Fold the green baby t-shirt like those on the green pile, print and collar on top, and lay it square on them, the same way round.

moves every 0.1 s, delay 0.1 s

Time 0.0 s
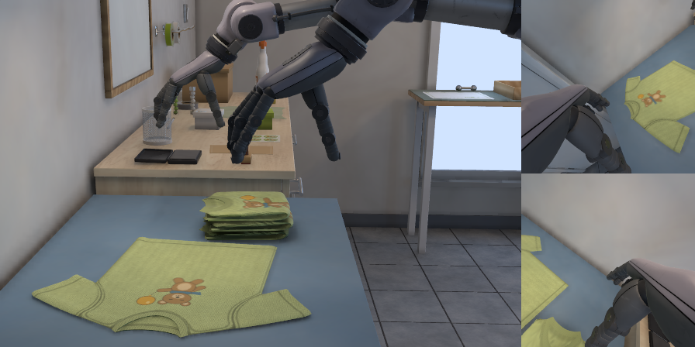C515 R466557568500600500400500503096t515488623i526605624m505606625r484606622l460602603e568490566 L508545451500600500600500497096t515512623i526395624m505394625r484394622l460398603e613500456

hold
B501504500
B502515500
B504530500
B506544500
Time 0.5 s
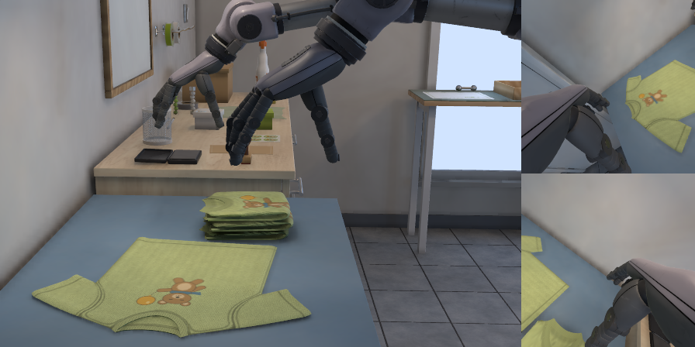C515 R465557565500600500400500503096t515488623i526605624m505606625r484606622l460602603e568490564 L507546448500600500600500497096t515512623i526395624m505394625r484394622l460398603e612500454

B507553500
B508559500
B508562500
B508559500
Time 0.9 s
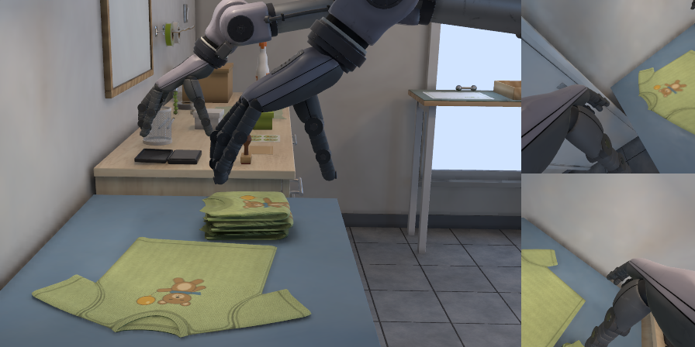C515 R461557541500600500400500503096t515488623i526605624m505606625r484606622l460602603e564490543 L504546424500600500600500497096t515512623i526395624m505394625r484394622l460398603e609500433

B507553500
B504543500
B501529500
B500514500
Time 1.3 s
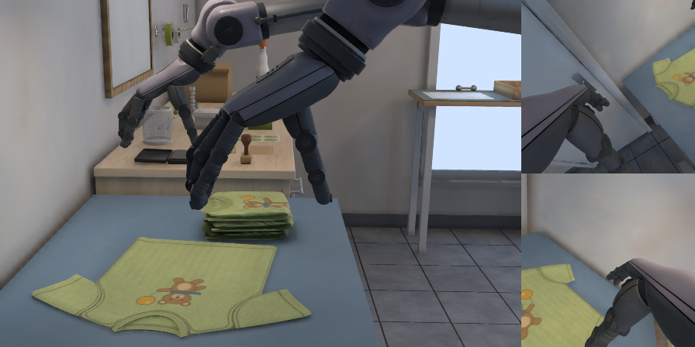C515 R458557519500600500400500503096t515488623i526605624m505606625r484606622l460602603e561490520 L501545403500600500600500497096t515512623i526395624m505394625r484394622l460398603e605500410

hold
hold
hold
hold
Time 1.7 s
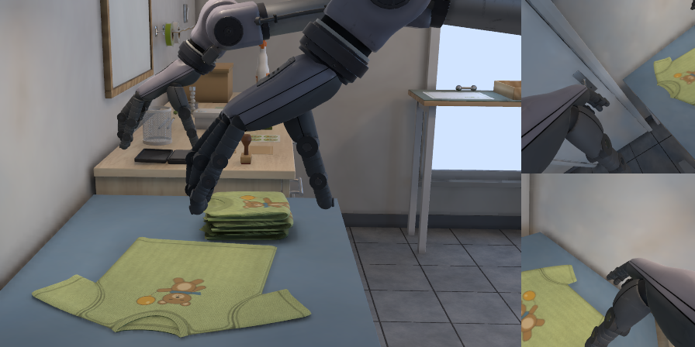C515 R458557518500600500400500503096t515488623i526605624m505606625r484606622l460602603e561490517 L501546402500600500600500497096t515512623i526395624m505394625r484394622l460398603e605500407

hold
hold
R500499502t500502501i500498501m500498500r500498500l500498501 L494500503500501500500t500498501i500502501m500502500r500502500l500502501
R499498503500499500500t500505501i499495501m500494500r501494500l501496502 L487499506500502500500t500495501i499505501m500506500r501506500l501504502
R498496505500498500500t500508501i499492501m500491500r501491500l501494503 L481498509500504500500t500492501i499508501m500509500r501509500l501506503
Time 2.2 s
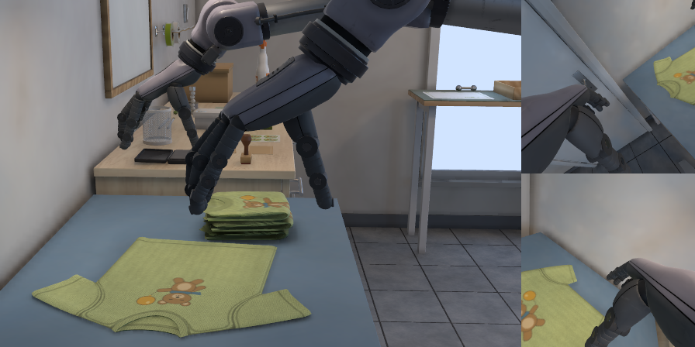C515 R459557518500600500400500503096t515488623i526605625m505606625r484606622l460601604e561490517 L500546402500600500600500497096t515512623i526395625m505394625r484394622l460399604e605500407

R499496505500498500500t500510501i499490500m500490500r501490500l501494503 L479498510500504500500t500490501i499510500m500510500r501510500l501506503
R499496507500498500500t500511500i499490500m500490500r501490500l501494503 L475498513500505500500t500489500i499510500m500510500r501510500l501506503
R499495508500497500500t500511500i499490500m500489500r501490500l502493503 L471498518500506500500t500489500i499510500m500511500r501510500l502507503
R497492510500497500500t500510500i499490500m500489500r501490500l502492502 L466498522500507500500t500490500i499510500m500511500r501510500l502508502
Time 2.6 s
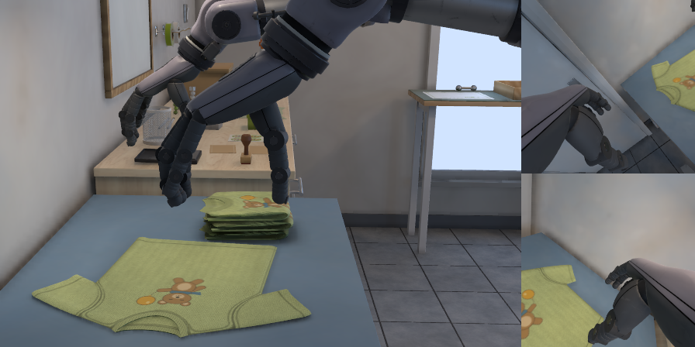C515 R458555521500600500400500500077t515500625i525592626m505594625r485593622l462594607e561490518 L491545406500600500600500491077t515499625i525408626m505406625r485407622l462406607e595501412

R498492511500497500500t500504500i500498500m500499500r501494500l502493501 L463498527500508500500t500496500i500502500m500501500r501506500l502507501
R498491513500496500500t500516499i500493500m500497500r500495500l501494500 L461497532500509500500t500484499i500507500m500503500r500505500l501506500
R498491513500496500500t500501500i500498500m500497500r500499500l500499500 L460497536500510501500t500499500i500502500m500503500r500502500l500501500
R497490514500496500500t500501500i500499500m500499500r500499500l500498500 L460497540500510501500t500499500i500501500m500501500l500502500
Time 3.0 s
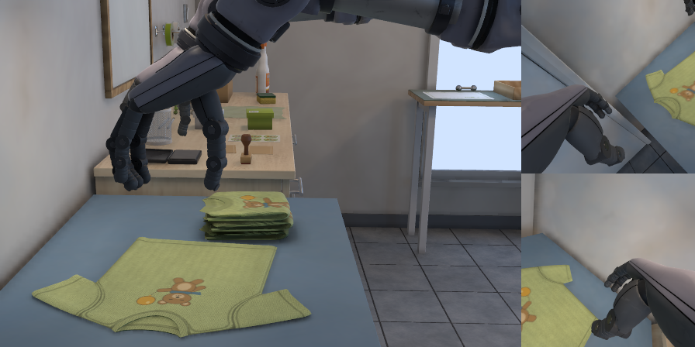C515 R457552525500600500400500495058t515512625i524584626m505586625r486584622l464584609e561491521 L476544417501600500598499479058t515488625i524416626m505414625r486416622l464416609e578500422

R497490514500495500500t500496500i500500499m500498500r500499500 L462497542500510500500t500504500i500500499m500502500r500501500
R497491515500495500500i500499500m500498500 L465497545500509500500
R497491514500496500500 L469498546500507501500i500501500
R498491513500496499500 L473498547500506501500
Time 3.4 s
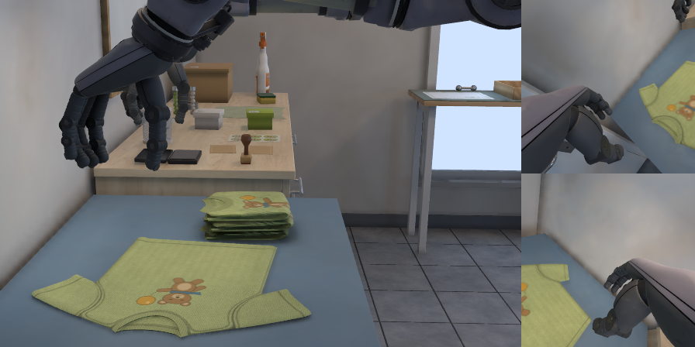C515 R456548531499600500401499488055t515512624i524582625m505583625r486582622l465582609e559491526 L460543435501600500594500465055t515488624i524418625m505417625r486418622l465418609e561494434

R498491512500496499500 L477498545500505500500
R498492510500497500500 L481498542500505500500
R499494509500498500500 L485499537500504500500
R500496507499498500500 L488499532500503501500
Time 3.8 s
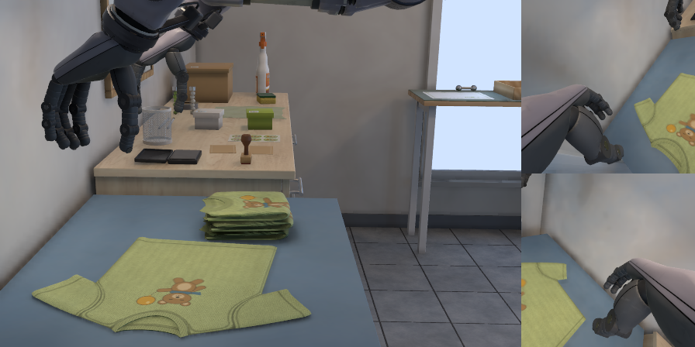C515 R455544536500600500402500483055t515512624i524581626m505582625r486582622l465582609e558491530 L450542454500600500591500458055t515488624i524419625m505418625r486418622l465418609e550486444

R498496506499498500500 L490499527500503501500
R499497505500498500500 L493500522
R499497504 L494499518500502500500
L497500510
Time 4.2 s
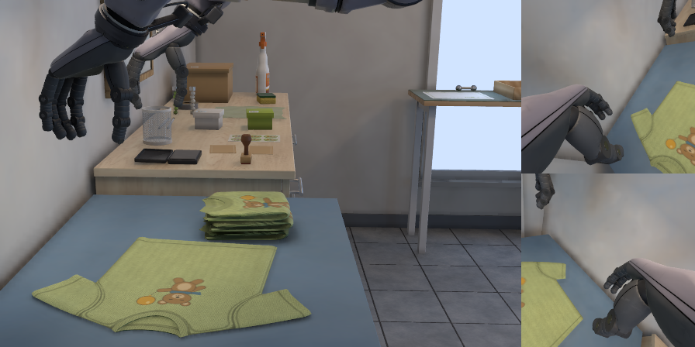C515 R455542539500600500402500480055t515512624i524581626m505582625r486582622l465582609e557490533 L445542466500600500589500454055t515488624i524419625m505418625r486418622l465418609e545480450

hold
hold
L501500500
hold
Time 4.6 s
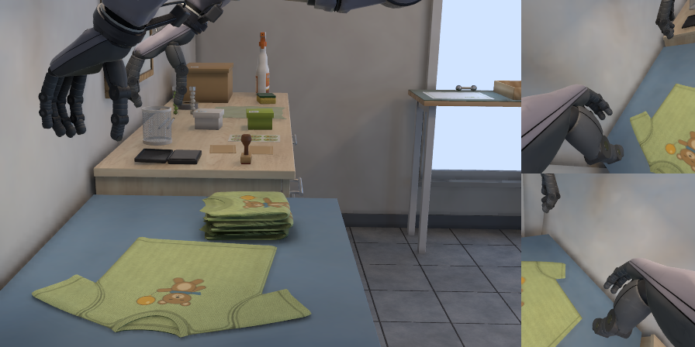C515 R454542539500600500402500479055t515512624i524581626m505582625r486582622l465582609e557490533 L445542469500600500588500453055t515488624i524419625m505418625r486418622l465418609e543478451

hold
R500503500 L500503500
R500508500e500508500 L500508500e500507500
R500513500e500515500 L500513500e500515500
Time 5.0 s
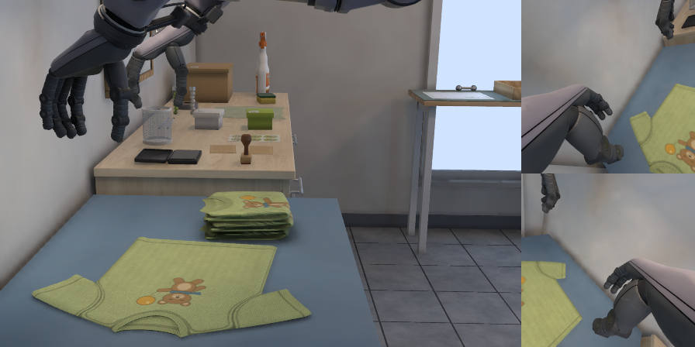C515 R454543539500600500402500479055t515512624i524581626m505582625r486582622l465582609e557490533 L445543469500600500588500453055t515488624i524419625m505418625r486418622l465418609e544478451

R501518500e500521500 L500519500e500521500
R500522500e500522500 L500522500e500521500
R500527500e500522500 L500527500e499521499
R500527500e500521500 L500526500e499521499
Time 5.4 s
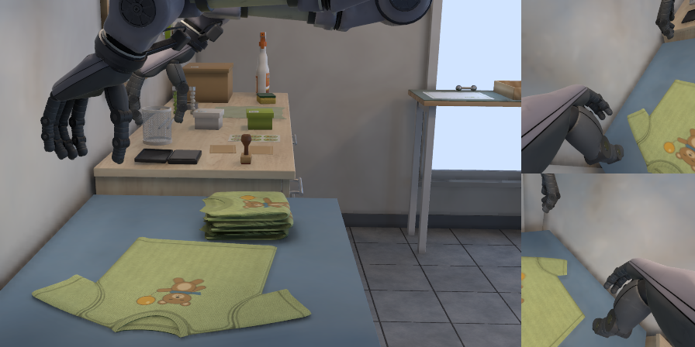C515 R454551539500600500402500479055t515512624i524581626m505582625r486582622l465582609e557498533 L445551469500600500588500453055t515488624i524419625m505418625r486418622l465418609e543485451

R500523500e500521500 L500522500e500521500
R500521500e500521500 L499520500e500522500
R500520500e500521500 L500521500e500521500
R500520500e500521500 L500521500e500521500
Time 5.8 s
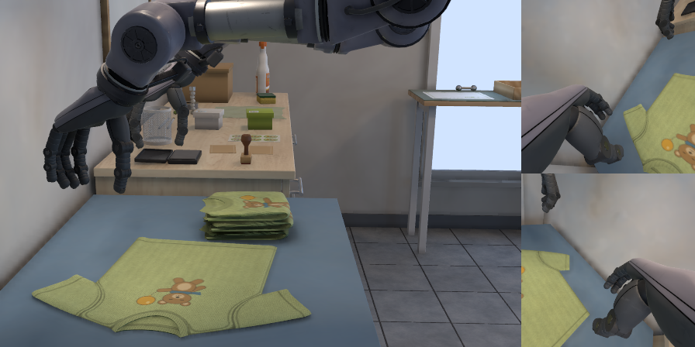C515 R455561539500600500402500479055t515512624i524581626m505582625r486582622l465582609e557507533 L445561469500600500588500453055t515488624i524419625m505418625r486418622l465418609e543494451

R500521500e500521500 L500521500e500521500
R500520500e500521500 L500520500e500522500
R500521500e500521500 L500521500e500522500
R500522500e500521500 L500522500e500522500
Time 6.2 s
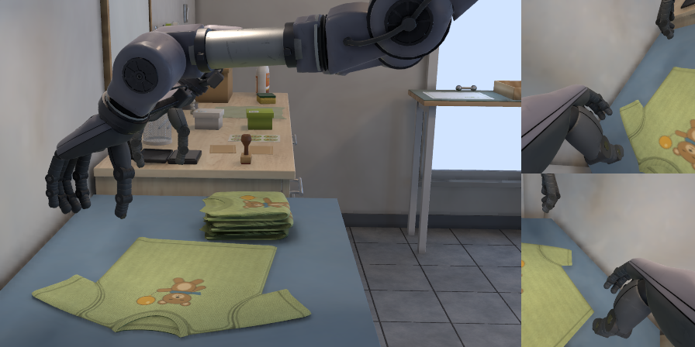C515 R455570539500600500402500479055t515512624i524581626m505582625r486582622l465582609e557516533 L445570469500600500588500453055t515488624i524419625m505418625r486418622l465418609e543503451

R500523500e500522500 L500522500e500522500
R500522500e500522500 L500521500e500522500
R500521500e500522500 L500521500e500522500
R500521500e500522500 L500522500e500522500
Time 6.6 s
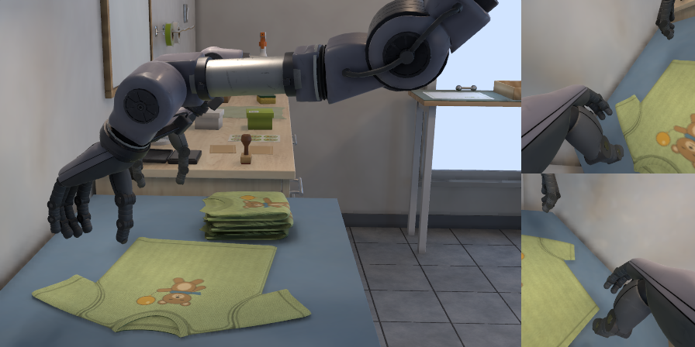C515 R455579539500600500402500479055t515512624i524581626m505582625r486582622l465582609e557525533 L445579469500600500588500453055t515488624i524419625m505418625r486418622l465418609e543512451

R500520500e500521500 L500521500e500521500
R500521500e500521500 L500520500e500521500
R500521500e500521500 L500520500e500521500
R500520500e500521500 L500520500e500521500
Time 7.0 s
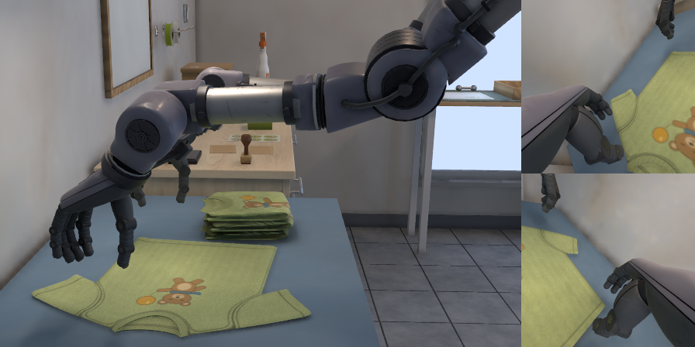C515 R455588539500600500402500479055t515512624i524581626m505582625r486582622l465582609e557534533 L445588469500600500588500453055t515488624i524419625m505418625r486418622l465418609e543521451

R500516500e500521500 L500516500e501521501
R500511500e500517500 L500511500e501518501
Re500510500 L500506500e501510501
R500501500
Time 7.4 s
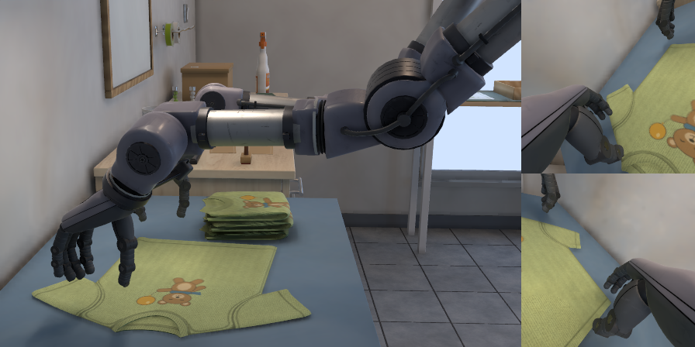C515 R455594539500600500402500479055t515512624i524581626m505582625r486582622l465582609e557542533 L445594469500600500588500453055t515488624i524419625m505418625r486418622l465418609e544530451

hold
hold
hold
R500503500 L500503500
R500506500 L500506500
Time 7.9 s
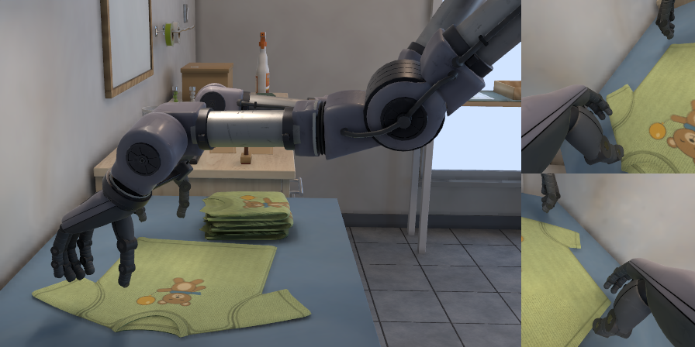C515 R455594539500600500402500479055t515512624i524581626m505582625r486582622l465582609e557543533 L445594469500600500588500453055t515488624i524419625m505418625r486418622l465418609e544531451

R500509500 L500509500
R500511500 L500512500
R500514501 L500514500
R500515501 L500515499
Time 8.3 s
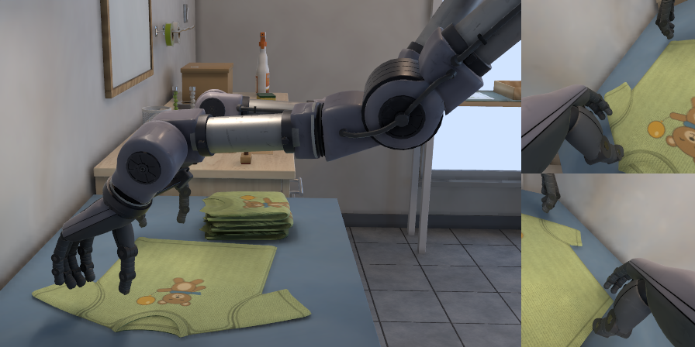C515 R455598539500600500402500479055t515512624i524581626m505582625r486582622l465582609e557543533 L445598469500600500588500453055t515488624i524419625m505418625r486418622l465418609e543530450

R501514500 L500514499
R500512500 L500513500
R500510500 L500510500
R500507501 L500506500
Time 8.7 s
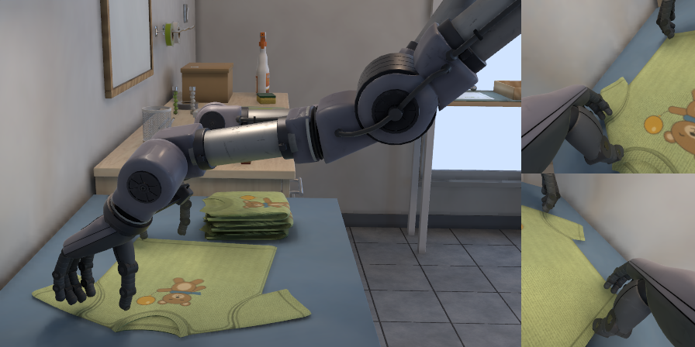C515 R455604540500600500402500479055t515512624i524581626m505582625r486582622l465582609e556542534 L445604468500600500588500453055t515488624i524419625m505418625r486418622l465418609e540528449

L500503500
R500501500
hold
hold
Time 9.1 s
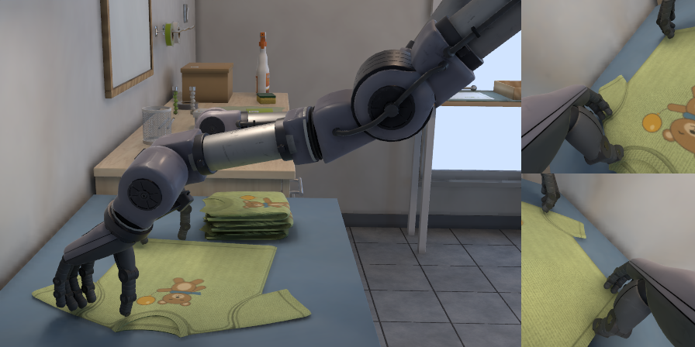C515 R455605540500600500402500479055t515512624i524581626m505582625r486582622l465582609e556542534 L445605468500600500588500453055t515488624i524419625m505418625r486418622l465418609e539527449

hold
hold
hold
L500501501
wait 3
R500502500 L500501500
R500503500 L500502500
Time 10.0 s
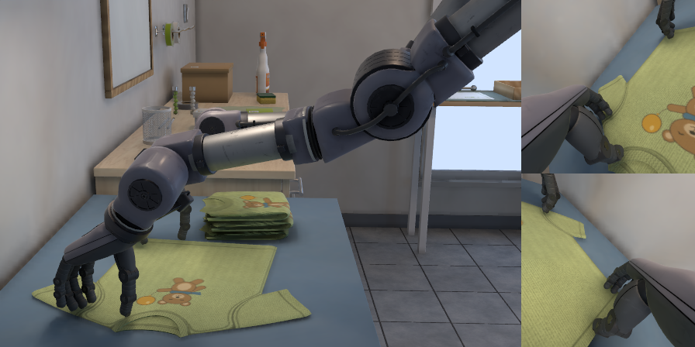C515 R455605540500600500402500479055t515512624i524581626m505582625r486582622l465582609e556542534 L445606469500600500588500453055t515488624i524419625m505418625r486418622l465418609e539527449

hold
hold
hold
R500501500 L500501500
R500502500 L500502500
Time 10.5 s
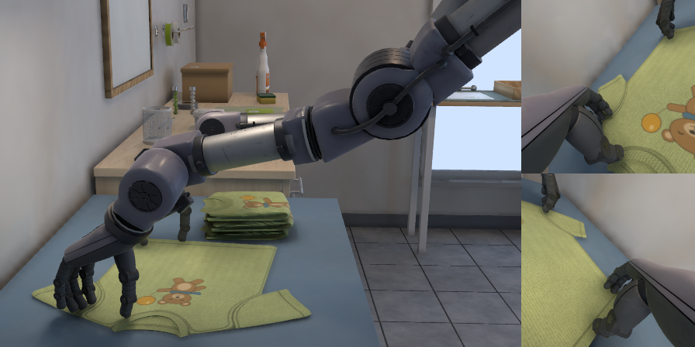C515 R455606540500600500402500479055t515512624i524581626m505582625r486582622l465582609e556542534 L445606469500600500588500453055t515488624i524419625m505418625r486418622l465418609e539527449

R500502500 L500502500
hold
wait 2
R500501500 L500501500
R500502500 L500502500
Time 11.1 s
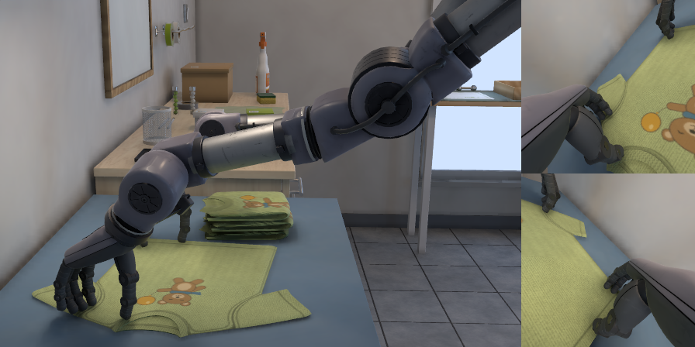C515 R455607540500600500402500479055t515512624i524581626m505582625r486582622l465582609e556542534 L445607469500600500588500453055t515488624i524419625m505418625r486418622l465418609e539527449

R500502500 L500502500
hold
hold
R500501500 L500501500
R500502500 L500502500
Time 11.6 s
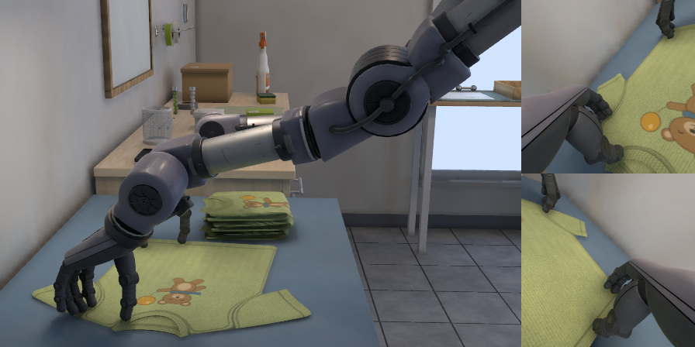C515 R455607540500600500402500479055t515512624i524581626m505582625r486582622l465582609e556542534 L445607469500600500588500453054t515488624i524419625m505418625r486418622l465418609e538526449

R500502500 L500502500
R501502500i500501500 Li500499500
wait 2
Rt500502500i500499500m500498500r500498500l500498500 Lt500498500i500502500m500502500r500502500l500502500
Rt500505500i500495500m500495500r500495500l501495500 Lt500495500i500505500m500505500r500505500l501505500
Rl501495500 Ll501505500
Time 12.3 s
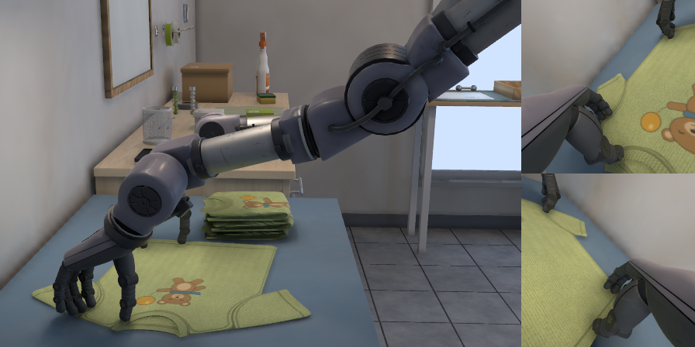C515 R454607540500600500402500479054t515512624i524581626m505581625r486582622l465582609e556542534 L444608469500600500588500453054t515488624i524419625m505419625r486419622l465418609e538526449

Rt500505500i500495500m500495500r500495500l501495500 L502503499t500495500i500505500m500505500r500505500l501505500
Rt500504500i499494500m500495500r500495500l501495500 Lt500496500i500505500m500505500r500505500l501505500
Rt500504500m500495500r500495500l501495500 Lt500496500i500505500m500505500r500505500l501505500
Rt500504500i499494500m500495500r500495500l501495500 Lt500496500i500505500m500505500r500505500l501505500
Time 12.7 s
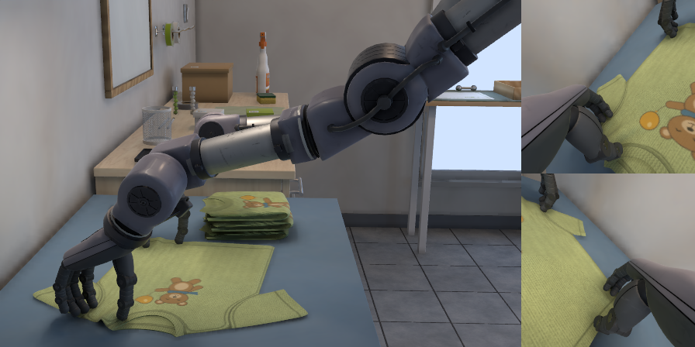C515 R454607540500600500402500479044t515516624i523576626m505575625r487575622l466575609e555542534 L444608469500600500588500453044t515484624i523424625m505425625r487425622l466425609e537525449

Rt500504500i499494500m500495500r500495500l501495500 Lt500495500i500505500m500505500r500505500l501505500
Rt500505500i499493500m500495500r500495500l501495500 Lt500495500i499505500m500505500r500505500l501505500
R502503500t500505500i499493499m500495500r500495500l501495500 Lt500495500i499506500m500505500r500505500l501505500
Rt500505500i499492499m500495500r500495500l501495500 Lt500495500i499506500m500505500r500505500l501505500
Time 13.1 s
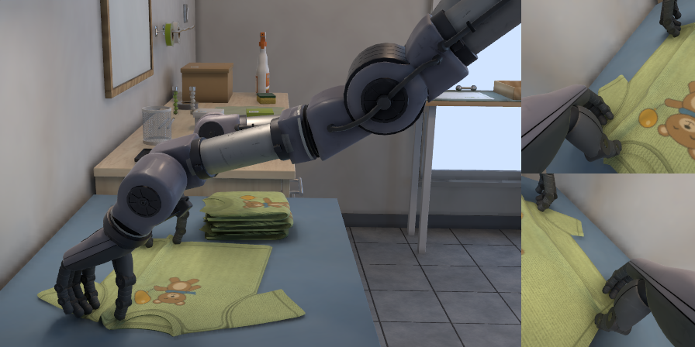C515 R454607540500600500402500479034t515520624i522570626m505569625r487569622l467568609e555542534 L444608469500600500588500453035t515480625i523429626m505431625r487431622l467432609e537525449

Rt500505500m500495500r500495500l501495500 Lt500494500i499506500m500505500r500505500l501505500
Rt500506500i500495500m500495500r500495500l501495500 Lt500494500i499507500m500505500r500505500l501505500
Rt500506500i500496500m500495500r500494500l501495500 Lt500494500i499507500m500505500r500505500l501505500
Rt500506500i500495500m500495500r500494500l501495500 Lt500494500i499508499m500505500r500505500l501505500
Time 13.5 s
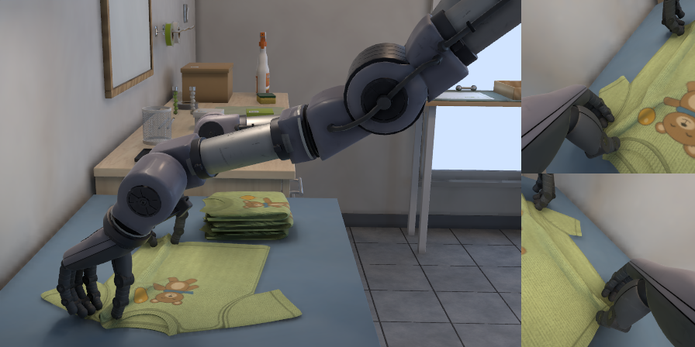C515 R454607540500600500402500479022t515525625i522562625m505563625r488562622l469562609e555542534 L444607469499600500588500453023t515474625i522435626m505437625r488438622l469438609e537525449

Rt500507500i500495500m500495500r501494500l501495500 L503503499t500494500i499508499m500505500r500505500l501505500
Rt500507500i500495500m500495500r501494500l501495500 Lt500494500i499508499m500505500r500506500l501505500
Rt500507500i499494500m500495500r501494500l501495500 Lt500493500i499506500m500505500r500506500l501505500
Rt500508500i499494500m500494500r501494500l501495500 Lt500493500i499506500m500506500r501506500l501505500
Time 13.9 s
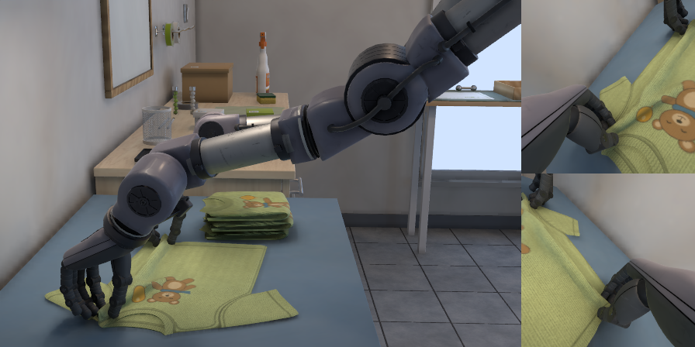C515 R454607540500600500402500479011t515531625i521557626m505557626r489555622l470555609e555542534 L444607469500600500588500453010t515468625i521444626m505443626r488444622l470445609e538526449

Rt500508499i499493499m500494499r501494499l501495500 Lt500493499i499507499m500506499r501506500l501505500
Rt500509499i499493498m500494499l501496500 Lt500492499i499507498m500506499r500505500l501504500
Rt501506499i500496499 Lt500495499m500506499
Rt502519494i499490497m500495498 Lt501488496i499508497m500503498
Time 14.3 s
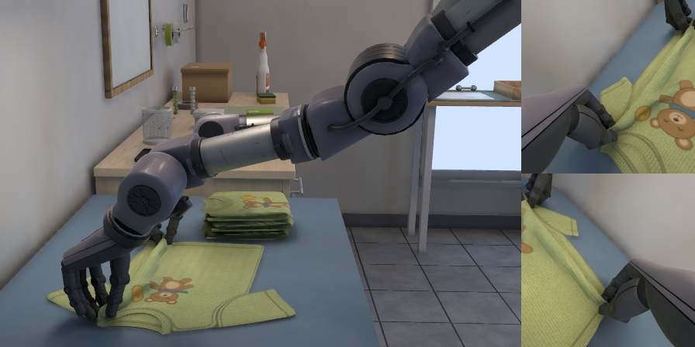C515 R454607540500600500402500479001t514536626i521552626m505552626r489547621l471550610e555542534 L444607469500600500588500453002t514465626i521448626m505448626r489452622l471450610e538526449

Rt504532486i499482493m500491495 Lt503473490i499515494m500507496
Rt506541478i498477489m500488493 Lt505461481i498522490m500510494
Lt506459479i498524489m500512494
Rt506540479
hold
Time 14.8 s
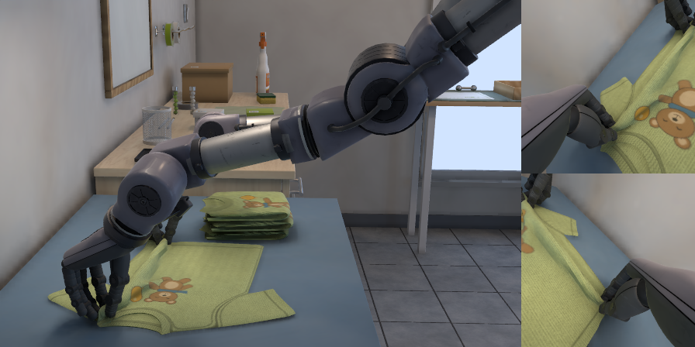C515 R454607540500600500402500480000t515537625i521551626m505552626r489547621l472548610e555542534 L444607469500600500588500453000t514463625i521448626m505448626r489453622l472452610e538526449

Rt506540479
L502504499
hold
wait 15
R501500500 L503500498
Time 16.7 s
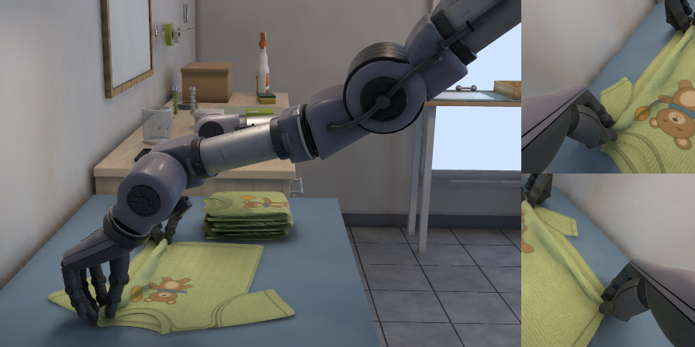C515 R454607540500600500402500480000t515537625i521551626m505552626r489547621l472548610e555542534 L444608469500600500588500453000t514463625i521448626m505448626r489453622l472452610e537525449

R501496499 L502496497
R500492498499499500500 L501492497501500499500
R498488497 L499487497502499499500
R496483496499498499500 L498483496
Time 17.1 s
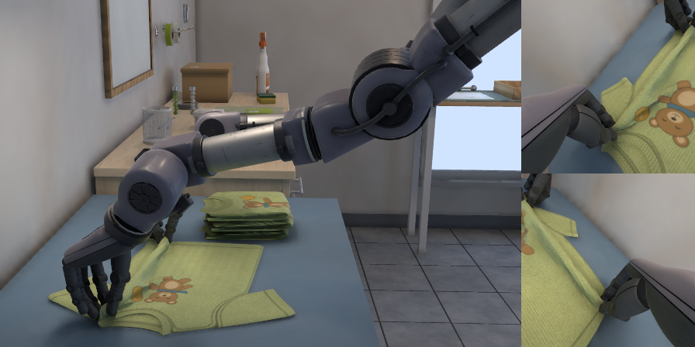C515 R455606539500600499402500479000t514537625i521551626m505552626r489547621l472548610e556542534 L445606468500600500588500453000t514463625i521448626m505448626r489453622l472452610e539527449

R495480494498498499500 L498481494501499499500
R494477493498498500500 L497478492502498499500
R493476492498498500500 L497476491502498499500
R492475491498498499500 L498476490502498499500
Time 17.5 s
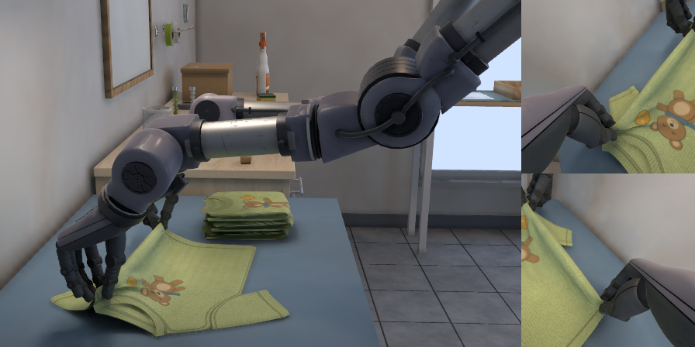C515 R453598537500600497403500477000t514537625i521551626m505552626r489547621l472548610e554541533 L444598466501600503589500455000t514463625i521448626m505448626r489453622l472452610e541530448

R491476491498498499500 L497476490502498499500
R491478491498498499500 L496478489502498499500
R492481492498498499500 L496481490502498499500
R494485493498498500500 L497484491501498499500
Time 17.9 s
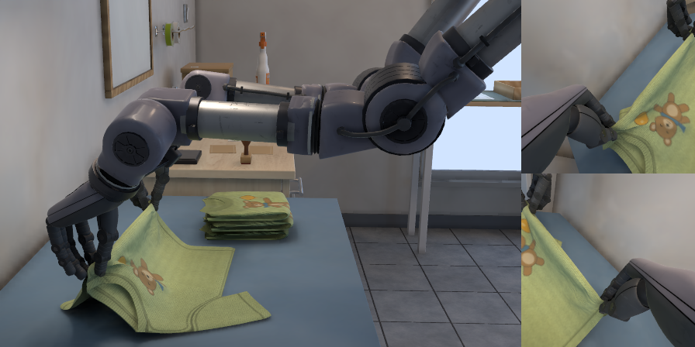C515 R449587533502600494404500474000t514538625i521551626m505552626r489547621l472548610e551538532 L443588462503600506591500458000t514463625i521448626m505448626r489453622l472452610e542531446

R495488494 L497487493501498499500
R496491495499499499500 L498490494
R496493496 L498493495
R497496498 L499496498
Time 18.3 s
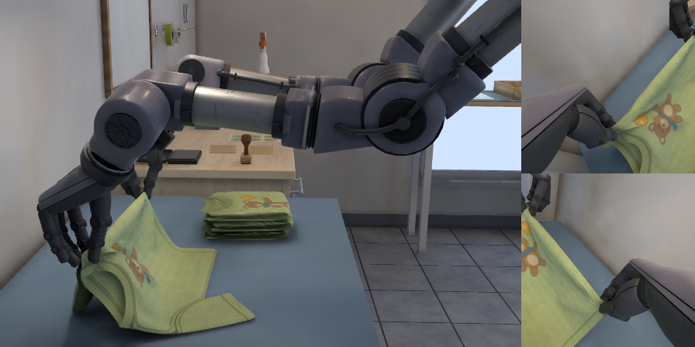C515 R447582530502600492404500472000t514538625i521551626m505552626r489547621l472548610e548536531 L442582459504600508592500460000t514463625i521448626m505448626r489453622l472452610e541531445

hold
hold
hold
hold
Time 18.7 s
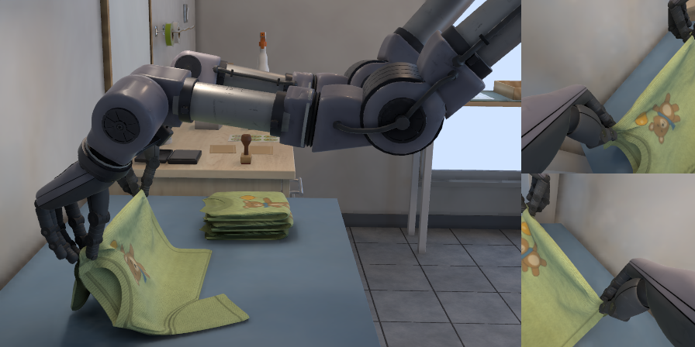C515 R446581530503600492404501471000t514538625i521551626m505552626r489547621l472548610e547535531 L441581458504600508592500460000t514463625i521448626m505448626r489453622l472452610e541531444

hold
hold
hold
hold
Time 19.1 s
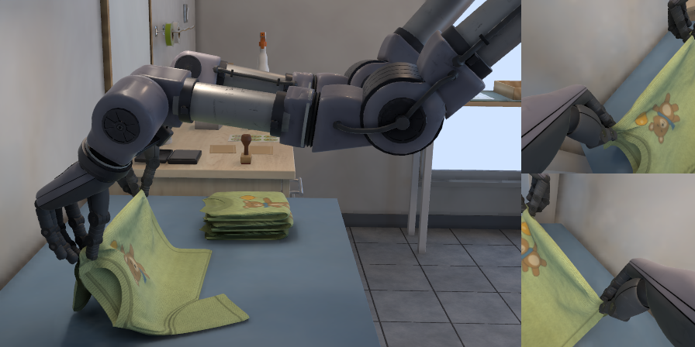C515 R446581530503600492404500471000t514538625i521551626m505552626r489547621l472548610e547535531 L441581458504600508592500460000t514463625i521448626m505448626r489453622l472452610e541531444

hold
hold
hold
R499497499 L499497498501500500500
R497494498499499500500 L498493497
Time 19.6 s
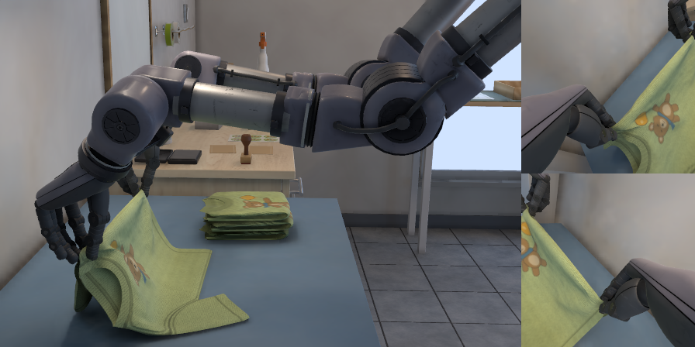C515 R446581530503600492404501471000t514538625i521551626m505552626r489547621l472548610e547535531 L441581458504600508592500460000t514463625i521448626m505448626r489453622l472452610e541531444

R495491496 L496490495
R494489496 L496489496
R494487495499500500500 L495487495501499499500
R493484495 L494484494
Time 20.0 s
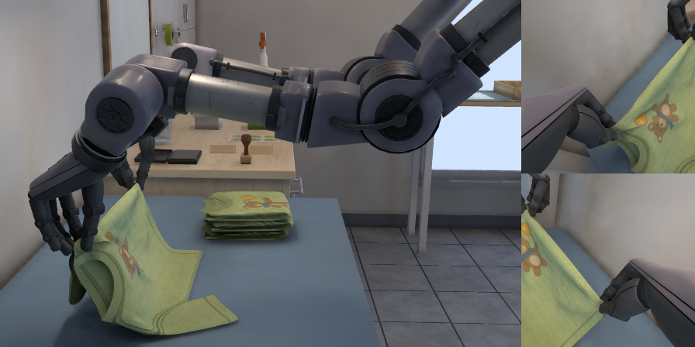C515 R444577528503600491404500471000t514538625i521551626m505552626r489547621l472548610e545534530 L440577456504600508592500460000t514463625i521448626m505448626r489453622l472452610e540530443

R491481494499499499500 L493480493501499499500
R489478494499499499500 L492477493502500499500
R488476494498499500500 L491475493502500499500
R488473494498499500500 L490472493
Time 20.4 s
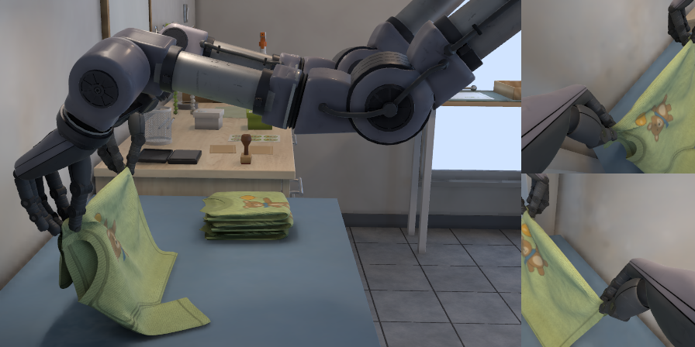C515 R440569526504599490405500470000t514538625i521551626m505552626r489547621l472548610e541530530 L437568454505599511592500461000t514463625i521448626m505448626r489453622l472452610e537527441

R488471495498499499500 L490471494502499500500
R487469495498499499500 L490470495502499499500
R488470496 L490470496
R489470497499499500500 L490471496501499499500
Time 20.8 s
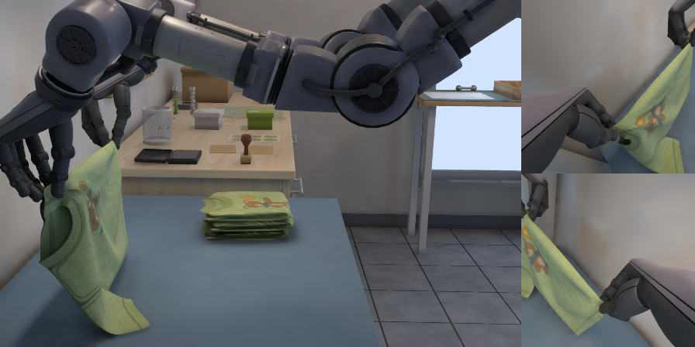C515 R435556523505599487405500468000t514538625i521551626m505552626r489547621l472548610e535523529 L433556451506599513592500462000t514463625i521448626m505448626r489453622l472452610e532522439

R490473498 L491473497
R491475498499500499500 L492476498501500500500
R492477498498500499500 L492477499501500500500
R492480499 L493481499
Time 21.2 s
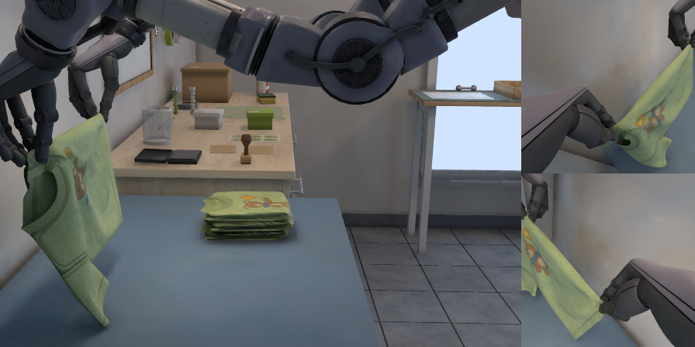C515 R431545522506599485405501468000t514538625i521551626m505552626r489547621l472548610e529516529 L429545450506599515593500463000t514463625i521448626m505448626r489453622l472452610e527515438

R494485500 L495485499501499500500
R496487500 L496487499
R497489500 L496489499
R497490500 L496491499
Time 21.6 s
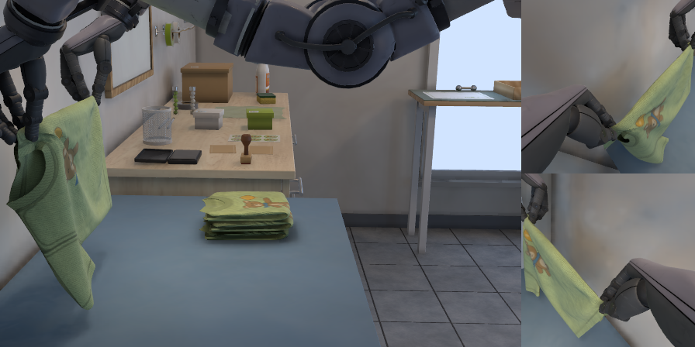C515 R429538522506599484405500468000t514538625i521551626m505552626r489547621l472548610e526511530 L427538450506599516593500463000t514463625i521448626m505448626r489453622l472452610e524511437

R498495500499500500500 L498495500501500499500
hold
R500500501 L500500500500500500500
L500500500
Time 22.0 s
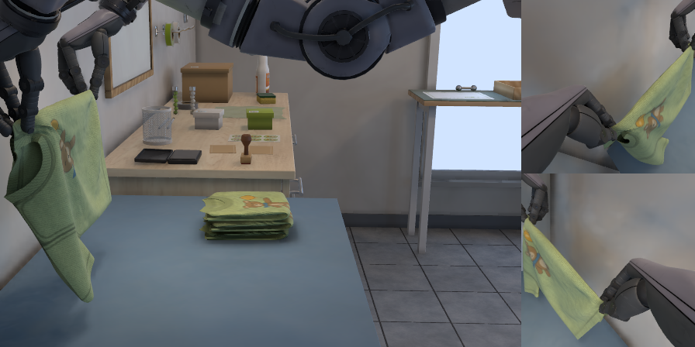C515 R428537522506598484405500468000t514538625i521551626m505552626r489547621l472548610e525509530 L426537450507598516593500464000t514463625i521448626m505448626r489453622l472452610e522509437

hold
hold
hold
hold
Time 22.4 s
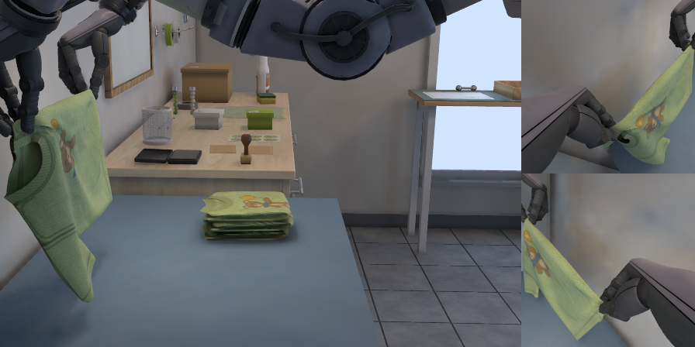C515 R428536522505598484405500468000t514538625i521551626m505552626r489547621l472548610e525509530 L426537450506598516593500463000t514463625i521448626m505448626r489453622l472452610e523509437

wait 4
R501504500 L501504500
R502508500 L503508500
R504511500 L505511500
R506511500 L505511500
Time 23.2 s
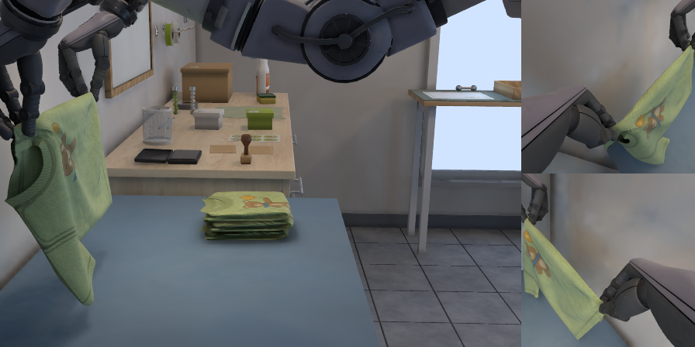C515 R428538522505598484405500468000t514538625i521551626m505552626r489547621l472548610e526510530 L427538450506598516593500463000t514463625i521448626m505448626r489453622l472452610e523510437

R507512499 L506512500
R509512499 L509512499
R513511500 L514510499
R518509500 L518508499
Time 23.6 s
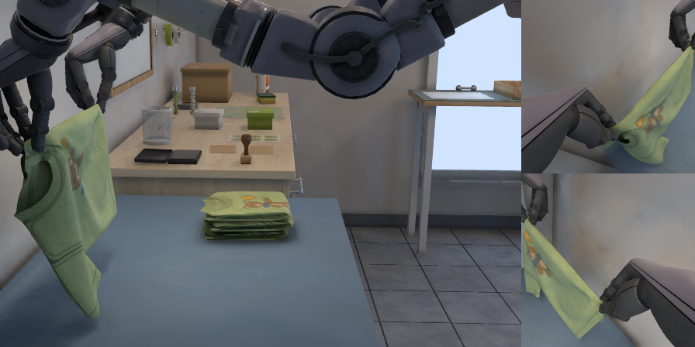C515 R431543522505598484405500468000t514538625i521551626m505552626r489547621l472548610e529515530 L429543450506598516593500463000t514463625i521448626m505448626r489453622l472452610e526515437

R523507500500500501500 L523508500501500501500
R526506500 L526507500
R529506500499500501500 L529506499501501501500
R529505499498499501500 L529505499501501501500
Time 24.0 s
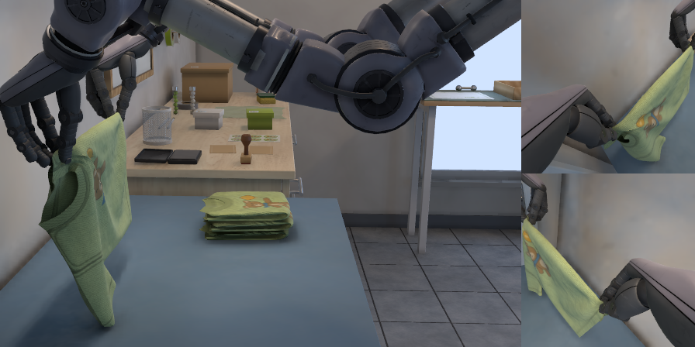C515 R440546522504599484405499468000t514538625i521551626m505552626r489547621l472548610e536525528 L439546450505598517593502464000t514463625i521448626m505448626r489453622l472452610e534525438

R529505499498499501500 L529505499501501501500
R528505500499499501500 L528505500502501501500
R526506500499499501500 L526505500502501501500
R524507500498499501500 L523506499502501501500
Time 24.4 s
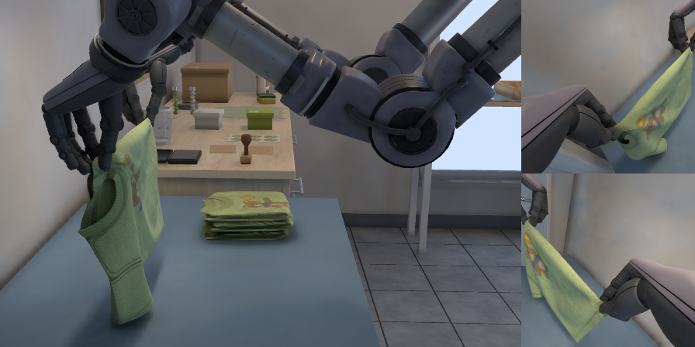C515 R452548521502598481406496467000t514538625i521551626m505552626r489547621l472548610e546534527 L451548450503598519593504463000t514463625i521448626m505448626r489453622l472452610e544534439

R520508500498499501500 L520508499502501501500
R517510500498499502500 L517511499501501501500
R514511500 L514511499501501501500
R512511500499499501500 L512510500501501501500
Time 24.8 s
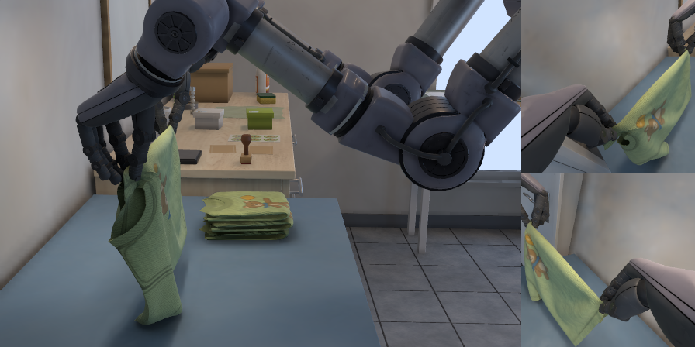C515 R461551521500598479406492466000t514538625i521551626m505552626r489547621l472548610e554540527 L459552449501598521592507462000t514463625i521448626m505448626r489453622l472452610e552540439

R509509500499499501500 L510510499501501501500
R507508500499499501500 L507509500501501501500
R506507500 L506507500
R505506500 L505506500501500501500
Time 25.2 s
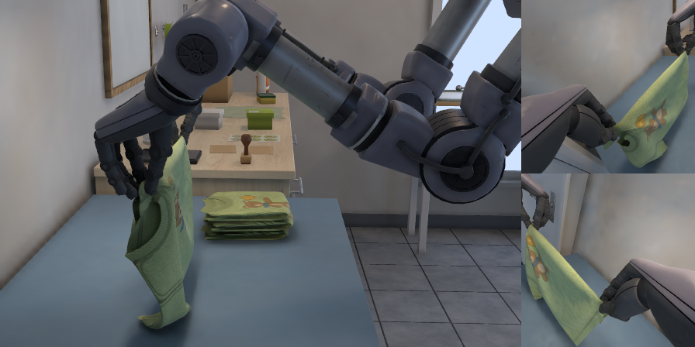C515 R465556521498597478407490465000t514538625i521551626m505552626r489547621l472548610e560544527 L464556449500597522591509460000t514463625i521448626m505448626r489453622l472452610e557544438

R503504500
hold
hold
hold
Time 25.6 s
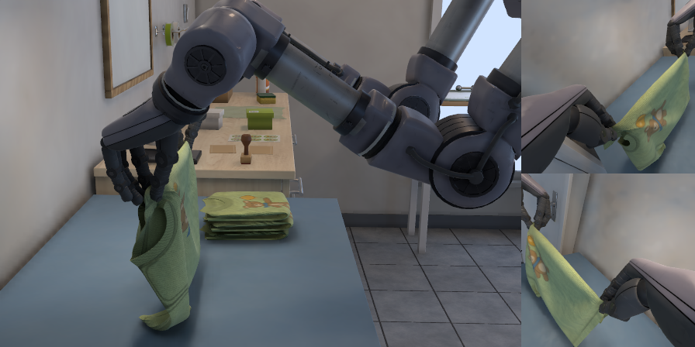C515 R467557521498597477407490465000t514538625i521551626m505552626r489547621l472548610e562545527 L465557449499597523591510461000t514463625i521448626m505448626r489453622l472452610e560545438

hold
hold
R500500500500500501500
hold
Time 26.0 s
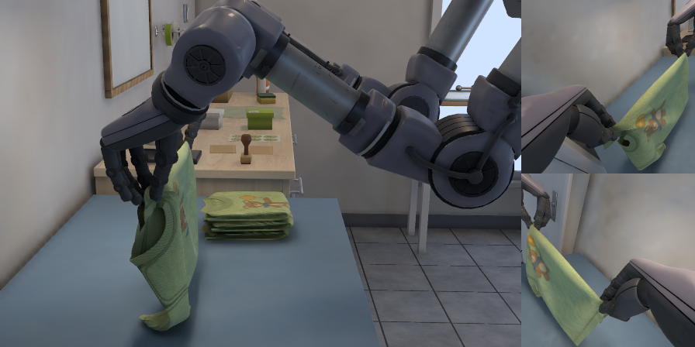C515 R467557521498597477407490465000t514538625i521551626m505552626r489547621l472548610e562545527 L465557449499597523591510461000t514463625i521448626m505448626r489453622l472452610e559545438

hold
hold
L500500500
hold
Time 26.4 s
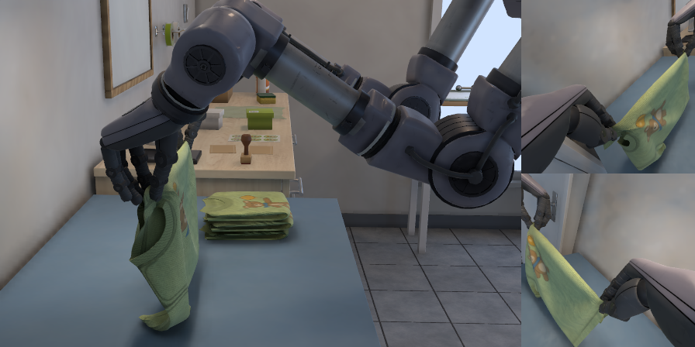C515 R467557521497597477407489465000t514538625i521551626m505552626r489547621l472548610e562545527 L465557449499597523591510461000t514463625i521448626m505448626r489453622l472452610e559545438

hold
hold
hold
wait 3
R503502500 L503502500
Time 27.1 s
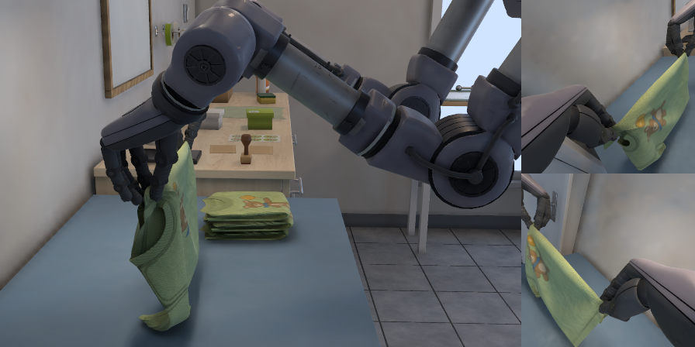C515 R467557521497597477407489465000t514538625i521551626m505552626r489547621l472548610e562545527 L465557449499597523591510461000t514463625i521448626m505448626r489453622l472452610e559545438

R506504500 L506505500500501501500
R509507500499499501500 L510507500501501501500
R511508500 L511508499501501501500
R514511500499499502500 L513510499501501501500
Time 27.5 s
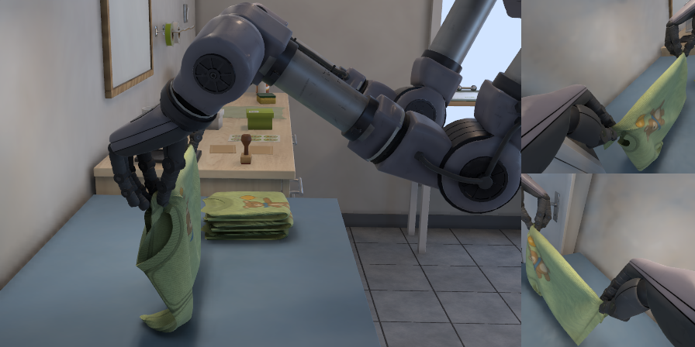C515 R469559521497597477407488464000t514538625i521551626m505552626r489547621l472548610e564546527 L468559449498597524591512460000t514463625i521448626m505448626r489453622l472452610e562546438

R516512500499499502500 L515513500501501502500
R519515500499499502500 L519516499501501502500
R521517500499498502500 L522517499501501503500
R524520500499498503500 L524519499501501503500
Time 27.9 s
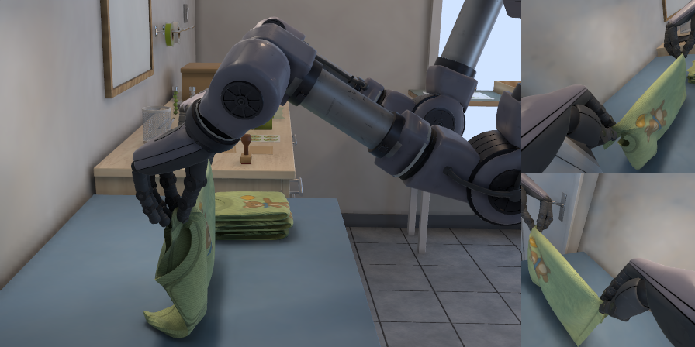C515 R477565521494597476408485463000t515538625i521551626m505552626r489547621l472548610e573550528 L475565449496597525590515459000t514463625i521448626m505448626r489453622l472452610e570550437

R525521500499499503500 L525521500502501503500
R526522500499499503500 L525522499502501503500
R525522499498499503500 L525522499501501503500
R523521500498499503500 L524521499501501503500
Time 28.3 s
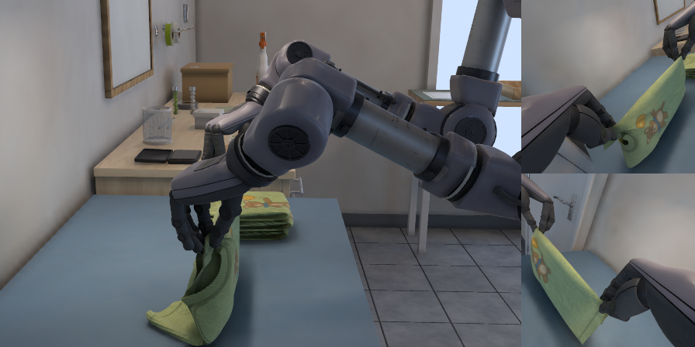C515 R487574520490596474410481462000t515538625i521551626m505552626r489547621l472548610e586553528 L485574449491596527588520458000t514463625i521448626m505448626r489453622l472452610e584553435

R522519501 L522520500502501502500
R519517500499500502500 L519517499501501502500
R516516499499500502500 L516515499501501502500
R514513500499500502500 L514513500
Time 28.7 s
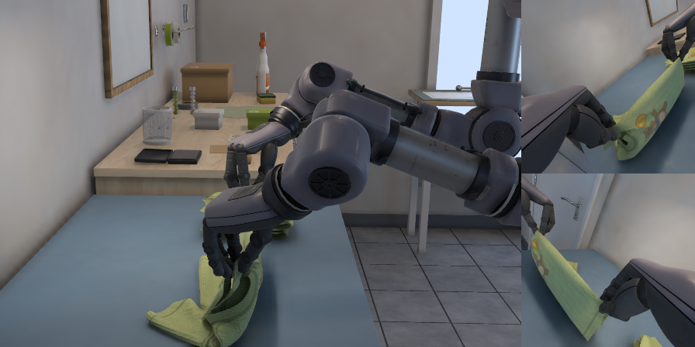C515 R496582520487595472411477462000t515538625i521551626m505552626r489547621l472548610e599555530 L494582448489595529587524457000t514463625i521448626m505448626r489453622l472452610e597555434

R511510500 L511511500501500501500
R508508500500499501500 L508508500
R506507500500499501500 L507506499500500501500
R504504500
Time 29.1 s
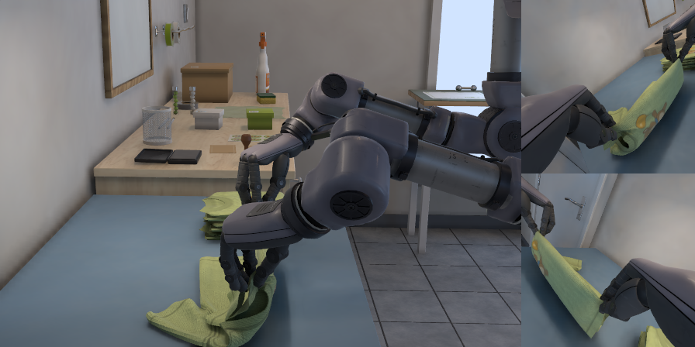C515 R500586520486595471411475461000t515538625i521551626m505552626r489547621l472548610e606555530 L498586448487595530587525457000t514463625i521448626m505448626r489453622l472452610e603555433

L502502500
R500500500
hold
hold
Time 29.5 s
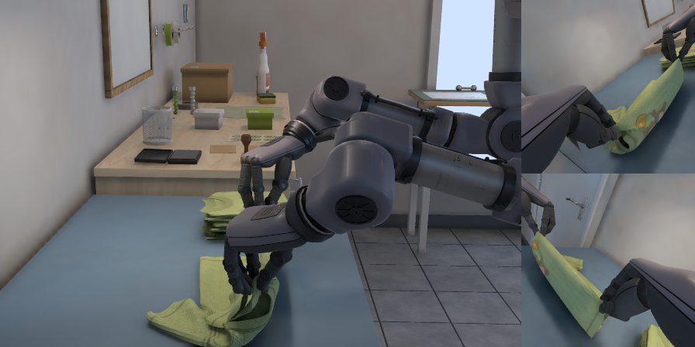C515 R501587520485595471412474461000t515538625i521551626m505552626r489547621l472548610e607554531 L499587448487595530587526457000t514463625i521448626m505448626r489453622l472452610e605555432

hold
hold
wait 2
R502501500500500501500 L502501500
R505503500 L505503500500500501500
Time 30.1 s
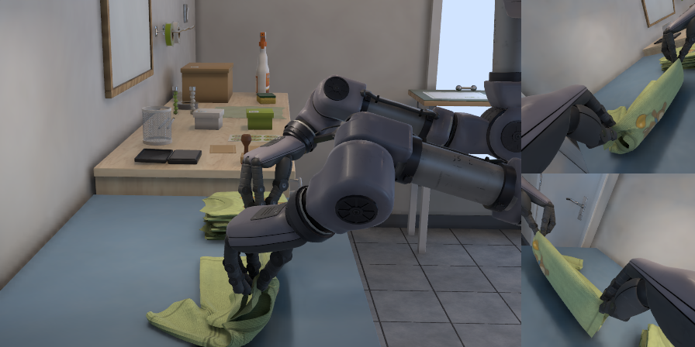C515 R501587520485595471412474461000t515538625i521551626m505552626r489547621l472548610e607554531 L499587448487595530587526457000t514463625i521448626m505448626r489453622l472452610e604555432

R508505500499500501500 L508505499
R510506500 L510506499501500501500
R512507500500500502500 L512508499501500502500
R514509500 L514509500
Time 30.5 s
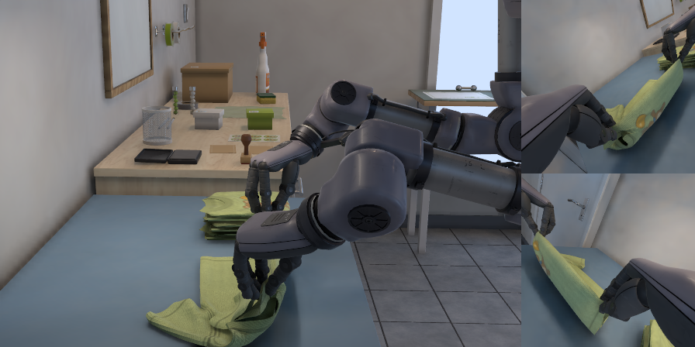C515 R504589520484594471412473461000t515538625i521551626m505552626r489547621l472548610e611554531 L502589448485594530586527457000t514463625i521448626m505448626r489453622l472452610e608554432

R517511500499501502500 L517511500500500502500
R518512500499501503500 L518512500501500503500
R521513499499500503500 L521513499501500503500
R521514499500500503500 L521513499501500503500
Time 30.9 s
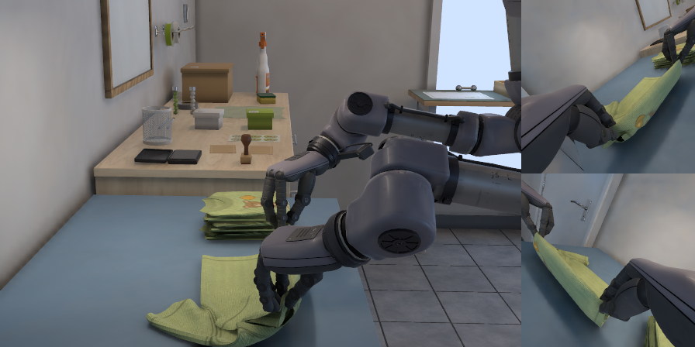C515 R511593520480593470413469462000t515538625i521551626m505552626r489547621l472548610e619553531 L509593448482593531585531458000t514463625i521448626m505448626r489453622l472452610e616553431

R520514500500500503500 L521513500500499503500
R519513500500500503500 L519513500500499503500
R518511500 L517512500501500503500
R516510500499500502500 L515511499
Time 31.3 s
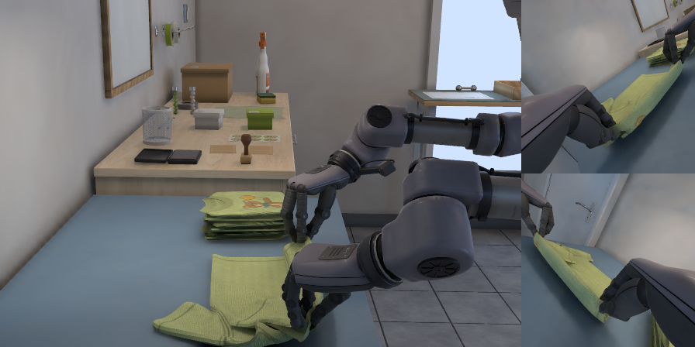C515 R519599520476592470414465462000t515538625i521551626m505552626r489547621l472548610e628550532 L518599448477592531584535459000t514463625i521448626m505448626r489453622l472452610e626550430

R512508500499500502500 L513508499500500501500
R510507500500500502500 L511507500500500501500
R508505500 L508505500
R507504499 L506504499500500501500
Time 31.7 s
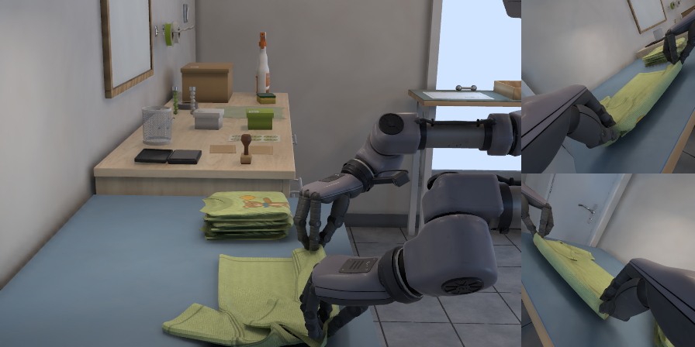C515 R524602520474592470415463462000t515538625i521551626m505552626r489547621l472548610e634548534 L523602448476592532583536458000t514463625i521448626m505448626r489453622l472452610e631548428

R503503500 L503502500
hold
R500500500
hold
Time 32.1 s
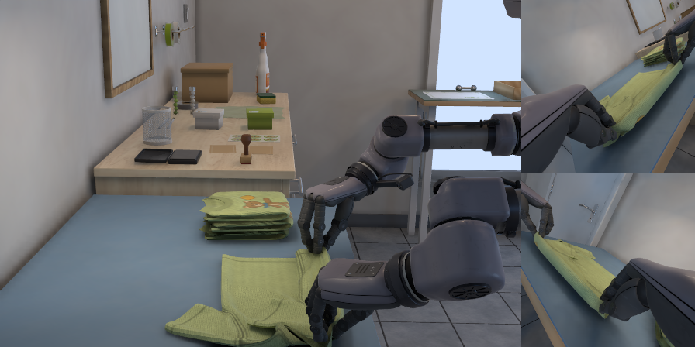C515 R526603520474591469415463462000t515538625i521551626m505552626r489547621l472548610e635548534 L524603448475591532583537459000t514463625i521448626m505448626r489453622l472452610e633548428

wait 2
Lt506461480
Rt503526488i499489495m500497496r499508502l499506501 Lt504474488i499513494m500503496r499492501l499494501
Rt501499497i501510500m500515500r498521502l496521501 Lt501502498i501491500m500486499r498478501l496479501
Rt500478500i502525500m500526501r497531502l494531500 Lt501522500i502477500m500475500r497469501l494469500
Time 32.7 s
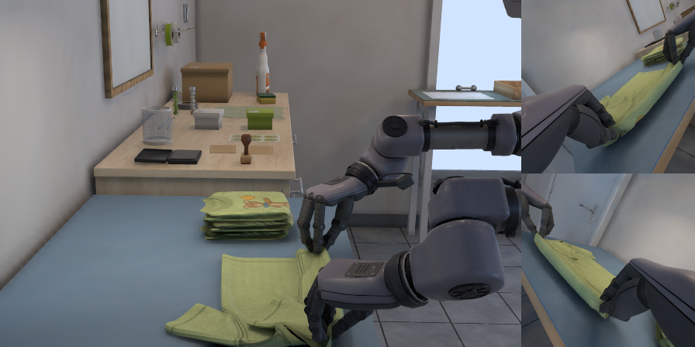C515 R526603520474591469415463462000t514539625i521553626m505555626r489552622l471552610e635548534 L524603448475591532583537459000t514461625i521446627m505446626r489448623l471448610e633548428

Rt501472500i502524499m500522499r498519499l495522499 Lt501527500i502478499m500478500r498480500l495478499
Rt500478501i502519499m500512499 Lt500521500i502482499m500486500r499492498
Rt500492500i501507499r500504498l499503499 Lt500507500i501493499r500496498l499497499
Rt500499500 Lm500499500
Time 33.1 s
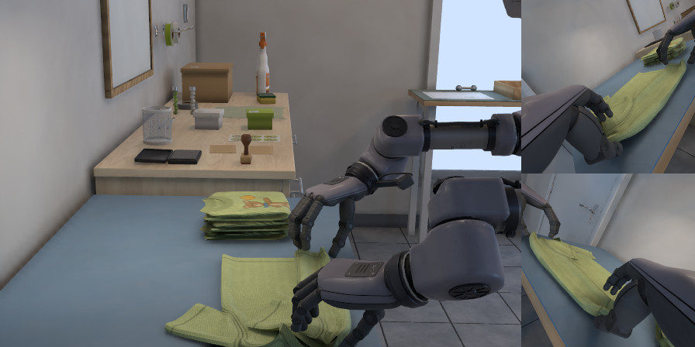C515 R526603520474591469415463462049t515514624i523579625m505578625r487575622l465578610e635548534 L524603448475591532583537459049t515486624i523422625m505421625r487424622l465422610e632548428

Lt500499500
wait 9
R500499500
R501496500 L502496500
R503491500500500499500 L503491500500500499500
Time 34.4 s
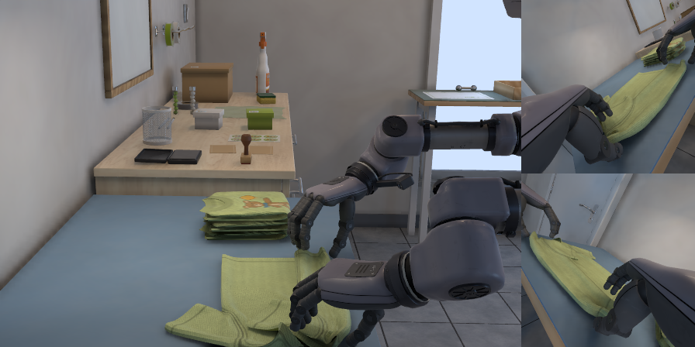C515 R526603520474591469415463462049t515514624i523579625m505579625r486579621l465580609e635548534 L524603448475591532583537459049t515485624i523421625m505421625r486421621l465420609e633548428

R504486500500499498500 L504486500500501498500
R503483501500499498500 L503482499500502498500
R500480501500498497500 L500479498499502497500
R498478501501498495500 L497478498499502495500
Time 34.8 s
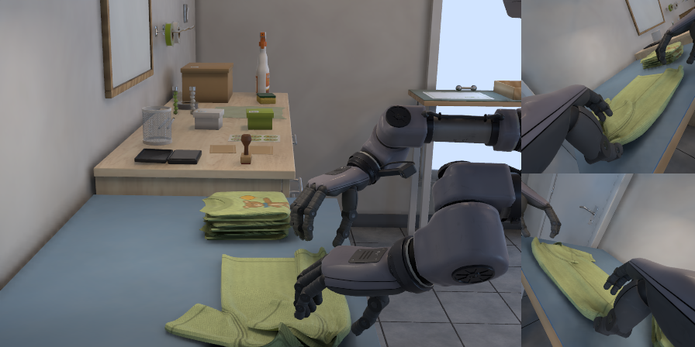C515 R527599520476592469415465462049t515514624i523579625m505579625r486579621l465580609e637547533 L525599448477592532583536458049t515485624i523421625m505421625r486421621l465420609e634547428

R491476502501498494500 L491477499499502494500
R485476502501498493500 L485476498498502493500
R480479503502498493500 L480479497498501493500
R477482504502499494500 L477482497498501494500
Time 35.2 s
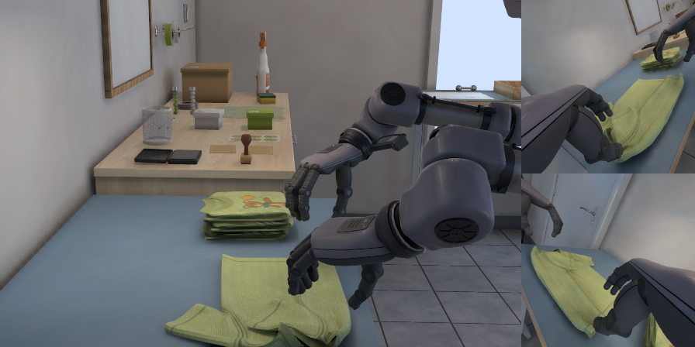C515 R525588521484594470413472459049t515514624i523579625m505579625r486579621l465580609e631549533 L523588447486594531585527454049t515485624i523421625m505421625r486421621l465420609e628549429

R477486503502499495500 L477486497498502495500
R479490503501499496500 L479490497499501496500
R482493502501499496500 L482494498499501496500
R486496502501499497500 L486496499
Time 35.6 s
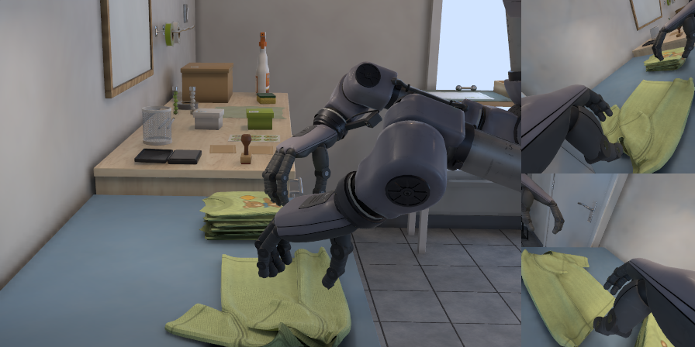C515 R516582522492596472412480457049t515514624i523579625m505579625r486579621l465580609e618553533 L514582445494596529586520452049t515485624i523421625m505421625r486421621l465420609e615553428

R492498501 L492498499
hold
L501500500
hold
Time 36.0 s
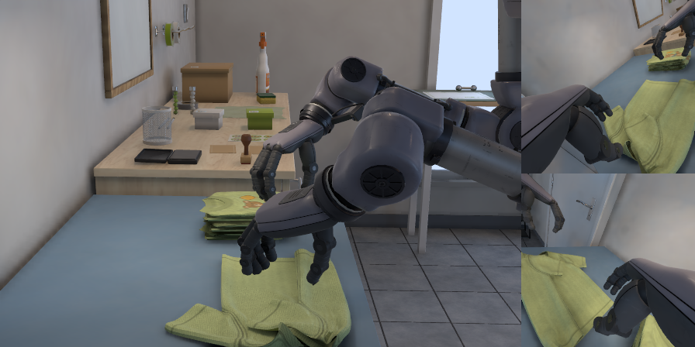C515 R512581523495596473412483456049t515514624i523579625m505579625r486579621l465580609e612554534 L510581445496596528586518452049t515485624i523421625m505421625r486421621l465420609e610554427

hold
R500501500 L500501500
Re502495501 L500501500e500495500
Re502490501 Le501490500
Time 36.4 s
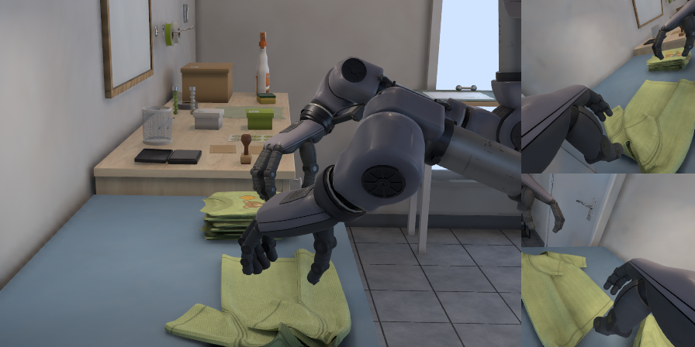C515 R512581523495596473412483456049t515514624i523579625m505579625r486579621l465580609e612554534 L510581445496596528586518452049t515485624i523421625m505421625r486421621l465420609e610554428

Re503486501 Le501486500
Re503484501 Le502484499
Re503481501 L500501500e502481499
Re502480501 Le501480499
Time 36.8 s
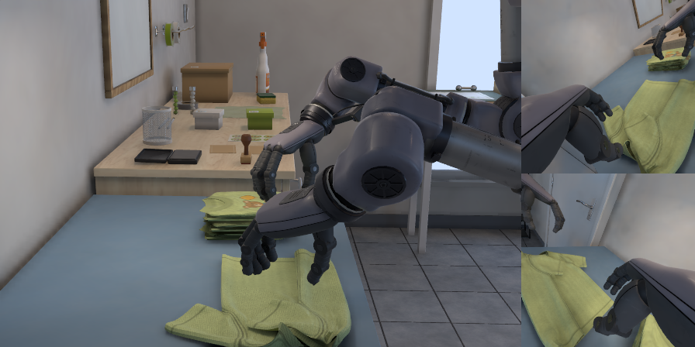C515 R512581523495596473412483456049t515514624i523579625m505579625r486579621l465580609e613549534 L510581445496596528586518452049t515485624i523421625m505421625r486421621l465420609e611549427

Re502479501 Le501479499
Re501479501 Le501479499
Re501479501 Le500479499
Re500480501 Le499480499
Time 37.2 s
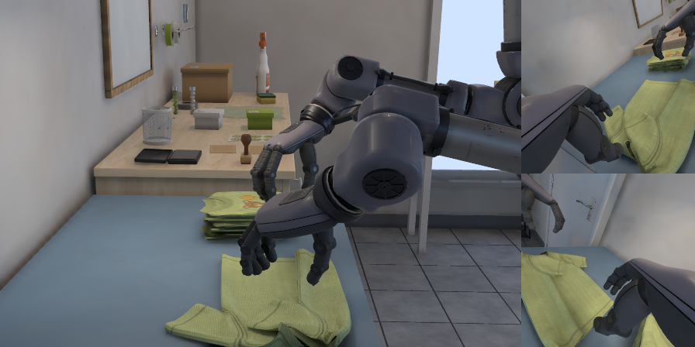C515 R512581523495596473412483456049t515514624i523579625m505579625r486579621l465580609e614540535 L510581445496596528586518452049t515485624i523421625m505421625r486421621l465420609e611540427

Re500482501 L500500500e499482499
Re499485501 L500499500e499485500
R500499500e499488501 Le499488500
Re499492500 L500499500
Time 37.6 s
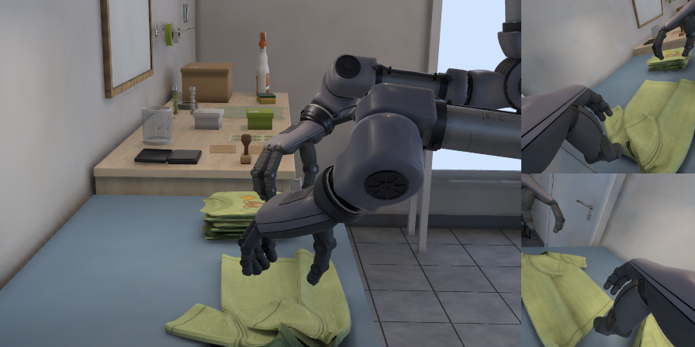C515 R512581523495596473412483456049t515514624i523579625m505579625r486579621l465580609e614533535 L510581445496596528586518452049t515485624i523421625m505421625r486421621l465420609e611533426

hold
hold
hold
hold
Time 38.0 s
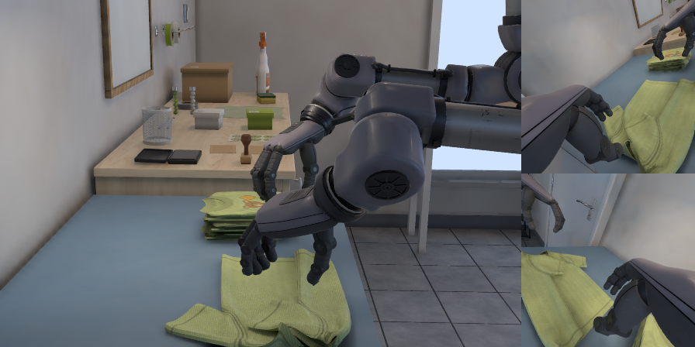C515 R512581523495596473412483456049t515514624i523579625m505579625r486579621l465580609e614531535 L510581445496596528586518452049t515485624i523421625m505421625r486421621l465420609e611531426

hold
Lt500501500i500498500
Lt499512501i502484498m500492499r500497500
Lt499530498i503466492m500478497r498483499l498492498
Lt500541490i504458485m500460489r497469494l495477493
Lt501535484i504465482m500457482r496461487l492464482
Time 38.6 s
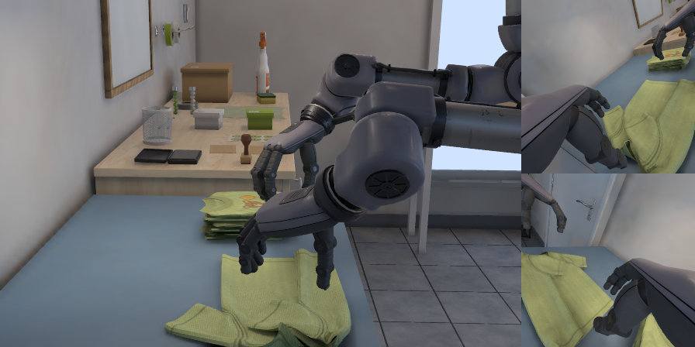C515 R512581523495596473412483456049t515514624i523579625m505579625r486579621l465580609e614531535 L510581445496596528586518452091t514507624i526396621m505405624r485409621l464415608e611531426

Lt501523486i502480487r497467484l493467477
Lt501511491i501491493m500486490l496482484
Lt500505495m500495496r499490492
Lr499495496l499496495
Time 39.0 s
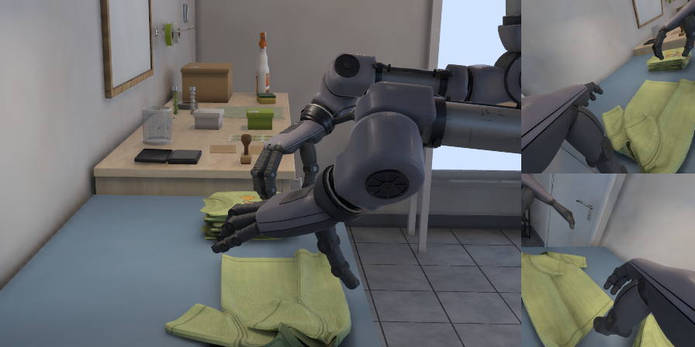C515 R512581523495596473412483456049t515514624i523579625m505579625r486579621l465580609e614531535 L510581445496596528586518452096t515537608i529368605m505368606r481371605l456380588e611531426

hold
L500501500500500499500t500499501i500504503m500503503r500503503l501504505
R500502499 L500502500499499499500t500495503i499507506m500507506r501507507
R500505498501500499500 L499504501498499499500t500492507i499510509m500509509r501510509
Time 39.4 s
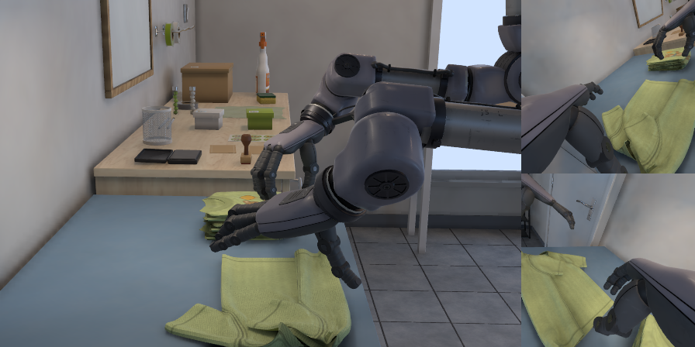C515 R512581523495596473412483456049t515514624i523579625m505579625r486579621l465580609e614531535 L510581445497596528586517452096t515537607i529370606m505369607r481370604l456380588e611531426

R501507497502501498500 L500506502498498499500t500490509i499510509m500510509l501504504
R500509496503501498500 L499507501497497498500i500502501m500501500l500502502
R501511495503501498500 L499509501496496498500t499500500i500501501m500501501
R501511496504501498500 L498510502496496498500t500499501i500502502m500503502r500503502l500502502
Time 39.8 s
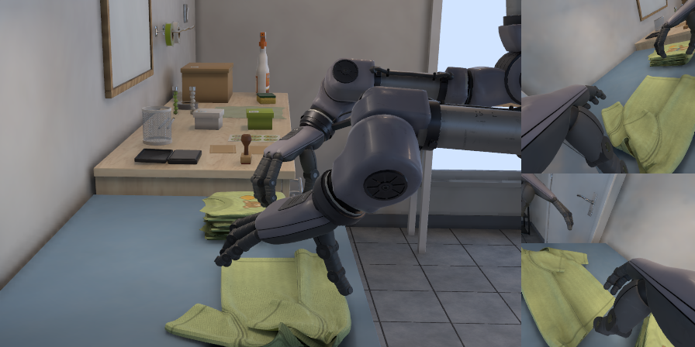C515 R512585521497597476411486456049t515514624i523579625m505579625r486579621l465580609e613531532 L510584445498597524588513454096t515527616i528378614m505377614r482378612l457384593e610531430

R501510496503501498500 L499509503497497498500t500492504i500506503m500504502
R501509496503501498500 L500507502497498498500t500501499i500502501m500501500r500501501l500501501
R500506497 L500505501498498499500t500499500i500501501m500501500r500500501
R500504499 L500503500499498499500t500491504i500506503m500504502
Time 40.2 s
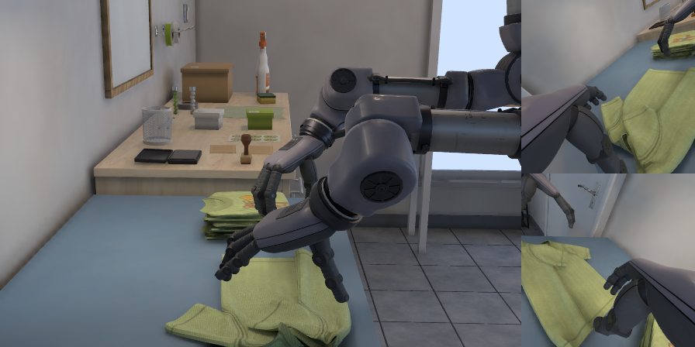C515 R513589520500598480410491457049t515514624i523579625m505579625r486579621l465580609e612530528 L509587446500598520590509458096t515526617i527382616m505379616r482380613l458386594e609530434

L500502500t500503498i500500501m500500501
Lt500501499i500501500m500499500r500501500
Lt500505497i500497498m500499500
hold
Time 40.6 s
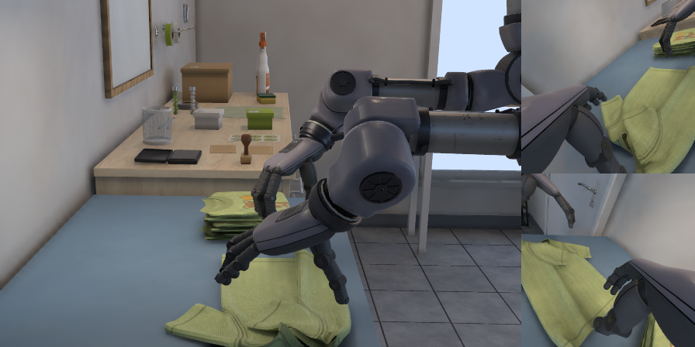C515 R513589520500598480410491457049t515514624i523579625m505579625r486579621l465580609e611530527 L509588446500598519591508459096t515524617i527384617m505380617r483381614l458386594e609530435

Li500498499
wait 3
R500502500501500499500 L500502500499500500500t500497501i500502502m500503502r500503502l501503503
R500504499502501499500 L500505501499499499500t500494503i499506504m500506504r501506504l501506505
R501506497502501499500 L500507502498498499500t500491505i499509506m500509506r501509506l502509507
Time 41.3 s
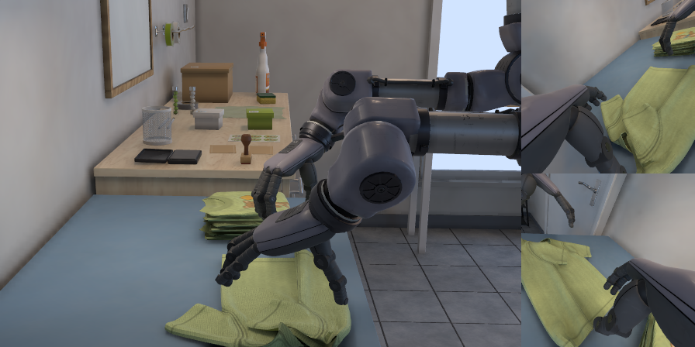C515 R513590520500598481410492457049t515514624i523579625m505579625r486579621l465580609e611530527 L509589446500598519591508459096t515522618i527383617m505382618r483383615l458388596e609530436

R501508495502501498500 L500509502497497498500t500491505i499510506m500510506r501510506l502509506
R501511495503501498500 L500512503497497498500t500501499i500501500m500499499r500503502l501503502
R500512495504501498500 L498514503497497498500t500483503i499512504m500508502r500503501l500502501
R501512494503501498500 L499513503497497498500t500497501i500503502m500503502r500502501l500501501
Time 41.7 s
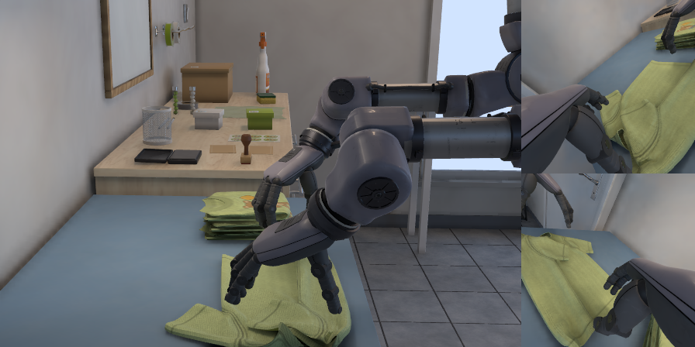C515 R513594518502599485409496458049t515514624i523579625m505579625r486579621l465580609e610530524 L509593447502599515593504462096t515515622i526391622m505389623r484391621l460396602e608530439

R501509495503501498500 L499511503497497498500t500490503i500505502m500502501
R501507497502501498500 L500509502497498498500t500479504i499511503m500505501
R500505497501501499500 L500506501498498499500t500504499i500498500m500500501
R500503499501501500500
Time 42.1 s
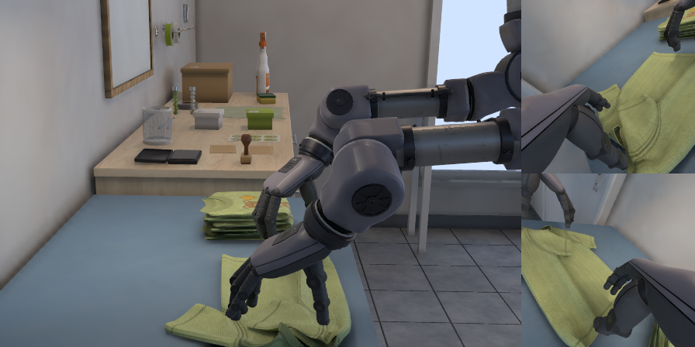C515 R513597516505599488409500460049t515514624i523579625m505579625r486579621l465580609e609529520 L509598448505599511594500466082t515496627i525402627m505396625r484394622l460397603e606530442

Lm500498500
hold
L500500500
L500501500
R500502500 L500502500
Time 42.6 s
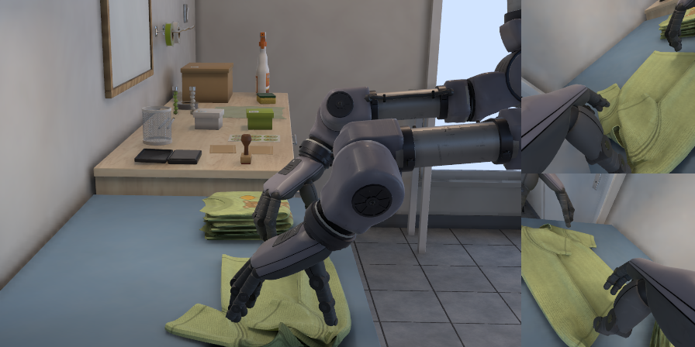C515 R513598516505599489408500460049t515514624i523579625m505579625r486579621l465580609e609529520 L509598448504599511594500467096t515511623i526396625m505394625r484394622l460398603e606530442

R500503500 L499503501
R500505500 L499505502501500500500
R500507500 L499506503
R501509499 L499508504501499500500
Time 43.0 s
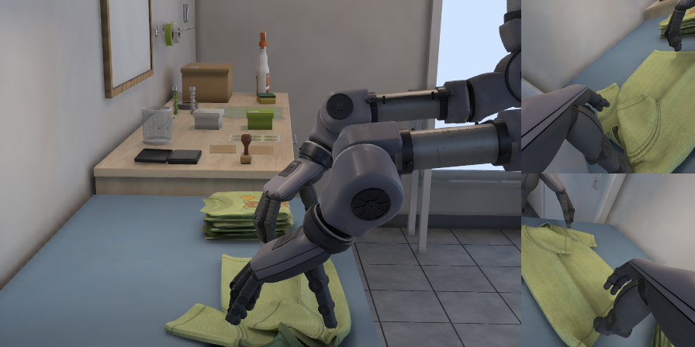C515 R513599516505599489408500460049t515514624i523579625m505579625r486579621l465580609e608529520 L509599448504599512594500467096t515512623i526396625m505394625r484394622l460398603e605530442

R500510499 L498510505502499501500
R500511500499500500500 L498511505
R500510500 L498511504
R500509500 L498510505501499500500
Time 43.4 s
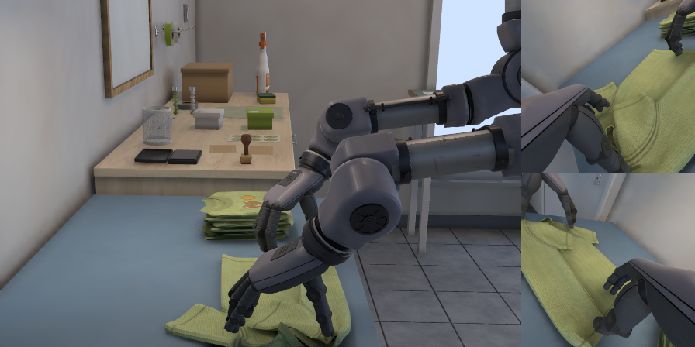C515 R514603516505599488408500460049t515514624i523579625m505579625r486579621l465580609e607530521 L508603450504599513595501467096t515512623i526396625m505394625r484394622l460398603e604530442

R499508499 L499508504
R500506499 L499505503501500501500
R500504500 L499504502501500501500
hold
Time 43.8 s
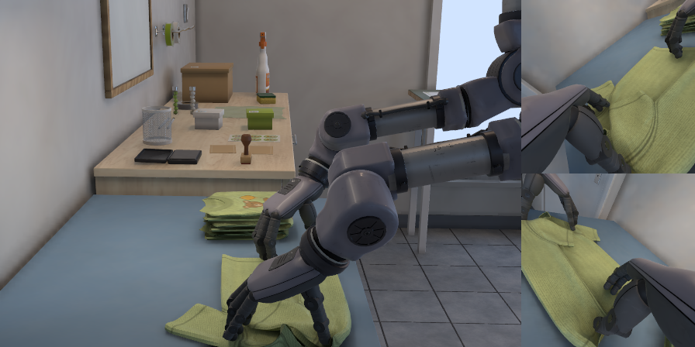C515 R513607516505599488408499460050t515514624i523579625m505579625r486579621l465580609e606530522 L508607452503599515595502468096t515512623i526396625m505394625r484394622l460398603e603530443

hold
Rt500501500
hold
Rt500499500i500501500m500502500r500502500l500502500 Lt500502499i500496498m500498499r500498499l500499499
R501501500499500502500t499495500i500505500m500507500r499506500l499505500 L500501500500500499500t500506497i501493496m500494497r499495497l499496498
R501502500499500503500t499490500i501508500m500511499r499509500l498508500 L500503500t500511494i501489494m500491495r499492495l499495496
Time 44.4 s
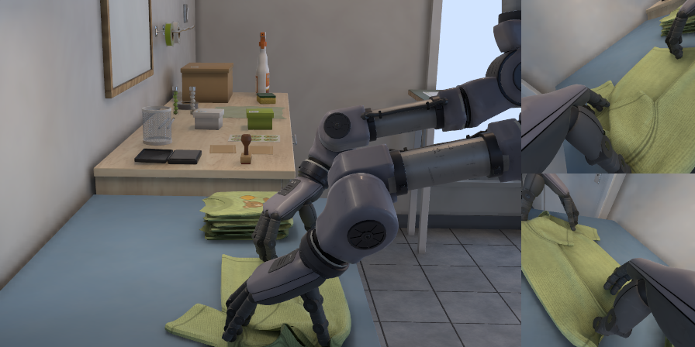C515 R513607516505599488408500460050t515514624i523579625m505579625r486579621l465580609e606530522 L507607452503599515595502468096t515512623i526396625m505394625r484393622l460398603e602530442

R502502500499500502500t499489500i501507501m500510500l499503501 L500503500500500499500t500515492i501487493m500490494r499492495l498492494
Rt499489500i500504500m500504500 L501503500t500509496i501488493m500492495r499492495l498492494
Rl500501500 L501503500499500499500t500504499i501492494
Rt500494500m500498500 L501503500499500499500
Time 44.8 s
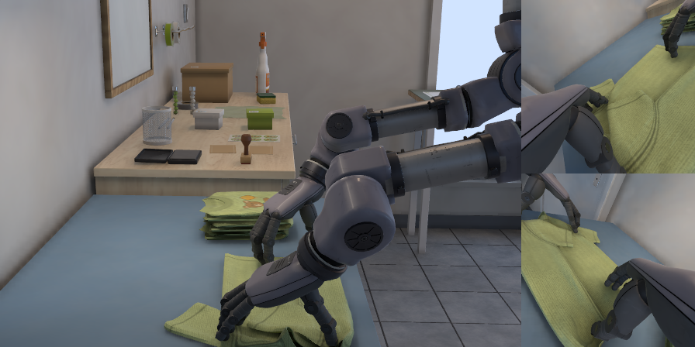C515 R513607516502599487408497460068t515506624i524588626m505590625r486588621l464586610e607530522 L507608452504599515595501468096t515523617i527387621m505383619r483384616l458389596e601530442

Rm500499500 L500502501500500499500i500497497
Rt500498500i500498500 Li500499499
Rt500508500i500495500m500499500r500496500l501496500
Rt501517500i499491500m500496500r501495500l501495500
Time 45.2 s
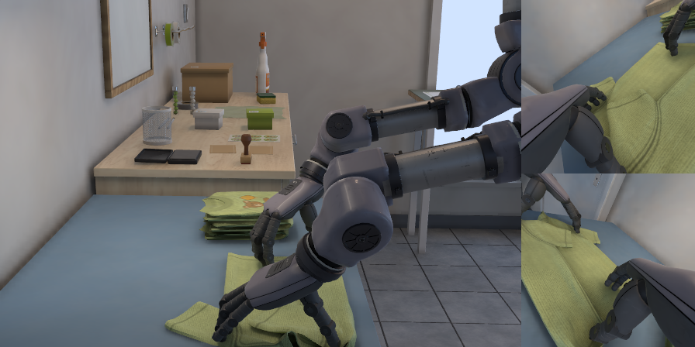C515 R513607516502599487408497460071t515502625i524587625m505589625r486588621l463588609e607530522 L507609452505599515595500468096t515526617i527381617m505381617r483381614l458386595e601530442

Rt501523499i499489500m500494500r500495500l501496500
Rt501517499i499493500m500495500r500495500l501496500
Ri500495500m500494500r501493500l501494500
Ri500495500m500493500r501491500l502491500
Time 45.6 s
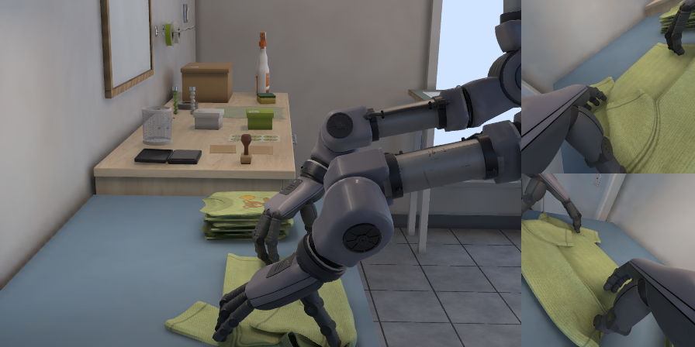C515 R514607516503599487408497460045t516520624i523576625m505583625r486582621l465582610e607530522 L507609452505599515595500468096t515526617i527382617m505380617r483381614l458386595e601530442

Rt499500500m500494500r501491500l502492500
Rm500496500r501493500l501494500
Rm500497500r500495500l501496500
Rr500497500l501497500
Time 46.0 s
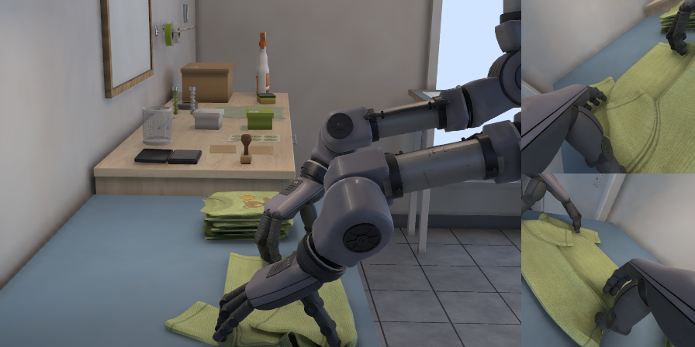C515 R513607516502599487408497460038t516521624i523571625m505576625r487571621l467572610e607530522 L507609452505599515595500468096t515526617i527382617m505380617r483381614l458386595e601530442

Rt499499500i500499500m500498500r500498500
Rr500498500l500498500
hold
Rm500499500
Rt499499501l500499500
hold
Rr500499500
Rt499500500i500499500m500499500l500499500
Rr500499500 Lm500500499
hold
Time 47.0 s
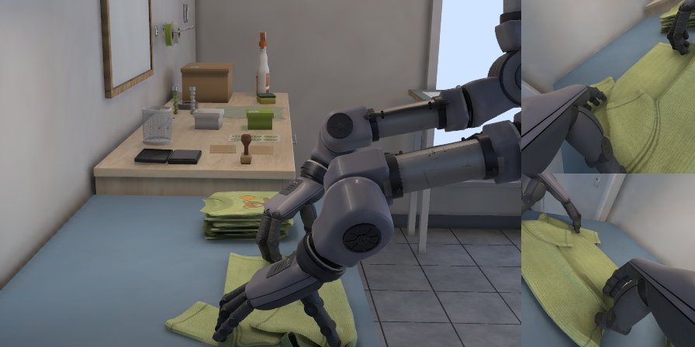C515 R513607516502599487408497460035t516521624i523570625m505572625r488566621l468567610e607530522 L507609452505599515595500468096t515526617i527382617m505380617r483381614l458386595e601530442

Rr500499500l500499500
Lm500500501
R501499500 L500501500500500499500
R501493500 L500501500499500498500
R500489500 L500501500499500498500
R499486500
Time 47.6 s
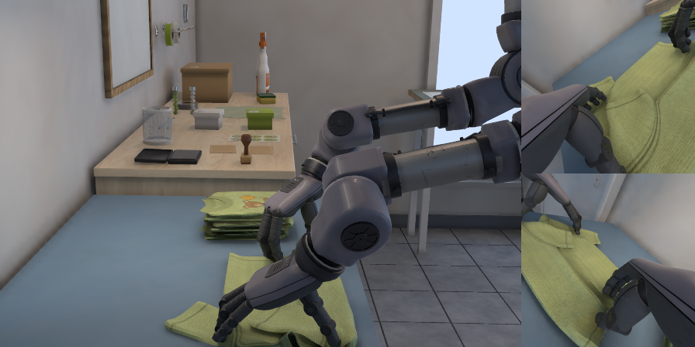C515 R514605516502599487408497460035t515521624i522570625m505572625r488565621l468566610e608530522 L507609452506599514595498468096t515526617i527382617m505380617r483381614l458386595e600530442

R500490500t500499500i500504500m500502500r499509500l498508500 Lm500501500
Rt500495500i501508500m500505500r499511500l498510500
Rt500492500i501510500m500508500r499512500l497512500
R500500500t500490500i501511500m500510500r499512500l498511500 Lm500501501
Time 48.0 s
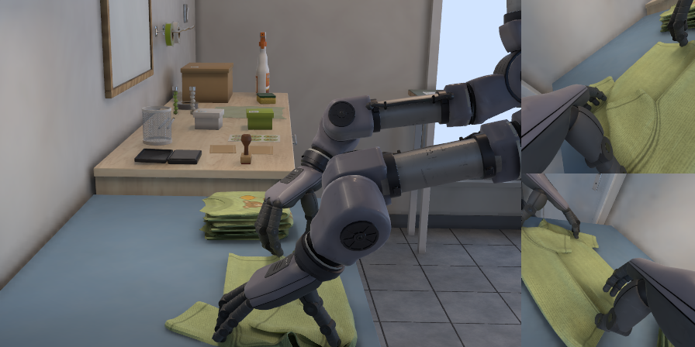C515 R514602516502599487408496460042t515518624i523575625m505576625r487574621l466575610e609530521 L507609452506599514595498468096t515526617i527382617m505380617r483381614l458386595e600530443

Rt500489500i501510500m500511500r499512500l498512499
Rt500492500i501508500r499509500l499505500
hold
Rl500500501
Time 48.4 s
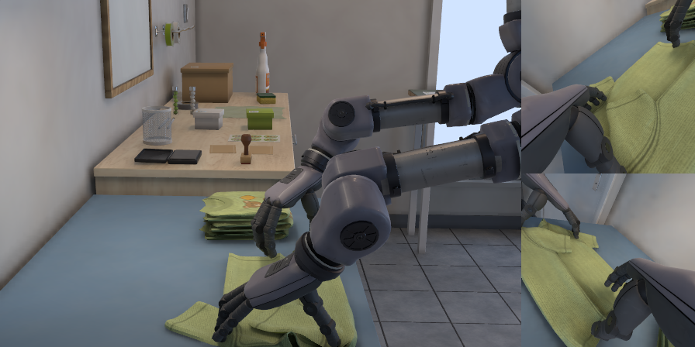C515 R514602516502599486408496460066t515507624i524587625m505587625r486588621l464586610e609530521 L507609452506599514595498468096t515526617i527382617m505380617r483381614l458386595e600530443

Rl500502500 Lt500501499i500499499m500500499r500499499l500499499
Rl500502499 L501503500t500504497i501495496m500496497r499495496l499496496
L500505500t500507493i501492493m500491493r499490492l498493493
L500505500t500511491i501490491m500487489r499487488l498491490
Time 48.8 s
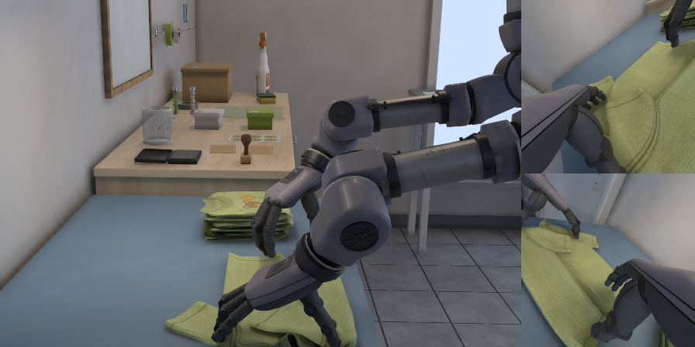C515 R514602516502599487408496460068t515505624i524588625m505588625r485588621l464587609e609530521 L508610452507599514595498468096t515525617i528379614m505378615r482377611l457384592e600530443

Rl500499500 L500505500t500512489i501491491m500487487r499488488l498493491
Rl500498501 L500504499t500510489m500492492r499494494
L500504499t500504496m500499499r500499500
Rl500500501 Lt500501499m500502503r500502503
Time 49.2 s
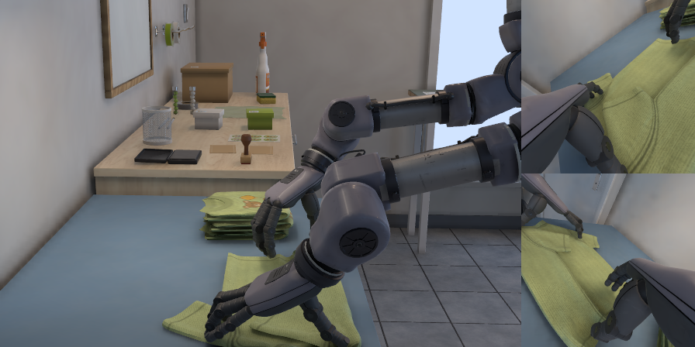C515 R514602516502599487408496460068t515505624i524588625m505588625r485588621l464587610e609530521 L508612452507599514595497468096t515537607i529369604m505364602r481365599l455377584e599530442

Rl500502500
Lm500502502
Lr500501501
Lr500501500
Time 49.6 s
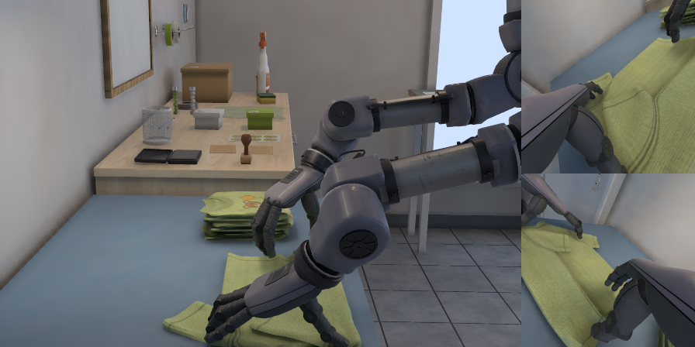C515 R514602516502599486408496460068t515505624i524588625m505588625r485588621l463588609e609530521 L507612452507599514595498468096t515537607i529368604m505366605r481366602l455377584e599530442

Lm500502501
Lr500501500
R500498500 L500497500
R499495501 L500492500501501500500
R498492502499499499500 L499487500502502500500
R496490502498498499500 L498483499502502500500m500499500
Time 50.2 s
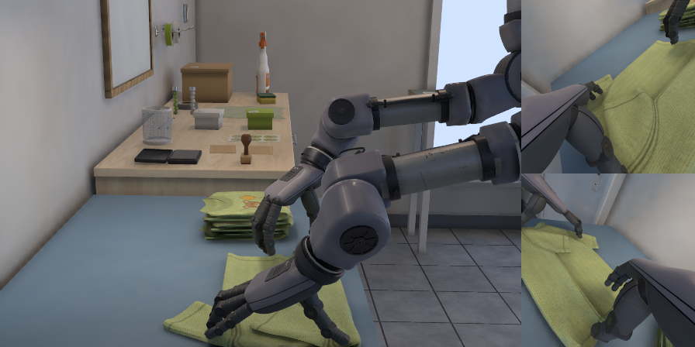C515 R513601516502599486408497460068t515505624i524588625m505588625r485588621l463588609e609530521 L508610452507599515594498467096t515537607i529368604m505367606r481367602l455377584e600530442

R493488503 L496478499503503500500
R492487504499499499500 L495475499503504500500
R489486504 L492474500503506499500
R485485505500499498500 L488473501502508499500
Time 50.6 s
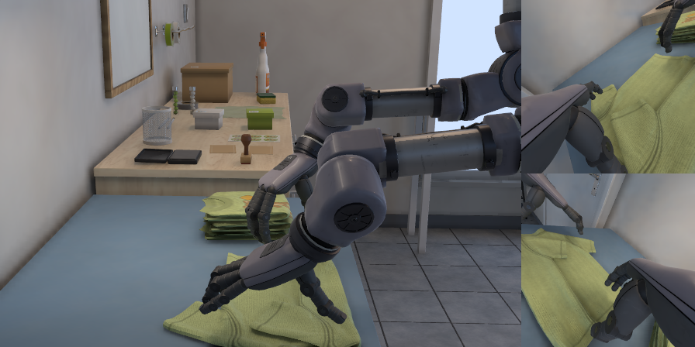C515 R511595517504599484409497458068t515505624i524588625m505588625r485588621l463588609e607530523 L506600452508598518593500463096t515537607i529368604m505366605r481367602l455377584e600530441

R483486505 L484473502502508499500
R482488505500499499500 L483477502502507499500
R485492504 L484482503502506499500
R486493503500500499500 L486486503502505499500
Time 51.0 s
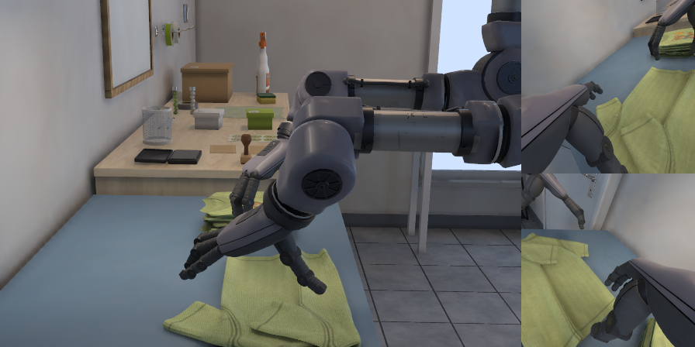C515 R504590519506599485410499457068t515505624i524588625m505588625r485588621l463588609e601531525 L500590453511597519588499452096t515537607i529368604m505366605r481367602l455377584e594530439

R488495503500500499500 L489490502501504499500
R491497503 L490493501
R495498502 L494496501501502500500
L498498501
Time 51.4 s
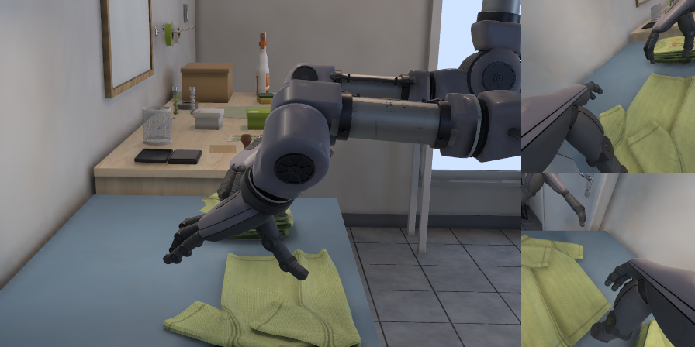C515 R499588521507599485410500457068t515505624i524588625m505588625r485588621l463588609e595531527 L495586454513597520586499448096t515537607i529368604m505366605r481367602l455377584e588530438

R500500499 L501500500500500500500
hold
hold
hold
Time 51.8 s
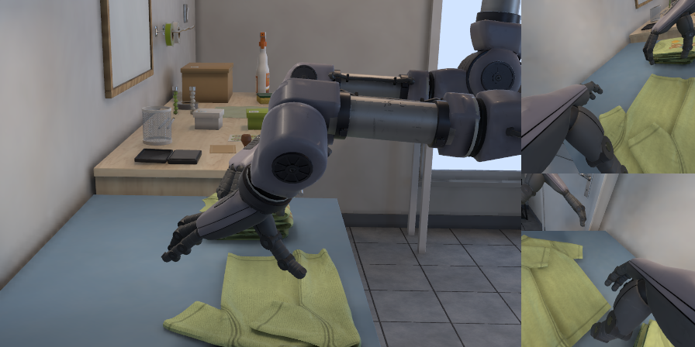C515 R499588520507599485410500457068t515505624i524588625m505588625r485588621l463588609e595531527 L495586454513597520585500448096t515537607i529368604m505366605r481367602l455377584e587530438

Lt500499501i500502503m500501501
Lt500493507i499510511m500506506r500503503l500499498
Lt500485512i498517516m500510510r501508508l501503504
Lt499481512i497524516m500518514r502515514l503511512
Lt500483509i498515509m500520514r502523516l503514514
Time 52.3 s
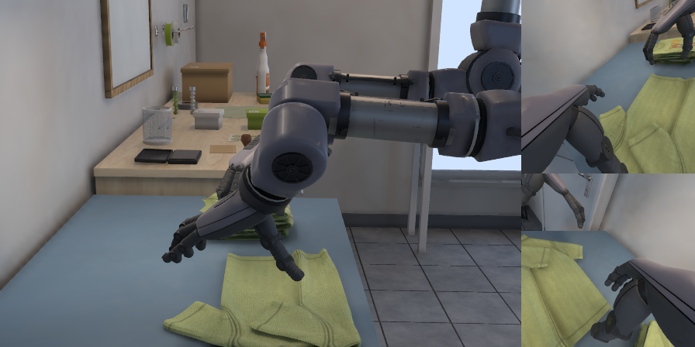C515 R499588520507599485410500457068t515505624i524588625m505588625r485588621l463588609e595531527 L495586454513597520585500448096t515530614i528376614m505372611r481371605l456378586e587530438

Lt500489505i499510505m500515509r502517511l504516513
Li500503501m500509504r501511506l502510507
Li500502501
Rt500502500i500498500m500499500r500499500l500498500 Lt500498500i499505501m500503500r500503501l501503502
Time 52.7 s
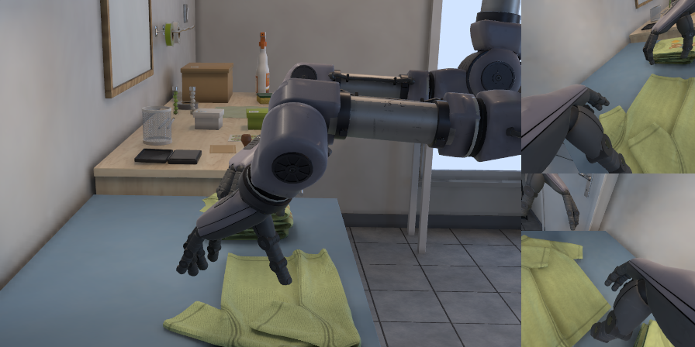C515 R499588520507599485410500457068t515505624i524588625m505588625r485588621l463588609e595531527 L495586454513597520585500448096t515513623i526394624m505392625r484392621l460396602e587530438

R499501500t500506500i499495500m500495500r500495500l501495500 L498500500t500496501i499508501m500505500r500505500l501504502
R498501500500501500500t500509500i499492500m500492500r501492500l502492500 L496501501t500493501i499510501m500508500r501508500l501506503
R497501500t500511500i499490500m500490500r501490500l502491500 L493501502t500491501i499510500m500510500r501510500l502507504
R497501500500502500500t500511500i499489500m500490500r501490500l502491500 L493502502t500489500i499510500m500510500r501510500
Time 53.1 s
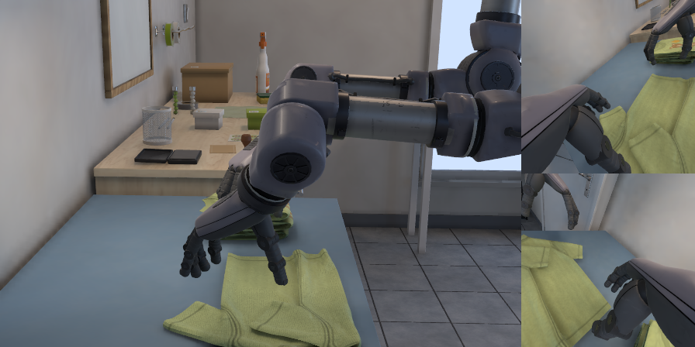C515 R499588520507599485409500458057t515511624i524583625m505583625r486584621l464583609e595531527 L494586454513597520585500448092t515508624i525403625m505398625r484399622l461401605e587530438

R496502500500502500500t500510500i499489500m500489500r501489500l502490500 L491502502499501501500t499489500i499510500m500510500r501510500l501506503
R496503499500502500500t501500500i500499500m500499500r501494500l501495500 L491503502t499490500i499510500m500511500r501510500l501506502
R495504499501503501500t501511498i500494499m500497499r500495500l501496500 L489503504t500490500i499511500m500511500r501511500l502508502
R494504500501504501500t500499500i500498500m500497500r500499500 L488504504500500501500t500489500i499511500m500511500r501511500l502509501
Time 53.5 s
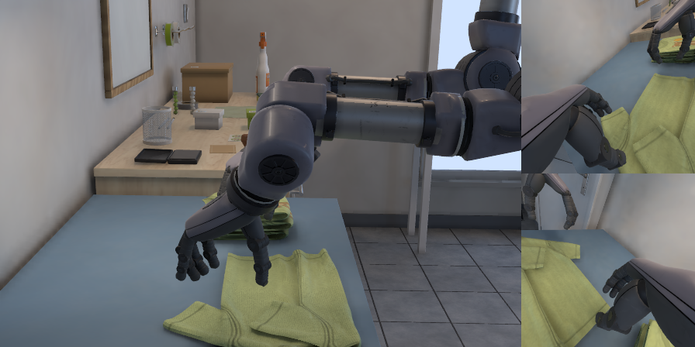C515 R497589520507599484408500460035t515522624i523572625m505572625r487571622l467571609e594530526 L491587455512597519585500447065t515495624i524416626m505412625r486412622l463409608e583529438

R494505500501504501500t500502500i500496500r500498500 L488505504t500489500i499511500m500511500r501511500l502509500
R494506500501504501500t500504500i500498500m500499500 L487507504499500501500t500490500i500505500m500511500r501510500l502509500
R495507499501505501500t502521495i499490498m500496499 L487508505499501501500t500490500i500505500m500506500r500505500l502509500
R495508499501505501500t500499500i500500501m500499500 L487508505t500498500m500504500r500505500l501505500
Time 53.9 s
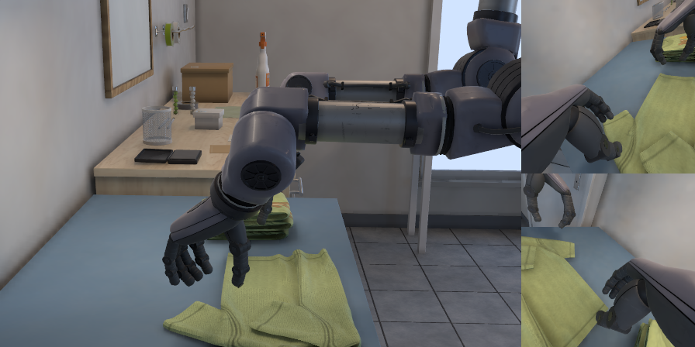C515 R495591520504599485406499465028t515525624i522568625m505569625r487569622l467569609e592530525 L486589457512597519585500447038t515481624i523429626m505426625r487427622l465421609e578528439

R495509499501505501500t499494502i500503501 L489509505499500502500t500497500m500503500l501505500
R495509500500504501500 L490510505i500502500m500501500l501505500
R497509500500504501500 L491511505499500502500t501488497i499507498m500503499l501504500
R497509500501504501500t500499500 L492511504499500502500t500499500i500500499m500501500l500501500
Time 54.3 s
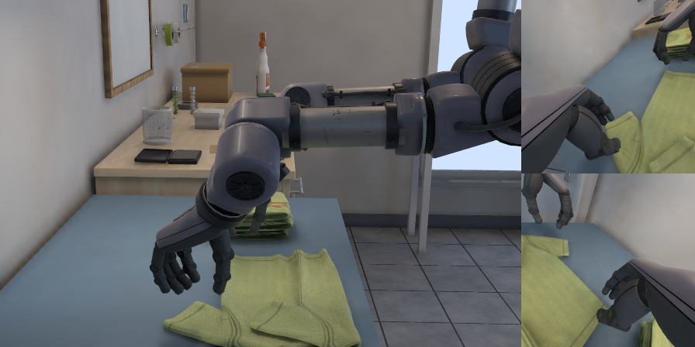C515 R492595520502599486404498472027t515526624i522568626m505568625r487569621l467569609e591530523 L481593459510598518584501446030t515477624i522432626m505431625r487431622l467429609e573526440

R497509499501503501500 L494511503499500502500t500497500i500501500m500501500l500501500
R498509499500502501500 L495511503499500502500t501490497i500504499m500503499
R499508500500502501500 L495510503499500502500t500502501i500498501m500500501
R499507500501502501500 L497509503499500502500m500499501
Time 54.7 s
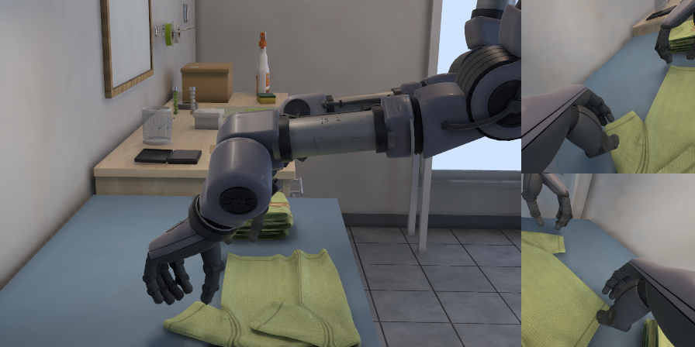C515 R491598520501599487403497476028t515526625i522568626m505568625r487569621l467569609e591530523 L478597460508598516584503446023t515472624i522435625m505432625r487431622l467431609e569525440

R500507499501502501500 L498508502
R500505499500502501500 L498507502499500501500
R500505500 L498506501t500501500
R500504500500501500500 L499505501
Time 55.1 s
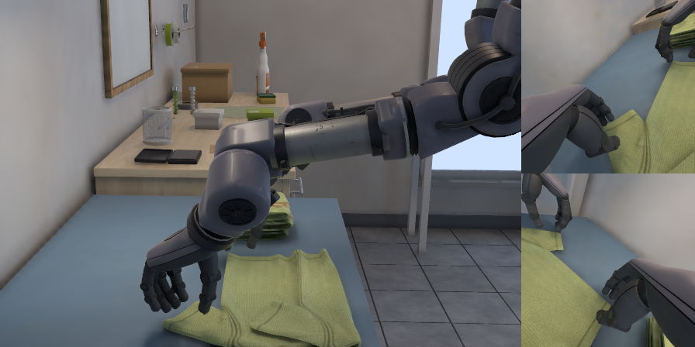C515 R491601520499599487402496479028t515525624i522568626m505568625r487569621l467569609e590530522 L476601461505599515584504446026t515474625i522432626m505432625r487431622l467431609e567524441

R499502500 L500503500
hold
hold
hold
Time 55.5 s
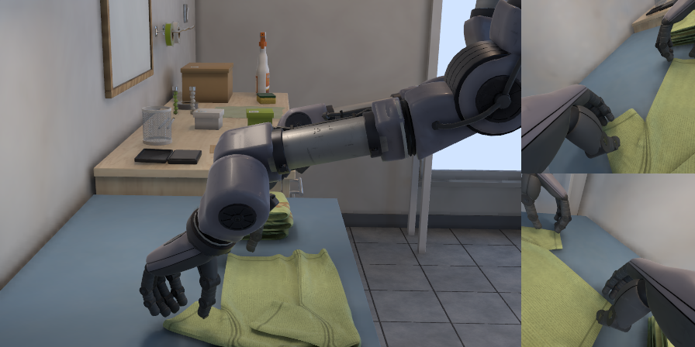C515 R491602520498599487402496480028t515525624i522568626m505568625r487569621l467569609e590529522 L476603461505599515584504446027t515474625i522432626m505432625r487431622l467431609e566524441

R500502500 L499502500
R500504500 L499504501
R500506500 L498505501
R500507500 L499507501
R500508500 L498508501
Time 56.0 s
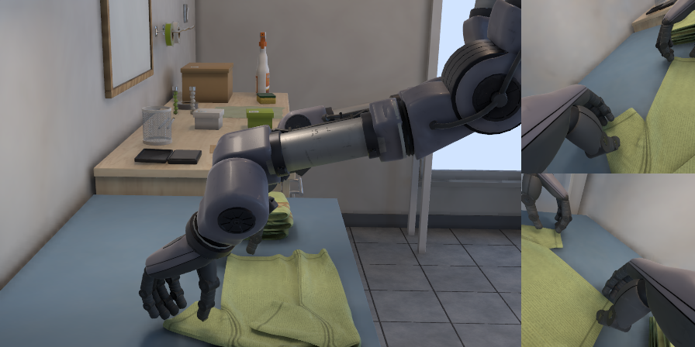C515 R491604520499599487402496480028t515525624i522568626m505568625r487569621l467569609e590529523 L476604462505599515584504446027t515474625i522432626m505432625r487431622l467431609e565523441

R500508500 L499508501
R500506501 L498505501
R500505500 L499504500
hold
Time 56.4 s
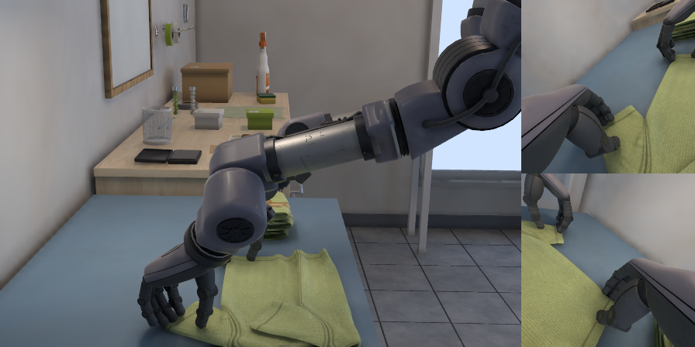C515 R491607520498599487402496480028t515525624i522568626m505568625r487569621l467569609e588529523 L475607462505599515584504446027t515474625i522432626m505432625r487431622l467431609e562522441

L501502500
R501502500
hold
Rt500502500i500498500m500499500r500499500l500498500 Lt500498500i500503500m500502500r500502500l500502500
Rt500505500i499494500m500495500r500495500l501495500 Lt500494500i499506500m500505500r501506500l501505500
Rl501495500
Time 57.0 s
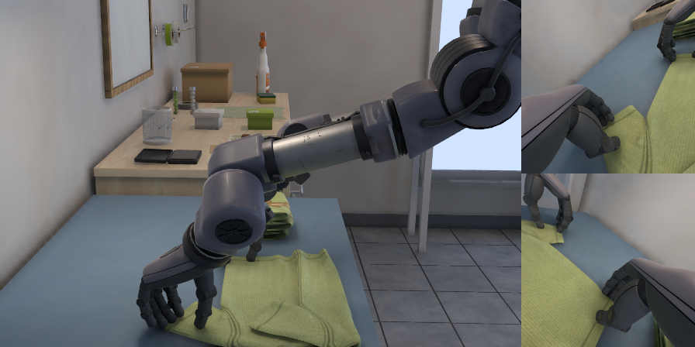C515 R490607520499599487402496480027t516525624i522567626m505568625r487568621l467568609e588529523 L475607462505599515584504446025t515474625i522434626m505433625r487433622l468432609e562522440

Rt499505500i499494500m500495500r500495500l501495500 Lt500495500i499506500m500505500r501506500l501505500
Rt499505500i499494500m500495500r500495500l501495500 Lt499495500i499506500m500505500r501506500l501505500
Rt499505500i499494500m500495500r500495500l501495500 Lt499495500i499506500m500505500r501506500l501505500
Rt500505500i499493500m500495500r500495500l501495500 Lt500495499i499507499m500505500r501506500l501505500
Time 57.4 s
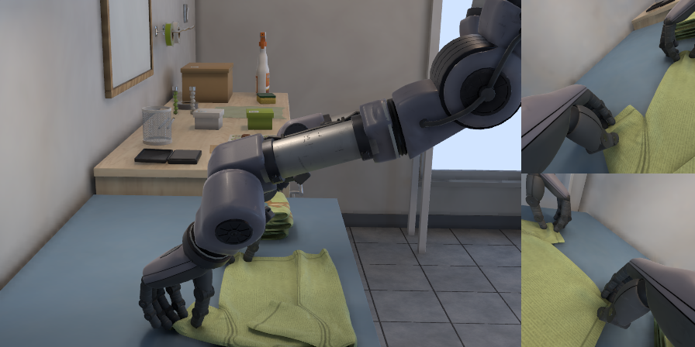C515 R490607520499599487402496480014t515531625i521559626m505561625r488561622l469561609e588529523 L475607462505599515584504446011t515468625i521442626m505440625r488441622l469439609e562522440

Rt500505500i499493500m500495500r500495500l501495500 Lt500494499i499507499m500505500r501506500l501505500
Rt500506500i499493499m500495500r500495500l501494500 Lt500495500i499506500m500505500r501506499l501505500
Rt500506500i499492498m500495500r500495500l501494500 Li500505500m500505500r501506499l501505500
Rt500506500m500494500r500495500l501494500 Lt500495500i500506499m500505500r501506500l501506500
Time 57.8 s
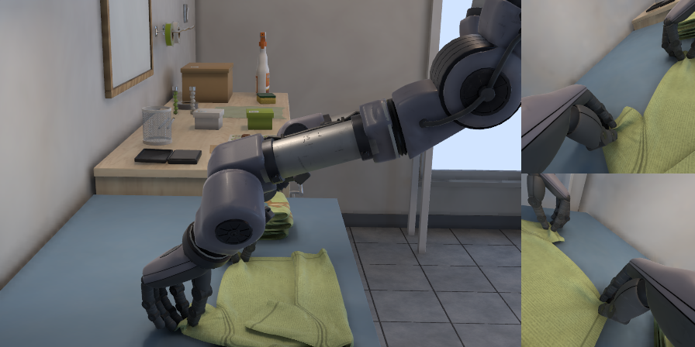C515 R490607520498599487402496480002t515536625i521551626m505555626r489555622l470555610e588529523 L475607462505599515584504446001t515463625i521448626m505446625r489448622l470446610e562522440

Rt500502499m500494500r500495500l501495500 Lt500493499m500505500l501505500
Rm500493499r500495500 Lt500497499m500506500
Rt501519494i499491497m500495497r500496500 Lt501489497i500506498m500503499
Rt503533487i499485493m500493495 Lt502475491i499513495m500506496
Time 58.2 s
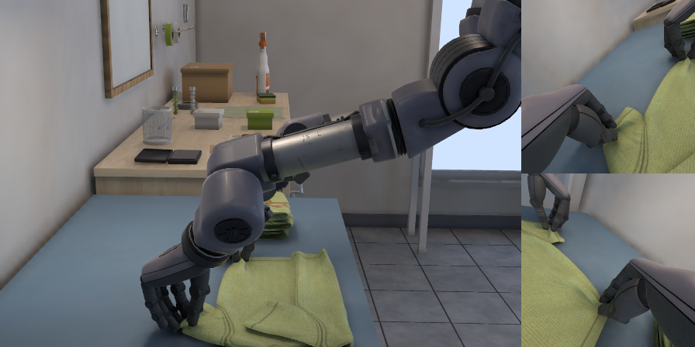C515 R490607520498599487402496480000t515534625i521549625m505550626r489549622l472549610e588529523 L474607462505599515584504446000t515464626i521449626m505449627r489453622l472451610e562522441

Rt505543479i498479490m500491494 Lt505463482i498520491m500509494
Lt505460479i498523489m500511494
hold
Rm500489494
Ri498477489
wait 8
R501501500 L502500500
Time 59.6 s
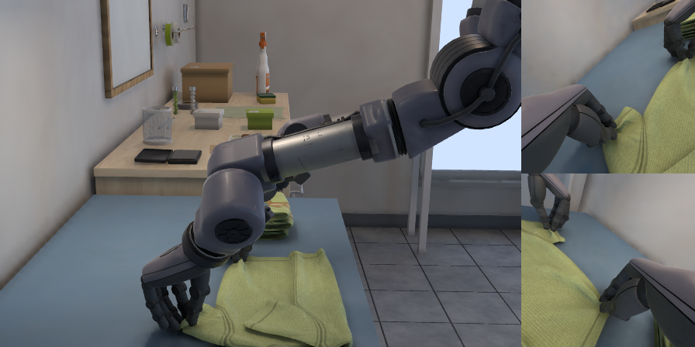C515 R490607520498599487402496480000t514539625i521551626m505551626r489547622l472549610e588529523 L474607462505599515584504446000t515462625i521449626m505448626r489453622l472451610e562522441

R501500500 L502498499501499500500
R501499500499500500500 L502496499
R501498500499501501500 L501494499502499499500
R501497501499501501500 L501493500502499499500
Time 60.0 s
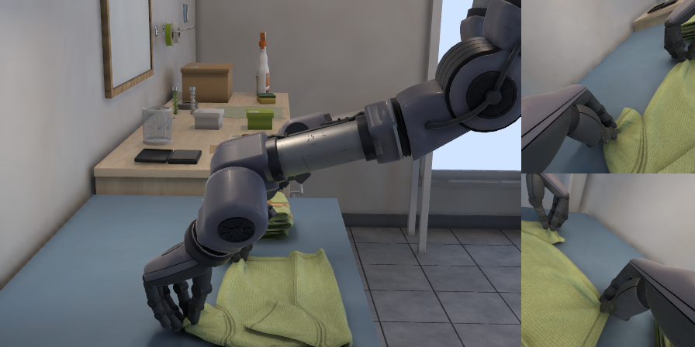C515 R491607520498599486402496480000t514539625i521551626m505551626r489547622l472549610e588529523 L475606462505599516585504447000t515462625i521449626m505448626r489453622l472451610e563523440

R501496500 L502492499502498500500
R501496501499500500500 L504491499503498500500
R501496501498500501500 L504490499503498499500
R500495501498501501500 L504489498504498499500
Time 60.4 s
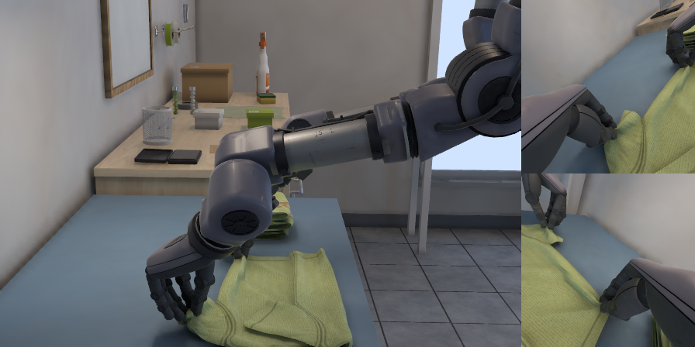C515 R491605520497599485402494481000t514539625i521551626m505551626r489547622l472549610e590530524 L476602461505598520586506449000t515462625i521449626m505448626r489453622l472451610e566524440

R501495500498501502500 L506488498505497499500
R503495500498501502500 L509486497506496500500
R504496501498501503500 L512486497507494500500
R505495501497501503500 L516486497509493500500
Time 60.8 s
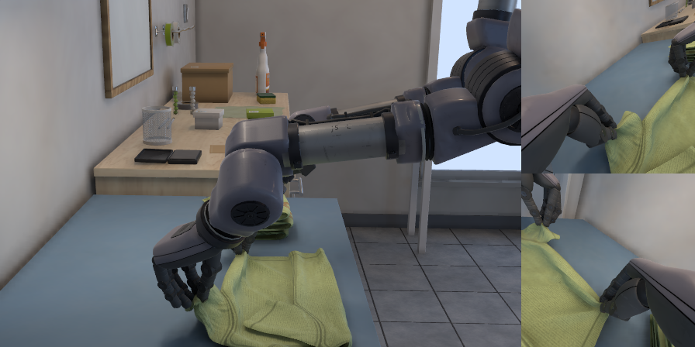C515 R492603520494598482402491483000t514539625i521550626m505551626r489547622l472549610e592530524 L479597461504596527589509454000t514462625i521449626m505448626r489453622l472451610e572526439

R507496501497500504500 L518487497509493500500t506461479
R508496501497500505500 L521489497509493502500
R508498501497501505500 L522493497508493503500
R508498501497501506500 L524496497508493504500
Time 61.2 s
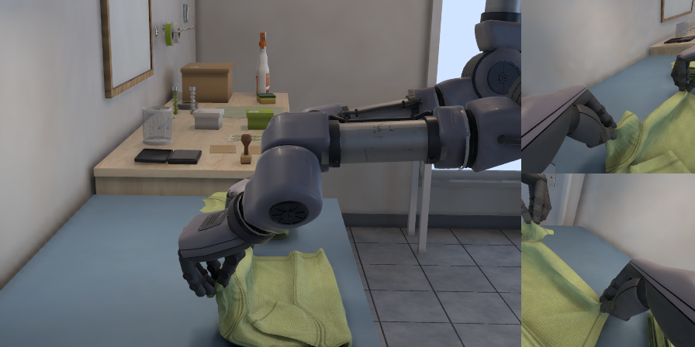C515 R494601520488597478403484484000t514539625i521550626m505551626r489547622l472549610e597531525 L487591460499592539593516465000t514462625i521449626m505448626r489453622l472451610e584530437

R509498501496501507500 L525498497508493505500
R509499501497501507500 L526501498507494505500
R509501500497501505500 L525504499505495505500
R507502500498501505500 L522507499504496505500
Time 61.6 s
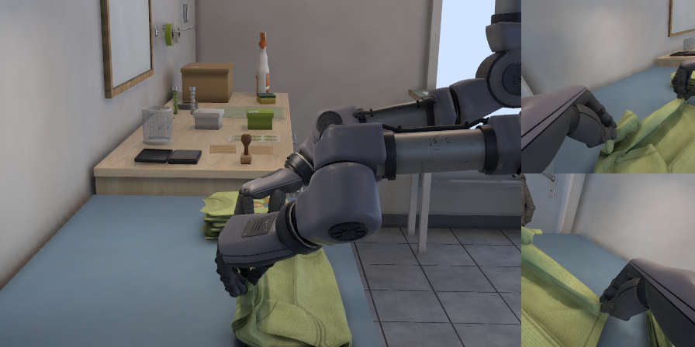C515 R498601520479594474404475486000t513539625i521550626m505551626r489547622l472549610e604531527 L497591459489587548594525476000t514462625i521449626m505447626r489453622l472451610e599531435

R507503501499501505500 L520510499503497504500
R507503500499500504500 L519512499503497504500
R506503500499500504500 L515510500502498504500
R504502500499501503500 L512510500501498503500
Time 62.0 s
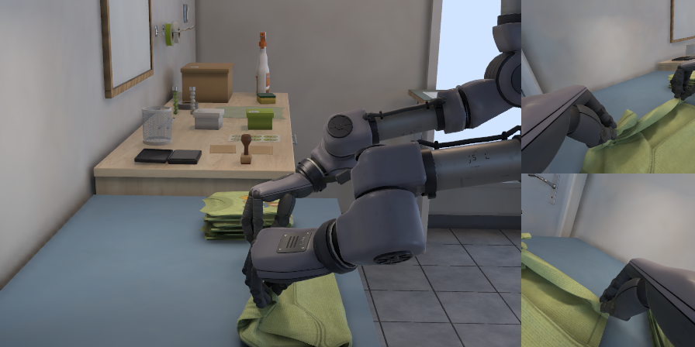C515 R500602520473592472406468487000t513540625i521550626m505551626r489547622l472549610e608531528 L505594459481584551593532482000t514462625i521449626m505447626r489453622l472451610e609531433

R504503500499501502500 L509509500501499502500
R503502499499500502500 L508509499
R503503500500500502500 L507508499501500502500
R502502500500501502500 L506507500
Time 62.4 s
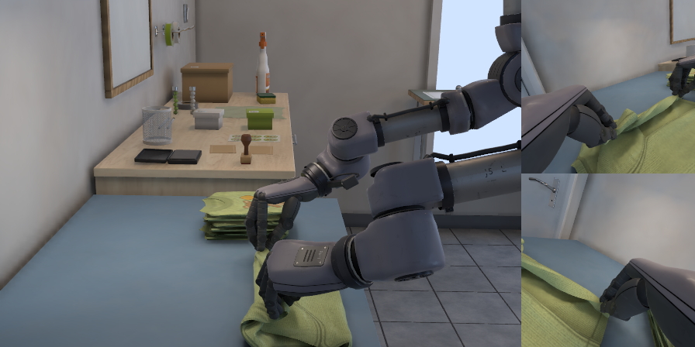C515 R502603520469591472407465488000t513540625i521550626m505551626r489547622l472549610e610531529 L509598459478583551592535484000t514462625i521449626m505447626r489453622l472451610e613530432

R502502500 L504506500500499501500
R501502500500500501500 L503506501500499501500
R501502500500500501500 L503505501500500501500
L502503500m500512493
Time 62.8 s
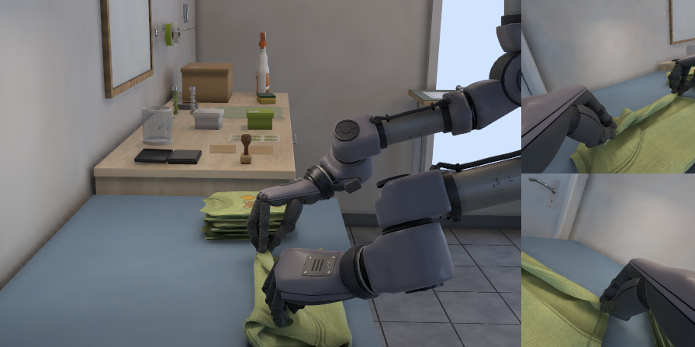C515 R502603520467590472408463489000t513540625i521550626m505551626r489547622l472549610e611531529 L511601459476582552592537485000t513460624i521450626m505447626r489453622l472451610e614530431

hold
hold
hold
R500499500i498479490m500489494 Lt507463481i498522490m500512494r500499500
Rt505525488i499489495m500498497r499508501l499505501 Lt505477489i499509496m500503497r499491501l499494501
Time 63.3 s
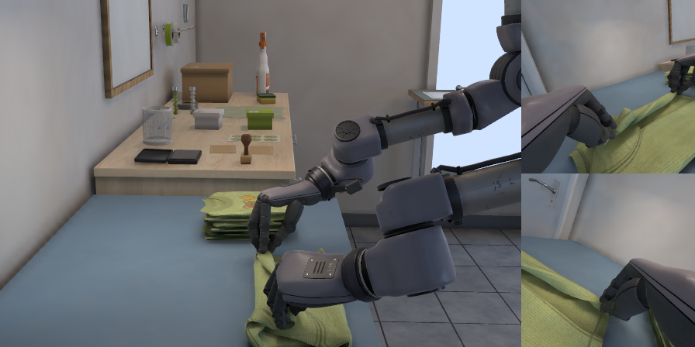C515 R502604520467590472408463489000t513540625i521550626m505551626r489547622l472549610e611531530 L511601459476582552592537484000t513460624i521450626m505447626r489453622l472451610e614530430

R500499500t502498498i501510500m500514499r498519501l496520501 L500499500t503504499i501489501m500485500r498476503l496479502
R500499500t502478500i502522501m500526501r497530501l494528500 Lt503525500i502474500m500475499r497469501l494470500
R500499500t502473501i502526500m500522500r498520500 Lt503530501i502475500m500477499r498480499l495478499
R500499500i502519499r499508499l498510499 Lt501522500i502482498r499493498
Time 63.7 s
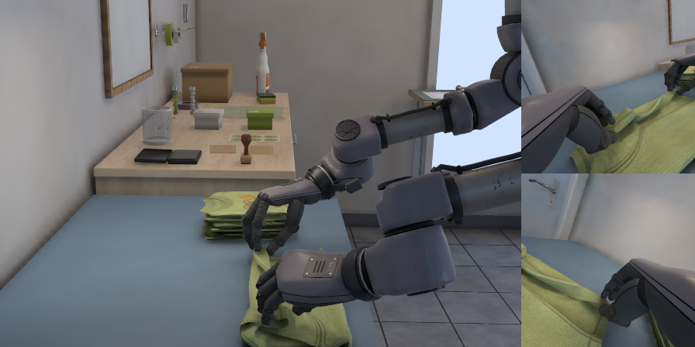C515 R502603520467590472408463489024t515529624i522565626m505571626r487571623l467572611e611531529 L511601459476582551592537484027t515473624i522432626m505428626r487426624l466426611e614530431

R500499500t500492500i501508499r500504499l499504499 L500499500t500508500i501492499m500495500r500496498l499496499
hold
L500500500
Lt500499500
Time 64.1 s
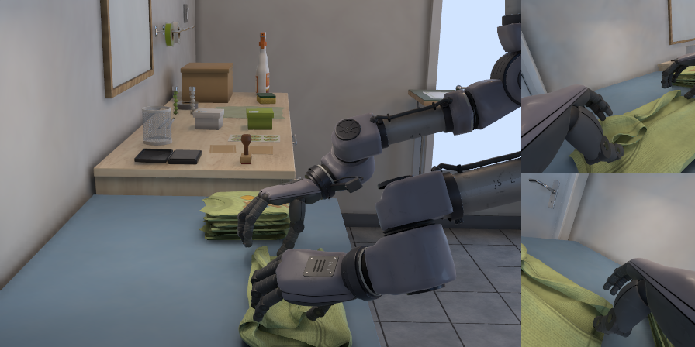C515 R502603520467590472408463489048t515515625i523578625m505578625r486578622l465579609e611531529 L511601459476582552592537484052t515487624i523420625m505420625r486421621l465420610e614530431

hold
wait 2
R499500500500499498500 L500500499499501499500
R499500500501499496500 L499500498498502498500
R498500499502498496500 L498500498497504497500
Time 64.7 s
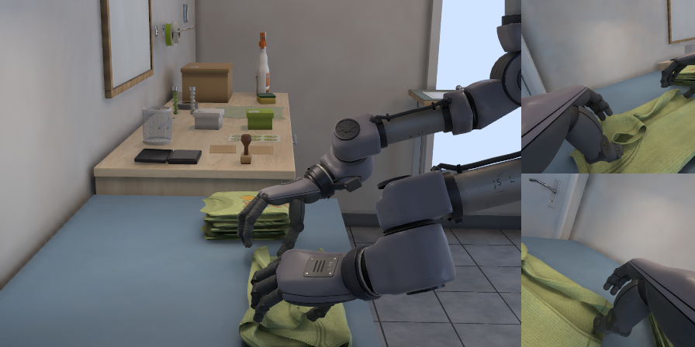C515 R502603520469591472407465489048t515515625i523578625m505578625r486578622l465579609e611531529 L511601458477583551592536483051t515486624i523420625m505420625r486420621l465419610e614530431

R497500498502497495500 L499500498497505496500
R497500498502497494500 L499500498497505495500
R498500499502497493500 L499501498496505494500
R498501499502496491500 L499501498495506493500
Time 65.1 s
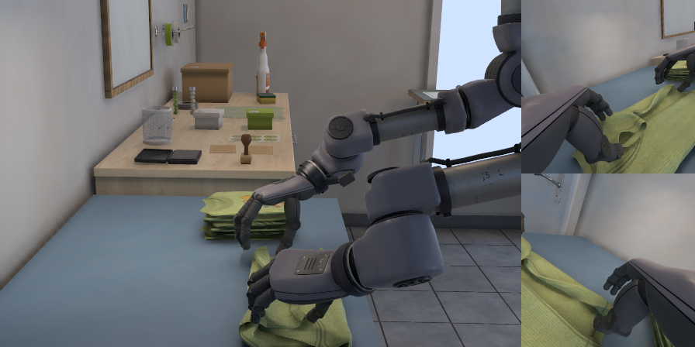C515 R502603520477594473405472484048t515515625i523578625m505578625r486578622l465579609e608531528 L511601458486586549592529476051t515486624i523420625m505420625r486420621l465419610e611530431

R497501499503496490500 L498500498494508492500
R497500498504495488500 L497500498494509491500
R497500497504494488500 L499501499493510491500
R498500498504494488500 L499501500493510490500
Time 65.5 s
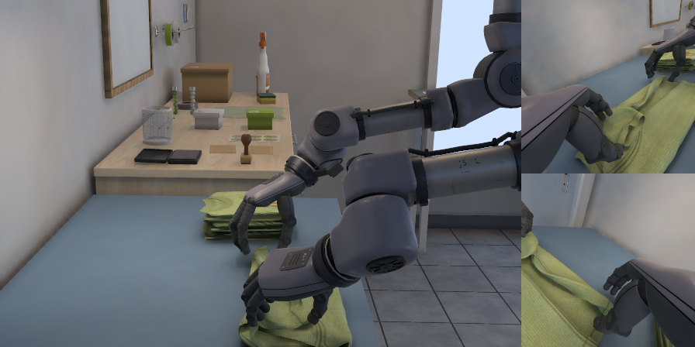C515 R501604519494597477403488477048t515515625i523578625m505578625r486578622l465579609e603531527 L511602456502591542592516463051t515486624i523420625m505420625r486420621l465419610e606531432

R499500498505493488500 L500500501493511490500
R503500498505493490500 L504500501494510491500
R507500498504492493500 L508500503495510492500
R513501499504492494500 L512501505495510492500
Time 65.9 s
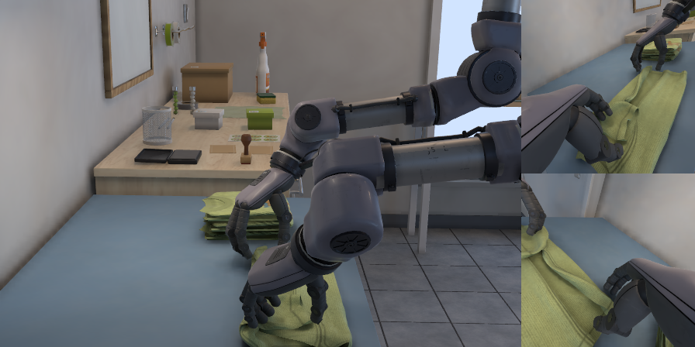C515 R502604518511598483406504467048t515515625i523578625m505578625r486578622l465579609e595530525 L512602456519593532586499449051t515486624i523420625m505420625r486420621l465419610e599531434

R514501499504492495500 L513501506495510492500
R514500498503494496500 L513500505497508495500
R514500499501496498500 L513500504499505498500
R514501499500497499500 L515501503500503499500
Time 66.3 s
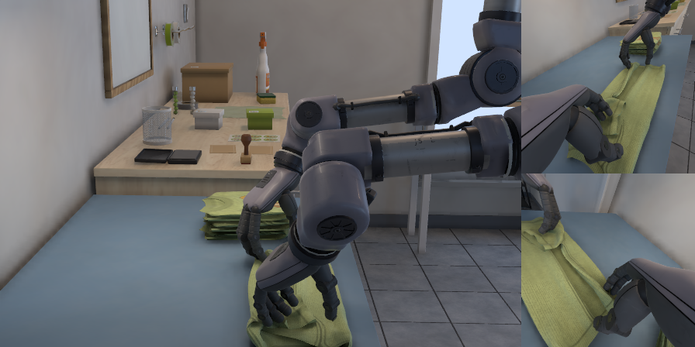C515 R508604518518598489410512458048t515515625i523578625m505578625r486578622l465579609e596530524 L518602458531592523578489439051t515486624i523420625m505420625r486420621l465419610e596531437

R513501500500497500500 L513501503501502499500
R511500499 L511500503
R511500499500498500500 L511500503500502500500
R510500500 L510501503500502500500
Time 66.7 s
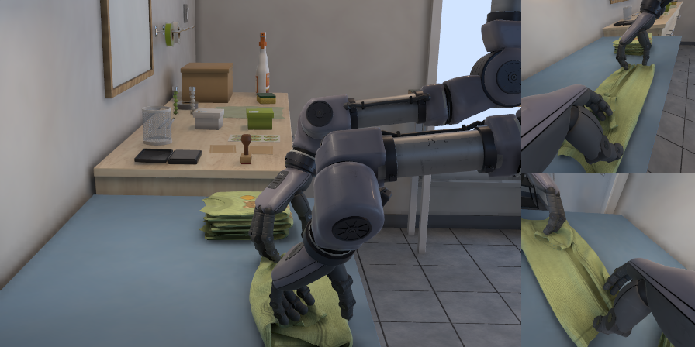C515 R513604518518598490411512455048t515515625i523578625m505578625r486578622l465579609e600530523 L523602460532592523577489437051t515486624i523420625m505420625r486420621l465419610e600531438

R509501501500499500500 L508501503
R508500500500499500500 L507500502501501499500
R507500500 L507500501
R506500500500499500500 L506500501500501500500
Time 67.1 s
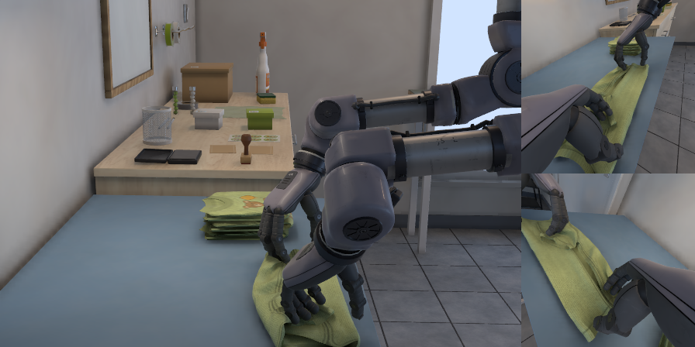C515 R517604518519598490412512453048t515515625i523578625m505578625r486578622l465579609e604530523 L527602461533591523575489435051t515486624i523420625m505420625r486420621l465419610e603530439

R505500500 L505500501500501500500
L503500501
hold
hold
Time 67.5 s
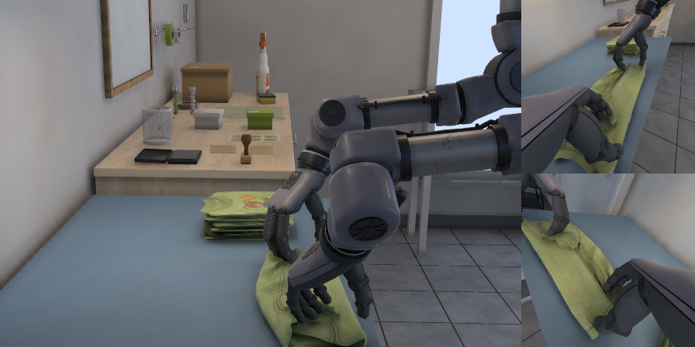C515 R519604518519598490413512453048t515515625i523578625m505578625r486578622l465579609e605530523 L529602461533591523574489434051t515486624i523420625m505420625r486420621l465419610e604530440

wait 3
R499497500 L499497499
R498494501499499501500 L497494498500500501500
R497491501498499501500 L495491497501500502500
R497488502498499502500 L494488496501500503500
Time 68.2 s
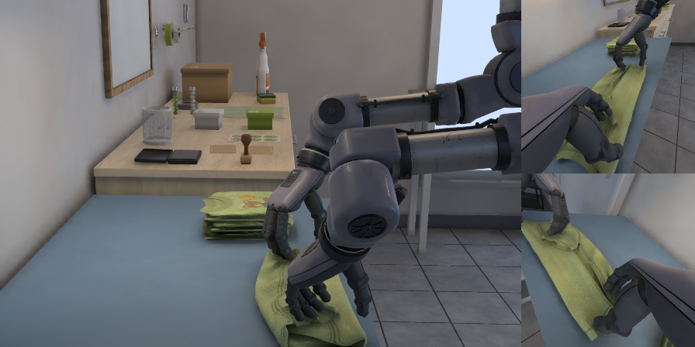C515 R518603518518598490413511452048t515515625i523578625m505578625r486578622l465579609e605530523 L528601460533592523574490434051t515486624i523420625m505420625r486420621l465419610e604530439

R496485502497499502500 L492485494501500504500
R495483503497498502500 L490482493501501504500
R493481503496497503500 L488480491501501504500
R491478504496495503500 L486478489501501505500
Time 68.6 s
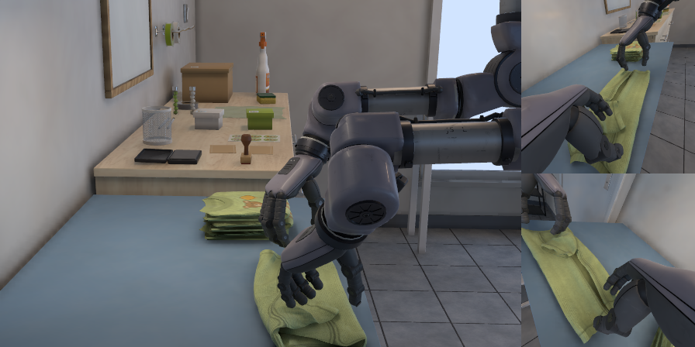C515 R517597519516598487414507450048t515515625i523578625m505578625r486578622l465579609e606531525 L525595458528593524575494434051t515486624i523420625m505420625r486420621l465419610e605531437

R491478504496494503500 L486478488501501506500
R491479504495494503500 L486478488500501506500
R492482504495495503500 L486481489500501505500
R492484504496496502500 L487483490500501504500
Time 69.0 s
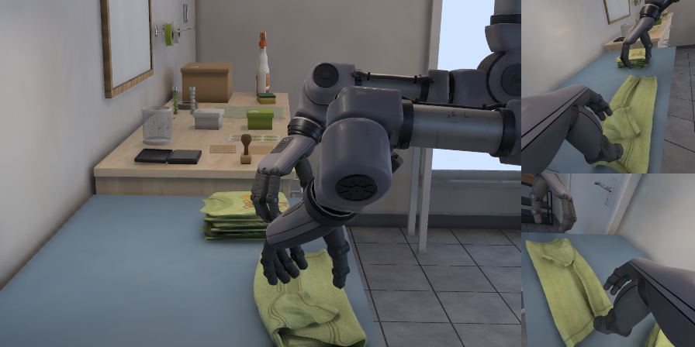C515 R513588520512598482418500443048t515515625i523578625m505578625r486578622l465579609e604531531 L519586453521595524574501432051t515486624i523420625m505420625r486420621l465419610e604531433

R493487502497496502500 L489486491500501503500
R494490502498497502500 L491489492500501503500
R496492502498498501500 L494492494500501503500
R497495502498498501500 L495494495
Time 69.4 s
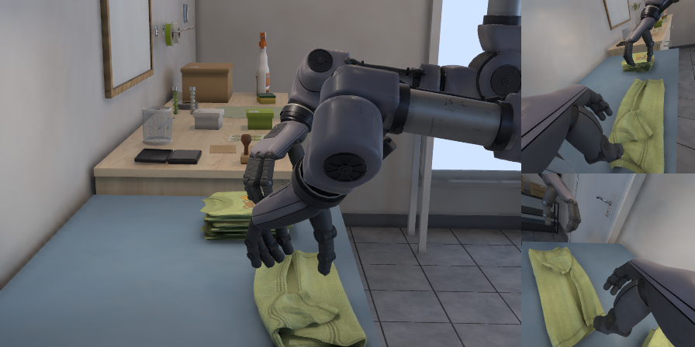C515 R510582521510597478421495439048t515515625i523578625m505578625r486578622l465579609e602531535 L514580450516596524573505431051t515486624i523420625m505420625r486420621l465419610e601531428

R498497501 L497496497
hold
hold
hold
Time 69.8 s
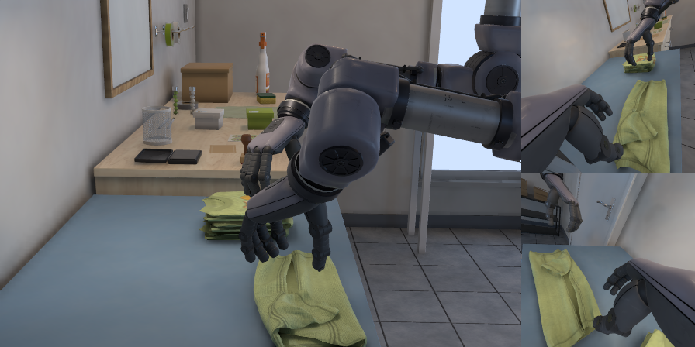C515 R509580522510597477422493438048t515515625i523578625m505578625r486578622l465579609e601532537 L512578448515596524572506431051t515486624i523420625m505420625r486420621l465419610e600531426

B500499500
B500492500
B500481500
B500468500
B500455500
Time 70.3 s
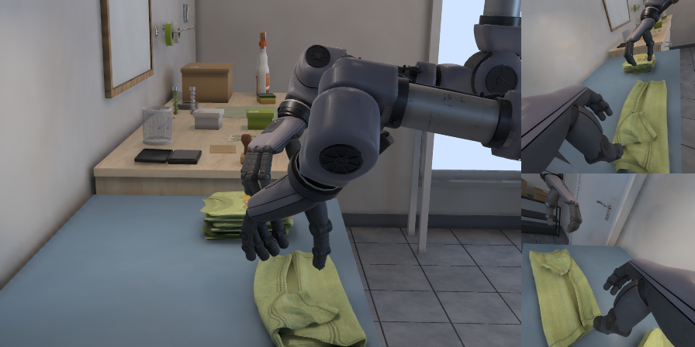C515 R509581524510597477422493438048t515515625i523578625m505578625r486578622l465579609e601532540 L512578451515596524572506431051t515486624i523420625m505420625r486420621l465419610e601532430

B500446500
B500439500
B500435500
B500436500
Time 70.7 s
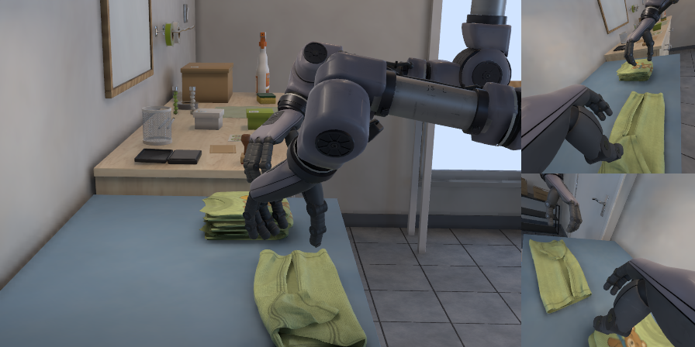C515 R510581546510597477422493438048t515515625i523578625m505578625r486578622l465579609e602532562 L513578473515596524572506431051t515486624i523420625m505420625r486420621l465419610e601532451

B500438500
B500445500
B500453500
B500464500
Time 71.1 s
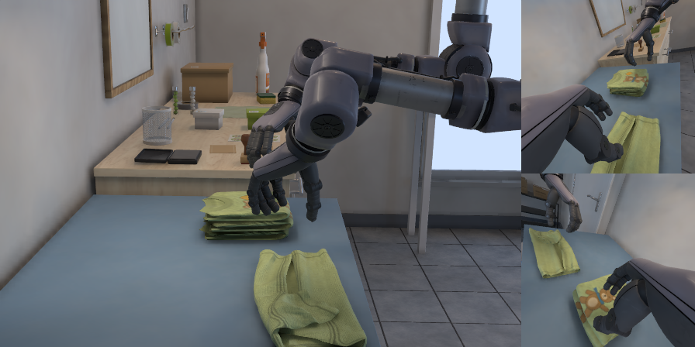C515 R510580573510597477422493438048t515515625i523578625m505578625r486578622l465579609e602532588 L514578500515596524572506431051t515486624i523420625m505420625r486420621l465419610e602531477

B500477500
B500491500
hold
hold
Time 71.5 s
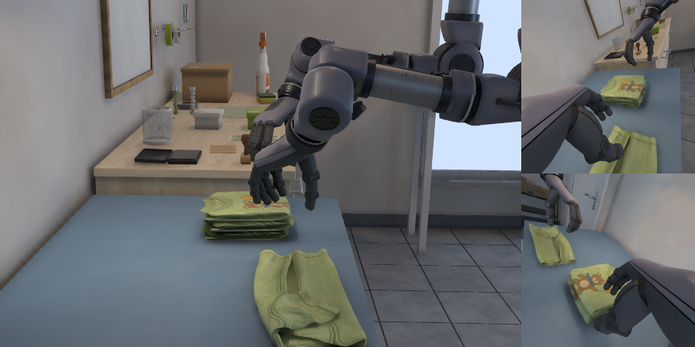C515 R511580584510597477422493438048t515515625i523578625m505578625r486578622l465579609e603532599 L514578511515596524572506431051t515486624i523420625m505420625r486420621l465419610e602531489

hold
hold
hold
hold
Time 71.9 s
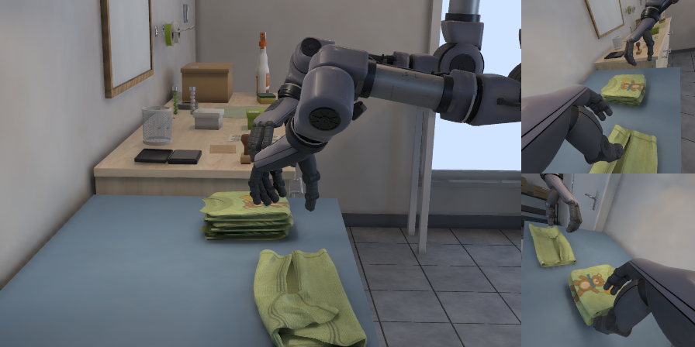C515 R511581583510597477422493438048t515515625i523578625m505578625r486578622l465579609e602532599 L514578510515596524572506431051t515486624i523420625m505420625r486420621l465419610e602532488

L500501502500501500500t500496500i500503500m500504500r500503500l501503500
L500502503499503501500t500495500i500505500m500505500r500505500l501504500
L500503504498504501500t500495500m500505500l501504500
L500504505498505501500t500496500i500505500m500505500r500505500l501504500
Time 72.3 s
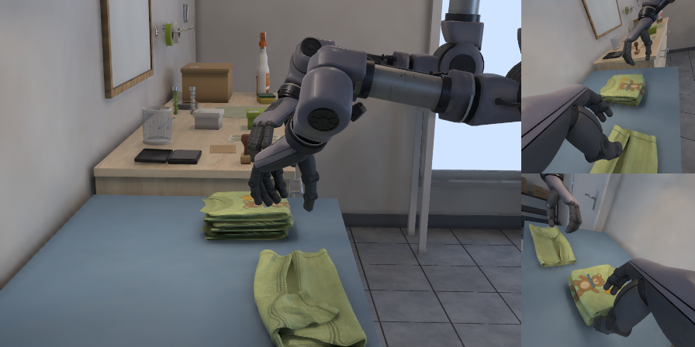C515 R511581583510597477422493438048t515515625i523578625m505578625r486578622l465579609e602532599 L514579511515596523570506429043t515482624i523424625m505424625r487424621l466423610e602532489

L500506507498507502500t500496500i500505500m500504500r500504500l501504500
L501508509498508502500t500496500i500502500m500501500
L501510509497509503500t501484497i499507499m500504499
L501512509497510503500t499500500i500501500m500501500l500501500
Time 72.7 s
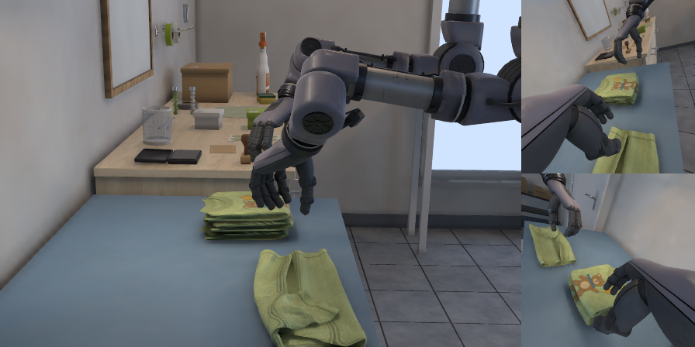C515 R511581583510597477422493438048t515515625i523578625m505578625r486578622l465579609e602532599 L514582513514597518563505422034t515477624i523428625m505428625r487428621l466427610e600531492

L501514509497511503500
L501516509496512503500t499507501
L502517509496510503500
L502518508496507503500
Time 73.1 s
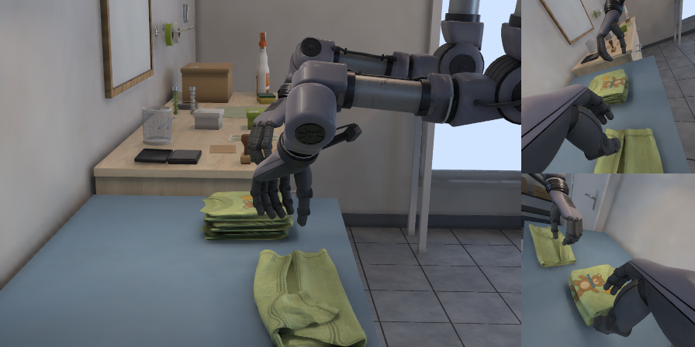C515 R511581583510597477422493438048t515515625i523578625m505578625r486578622l465579609e602532599 L514588517512599511549504413033t515477624i523429625m505429625r487428621l467428610e597531497

L501518506497505502500
L500517505497503502500
L500514504498503502500
L502512504498503502500
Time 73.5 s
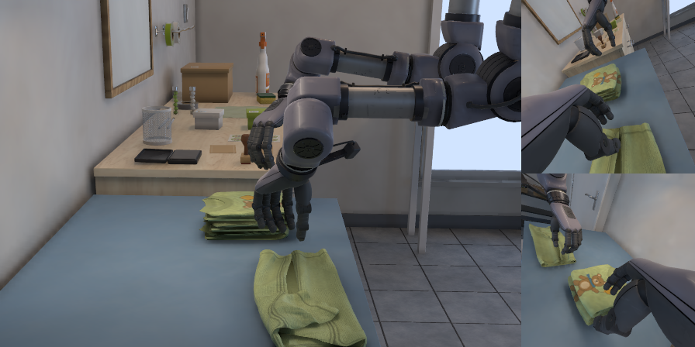C515 R511581583510597477422493438048t515515625i523578625m505578625r486578622l465579609e602532599 L515595519510599506543501410033t515477624i523429625m505429625r487428621l467428610e595530501

L501510502
L501508502499501501500
L500505500
hold
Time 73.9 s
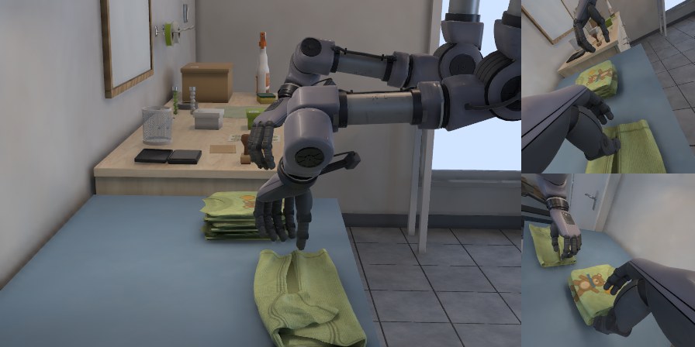C515 R511581583510597477422493438048t515515625i523578625m505578625r486578622l465579609e602532599 L515599520508600504540500408033t515477624i523429625m505429625r487428621l467428610e595530502

hold
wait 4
L500499499
hold
L500500499
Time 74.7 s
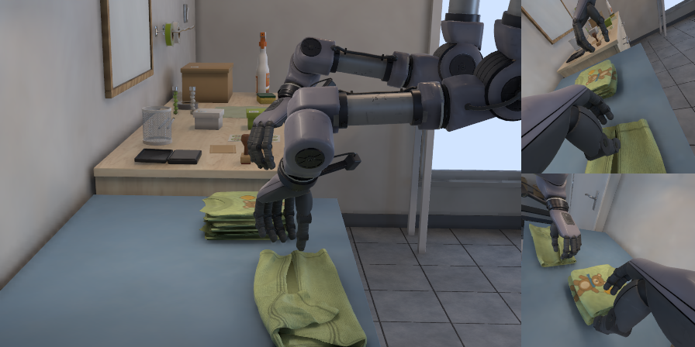C515 R511581583510597477422493438048t515515625i523578625m505578625r486578622l465579609e602532599 L515599520508600504540500408033t515477624i523429625m505429625r487428621l467428610e595530502

hold
hold
L500501500
L500503500
L499505500
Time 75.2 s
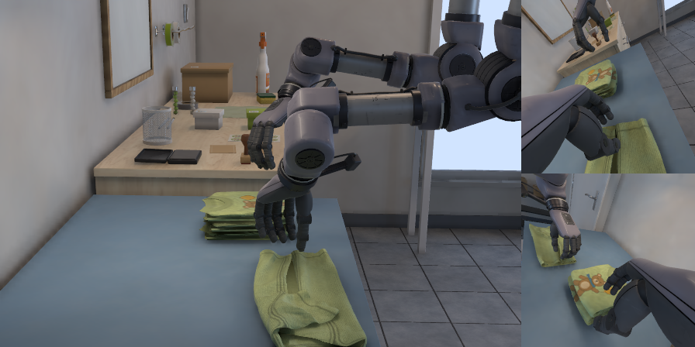C515 R511581583510597477422493438048t515515625i523578625m505578625r486578622l465579609e602532599 L515600520508600504540500408033t515477624i523429625m505429625r487428621l467428610e595530502

L499506499
L499507499
L499508499
L499509499
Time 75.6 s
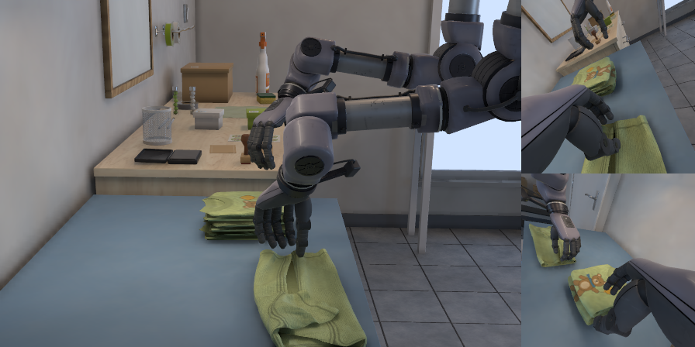C515 R511581583510597477422493438048t515515625i523578625m505578625r486578622l465579609e602532599 L515603519508600504540500408033t515477624i523429625m505429625r487428621l467428610e594530501

L498509498
L499508499
L499507499
L499505499
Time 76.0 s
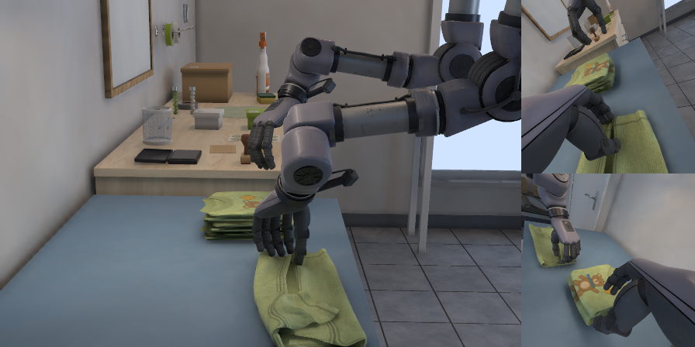C515 R511581583510597477422493438048t515515625i523578625m505578625r486578622l465579609e602532599 L514606519508600504540500408033t515477624i523429625m505429625r487428621l467428610e592530500

L500503499
L500502500
hold
hold
L501501500501500500500t500498500i500501500m500501500r500501500l500501500
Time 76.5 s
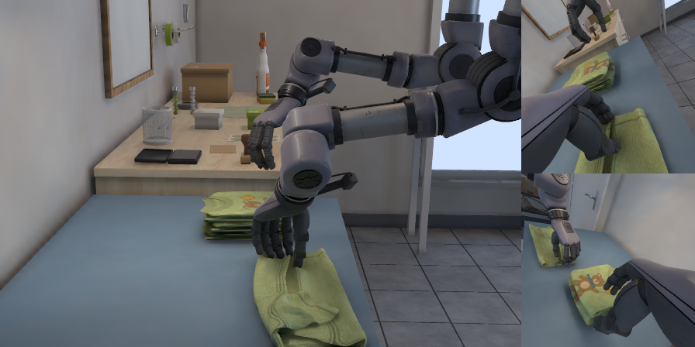C515 R511581583510597477422493438048t515515625i523578625m505578625r486578622l465579609e602531599 L514607519508600504540500408033t515478624i523429625m505429625r487428621l467428610e591530499

Lt500495500i500504500m500504500r500504500l501505500
L500502500m500504500r500504500
L500502500t500495500i500504500m500504500r500504500l501505500
Lt500495500i500504500m500504500r500504500l501505500
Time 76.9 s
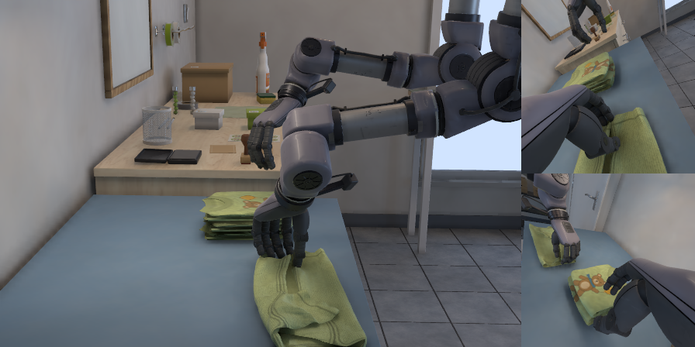C515 R511581583510597477422493438048t515515625i523578625m505578625r486578622l465579609e602532599 L514607519508600504540501408027t515475624i522433625m505433625r487432621l468432610e591530499

Lt500495500i500504500m500504500r500504500l501506500
Lt500495500i500505500m500504500r500504500l501506500
Lt500495500i500505500m500504501r500504500l501506500
Lt500494500i500505500m500504501r500504500l501506500
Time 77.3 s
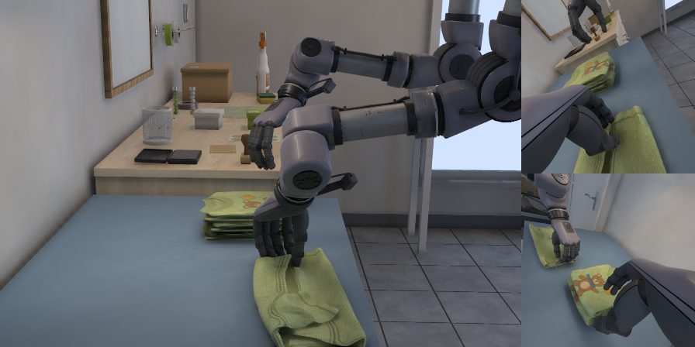C515 R511581583510597477422493438048t515515625i523578625m505578625r486578622l465579609e602532599 L514607519508600504540501408018t515471625i522438625m505437625r488437621l469439610e591530499

Lt500494499i500505500m500505500r500504500l501506500
Lt500493499i500505500m500506500r500505500l501506500
Lt500493500i499505500m500506500r500505500l501506500
Lt500494500i499506500m500505500r500505500l501506499
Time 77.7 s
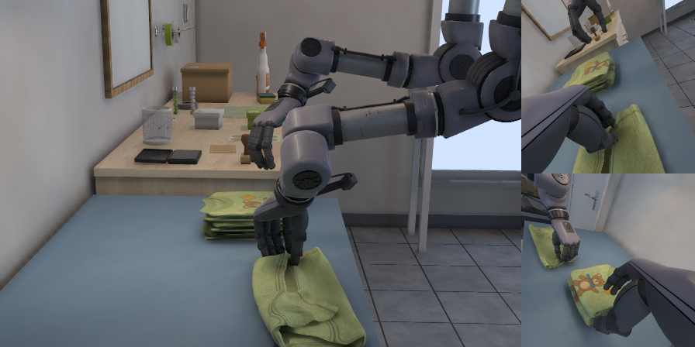C515 R511581583510597477422493438048t515515625i523578625m505578625r486578622l465579609e602532599 L514607519508600504540501408007t515466625i521444626m505444626r488442622l471447610e591530499

Lt500493500i499506500m500506500r500505500
Lt500498499i499507499m500506500r500505500
Li499507498m500507499r500505500
Lt501486496i499507498m500503498r501506500
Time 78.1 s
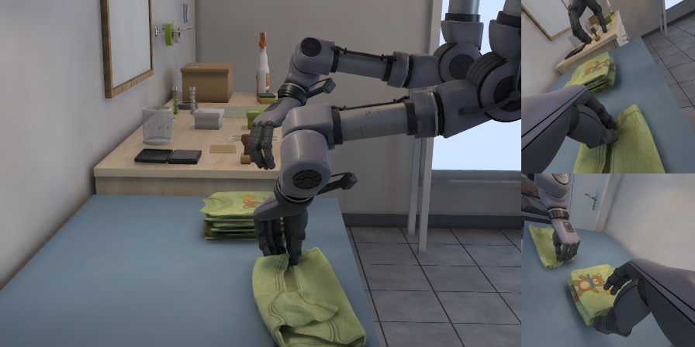C515 R511581583510597477422493438048t515515625i523578625m505578625r486578622l465579609e602532599 L514607519508600505540501408002t515466626i521449626m505448627r489448622l472452609e591530499

Lt503471490i499512495m500505496
Lt505460482i499518491m500509494
Lt505459479i498522489m500511494
hold
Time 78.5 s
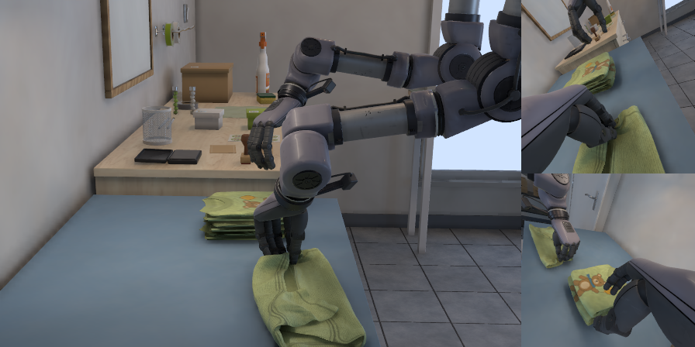C515 R511581583510597477422493438048t515515625i523578625m505578625r486578622l465579609e602532599 L514607519508600504540501408000t515461625i521448626m505448626r489453622l472452609e591530499

L502503500
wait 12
L501500500
L501497500499501500500
L501493499
L501488498
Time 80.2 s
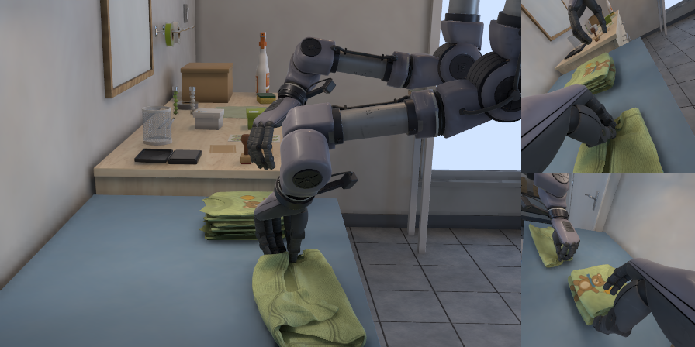C515 R511581583510597477422493438048t515515625i523578625m505578625r486578622l465579609e602532599 L514606519508600504540501408000t514459624i521449626m505447626r489453622l472452609e591530499

L500485497500501500500
L500483496500502499500
L500482494500504500500
L500482492499505500500
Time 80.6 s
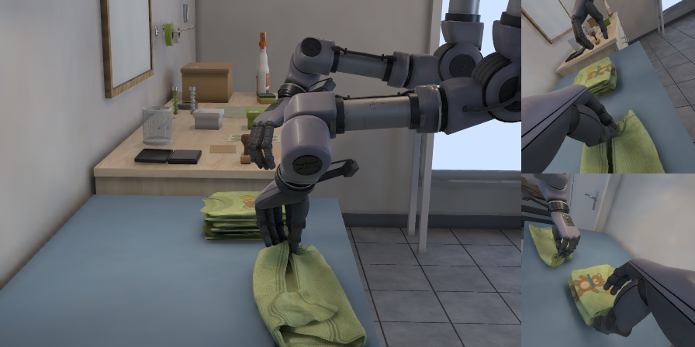C515 R511580583510597477422493438048t515515625i523578625m505578625r486578622l465579609e602532599 L514601518508600503538500408000t514458624i521451625m505447626r489453622l472452609e593530499

L501484491499505500500
L501486491500504501500
L501489491500503501500
L501492491500503500500
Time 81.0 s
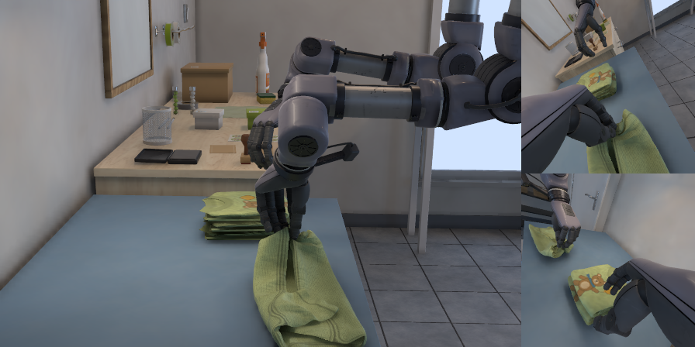C515 R511580583510597477422493438048t515515625i523578625m505578625r486578622l465579609e602532599 L514593514507600502532500405000t514458624i521451625m505447626r489453622l472452609e594531497

L500494493
L500496495500501500500
L500498497500501500500
hold
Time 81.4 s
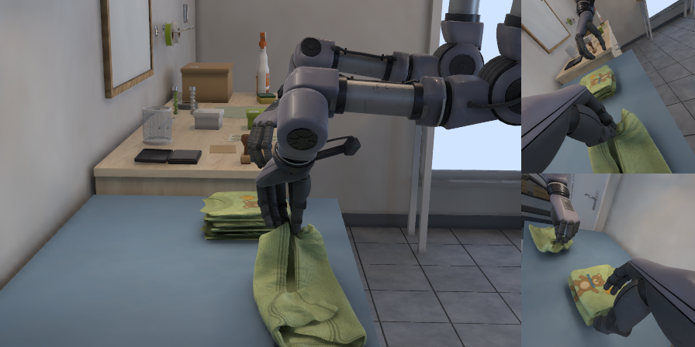C515 R511580583510597477422493438048t515515625i523578625m505578625r486578622l465579609e602532599 L514591511507600502529500404000t514458624i521451625m505447626r489453622l472452609e594531495

hold
hold
L501498498500501500500
L501495495
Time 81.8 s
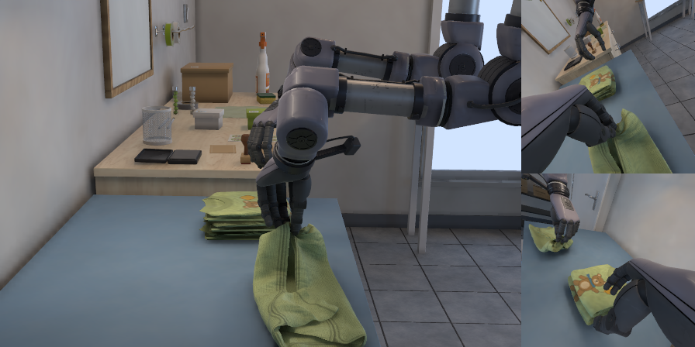C515 R511581583510597477422493438048t515515625i523578625m505578625r486578622l465579609e602532599 L515591511507600502528500404000t514458624i521451625m505447626r489453622l472452609e593531494

L500494493501502501500
L500493492
L501492491501502500500
L501492490501503500500
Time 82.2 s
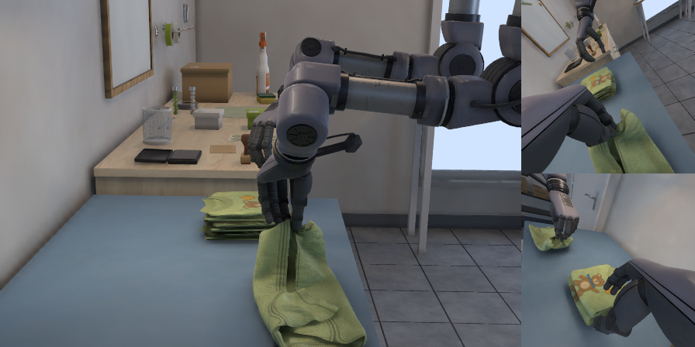C515 R511581583510597477422493438048t515515625i523578625m505578625r486578622l465579609e602532599 L515588508506600503526501404000t514458624i521451625m505447626r489453622l472452609e594531491

L500491488502504501500
L500490486502504501500
L501491483502504501500
L501491481503504501500
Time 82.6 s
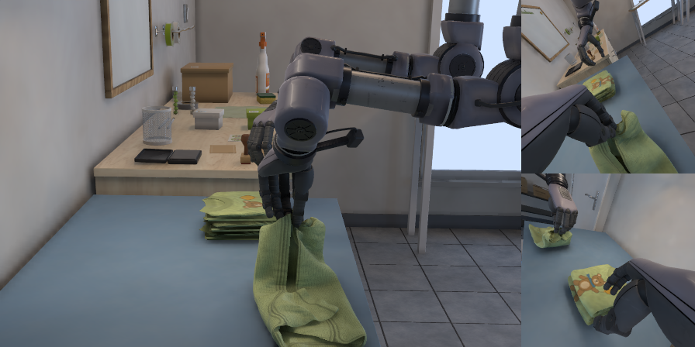C515 R511581583510597477422493438048t515515625i523578625m505578625r486578622l465579609e602532599 L515584503505600504521503402000t514458624i521451625m505447626r489453622l472452609e593531485

L502492479504505501500
L501493476504506501500
L501494475505507502500
L501494473505507502500
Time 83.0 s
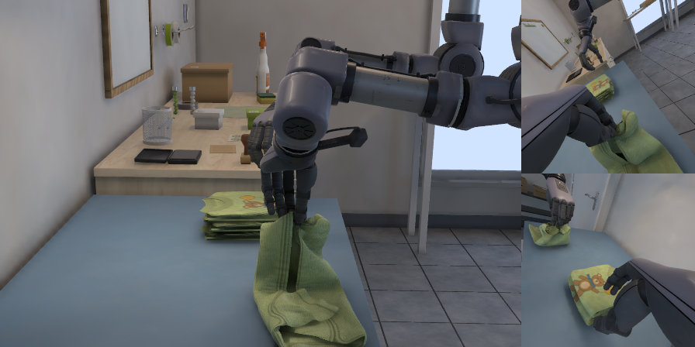C515 R511581583510597477422493438048t515515625i523578625m505578625r486578622l465579609e602532599 L515581495504600509514508401000t514458624i521451625m505446626r489453622l472452609e593530473

L502497472505507501500
L502499472506506501500
L502503472507506501500
L503506473507505502500
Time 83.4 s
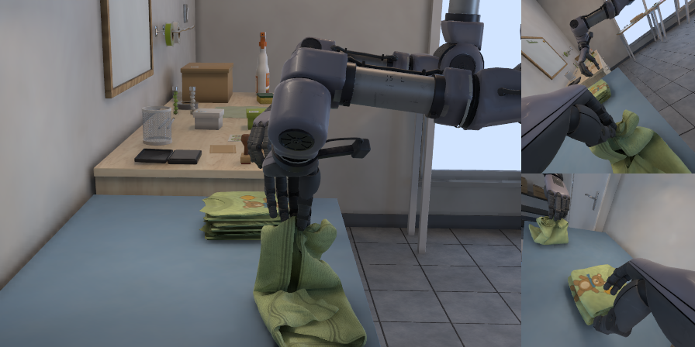C515 R511581583510597477422493438048t515515625i523578625m505578625r486578622l465579609e602532599 L516579484503599516504516401000t514458624i521451625m505446626r489453622l472452609e591526458

L502508474506505502500
L502509476506505502500
L501510478505504501500
L502510480504504500500
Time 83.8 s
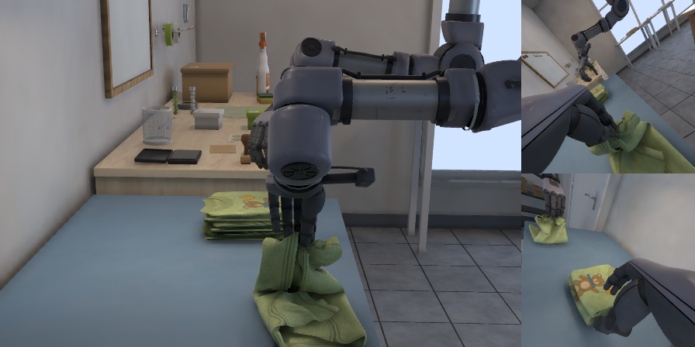C515 R511581583510597477422493438048t515515625i523578625m505578625r486578622l465579609e603532599 L517582473502597525496525403000t514458624i521451625m505446626r489453622l472452609e588521449

L502510483504503500500
L501511486503503500500
L500511487503503500500
L500510489
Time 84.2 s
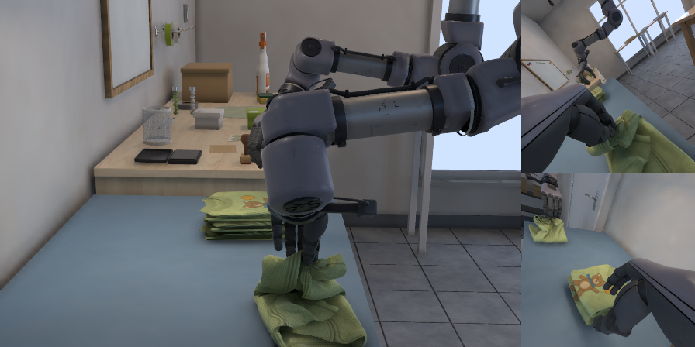C515 R511581583510597477422493438048t515515625i523578625m505578625r486578622l465579609e602532599 L518587466503595531492531405000t514458624i521451625m505446626r489453622l472452609e582519447

L500508490502502499500
L501507492
L500507494501501500500
L501506494501501500500
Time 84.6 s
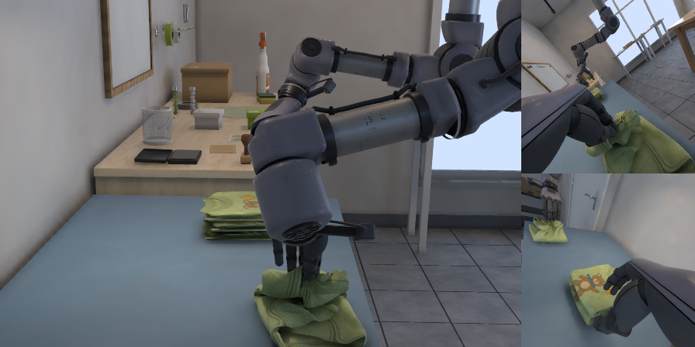C515 R511581583510597477422493438048t515515625i523578625m505578625r486578622l465579609e603532599 L517590462504594534489534407000t514458624i521451625m505446626r489453622l472452609e576518448

L500503496501501500500
hold
hold
hold
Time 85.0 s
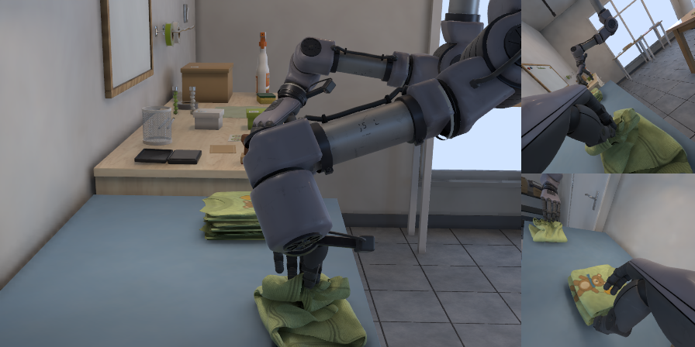C515 R511581583510597477422493438048t515515625i523578625m505578625r486578622l465579609e602532599 L518592460505593535488536407000t514458624i521451625m505446626r489453622l472452609e573517448

hold
L500501499
L501501497
L501502494501501500500
L500503491
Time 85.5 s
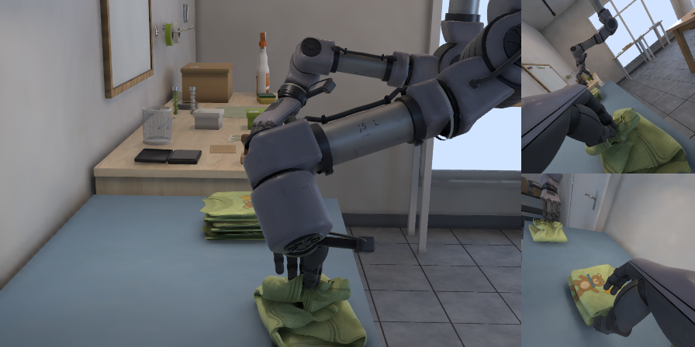C515 R511581583510597477422493438048t515515625i523578625m505578625r486578622l465579609e602532599 L518592460505593535488536407000t514458624i521451625m505446626r489453622l472452609e573517448

L500505490501501500500
L501506491
L501508492
L500508493500501500500
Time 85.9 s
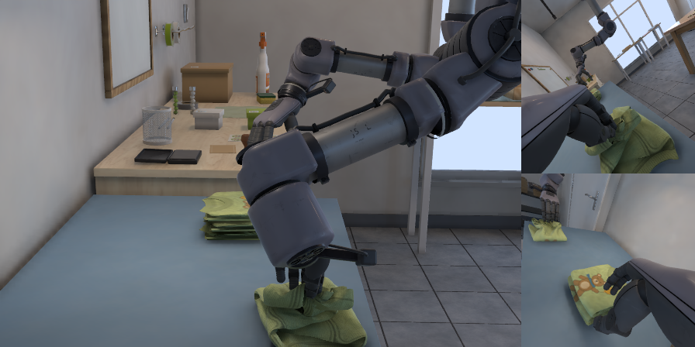C515 R511581583510597477422493438048t515515625i523578625m505578625r486578622l465579609e602532599 L518594456505593537487537408000t514458624i521451625m505446626r489453622l472452609e567515448

L500507495
L500505497
hold
hold
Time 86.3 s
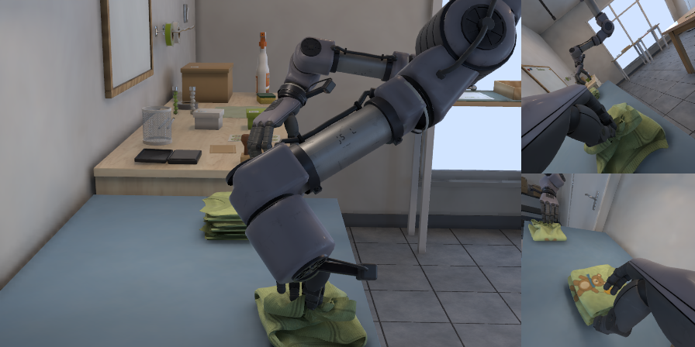C515 R511581583510597477422493438048t515515625i523578625m505578625r486578622l465579609e602532599 L518597454505593537486537408000t514458624i521451625m505446626r489453622l472452609e559511450

hold
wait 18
Lt506466482i498519491r500499500l500500501
L500499500t504480491i499507497m500503497r499491502l498492502
Lt502507499i501485501m500485500r498477502l496480502
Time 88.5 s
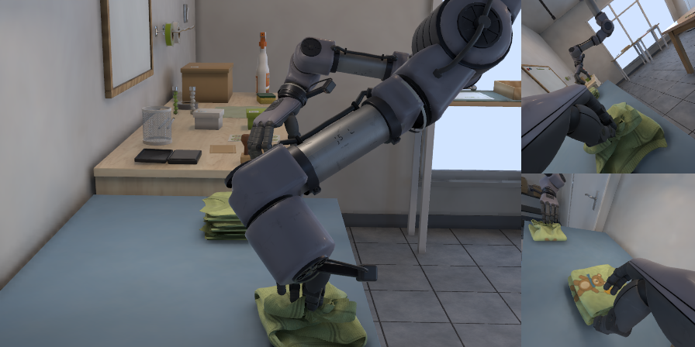C515 R511581583510597477422493438048t515515625i523578625m505578625r486578622l465579609e602532599 L518597454505593537486537408000t514458624i521451625m505446626r489453622l472451609e559511450

L501499500t501528501i503468501m500474500r497469500l494472500
L500498500t501535501i503468500m500478499r498478499
Lt500525501i502480499m500486499r499490498
L500499500t500510499m500494499r499493499l498492499
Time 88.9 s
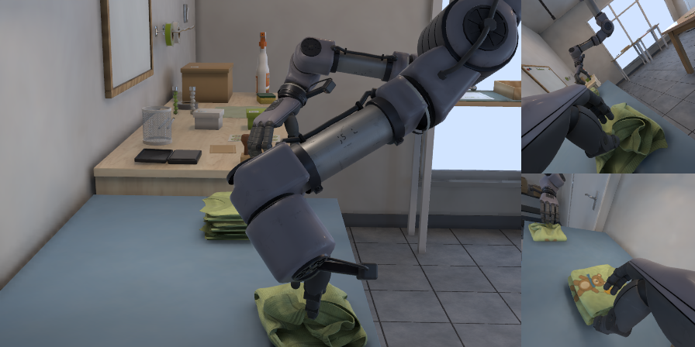C515 R511581583510597477422493438048t515515625i523578625m505578625r486578622l465579609e602532599 L518596454505593537486537408041t515480625i523424626m505423626r487423623l466424611e561512449

L500499500t500502500i500499500
L500498500
Lr500499500
hold
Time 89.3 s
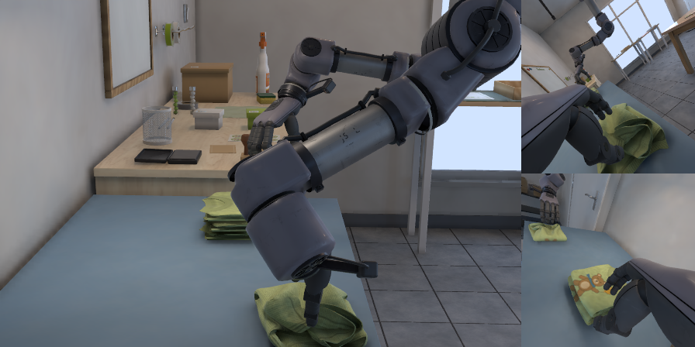C515 R511581583510597477422493438048t515515625i523578625m505578625r486578622l465579609e602532599 L518596454505593537486537408057t515490624i524417626m505418625r486417622l464417610e562512449

hold
hold
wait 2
L499499502499500500500
L498499504497499500500
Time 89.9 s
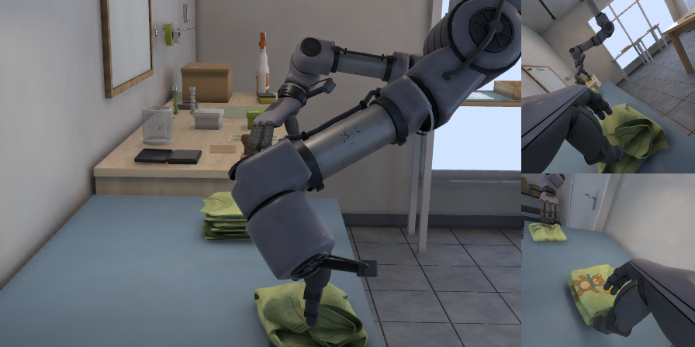C515 R511581583510597477422493438048t515515625i523578625m505578625r486578622l465579609e602532599 L518596454505593536486537408057t515489625i524417626m505417625r486417622l464417610e562512449

L499499505495499500500
L499499506495500501500
L498499506495500501500
L497499506494499501500
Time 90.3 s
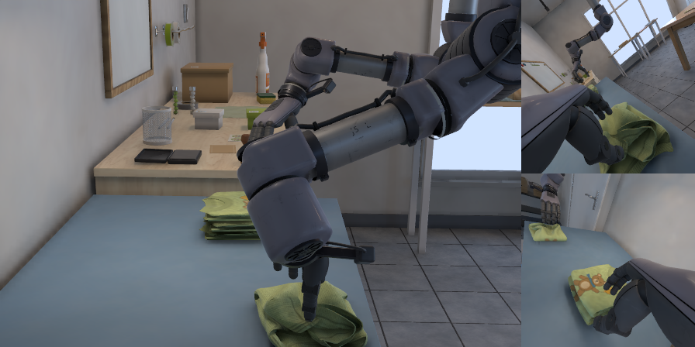C515 R511581583510597477422493438048t515515625i523578625m505578625r486578622l465579609e602532599 L518595456505595530486531406057t515489625i524417626m505417625r486417622l464417610e569516449

L498499507494499501500
L498499508493499501500
L497499508492499501500
L496499509491499501500
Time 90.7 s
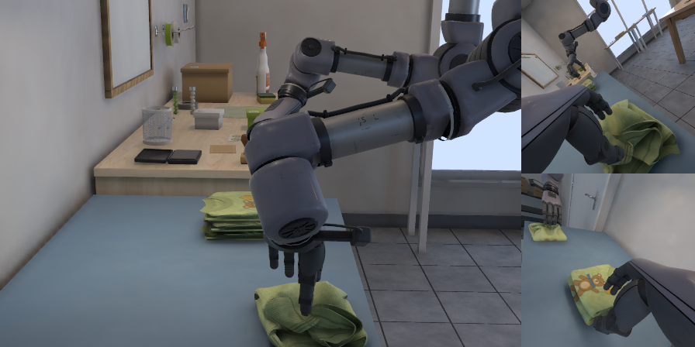C515 R511581583510597477422493438048t515515625i523578625m505578625r486578622l465579609e602532599 L516595458503598520487521403057t515489625i524417626m505417625r486417622l464417610e575519450

L497499508490499501500
L497499508489499502500
L497501507488499502500
L497501505488499501500
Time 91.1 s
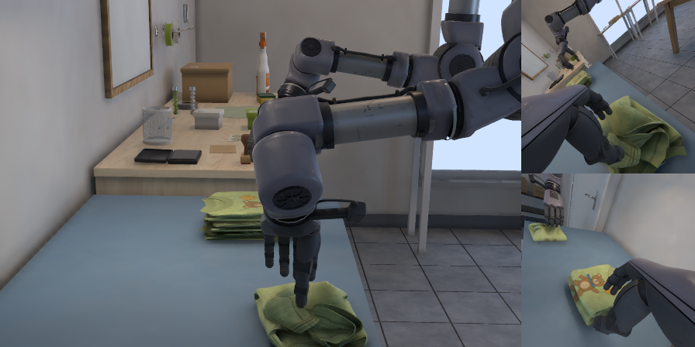C515 R511581583510597477422493438048t515515625i523578625m505578625r486578622l465579609e602532599 L515595461501600505488505401057t515489625i524417626m505417625r486417622l464417610e581522453

L497504505487498501500
L497507504487498502500
L498509504486497502500
L499509503486497501500
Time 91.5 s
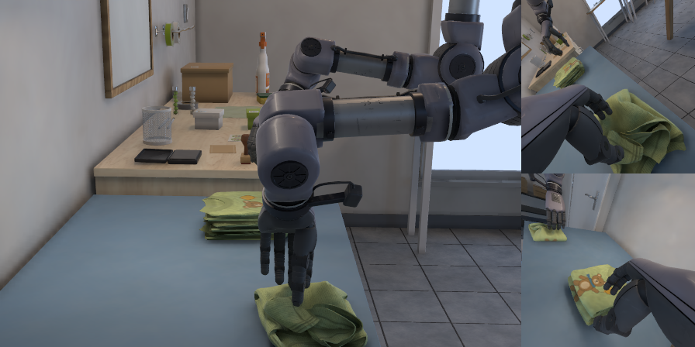C515 R511581583510597477422493438048t515515625i523578625m505578625r486578622l465579609e602532599 L514597462499599487491487401057t515489625i524417626m505417625r486417622l464417610e584525460

L499506501488498501500
L498502498492498501500
L498500490495498500500
L499500483497498500500
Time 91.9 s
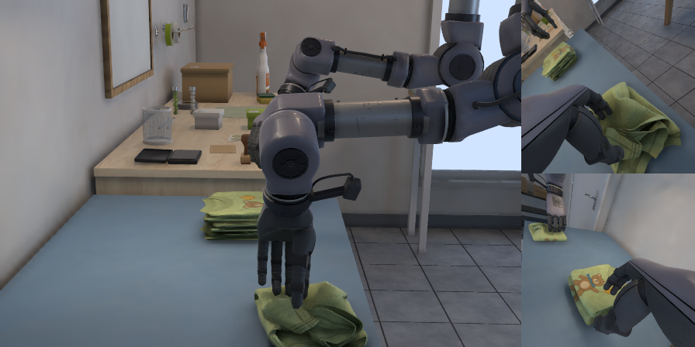C515 R511581583510597477422493438048t515515625i523578625m505578625r486578622l465579609e602532599 L513599461498596472495472404057t515489625i524417626m505417625r486417622l464417610e585528467

L499499479498498500500
L499499479498498500500
L498499481
L498499484
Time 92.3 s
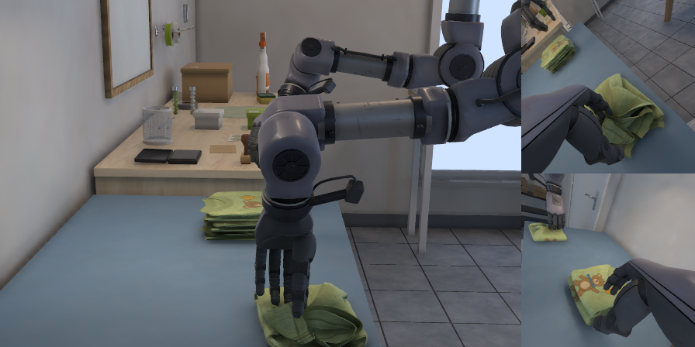C515 R511581583510597477422493438048t515515625i523578625m505578625r486578622l465579609e602532599 L513598453499595469498469405057t515489625i524417626m505417625r486417622l464417610e584526463

L498499485500499500500
L499499485
L499499486
L498499488500499500500
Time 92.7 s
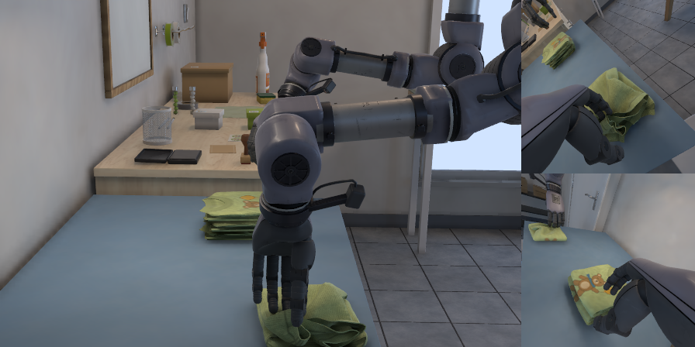C515 R511581583510597477422493438048t515515625i523578625m505578625r486578622l465579609e602532599 L512598446500595469499469405057t515489625i524417626m505417625r486417622l464417610e583525458

L497500489
L498500489
L498500491
L499500492
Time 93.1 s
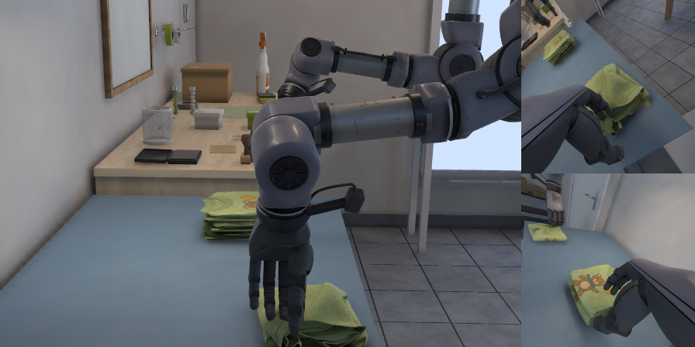C515 R511581583510597477422493438048t515515625i523578625m505578625r486578622l465579609e602532599 L511598442500595469500469405057t515489625i524417626m505417625r486417622l464417610e581523456

L499500493500499500500
L499499493
L499500494
L498500495
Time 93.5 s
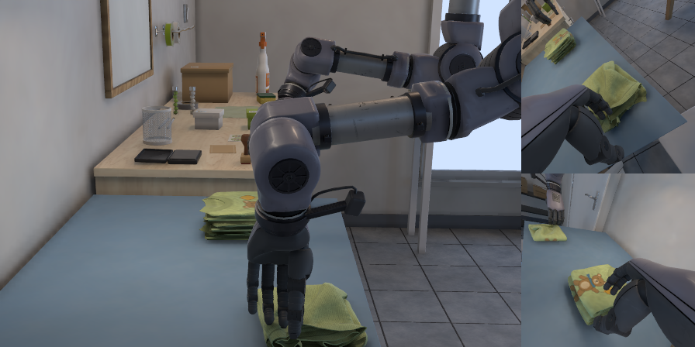C515 R511581583510597477422493438048t515515625i523578625m505578625r486578622l465579609e602532599 L511598439501595469500469405057t515489625i524417626m505417625r486417622l464417610e580522454

L498500495
L499499495
L500500497
hold
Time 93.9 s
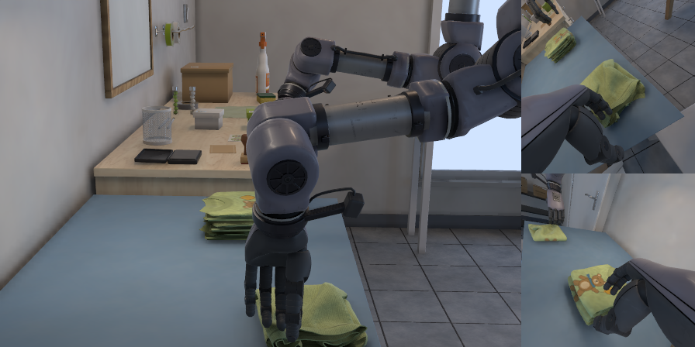C515 R511581583510597477422493438048t515515625i523578625m505578625r486578622l465579609e602532599 L510598437500595469500469405057t515489625i524417626m505417625r486417622l464417610e579521453

hold
hold
L500498499
L500496499
L500495499
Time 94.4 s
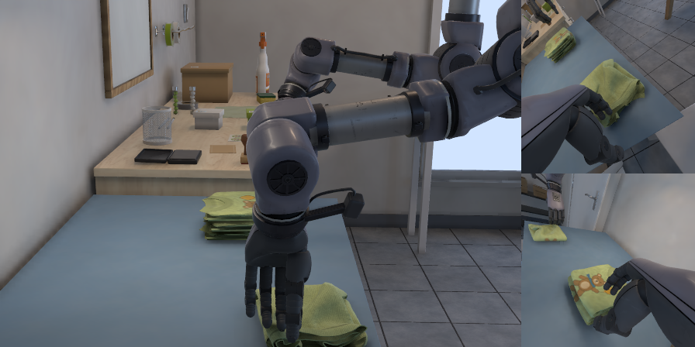C515 R511581583510597477422493438048t515515625i523578625m505578625r486578622l465579609e602532599 L510597437500595469500469405057t515489625i524417626m505417625r486417622l464417610e579521453

L501496499
L501496499
L501495499
L500494499501500500500
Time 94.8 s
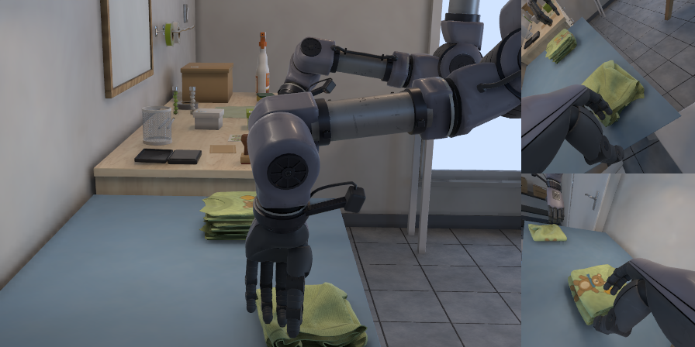C515 R511581583510597477422493438048t515515625i523578625m505578625r486578622l465579609e602532599 L510596436501595469500469405057t515489625i524417626m505417625r486417622l464417610e580521452

L500494499
L501494499
L502494500
L502494500
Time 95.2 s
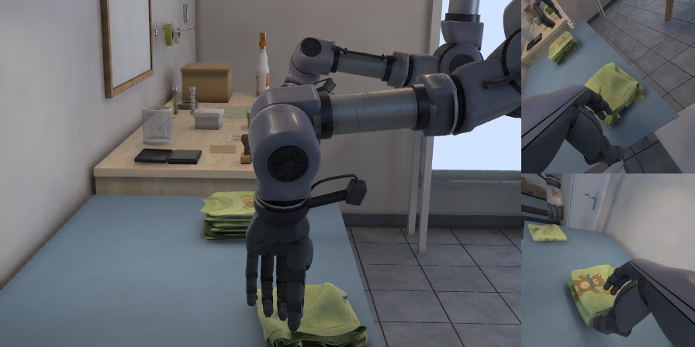C515 R511581583510597477422493438048t515515625i523578625m505578625r486578622l465579609e602532599 L510593436500595470500470405057t515489625i524417626m505417625r486417622l464417610e581520450

L502494500501500500500
L503495502
L505495505501500500500
L509495511501501500500
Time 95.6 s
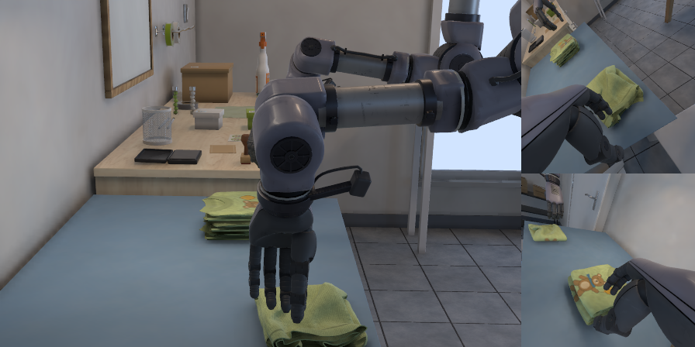C515 R511581583510597477422493438048t515515625i523578625m505578625r486578622l465579609e602532599 L511591436500596471500471404057t515489625i524417626m505417625r486417622l464417610e583520448

L512495516501501500500
L515496521501501500500
L516496525502501500500
L517497526502501500500
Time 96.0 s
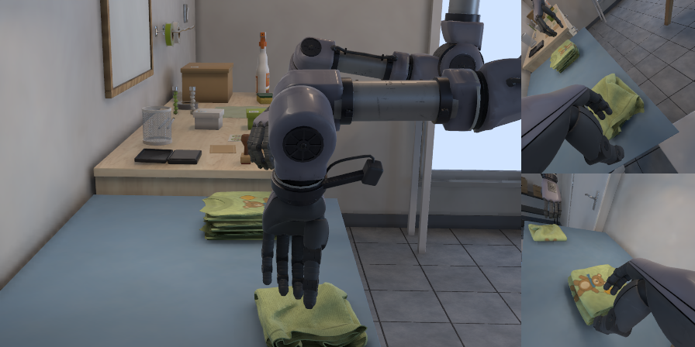C515 R511581583510597477422493438048t515515625i523578625m505578625r486578622l465579609e602532599 L516588443500596472499472404057t515489625i524417626m505417625r486417622l464417610e589521449

L517498524502501500500
L515501520501501500500
L513505517
L511510514499500500500
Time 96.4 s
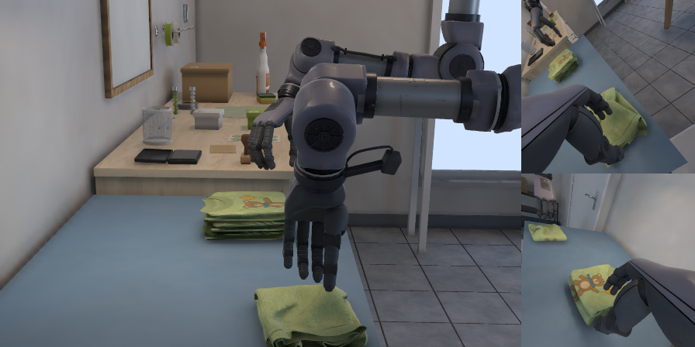C515 R511581583510597477422493438048t515515625i523578625m505578625r486578622l465579609e602532599 L523588452499596474498474404057t515489625i524417626m505417625r486417622l464417610e598524452

L510514511
L508516508499500500500
L506515503
L504514497498500500500
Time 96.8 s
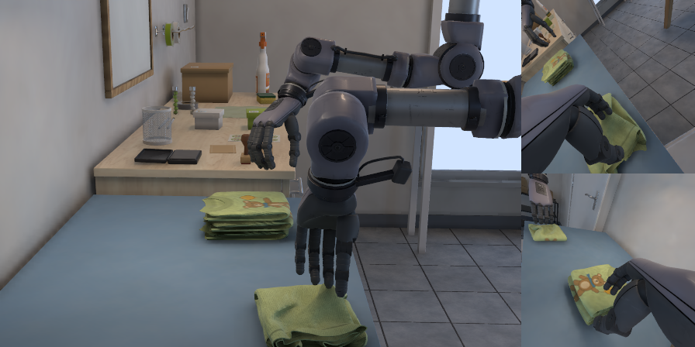C515 R511581583510597477422493438048t515515625i523578625m505578625r486578622l465579609e602532599 L527593457499596473498473404057t515489625i524417626m505417625r486417622l464417610e601526457

L503514492
L502512490498500500500
L501510488
L501507488499500500500
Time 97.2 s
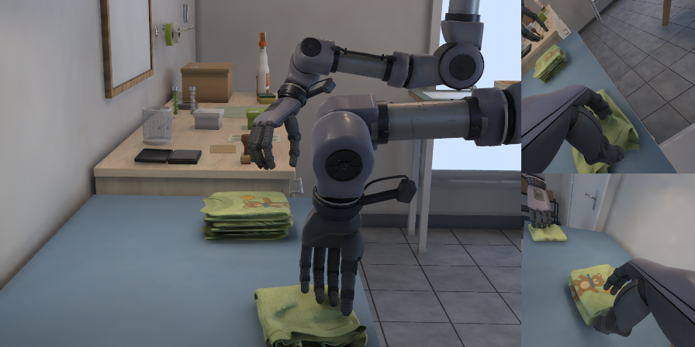C515 R511581583510597477422493438048t515515625i523578625m505578625r486578622l465579609e602532599 L529599455499595470498470405057t515489625i524417626m505417625r486417622l464417610e601526458

L501504488499500500500
L501502489
L500501490
L500501490
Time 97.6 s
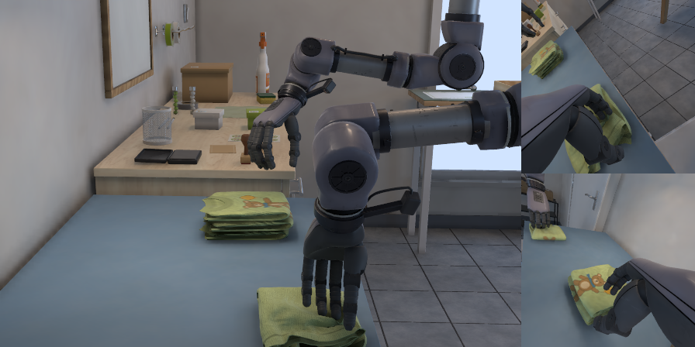C515 R511581583510597477422493438048t515515625i523578625m505578625r486578622l465579609e602532599 L529601450499595469498469405057t515489625i524417626m505417625r486417622l464417610e601525456

L501501490
L501500491
L500500492
L500500493
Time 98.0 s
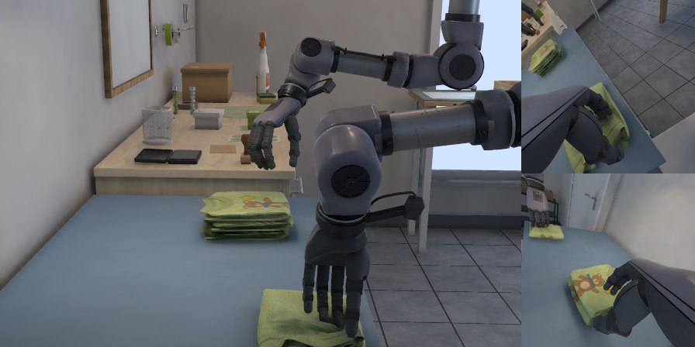C515 R511581583510597477422493438048t515515625i523578625m505578625r486578622l465579609e602532599 L529601446499595469498469405057t515489625i524417626m505417625r486417622l464417610e600524453

L500500493
L501501493
L500501493
L500500494m500499501
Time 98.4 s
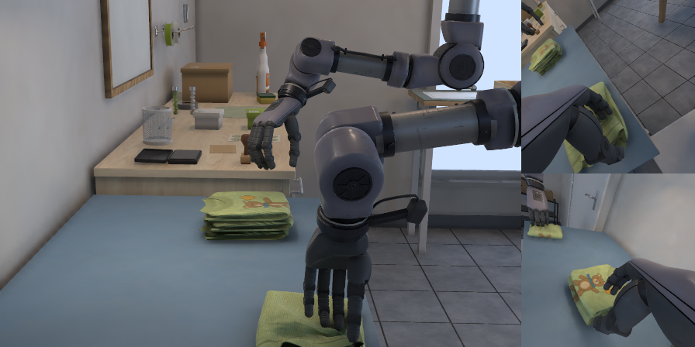C515 R511581583510597477422493438048t515515625i523578625m505578625r486578622l465579609e602532599 L529601443499595469498469405057t515489625i524417626m505417625r486417622l464417610e600523451

L500500495
L500500495
L500500495
L500500496
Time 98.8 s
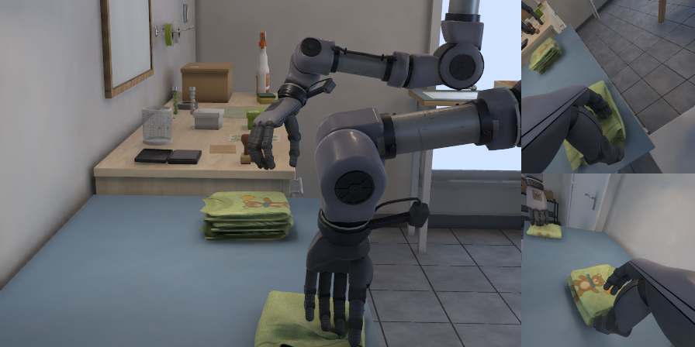C515 R511581583510597477422493438048t515515625i523578625m505578625r486578622l465579609e602532599 L529601441499595469498469405057t515489625i524417626m505416626r486417622l464417610e599523449

L500500496m500501499
hold
Lm500501499
hold
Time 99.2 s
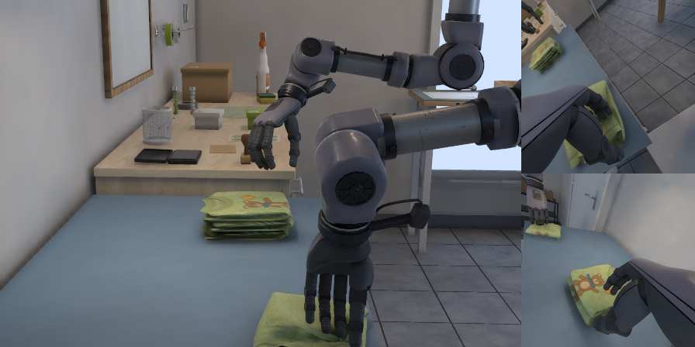C515 R511581583510597477422493438048t515515625i523578625m505578625r486578622l465579609e602532599 L529601439499595469498469405057t515489625i524417626m505417625r486417622l464417610e599522448

hold
L500497500
L500493500501501500500
L500490500
L500489500501501500500
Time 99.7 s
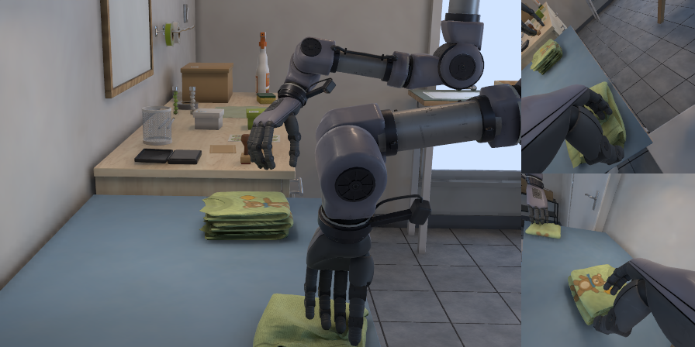C515 R511581583510597477422493438048t515515625i523578625m505578625r486578622l465579609e602532599 L529599439499595470497470405057t515489625i524417626m505417625r486417622l464417610e599522447

L499487500502501500500
L498485500
L497484501503502499500
L496485503505503499500
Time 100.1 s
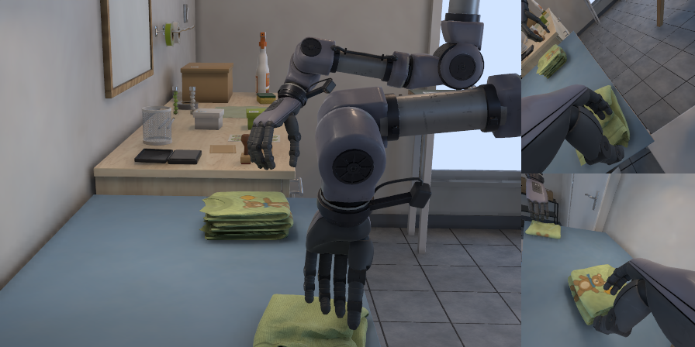C515 R511581583510597477422493438048t515515625i523578625m505578625r486578622l465579609e602532599 L529593439499596472496472404057t515489625i524417626m505417625r486417622l464417610e601520444

L494485505506504499500
L493485507506504499500
L491486510506504500500
L490489511505503500500
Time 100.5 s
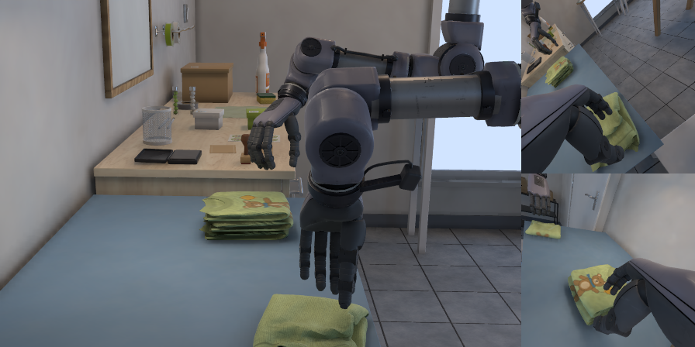C515 R511581583510597477422493438048t515515625i523578625m505578625r486578622l465579609e602532599 L526587442498598480490480403057t515489625i524417626m505417625r486417622l464417610e598518441

L491492511504503499500
L491493512504503499500
L492496511504502500500
L493497509503502500500
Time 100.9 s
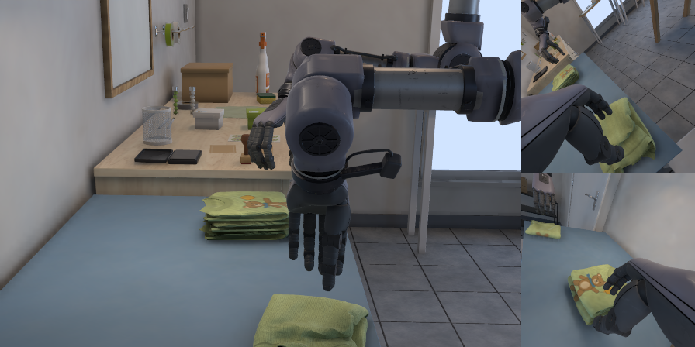C515 R511581583510597477422493438048t515515625i523578625m505578625r486578622l465579609e602532599 L522584447498599486486486402057t515489625i524417626m505417625r486417622l464417610e594518442

L494498507
L495499506502501500500
L498500504
hold
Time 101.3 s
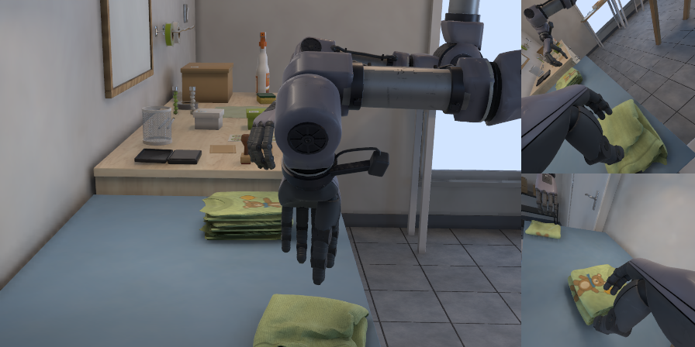C515 R511581583510597477422493438048t515515625i523578625m505578625r486578622l465579609e602532599 L520583450498599490484489402057t515489625i524417626m505417625r486417622l464417610e591519444

L500500500
hold
Lt500498500i500501500m500501501r500502500l500501500
R501498500 L500500502t500495500i500504500m500505501r500505500l501504500
R501496501 L500500504i500504500m500505500
R502494501500499500500 L501501506t500496500i500505500m500506500r500505500l501504500
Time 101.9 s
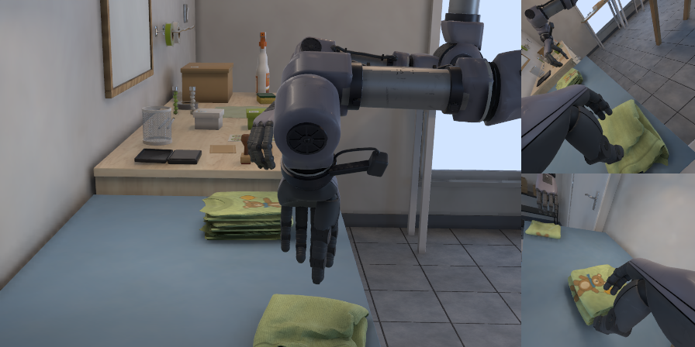C515 R511580583510597477422493438048t515515625i523578625m505578625r486578622l465579609e603532599 L520583451498599490484489402053t515488625i524419626m505419626r486419622l465418610e591520445

R502493501 L501501507499501500500t500496500i500505500m500505500r500505500l501504500
R503491501500499500500 L500501508t500496500m500503500l501504500
R503490501500498500500 L500501509t500496499i500503499
R503488501 L500502510499501500500t501487498i499508499m500504499
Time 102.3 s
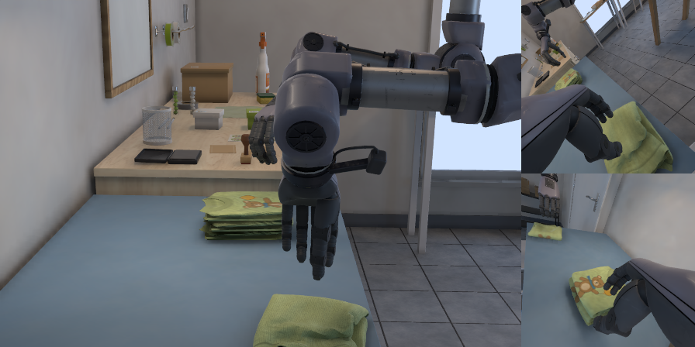C515 R512577584510597477423493437048t515515625i523578625m505578625r486578622l465579609e603532599 L520583454498599489483489402042t515482625i523425626m505426626r487425622l466424610e591521447

R504487502500498500500 L501503511t500499500i500501500m500500499
R506485503 L500505513500501500500i500498500m500499500
R506484503500498499500 L501506513499502500500
R506483502500497499500 L501507513t500503500
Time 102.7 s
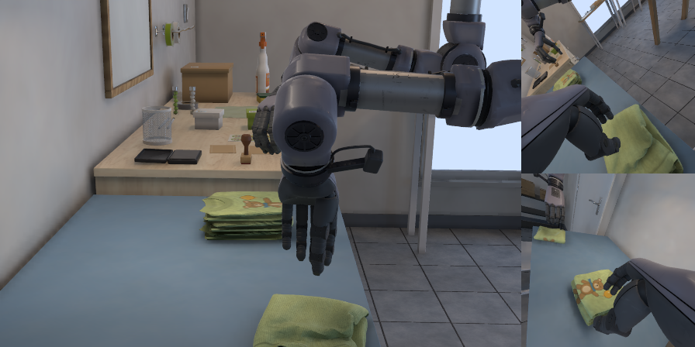C515 R514572584510597477424493435048t515515625i523578625m505578625r486578622l465579609e604531601 L520585458498599488482488402035t515478624i523428625m505426625r487425622l466425610e591523451

R506481503500497500500 L500507514499501500500
R508481502500498500500 L500508513499501500500
R508482502500498500500 L500509512499502500500
R508483502500498500500 L501509510
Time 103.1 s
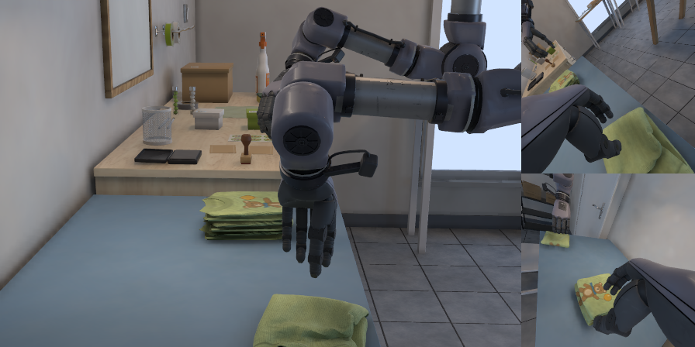C515 R516564585511597478427493432048t515515625i523578625m505578625r486578622l465579609e606531603 L520588464497599487480486403039t515481624i523426625m505426625r487425622l466425610e591526458

R508484503500497500500 L501510509
R508485502 L500510507
R507487502499498499500 L500511506
R505489502 L500510505
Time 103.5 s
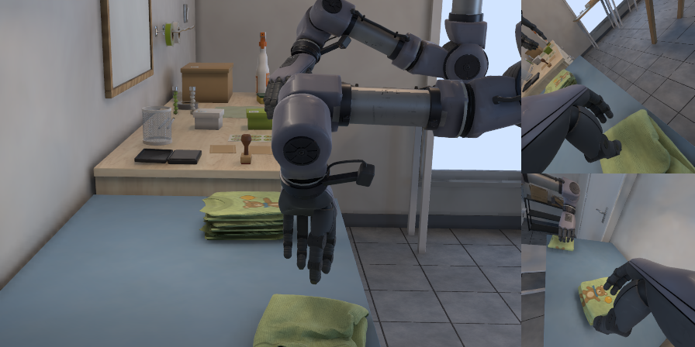C515 R520557586512597479429493430048t515515625i523578625m505578625r486578622l465579609e607531606 L521592467497599486478486403040t515481624i523426625m505426625r487425622l466425610e590527463

R505490502500499500500 L500509504
R505492501500499500500 L500508503
R504493500 L500507502500501501500
R503494501500499500500 L500506502
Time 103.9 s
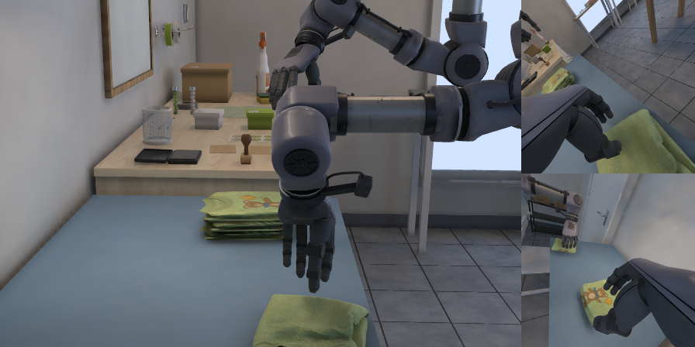C515 R522553587512597478430493429048t515515625i523578625m505578625r486578622l465579609e608531609 L521596469497599486478486403040t515481624i523426625m505426625r487425622l466425610e590528466

R503495501500499500500 L500505502
hold
hold
hold
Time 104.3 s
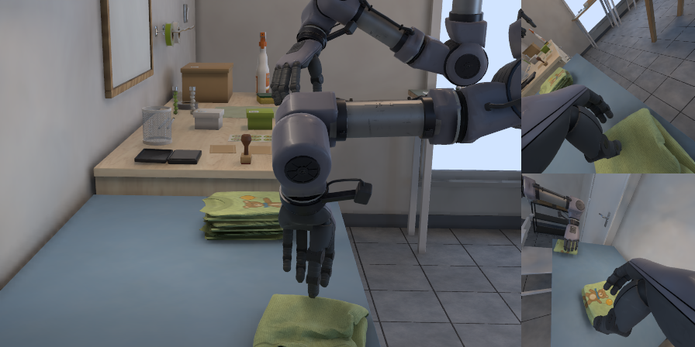C515 R523551587513597479431493428048t515515625i523578625m505578625r486578622l465579609e608531611 L521598470497599486478486404040t515481624i523426625m505426625r487425622l466425610e589528467

hold
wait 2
R499500499
hold
hold
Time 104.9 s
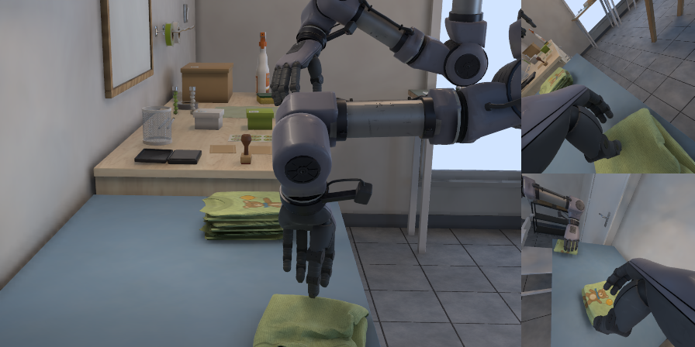C515 R523551587513597478431493428048t515515625i523578625m505578625r486578622l465579609e608531610 L521598470496599486478486404040t515481624i523426625m505426625r487425622l466425610e589528467

hold
L500502500
L500503500
L500505501
L500506501
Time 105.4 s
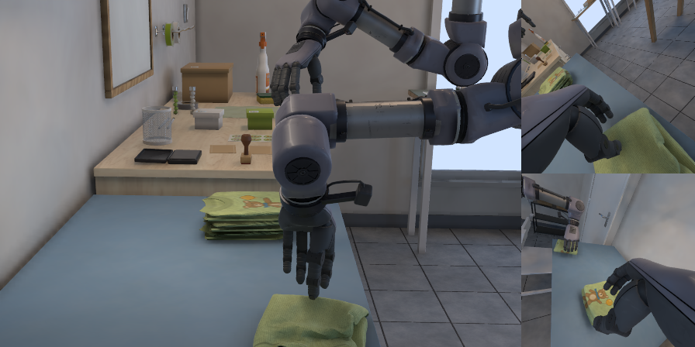C515 R523551587513597478431493428048t515515625i523578625m505578625r486578622l465579609e608531610 L521599470497599486478486404040t515481624i523426625m505426625r487425622l466425610e589528467

L500508501
L500510500
L500510501
L500510501
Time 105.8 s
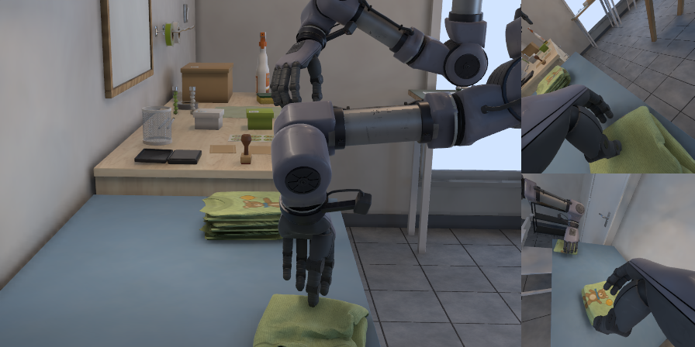C515 R523551587513597478431493428048t515515625i523578625m505578625r486578622l465579609e608531610 L521602470497599486478486404040t515481624i523426625m505426625r487425622l466425610e588529468

L500509501
L500507500
L500505500
L500504500
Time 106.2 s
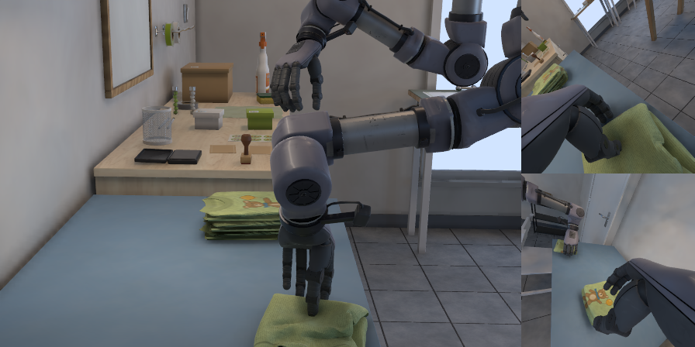C515 R523551587513597478431493428048t515515625i523578625m505578625r486578622l465579609e608531610 L521606470497599486478486404040t515481624i523426625m505426625r487425622l466425610e587529469

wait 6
Lt500499501
hold
hold
hold
hold
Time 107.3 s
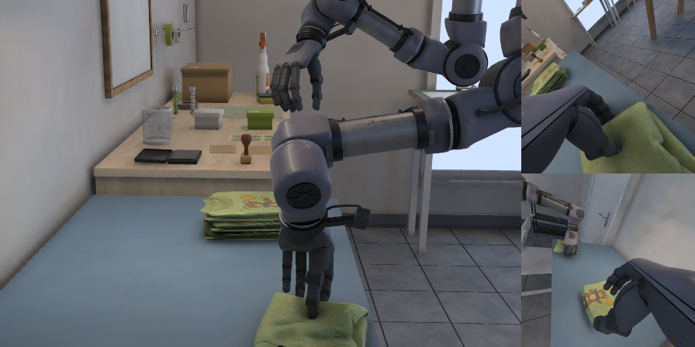C515 R523551587513597478431493428048t515515625i523578625m505578625r486578622l465579609e608531610 L521607470496599486478486404039t515480625i523426625m505426625r487425622l466425610e586529470

hold
hold
Lt500500499
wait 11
Lt500500501
hold
hold
hold
hold
hold
Lt500501499
hold
hold
hold
hold
hold
hold
hold
Lt500499500
hold
Lt500499501
hold
hold
hold
hold
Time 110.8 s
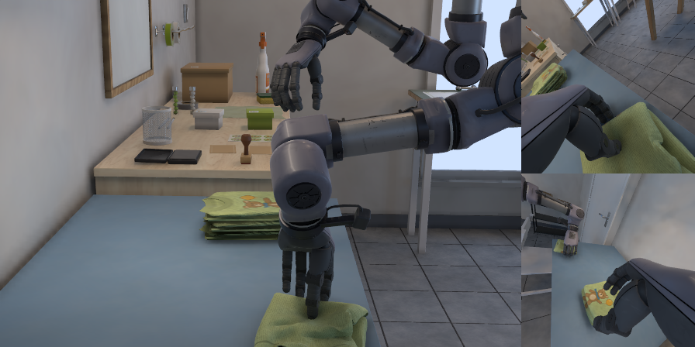C515 R523551587513597478431493428048t515515625i523578625m505578625r486578622l465579609e608531610 L521607470496599486478486404039t515480624i523426625m505426625r487425622l466425610e586529470

hold
hold
hold
hold
Lt500500499
hold
Lt500501499
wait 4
Lt500499501
hold
L500501500502500499500t500498500i500502500m500503500r500504500l501503500
L500502500504500499500t500495500i500504500m500505500r500505500l501504500
L500502499505500499500m500505500r500505500l501504500
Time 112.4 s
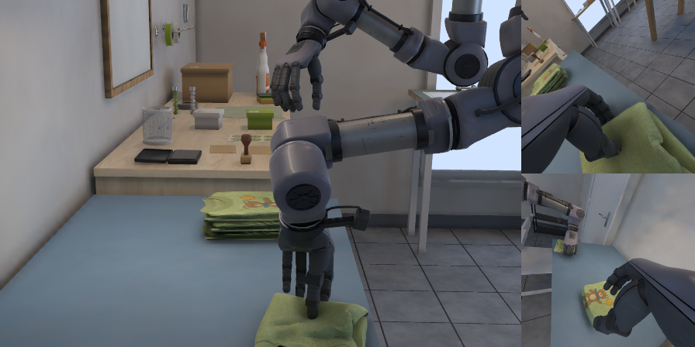C515 R523551587513597478431493428048t515515625i523578625m505578625r486578622l465579609e608531610 L521607470497599488478487403038t515480624i523427625m505427625r487428622l466426610e586528470

Li500504500m500505500r500505500l501504500
Lt500495500i500504500m500505500r500505500l501505500
L501503502t500495500i500504500m500505500r500505500l501505500
Lt500497500i500504500m500505500r500505500l501505500
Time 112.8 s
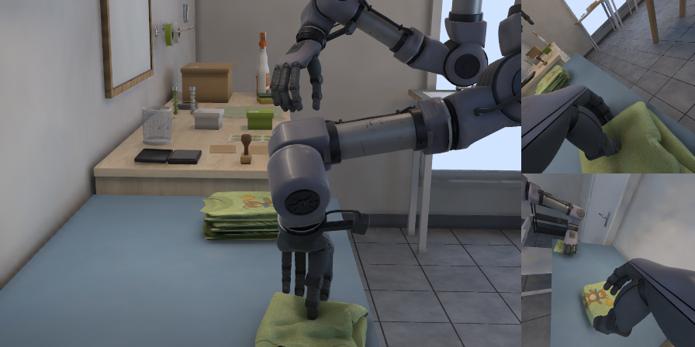C515 R523551587513597478431493428048t515515625i523578625m505578625r486578622l465579609e608531610 L520607470498600491478490403030t515479625i522432625m505434625r488434622l468432610e585528468

Lt500499499i500504500m500505500r500505500l501506500
Li500504500m500505500r500506500l501506500
Li500504500m500505500r501506500l501506500
L501503501t500498500i500504500m500505500r501506500l501506500
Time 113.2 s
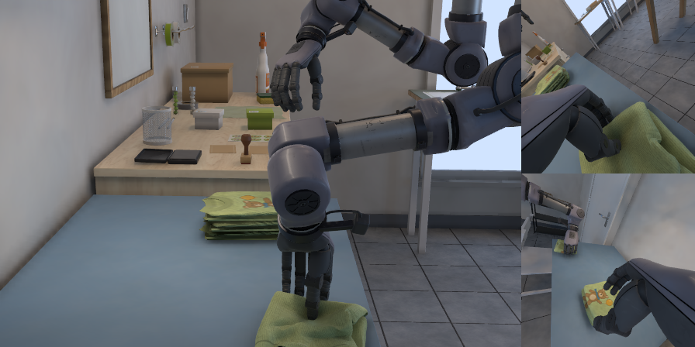C515 R523551587513597478431493428048t515515625i523578625m505578625r486578622l465579609e608531610 L520607470498600491478490403026t515480624i522437625m505440625r488441622l469439610e585528468

Li500504500m500505500r501506500l501506500
Lt500498500i500504500m500506500r501506500l501506500
Li500505500m500506500r501506499l501506500
Li500505500m500506499r501506499l501506499
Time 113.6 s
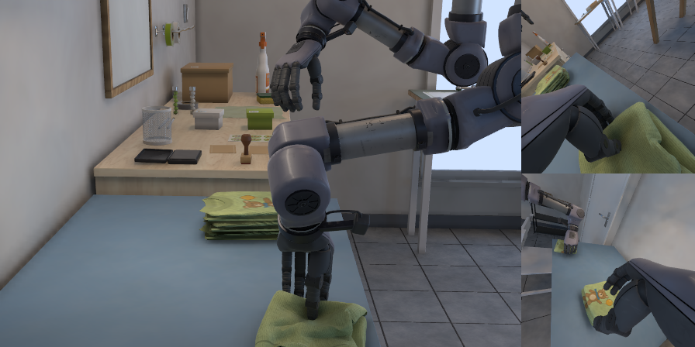C515 R523551587513597478431493428048t515515625i523578625m505578625r486578622l465579609e608531610 L520607470498600491478490403021t515480624i521441625m505446626r489448622l471447610e585528468

Li499505500m500506499
Li499506500
Li499506499
Li499507498
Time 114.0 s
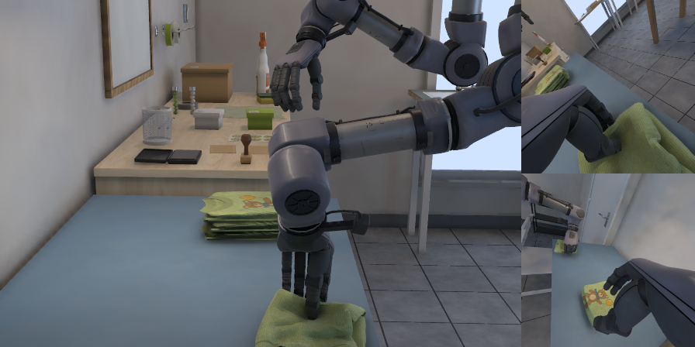C515 R523551587513597478431493428048t515515625i523578625m505578625r486578622l465579609e608531610 L520607470498600491478490403015t515480624i521447626m505452625r489453621l472452609e585528468

Lt501482497i499508497m500503498
Lt502468491i499513494m500507496
Lt504459485i499517492m500510495
Lt505464485i499517491
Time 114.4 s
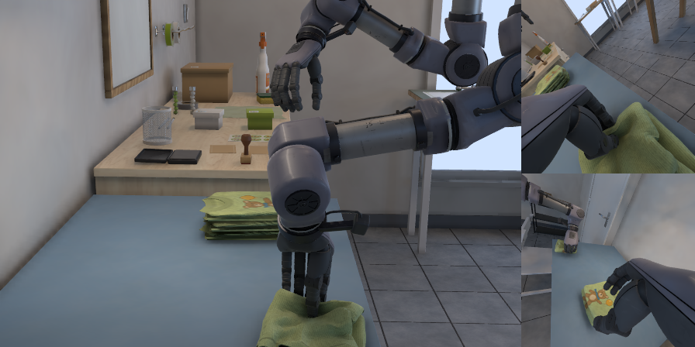C515 R523551587513597478431493428048t515515625i523578625m505578625r486578622l465579609e608531610 L520607470498600491478490403002t514471623i520453624m505454624r489453621l472452609e585528468

L501503501i499518491
Lt505465485i498519490
Li498520490
Lt505465485
Lt505465484
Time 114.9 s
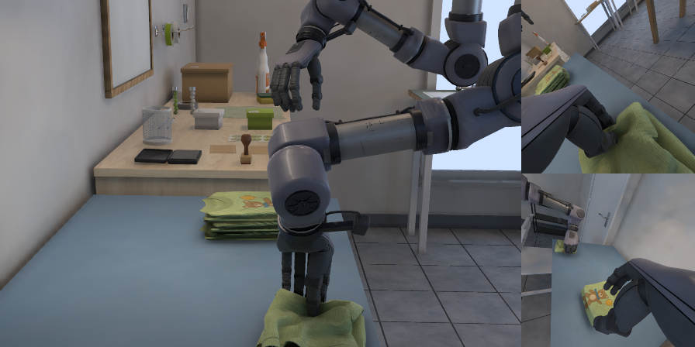C515 R523551587513597478431493428048t515515625i523578625m505578625r486578622l465579609e608531610 L520607470498600491478491403001t514469623i520452625m505454625r489453621l472452609e585528468

Lt505464484
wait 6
L501501501
L501499501500500500500
L501497501499500500500
L501494501
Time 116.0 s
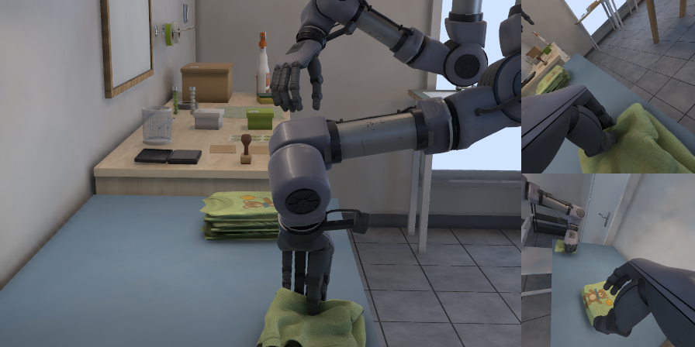C515 R523551587513597478431493428048t515515625i523578625m505578625r486578622l465579609e608531610 L521606470498600491478490403000t514468623i520453625m505453625r489453621l472452609e585528468

L500491501499500500500t506464484
L500488500498500500500
L500485500498500500500
L500483500
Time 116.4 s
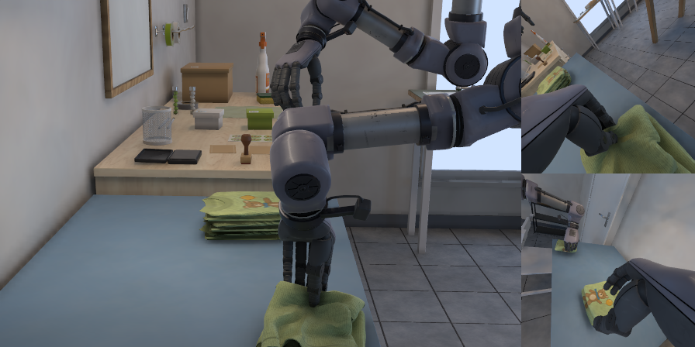C515 R523551587513597478431493428048t515515625i523578625m505578625r486578622l465579609e608531610 L521602470497599488478488403000t514468624i520453625m505453626r489453621l472452609e587528468

L499482500499500500500
L499482500
L500483500
L500485500500499500500
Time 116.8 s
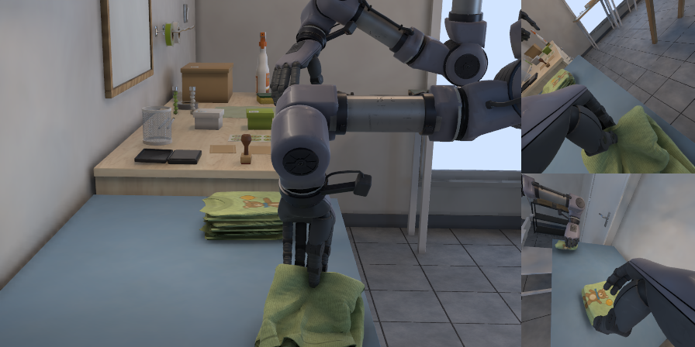C515 R523551587513597478431493428048t515515625i523578625m505578625r486578622l465579609e608531610 L521595470497599487478487403000t514468624i520453625m505453626r489453621l472452609e590528467

L500487500
L499490500499500500500
L499492500
L500494500
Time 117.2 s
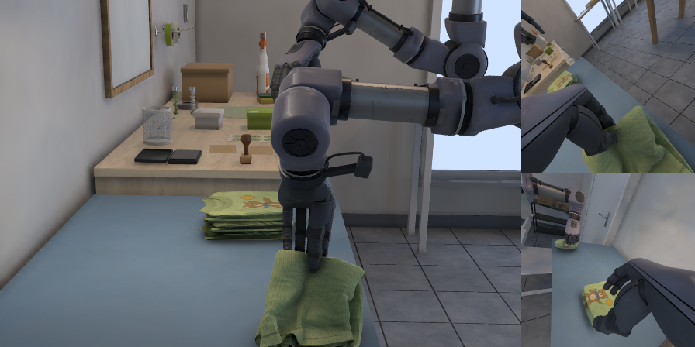C515 R523551587513597478431493428048t515515625i523578625m505578625r486578622l465579609e608531610 L520589470497599486478486403000t514468624i520453625m505453626r489453621l472452609e591528465

L500496500
hold
hold
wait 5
L500495500500499500500
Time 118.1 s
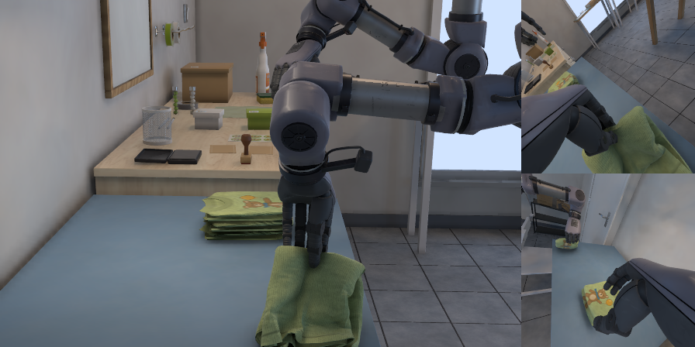C515 R523551587513597478431493428048t515515625i523578625m505578625r486578622l465579609e608531610 L520588470497599486478486403000t514468624i520453625m505453626r489453621l472452609e591528465

L500490500
L500488500501499500500
L499488500501499500500
L499487500
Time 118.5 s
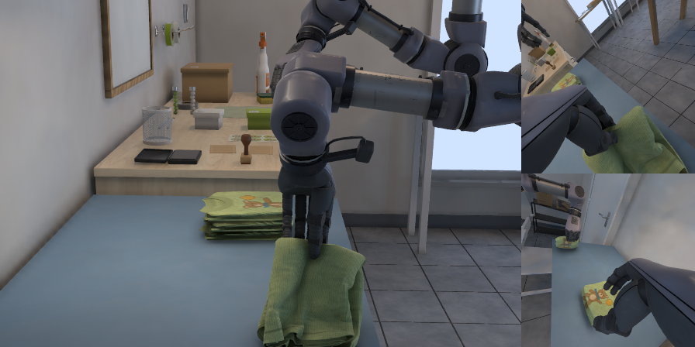C515 R523551587513597478431493428048t515515625i523578625m505578625r486578622l465579609e608531610 L520584471497599487480487403000t514468624i520453625m505453626r489453621l472452609e592528463

L498486500501499500500
L498485500501498500500
L498485499
L498484500501498500500
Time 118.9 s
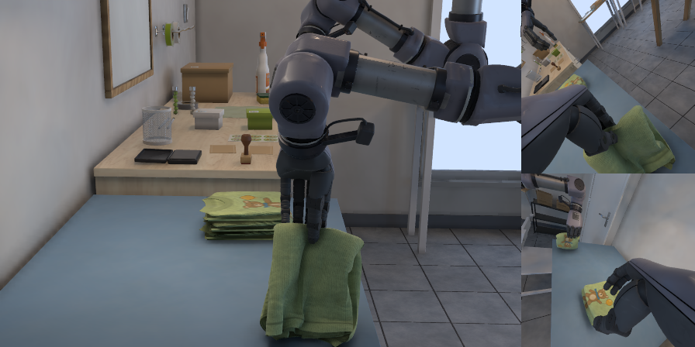C515 R523551587513597478431493428048t515515625i523578625m505578625r486578622l465579609e608531610 L520578470498599487482487403000t514468624i520453625m505453626r489453621l472452609e592527461

L497483500
L496483500501498499500
L495484500501497499500
L495485500502495500500
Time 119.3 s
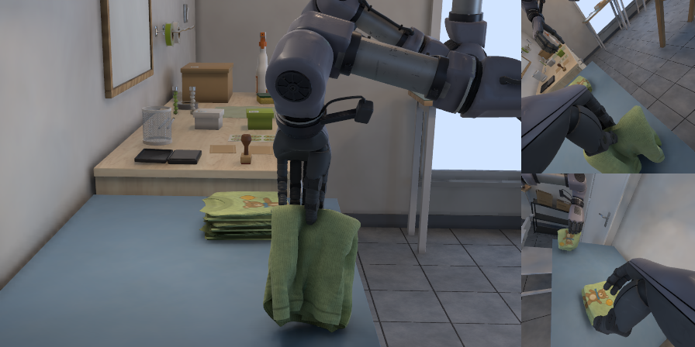C515 R523551587513597478431493428048t515515625i523578625m505578625r486578622l465579609e608531610 L518571471499599489484489402000t514468624i520453625m505453626r489453621l472452609e591526457

L494486500502492500500
L493486501502490500500
L490486501502489500500
L488486502502488501500
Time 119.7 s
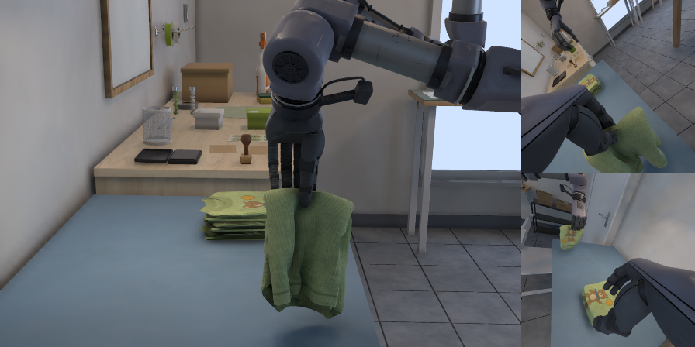C515 R523551587513597478431493428048t515515625i523578625m505578625r486578622l465579609e608531610 L516565471500600491496491400000t514468624i520453625m505453626r489453621l472452609e591524453

L486486502502487501500
L484486503502486500500
L482488503502486500500
L480490504502485501500
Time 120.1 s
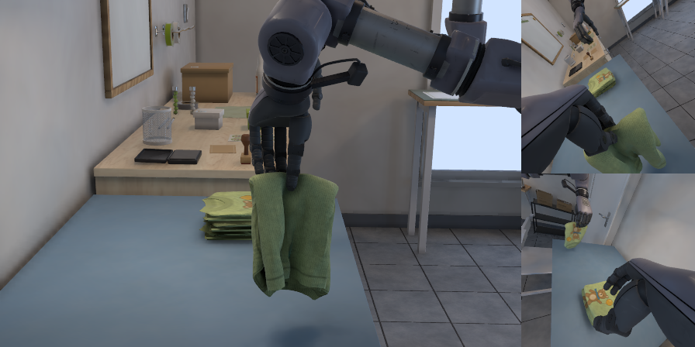C515 R523551587513597478431493428048t515515625i523578625m505578625r486578622l465579609e608531610 L509559472501600494515494401000t513468624i520453625m505453626r489453621l472452609e589522450

L480493504502485501500
L479495505502484501500
L477497505503483502500
L475498505503482502500
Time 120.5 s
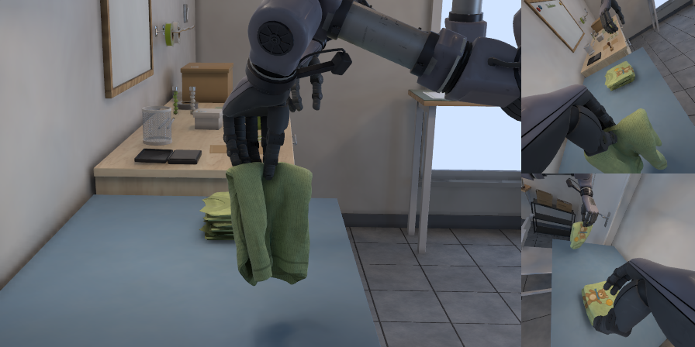C515 R523551587513597478431493428048t515515625i523578625m505578625r486578622l465579609e608531610 L501556474501600497537497407000t513468624i520453625m505453626r489453621l472452609e585523453

L473498506502481502500
L471498507502482502500
L471499508502482502500
L471499507502482503500
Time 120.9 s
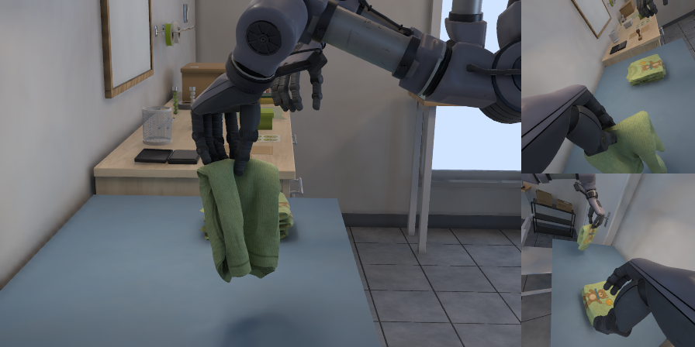C515 R523551587513597479431493428048t515515625i523578625m505578625r486578622l465579609e608531610 L489556477499600501560502420000t513468624i520453625m505452626r489453621l472452609e581524459

L472499508502482503500
L474500507502484502500
L474500507502484502500
L476500506501484503500
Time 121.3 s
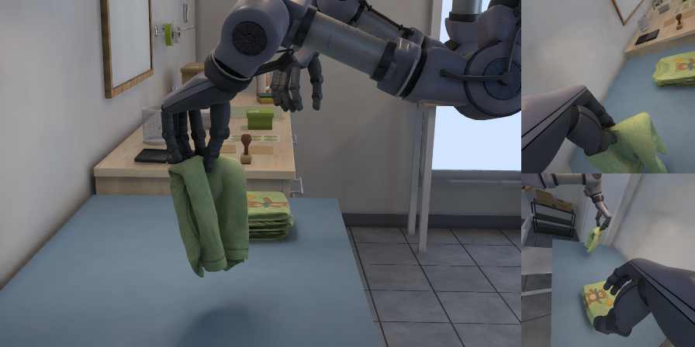C515 R523551587513597479431493428048t515515625i523578625m505578625r486578622l465579609e608531610 L477556480495600504578506438000t513467624i520453625m505452626r489453621l472452609e575526468

L479500506500484503500
L480500506500484503500
L481500506501485503500
L482499506501487503500
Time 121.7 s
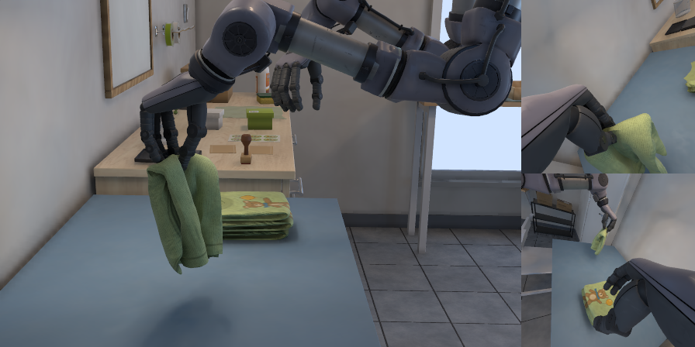C515 R523551587513597479431493428048t515515625i523578625m505578625r486578622l465579609e608531610 L468556483491599504590510458000t513467624i520453625m505452626r489453621l472452609e571526478

L484500505500487503500
L485500505500488502500t507465484
L487500505500490502500
L488500503500491502500
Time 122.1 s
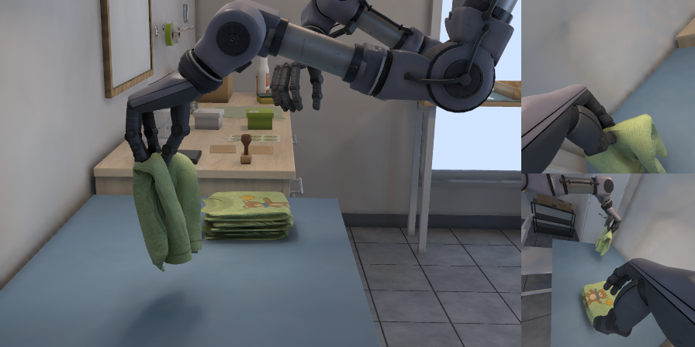C515 R523551587513597479431493428048t515515625i523578625m505578625r486578622l465579609e608531610 L461556485487599503596513474000t512467624i520453625m505452626r489453621l472452609e568526486

L489500503500491502500
L490500503500492501500
L490500503500492501500
L491500503500493501500
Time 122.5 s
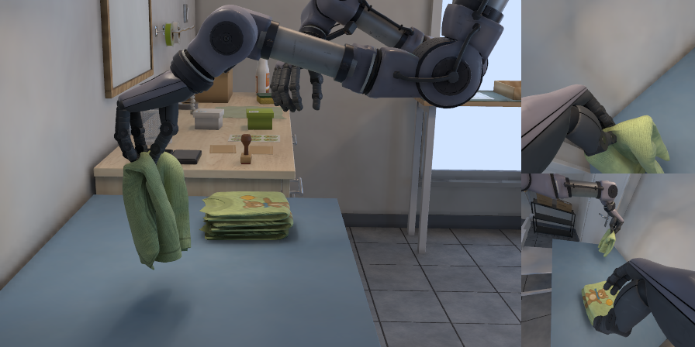C515 R523551587513597478431493428048t515515625i523578625m505578625r486578622l465579609e608531610 L456556486485599501598515486000t512467624i520453625m505452626r489453621l472452609e566525491

L493500503500494501500
L493499503500494502500
L493500502500495501500
L495500502500497501500
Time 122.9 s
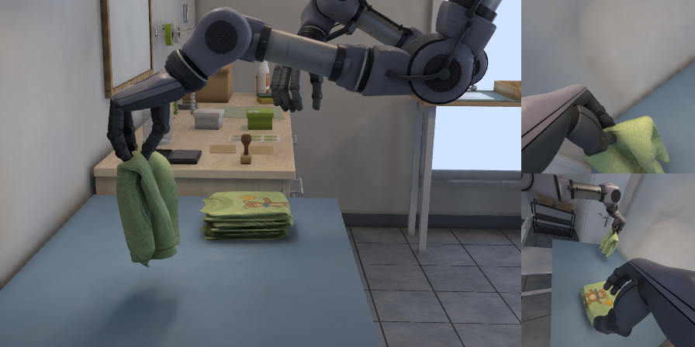C515 R523551587513597478431493428048t515515625i523578625m505578625r486578622l465579609e608531610 L453556487483598500598517496000t512467624i520453625m505452626r489453621l472452609e564523494

hold
hold
hold
hold
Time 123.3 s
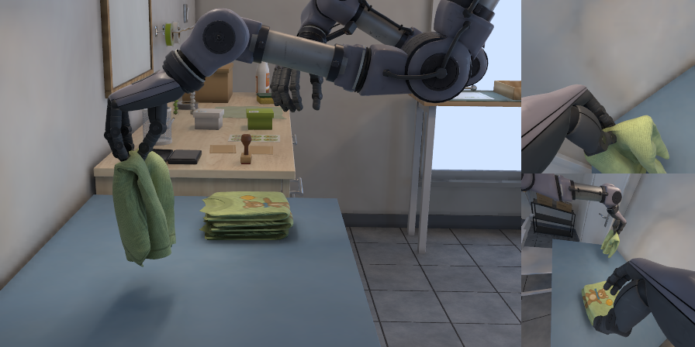C515 R523551587513597478431493428048t515515625i523578625m505578625r486578622l465579609e608531610 L452556487482598500598518497000t512467624i520453625m505452626r489453621l472452609e563523495

hold
hold
hold
B500495500
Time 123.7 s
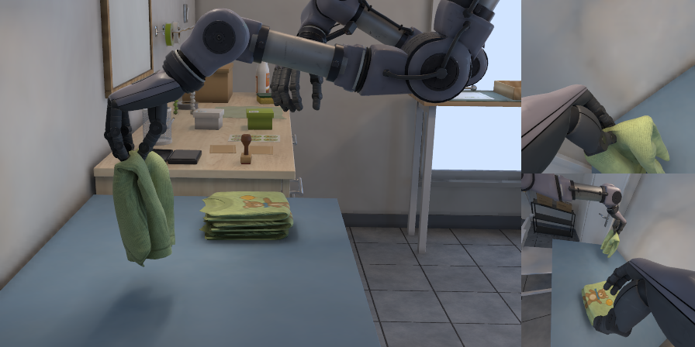C515 R523551587513597478431493428048t515515625i523578625m505578625r486578622l465579609e608531610 L452556487482598500598518497000t512467624i520453625m505452626r489453621l472452609e563523495

B500485500
B500473500
B500461500
B500451501
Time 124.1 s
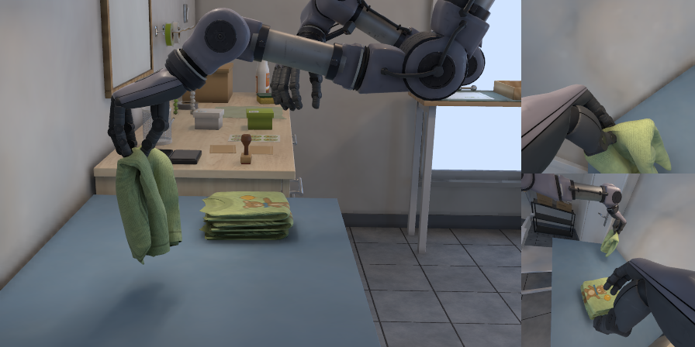C515 R523551594513597478431493428048t515515625i523578625m505578625r486578622l465579609e608531616 L452556495482598500598518497000t512467624i520453625m505452626r489453621l472452609e564523501

B500443501
B500437501
B500433501
B500431501
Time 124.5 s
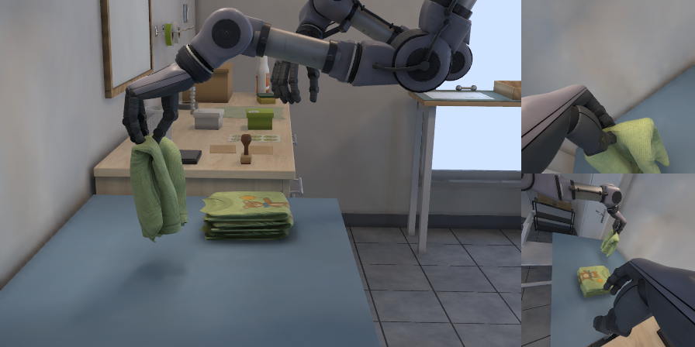C515 R524551619513597479431493428048t515515625i523578625m505578625r486578622l465579609e609531638 L453556519482598500598518497000t512467624i520453625m505452626r489453621l472452609e564523523

B500433500
B499436500
B499442501
B500448501
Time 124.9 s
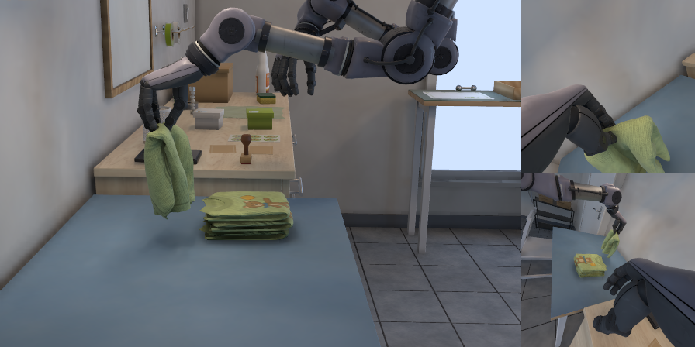C515 R524551647513597478431493428048t515515625i523578625m505578625r486578622l465579609e609531667 L454556547482598500598518498000t512467624i520453625m505452626r489453621l472452609e565523552

B500458500
B500469500
B500481500
B500492500
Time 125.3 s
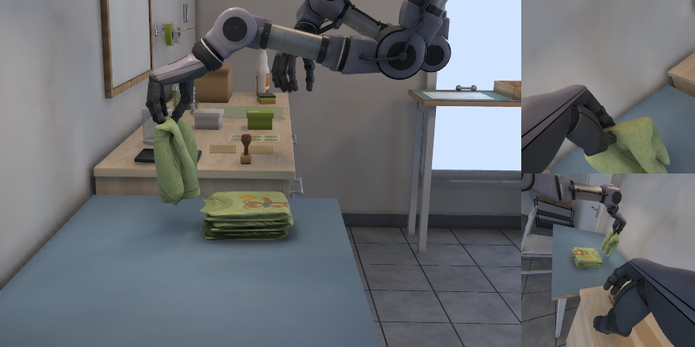C515 R525551663513597479432493427048t515515625i523578625m505578625r486578622l465579609e610531686 L454556564482598500598518498000t512467624i520453625m505452626r489453621l472452609e566523571

R500500498
hold
hold
hold
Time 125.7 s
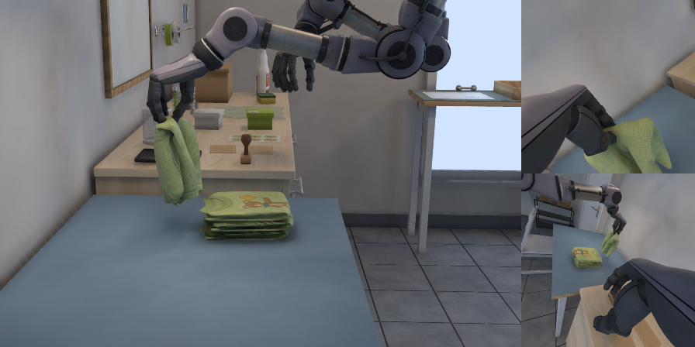C515 R525551664513597478432493427048t515515625i523578625m505578625r486578622l465579609e610531688 L454556564482598500598518498000t512467624i520453625m505452626r489453621l472452609e566523572

hold
hold
hold
hold
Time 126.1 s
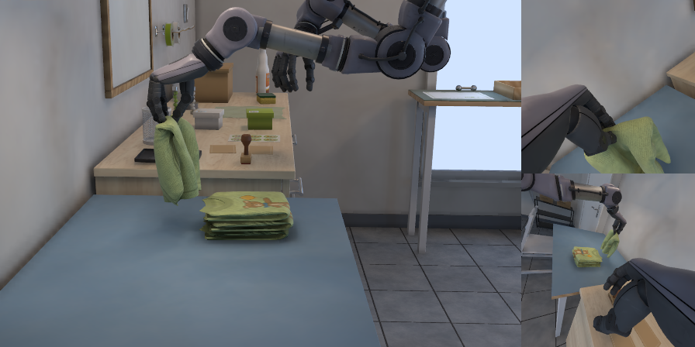C515 R525551664513597479432493427048t515515625i523578625m505578625r486578622l465579609e610531688 L454556564482598500598518498000t512467624i520453625m505452626r489453621l472452609e566523572

hold
hold
hold
hold
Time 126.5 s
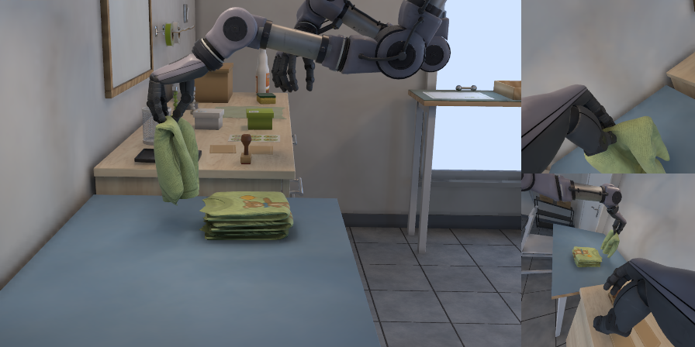C515 R525551664513597478432493427048t515515625i523578625m505578625r486578622l465579609e610531688 L454556564482598500598518498000t512467624i520453625m505452626r489453621l472452609e566523573

hold
hold
hold
hold
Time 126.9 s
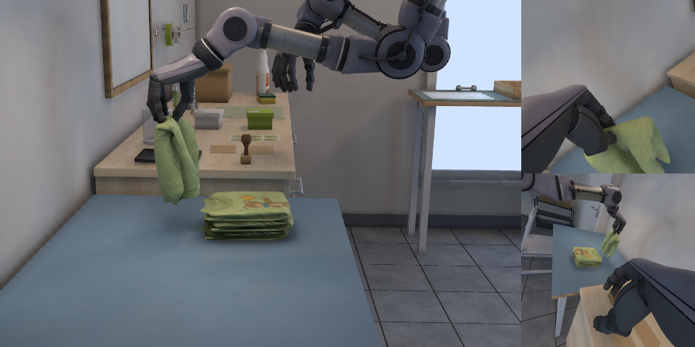C515 R525551664513597478432493427048t515515625i523578625m505578625r486578622l465579609e610531688 L454556564482598500598518498000t512467624i520453625m505452626r489453621l472452609e566523573

hold
hold
hold
hold
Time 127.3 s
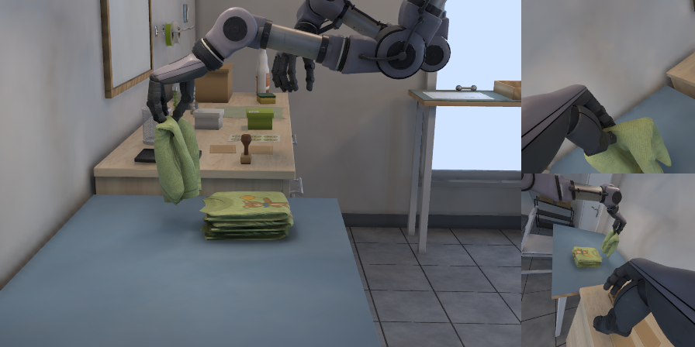C515 R525551664513597478432493427048t515515625i523578625m505578625r486578622l465579609e610531688 L454556564482598500598518498000t512467624i520453625m505452626r489453621l472452609e566523573

hold
hold
hold
hold
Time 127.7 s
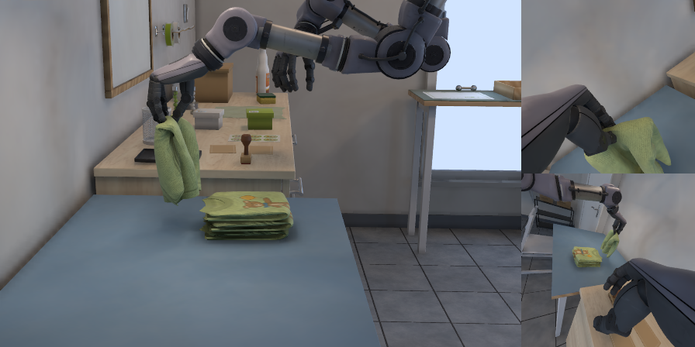C515 R525551664513597479432493427048t515515625i523578625m505578625r486578622l465579609e610531688 L454556564482598500598518498000t512467624i520453625m505452626r489453621l472452609e566523573

hold
hold
hold
hold
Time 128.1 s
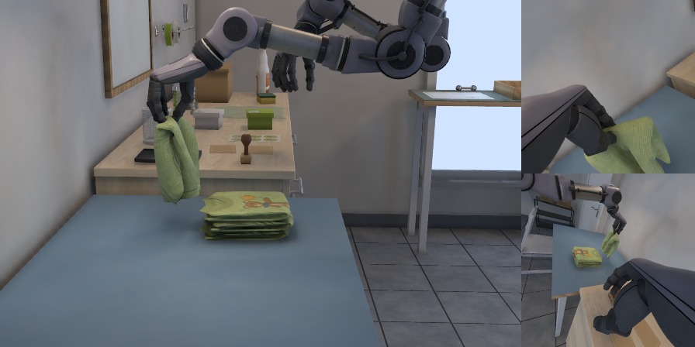C515 R525551664513597479432493427048t515515625i523578625m505578625r486578622l465579609e610531688 L454556564482598500598518498000t512467624i520453625m505452626r489453621l472452609e566523573

hold
hold
hold
hold
L498501500
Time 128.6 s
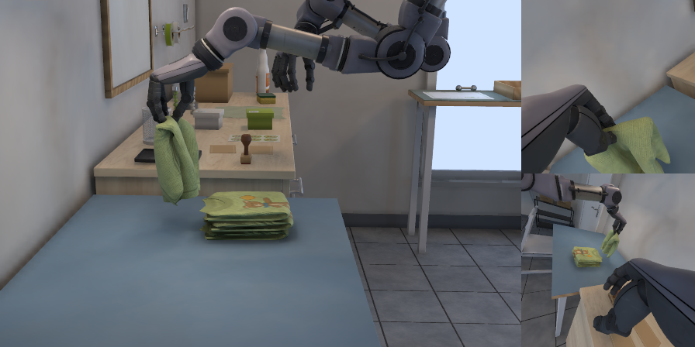C515 R525551664513597478432493427048t515515625i523578625m505578625r486578622l465579609e610531688 L454556564482598500598518498000t512467624i520453625m505452626r489453621l472452609e566523573

L496503501500500501500
L495504501500500502500
L495505502500500502500
L494505502500500502500
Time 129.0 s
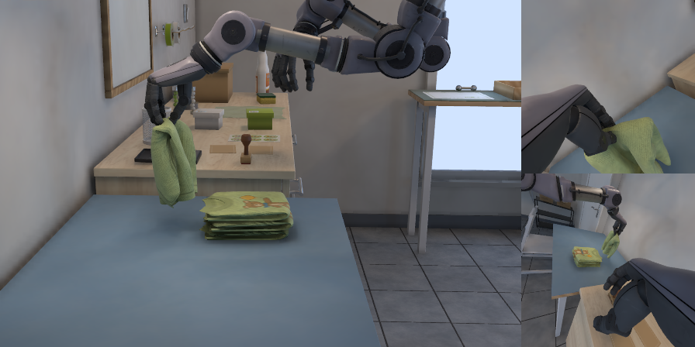C515 R525551664513597479432493427048t515515625i523578625m505578625r486578622l465579609e610531688 L453557564481598500598519498000t512467624i520453625m505452626r489453621l472452609e565523573

L494506502500500503500
L494507501501500503500t507465484m500512493
L496508501501500503500
L497509501500500504500
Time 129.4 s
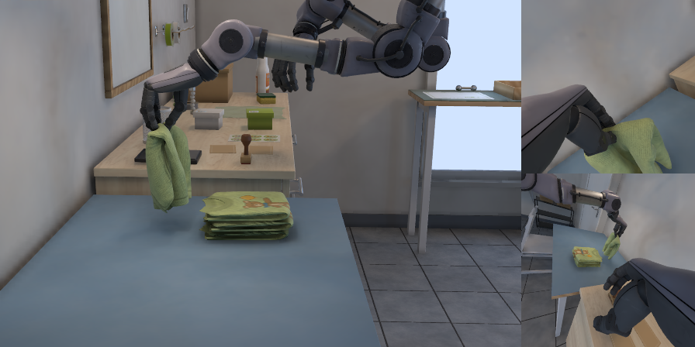C515 R525551664513597479432493427048t515515625i523578625m505578625r486578622l465579609e610531688 L450560565477597501597523498000t512467624i520453625m505452626r489453621l472452609e565522573

L499511502500500504500
L501513502500500505500
L503515502500500506500
L506517502500500507500
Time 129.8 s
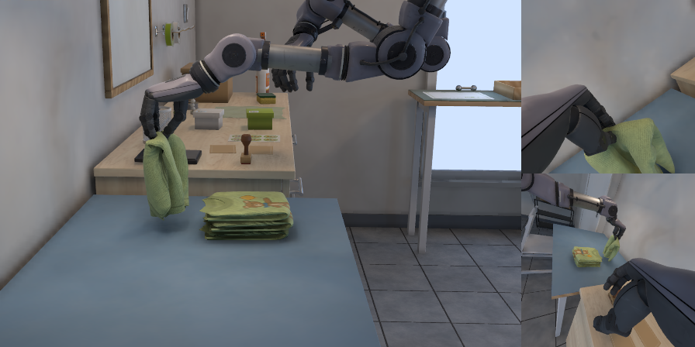C515 R525551664513597478432493427048t515515625i523578625m505578625r486578622l465579609e610531688 L449564566471596501596529497000t512467623i520453625m505452626r489453621l472452609e566523573

L507515501500500507500
L509513500500500507500
L511509500501500507500
L515507500501500506500
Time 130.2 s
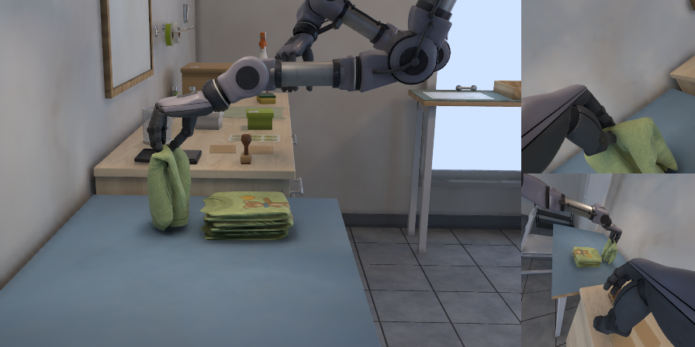C515 R525551664513597478432493427048t515515625i523578625m505578625r486578622l465579609e610531688 L453570566461592501592539497000t512467623i520453625m505452626r489453621l472452609e572526573

L518506499500500506500
L520505499500500506500
L521505500500500506500
L519505500500500506500
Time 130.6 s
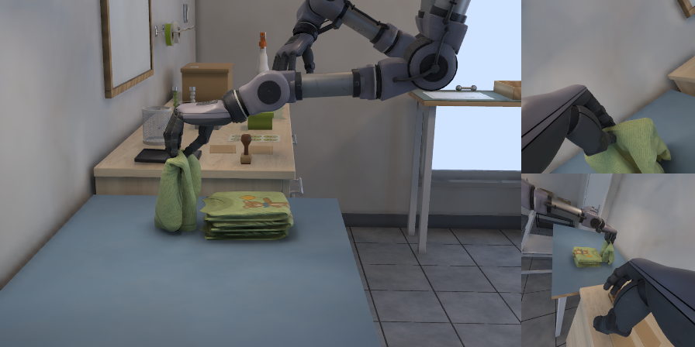C515 R525551664513597478432493427048t515515625i523578625m505578625r486578622l465579609e610531688 L460572566453588501588547498000t512467623i520453625m505452626r489453621l472452609e581529573

L517505500500500505500
L514504500500500504500
L513504500501500504500
L513504500501500504500
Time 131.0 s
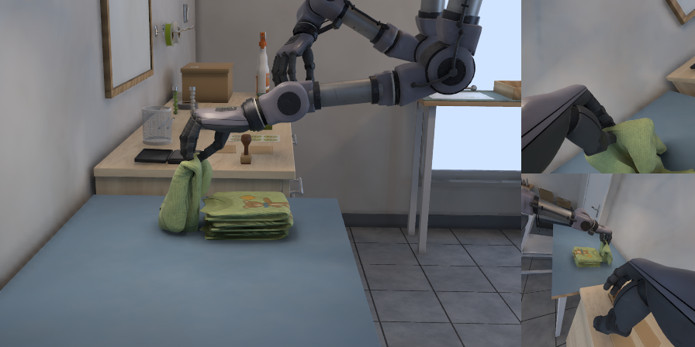C515 R525551664513597478432493427048t515515625i523578625m505578625r486578622l465579609e610531688 L467574566447585501585553498000t512467623i520453625m505452626r489453621l472452609e590530573

L512504499500500503500
L510504499500500502500
L508503500500500502500
L508503500500500502500
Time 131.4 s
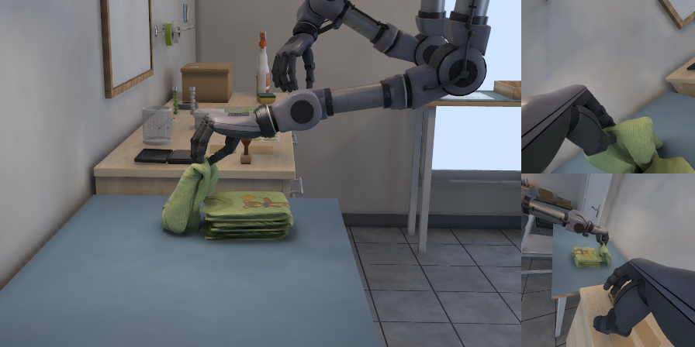C515 R525551664513597479432493427048t515515625i523578625m505578625r486578622l465579609e610531688 L471576566444583502583556498000t512467623i520453625m505452626r489453621l472452609e595531573

L507502500500500502500
L506502500
L505502500500500501500
hold
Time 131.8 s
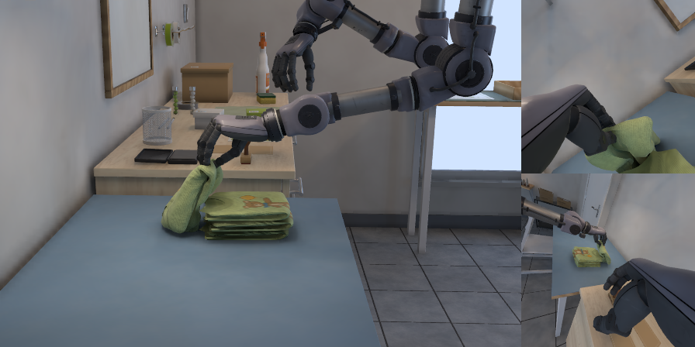C515 R525551664513597478432493427048t515515625i523578625m505578625r486578622l465579609e610531688 L474577566442581502581558498000t512467623i520453625m505452626r489453621l472452609e598531573

hold
hold
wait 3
L498498500500500499500
L495496500500500498500
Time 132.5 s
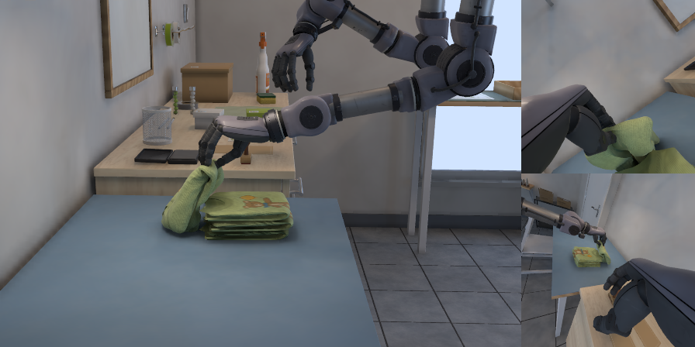C515 R525551664513597478432493427048t515515625i523578625m505578625r486578622l465579609e610531688 L474577566442581502581558498000t512467623i520453625m505452626r489453621l472452609e599531573

L493494500500500497500
L494494500500500496500
L494494500500500496500
L494493500500500496500
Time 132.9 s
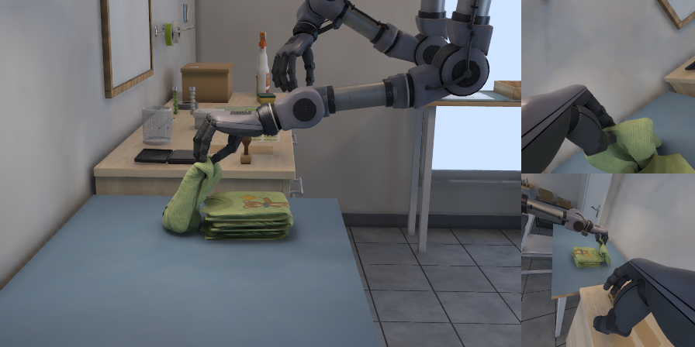C515 R525551664513597478432493427048t515515625i523578625m505578625r486578622l465579609e610531688 L472575566446584502584554498000t512467623i520453625m505452626r489453621l472452609e597531573

L493492500500500496500
L493492500500500495500
L493491500500500494500
L494490500500500494500
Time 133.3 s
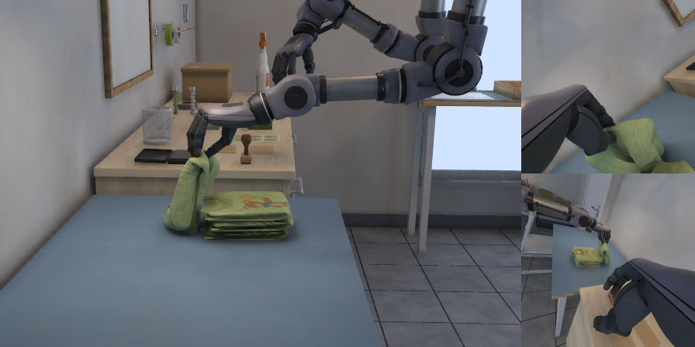C515 R525551664513597478432493427048t515515625i523578625m505578625r486578622l465579609e610531688 L469572566451587502587549498000t512467623i520453625m505452626r489453621l472452609e593531573

L496489500500500494500
L498487500500500493500
L499484498499500493500
L499481495499500493500
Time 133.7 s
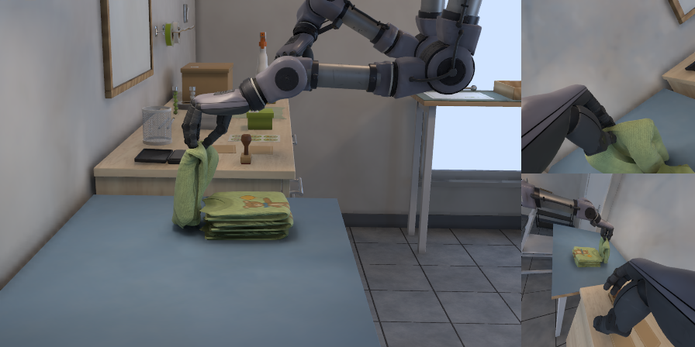C515 R525551664513597478432493427048t515515625i523578625m505578625r486578622l465579609e610531688 L468567566460592502592540497000t512467624i520453625m505452626r489453621l472452609e590530574

L501480492500500492500
L502478489500500492500
L502479486500500492500
L503482484500500491500
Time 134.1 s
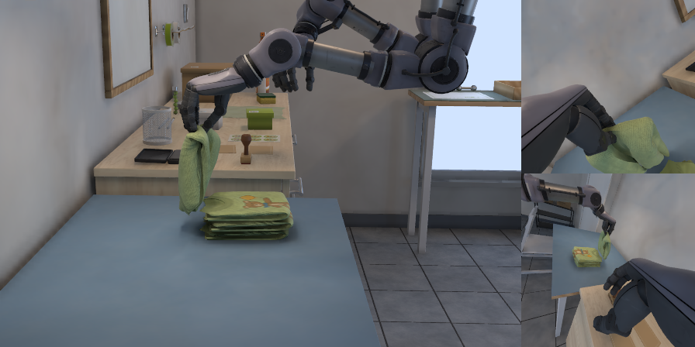C515 R525551664513597478432493427048t515515625i523578625m505578625r486578622l465579609e610531688 L469559562470595501595530497000t512467624i520453625m505452626r489453621l472452609e586530572

L504488483500500491500
L505494482499500493500
L509499480499500494500
L512500478500500495500
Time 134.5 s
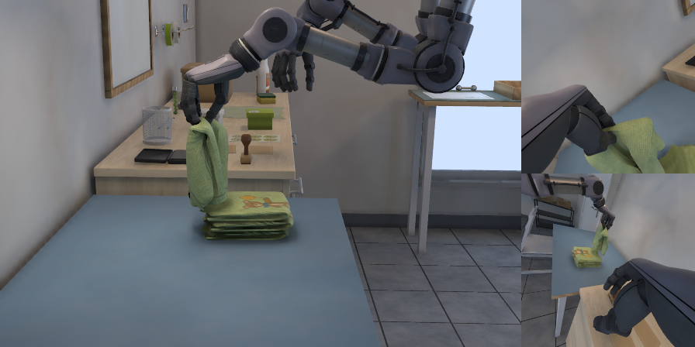C515 R525551664513597478432493427048t515515625i523578625m505578625r486578622l465579609e610531688 L471554555481598500598519497000t512467624i520453625m505452626r489453621l472452609e582529565

L516500475500500495500
L519500472500500496500
L522501471500500496500
L524501470500500495500
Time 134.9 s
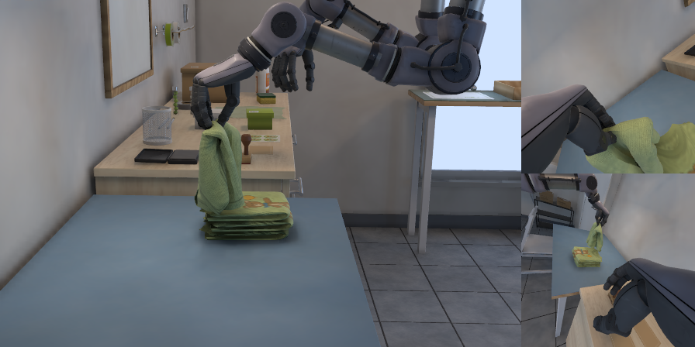C515 R525551664513597478432493427048t515515625i523578625m505578625r486578622l465579609e610531688 L479555544487599500599513497000t512467624i520453625m505452626r489453621l472452609e586529553

L525501471500500495500
L526501471500500496500
L526501473500500496500
L526501475500500496500
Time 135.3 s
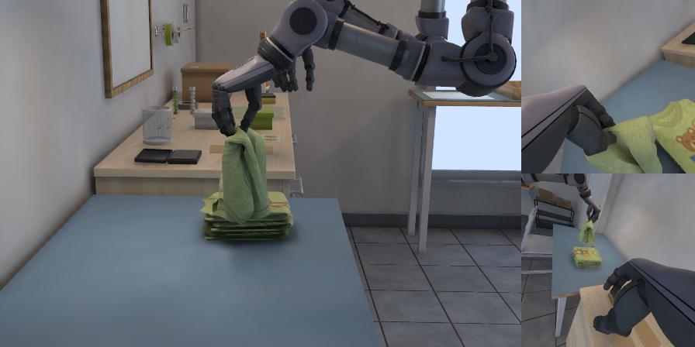C515 R525551664513597478432493427048t515515625i523578625m505578625r486578622l465579609e610531688 L490555532493600500600507497000t512467624i520453625m505452626r489453621l472452609e595526536

L525501478500500496500
L525502480500500496500
L523502482500500496500
L520503485500500496500
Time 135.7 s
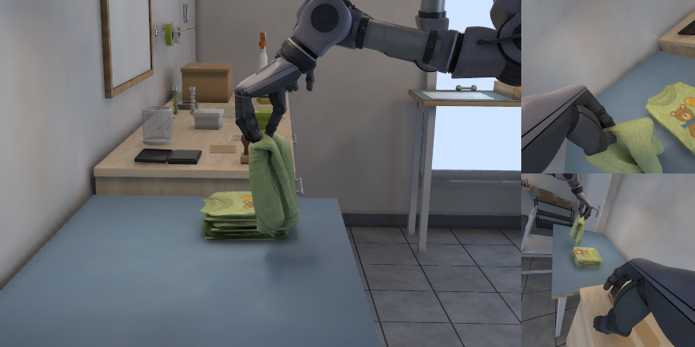C515 R525551664513597478432493427048t515515625i523578625m505578625r486578622l465579609e610531688 L500556523499600500600501497000t512467624i520453625m505452626r489453621l472452609e605519520

L519504488500500497500
L519506489500500498500
L518507490500500498500
L517507491500500498500
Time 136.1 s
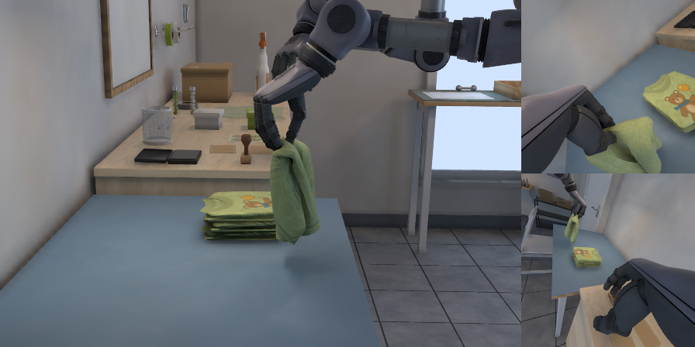C515 R525551664513597478432493427048t515515625i523578625m505578625r486578622l465579609e610531688 L509558517503600500600497497000t512467624i520453625m505452626r489453621l472452609e612510509

L516508492500500498500
L516508492500500498500
L514508494500500498500
L512507495500500498500
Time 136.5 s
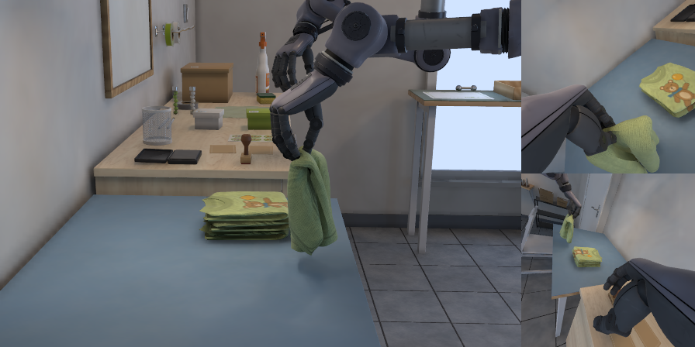C515 R525551664513597478432493427048t515515625i523578625m505578625r486578622l465579609e610531688 L515561514505600500600495497000t512467624i520453625m505452626r489453621l472452609e617503503

L511507495
L511506495500500499500
L510505496500500499500
L509505497500500499500
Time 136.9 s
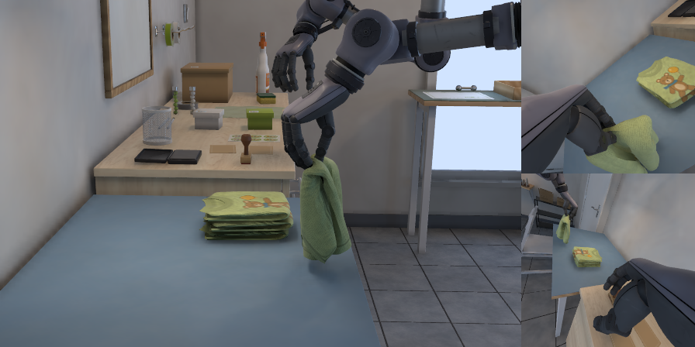C515 R525551664513597478432493427048t515515625i523578625m505578625r486578622l465579609e610531688 L520564512507600500600493497000t512467624i520453625m505452626r489453621l472452609e620498500

L508505497
L507504498500500499500
L505503499
hold
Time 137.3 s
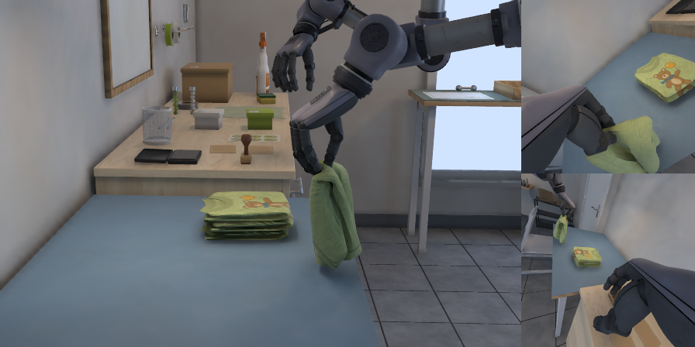C515 R525551664513597478432493427048t515515625i523578625m505578625r486578622l465579609e610531688 L524566511509600500600491497000t512467624i520453625m505452626r489453621l472452609e622496498

hold
hold
hold
hold
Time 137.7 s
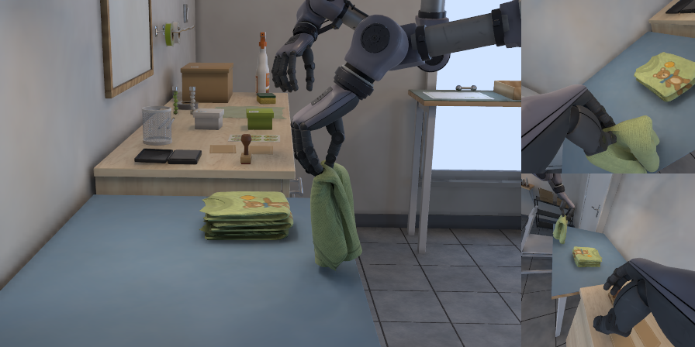C515 R525551664513597479432493427048t515515625i523578625m505578625r486578622l465579609e610531688 L524566511509600500600491497000t512467624i520453625m505452626r489453621l472452609e622495498

hold
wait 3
L499502500
L498504500500500499500
L497506500
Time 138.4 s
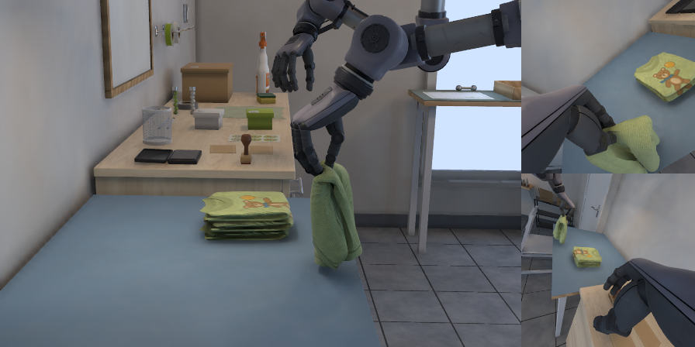C515 R525551664513597478432493427048t515515625i523578625m505578625r486578622l465579609e610531688 L524566511509600500600491497000t512467624i520453625m505452626r489453621l472452609e622496498

L497506499
L496507499499500499500
L495507500499500498500
L494508501
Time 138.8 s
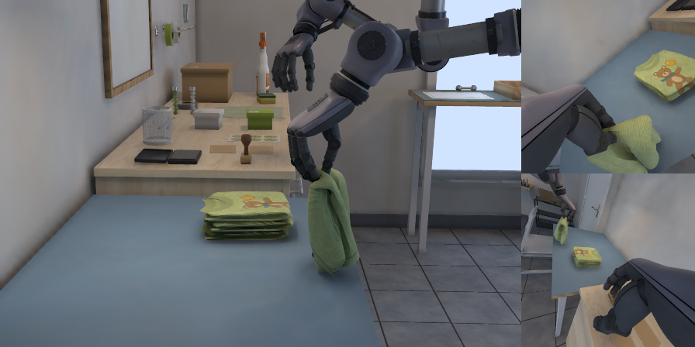C515 R525551664513597479432493427048t515515625i523578625m505578625r486578622l465579609e610531688 L522569511510600500599490497000t512467624i520453625m505452626r489453621l472452609e621501502

L493509500500500498500
L492510500
L490510500500500498500
L488510501
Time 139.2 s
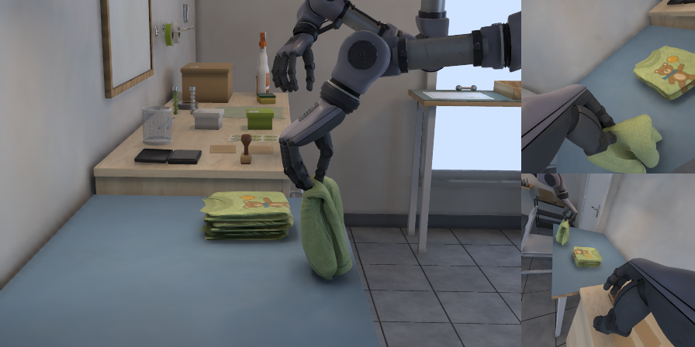C515 R525551664513597479432493427048t515515625i523578625m505578625r486578622l465579609e610531688 L519573511512599500599488497000t512467624i520453625m505452626r489453621l472452609e618508508

L485510501500500498500
L483509501
L481508500
L478508500499499499500
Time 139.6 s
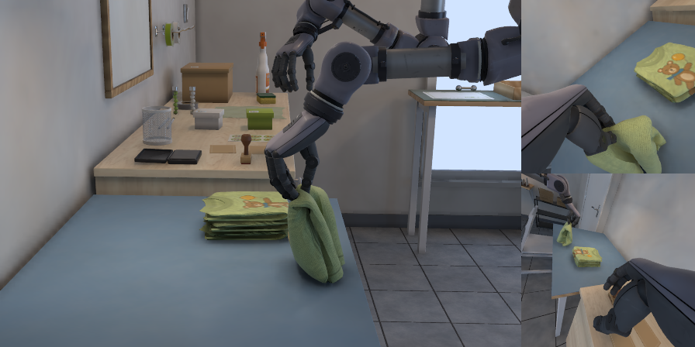C515 R525551664513597479432493427048t515515625i523578625m505578625r486578622l465579609e610531688 L514577511515599500599485497000t512467624i520453625m505452626r489453621l472452609e611515515

L477509500499499498500
L477509501
L479510500500500499500
L480511501500500499500
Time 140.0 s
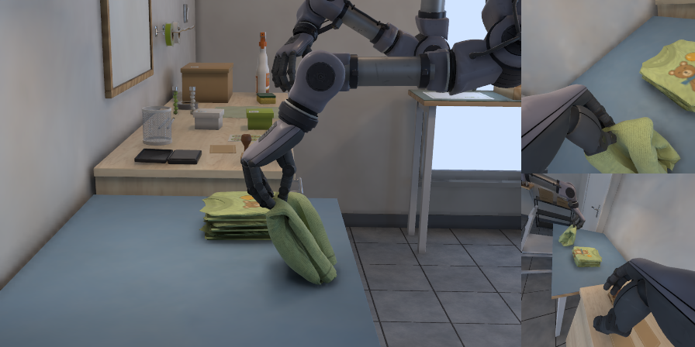C515 R525551664513597479432493427048t515515625i523578625m505578625r486578622l465579609e610531688 L504581511517599500599483498000t512467624i520453625m505452626r489453621l472452609e600520522

L481512501
L483511501499500499500
L485512500
L485512500500500499500
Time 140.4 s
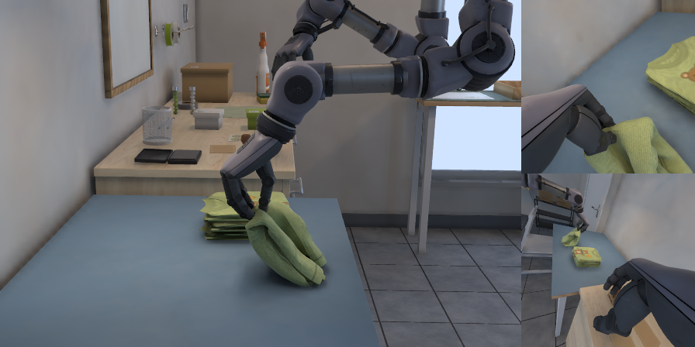C515 R525551664513597479432493427048t515515625i523578625m505578625r486578622l465579609e610531688 L497586512518598500598482498000t512467624i520453625m505452626r489453621l472452609e589522528

L487511500
L489510500
L491510500499500499500
L492509500
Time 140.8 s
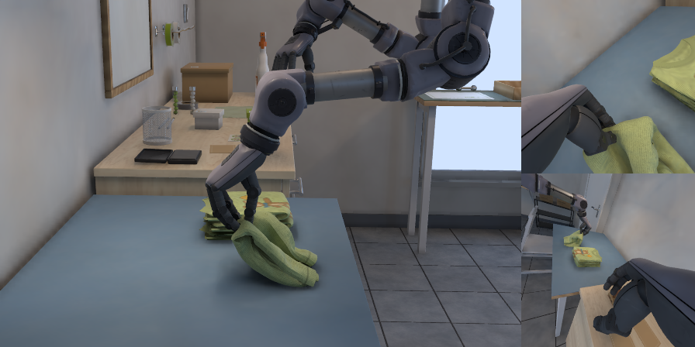C515 R525551664513597479432493427048t515515625i523578625m505578625r486578622l465579609e610531688 L491590512519598500598481498000t512467624i520453625m505452626r489453621l472452609e581522532

L492507501
L494507501
L495506500500500500500
L496505499
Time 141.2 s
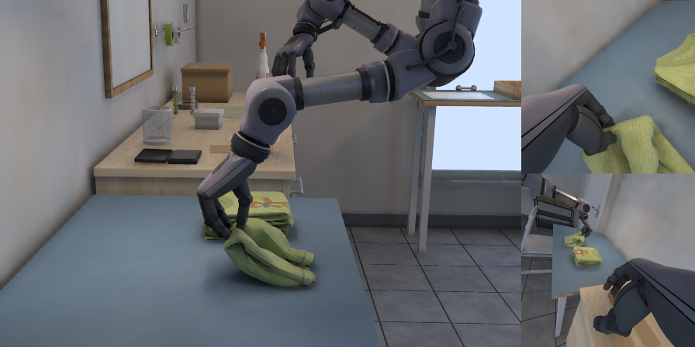C515 R525551664513597479432493427048t515515625i523578625m505578625r486578622l465579609e610531688 L488594512520598499598480498000t512467624i520453625m505452626r489453621l472452609e576522535

L496504500
L497502500
hold
L500500500
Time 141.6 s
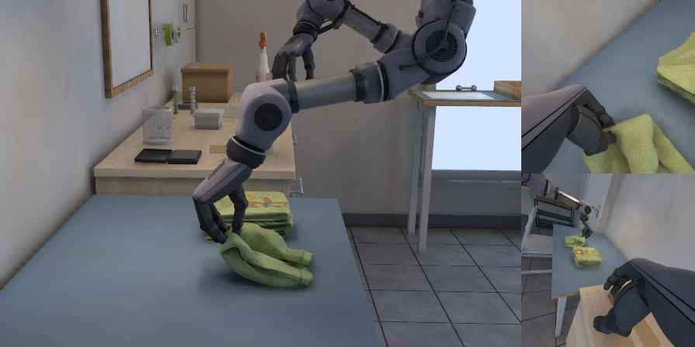C515 R525551664513597479432493427048t515515625i523578625m505578625r486578622l465579609e610531688 L486596512520598499598480498000t512467624i520453625m505452626r489453621l472452609e573521536

hold
hold
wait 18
L498502500
L496504500
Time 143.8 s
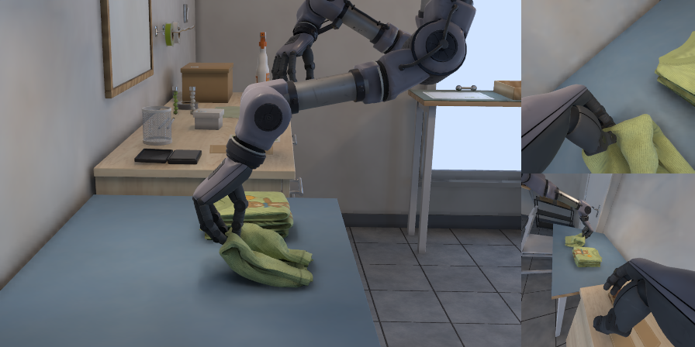C515 R525551664513597478432493427048t515515625i523578625m505578625r486578622l465579609e610531688 L486596512520598499598480498000t512467624i520453625m505452626r489453621l472452609e573521536

L494506500
L493507500
L491509500
L489509500
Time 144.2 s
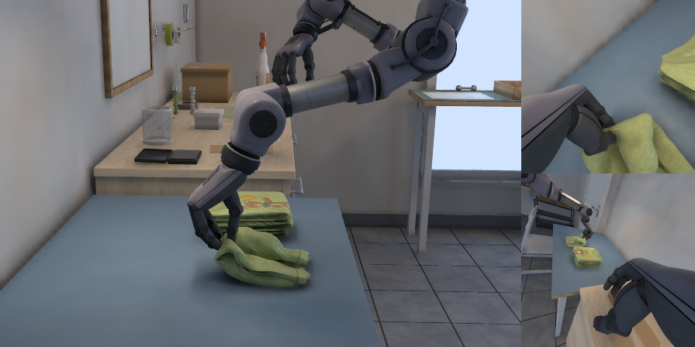C515 R525551664513597479432493427048t515515625i523578625m505578625r486578622l465579609e610531688 L484599512520598499598480498000t512467624i520453625m505452626r489453621l472452609e569520537

L488510500
L487509501
L487508501500500501500
L488507500500500502500
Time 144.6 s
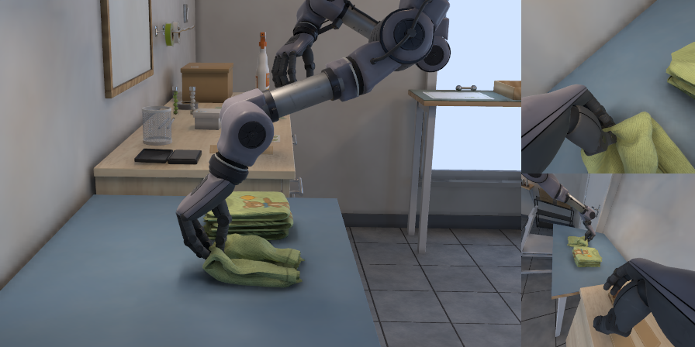C515 R525551664513597479432493427048t515515625i523578625m505578625r486578622l465579609e610531688 L479603512520598500598480498000t512467624i520453625m505452626r489453621l472452609e560516540

L491506499500500502500
L492504500
L494502501500500501500
L495501501
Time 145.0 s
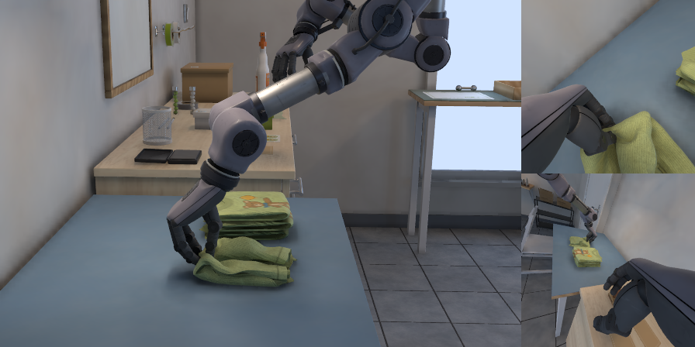C515 R525551664513597478432493427048t515515625i523578625m505578625r486578622l465579609e610531688 L475605512518598500598482497000t512467624i520453625m505452626r489453621l472452609e551510541

hold
hold
hold
hold
Lt506469486i499515492m500508494r500497501l499497501
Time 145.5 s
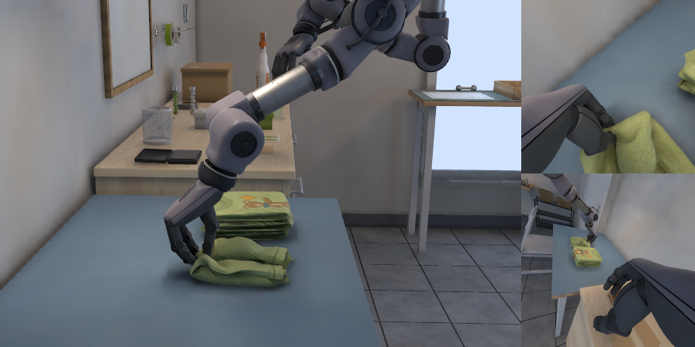C515 R525551664513597478432493427048t515515625i523578625m505578625r486578622l465579609e610531688 L474605512518598500598482498000t512467624i520453625m505452626r489453621l472452609e548508542

Lt504487495i500497500m500492499r499486502l498490502
Lt503509500i502476502m500478500r498476501l495476501
Lt503519501i503470501m500477500r498477500l495474500
Lt502523502i502476499m500484499r499486499l496482499
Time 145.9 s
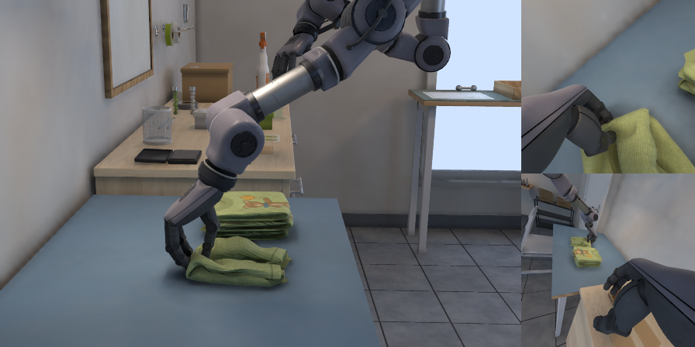C515 R525551664513597479432493427048t515515625i523578625m505578625r486578622l465579609e610531688 L474605512518598500598482498016t515468623i522438626m505437626r488434623l468434611e548508542

Lt500512501i501489498m500489499r499491499l499493499
Lt500503500i500498499m500495500l499498499
hold
hold
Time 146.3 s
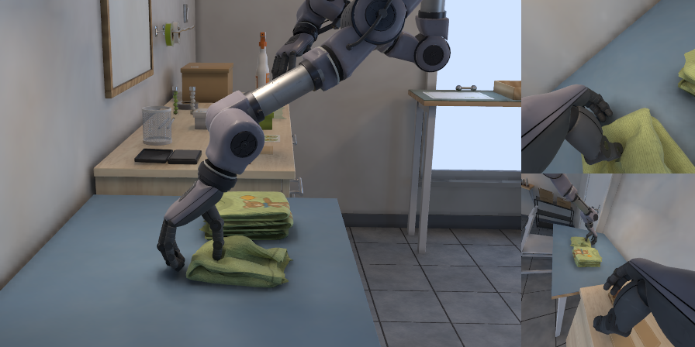C515 R525551664513597479432493427048t515515625i523578625m505578625r486578622l465579609e610531688 L474605512518598500598482498047t515484624i523422625m505422625r486422622l465422609e548508542

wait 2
L500499500
hold
L500499500
hold
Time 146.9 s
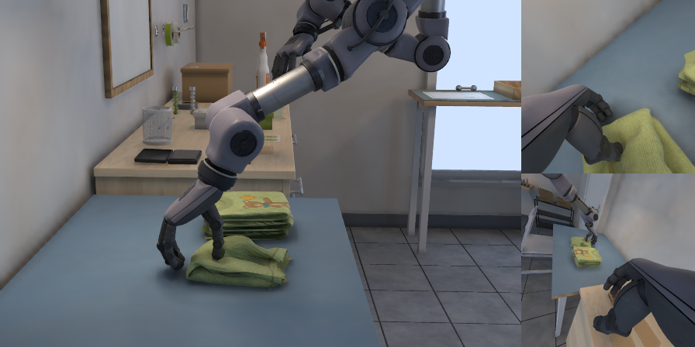C515 R525551664513597479432493427048t515515625i523578625m505578625r486578622l465579609e610531688 L474605512518598500598482498047t515484624i523422625m505422625r486422622l465422609e548508542

L500499500
hold
L500499499
L500498499500500501500
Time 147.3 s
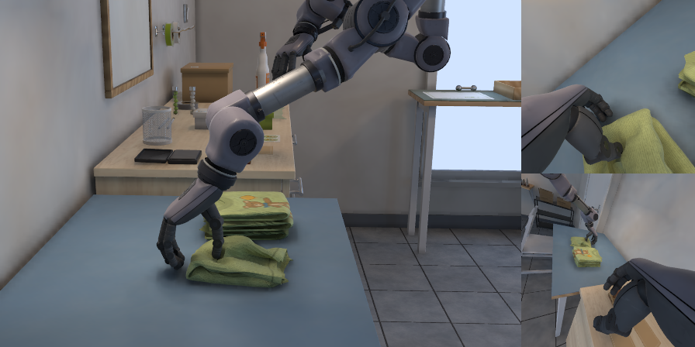C515 R525551664513597478432493427048t515515625i523578625m505578625r486578622l465579609e610531688 L474604512518598500598482498047t515484624i523422625m505422625r486422622l465422609e549509542

L500496500
L501493500500500501500
L500487500500500501500
L500482499500500502500
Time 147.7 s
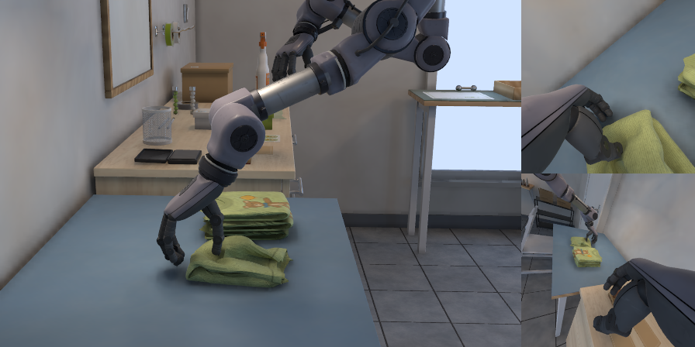C515 R525551664513597478432493427048t515515625i523578625m505578625r486578622l465579609e610531688 L474602512516599500599484497047t515484624i523422625m505422625r486422622l465422609e553512541

L501478500501501503500
L501476499502503504500
L501475498503505504500
L502476497504505504500
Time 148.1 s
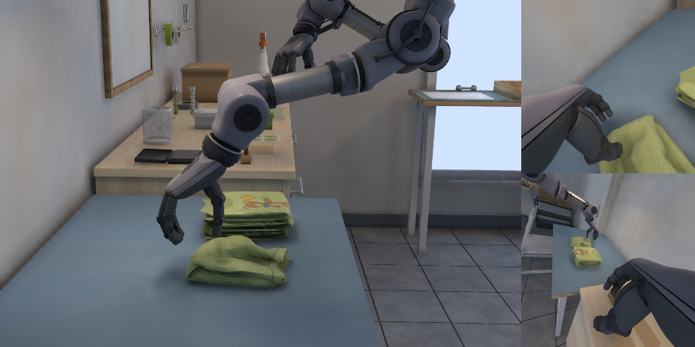C515 R525551664513597478432493427048t515515625i523578625m505578625r486578622l465579609e610531688 L474593512512599501599488494047t515484624i523422625m505422625r486422622l465422609e562517538

L502477496505505504500
L503481495504505503500
L502486495503504502500
L501489497503503502500
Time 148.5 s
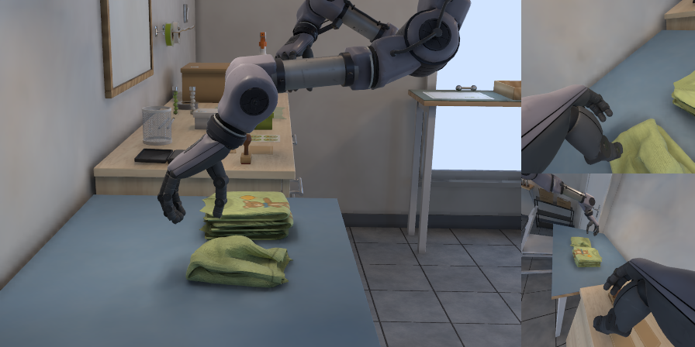C515 R525551664513597478432493427048t515515625i523578625m505578625r486578622l465579609e610531688 L475584510507600505599494487047t515484624i523422625m505422625r486422622l465422609e568517531

L501492498502503502500
L501495499
hold
L500500500501500500500
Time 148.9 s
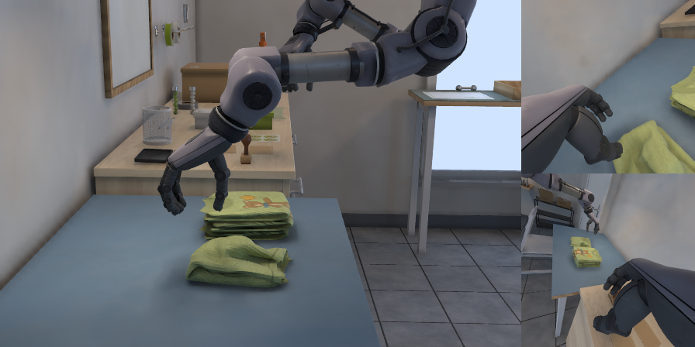C515 R525551664513597478432493427048t515515625i523578625m505578625r486578622l465579609e610531688 L475581510505600507599496483047t515484624i523422625m505422625r486422622l465422609e570516528

hold
hold
hold
B500501500
L500500501
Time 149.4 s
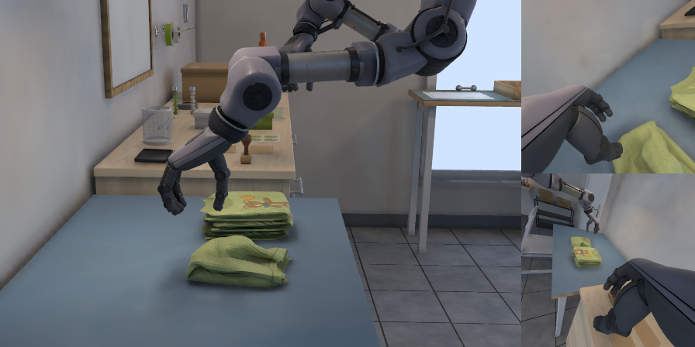C515 R525551664513597479432493427048t515515625i523578625m505578625r486578622l465579609e610531688 L475581510505600508599496483047t515484624i523422625m505422625r486422622l465422609e570516528

L500500501 B500502500
L501500503 B500503500
L500500505 B500505500
L500500505 B500506500
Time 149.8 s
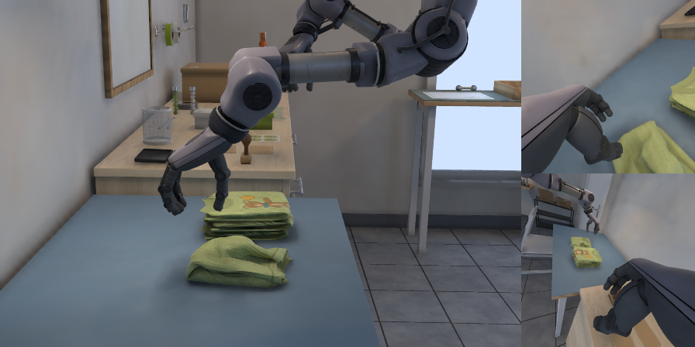C515 R525551663513597478432493427048t515515625i523578625m505578625r486578622l465579609e610531687 L475581510505600508599496483047t515484624i523422625m505422625r486422622l465422609e570516527

L500500507 B500507500
L500500508 B500507500
L500500509 B500508500
L500500510 B500509500
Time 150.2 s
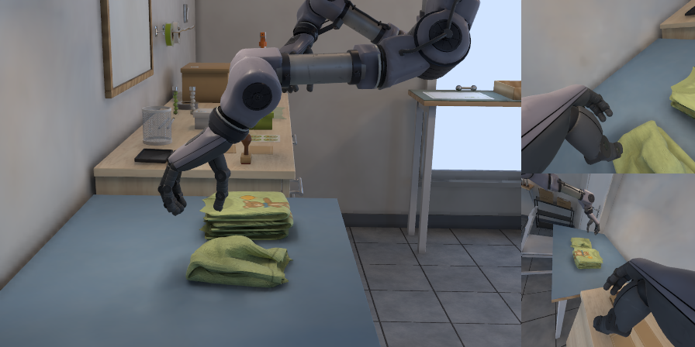C515 R525551660513597479432493427048t515515625i523578625m505578625r486578622l465579609e610531684 L475581510505600508599496483047t515484624i523422625m505422625r486422622l465422609e571517526

L501500510 B500510500
L501500511 B500511500
L500500512 B500512500
L500500513 B500513500
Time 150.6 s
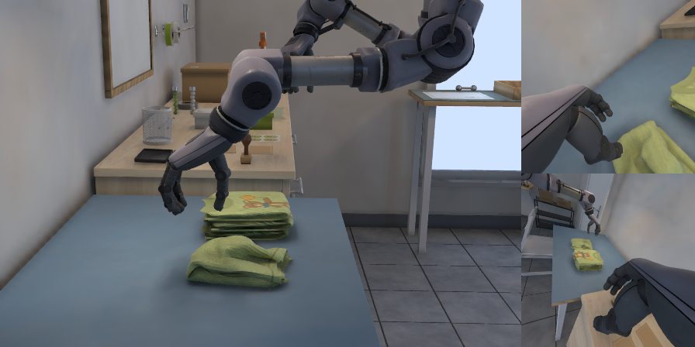C515 R525551656513597479432493427048t515515625i523578625m505578625r486578622l465579609e610531680 L475581510505600508599496483047t515484624i523422625m505422625r486422622l465422609e572519524

L500500513 B500514499
L500500515 B500515499
L500500515 B500515500
L500500515 B500515500
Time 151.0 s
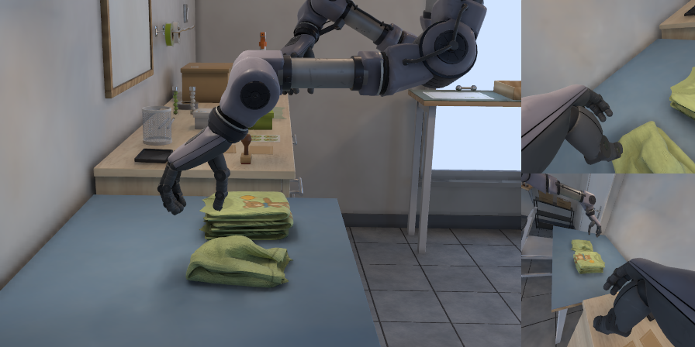C515 R525551650513597478431493428048t515515625i523578625m505578625r486578622l465579609e610531674 L475581510505600508598496483047t515484624i523422625m505422625r486422622l465422609e573521522

L501500517 B500516500
L501500517 B500517500
L500500517 B500517500
L500500517 B500517500
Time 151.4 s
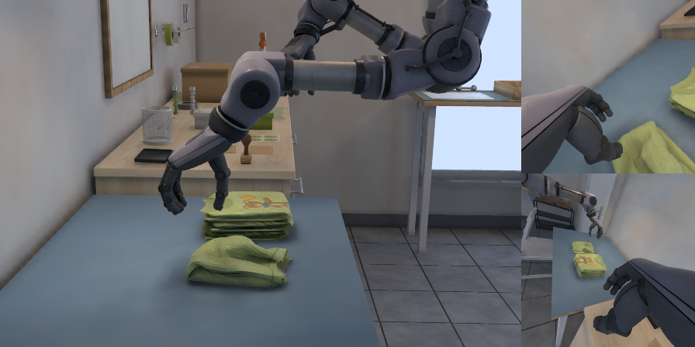C515 R525551643513597479431493428048t515515625i523578625m505578625r486578622l465579609e610531667 L475581510505600508599496483047t515484624i523422625m505422625r486422622l465422609e574523519

L500500518 B500517500
L500500518 B500518500
L500500518 B500518500
L500500517 B500518499
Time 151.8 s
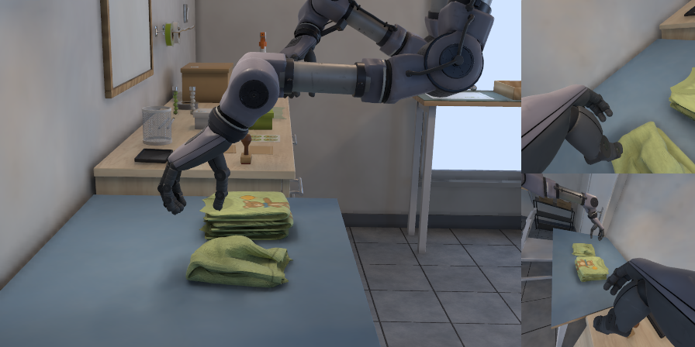C515 R524551636513597479431493428048t515515625i523578625m505578625r486578622l465579609e609531660 L475581510505600508599496483047t515484624i523422625m505422625r486422622l465422609e574525517

L501501517 B500518499
L501501519 B500518500
L501500517 B500518500
L500500518 B500517500
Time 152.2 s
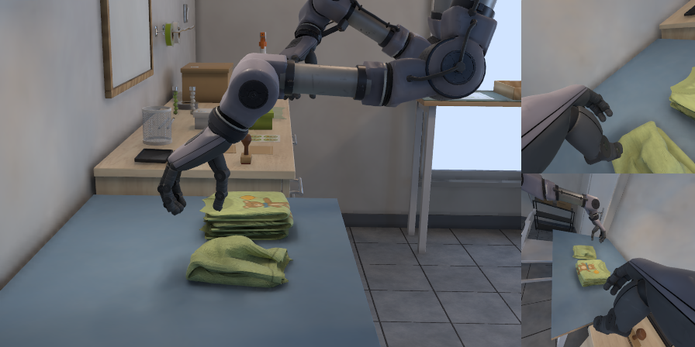C515 R524551628513597478431493428048t515515625i523578625m505578625r486578622l465579609e609531653 L475581510505600508598496483047t515484624i523422625m505422625r486422622l465422609e575526515

L500500517 B500516500
L500500517 B500516500
L500500516 B500516500
L500500515 B500516500
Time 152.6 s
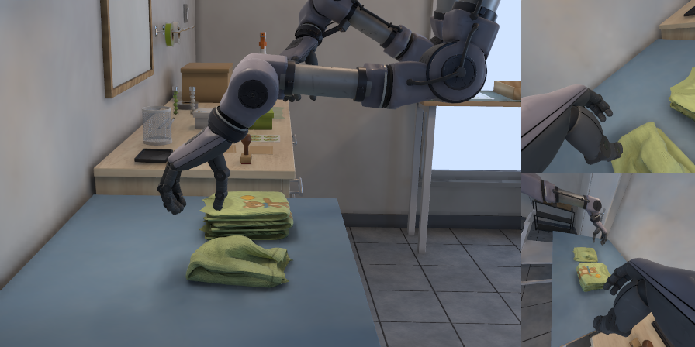C515 R524551621513597479431493428048t515515625i523578625m505578625r486578622l465579609e609531645 L475581510505600508598496483047t515484624i523422625m505422625r486422622l465422609e575527514

L500500515 B500515500
L501500515 B500515500
L501500514 B500514500
L500500513 B500513499
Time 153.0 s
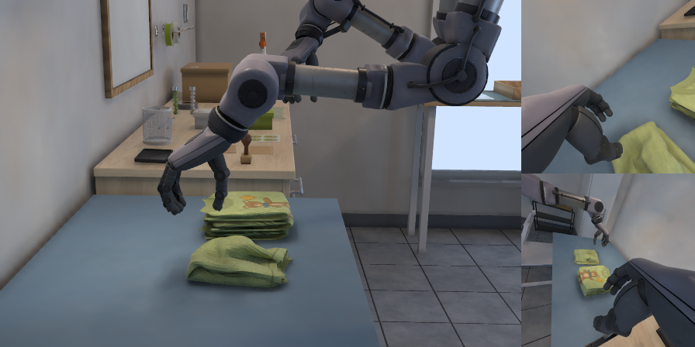C515 R524551615513597479431493428048t515515625i523578625m505578625r486578622l465579609e609531639 L475581510505600508598496483047t515484624i523422625m505422625r486422622l465422609e575528513

L500500512 B500512499
L500500512 B500511500
L500500511 B500511500
L500500509 B500510500
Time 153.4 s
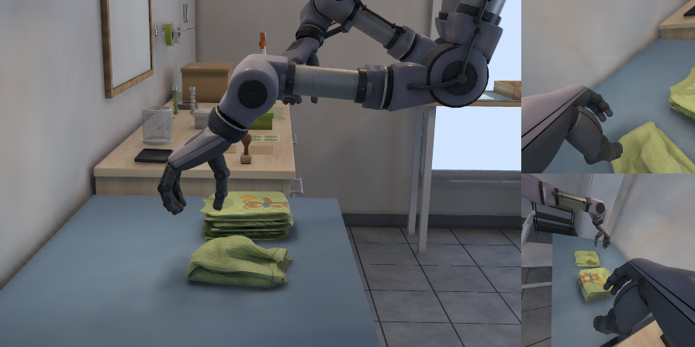C515 R524551610513597478431493428048t515515625i523578625m505578625r486578622l465579609e609531634 L475581511505600508598496483047t515484624i523422625m505422625r486422622l465422609e575528512

L500500508 B500508500
L500500508 B500507500
L500500507 B500506500
L500500505 B500506500
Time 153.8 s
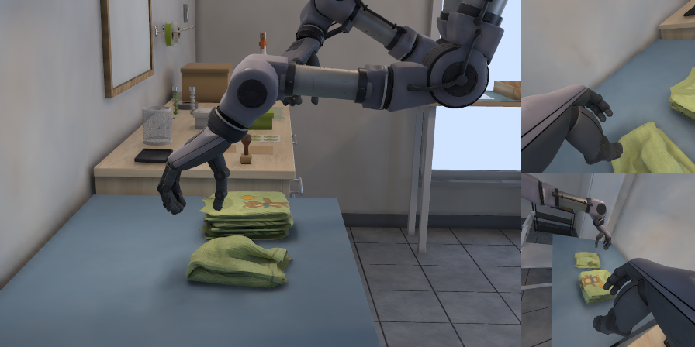C515 R524551607513597479431493428048t515515625i523578625m505578625r486578622l465579609e609531630 L475581511505600508598496483047t515484624i523422625m505422625r486422622l465422609e575528511

L500500504 B500505500
L500500504
B500502500
L500500502
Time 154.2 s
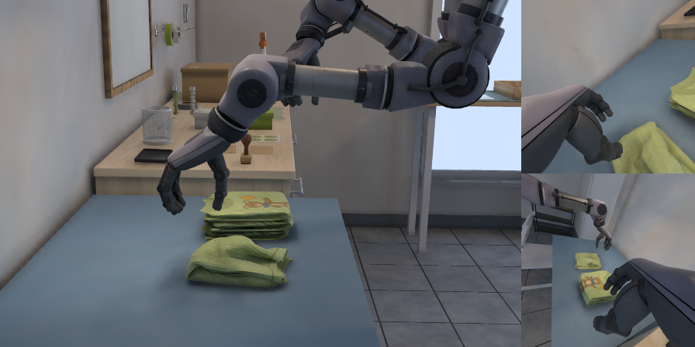C515 R524551605513597478431493428048t515515625i523578625m505578625r486578622l465579609e609531628 L475581510505600508598496483047t515484624i523422625m505422625r486422622l465422609e575528511

hold
hold
hold
hold
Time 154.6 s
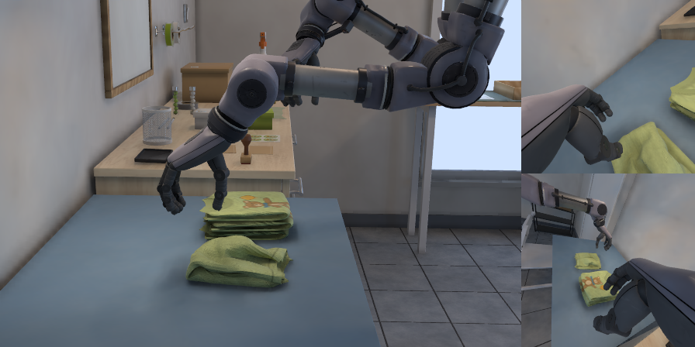C515 R524551605513597478431493428048t515515625i523578625m505578625r486578622l465579609e609531628 L475581511505600508598496483047t515484624i523422625m505422625r486422622l465422609e575528511

hold
B500505500
B499516500
B498530500
B497543500
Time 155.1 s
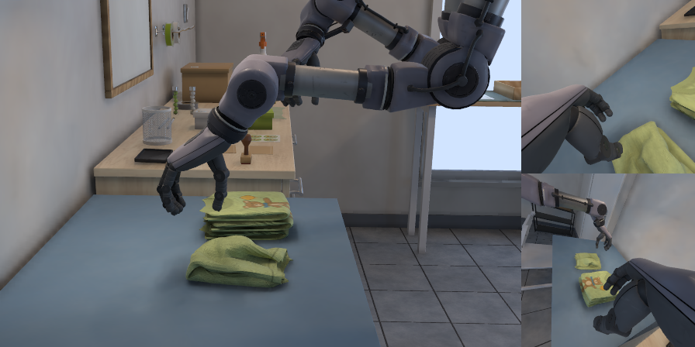C515 R524551603513597479431493428048t515515625i523578625m505578625r486578622l465579609e609531625 L475581509505600508598496483047t515484624i523422625m505422625r486422622l465422609e575528508

B496554500
B496560500
B496562500
B496561501
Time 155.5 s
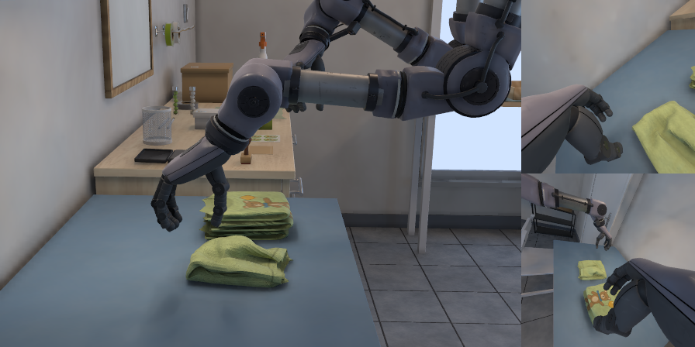C515 R525551581513597478431493428048t515515625i523578625m505578625r486578622l465579609e610531604 L476581487505600508598496483047t515484624i523422625m505422625r486422622l465422609e576528487

B496556501
B496549500
B497537500
B498523500
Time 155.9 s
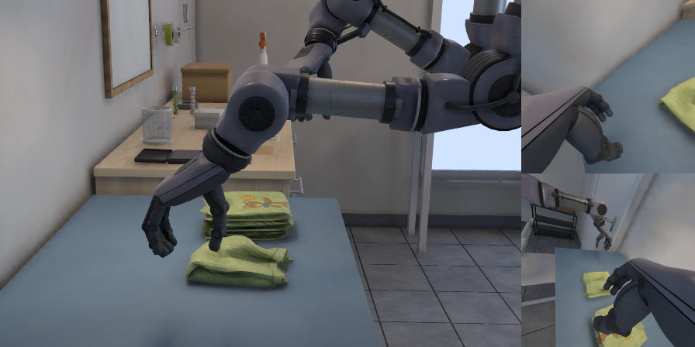C515 R526551556513597478431493428048t515515625i523578625m505578625r486578622l465579609e611531580 L477581462505600508598496483047t515484624i523422625m505422625r486422622l465422609e577528463

B499510500
hold
hold
hold
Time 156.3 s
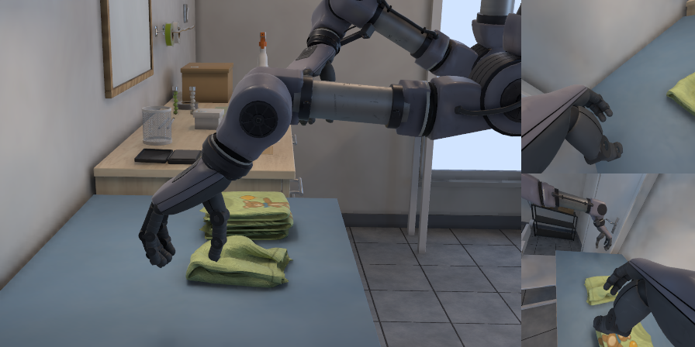C515 R526551550513597479431493428048t515515625i523578625m505578625r486578622l465579609e611531574 L477581456505600508598496483047t515484624i523422625m505422625r486422622l465422609e578528456

hold
hold
hold
R498502499 L501500502500502500500
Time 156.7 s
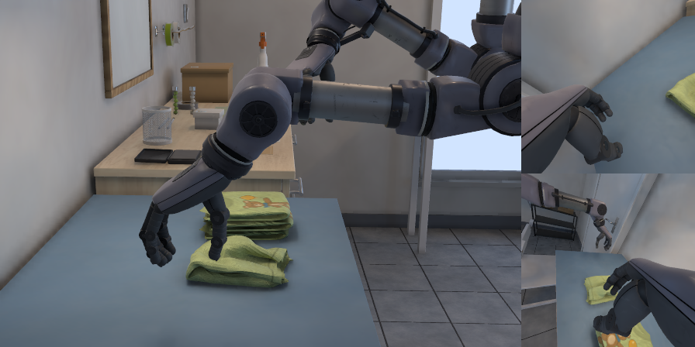C515 R526551551513597478431493428048t515515625i523578625m505578625r486578622l465579609e611531574 L477581456505600508598496483047t515484624i523422625m505422625r486422622l465422609e578528457

R496504498500499501500 L502500504501503501500
R494505497 L503500506501504501500
R493506496500499501500 L503500507501505501500
R491507496500498501500 L503500508501507501500
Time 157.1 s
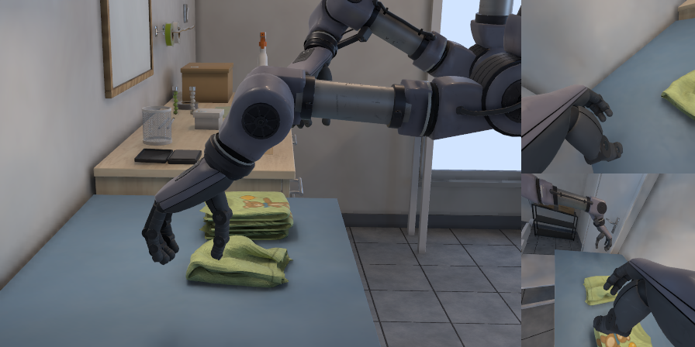C515 R525553550512597479432492427048t515515625i523578625m505578625r486578622l465579609e610531572 L478581458504600509598497478047t515484624i523422625m505422625r486422622l465422609e579528457

R489508495500498501500 L504500509501508501500
R488510494500498501500 L505500510502509501500
R486512493500498502500 L507500512502510501500
R485514492500497502500 L507500514502511502500
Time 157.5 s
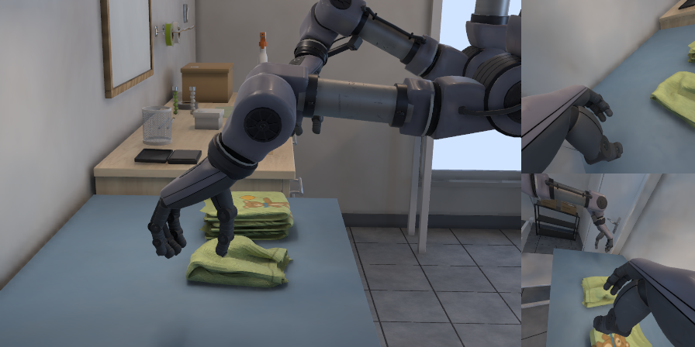C515 R520556547511597479434491425048t515515625i523578625m505578625r486578622l465579609e606531568 L480581462504599510594500466047t515484624i523422625m505422625r486422622l465422609e579528457

R483514492501497502500 L507500516503512502500
R482515491501497502500 L507500517503514502500
R480516490500497503500 L508500516503515502500
R481517491500496503500 L508500517503514502500
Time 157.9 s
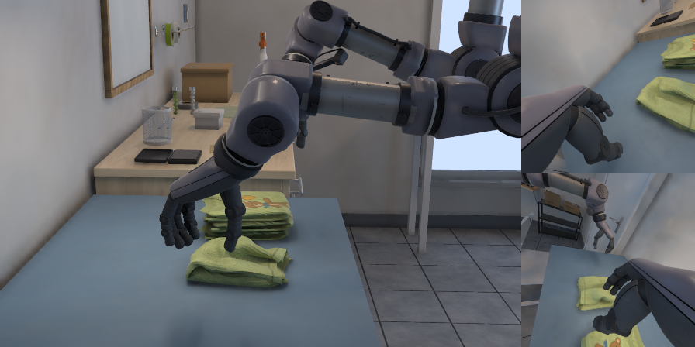C515 R512563544510597480438490422048t515515625i523578625m505578625r486578622l465579609e600531563 L483581469503599513586504449047t515484624i523422625m505422625r486422622l465422609e581528458

R481517491500496503500 L509500518503514502500
R481516491500497502500 L508500518503514502500
R482515491501497502500 L508500516502514502500
R484514492501497502500 L506500514502512501500
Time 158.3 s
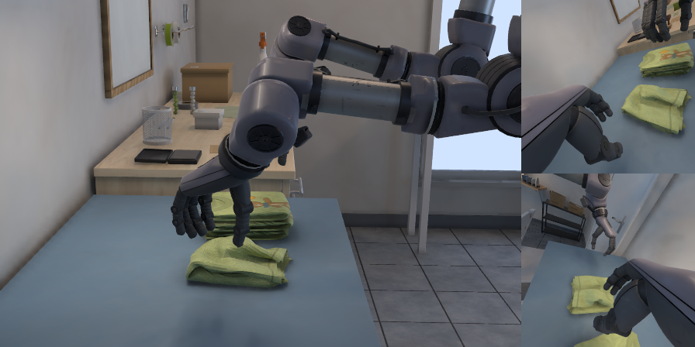C515 R504570540508598480443488419048t515515625i523578625m505578625r486578622l465579609e592530559 L487581476503599516574509433047t515484624i523422625m505422625r486422622l465422609e581528459

R485512493500498502500 L506500513502511501500
R487511494500498502500 L505500511502509501500
R489509495500498502500 L505500510502508501500
R491508495 L504500509502507501500
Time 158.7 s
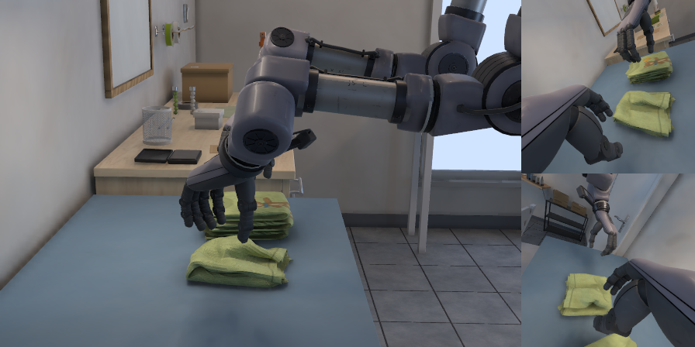C515 R498575537506598481446487417048t515515625i523578625m505578625r486578622l465579609e586529557 L489581482503598518563512423047t515484624i523422625m505422625r486422622l465422609e580528460

R492507496500499501500 L503500507501506501500
R494506497500499501500 L503500506501505500500
R495504498500499501500 L503500505501504500500
R497502499
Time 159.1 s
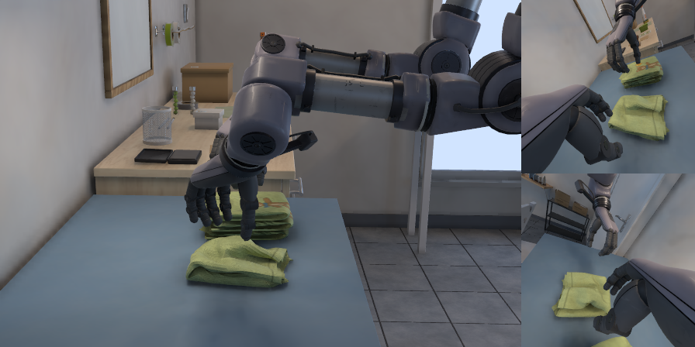C515 R495578536505598481448486416048t515515625i523578625m505578625r486578622l465579609e582528556 L490581485504598519556514418047t515484624i523422625m505422625r486422622l465422609e579528460

hold
R500500500
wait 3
L500500501
R500500501
hold
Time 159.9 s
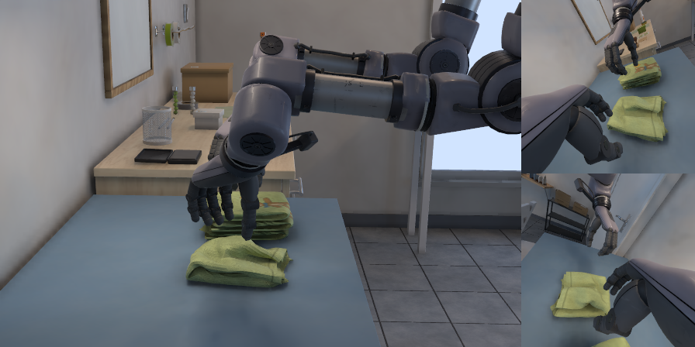C515 R494578535505598481448486416048t515515625i523578625m505578625r486578622l465579609e581528556 L491581485504598519555514418047t515484624i523422625m505422625r486422622l465422609e579528461

hold
hold
R501501499t500506500i500496500m500497500r500496500l501497500 L501501501500501500500t500496500i500503500m500504500r500504500l501504500
R501502497500499500500t500509500i499493500m500493500r501492500l501493500 L502502502500502500500t500492500i499507500m500507500r501507500l502507500
R501503496t500512500i499490500m500490500r501490500l502491500 L502502503500502500500t500490500i499509500m500510500r501510500l502510500
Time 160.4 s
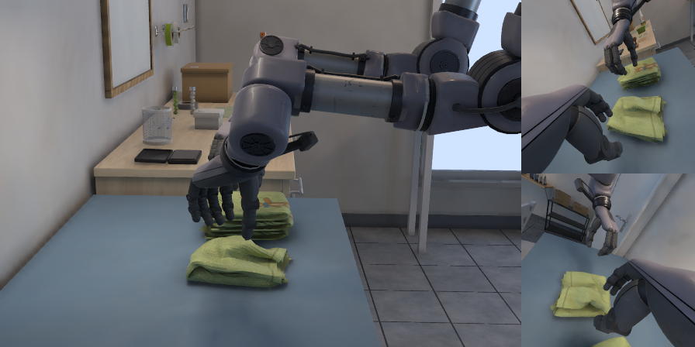C515 R495579535505598481448486416042t515518625i523576625m505576625r487576622l466577609e581528556 L491581486504598519554514417043t515482624i523424625m505425625r487424622l466424609e579527461

R501504496500498500500t500511500i499490500m500490500r501490499l502490500 L502503503500502500500t500489500i499510500m500510500r501511500l502510500
R502505496501498500500t500504500i499495500m500495500l501495500 L503503504500502500500t500492500i499509500m500505500r501506500l501505500
R502505495501498500500t500504500i500495500m500495500r500495500l501495500 L504504505500503501500t500498500i500504500m500505500r500505500l501504500
R502506494500498500500t500504499m500499500r500498500 L505505505500504501500t500498500i500503500
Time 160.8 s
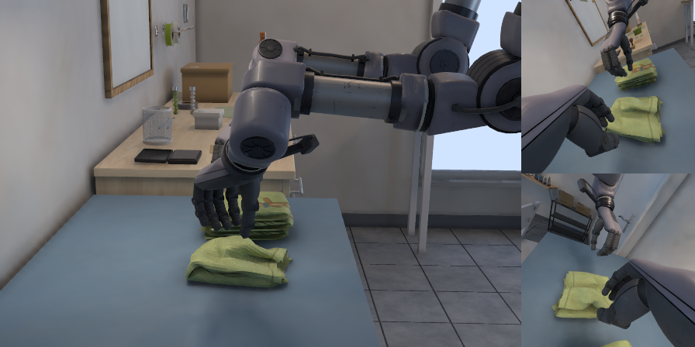C515 R495580534505598482451487414022t515529625i522566626m505566625r488565621l468567609e581528555 L492582487505598519552514416020t515470624i522436625m505435625r488435622l468434609e579527462

R502507494500497500500t501516495i499492498m500496499 L505506506500504500500t500494498i500503499m500503499
R503509493500497501500t500501500i500499500m500499500 L505507506500504500500t500501500i500501500m500500499
R503509493501497501500t500496501m500499500 L505508506500505500500t500501500m500501500
R503511493501496500500 L506509507500506500500t501491498i500505499m500503499
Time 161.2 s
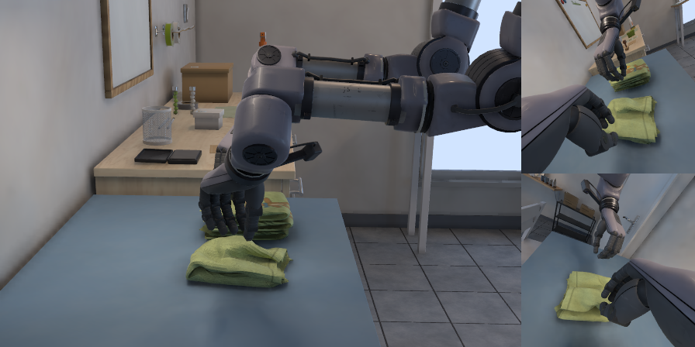C515 R496584531505598482454486412010t516537623i522561625m505563625r488563621l468564609e581527553 L494585489505598519546514413016t515469623i522438625m505438625r488437622l468436609e579527463

R502512493501496500500 L505510507499506500500t502479493i499511497m500506498
R502512493500496500500 L504511507499506501500t499502501i500499500m500499500
R503513493500495500500 L504512506500506501500
R502514495501495500500 L504513505500506500500m500496502
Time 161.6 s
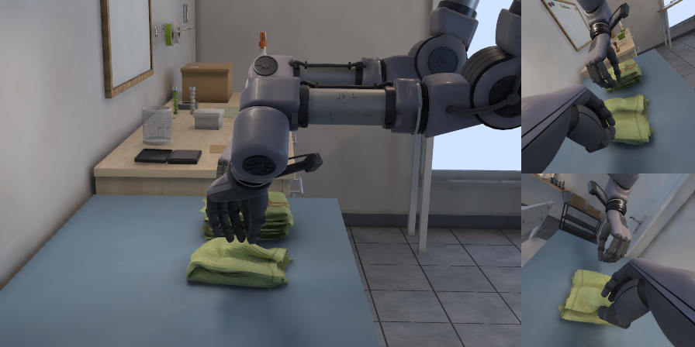C515 R498589528507598483459487409016t515532624i522563626m505563625r488563621l468564609e579527552 L496590492506598517538514409005t516461622i521441624m505440624r488437622l468436609e578527464

R501513496501496501500 L502513505500506500500i500498501
R500513496502497501500 L502513505499505501500
R501514496502497501500 L501513504499504502500
R501513497502497501500 L501514504498503501500
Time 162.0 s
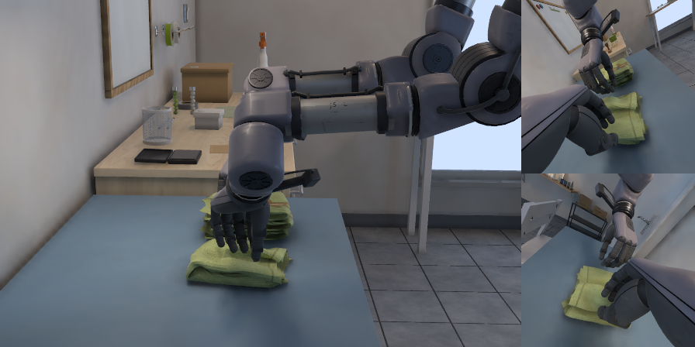C515 R498594526507599486465489407016t515532624i522563626m505563625r488563621l468564609e576525551 L498595494507598516531513406016t515469624i522438625m505437626r488437622l468436609e575526465

R500512498502497501500 L501514503498503501500
R500511498502498501500 L501512503
R500510497502498501500 L501511502499502502500
R501510498 L501511502499502501500
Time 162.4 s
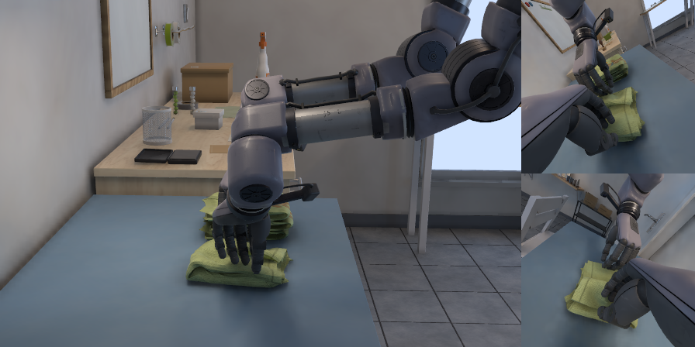C515 R498600525506599489468491406016t515532624i522563626m505563625r488563621l468564609e574524550 L498601496506599514527512404016t515469624i522438625m505437626r488437622l468436609e572524466

R500508499501499501500 L500510502499502501500
R500507500501499501500 L499507501
R500505499501499501500 L500506501499501501500
R500505500501499500500 L501506501
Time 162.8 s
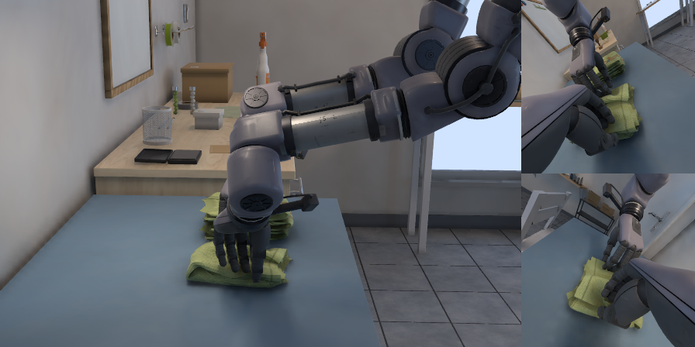C515 R498603525505599490470492405016t515532624i522563626m505563625r488563621l468564609e573524550 L498604496505599513525511404016t515469624i522438625m505438626r488437622l468436609e570524466

R500505500501499500500 L500506501
hold
Lr500499500
Lm500499500
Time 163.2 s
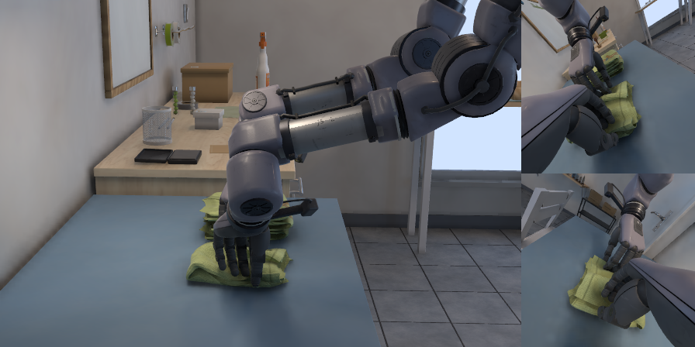C515 R498604525505600491471493404016t515532624i522563626m505563625r488563621l468564609e571523549 L498606496504599512524511404016t515469624i522438625m505438625r488438622l468436609e569523466

Lr500499500
hold
Lr500499500
R500501501 L501501500
R500502502 Lm500499501
R500502503
R500502503
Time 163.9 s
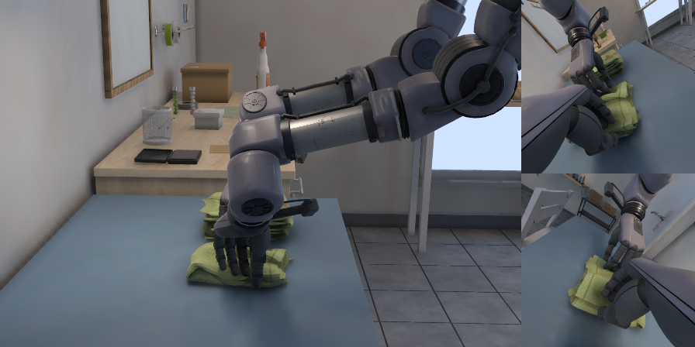C515 R498605525505600491471493404016t515532624i522563626m505563625r488563621l468564609e571523550 L498606496504599512524511404016t515469624i522438625m505438625r488437621l468436609e569523466

R500501504
R500501505 Lr500499501
R501501506
R501501507
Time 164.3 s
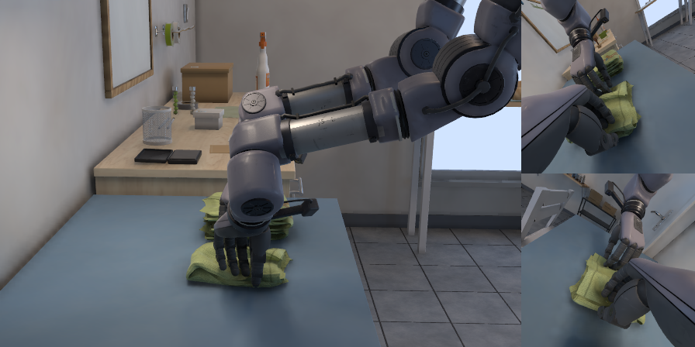C515 R498605527505600491471493404016t515532624i522563626m505563625r488563621l468564609e571523551 L498606496504599512524511404016t515469624i522438625m505438625r488437621l468436609e569523466

R501500508 Lm500498501
R500500508
R500500506
R500500505
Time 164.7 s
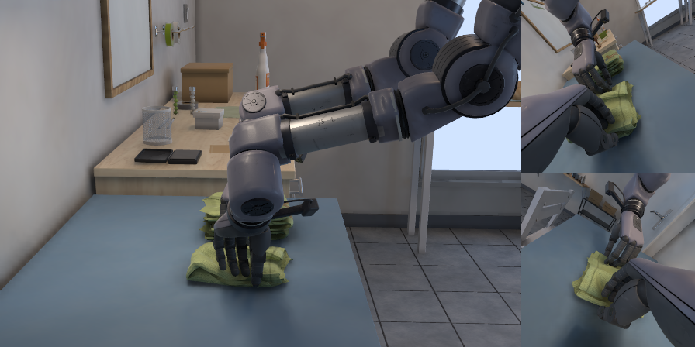C515 R498605530505600491471493404016t515532624i522563626m505563625r488563621l468564609e571524553 L498606496504599512524511404016t515469624i522438625m505438625r488437622l468436609e569523466

R500500504
Lr500499500
R500500502
R500500501
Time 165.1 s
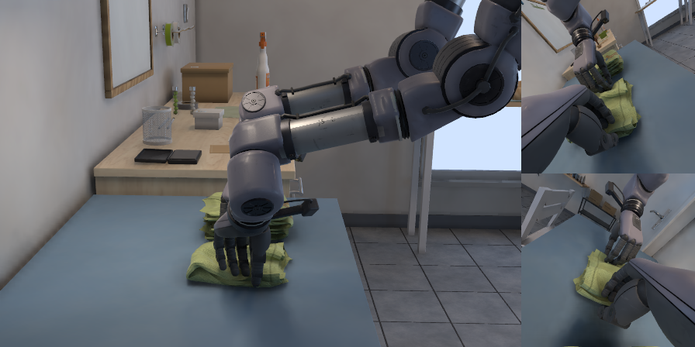C515 R498605531505600491471493404016t515532624i522563626m505563625r488563621l468564609e571524554 L498606496504599512524511404016t515469624i522438625m505437625r488437622l468436609e569523466

Lr500499500
hold
hold
hold
hold
hold
hold
hold
hold
hold
hold
Lr500500501
hold
hold
hold
hold
Lr500499500
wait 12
Lr500499500
hold
hold
hold
hold
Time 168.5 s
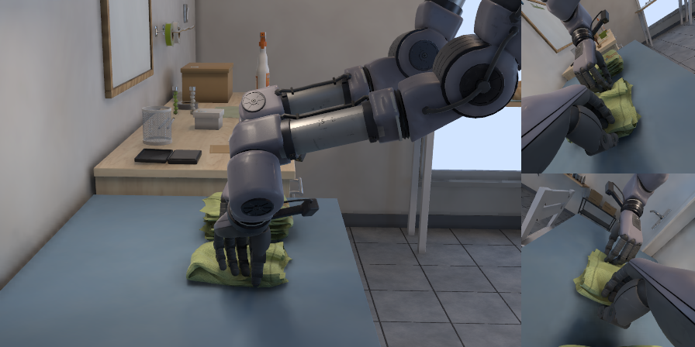C515 R498605532505600491471493404016t515532624i522563626m505563625r488563621l468564609e571524554 L498606496504599512524511404016t515469624i522438625m505437625r488437621l468436609e569523466

R500497501t500498500i500501500m500501500r500501500l500501500 L500498500t500502500i500498500m500497500r500498500l500498500
R500493501500501500500t500495500i500505500m500505500r500505500l499505500 L500494500t500505500i501495500m500493500r499494500l499495500
R500491500500501499500t500491500i501508500m500508500r499508500l498508500 L499491500500499499500t500508500i501492500m500488500r499489500l498492500
R500490500500501499500i501507500m500508500r499508500 L499490499t500507500i501492500l499493500
R498489500500502499500l499504500 L498489498500498499500m500497500r500496500
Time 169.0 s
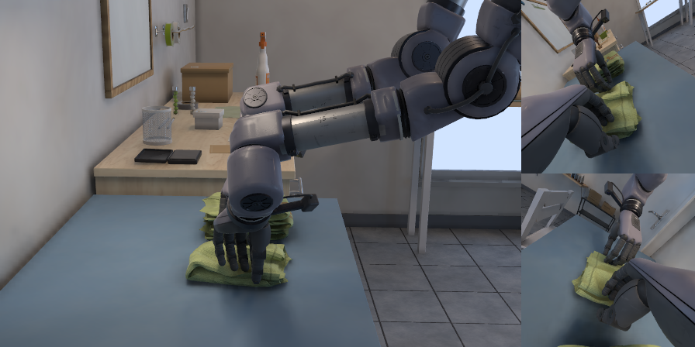C515 R498603532505599491470493405026t515527624i522568626m505568625r487568621l467569609e572524554 L498604496504599512524511404027t515474624i522433625m505430625r487431621l467431609e570524466

R498488500499502499500t500498500i500502500 L497488499500498499500i500498500
R496488500499504498500 L496488499500495498500m500502500r500501500
R495489500499507497500 L494488498500493497500r500501500
R493489500499509497500 L492488497500492496500
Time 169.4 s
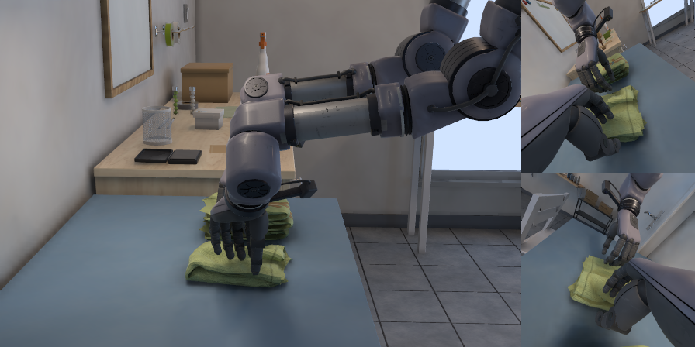C515 R497598532506599490467493406035t515522624i523572626m505572625r487573621l467573609e574525553 L496599496506599512529510405035t514478624i523428625m505427625r487427621l467428609e572524467

R492488500499510496500 L490487496500490495500
R489487501499510496500 L488486496500489495500
R487488501499511496500 L487487496500489495500
R486490501499512495500 L485489496500489495500
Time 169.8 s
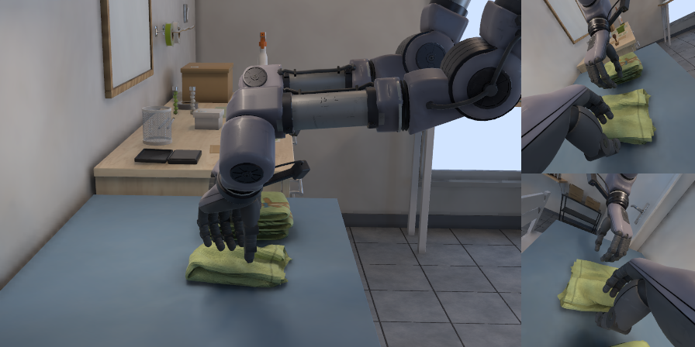C515 R494593532510599488454494411035t515522624i523572626m505572625r487573621l467573609e574525553 L493593494510599514542508410035t514478624i523428625m505428625r487427621l467427609e571524467

R485492500499512495500 L484492496500488495500
R484495500499512496500 L484495498500488495500
R486498500500512496500 L486498500499488495500
R488499500501512497500 L486499501498488496500
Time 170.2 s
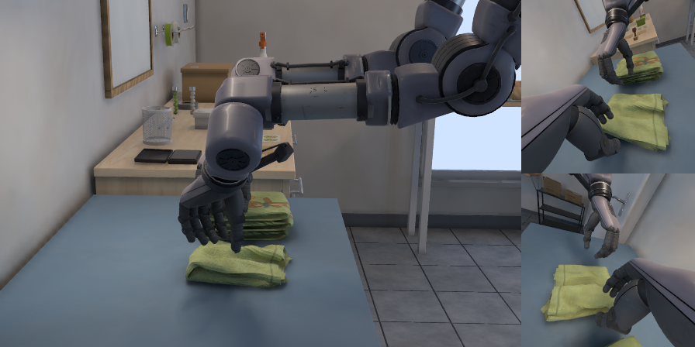C515 R488590532515598484439496421035t515522624i523572626m505572625r487573621l467573609e570523553 L487590493515598516557504418035t514478624i523428625m505428625r487427621l467427609e568523466

R488499499502511497500 L487500501498489497500
R490500499503511497500 L488499501498490497500
R490500499503510498500 L489500501498490497500
R491500499502508498500 L490500502499492498500
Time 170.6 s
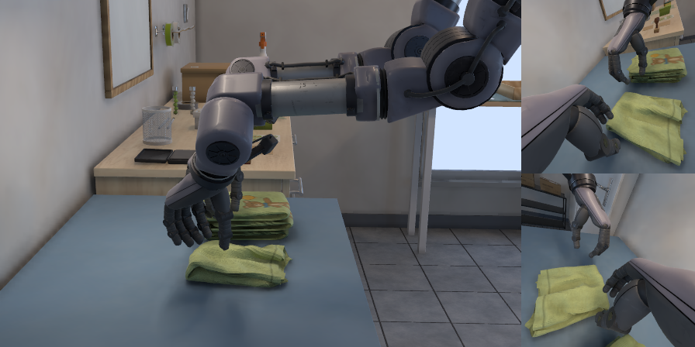C515 R483589532517597484426501432035t515522624i523572626m505572625r487573621l467573609e568522551 L481590493518597516570499429035t514478624i523428625m505428625r487427621l467427609e564521468

R492500498502507498500 L492500502499493498500
R493500499502506499500 L492499502499494498500
R495500499501505499500 L494500501499495498500
R496500500501504499500 L495500501499496499500
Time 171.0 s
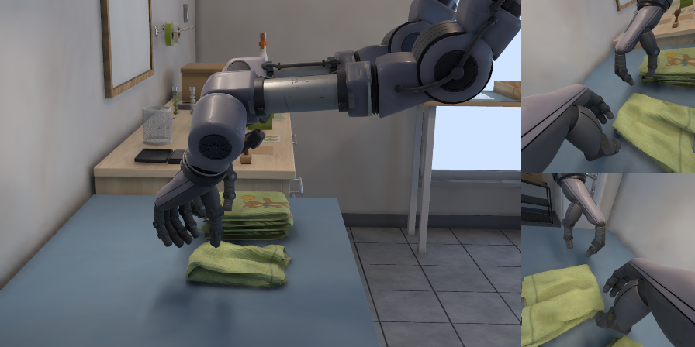C515 R480589531518597485420505441035t515522624i523572626m505572625r487573621l467573609e566521549 L477589494520597517577495437035t514478624i523428625m505428625r487427621l467427609e562519469

R496500499501503499500 L495500501499496499500
hold
R499500500500501500500
hold
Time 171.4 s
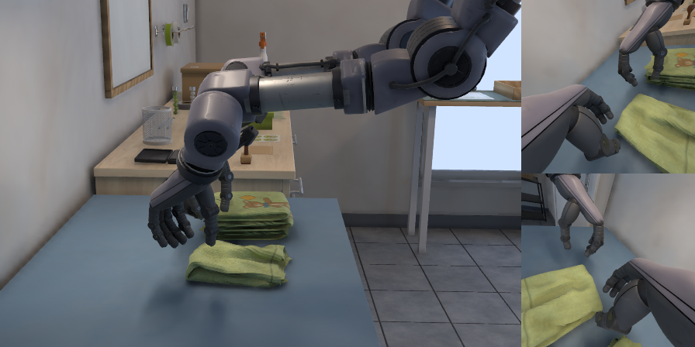C515 R478590531518597485417507445035t515522624i523572626m505572625r487573621l467573609e565520548 L476589495521596517580493441035t514478624i523428625m505428625r487427621l467427609e560518470

hold
L500501500
R500504500e500504499 L500504500e500504500
R500509500e500509499 L500509500e501509500
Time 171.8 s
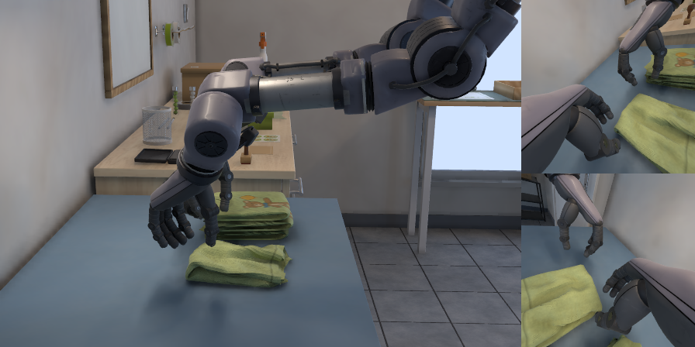C515 R478590531518597485417507445035t515522624i523572626m505572625r487573621l467573609e565520548 L476590495521596517580493441035t514478624i523428625m505428625r487427621l467427609e560518470

R500510500e500511499 L501510500e501511500
R500505500 L500506500
hold
hold
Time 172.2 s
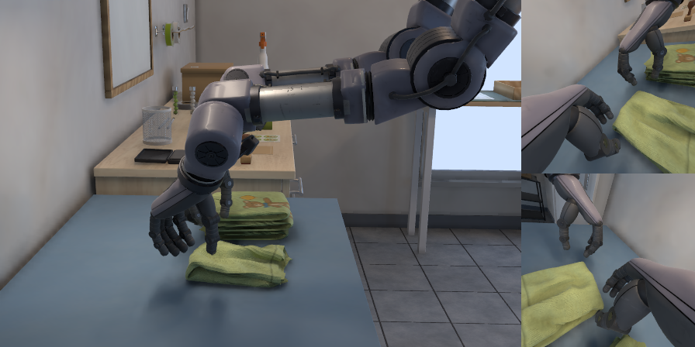C515 R478593531518597485417507445035t515522624i523572626m505572625r487573621l467573609e565523548 L476593495521596517580493441035t514478624i523428625m505428625r487427621l467427609e560521470

hold
R499501499500501500500t500498500i500501500m500501500r500501500l500501500 L500500501t501502500i500498500m500498500r500499500l500498500
R498501498i500502500l500502500 L499501502500499500500
R497501497500502499500 L498501504i500499500
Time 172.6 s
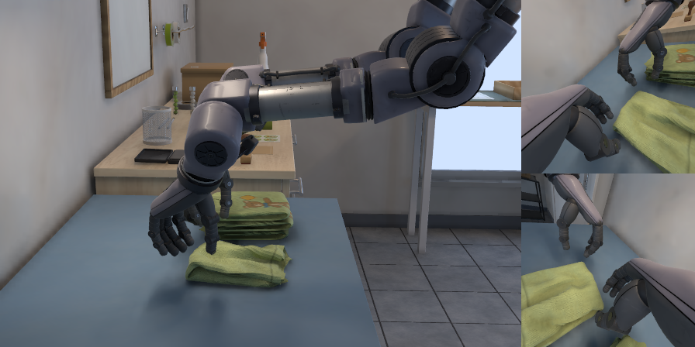C515 R478593531518597484416507446037t515521624i523573626m505573625r487573621l466573609e565523548 L476593495521596517580493441037t515479624i523427625m505427625r487427621l466426609e560521470

R497502497499503499500 L497502505500498500500r500499500
R497503496499504499500 L496503506500498499500
R497504495499505499500 L496504507500497499500
R496505494499505498500 L496504508500497499500
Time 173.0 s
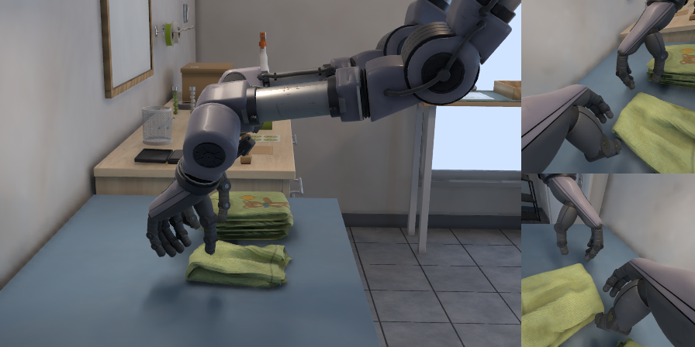C515 R477594529519597483414508450038t515520624i523574626m505573625r487574621l466574609e564522548 L474594497521596517582492443038t515480624i523426625m505426625r487426621l466426609e559520471

R496506494498505498500 L497506508500497499500
R496507495499505499500 L497507508500496499500
R498508495501505499500 L497508506499496500500
R499508495502505500500 L499508505498497500500
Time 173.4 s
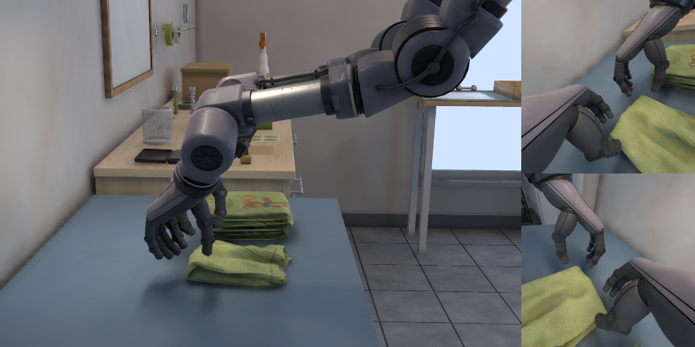C515 R475597527520596480411509456038t515520624i523574626m505573625r487574621l466574609e562521547 L473596500522596518585491448038t515480624i523426625m505426625r487426621l466426609e556517473

R498508496502504500500 L499507505498497501500
R498507497502504500500 L499506504
R499505498 L499506503499498500500
R500505498501502500500 L499505501499498500500
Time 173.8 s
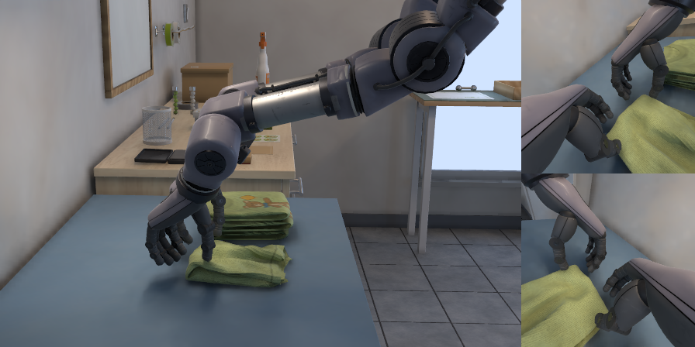C515 R474600525519596481408510462038t515520624i523574626m505573625r487574621l466574609e561520545 L472600502520596517587490451038t515480624i523426625m505426625r487426621l466426609e555516474

R500504499 L500503502
R500502500500501500500 L501502501
hold
hold
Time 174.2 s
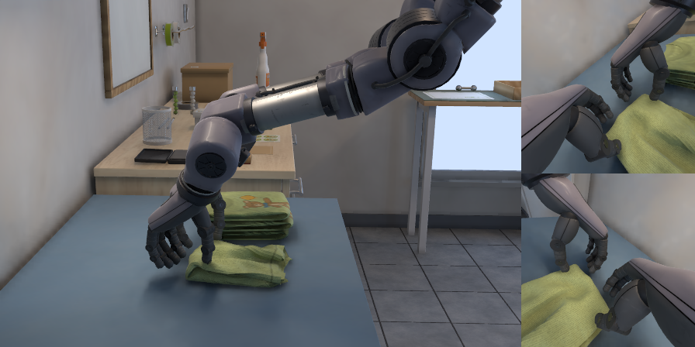C515 R474601525519596481408511463038t515520624i523574626m505573625r487574621l466574609e560519544 L472601503520597517587490452038t515480624i523426625m505426625r487426621l466426609e554515475

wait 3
R500501500 L500501500499500500500
R500502500501500500500 L500502500
R500504500 L499503501
R500505499501500501500 L499504501499500501500
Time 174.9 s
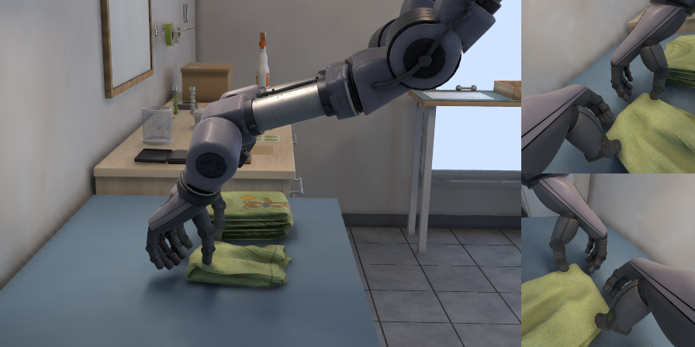C515 R474601525519597482408511463038t515520624i523574626m505573625r487574621l466574609e560519544 L472601502520597516587490452038t515480624i523426625m505426625r487426621l466426609e554515475

R500506499501500501500 L500506501
R501506499502500501500 L501507502498500501500
R500507500502500501500 L500507501
R500507499 L499507501498500501500
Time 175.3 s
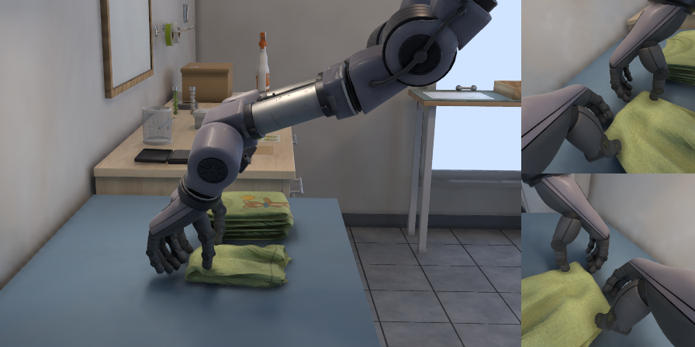C515 R474604525517597484407510464038t515520624i523574626m505573625r487574621l466574609e560519544 L472604503519597514587490452038t515480624i523426625m505426625r487426621l466426609e552514475

R499506500501500501500 L500506501
R500505500502500501500 L500505501
R501504500 L500504501
R500503499 L500503500499500500500
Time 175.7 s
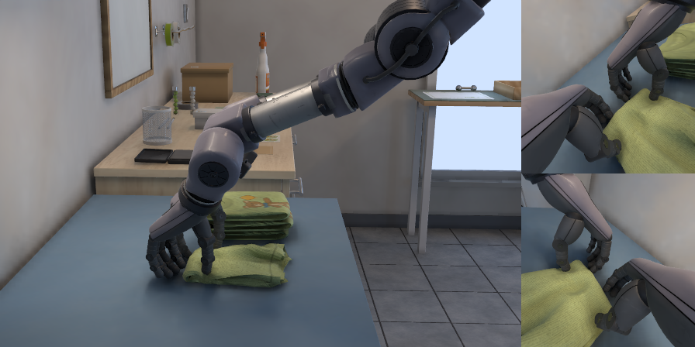C515 R474606525516598486407510464039t515520624i523574626m505573625r487574621l466574609e558518544 L472606503518597513587490453038t515480624i523426625m505426625r487426621l466426609e550512475

Lt499500500
Rm500501501
Rm500502501r500501501
hold
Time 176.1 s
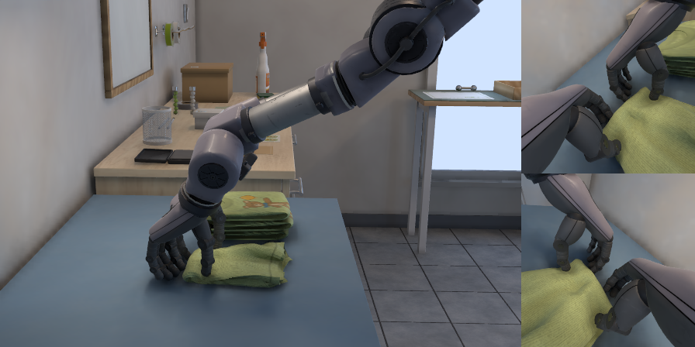C515 R474607525516598486407510464039t515520624i523574626m505573625r487573622l466574609e558517544 L472607503518598512587489453039t515480624i523426625m505426625r487426621l466426609e548510476

Rr500502500 Lt500500501
Rt500502500i500497499m500499500r500499500l500499500 Lt500499500i500502500m500502500r500501500l500502500
Rt500505500i499494500m500496500r500495500l501496500 L500501500t500495500i500505500m500505500r500505500l501505500
R502502500r500495500 Lt500495500m500505500l501505500
Rt500505500i500496500m500496500r500495500l501496500 Lt500495500i500505500m500505500r500505500l501505500
Rt500504500i499494500m500496500r500495500l501495500 L501501500t500495500i500505500m500505500r500505500l501505500
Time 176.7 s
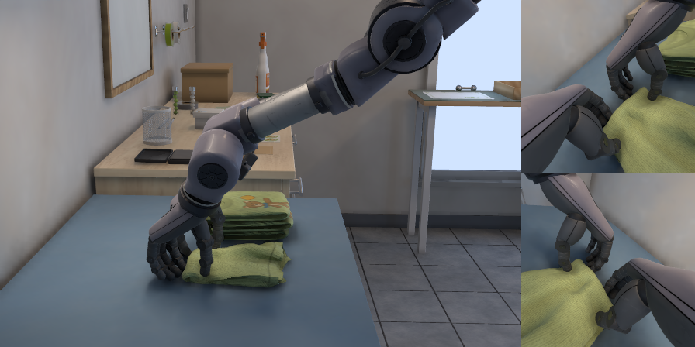C515 R474607525516598486407510464031t515523624i522569626m505569625r487569621l467571609e558517544 L472607503519598512587489453032t515478625i522431625m505431625r487430621l467430609e548510476

Rt500504500m500496501r500495500l501495500 Lt500494500i500505500m500505500r500505500l501505500
Rt500505500i499494500m500496501r500495500l501495500 Lt500494500i500505500m500505500r500505500l501505500
Rt500505500i499494500m500496500r500495500l501495500 Lt500493499i500505500m500505500r500505500l501505500
Rt500506500i499494500m500495500r500495500l501495500 Lt500492499i499505500m500505500r500505500l501505500
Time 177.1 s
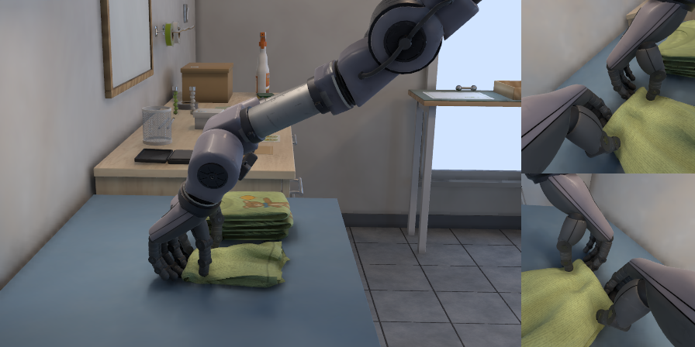C515 R474607525516598486407510464022t515526625i522562626m505564626r488563622l468565609e558517544 L472607503519598512587489453023t515475625i522437626m505437625r488437622l469437609e548510476

Rt500506500i499493500m500495500r500495500l501494500 Li499506500m500505500r500505500l501505500
Rt500507499i499492499m500495500r500495500l501494500 Lt500498500i499506500m500505500r500505500l501505500
Rt500508499i499492499m500495500r500495500l501494500 Li499507500m500506500r500505500l501505500
Rt499508499i499492499m500495500r500495500l501494500 Li499508499m500506499r500505500l501505500
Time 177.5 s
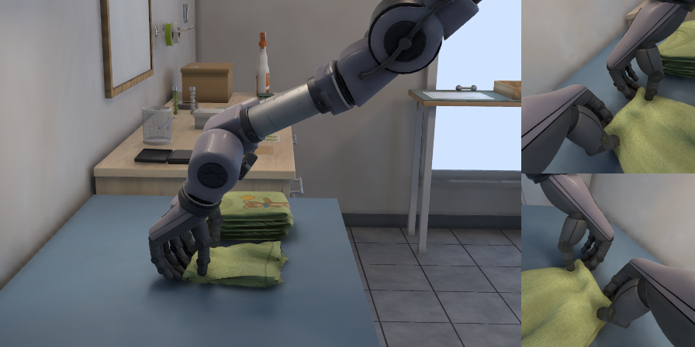C515 R474607525516598486407510464012t516530625i521555626m505558625r488556622l470557610e558517544 L472607503519598512587489453015t515473625i521442626m505443626r488443622l470443609e548510476

Rt499502500i499493499m500494500r500495500l501494500 L501502500i499509498m500506499r500505500l501505500
Rt500501499i499493498m500494499r500495500l501494500 Lt500498499i499508498m500506499r500505500l501505500
Rm500494499r500495500 Lm500505500r500505500l501505500
Ri500498499m500494499 Lm500505500r500505500
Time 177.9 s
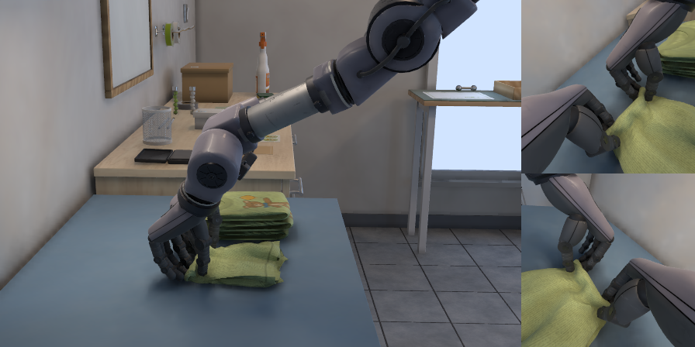C515 R474607525516598486407510464006t515529625i521550626m505552626r489550622l471550610e558517544 L472607504518598512587489453010t515474625i521448626m505449626r489449622l471449610e547510476

Rt501518495i499492497m500497498 Lt501481496i499508497m500503498
Rt503532489i499485494m500495496 Lt503468489i499515493m500506495
Rt505541481i498480490m500492494 Lt504459482i498521490m500509494
hold
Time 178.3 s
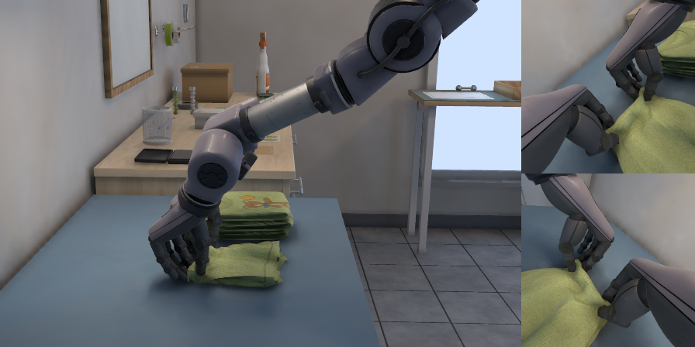C515 R474607524516598486407510464003t515532625i521549625m505551625r489547622l472549610e558517543 L472607503519598512587489453005t515470624i521450625m505449625r489453622l472452610e547510476

R501502501m500490495
Ri498478489 Lt505462483i498522489m500512494
R501502501i498477489 L501502499
Rt504537482m500489494 Lm500513494
L501503499t505461482
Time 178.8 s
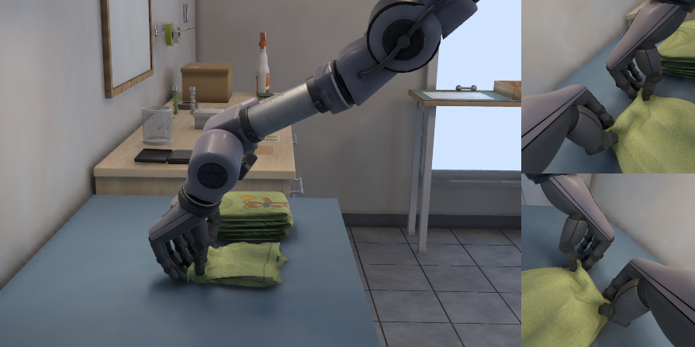C515 R474607525516598486407510464002t515534624i521551626m505552626r489547622l472549610e558517544 L472607503519598512587489453004t515468624i521449626m505449626r489453622l472452610e547510476

Rm500488494 Li498523488
Lm500514493
hold
Rt505538482
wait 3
Ri498476488
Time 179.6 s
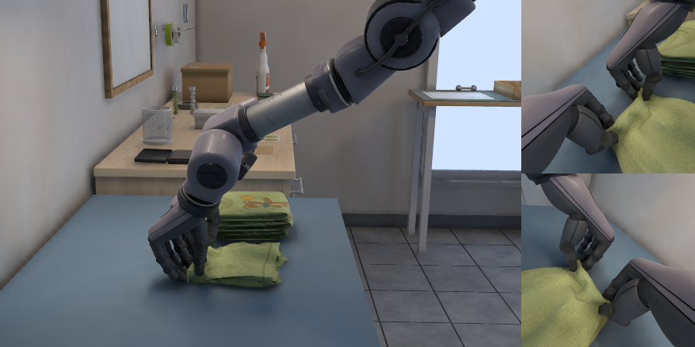C515 R474607525516598486407510464002t515535624i521551626m505552626r489547622l472549610e558517544 L472607504519598512587489453004t515468624i521450626m505449627r489453622l472452610e547509476

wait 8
R501501501 L502501499501500500500
R501499501499500499500 L502499499502500500500
R501497502497500499500 L502497498502500500500
R501494503497500499500 L501495498503500499500
R501492503496500498500 L500493498504500498500
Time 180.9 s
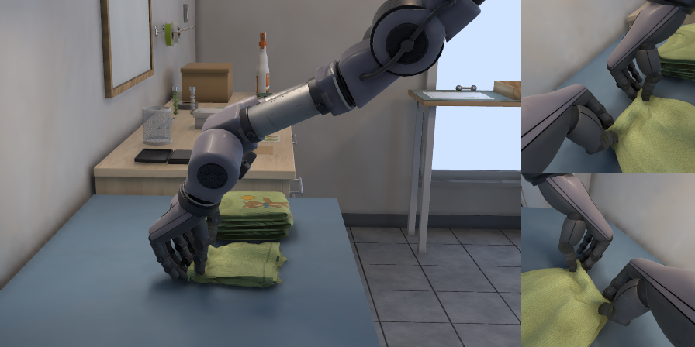C515 R474606525517597484407510464002t515535624i521551626m505552626r489547622l472549610e558518544 L472606503519597514588490453003t515468624i521449626m505449627r489453622l472452610e549511475

R499490502496500498500 L499490497504500498500
R498487502495500499500 L499487497504500498500
R499485502495500499500 L500485497505499498500
R500484502495500499500 L499483497505499499500
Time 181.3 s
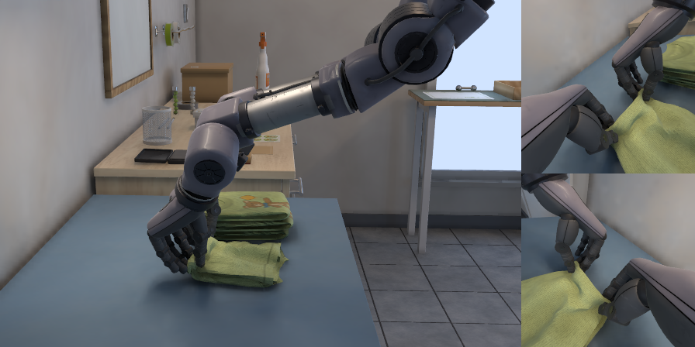C515 R474602525519596478408510463002t515535624i521552626m505552626r489547622l472549610e559519546 L472602503522596519587490452003t515468624i521449626m505449627r489453622l472452610e552514474

R498483503495500499500 L499482497505500499500
R498483503495500500500 L498481498505500499500
R497482503495500500500 L497482498505500499500
R497484502496499500500 L497484497504500500500
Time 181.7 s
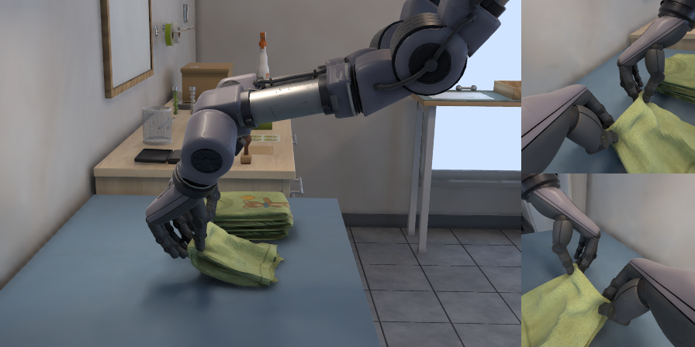C515 R474595525520594471408508463002t515535624i521552626m505552626r489547622l472549610e562521547 L472595503523594526588492452003t515467624i521449626m505449627r489453622l472452610e555517473

R497486502497499500500 L497485497503500500500
R498488502497500500500 L498488498503500500500
R498490502497500500500 L498490498503500500500
R498492502 L498492498
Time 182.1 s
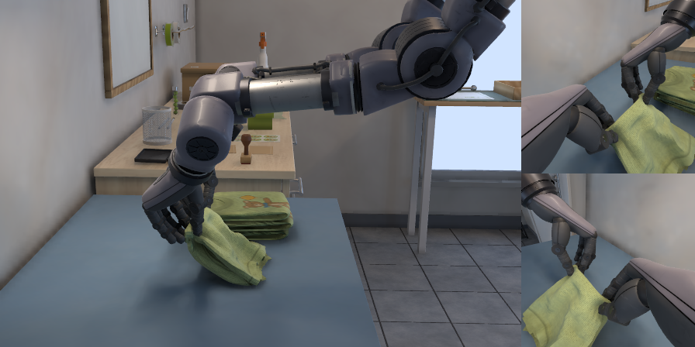C515 R473589526520592467408506462002t515535624i521552626m505552626r489547622l472549610e562521548 L471588503523592531588494452003t515467624i521449626m505449627r489453622l472452610e557518472

R498493501499500500500 L498493498501500500500
R499496502499500500500 L499496499
hold
L499499499
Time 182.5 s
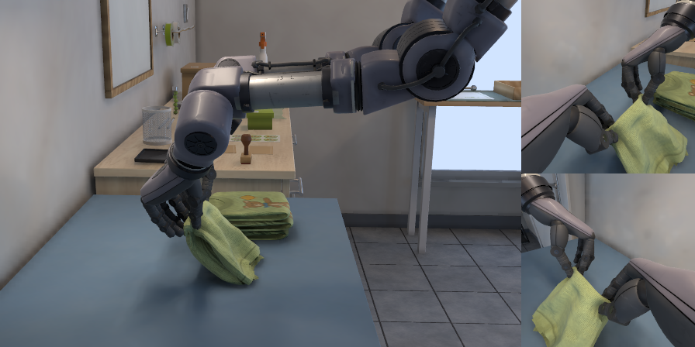C515 R472586525520591464408505462002t515535624i521552626m505552626r489547622l472549610e562522549 L471586502523591533588495452003t515467624i521449626m505449627r489453622l472452610e557519471

hold
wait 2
R499497501 L498496499
R497494502500499501500 L497493499501500501500
R496492502499499501500 L496490499
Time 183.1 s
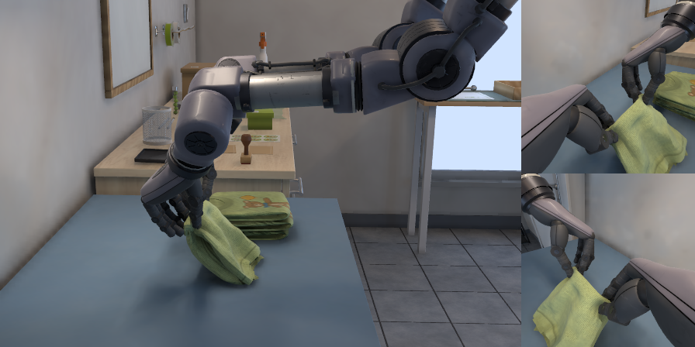C515 R472586526520591464408505462002t515535624i521552626m505552626r489547622l472549610e562522549 L471586502523591533588495452003t515467624i521449626m505449627r489453622l472452610e557519471

R495490502499499501500 L496489498501499501500
R494487502499499501500 L494487498502499501500
R493485502498499502500 L493485498502500502500
R491483502498499502500 L491482498502500502500
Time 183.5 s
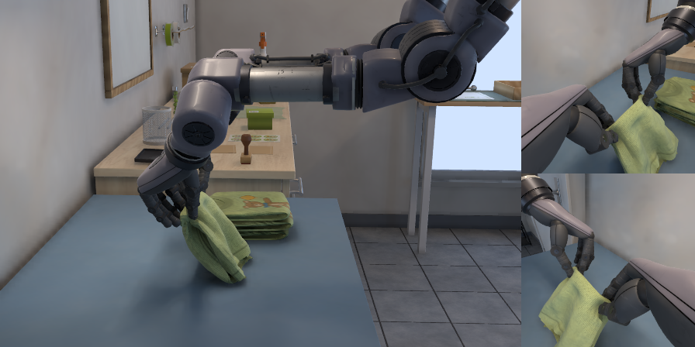C515 R470582526519591463408503461002t515535624i521552626m505552626r489547622l472549610e561521549 L469581502522591535588497453003t515467624i521449626m505449627r489453622l472452610e558519471

R489481503498499503500 L491481499502499502500
R487480502497499503500 L489479498503499503500i498524488
R487480502497499503500 L488479498503500503500
R486480502498499504500 L486480498502500504500
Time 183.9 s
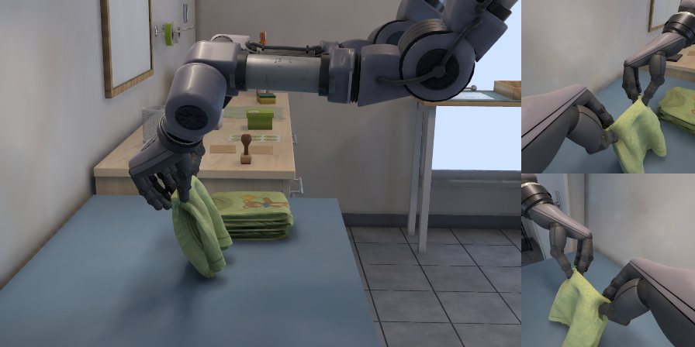C515 R466574526516590460409498459002t516535624i521552626m505552626r489547622l472549610e559520551 L466574503519590539589502454003t515467624i521448626m505449627r489453622l472452610e557519471

R485480503499500506500 L485480498502499505500
R486483503499501506500 L486482499502499506500
R487485502499501505500 L487484498501499506500
R487486502499501505500 L487486498501499505500
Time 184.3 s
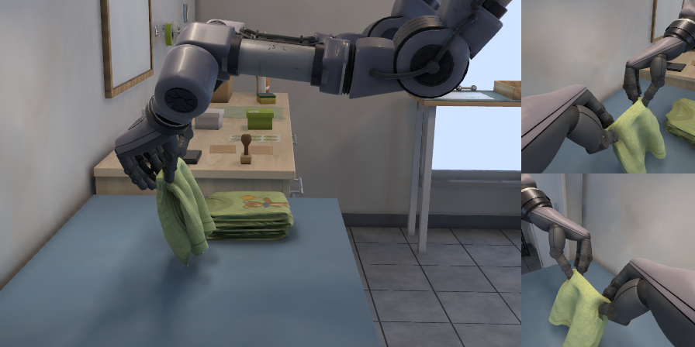C515 R460567526510590458409491459002t516536624i521552626m505552626r489547622l472549610e557519552 L460566503512590542589509455003t515467624i521448626m505449627r489453622l472452610e555517470

R487488502500500505500 L487488498501499504500
R490491502500500504500 L490492498500500503500
R491493502 L491493498500500503500
R493494502499501502500 L492494498500499503500
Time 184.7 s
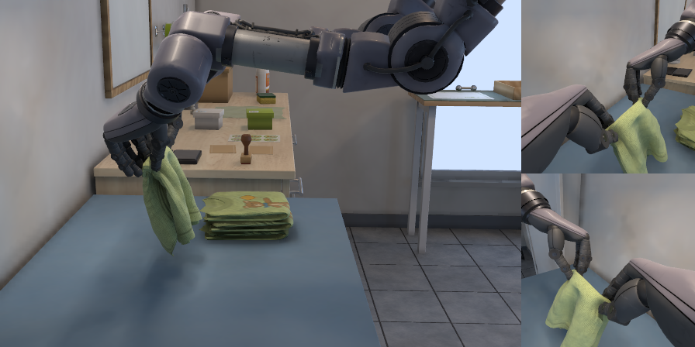C515 R455562526504590457410485460002t516536624i521553626m505552626r489547622l472549610e555517552 L455561503507590543588514455003t515467624i521448626m505449627r489453622l472452610e553516470

R494495502 L493495498
R497498502500500501500 L497497499500500501500
hold
hold
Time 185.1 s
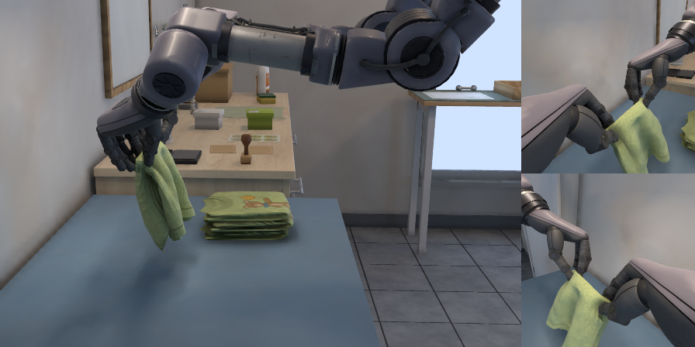C515 R453560526502590456410483461002t516536624i521553626m505552626r489547622l472549610e553516552 L453560503504590543588517456003t515467624i521448626m505449627r489453622l472452610e552515470

hold
L499500498
hold
hold
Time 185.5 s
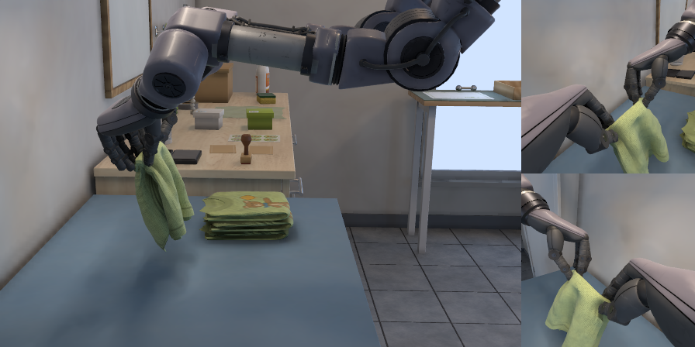C515 R453560526502590456410483460002t516536624i521553626m505552626r489547622l472549610e553516552 L453560503504590543588517456003t515466624i521448626m505449627r489453622l472452610e552515469

hold
hold
hold
hold
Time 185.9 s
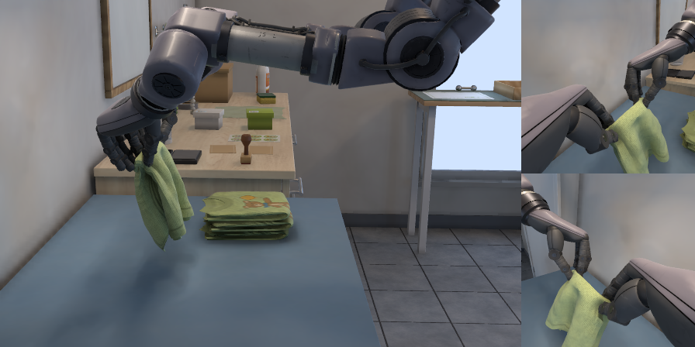C515 R453560526502590456410483460002t516536624i521553626m505552626r489547622l472549610e553516552 L453560503504590543588517456003t515466624i521448626m505449627r489453622l472452610e551515469

hold
hold
hold
hold
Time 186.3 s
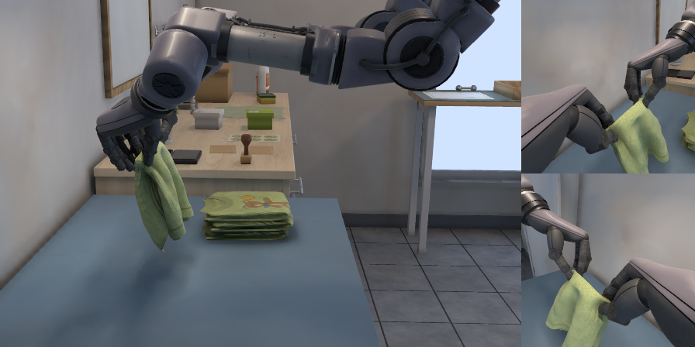C515 R453560526502590456410483460002t516536624i521553626m505552626r489547622l472549610e553516552 L453560503504590543588517456003t515466624i521448626m505449627r489453622l472452610e551515469

hold
hold
hold
hold
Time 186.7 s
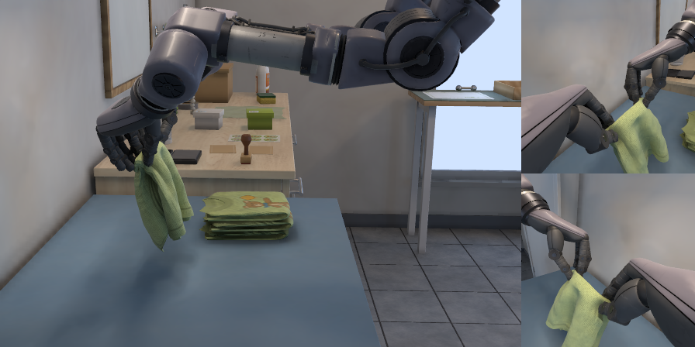C515 R453560526502590456410483460002t516536624i521553626m505552626r489547622l472549610e553516552 L453560503504590543588517456003t515466624i521448626m505449627r489453622l472452610e551515469

R500496501 L500496499
R500489501e501491501 L500489499e500491499
R499481502e500482501 L499481498e500482499
R498475502e500478501 L498474498e500478499
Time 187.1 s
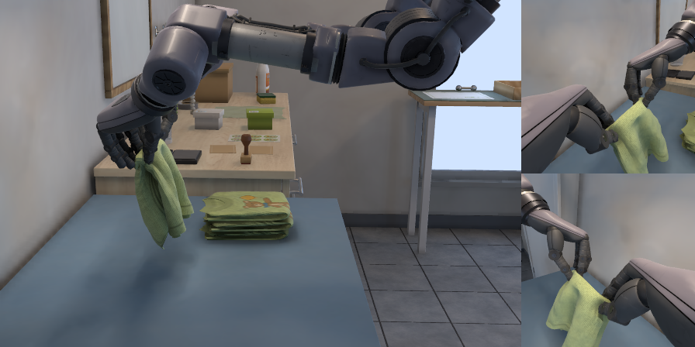C515 R453558526502590456410483461002t516536624i521553626m505552626r489547622l472549610e554515552 L453558503504590543588517456003t515466624i521448626m505449627r489453622l472452610e552514470

R499475502e500480500 L499475498e500480499
R501477501e501480500 L500477499e500480499
R500480501e501480501 L500481498e500480499
R500482501e500480501 L499482498e500480498
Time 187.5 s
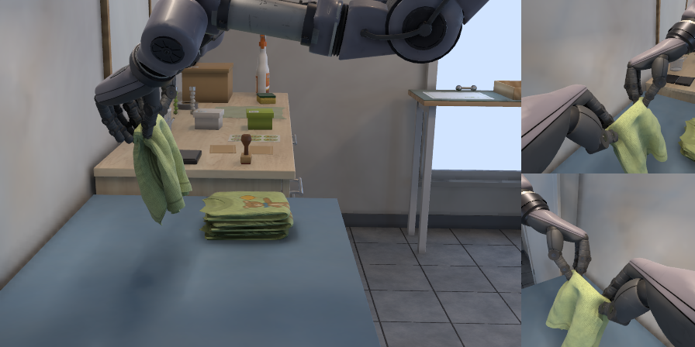C515 R453548526502590456410483461002t516536624i521553626m505552626r489547622l472549610e553506552 L453547503504590543588517456003t515466624i521448626m505449627r489453622l472452610e552505470

R499486502e500479502 L499486498e499479498
Re500488502 Le499488498
hold
hold
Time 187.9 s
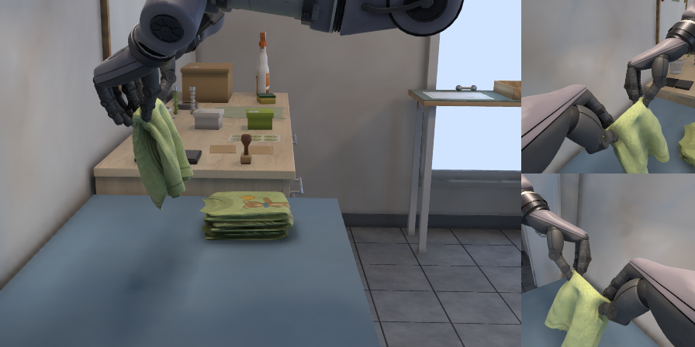C515 R453542526502590456410483460002t516536624i521553626m505552626r489547622l472549610e553498552 L452542503504590543588517456003t515466624i521448626m505449627r489453622l472452610e551497469

hold
hold
hold
R500500501
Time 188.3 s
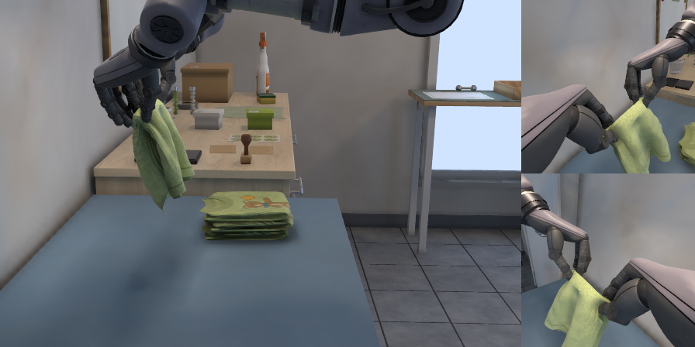C515 R453542527502590456410483461002t516536624i521553626m505552626r489547622l472549610e553499552 L453542503504590543588517456003t515466624i521448626m505449627r489453622l472452610e551498469

hold
hold
B500495500
B500485500
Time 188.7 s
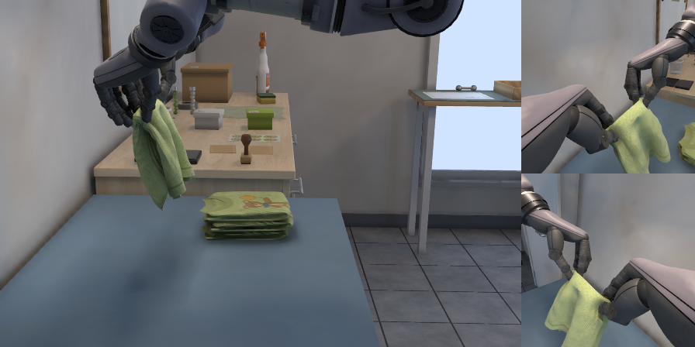C515 R453542526502590456410483460002t516536624i521553626m505552626r489547622l472549610e553499552 L453542503504590543588517456003t515466624i521448626m505449627r489453622l472452610e551498469

B499472500
B498458501
B498447501
B498440501
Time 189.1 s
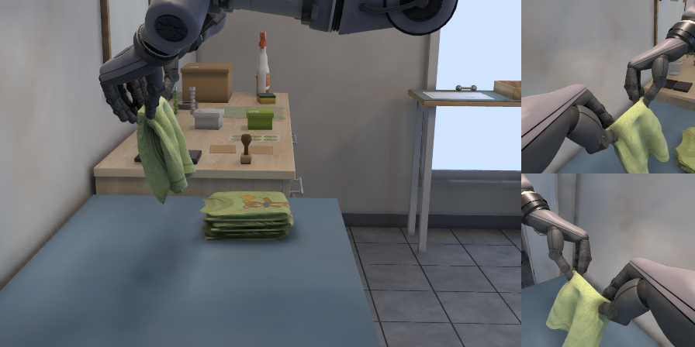C515 R454542536502590456410483460002t516536624i521553626m505552626r489547622l472549610e554499563 L453542512504590543588517456003t515466624i521448626m505449627r489453622l472452610e552498480

B498436501
B498437501
B499441501
B499449501
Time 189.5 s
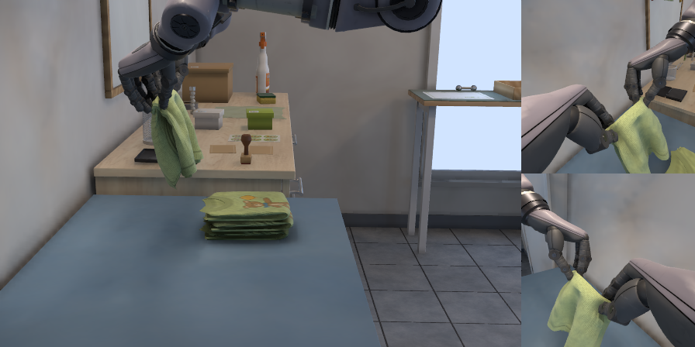C515 R455542562502590457410483460002t516536624i521553626m505552626r489547622l472549610e555499588 L455542538504590543588517456003t515466624i521448626m505449627r489453622l472452610e554498505

B499460501
B499473500
B499488500
hold
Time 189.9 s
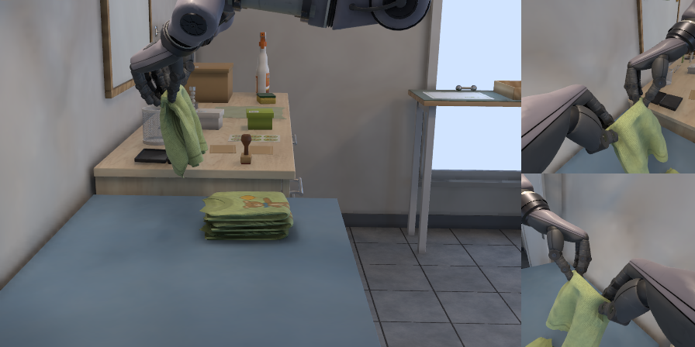C515 R456542580503590457410483460002t516536624i521553626m505552626r489547622l472549610e556499606 L456542556504590543588517457003t515466624i521448626m505449627r489453622l472452610e554498523

hold
hold
hold
hold
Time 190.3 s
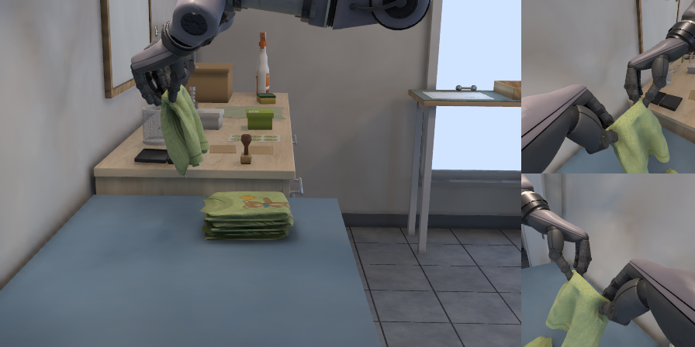C515 R456542580502590456410483460002t516536624i521553626m505552626r489547622l472549610e556499606 L456542556504590543588517457003t515466624i521448626m505449627r489453622l472452610e555498524

hold
R500500500 L500500500
hold
hold
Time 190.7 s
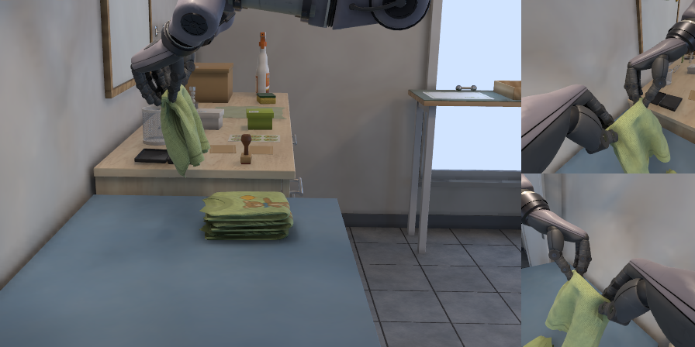C515 R456542580502590457410483460002t516536624i521553626m505552626r489547622l472549610e556499606 L456542556504590543588517457003t515466624i521448626m505449627r489453622l472452610e555498524

hold
hold
hold
hold
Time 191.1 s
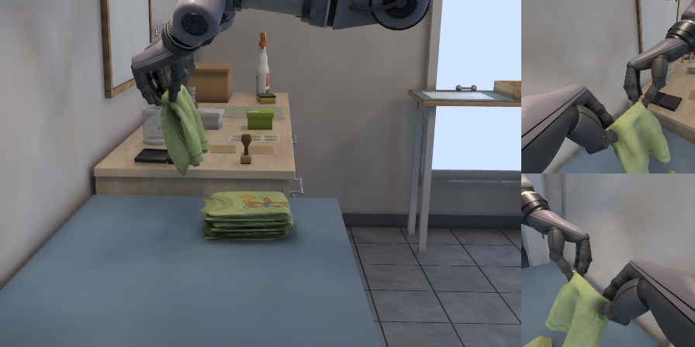C515 R456542580502590457410483460002t516536624i521553626m505552626r489547622l472549610e556499606 L456542557504590543588517457003t515466624i521448626m505449627r489453622l472452610e555498524

hold
hold
hold
hold
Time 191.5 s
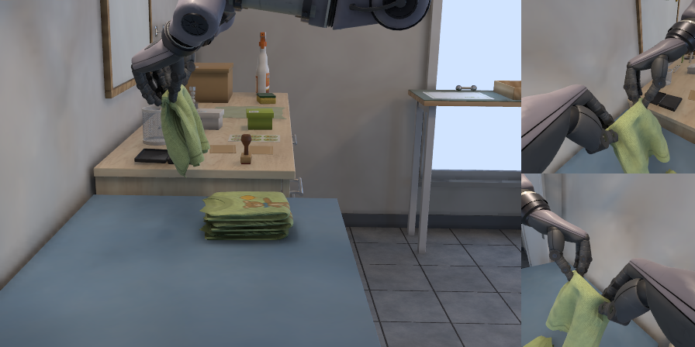C515 R456542580502590457410483460002t516536624i521553626m505552626r489547622l472549610e556499606 L456542557504590543588517457003t515466624i521448626m505449627r489453622l472452610e555498524

R498501501500501501500 L498501498500499501500
R497502500500501502500 L496502498500499502500
R496504500501502503500 L495504497499499503500
R495505500501502504500 L494505497499498504500
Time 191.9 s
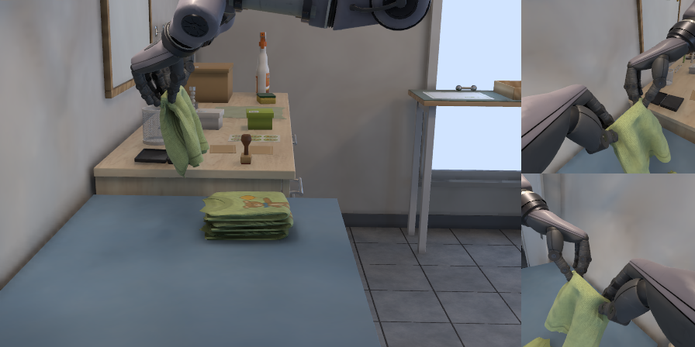C515 R455543580501590457410482461002t516536624i521553626m505552626r489547622l472549610e556499606 L455543556502590543589518457003t515466624i521448626m505448627r489453622l472452610e555498524

R494507499501503506500 L494507496499497505500
R493508499501503507500 L493508496499497506500
R493510499501504507500 L493510495499496508500
R493512499502505508500m500487493 L493512496499496509500
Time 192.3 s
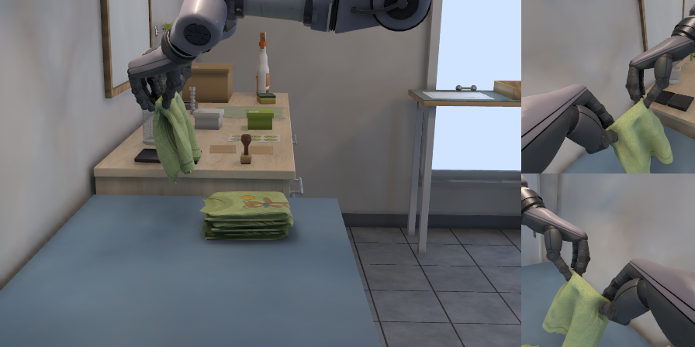C515 R453546579493590458410476464002t516536624i521553626m505552626r489547622l472549610e557500605 L452545555495591542589524460003t515466624i521448626m505448627r489453622l472452610e555498524

R496515499502506509500 L495515496499495509500
R498517499502506510500 L496517496499495510500
R499518500501504509500 L499519497499496509500
R500519500501503509500 L501519497499497508500
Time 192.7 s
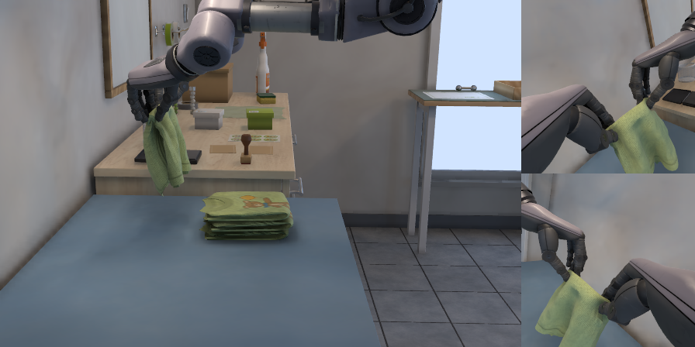C515 R450551578479590461411466470002t516536624i521553626m505552626r489547622l472549610e560501603 L450551554481589541587534465003t515466624i521448626m505448627r489453622l472452610e558500524

R501519501501503508500 L501519497499497507500
R503519500501503507500 L502519497499497507500
R503518501501503506500 L502518498500497506500
R503516501501502505500 L502516498500498506500
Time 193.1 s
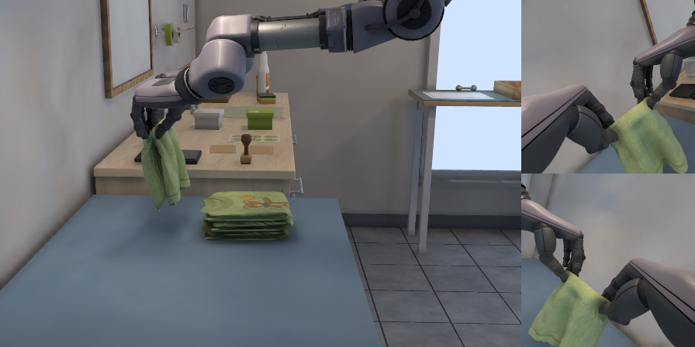C515 R451559578468587463414457473002t516536624i521553626m505553627r489547622l472549610e563503603 L450559554470587539585543468003t515466624i521447626m505448628r489453622l472452610e560502523

R503514501500502504500 L503513498500499505500
R502512501500501504500 L503511498500499504500
R502509502500501503500 L503509499500499503500
R502507502501501502500 L502508499499499502500m500516491
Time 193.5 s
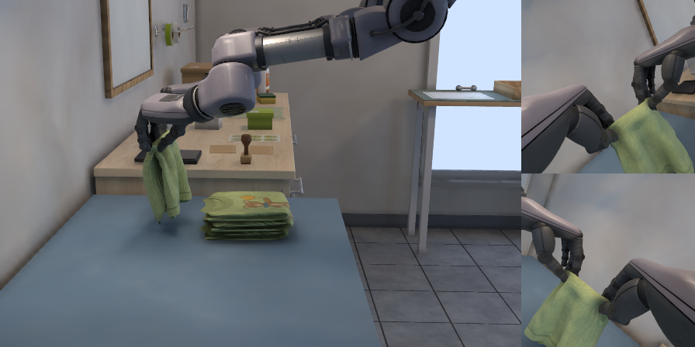C515 R452565578462585464416452475002t516536624i521553626m505553627r489547622l472549610e564504604 L451565554464585538582548470003t515466624i521447626m505448628r489453622l472452610e561503522

L501505498499499501500
hold
R499499501500500501500
hold
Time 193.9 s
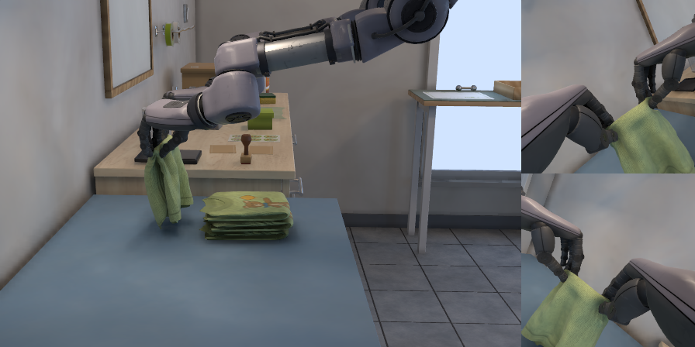C515 R452567578460585465417451475002t516536624i521553626m505553627r489547622l472549610e564504604 L452567554462584538582550471003t515466624i521447626m505448628r489453622l472452610e561503521

hold
hold
hold
hold
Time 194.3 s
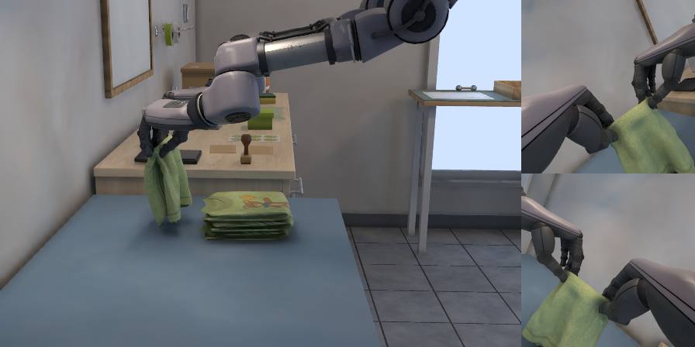C515 R452567578460584465417450475002t516536624i521553626m505553627r489547622l472549610e564504604 L452567554462585538582550471003t515466624i521447626m505448628r489453622l472452610e561503521

hold
hold
hold
hold
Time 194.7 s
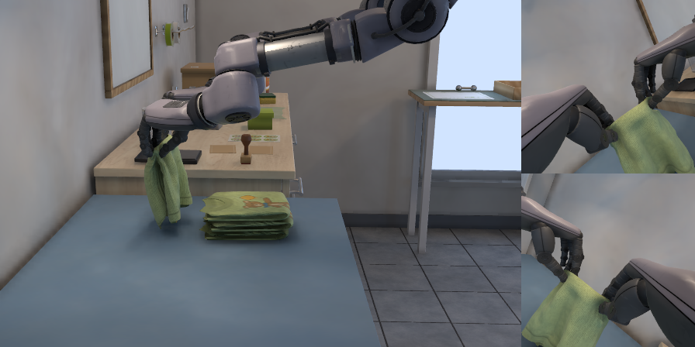C515 R452567578460584465417450475002t516536624i521553626m505553627r489547622l472549610e564504604 L452567554462585538582550471003t515466624i521447626m505448628r489453622l472452610e561503521

hold
hold
R502500501 L502499498500500501500
R505500501500500501500 L505499498
R507500501 L507500498500500502500
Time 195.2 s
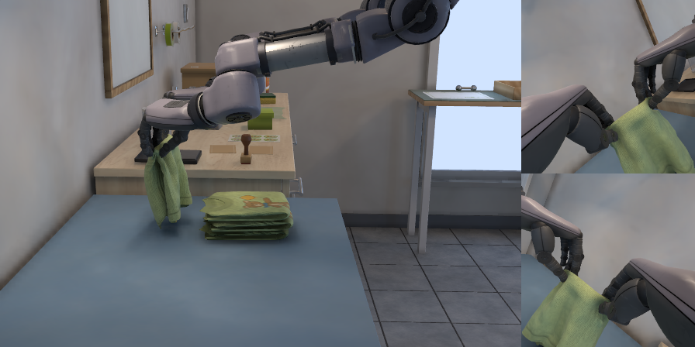C515 R453567578459584465417450475002t516536624i521553626m505553627r489547622l472549610e564504604 L452567554462584538582550471003t515466624i521447626m505448628r489453622l472452610e562503521

R508501501500501502500 L507500498500499502500
R508500501 L508501498500499502500
R510501501500500502500 L509501498
R511500501500500502500 L511501498500500502500
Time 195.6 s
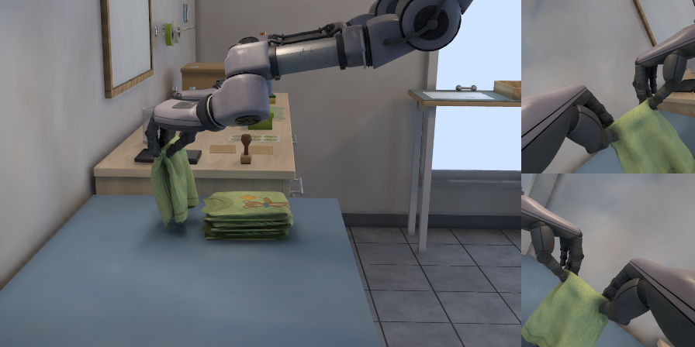C515 R456567578458583465418448476002t516536624i521553627m505553627r489547622l472549610e569507604 L456567553460583538581552472003t515466624i521447626m505448628r489453622l472452610e566506522

R513501501500501503500 L512500498500499503500
R514502501500501503500 L514502498500499503500
R516503501499501503500 L516503499501499503500
R517503501499501503500 L517503499501499504500
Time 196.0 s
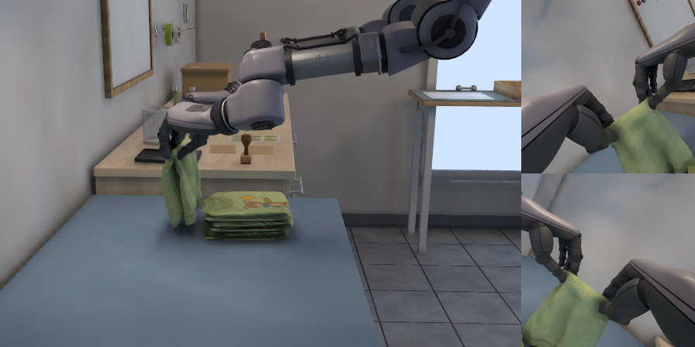C515 R462568578454582465420445477002t516536624i521553627m505553627r489547622l472549610e576510603 L461568553457582538579555473003t515466624i521447626m505448628r489453622l472452610e573509522

R519504501500501504500 L519503498500499504500
R520505501500501504500 L520505498500499504500
R521506501499500504500 L520505499501500504500
R521507501499500504500 L521507498502500504500
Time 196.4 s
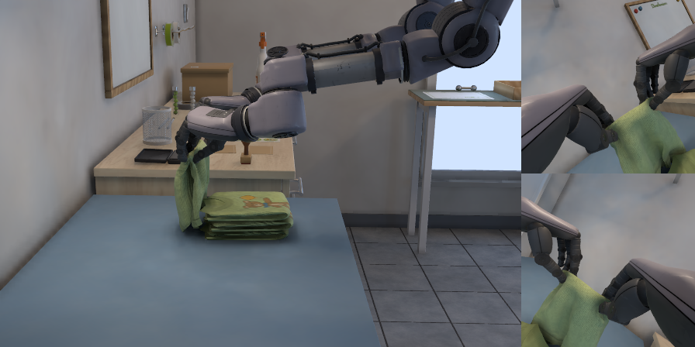C515 R469570577450579465422441479002t516537624i521553627m505553627r489547622l472549610e584513603 L469570553452579538577559474003t515466624i521447626m505448628r489453622l472452610e582512522

R522508501499500505500 L522508498502500504500
R522509501499500505500 L522509498501500505500
R522510501499500504500 L521510498501500505500
R521511501499500504500 L521511498501500504500
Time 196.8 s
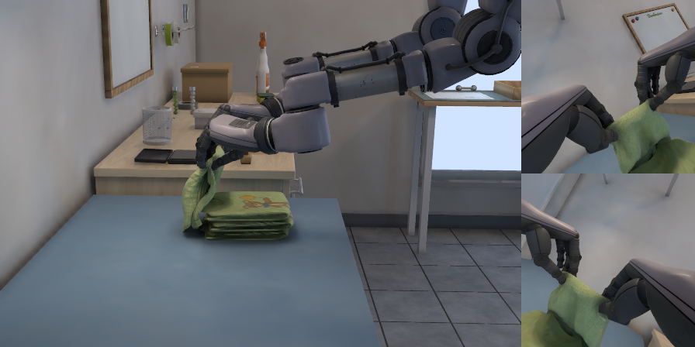C515 R478573577445575464426436479002t516537624i521553627m505553627r489547622l472549610e593515605 L478573553447575540573564476003t515465624i521447626m505448628r489453622l472452610e590515520

R520511501499500504500 L520511498501500504500
R519511501499500504500 L519510499501500504500
R518510501499501504500 L517509498501499504500
R516509501499501504500 L516510498501499504500
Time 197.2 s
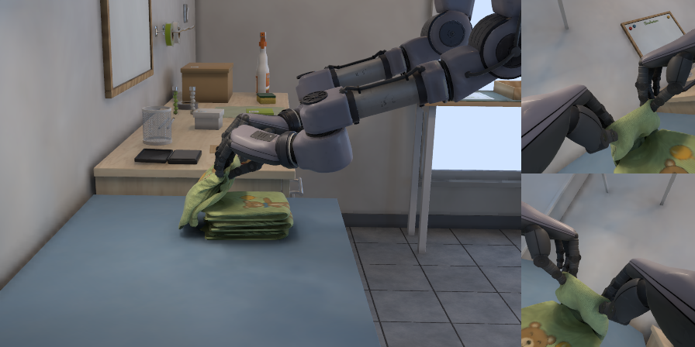C515 R486578577441572463430432480002t516537624i521553627m505553627r489547622l472549610e599516609 L486577553443572540569568477003t515465624i521447626m505448628r489453622l472452610e596516516

R515509500499501503500 L514509498501499503500
R513509501499501503500 L513508498501499503500
R512508501500500503500 L512508498
R510507501500500502500 L510507499500500502500
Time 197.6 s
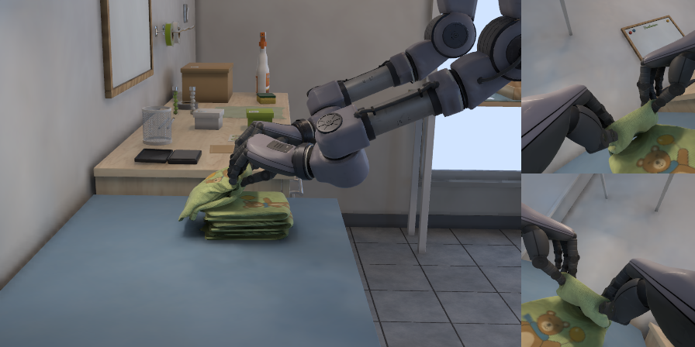C515 R492581577437568463432428482002t516537624i521554627m505553627r489547622l472549610e601517612 L492581552439568540567572479003t515465624i521447626m505448628r489453622l472452610e599517512

R509506501500500502500 L508506499500500502500
R507505501 L507505499501500502500
R506505501500501501500 L507505499501499502500
R506504501499501502500 L505504498
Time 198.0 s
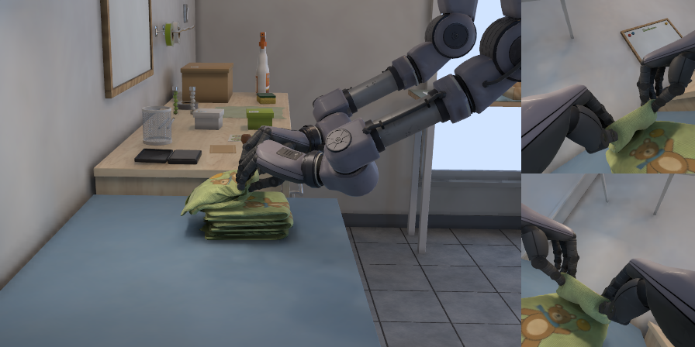C515 R496583577435567463434427482002t516537624i521554627m505553627r489547622l472549610e602517614 L495583552437567541565573479003t515465624i521447626m505448628r489453622l472452610e599517511

R505504501 L505504498
L503502499500500501500
R500501501
hold
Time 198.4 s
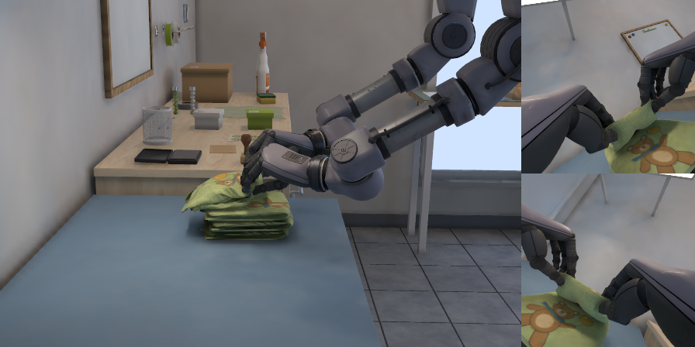C515 R497584577434565463435426484002t516537624i521554627m505553627r489547622l472549610e602517614 L497584552436565540564574480003t515465624i521447626m505448628r489453622l472452610e599517510

hold
R500500501
hold
R501501501 L501501498
R502502501 L502503498
R504504501501500501500 L504505499500500501500
R505505501501501502500 L504505499
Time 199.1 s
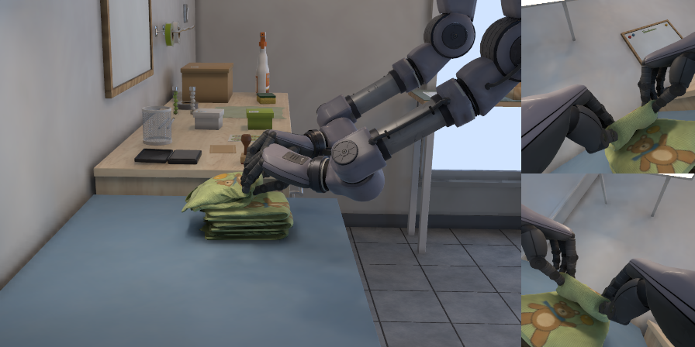C515 R498585577434565463435426484002t516537624i521554627m505553627r489547622l472549610e602517614 L497585552436565540564575480003t515465624i521447626m505448628r489453622l472452610e599517510

R506506500500501502500 L506506499500499502500
R507507500 L507507499
R509508500500500502500 L509508499500500502500
R511508501500500503500 L510507499500500502500
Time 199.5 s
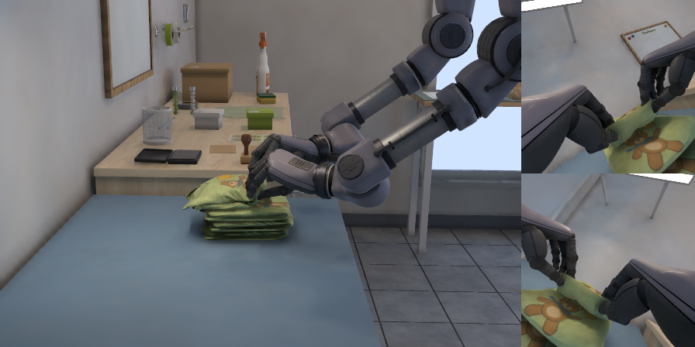C515 R500587577432564464437424484002t516537624i521554627m505553627r489547622l472549610e601517615 L499587552434564540562576481003t515465624i521447626m505448628r489453622l472452610e598517509

R511507501 L511507498500499503500
R512506501500501502500 L512507499
R511506500500501502500 L511505499500499502500
R511505500500501502500 L511504499500499502500
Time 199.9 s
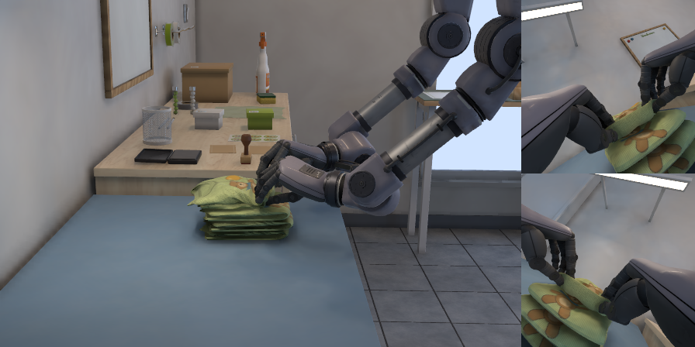C515 R504590577430562464439422484002t516537624i521554627m505553627r489547622l472549610e600517615 L504590552432561540560578481003t515465624i521447626m505448628r489453622l472452610e596517509

R509503501500501502500 L509504499
R508503501 L508504499500500501500
R506502500500500501500 L507503499
R505502500 L505502499
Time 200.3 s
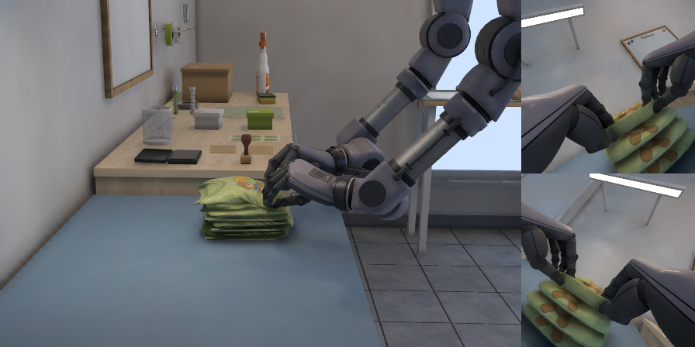C515 R508591577428560465441420485002t516537624i521554627m505553627r489547622l472549610e599517615 L507591552430560539558580482003t515465624i521447626m505447628r489453622l472452610e597517509

R504502501 L504502499500500500500
R502501501
hold
hold
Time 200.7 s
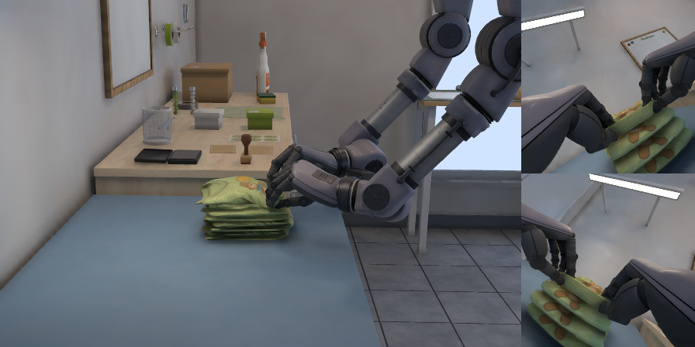C515 R509591576427559465442420485002t516537624i521554627m505553627r489547622l472549610e600517615 L508591552429559539557580482003t515465624i521447626m505447628r489453622l472452610e597517509

hold
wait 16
L502501499
R502501501
R504500501500500501500 L504502499499500500500
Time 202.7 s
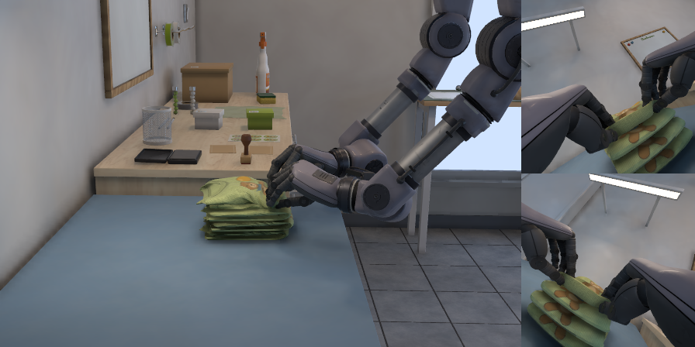C515 R509591576427559465442420485002t516537624i521554627m505553627r489547622l472549610e600517615 L509591552429559539557580482003t515465624i521447626m505447628r489453622l472452610e597517509

R505500501 L505501499500500501500
R506501501 L506501499
R505501501 L506501499
R504501501500500501500
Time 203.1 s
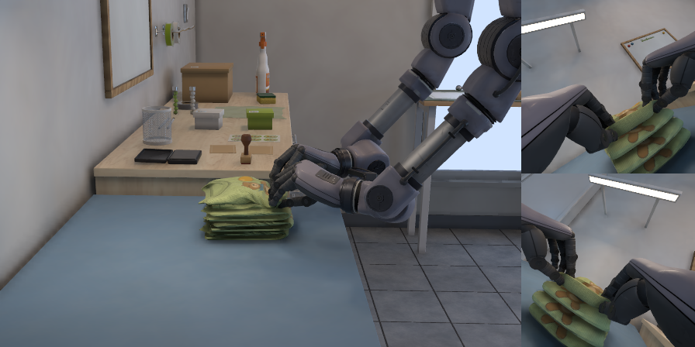C515 R511591576427558465443419485002t516537624i521554627m505553627r489547622l472549610e601517615 L510591552429558539556581482003t515465624i521447626m505447628r489453622l472452610e598517509

R504501501 L504502499
hold
L502501499500500500500
hold
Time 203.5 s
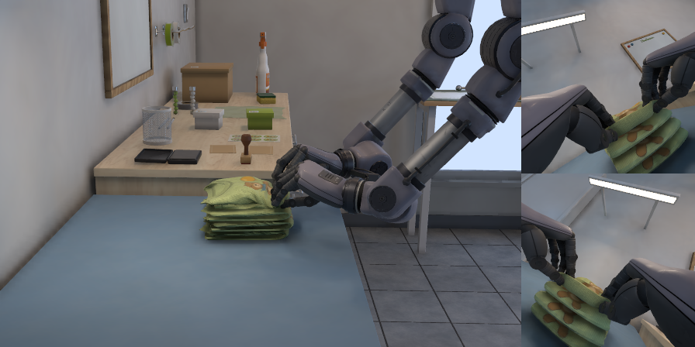C515 R512591576426558465444419485002t516537624i521554627m505553627r489547622l472549610e601517616 L511591552429558539556581483003t515465624i521447626m505447628r489453622l472452610e599517509

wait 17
Lt498496499i500503499m500493500r499493500l499495501
Lt497500500i501493501
Li501493501m500493500r499493500l499495501
Li501493501m500493499r499493500l499494501
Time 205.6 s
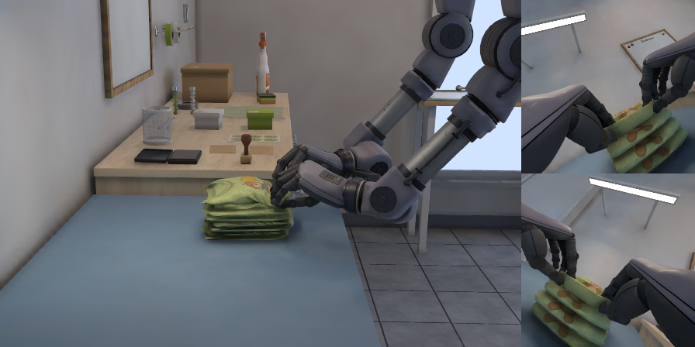C515 R512591576426558465443419485002t516537624i521554627m505553627r489547622l472549610e601517616 L511591552429558539556581483007t514465624i521444627m505442628r489447622l471448610e599517509

R500500500 Lt499501500i501493500m500493499r499493499l499494500
Lt499502500i501493500m500493499r499493499l499494500
Li501493500m500493499r499491500l498492500
Lt499503501i501493500m500493499r499490501l498490501
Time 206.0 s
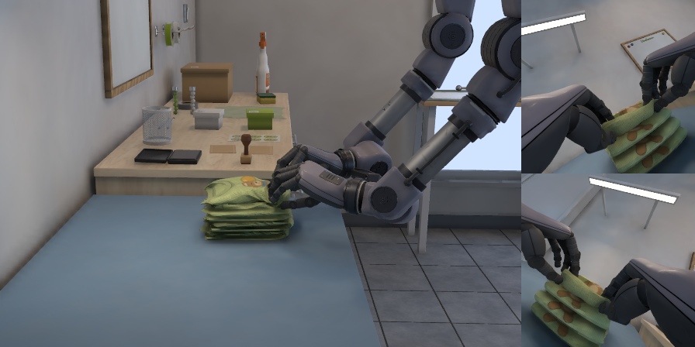C515 R512591577426558465443419485002t516537624i521554627m505554627r489547622l472549610e601517616 L511591552429558539556581482016t513465624i522434628m505433627r488439621l470442611e599517508

Li501493499m500492499r499489501l498489500
Li501493499m500491499r499489500l498490500
Li501493499m500491499r499489500l498491499
Lt500501501i501493499r499491500l498490499
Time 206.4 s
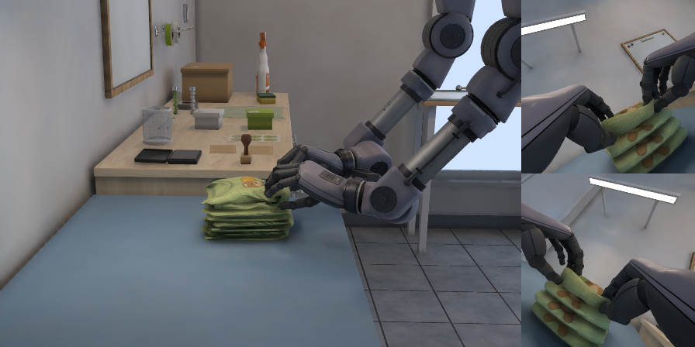C515 R512591577426558465443419485002t516537624i521554627m505554627r489547622l472549610e601517616 L511591552429558539556581482026t512466624i523426627m505423626r487425622l467429611e599517508

Li501494499l498491498
Lt500499500r500498500
hold
Rt496498500i501507501m500507500r499507500l499505501 Lt500499499l500499500
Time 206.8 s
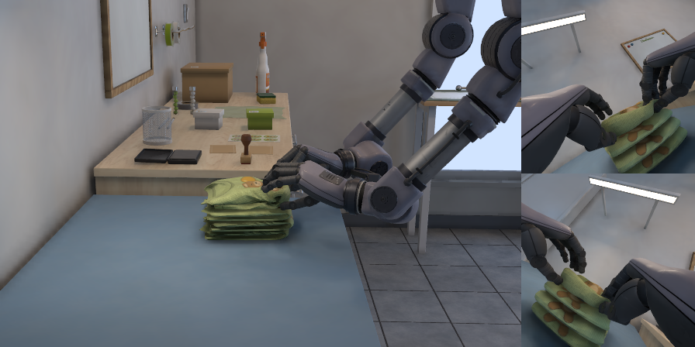C515 R512591577426558465443419485002t516537624i521554627m505554627r489547622l472549610e601517616 L511591552429558539556581482033t512466625i524418626m505418625r486417622l465418609e599517508

Rl499506501 Lt500500499
Ri501507501m500507500r499507500l499506501
Ri501507500m500507499r499507500l499507501
Rt499497500i501507500m500507499r499507499l498507501
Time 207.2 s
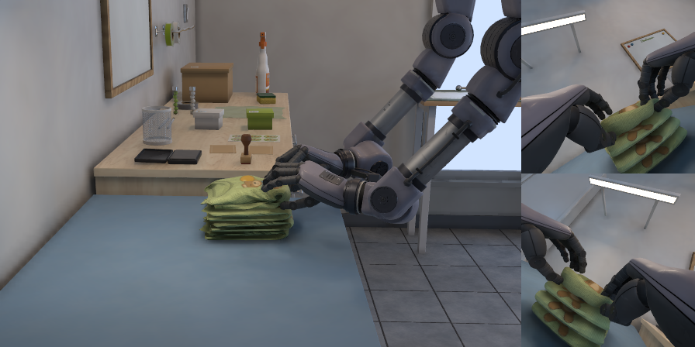C515 R512591577426558465443419485009t512536624i522561628m505560627r489554622l470554611e601517616 L511591552429558539556581482032t512465624i524417626m505417625r486417622l464416609e599517508

Rt499495501i501507500m500507499r499508500l498507500
Rt499494501i501507500m500508499r499509500l498507500
Rt499494501i501507499m500509499r499510501l498508500
Rt499494501i501507499m500510500r499511501l498510500
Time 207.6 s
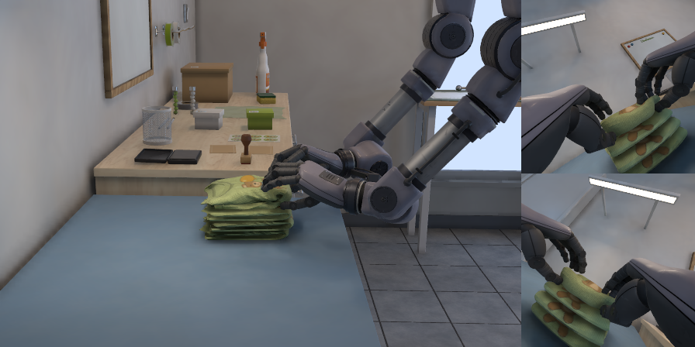C515 R512591577426558465443419485020t512535624i522569628m505569626r488564621l469563611e601517616 L511591552429558539556581482033t512465624i524417626m505417625r486417622l464417609e599517508

Ri501507499m500510500r499511500l498509500
Rt499496501i501508499r499510500l498509499
Rt499497501i501507499m500504500r499508500l498508499
Rt500499501l498508498
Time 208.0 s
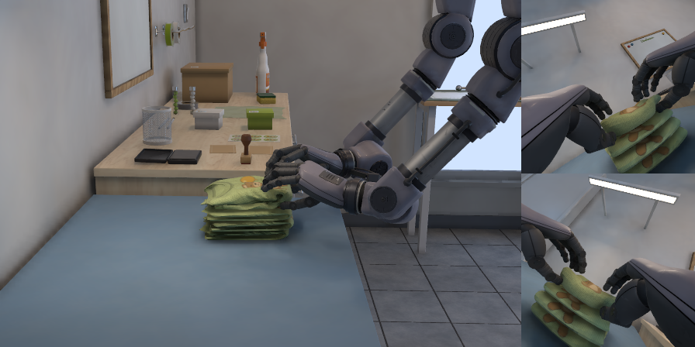C515 R512591577426558465443419485032t512533624i523578626m505582625r486578622l466575611e601517616 L511591552429558539556581482033t512465624i524417626m505417625r486417622l464417609e599517508

Rt500500501
R500500500t500501501
R500499500t500501500 L500499500
R500498500t501501499
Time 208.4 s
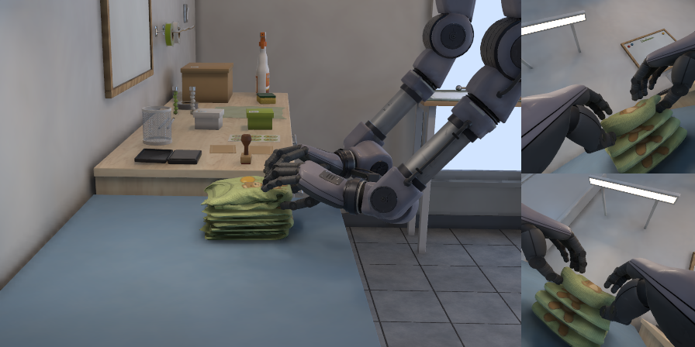C515 R512591577426558465443419485034t512534625i524583626m505583625r486583622l464583609e601517616 L511591552429558539556581482033t512465624i524417626m505417625r486417622l464417609e599517508

R501498500 L501499500
Rt500500499 L502499500
R502499499 L502499500
R502499499 L502498500
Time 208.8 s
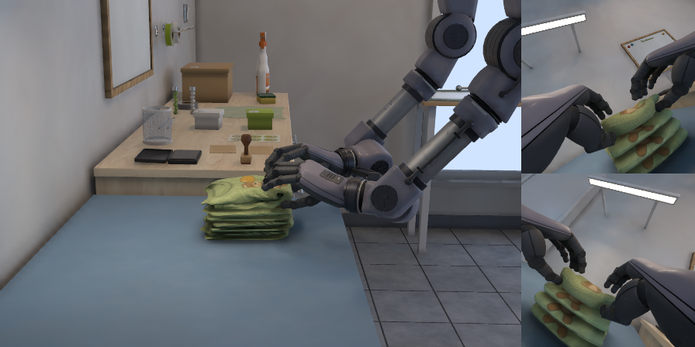C515 R512591577426558465443419485032t512535624i524583626m505583625r486583622l464583609e603517616 L512591552429558539556581482033t512465624i524417626m505417625r486417622l464417609e600517508

R504498500 L503498500
R506498500 L506498500
R509498500 L509498500
R512498500 L512499499
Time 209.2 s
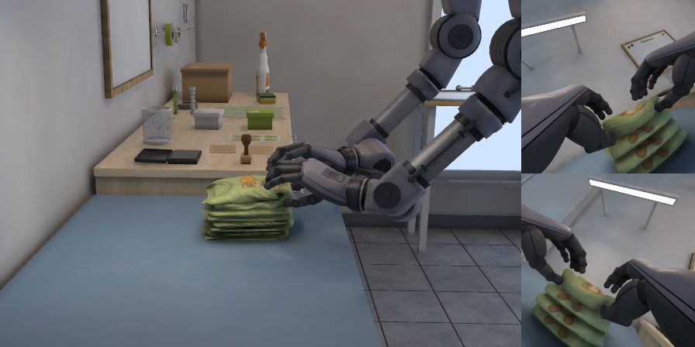C515 R514590577426558465443419485033t512535624i524583626m505583625r486583622l464583609e606517615 L513590552429558539556581483033t512465624i524417626m505417625r486417622l464417609e603517508

R515498500 L515499499
R517498501 L517498499
R516496501500499499500 L517496498500501499500
R514493503500497496500 L514493496499503496500
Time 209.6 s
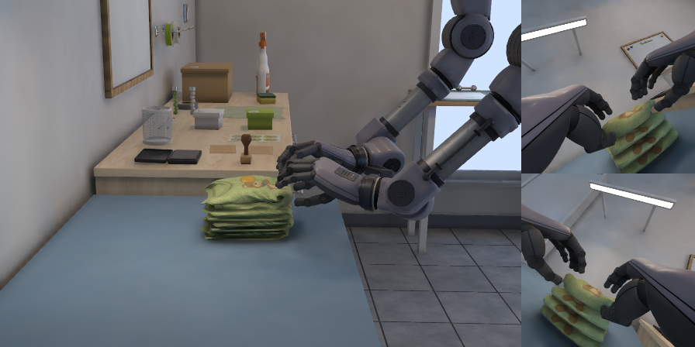C515 R519589577426558465443419485033t512535624i524583626m505583625r486583622l464583609e613517615 L519589551429558539556581482033t512465624i524417626m505417625r486417622l464417609e610517508

R511488506501495493500 L510487493499505494500
R509481511501494491500 L508481489499506491500
R506477514501493490500 L506478487498507489500
R503476514501493489500 L503476486498507489500
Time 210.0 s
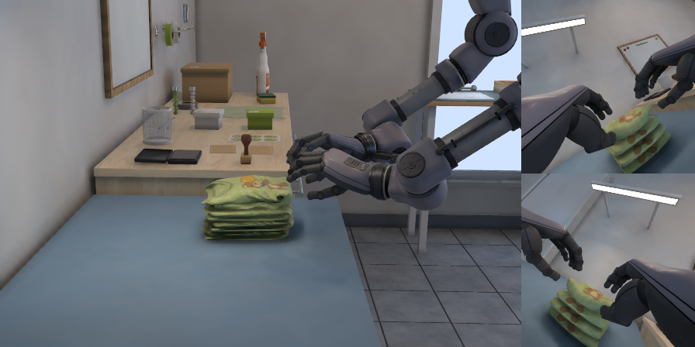C515 R525585579435565461437425481033t512535624i524583626m505583625r486583622l464583609e627516617 L524584549437564543562575478033t512465624i524417626m505417625r486417622l464417609e624516507

R499477513502494488500 L499476486497506488500
R496478512503495487500 L496479487497505487500
R495480512503496486500 L494481489496504486500
R494483511503496486500 L493483490496504486500
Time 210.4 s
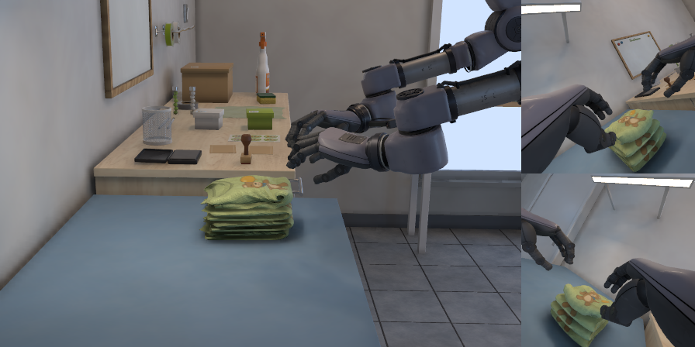C515 R526575584451576457428437472033t512535624i524583626m505583625r486583622l464583609e635513615 L525575543453576546571563469033t512465624i524417626m505417625r486417622l464417609e633513508

R493485510503497486500 L492485491496503487500
R492486508503497487500 L491486492496503488500
R491488507503497489500 L491487493497503489500
R490489508503497489500 L491488493497503489500
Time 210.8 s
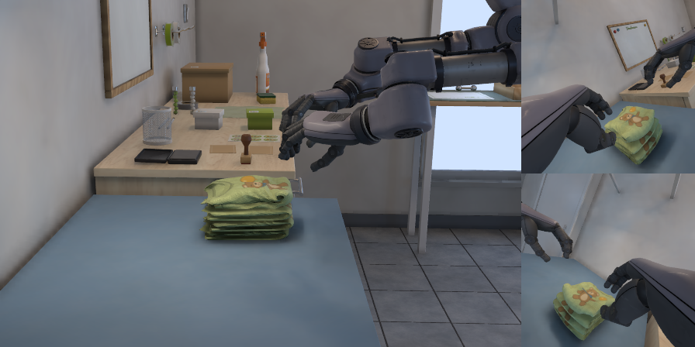C515 R524569589469585458418453466033t512535624i524583626m505583625r486583622l464583609e634513611 L522569539471585543580547462033t512465624i524417626m505417625r486417622l464417609e631514512

R491490507503497490500 L491490493497503490500
R491491506502497492500 L491492495497503492500
R492492504502498493500 L491493496498502493500
R492493504501498493500 L492493496498502493500
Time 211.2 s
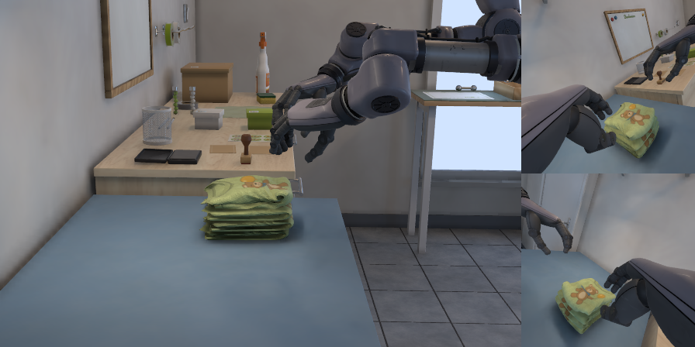C515 R521565592483590460414466461033t512535624i524583626m505583625r486583622l464583609e627515611 L519564536485590541583534456033t512465624i524417626m505417625r486417622l464417609e624515512

R492494503501498494500 L492494496498502494500
R493496504501498495500 L493495497499502495500
R494496503501499496500 L494496497499501496500
R495496503501499496500 L494496497499501496500
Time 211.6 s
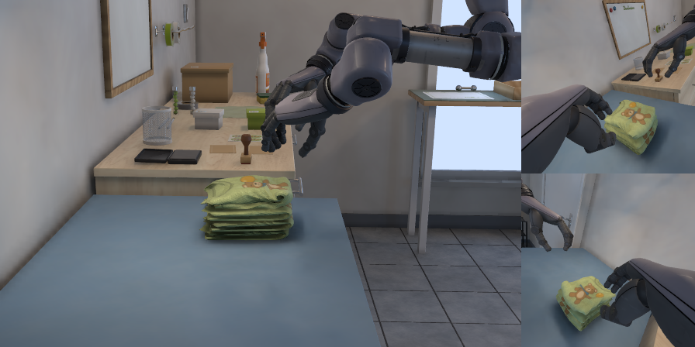C515 R518562593492592461413475458033t512535624i524583626m505583625r486583622l464583609e621516612 L516562535495592539585525453033t512465624i524417626m505417625r486417622l464417609e618517512

R496497502501499497500 L495497499499501497500
R497498501
hold
hold
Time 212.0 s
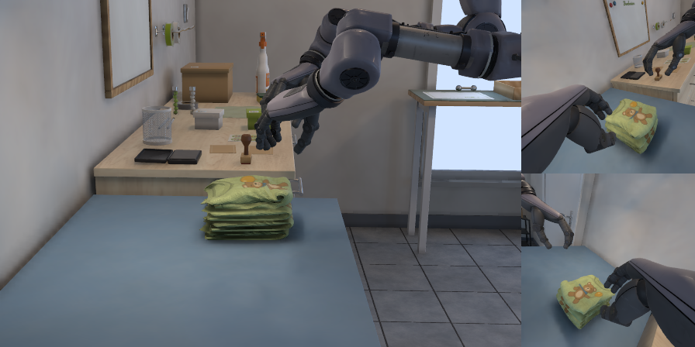C515 R516561594497592462412479457033t512535624i524583626m505583625r486583622l464583609e617517613 L514561534499593538585521452033t512465624i524417626m505417625r486417622l464417609e614517511

hold
hold
hold
R500501498
hold
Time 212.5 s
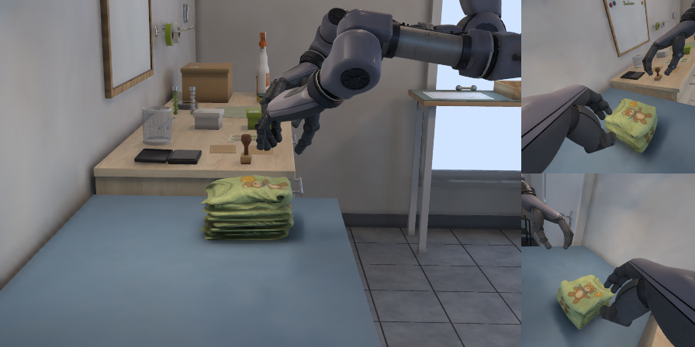C515 R516561594497592462412479457033t512535624i524583626m505583625r486583622l464583609e617517613 L515561534499593538585521452033t512465624i524417626m505417625r486417622l464417609e614517511

R500500499
hold
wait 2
R500505500e500505501 L500505500e499505499
R500513500e499513501 L500513500e499513499
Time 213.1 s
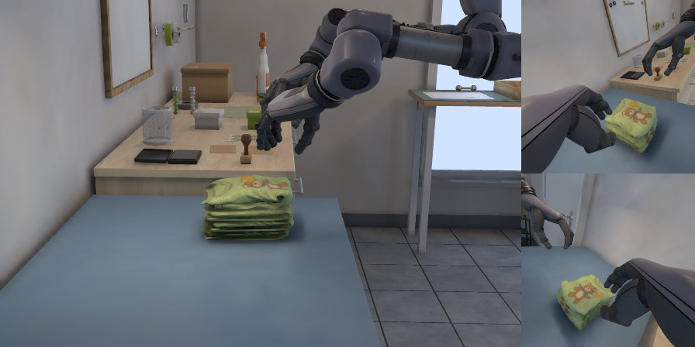C515 R516561594496592462412479457033t512535624i524583626m505583625r486583622l464583609e617517612 L515561534499593538585521452033t512465624i524417626m505417625r486417622l464417609e614517511

R500521500e499520501 L500521500e499520499
R500526500e499522501 L500525500e499522499
R500525500e500522501 L500525500e499522499
R500524500e500522501 L500524500e500522499
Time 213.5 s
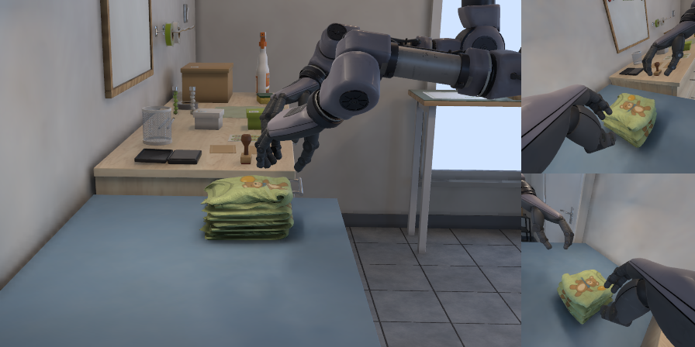C515 R516570594497592462412479457033t512535624i524583626m505583625r486583622l464583609e617524612 L515570534499593538585521452033t512465624i524417626m505417625r486417622l464417609e614524511

R500521500e500521500 L500521500e500521500
R500516500e500521500 L500516500e500521500
R500507500e500515499 Le500515500
L500502500
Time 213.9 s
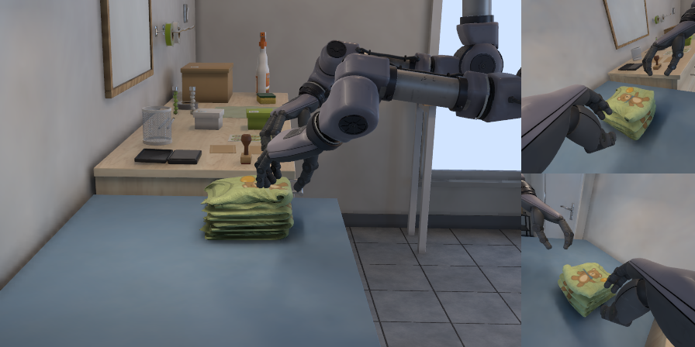C515 R516578594496592462412479457033t512535624i524583626m505583625r486583622l464583609e617533612 L515578534499593538585521452033t512465624i524417626m505417625r486417622l464417609e614533511

hold
R500501500
hold
hold
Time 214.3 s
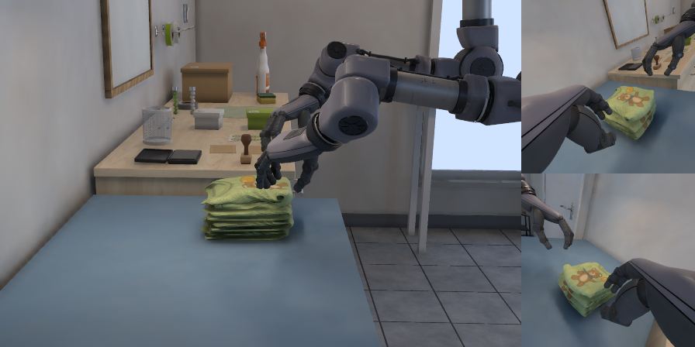C515 R516578594497592462412479457033t512535624i524583626m505583625r486583622l464583609e617534612 L515578534499593538585521452033t512465624i524417626m505417625r486417622l464417609e614535511

Lt512495500i501491499m500496501
Lt537481494i503473495m500482502r499490500l499497499
Lt548465480i505456485m500456495r498475499l498489496
Lt538453465i505457477m500441480r496459490l495478490
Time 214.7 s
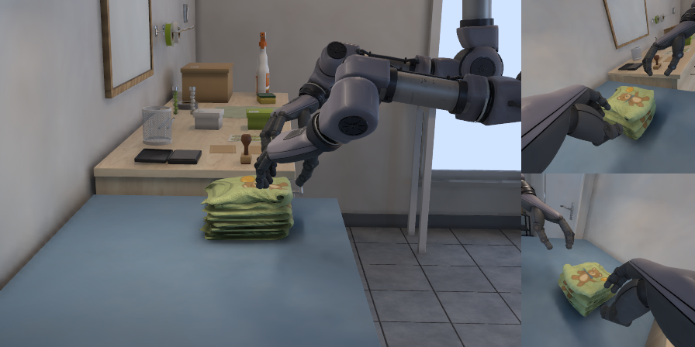C515 R516578594497592462412479457033t512535624i524583626m505583625r486583622l464583609e617534612 L515578534499593538585521452038t540455622i526398623m505404627r485410622l464415609e614535511

Lt507450459i503473482m500453477r496458482l494472484
Lt493466471m500476483r497467479l494475482
Lt493485486i501492493m500492492
Lt493494496i501495494r499492492l498493492
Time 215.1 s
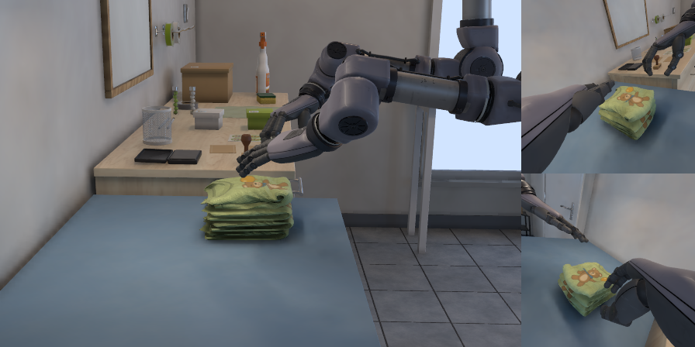C515 R516578594497592462412479457033t512535624i524583626m505583625r486583622l464583609e617534612 L514578534499593538585521452030t561400577i530362602m505348604r480360603l457382590e614535511

Rt502487501i499491500m500491500r501492500l502493500 Lt495497498
R501499501t503481501i500495500m500495500r500495500l501495500 L500501502500502500500i500498497
R502497502500499500500t503480500i500501500m500501500r500501499l500501500 L499501504500503501500i500498497
R503496503t501485500i501508500m500508500r499508500 L499502506500504503500
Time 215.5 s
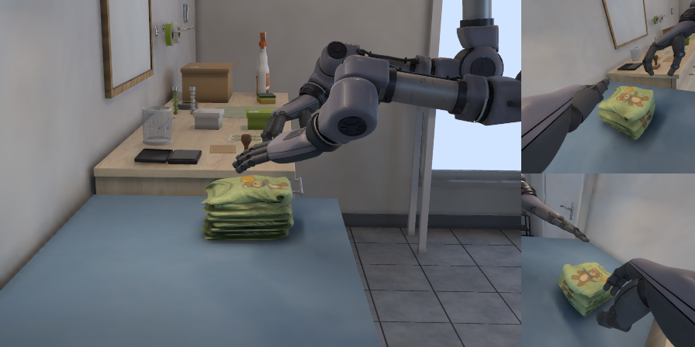C515 R516578594497592462412479457042t514521625i523577626m505577625r486578622l465578609e618534612 L515579534499593538584521451028t555396575i530359600m505347602r480356598l456378585e614535511

R503496504t500487500i501510500m500510500r499510500l498509500 L499503507500505503500
R504496505t500488500i501510500m500510500r499510500l498509499 L499503508500506504500
R505495506500499500500t500489500i501510500m500510500r499510500l498509498 L498504509500507505500
R506493506t500489500i501510500m500511500r499510500l498509497 L498505512500509505500
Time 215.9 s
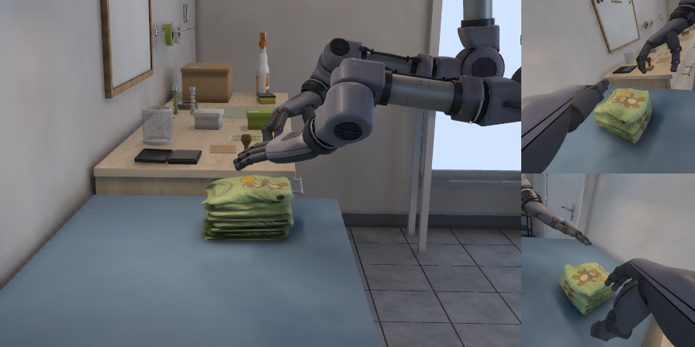C515 R518576596497593462413479456071t515504625i524590626m505590626r485590622l463589609e619534614 L514580537497592538579525444028t555396574i530359600m505347602r480356598l456378585e613535512

R507493507t500489500i501510500m500511500r499510500l498509496 L498507513500510506500
R507492509500499499500t500490499i501510499m500511500r499509500l498508496 L498508515500511507500
R508491509t500493499r499508500 L498508516500512507500
R509489510500499500500i500503499 L497509518499513508500
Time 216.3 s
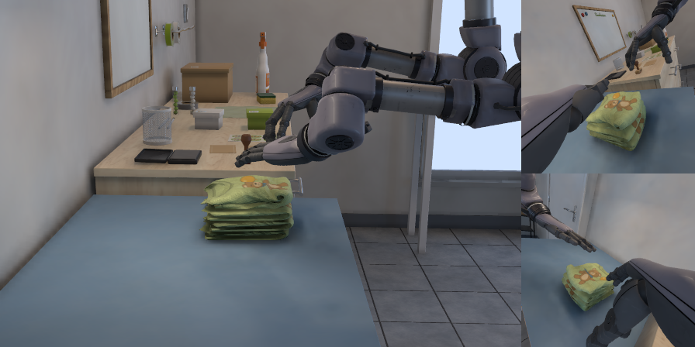C515 R521573599498593462413480454096t515490624i526604625m505604626r484603622l461599605e621534619 L513583543494592538567532433028t555396574i530359600m505347602r480356598l456378585e610535514

R510489510500498500500 L498511519499513508500
R510489511 L498512520501513508500
R509489511 L498513519503512507500
R509490510499499500500 L497513517503511507500
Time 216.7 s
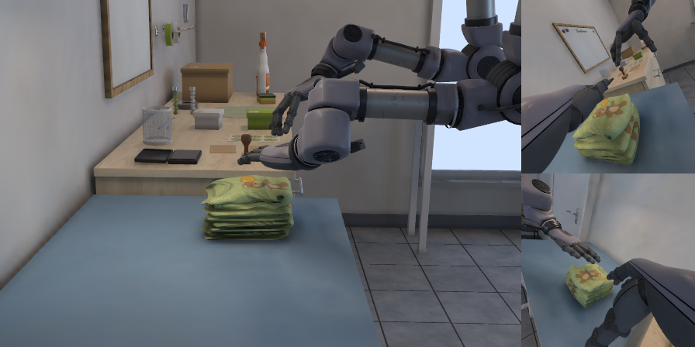C515 R525568604499593463414480453096t515488623i526605624m505606626r484607622l461601604e625533626 L512587551491591540549539422028t555396574i530359600m505347602r480356598l456378585e604534516

R508491509499498500500 L498513516503510506500
R508491509 L498513516503510505500
R507492508500499500500 L498512515503509505500
R506493507 L499511513503508504500
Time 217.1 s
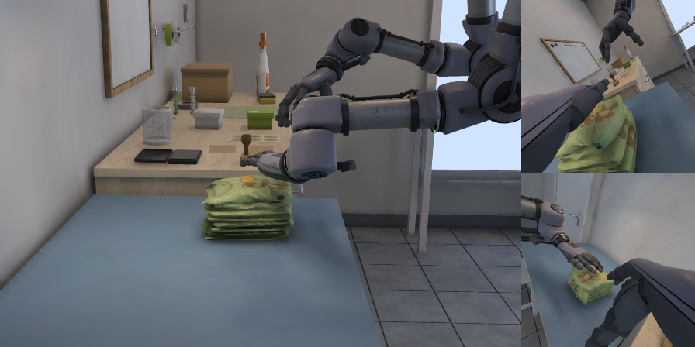C515 R528564607499592462415479451096t515488623i526605624m505606626r484607622l461601604e629531635 L511593558490589545533546418028t555396574i530359600m505347602r480356598l456378585e597534517

R505494506500499500500 L499510511502506504500
R505495505 L498507509501505503500
R504495505 L499506508501504503500
R503496504 L499505507502504502500
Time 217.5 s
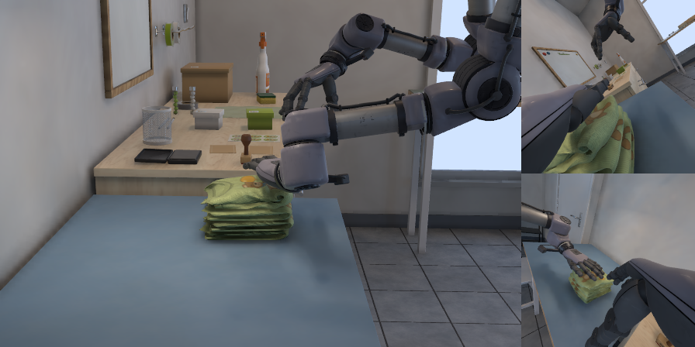C515 R531562610500593462416479451096t515488623i526605624m505606626r484607622l461601604e631528642 L510596563489587549523550416028t555396574i530359600m505347602r480356598l456378585e591533517

R502497503500499500500 L500506505501503502500
L500503502500502501500
hold
R501500500 L500500500
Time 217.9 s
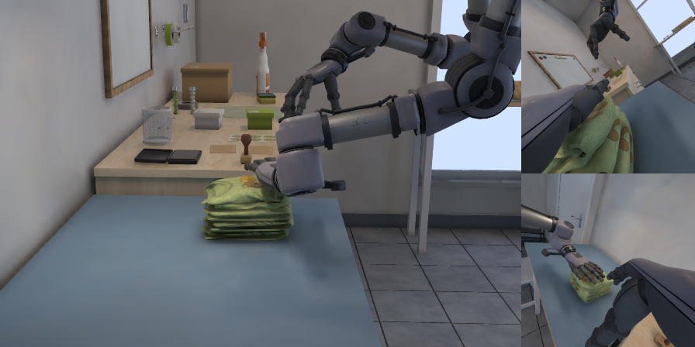C515 R531561611500593462416479450096t515488623i526605624m505606626r484607622l461601604e632527645 L510598565489586550519551416028t555396574i530359600m505347602r480356598l456378585e588532518

hold
hold
L500501500
L499502500
L498504500
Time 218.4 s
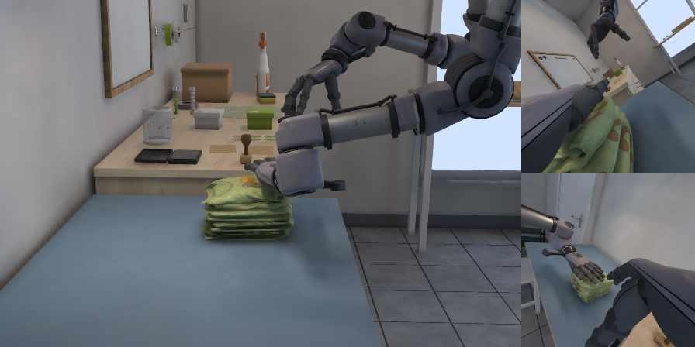C515 R532561611500593462416479450096t515488623i526605624m505606626r484607622l461601604e632527646 L510598565489586550519551416028t555396574i530359600m505347602r480356598l456378585e588532518

L498505500
L498505500
L498506500
L499508500
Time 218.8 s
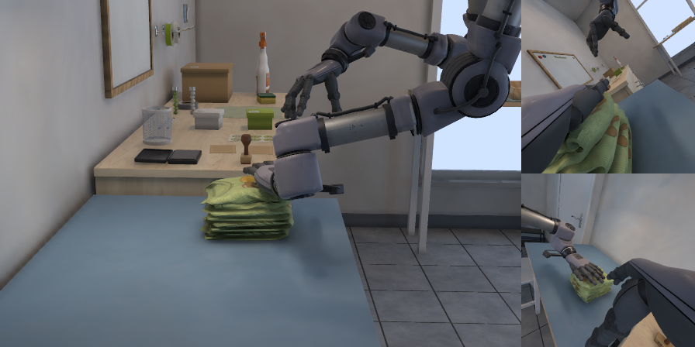C515 R532561611500593462416479450096t515488623i526605624m505606626r484607622l461601604e632527646 L510600565489586550519551416028t555396574i530359600m505347602r480356598l456378585e586532517

L500509500
L500509500
L500509500
L500509500
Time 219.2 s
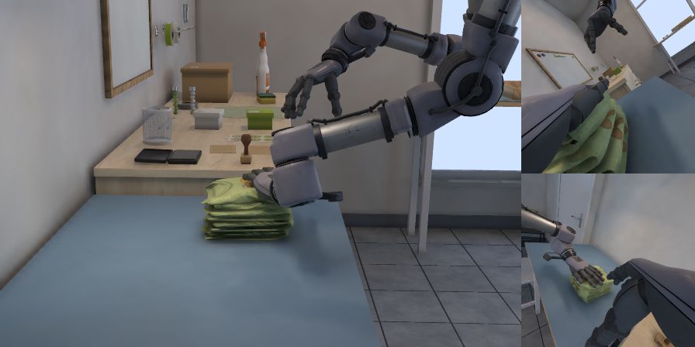C515 R532561611500593462416479450096t515488623i526605624m505606626r484607622l461601604e632527646 L509604565489586550519551416028t555396574i530359600m505347602r480356598l456378585e583531517

L500508499
L500506499
L500505500
L500505500
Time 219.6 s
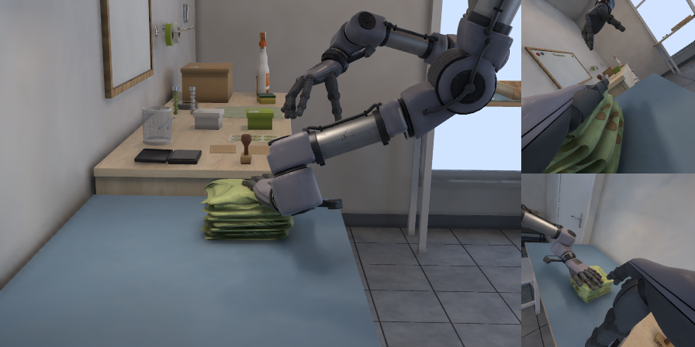C515 R532561611500593462416479450096t515488623i526605624m505606626r484607622l461601604e632527646 L509607565489586550519551416028t555396574i530359600m505347602r480356598l456378585e580530516

L500504500
Li500497496
Li500497495
Li500496495l500500501
Li501496494
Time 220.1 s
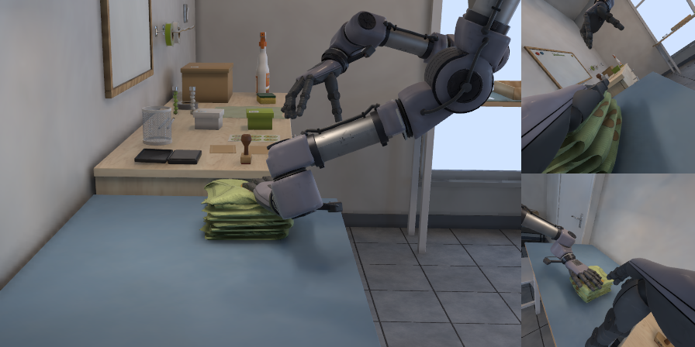C515 R532561611500593462416479450096t515488623i526605624m505606626r484607622l461601604e632527646 L509608565489586550519551416028t555396574i530359599m505347602r480355597l456378585e579530516

Li500496494
Li500497494
Li500498496
Li500499498
hold
L500502500i500499498l500500499
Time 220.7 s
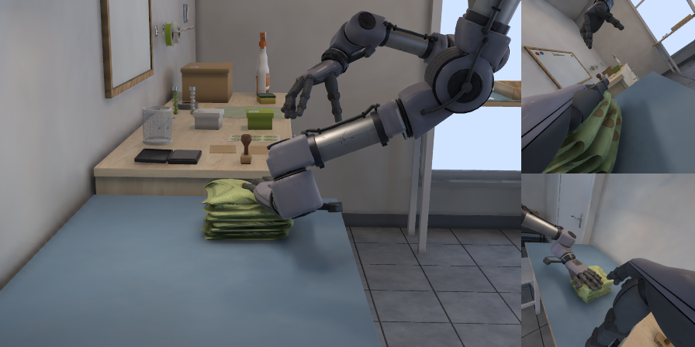C515 R532561611500593462416479450096t515488623i526605624m505606626r484607622l461601604e632527646 L509608565489586550519551416029t555396574i530357598m505347602r480355597l456378585e579530516

L500502499499500499500i500499498
L500503499498500499500l500501500
L501503499497500499500i500497496
Lt500500499
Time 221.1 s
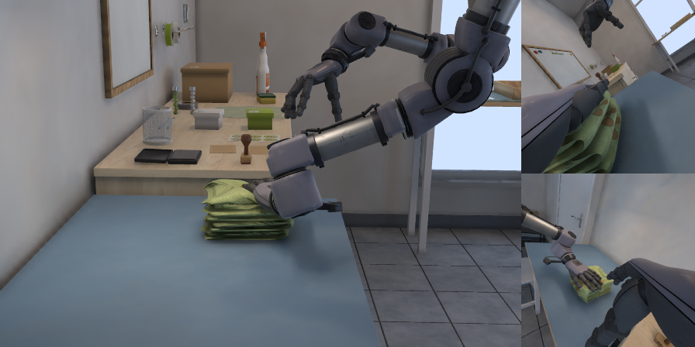C515 R532561611500593462416479450096t515488623i526605624m505606626r484607622l461601604e632527646 L509609565490587548519550415029t555396574i530358599m505347602r480355597l456378585e579530516

L500502499i500497495
Li500498495
L501502499499500500500t499499500
Lt497499500i500498495l500501502
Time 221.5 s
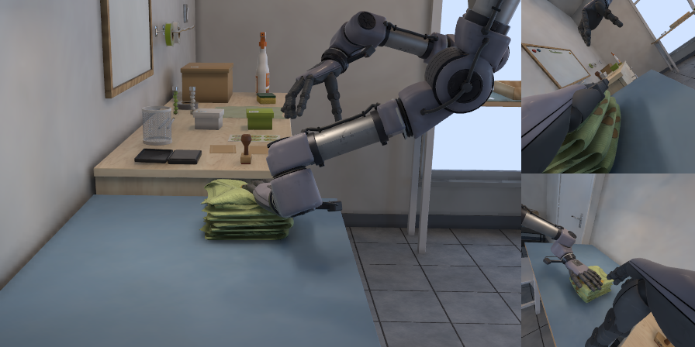C515 R532561611500593462416479450096t515488623i526605624m505606626r484607622l461601604e632527646 L509609564490587547519549415030t555396573i530356595m505347602r480355597l456378584e579530516

Li500501501
Lt497499501i500500502l500501502
Lt497499501
Lt498500501i500502503
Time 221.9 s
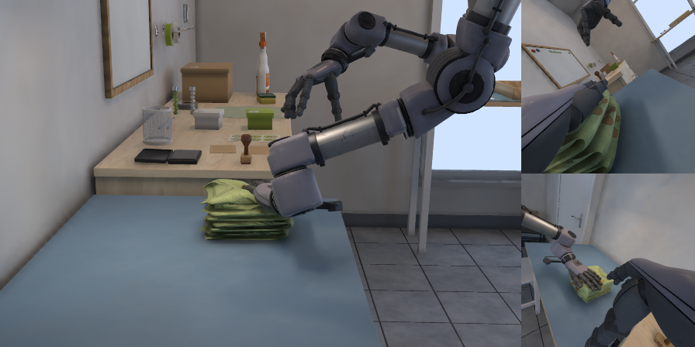C515 R532561611500593462416479450096t515488623i526605624m505606626r484607622l461601604e632527646 L509609564489588547519548414029t553395574i531355594m505347602r480355597l456378585e580530516

Lr500501501
hold
Lt500500499
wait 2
Lt498499500r500501501
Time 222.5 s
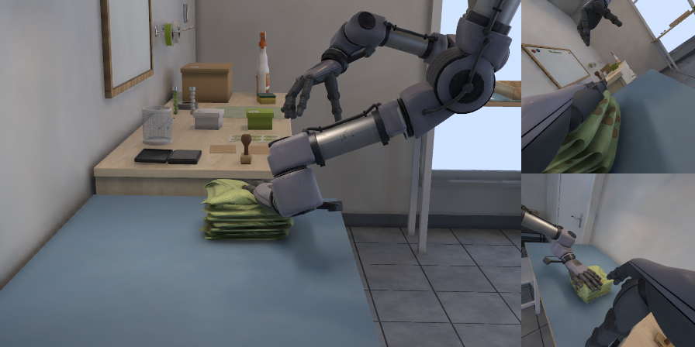C515 R532561611500593462416479450096t515488623i526605624m505606626r484607622l461601604e632527646 L509609564489588547519548414028t552395574i530357597m505347602r480355597l456378585e580530516

hold
L501501500l500502501
L501500501t500501500
L501498501t501501500
L501496501501501499500t500500501r500500501
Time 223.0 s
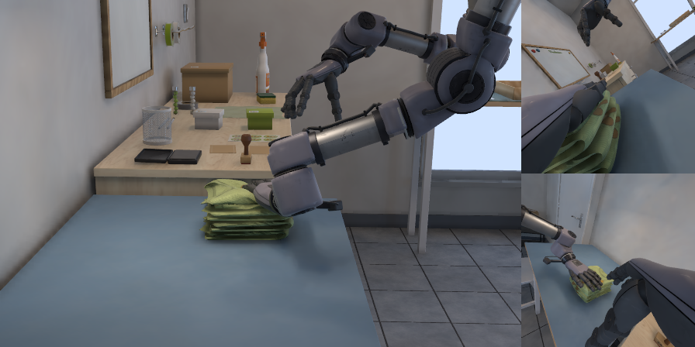C515 R532561611500593462416479450096t515488623i526605624m505606626r484607622l461601604e632527646 L509609564489588547519548414028t550395574i530357597m505347602r480356597l456379585e580530517

L501494501t501500501l500501502
L500492501502500500500t503500500
L500490501t504501500r500500499l500499500
R500500500 L499489500502500500500r500499498l500499499
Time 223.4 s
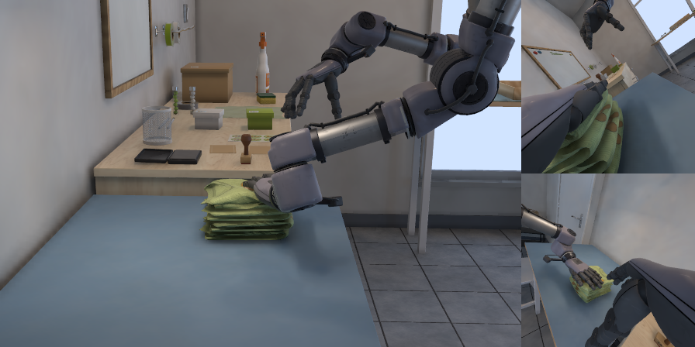C515 R532561611500593462416479450096t515488623i526605624m505606626r484607622l461601604e632527646 L510606565490587549519550415028t553395575i530357597m505347602r480356598l456379587e581531517

L498488501502500500500r500500499
L497489501t501500500
L496489501t501500500
L494491500t501500500
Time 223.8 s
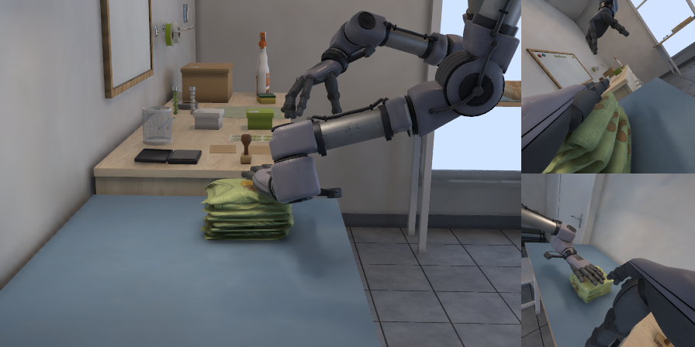C515 R532561611500593462416479450096t515488623i526605624m505606626r484607622l461601604e632527646 L509601565490586550519551416029t556396575i530357597m505347602r480356597l456378586e584531517

L493492500
L493494500t501500500
L496496500t499500500
hold
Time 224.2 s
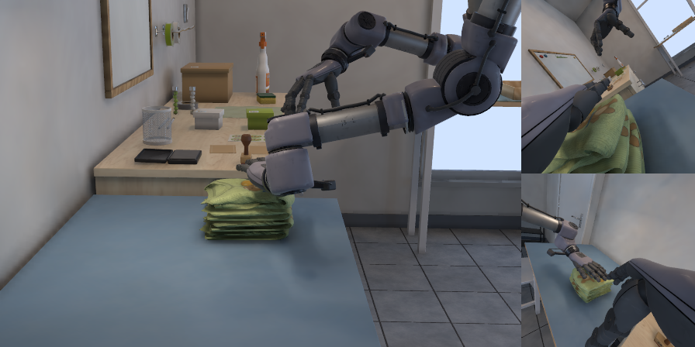C515 R531561611500593462416479450096t515488623i526605624m505606626r484607622l461601604e632527646 L506598565490586550519551416029t557397574i530357597m505347602r480356597l456378586e583531517

L500500500t499500500
hold
hold
L498500500
L496500500500499500500
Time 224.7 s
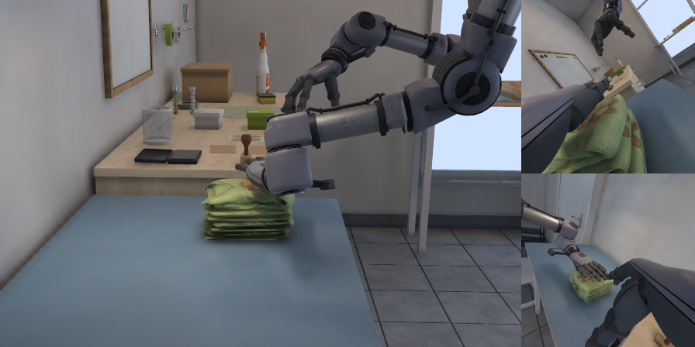C515 R531561611500593462416479450096t515488623i526605624m505606626r484607622l461601604e632527646 L506598565490586550519551416029t556396574i530357597m505347602r480356597l456378586e583531517

L494500500
L493500500500499500500
L492500500500498500500
L491500500500498500500
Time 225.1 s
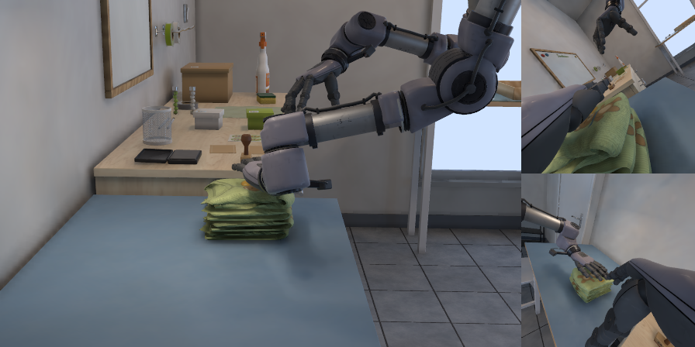C515 R532561611500593462416479450096t515488623i526605624m505606626r484607622l461601604e632527646 L504598565489586550520551416029t556396574i530357597m505347602r480356597l456378586e581530517

L491500500500498500500
L490501500500498501500
L489501501500497501500
L490502501500497500500
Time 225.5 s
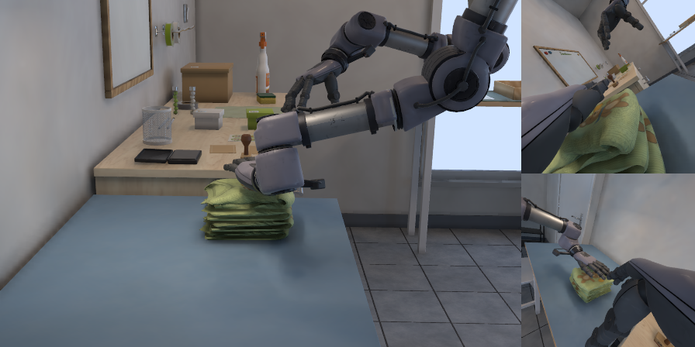C515 R532561611500593462416479450096t515488623i526605624m505606626r484607622l461601604e632527646 L500598565487586550522551417029t556396574i530357597m505347602r480356597l456378586e577529517

L491502500500497500500
L493504500500497500500
L494508500
L496512500499498500500
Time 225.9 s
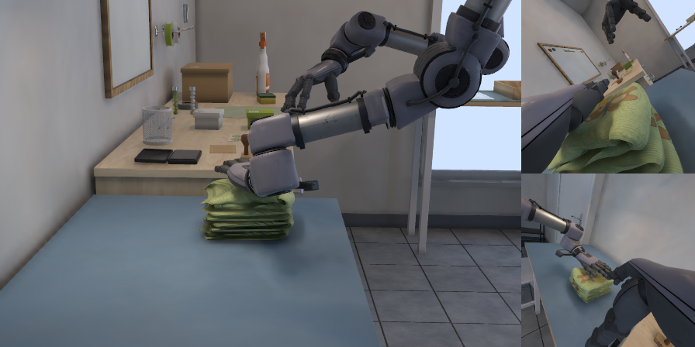C515 R531561611500593462416479450096t515488623i526605624m505606626r484607622l461601604e632527646 L496599565485586549526552418029t556396574i530357597m505347602r480356597l456378586e574528517

L496513500
L499513500
L500510499499500500500
L500509499
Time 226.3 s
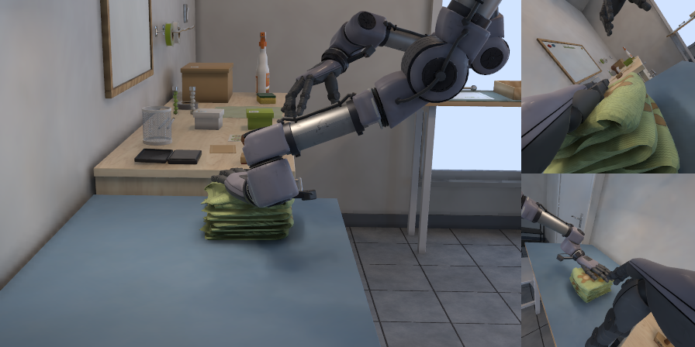C515 R532561611500593462416479450096t515488623i526605624m505606626r484607622l461601604e632527646 L494605566484586548527551418029t556396574i530357597m505347602r480356597l456378586e568525516

L501508500499500499500
L500507500
L501506499
L501505499t500499500
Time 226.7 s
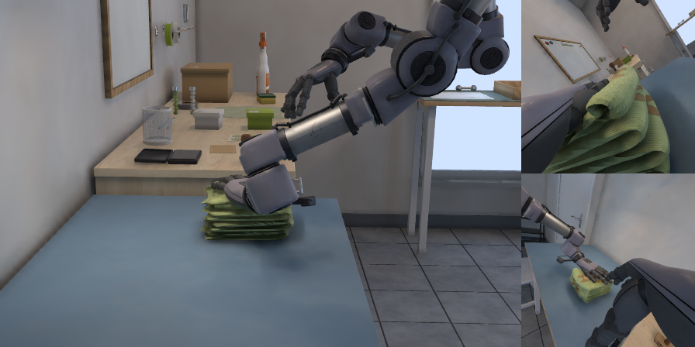C515 R531561611500593462416479450096t515488623i526605624m505606626r484607622l461601604e632527646 L494608565485587547528550418029t556396574i530357597m505347602r480356597l456378586e564523516

hold
hold
Lt499500500
L502503500t498500501
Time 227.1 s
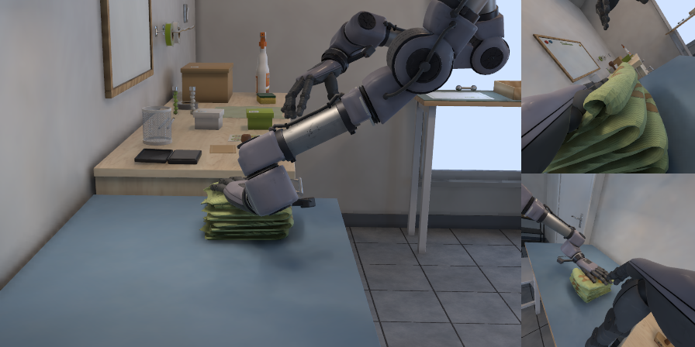C515 R532561611500593462416479450096t515488623i526605624m505606626r484607622l461601604e632527645 L494608565485587547528549417029t557396574i530357597m505347602r480356597l456378586e563523516

hold
hold
hold
L502502500
L502500500t498499501
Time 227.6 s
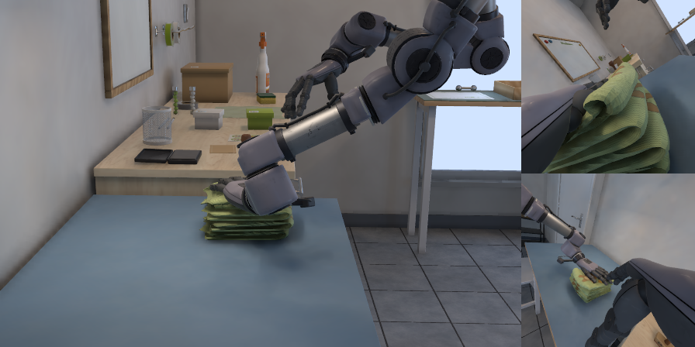C515 R531561611500593462416479450096t515488623i526605624m505606626r484607622l461601604e632527645 L494608565485587547528549417029t556396574i530357597m505347602r480356597l456378586e563523516

L502498500
L502495500
L501493501t495498500
L501491501502500501500t498499500
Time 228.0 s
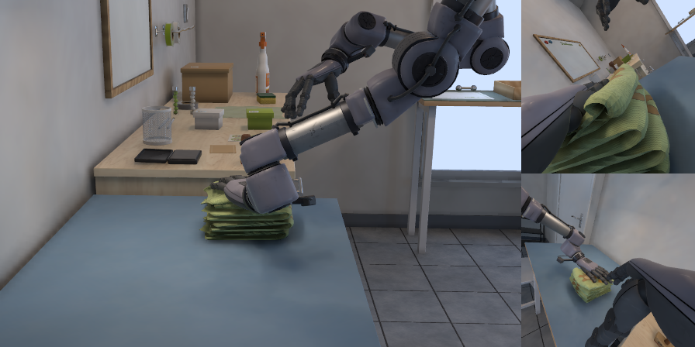C515 R532561611500593462416479450096t515488623i526605624m505606626r484607622l461601604e632527646 L494607565485587547528549417029t556396575i530357597m505347602r480356597l456378586e566524516

L500489501t494498500
L501488500t497499500
L502487500501501500500t500500499
L504488500t503501500
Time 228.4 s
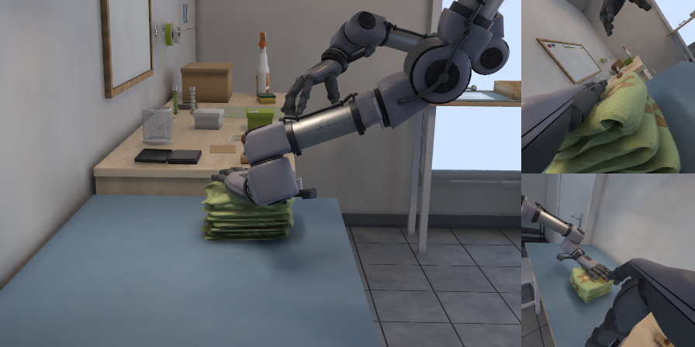C515 R531561611500593462416479450096t515488623i526605624m505606626r484607622l461601604e632527646 L494603565484586548527551418027t551395575i530357597m505347602r480356597l456378586e571527517

L505488499t504501500
L506490499t503501500
L506492499501501500500
L505494500t501500500
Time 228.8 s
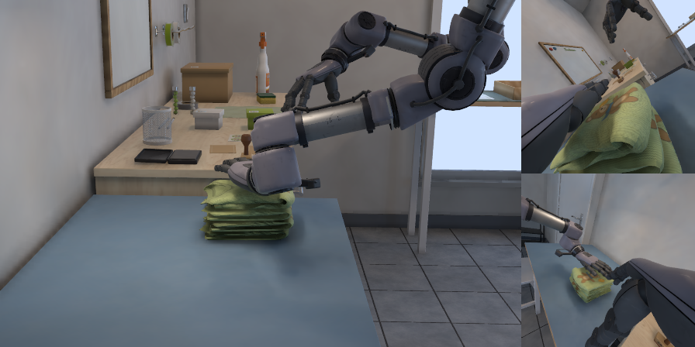C515 R532561611500593462416479450096t515488623i526605624m505606626r484607622l461601604e632527646 L497598565485586549527551418029t555396574i530357597m505347602r480356597l456378586e577529517

L504495500
L503496500
hold
Lt498499500
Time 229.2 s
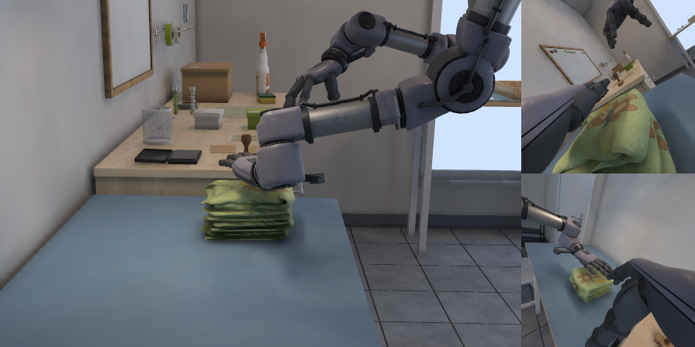C515 R532561611500593462416479450096t515488623i526605624m505606626r484607622l461601604e632527646 L498595565485586549526552418029t557396574i530357597m505347602r480356597l456378586e580530517

Lt499500500
Lt499500500
Lt501501500
Lt501500500
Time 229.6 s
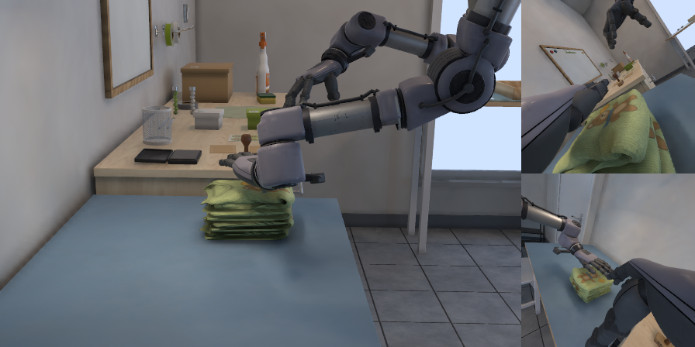C515 R532561611500593462416479450096t515488623i526605624m505606626r484607622l461601604e632527646 L498595565485586549526552418029t555396574i530357597m505347602r480356597l456378586e580530517

hold
L500500499
Lt499500500
Lt501500500
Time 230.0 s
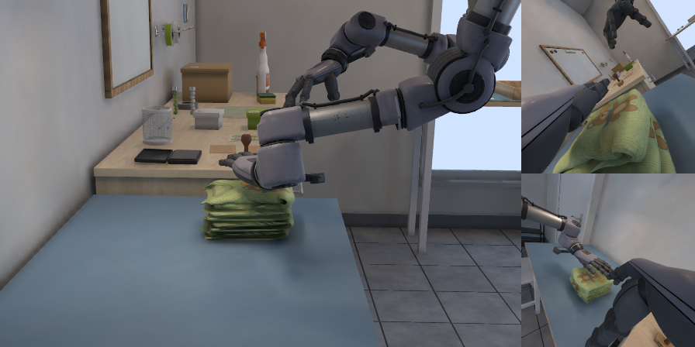C515 R532561611500593462416479450096t515488623i526605624m505606626r484607622l461601604e632527646 L498595565485586549526552418029t556396574i530357597m505347602r480356597l456378586e580530517

Lt499500500
hold
L501499498t499500500
L503496495499499499500
L505494492499498498500
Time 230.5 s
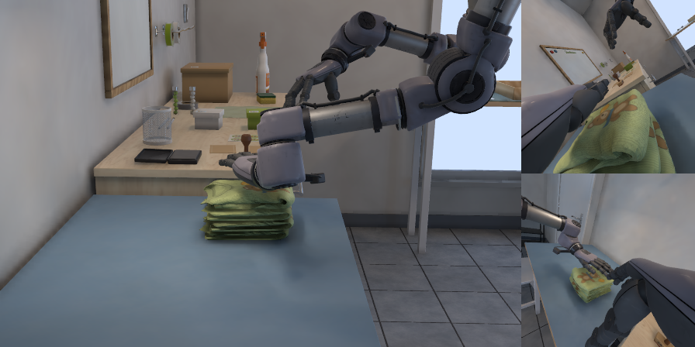C515 R531561611500593462416479450096t515488623i526605624m505606626r484607622l461601604e632527646 L498595564485586549526552418029t555396574i530357597m505347602r480356597l456378586e581530517

L506493491499497498500
L507492489499497498500
L508490488499497498500
L509489485499496497500
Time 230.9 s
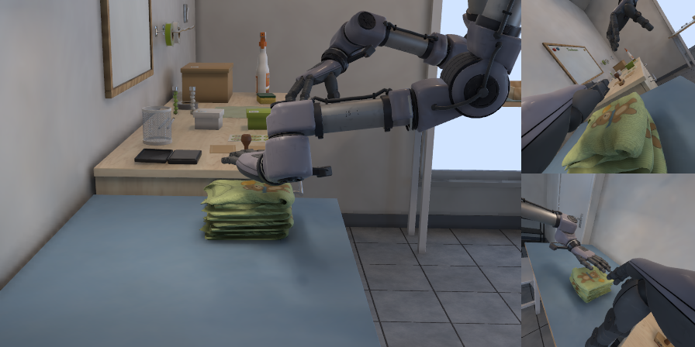C515 R532561611500593462416479450096t515488623i526605624m505606626r484607622l461601604e632527646 L501592560485587547531550419029t555396574i530357597m505347602r480356597l456378586e586532516

L511488482498495496500
L513485480498494496500
L514484478498494496500
L516483476498493495500
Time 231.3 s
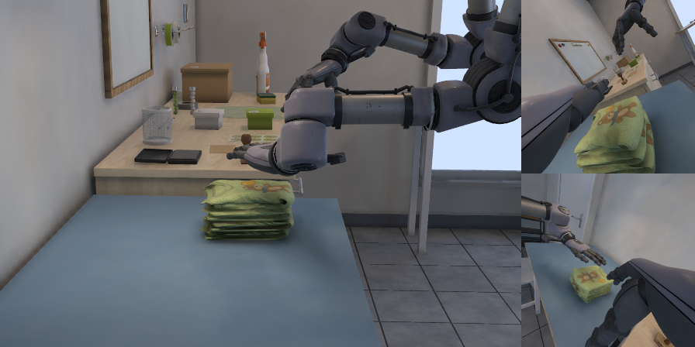C515 R531561611500593462416479450096t515488623i526605624m505606626r484607622l461601604e632527646 L505587553487589544539546420029t555396574i530357597m505347602r480356597l456378586e596534514

L517482474498493494500
L518482473499492493500
L518482472499492492500
L518482472499491492500
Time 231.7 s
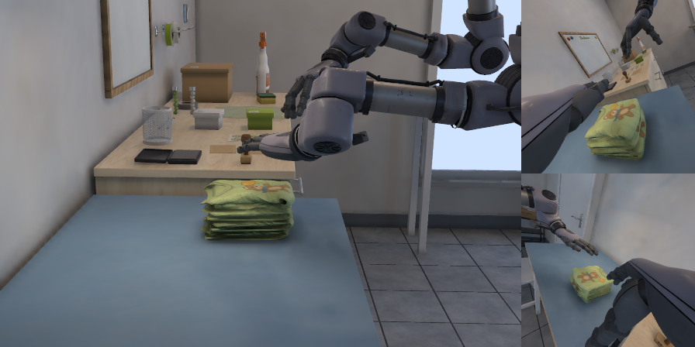C515 R532561611500593462416479450096t515488623i526605624m505606626r484607622l461601604e632527646 L513580542489591541550540424029t555396574i530357597m505347602r480356597l456378586e607535508

L518483473499491493500
L518484474499492493500
L517485475499493493500
L516486477499493494500
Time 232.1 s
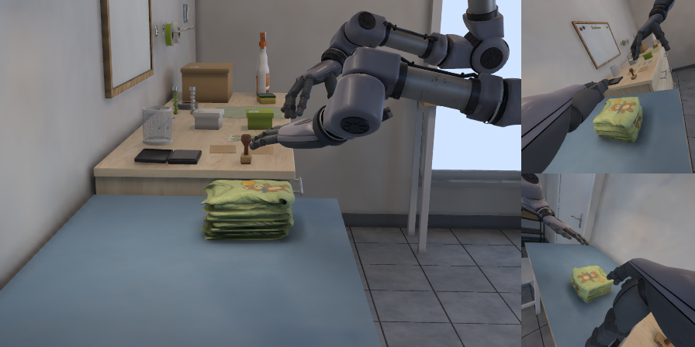C515 R532561611500593462416479450096t515488623i526605624m505606626r484607622l461601604e632527646 L520572531494592538564533430029t555396574i530357597m505347602r480356597l456378586e617534498

L514488480499494494500
L513490482499494495500
L511491484499495496500
L510493487499496496500
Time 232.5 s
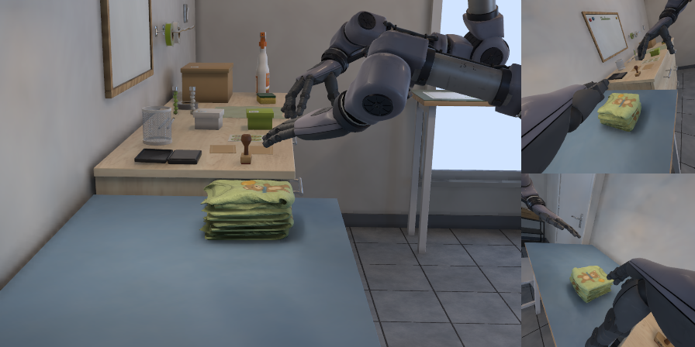C515 R531561611500593462416479450096t515488623i526605624m505606626r484607622l461601604e632527646 L527567521499593537573526437029t555396574i530357597m505347602r480356597l456378586e624531487

L508494489499497497500
L506495491499497497500
L506496492500497497500
L504497495
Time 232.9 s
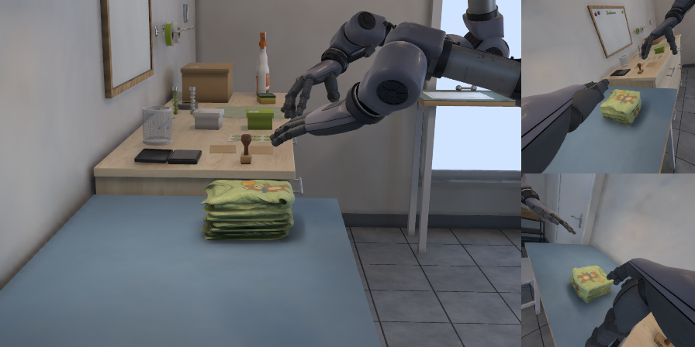C515 R532561611500593462416479450096t515488623i526605624m505606626r484607622l461601604e632527646 L530564516501594535577522440029t555396574i530357597m505347602r480356597l456378586e628528480

hold
hold
L500500500
hold
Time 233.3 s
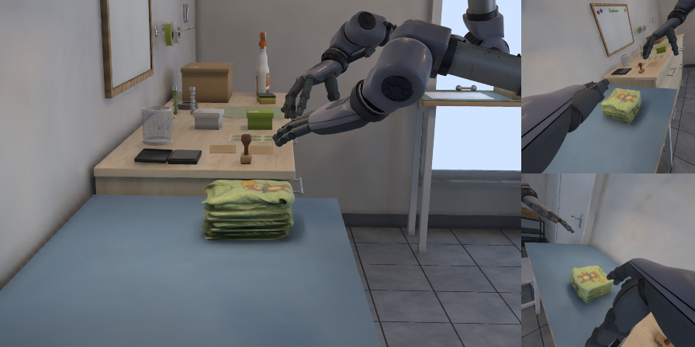C515 R531561611500593462416479450096t515488623i526605624m505606626r484607622l461601604e632527646 L531563515502593536579521442029t555396574i530357597m505347602r480356597l456378586e629527477

hold
hold
hold
hold
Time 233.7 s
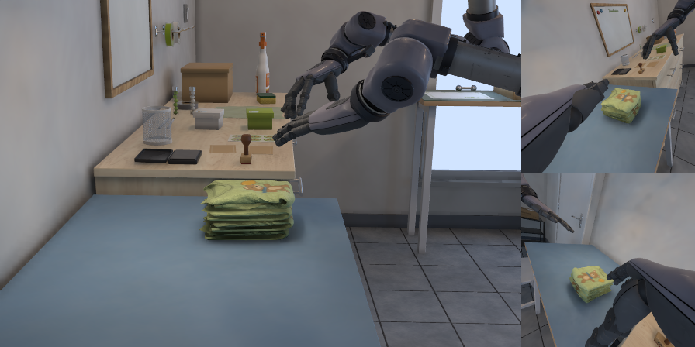C515 R531561611500593462416479450096t515488623i526605624m505606626r484607622l461601604e632527646 L532563515502593536578521442029t555396574i530357597m505347602r480356597l456378586e629527477

hold
hold
hold
hold
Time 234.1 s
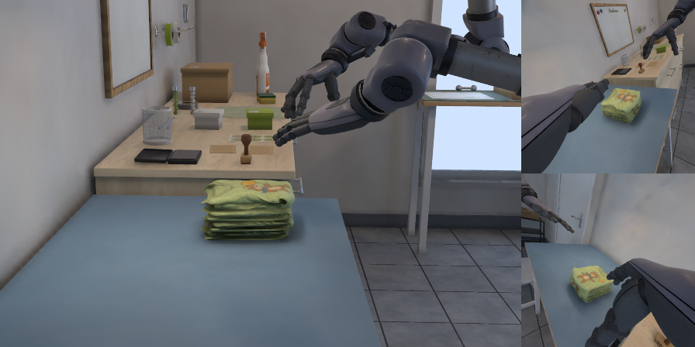C515 R531561611500593462416479450096t515488623i526605624m505606626r484607622l461601604e632527646 L532563515502593536578521442029t555396574i530357597m505347602r480356597l456378586e629527477

hold
hold
hold
hold
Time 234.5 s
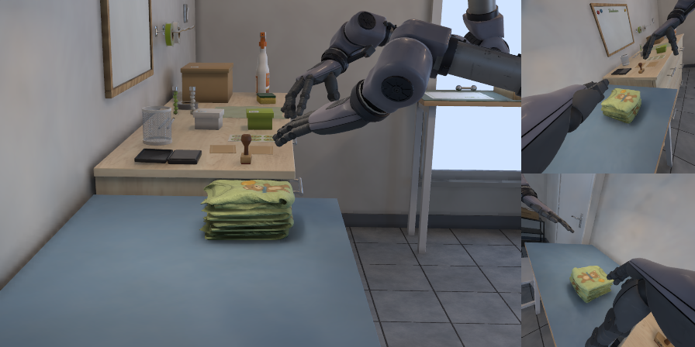C515 R531561611500593462416479450096t515488623i526605624m505606626r484607622l461601604e632527646 L532563515502593536578521442029t555396574i530357597m505347602r480356597l456378586e629527477

done
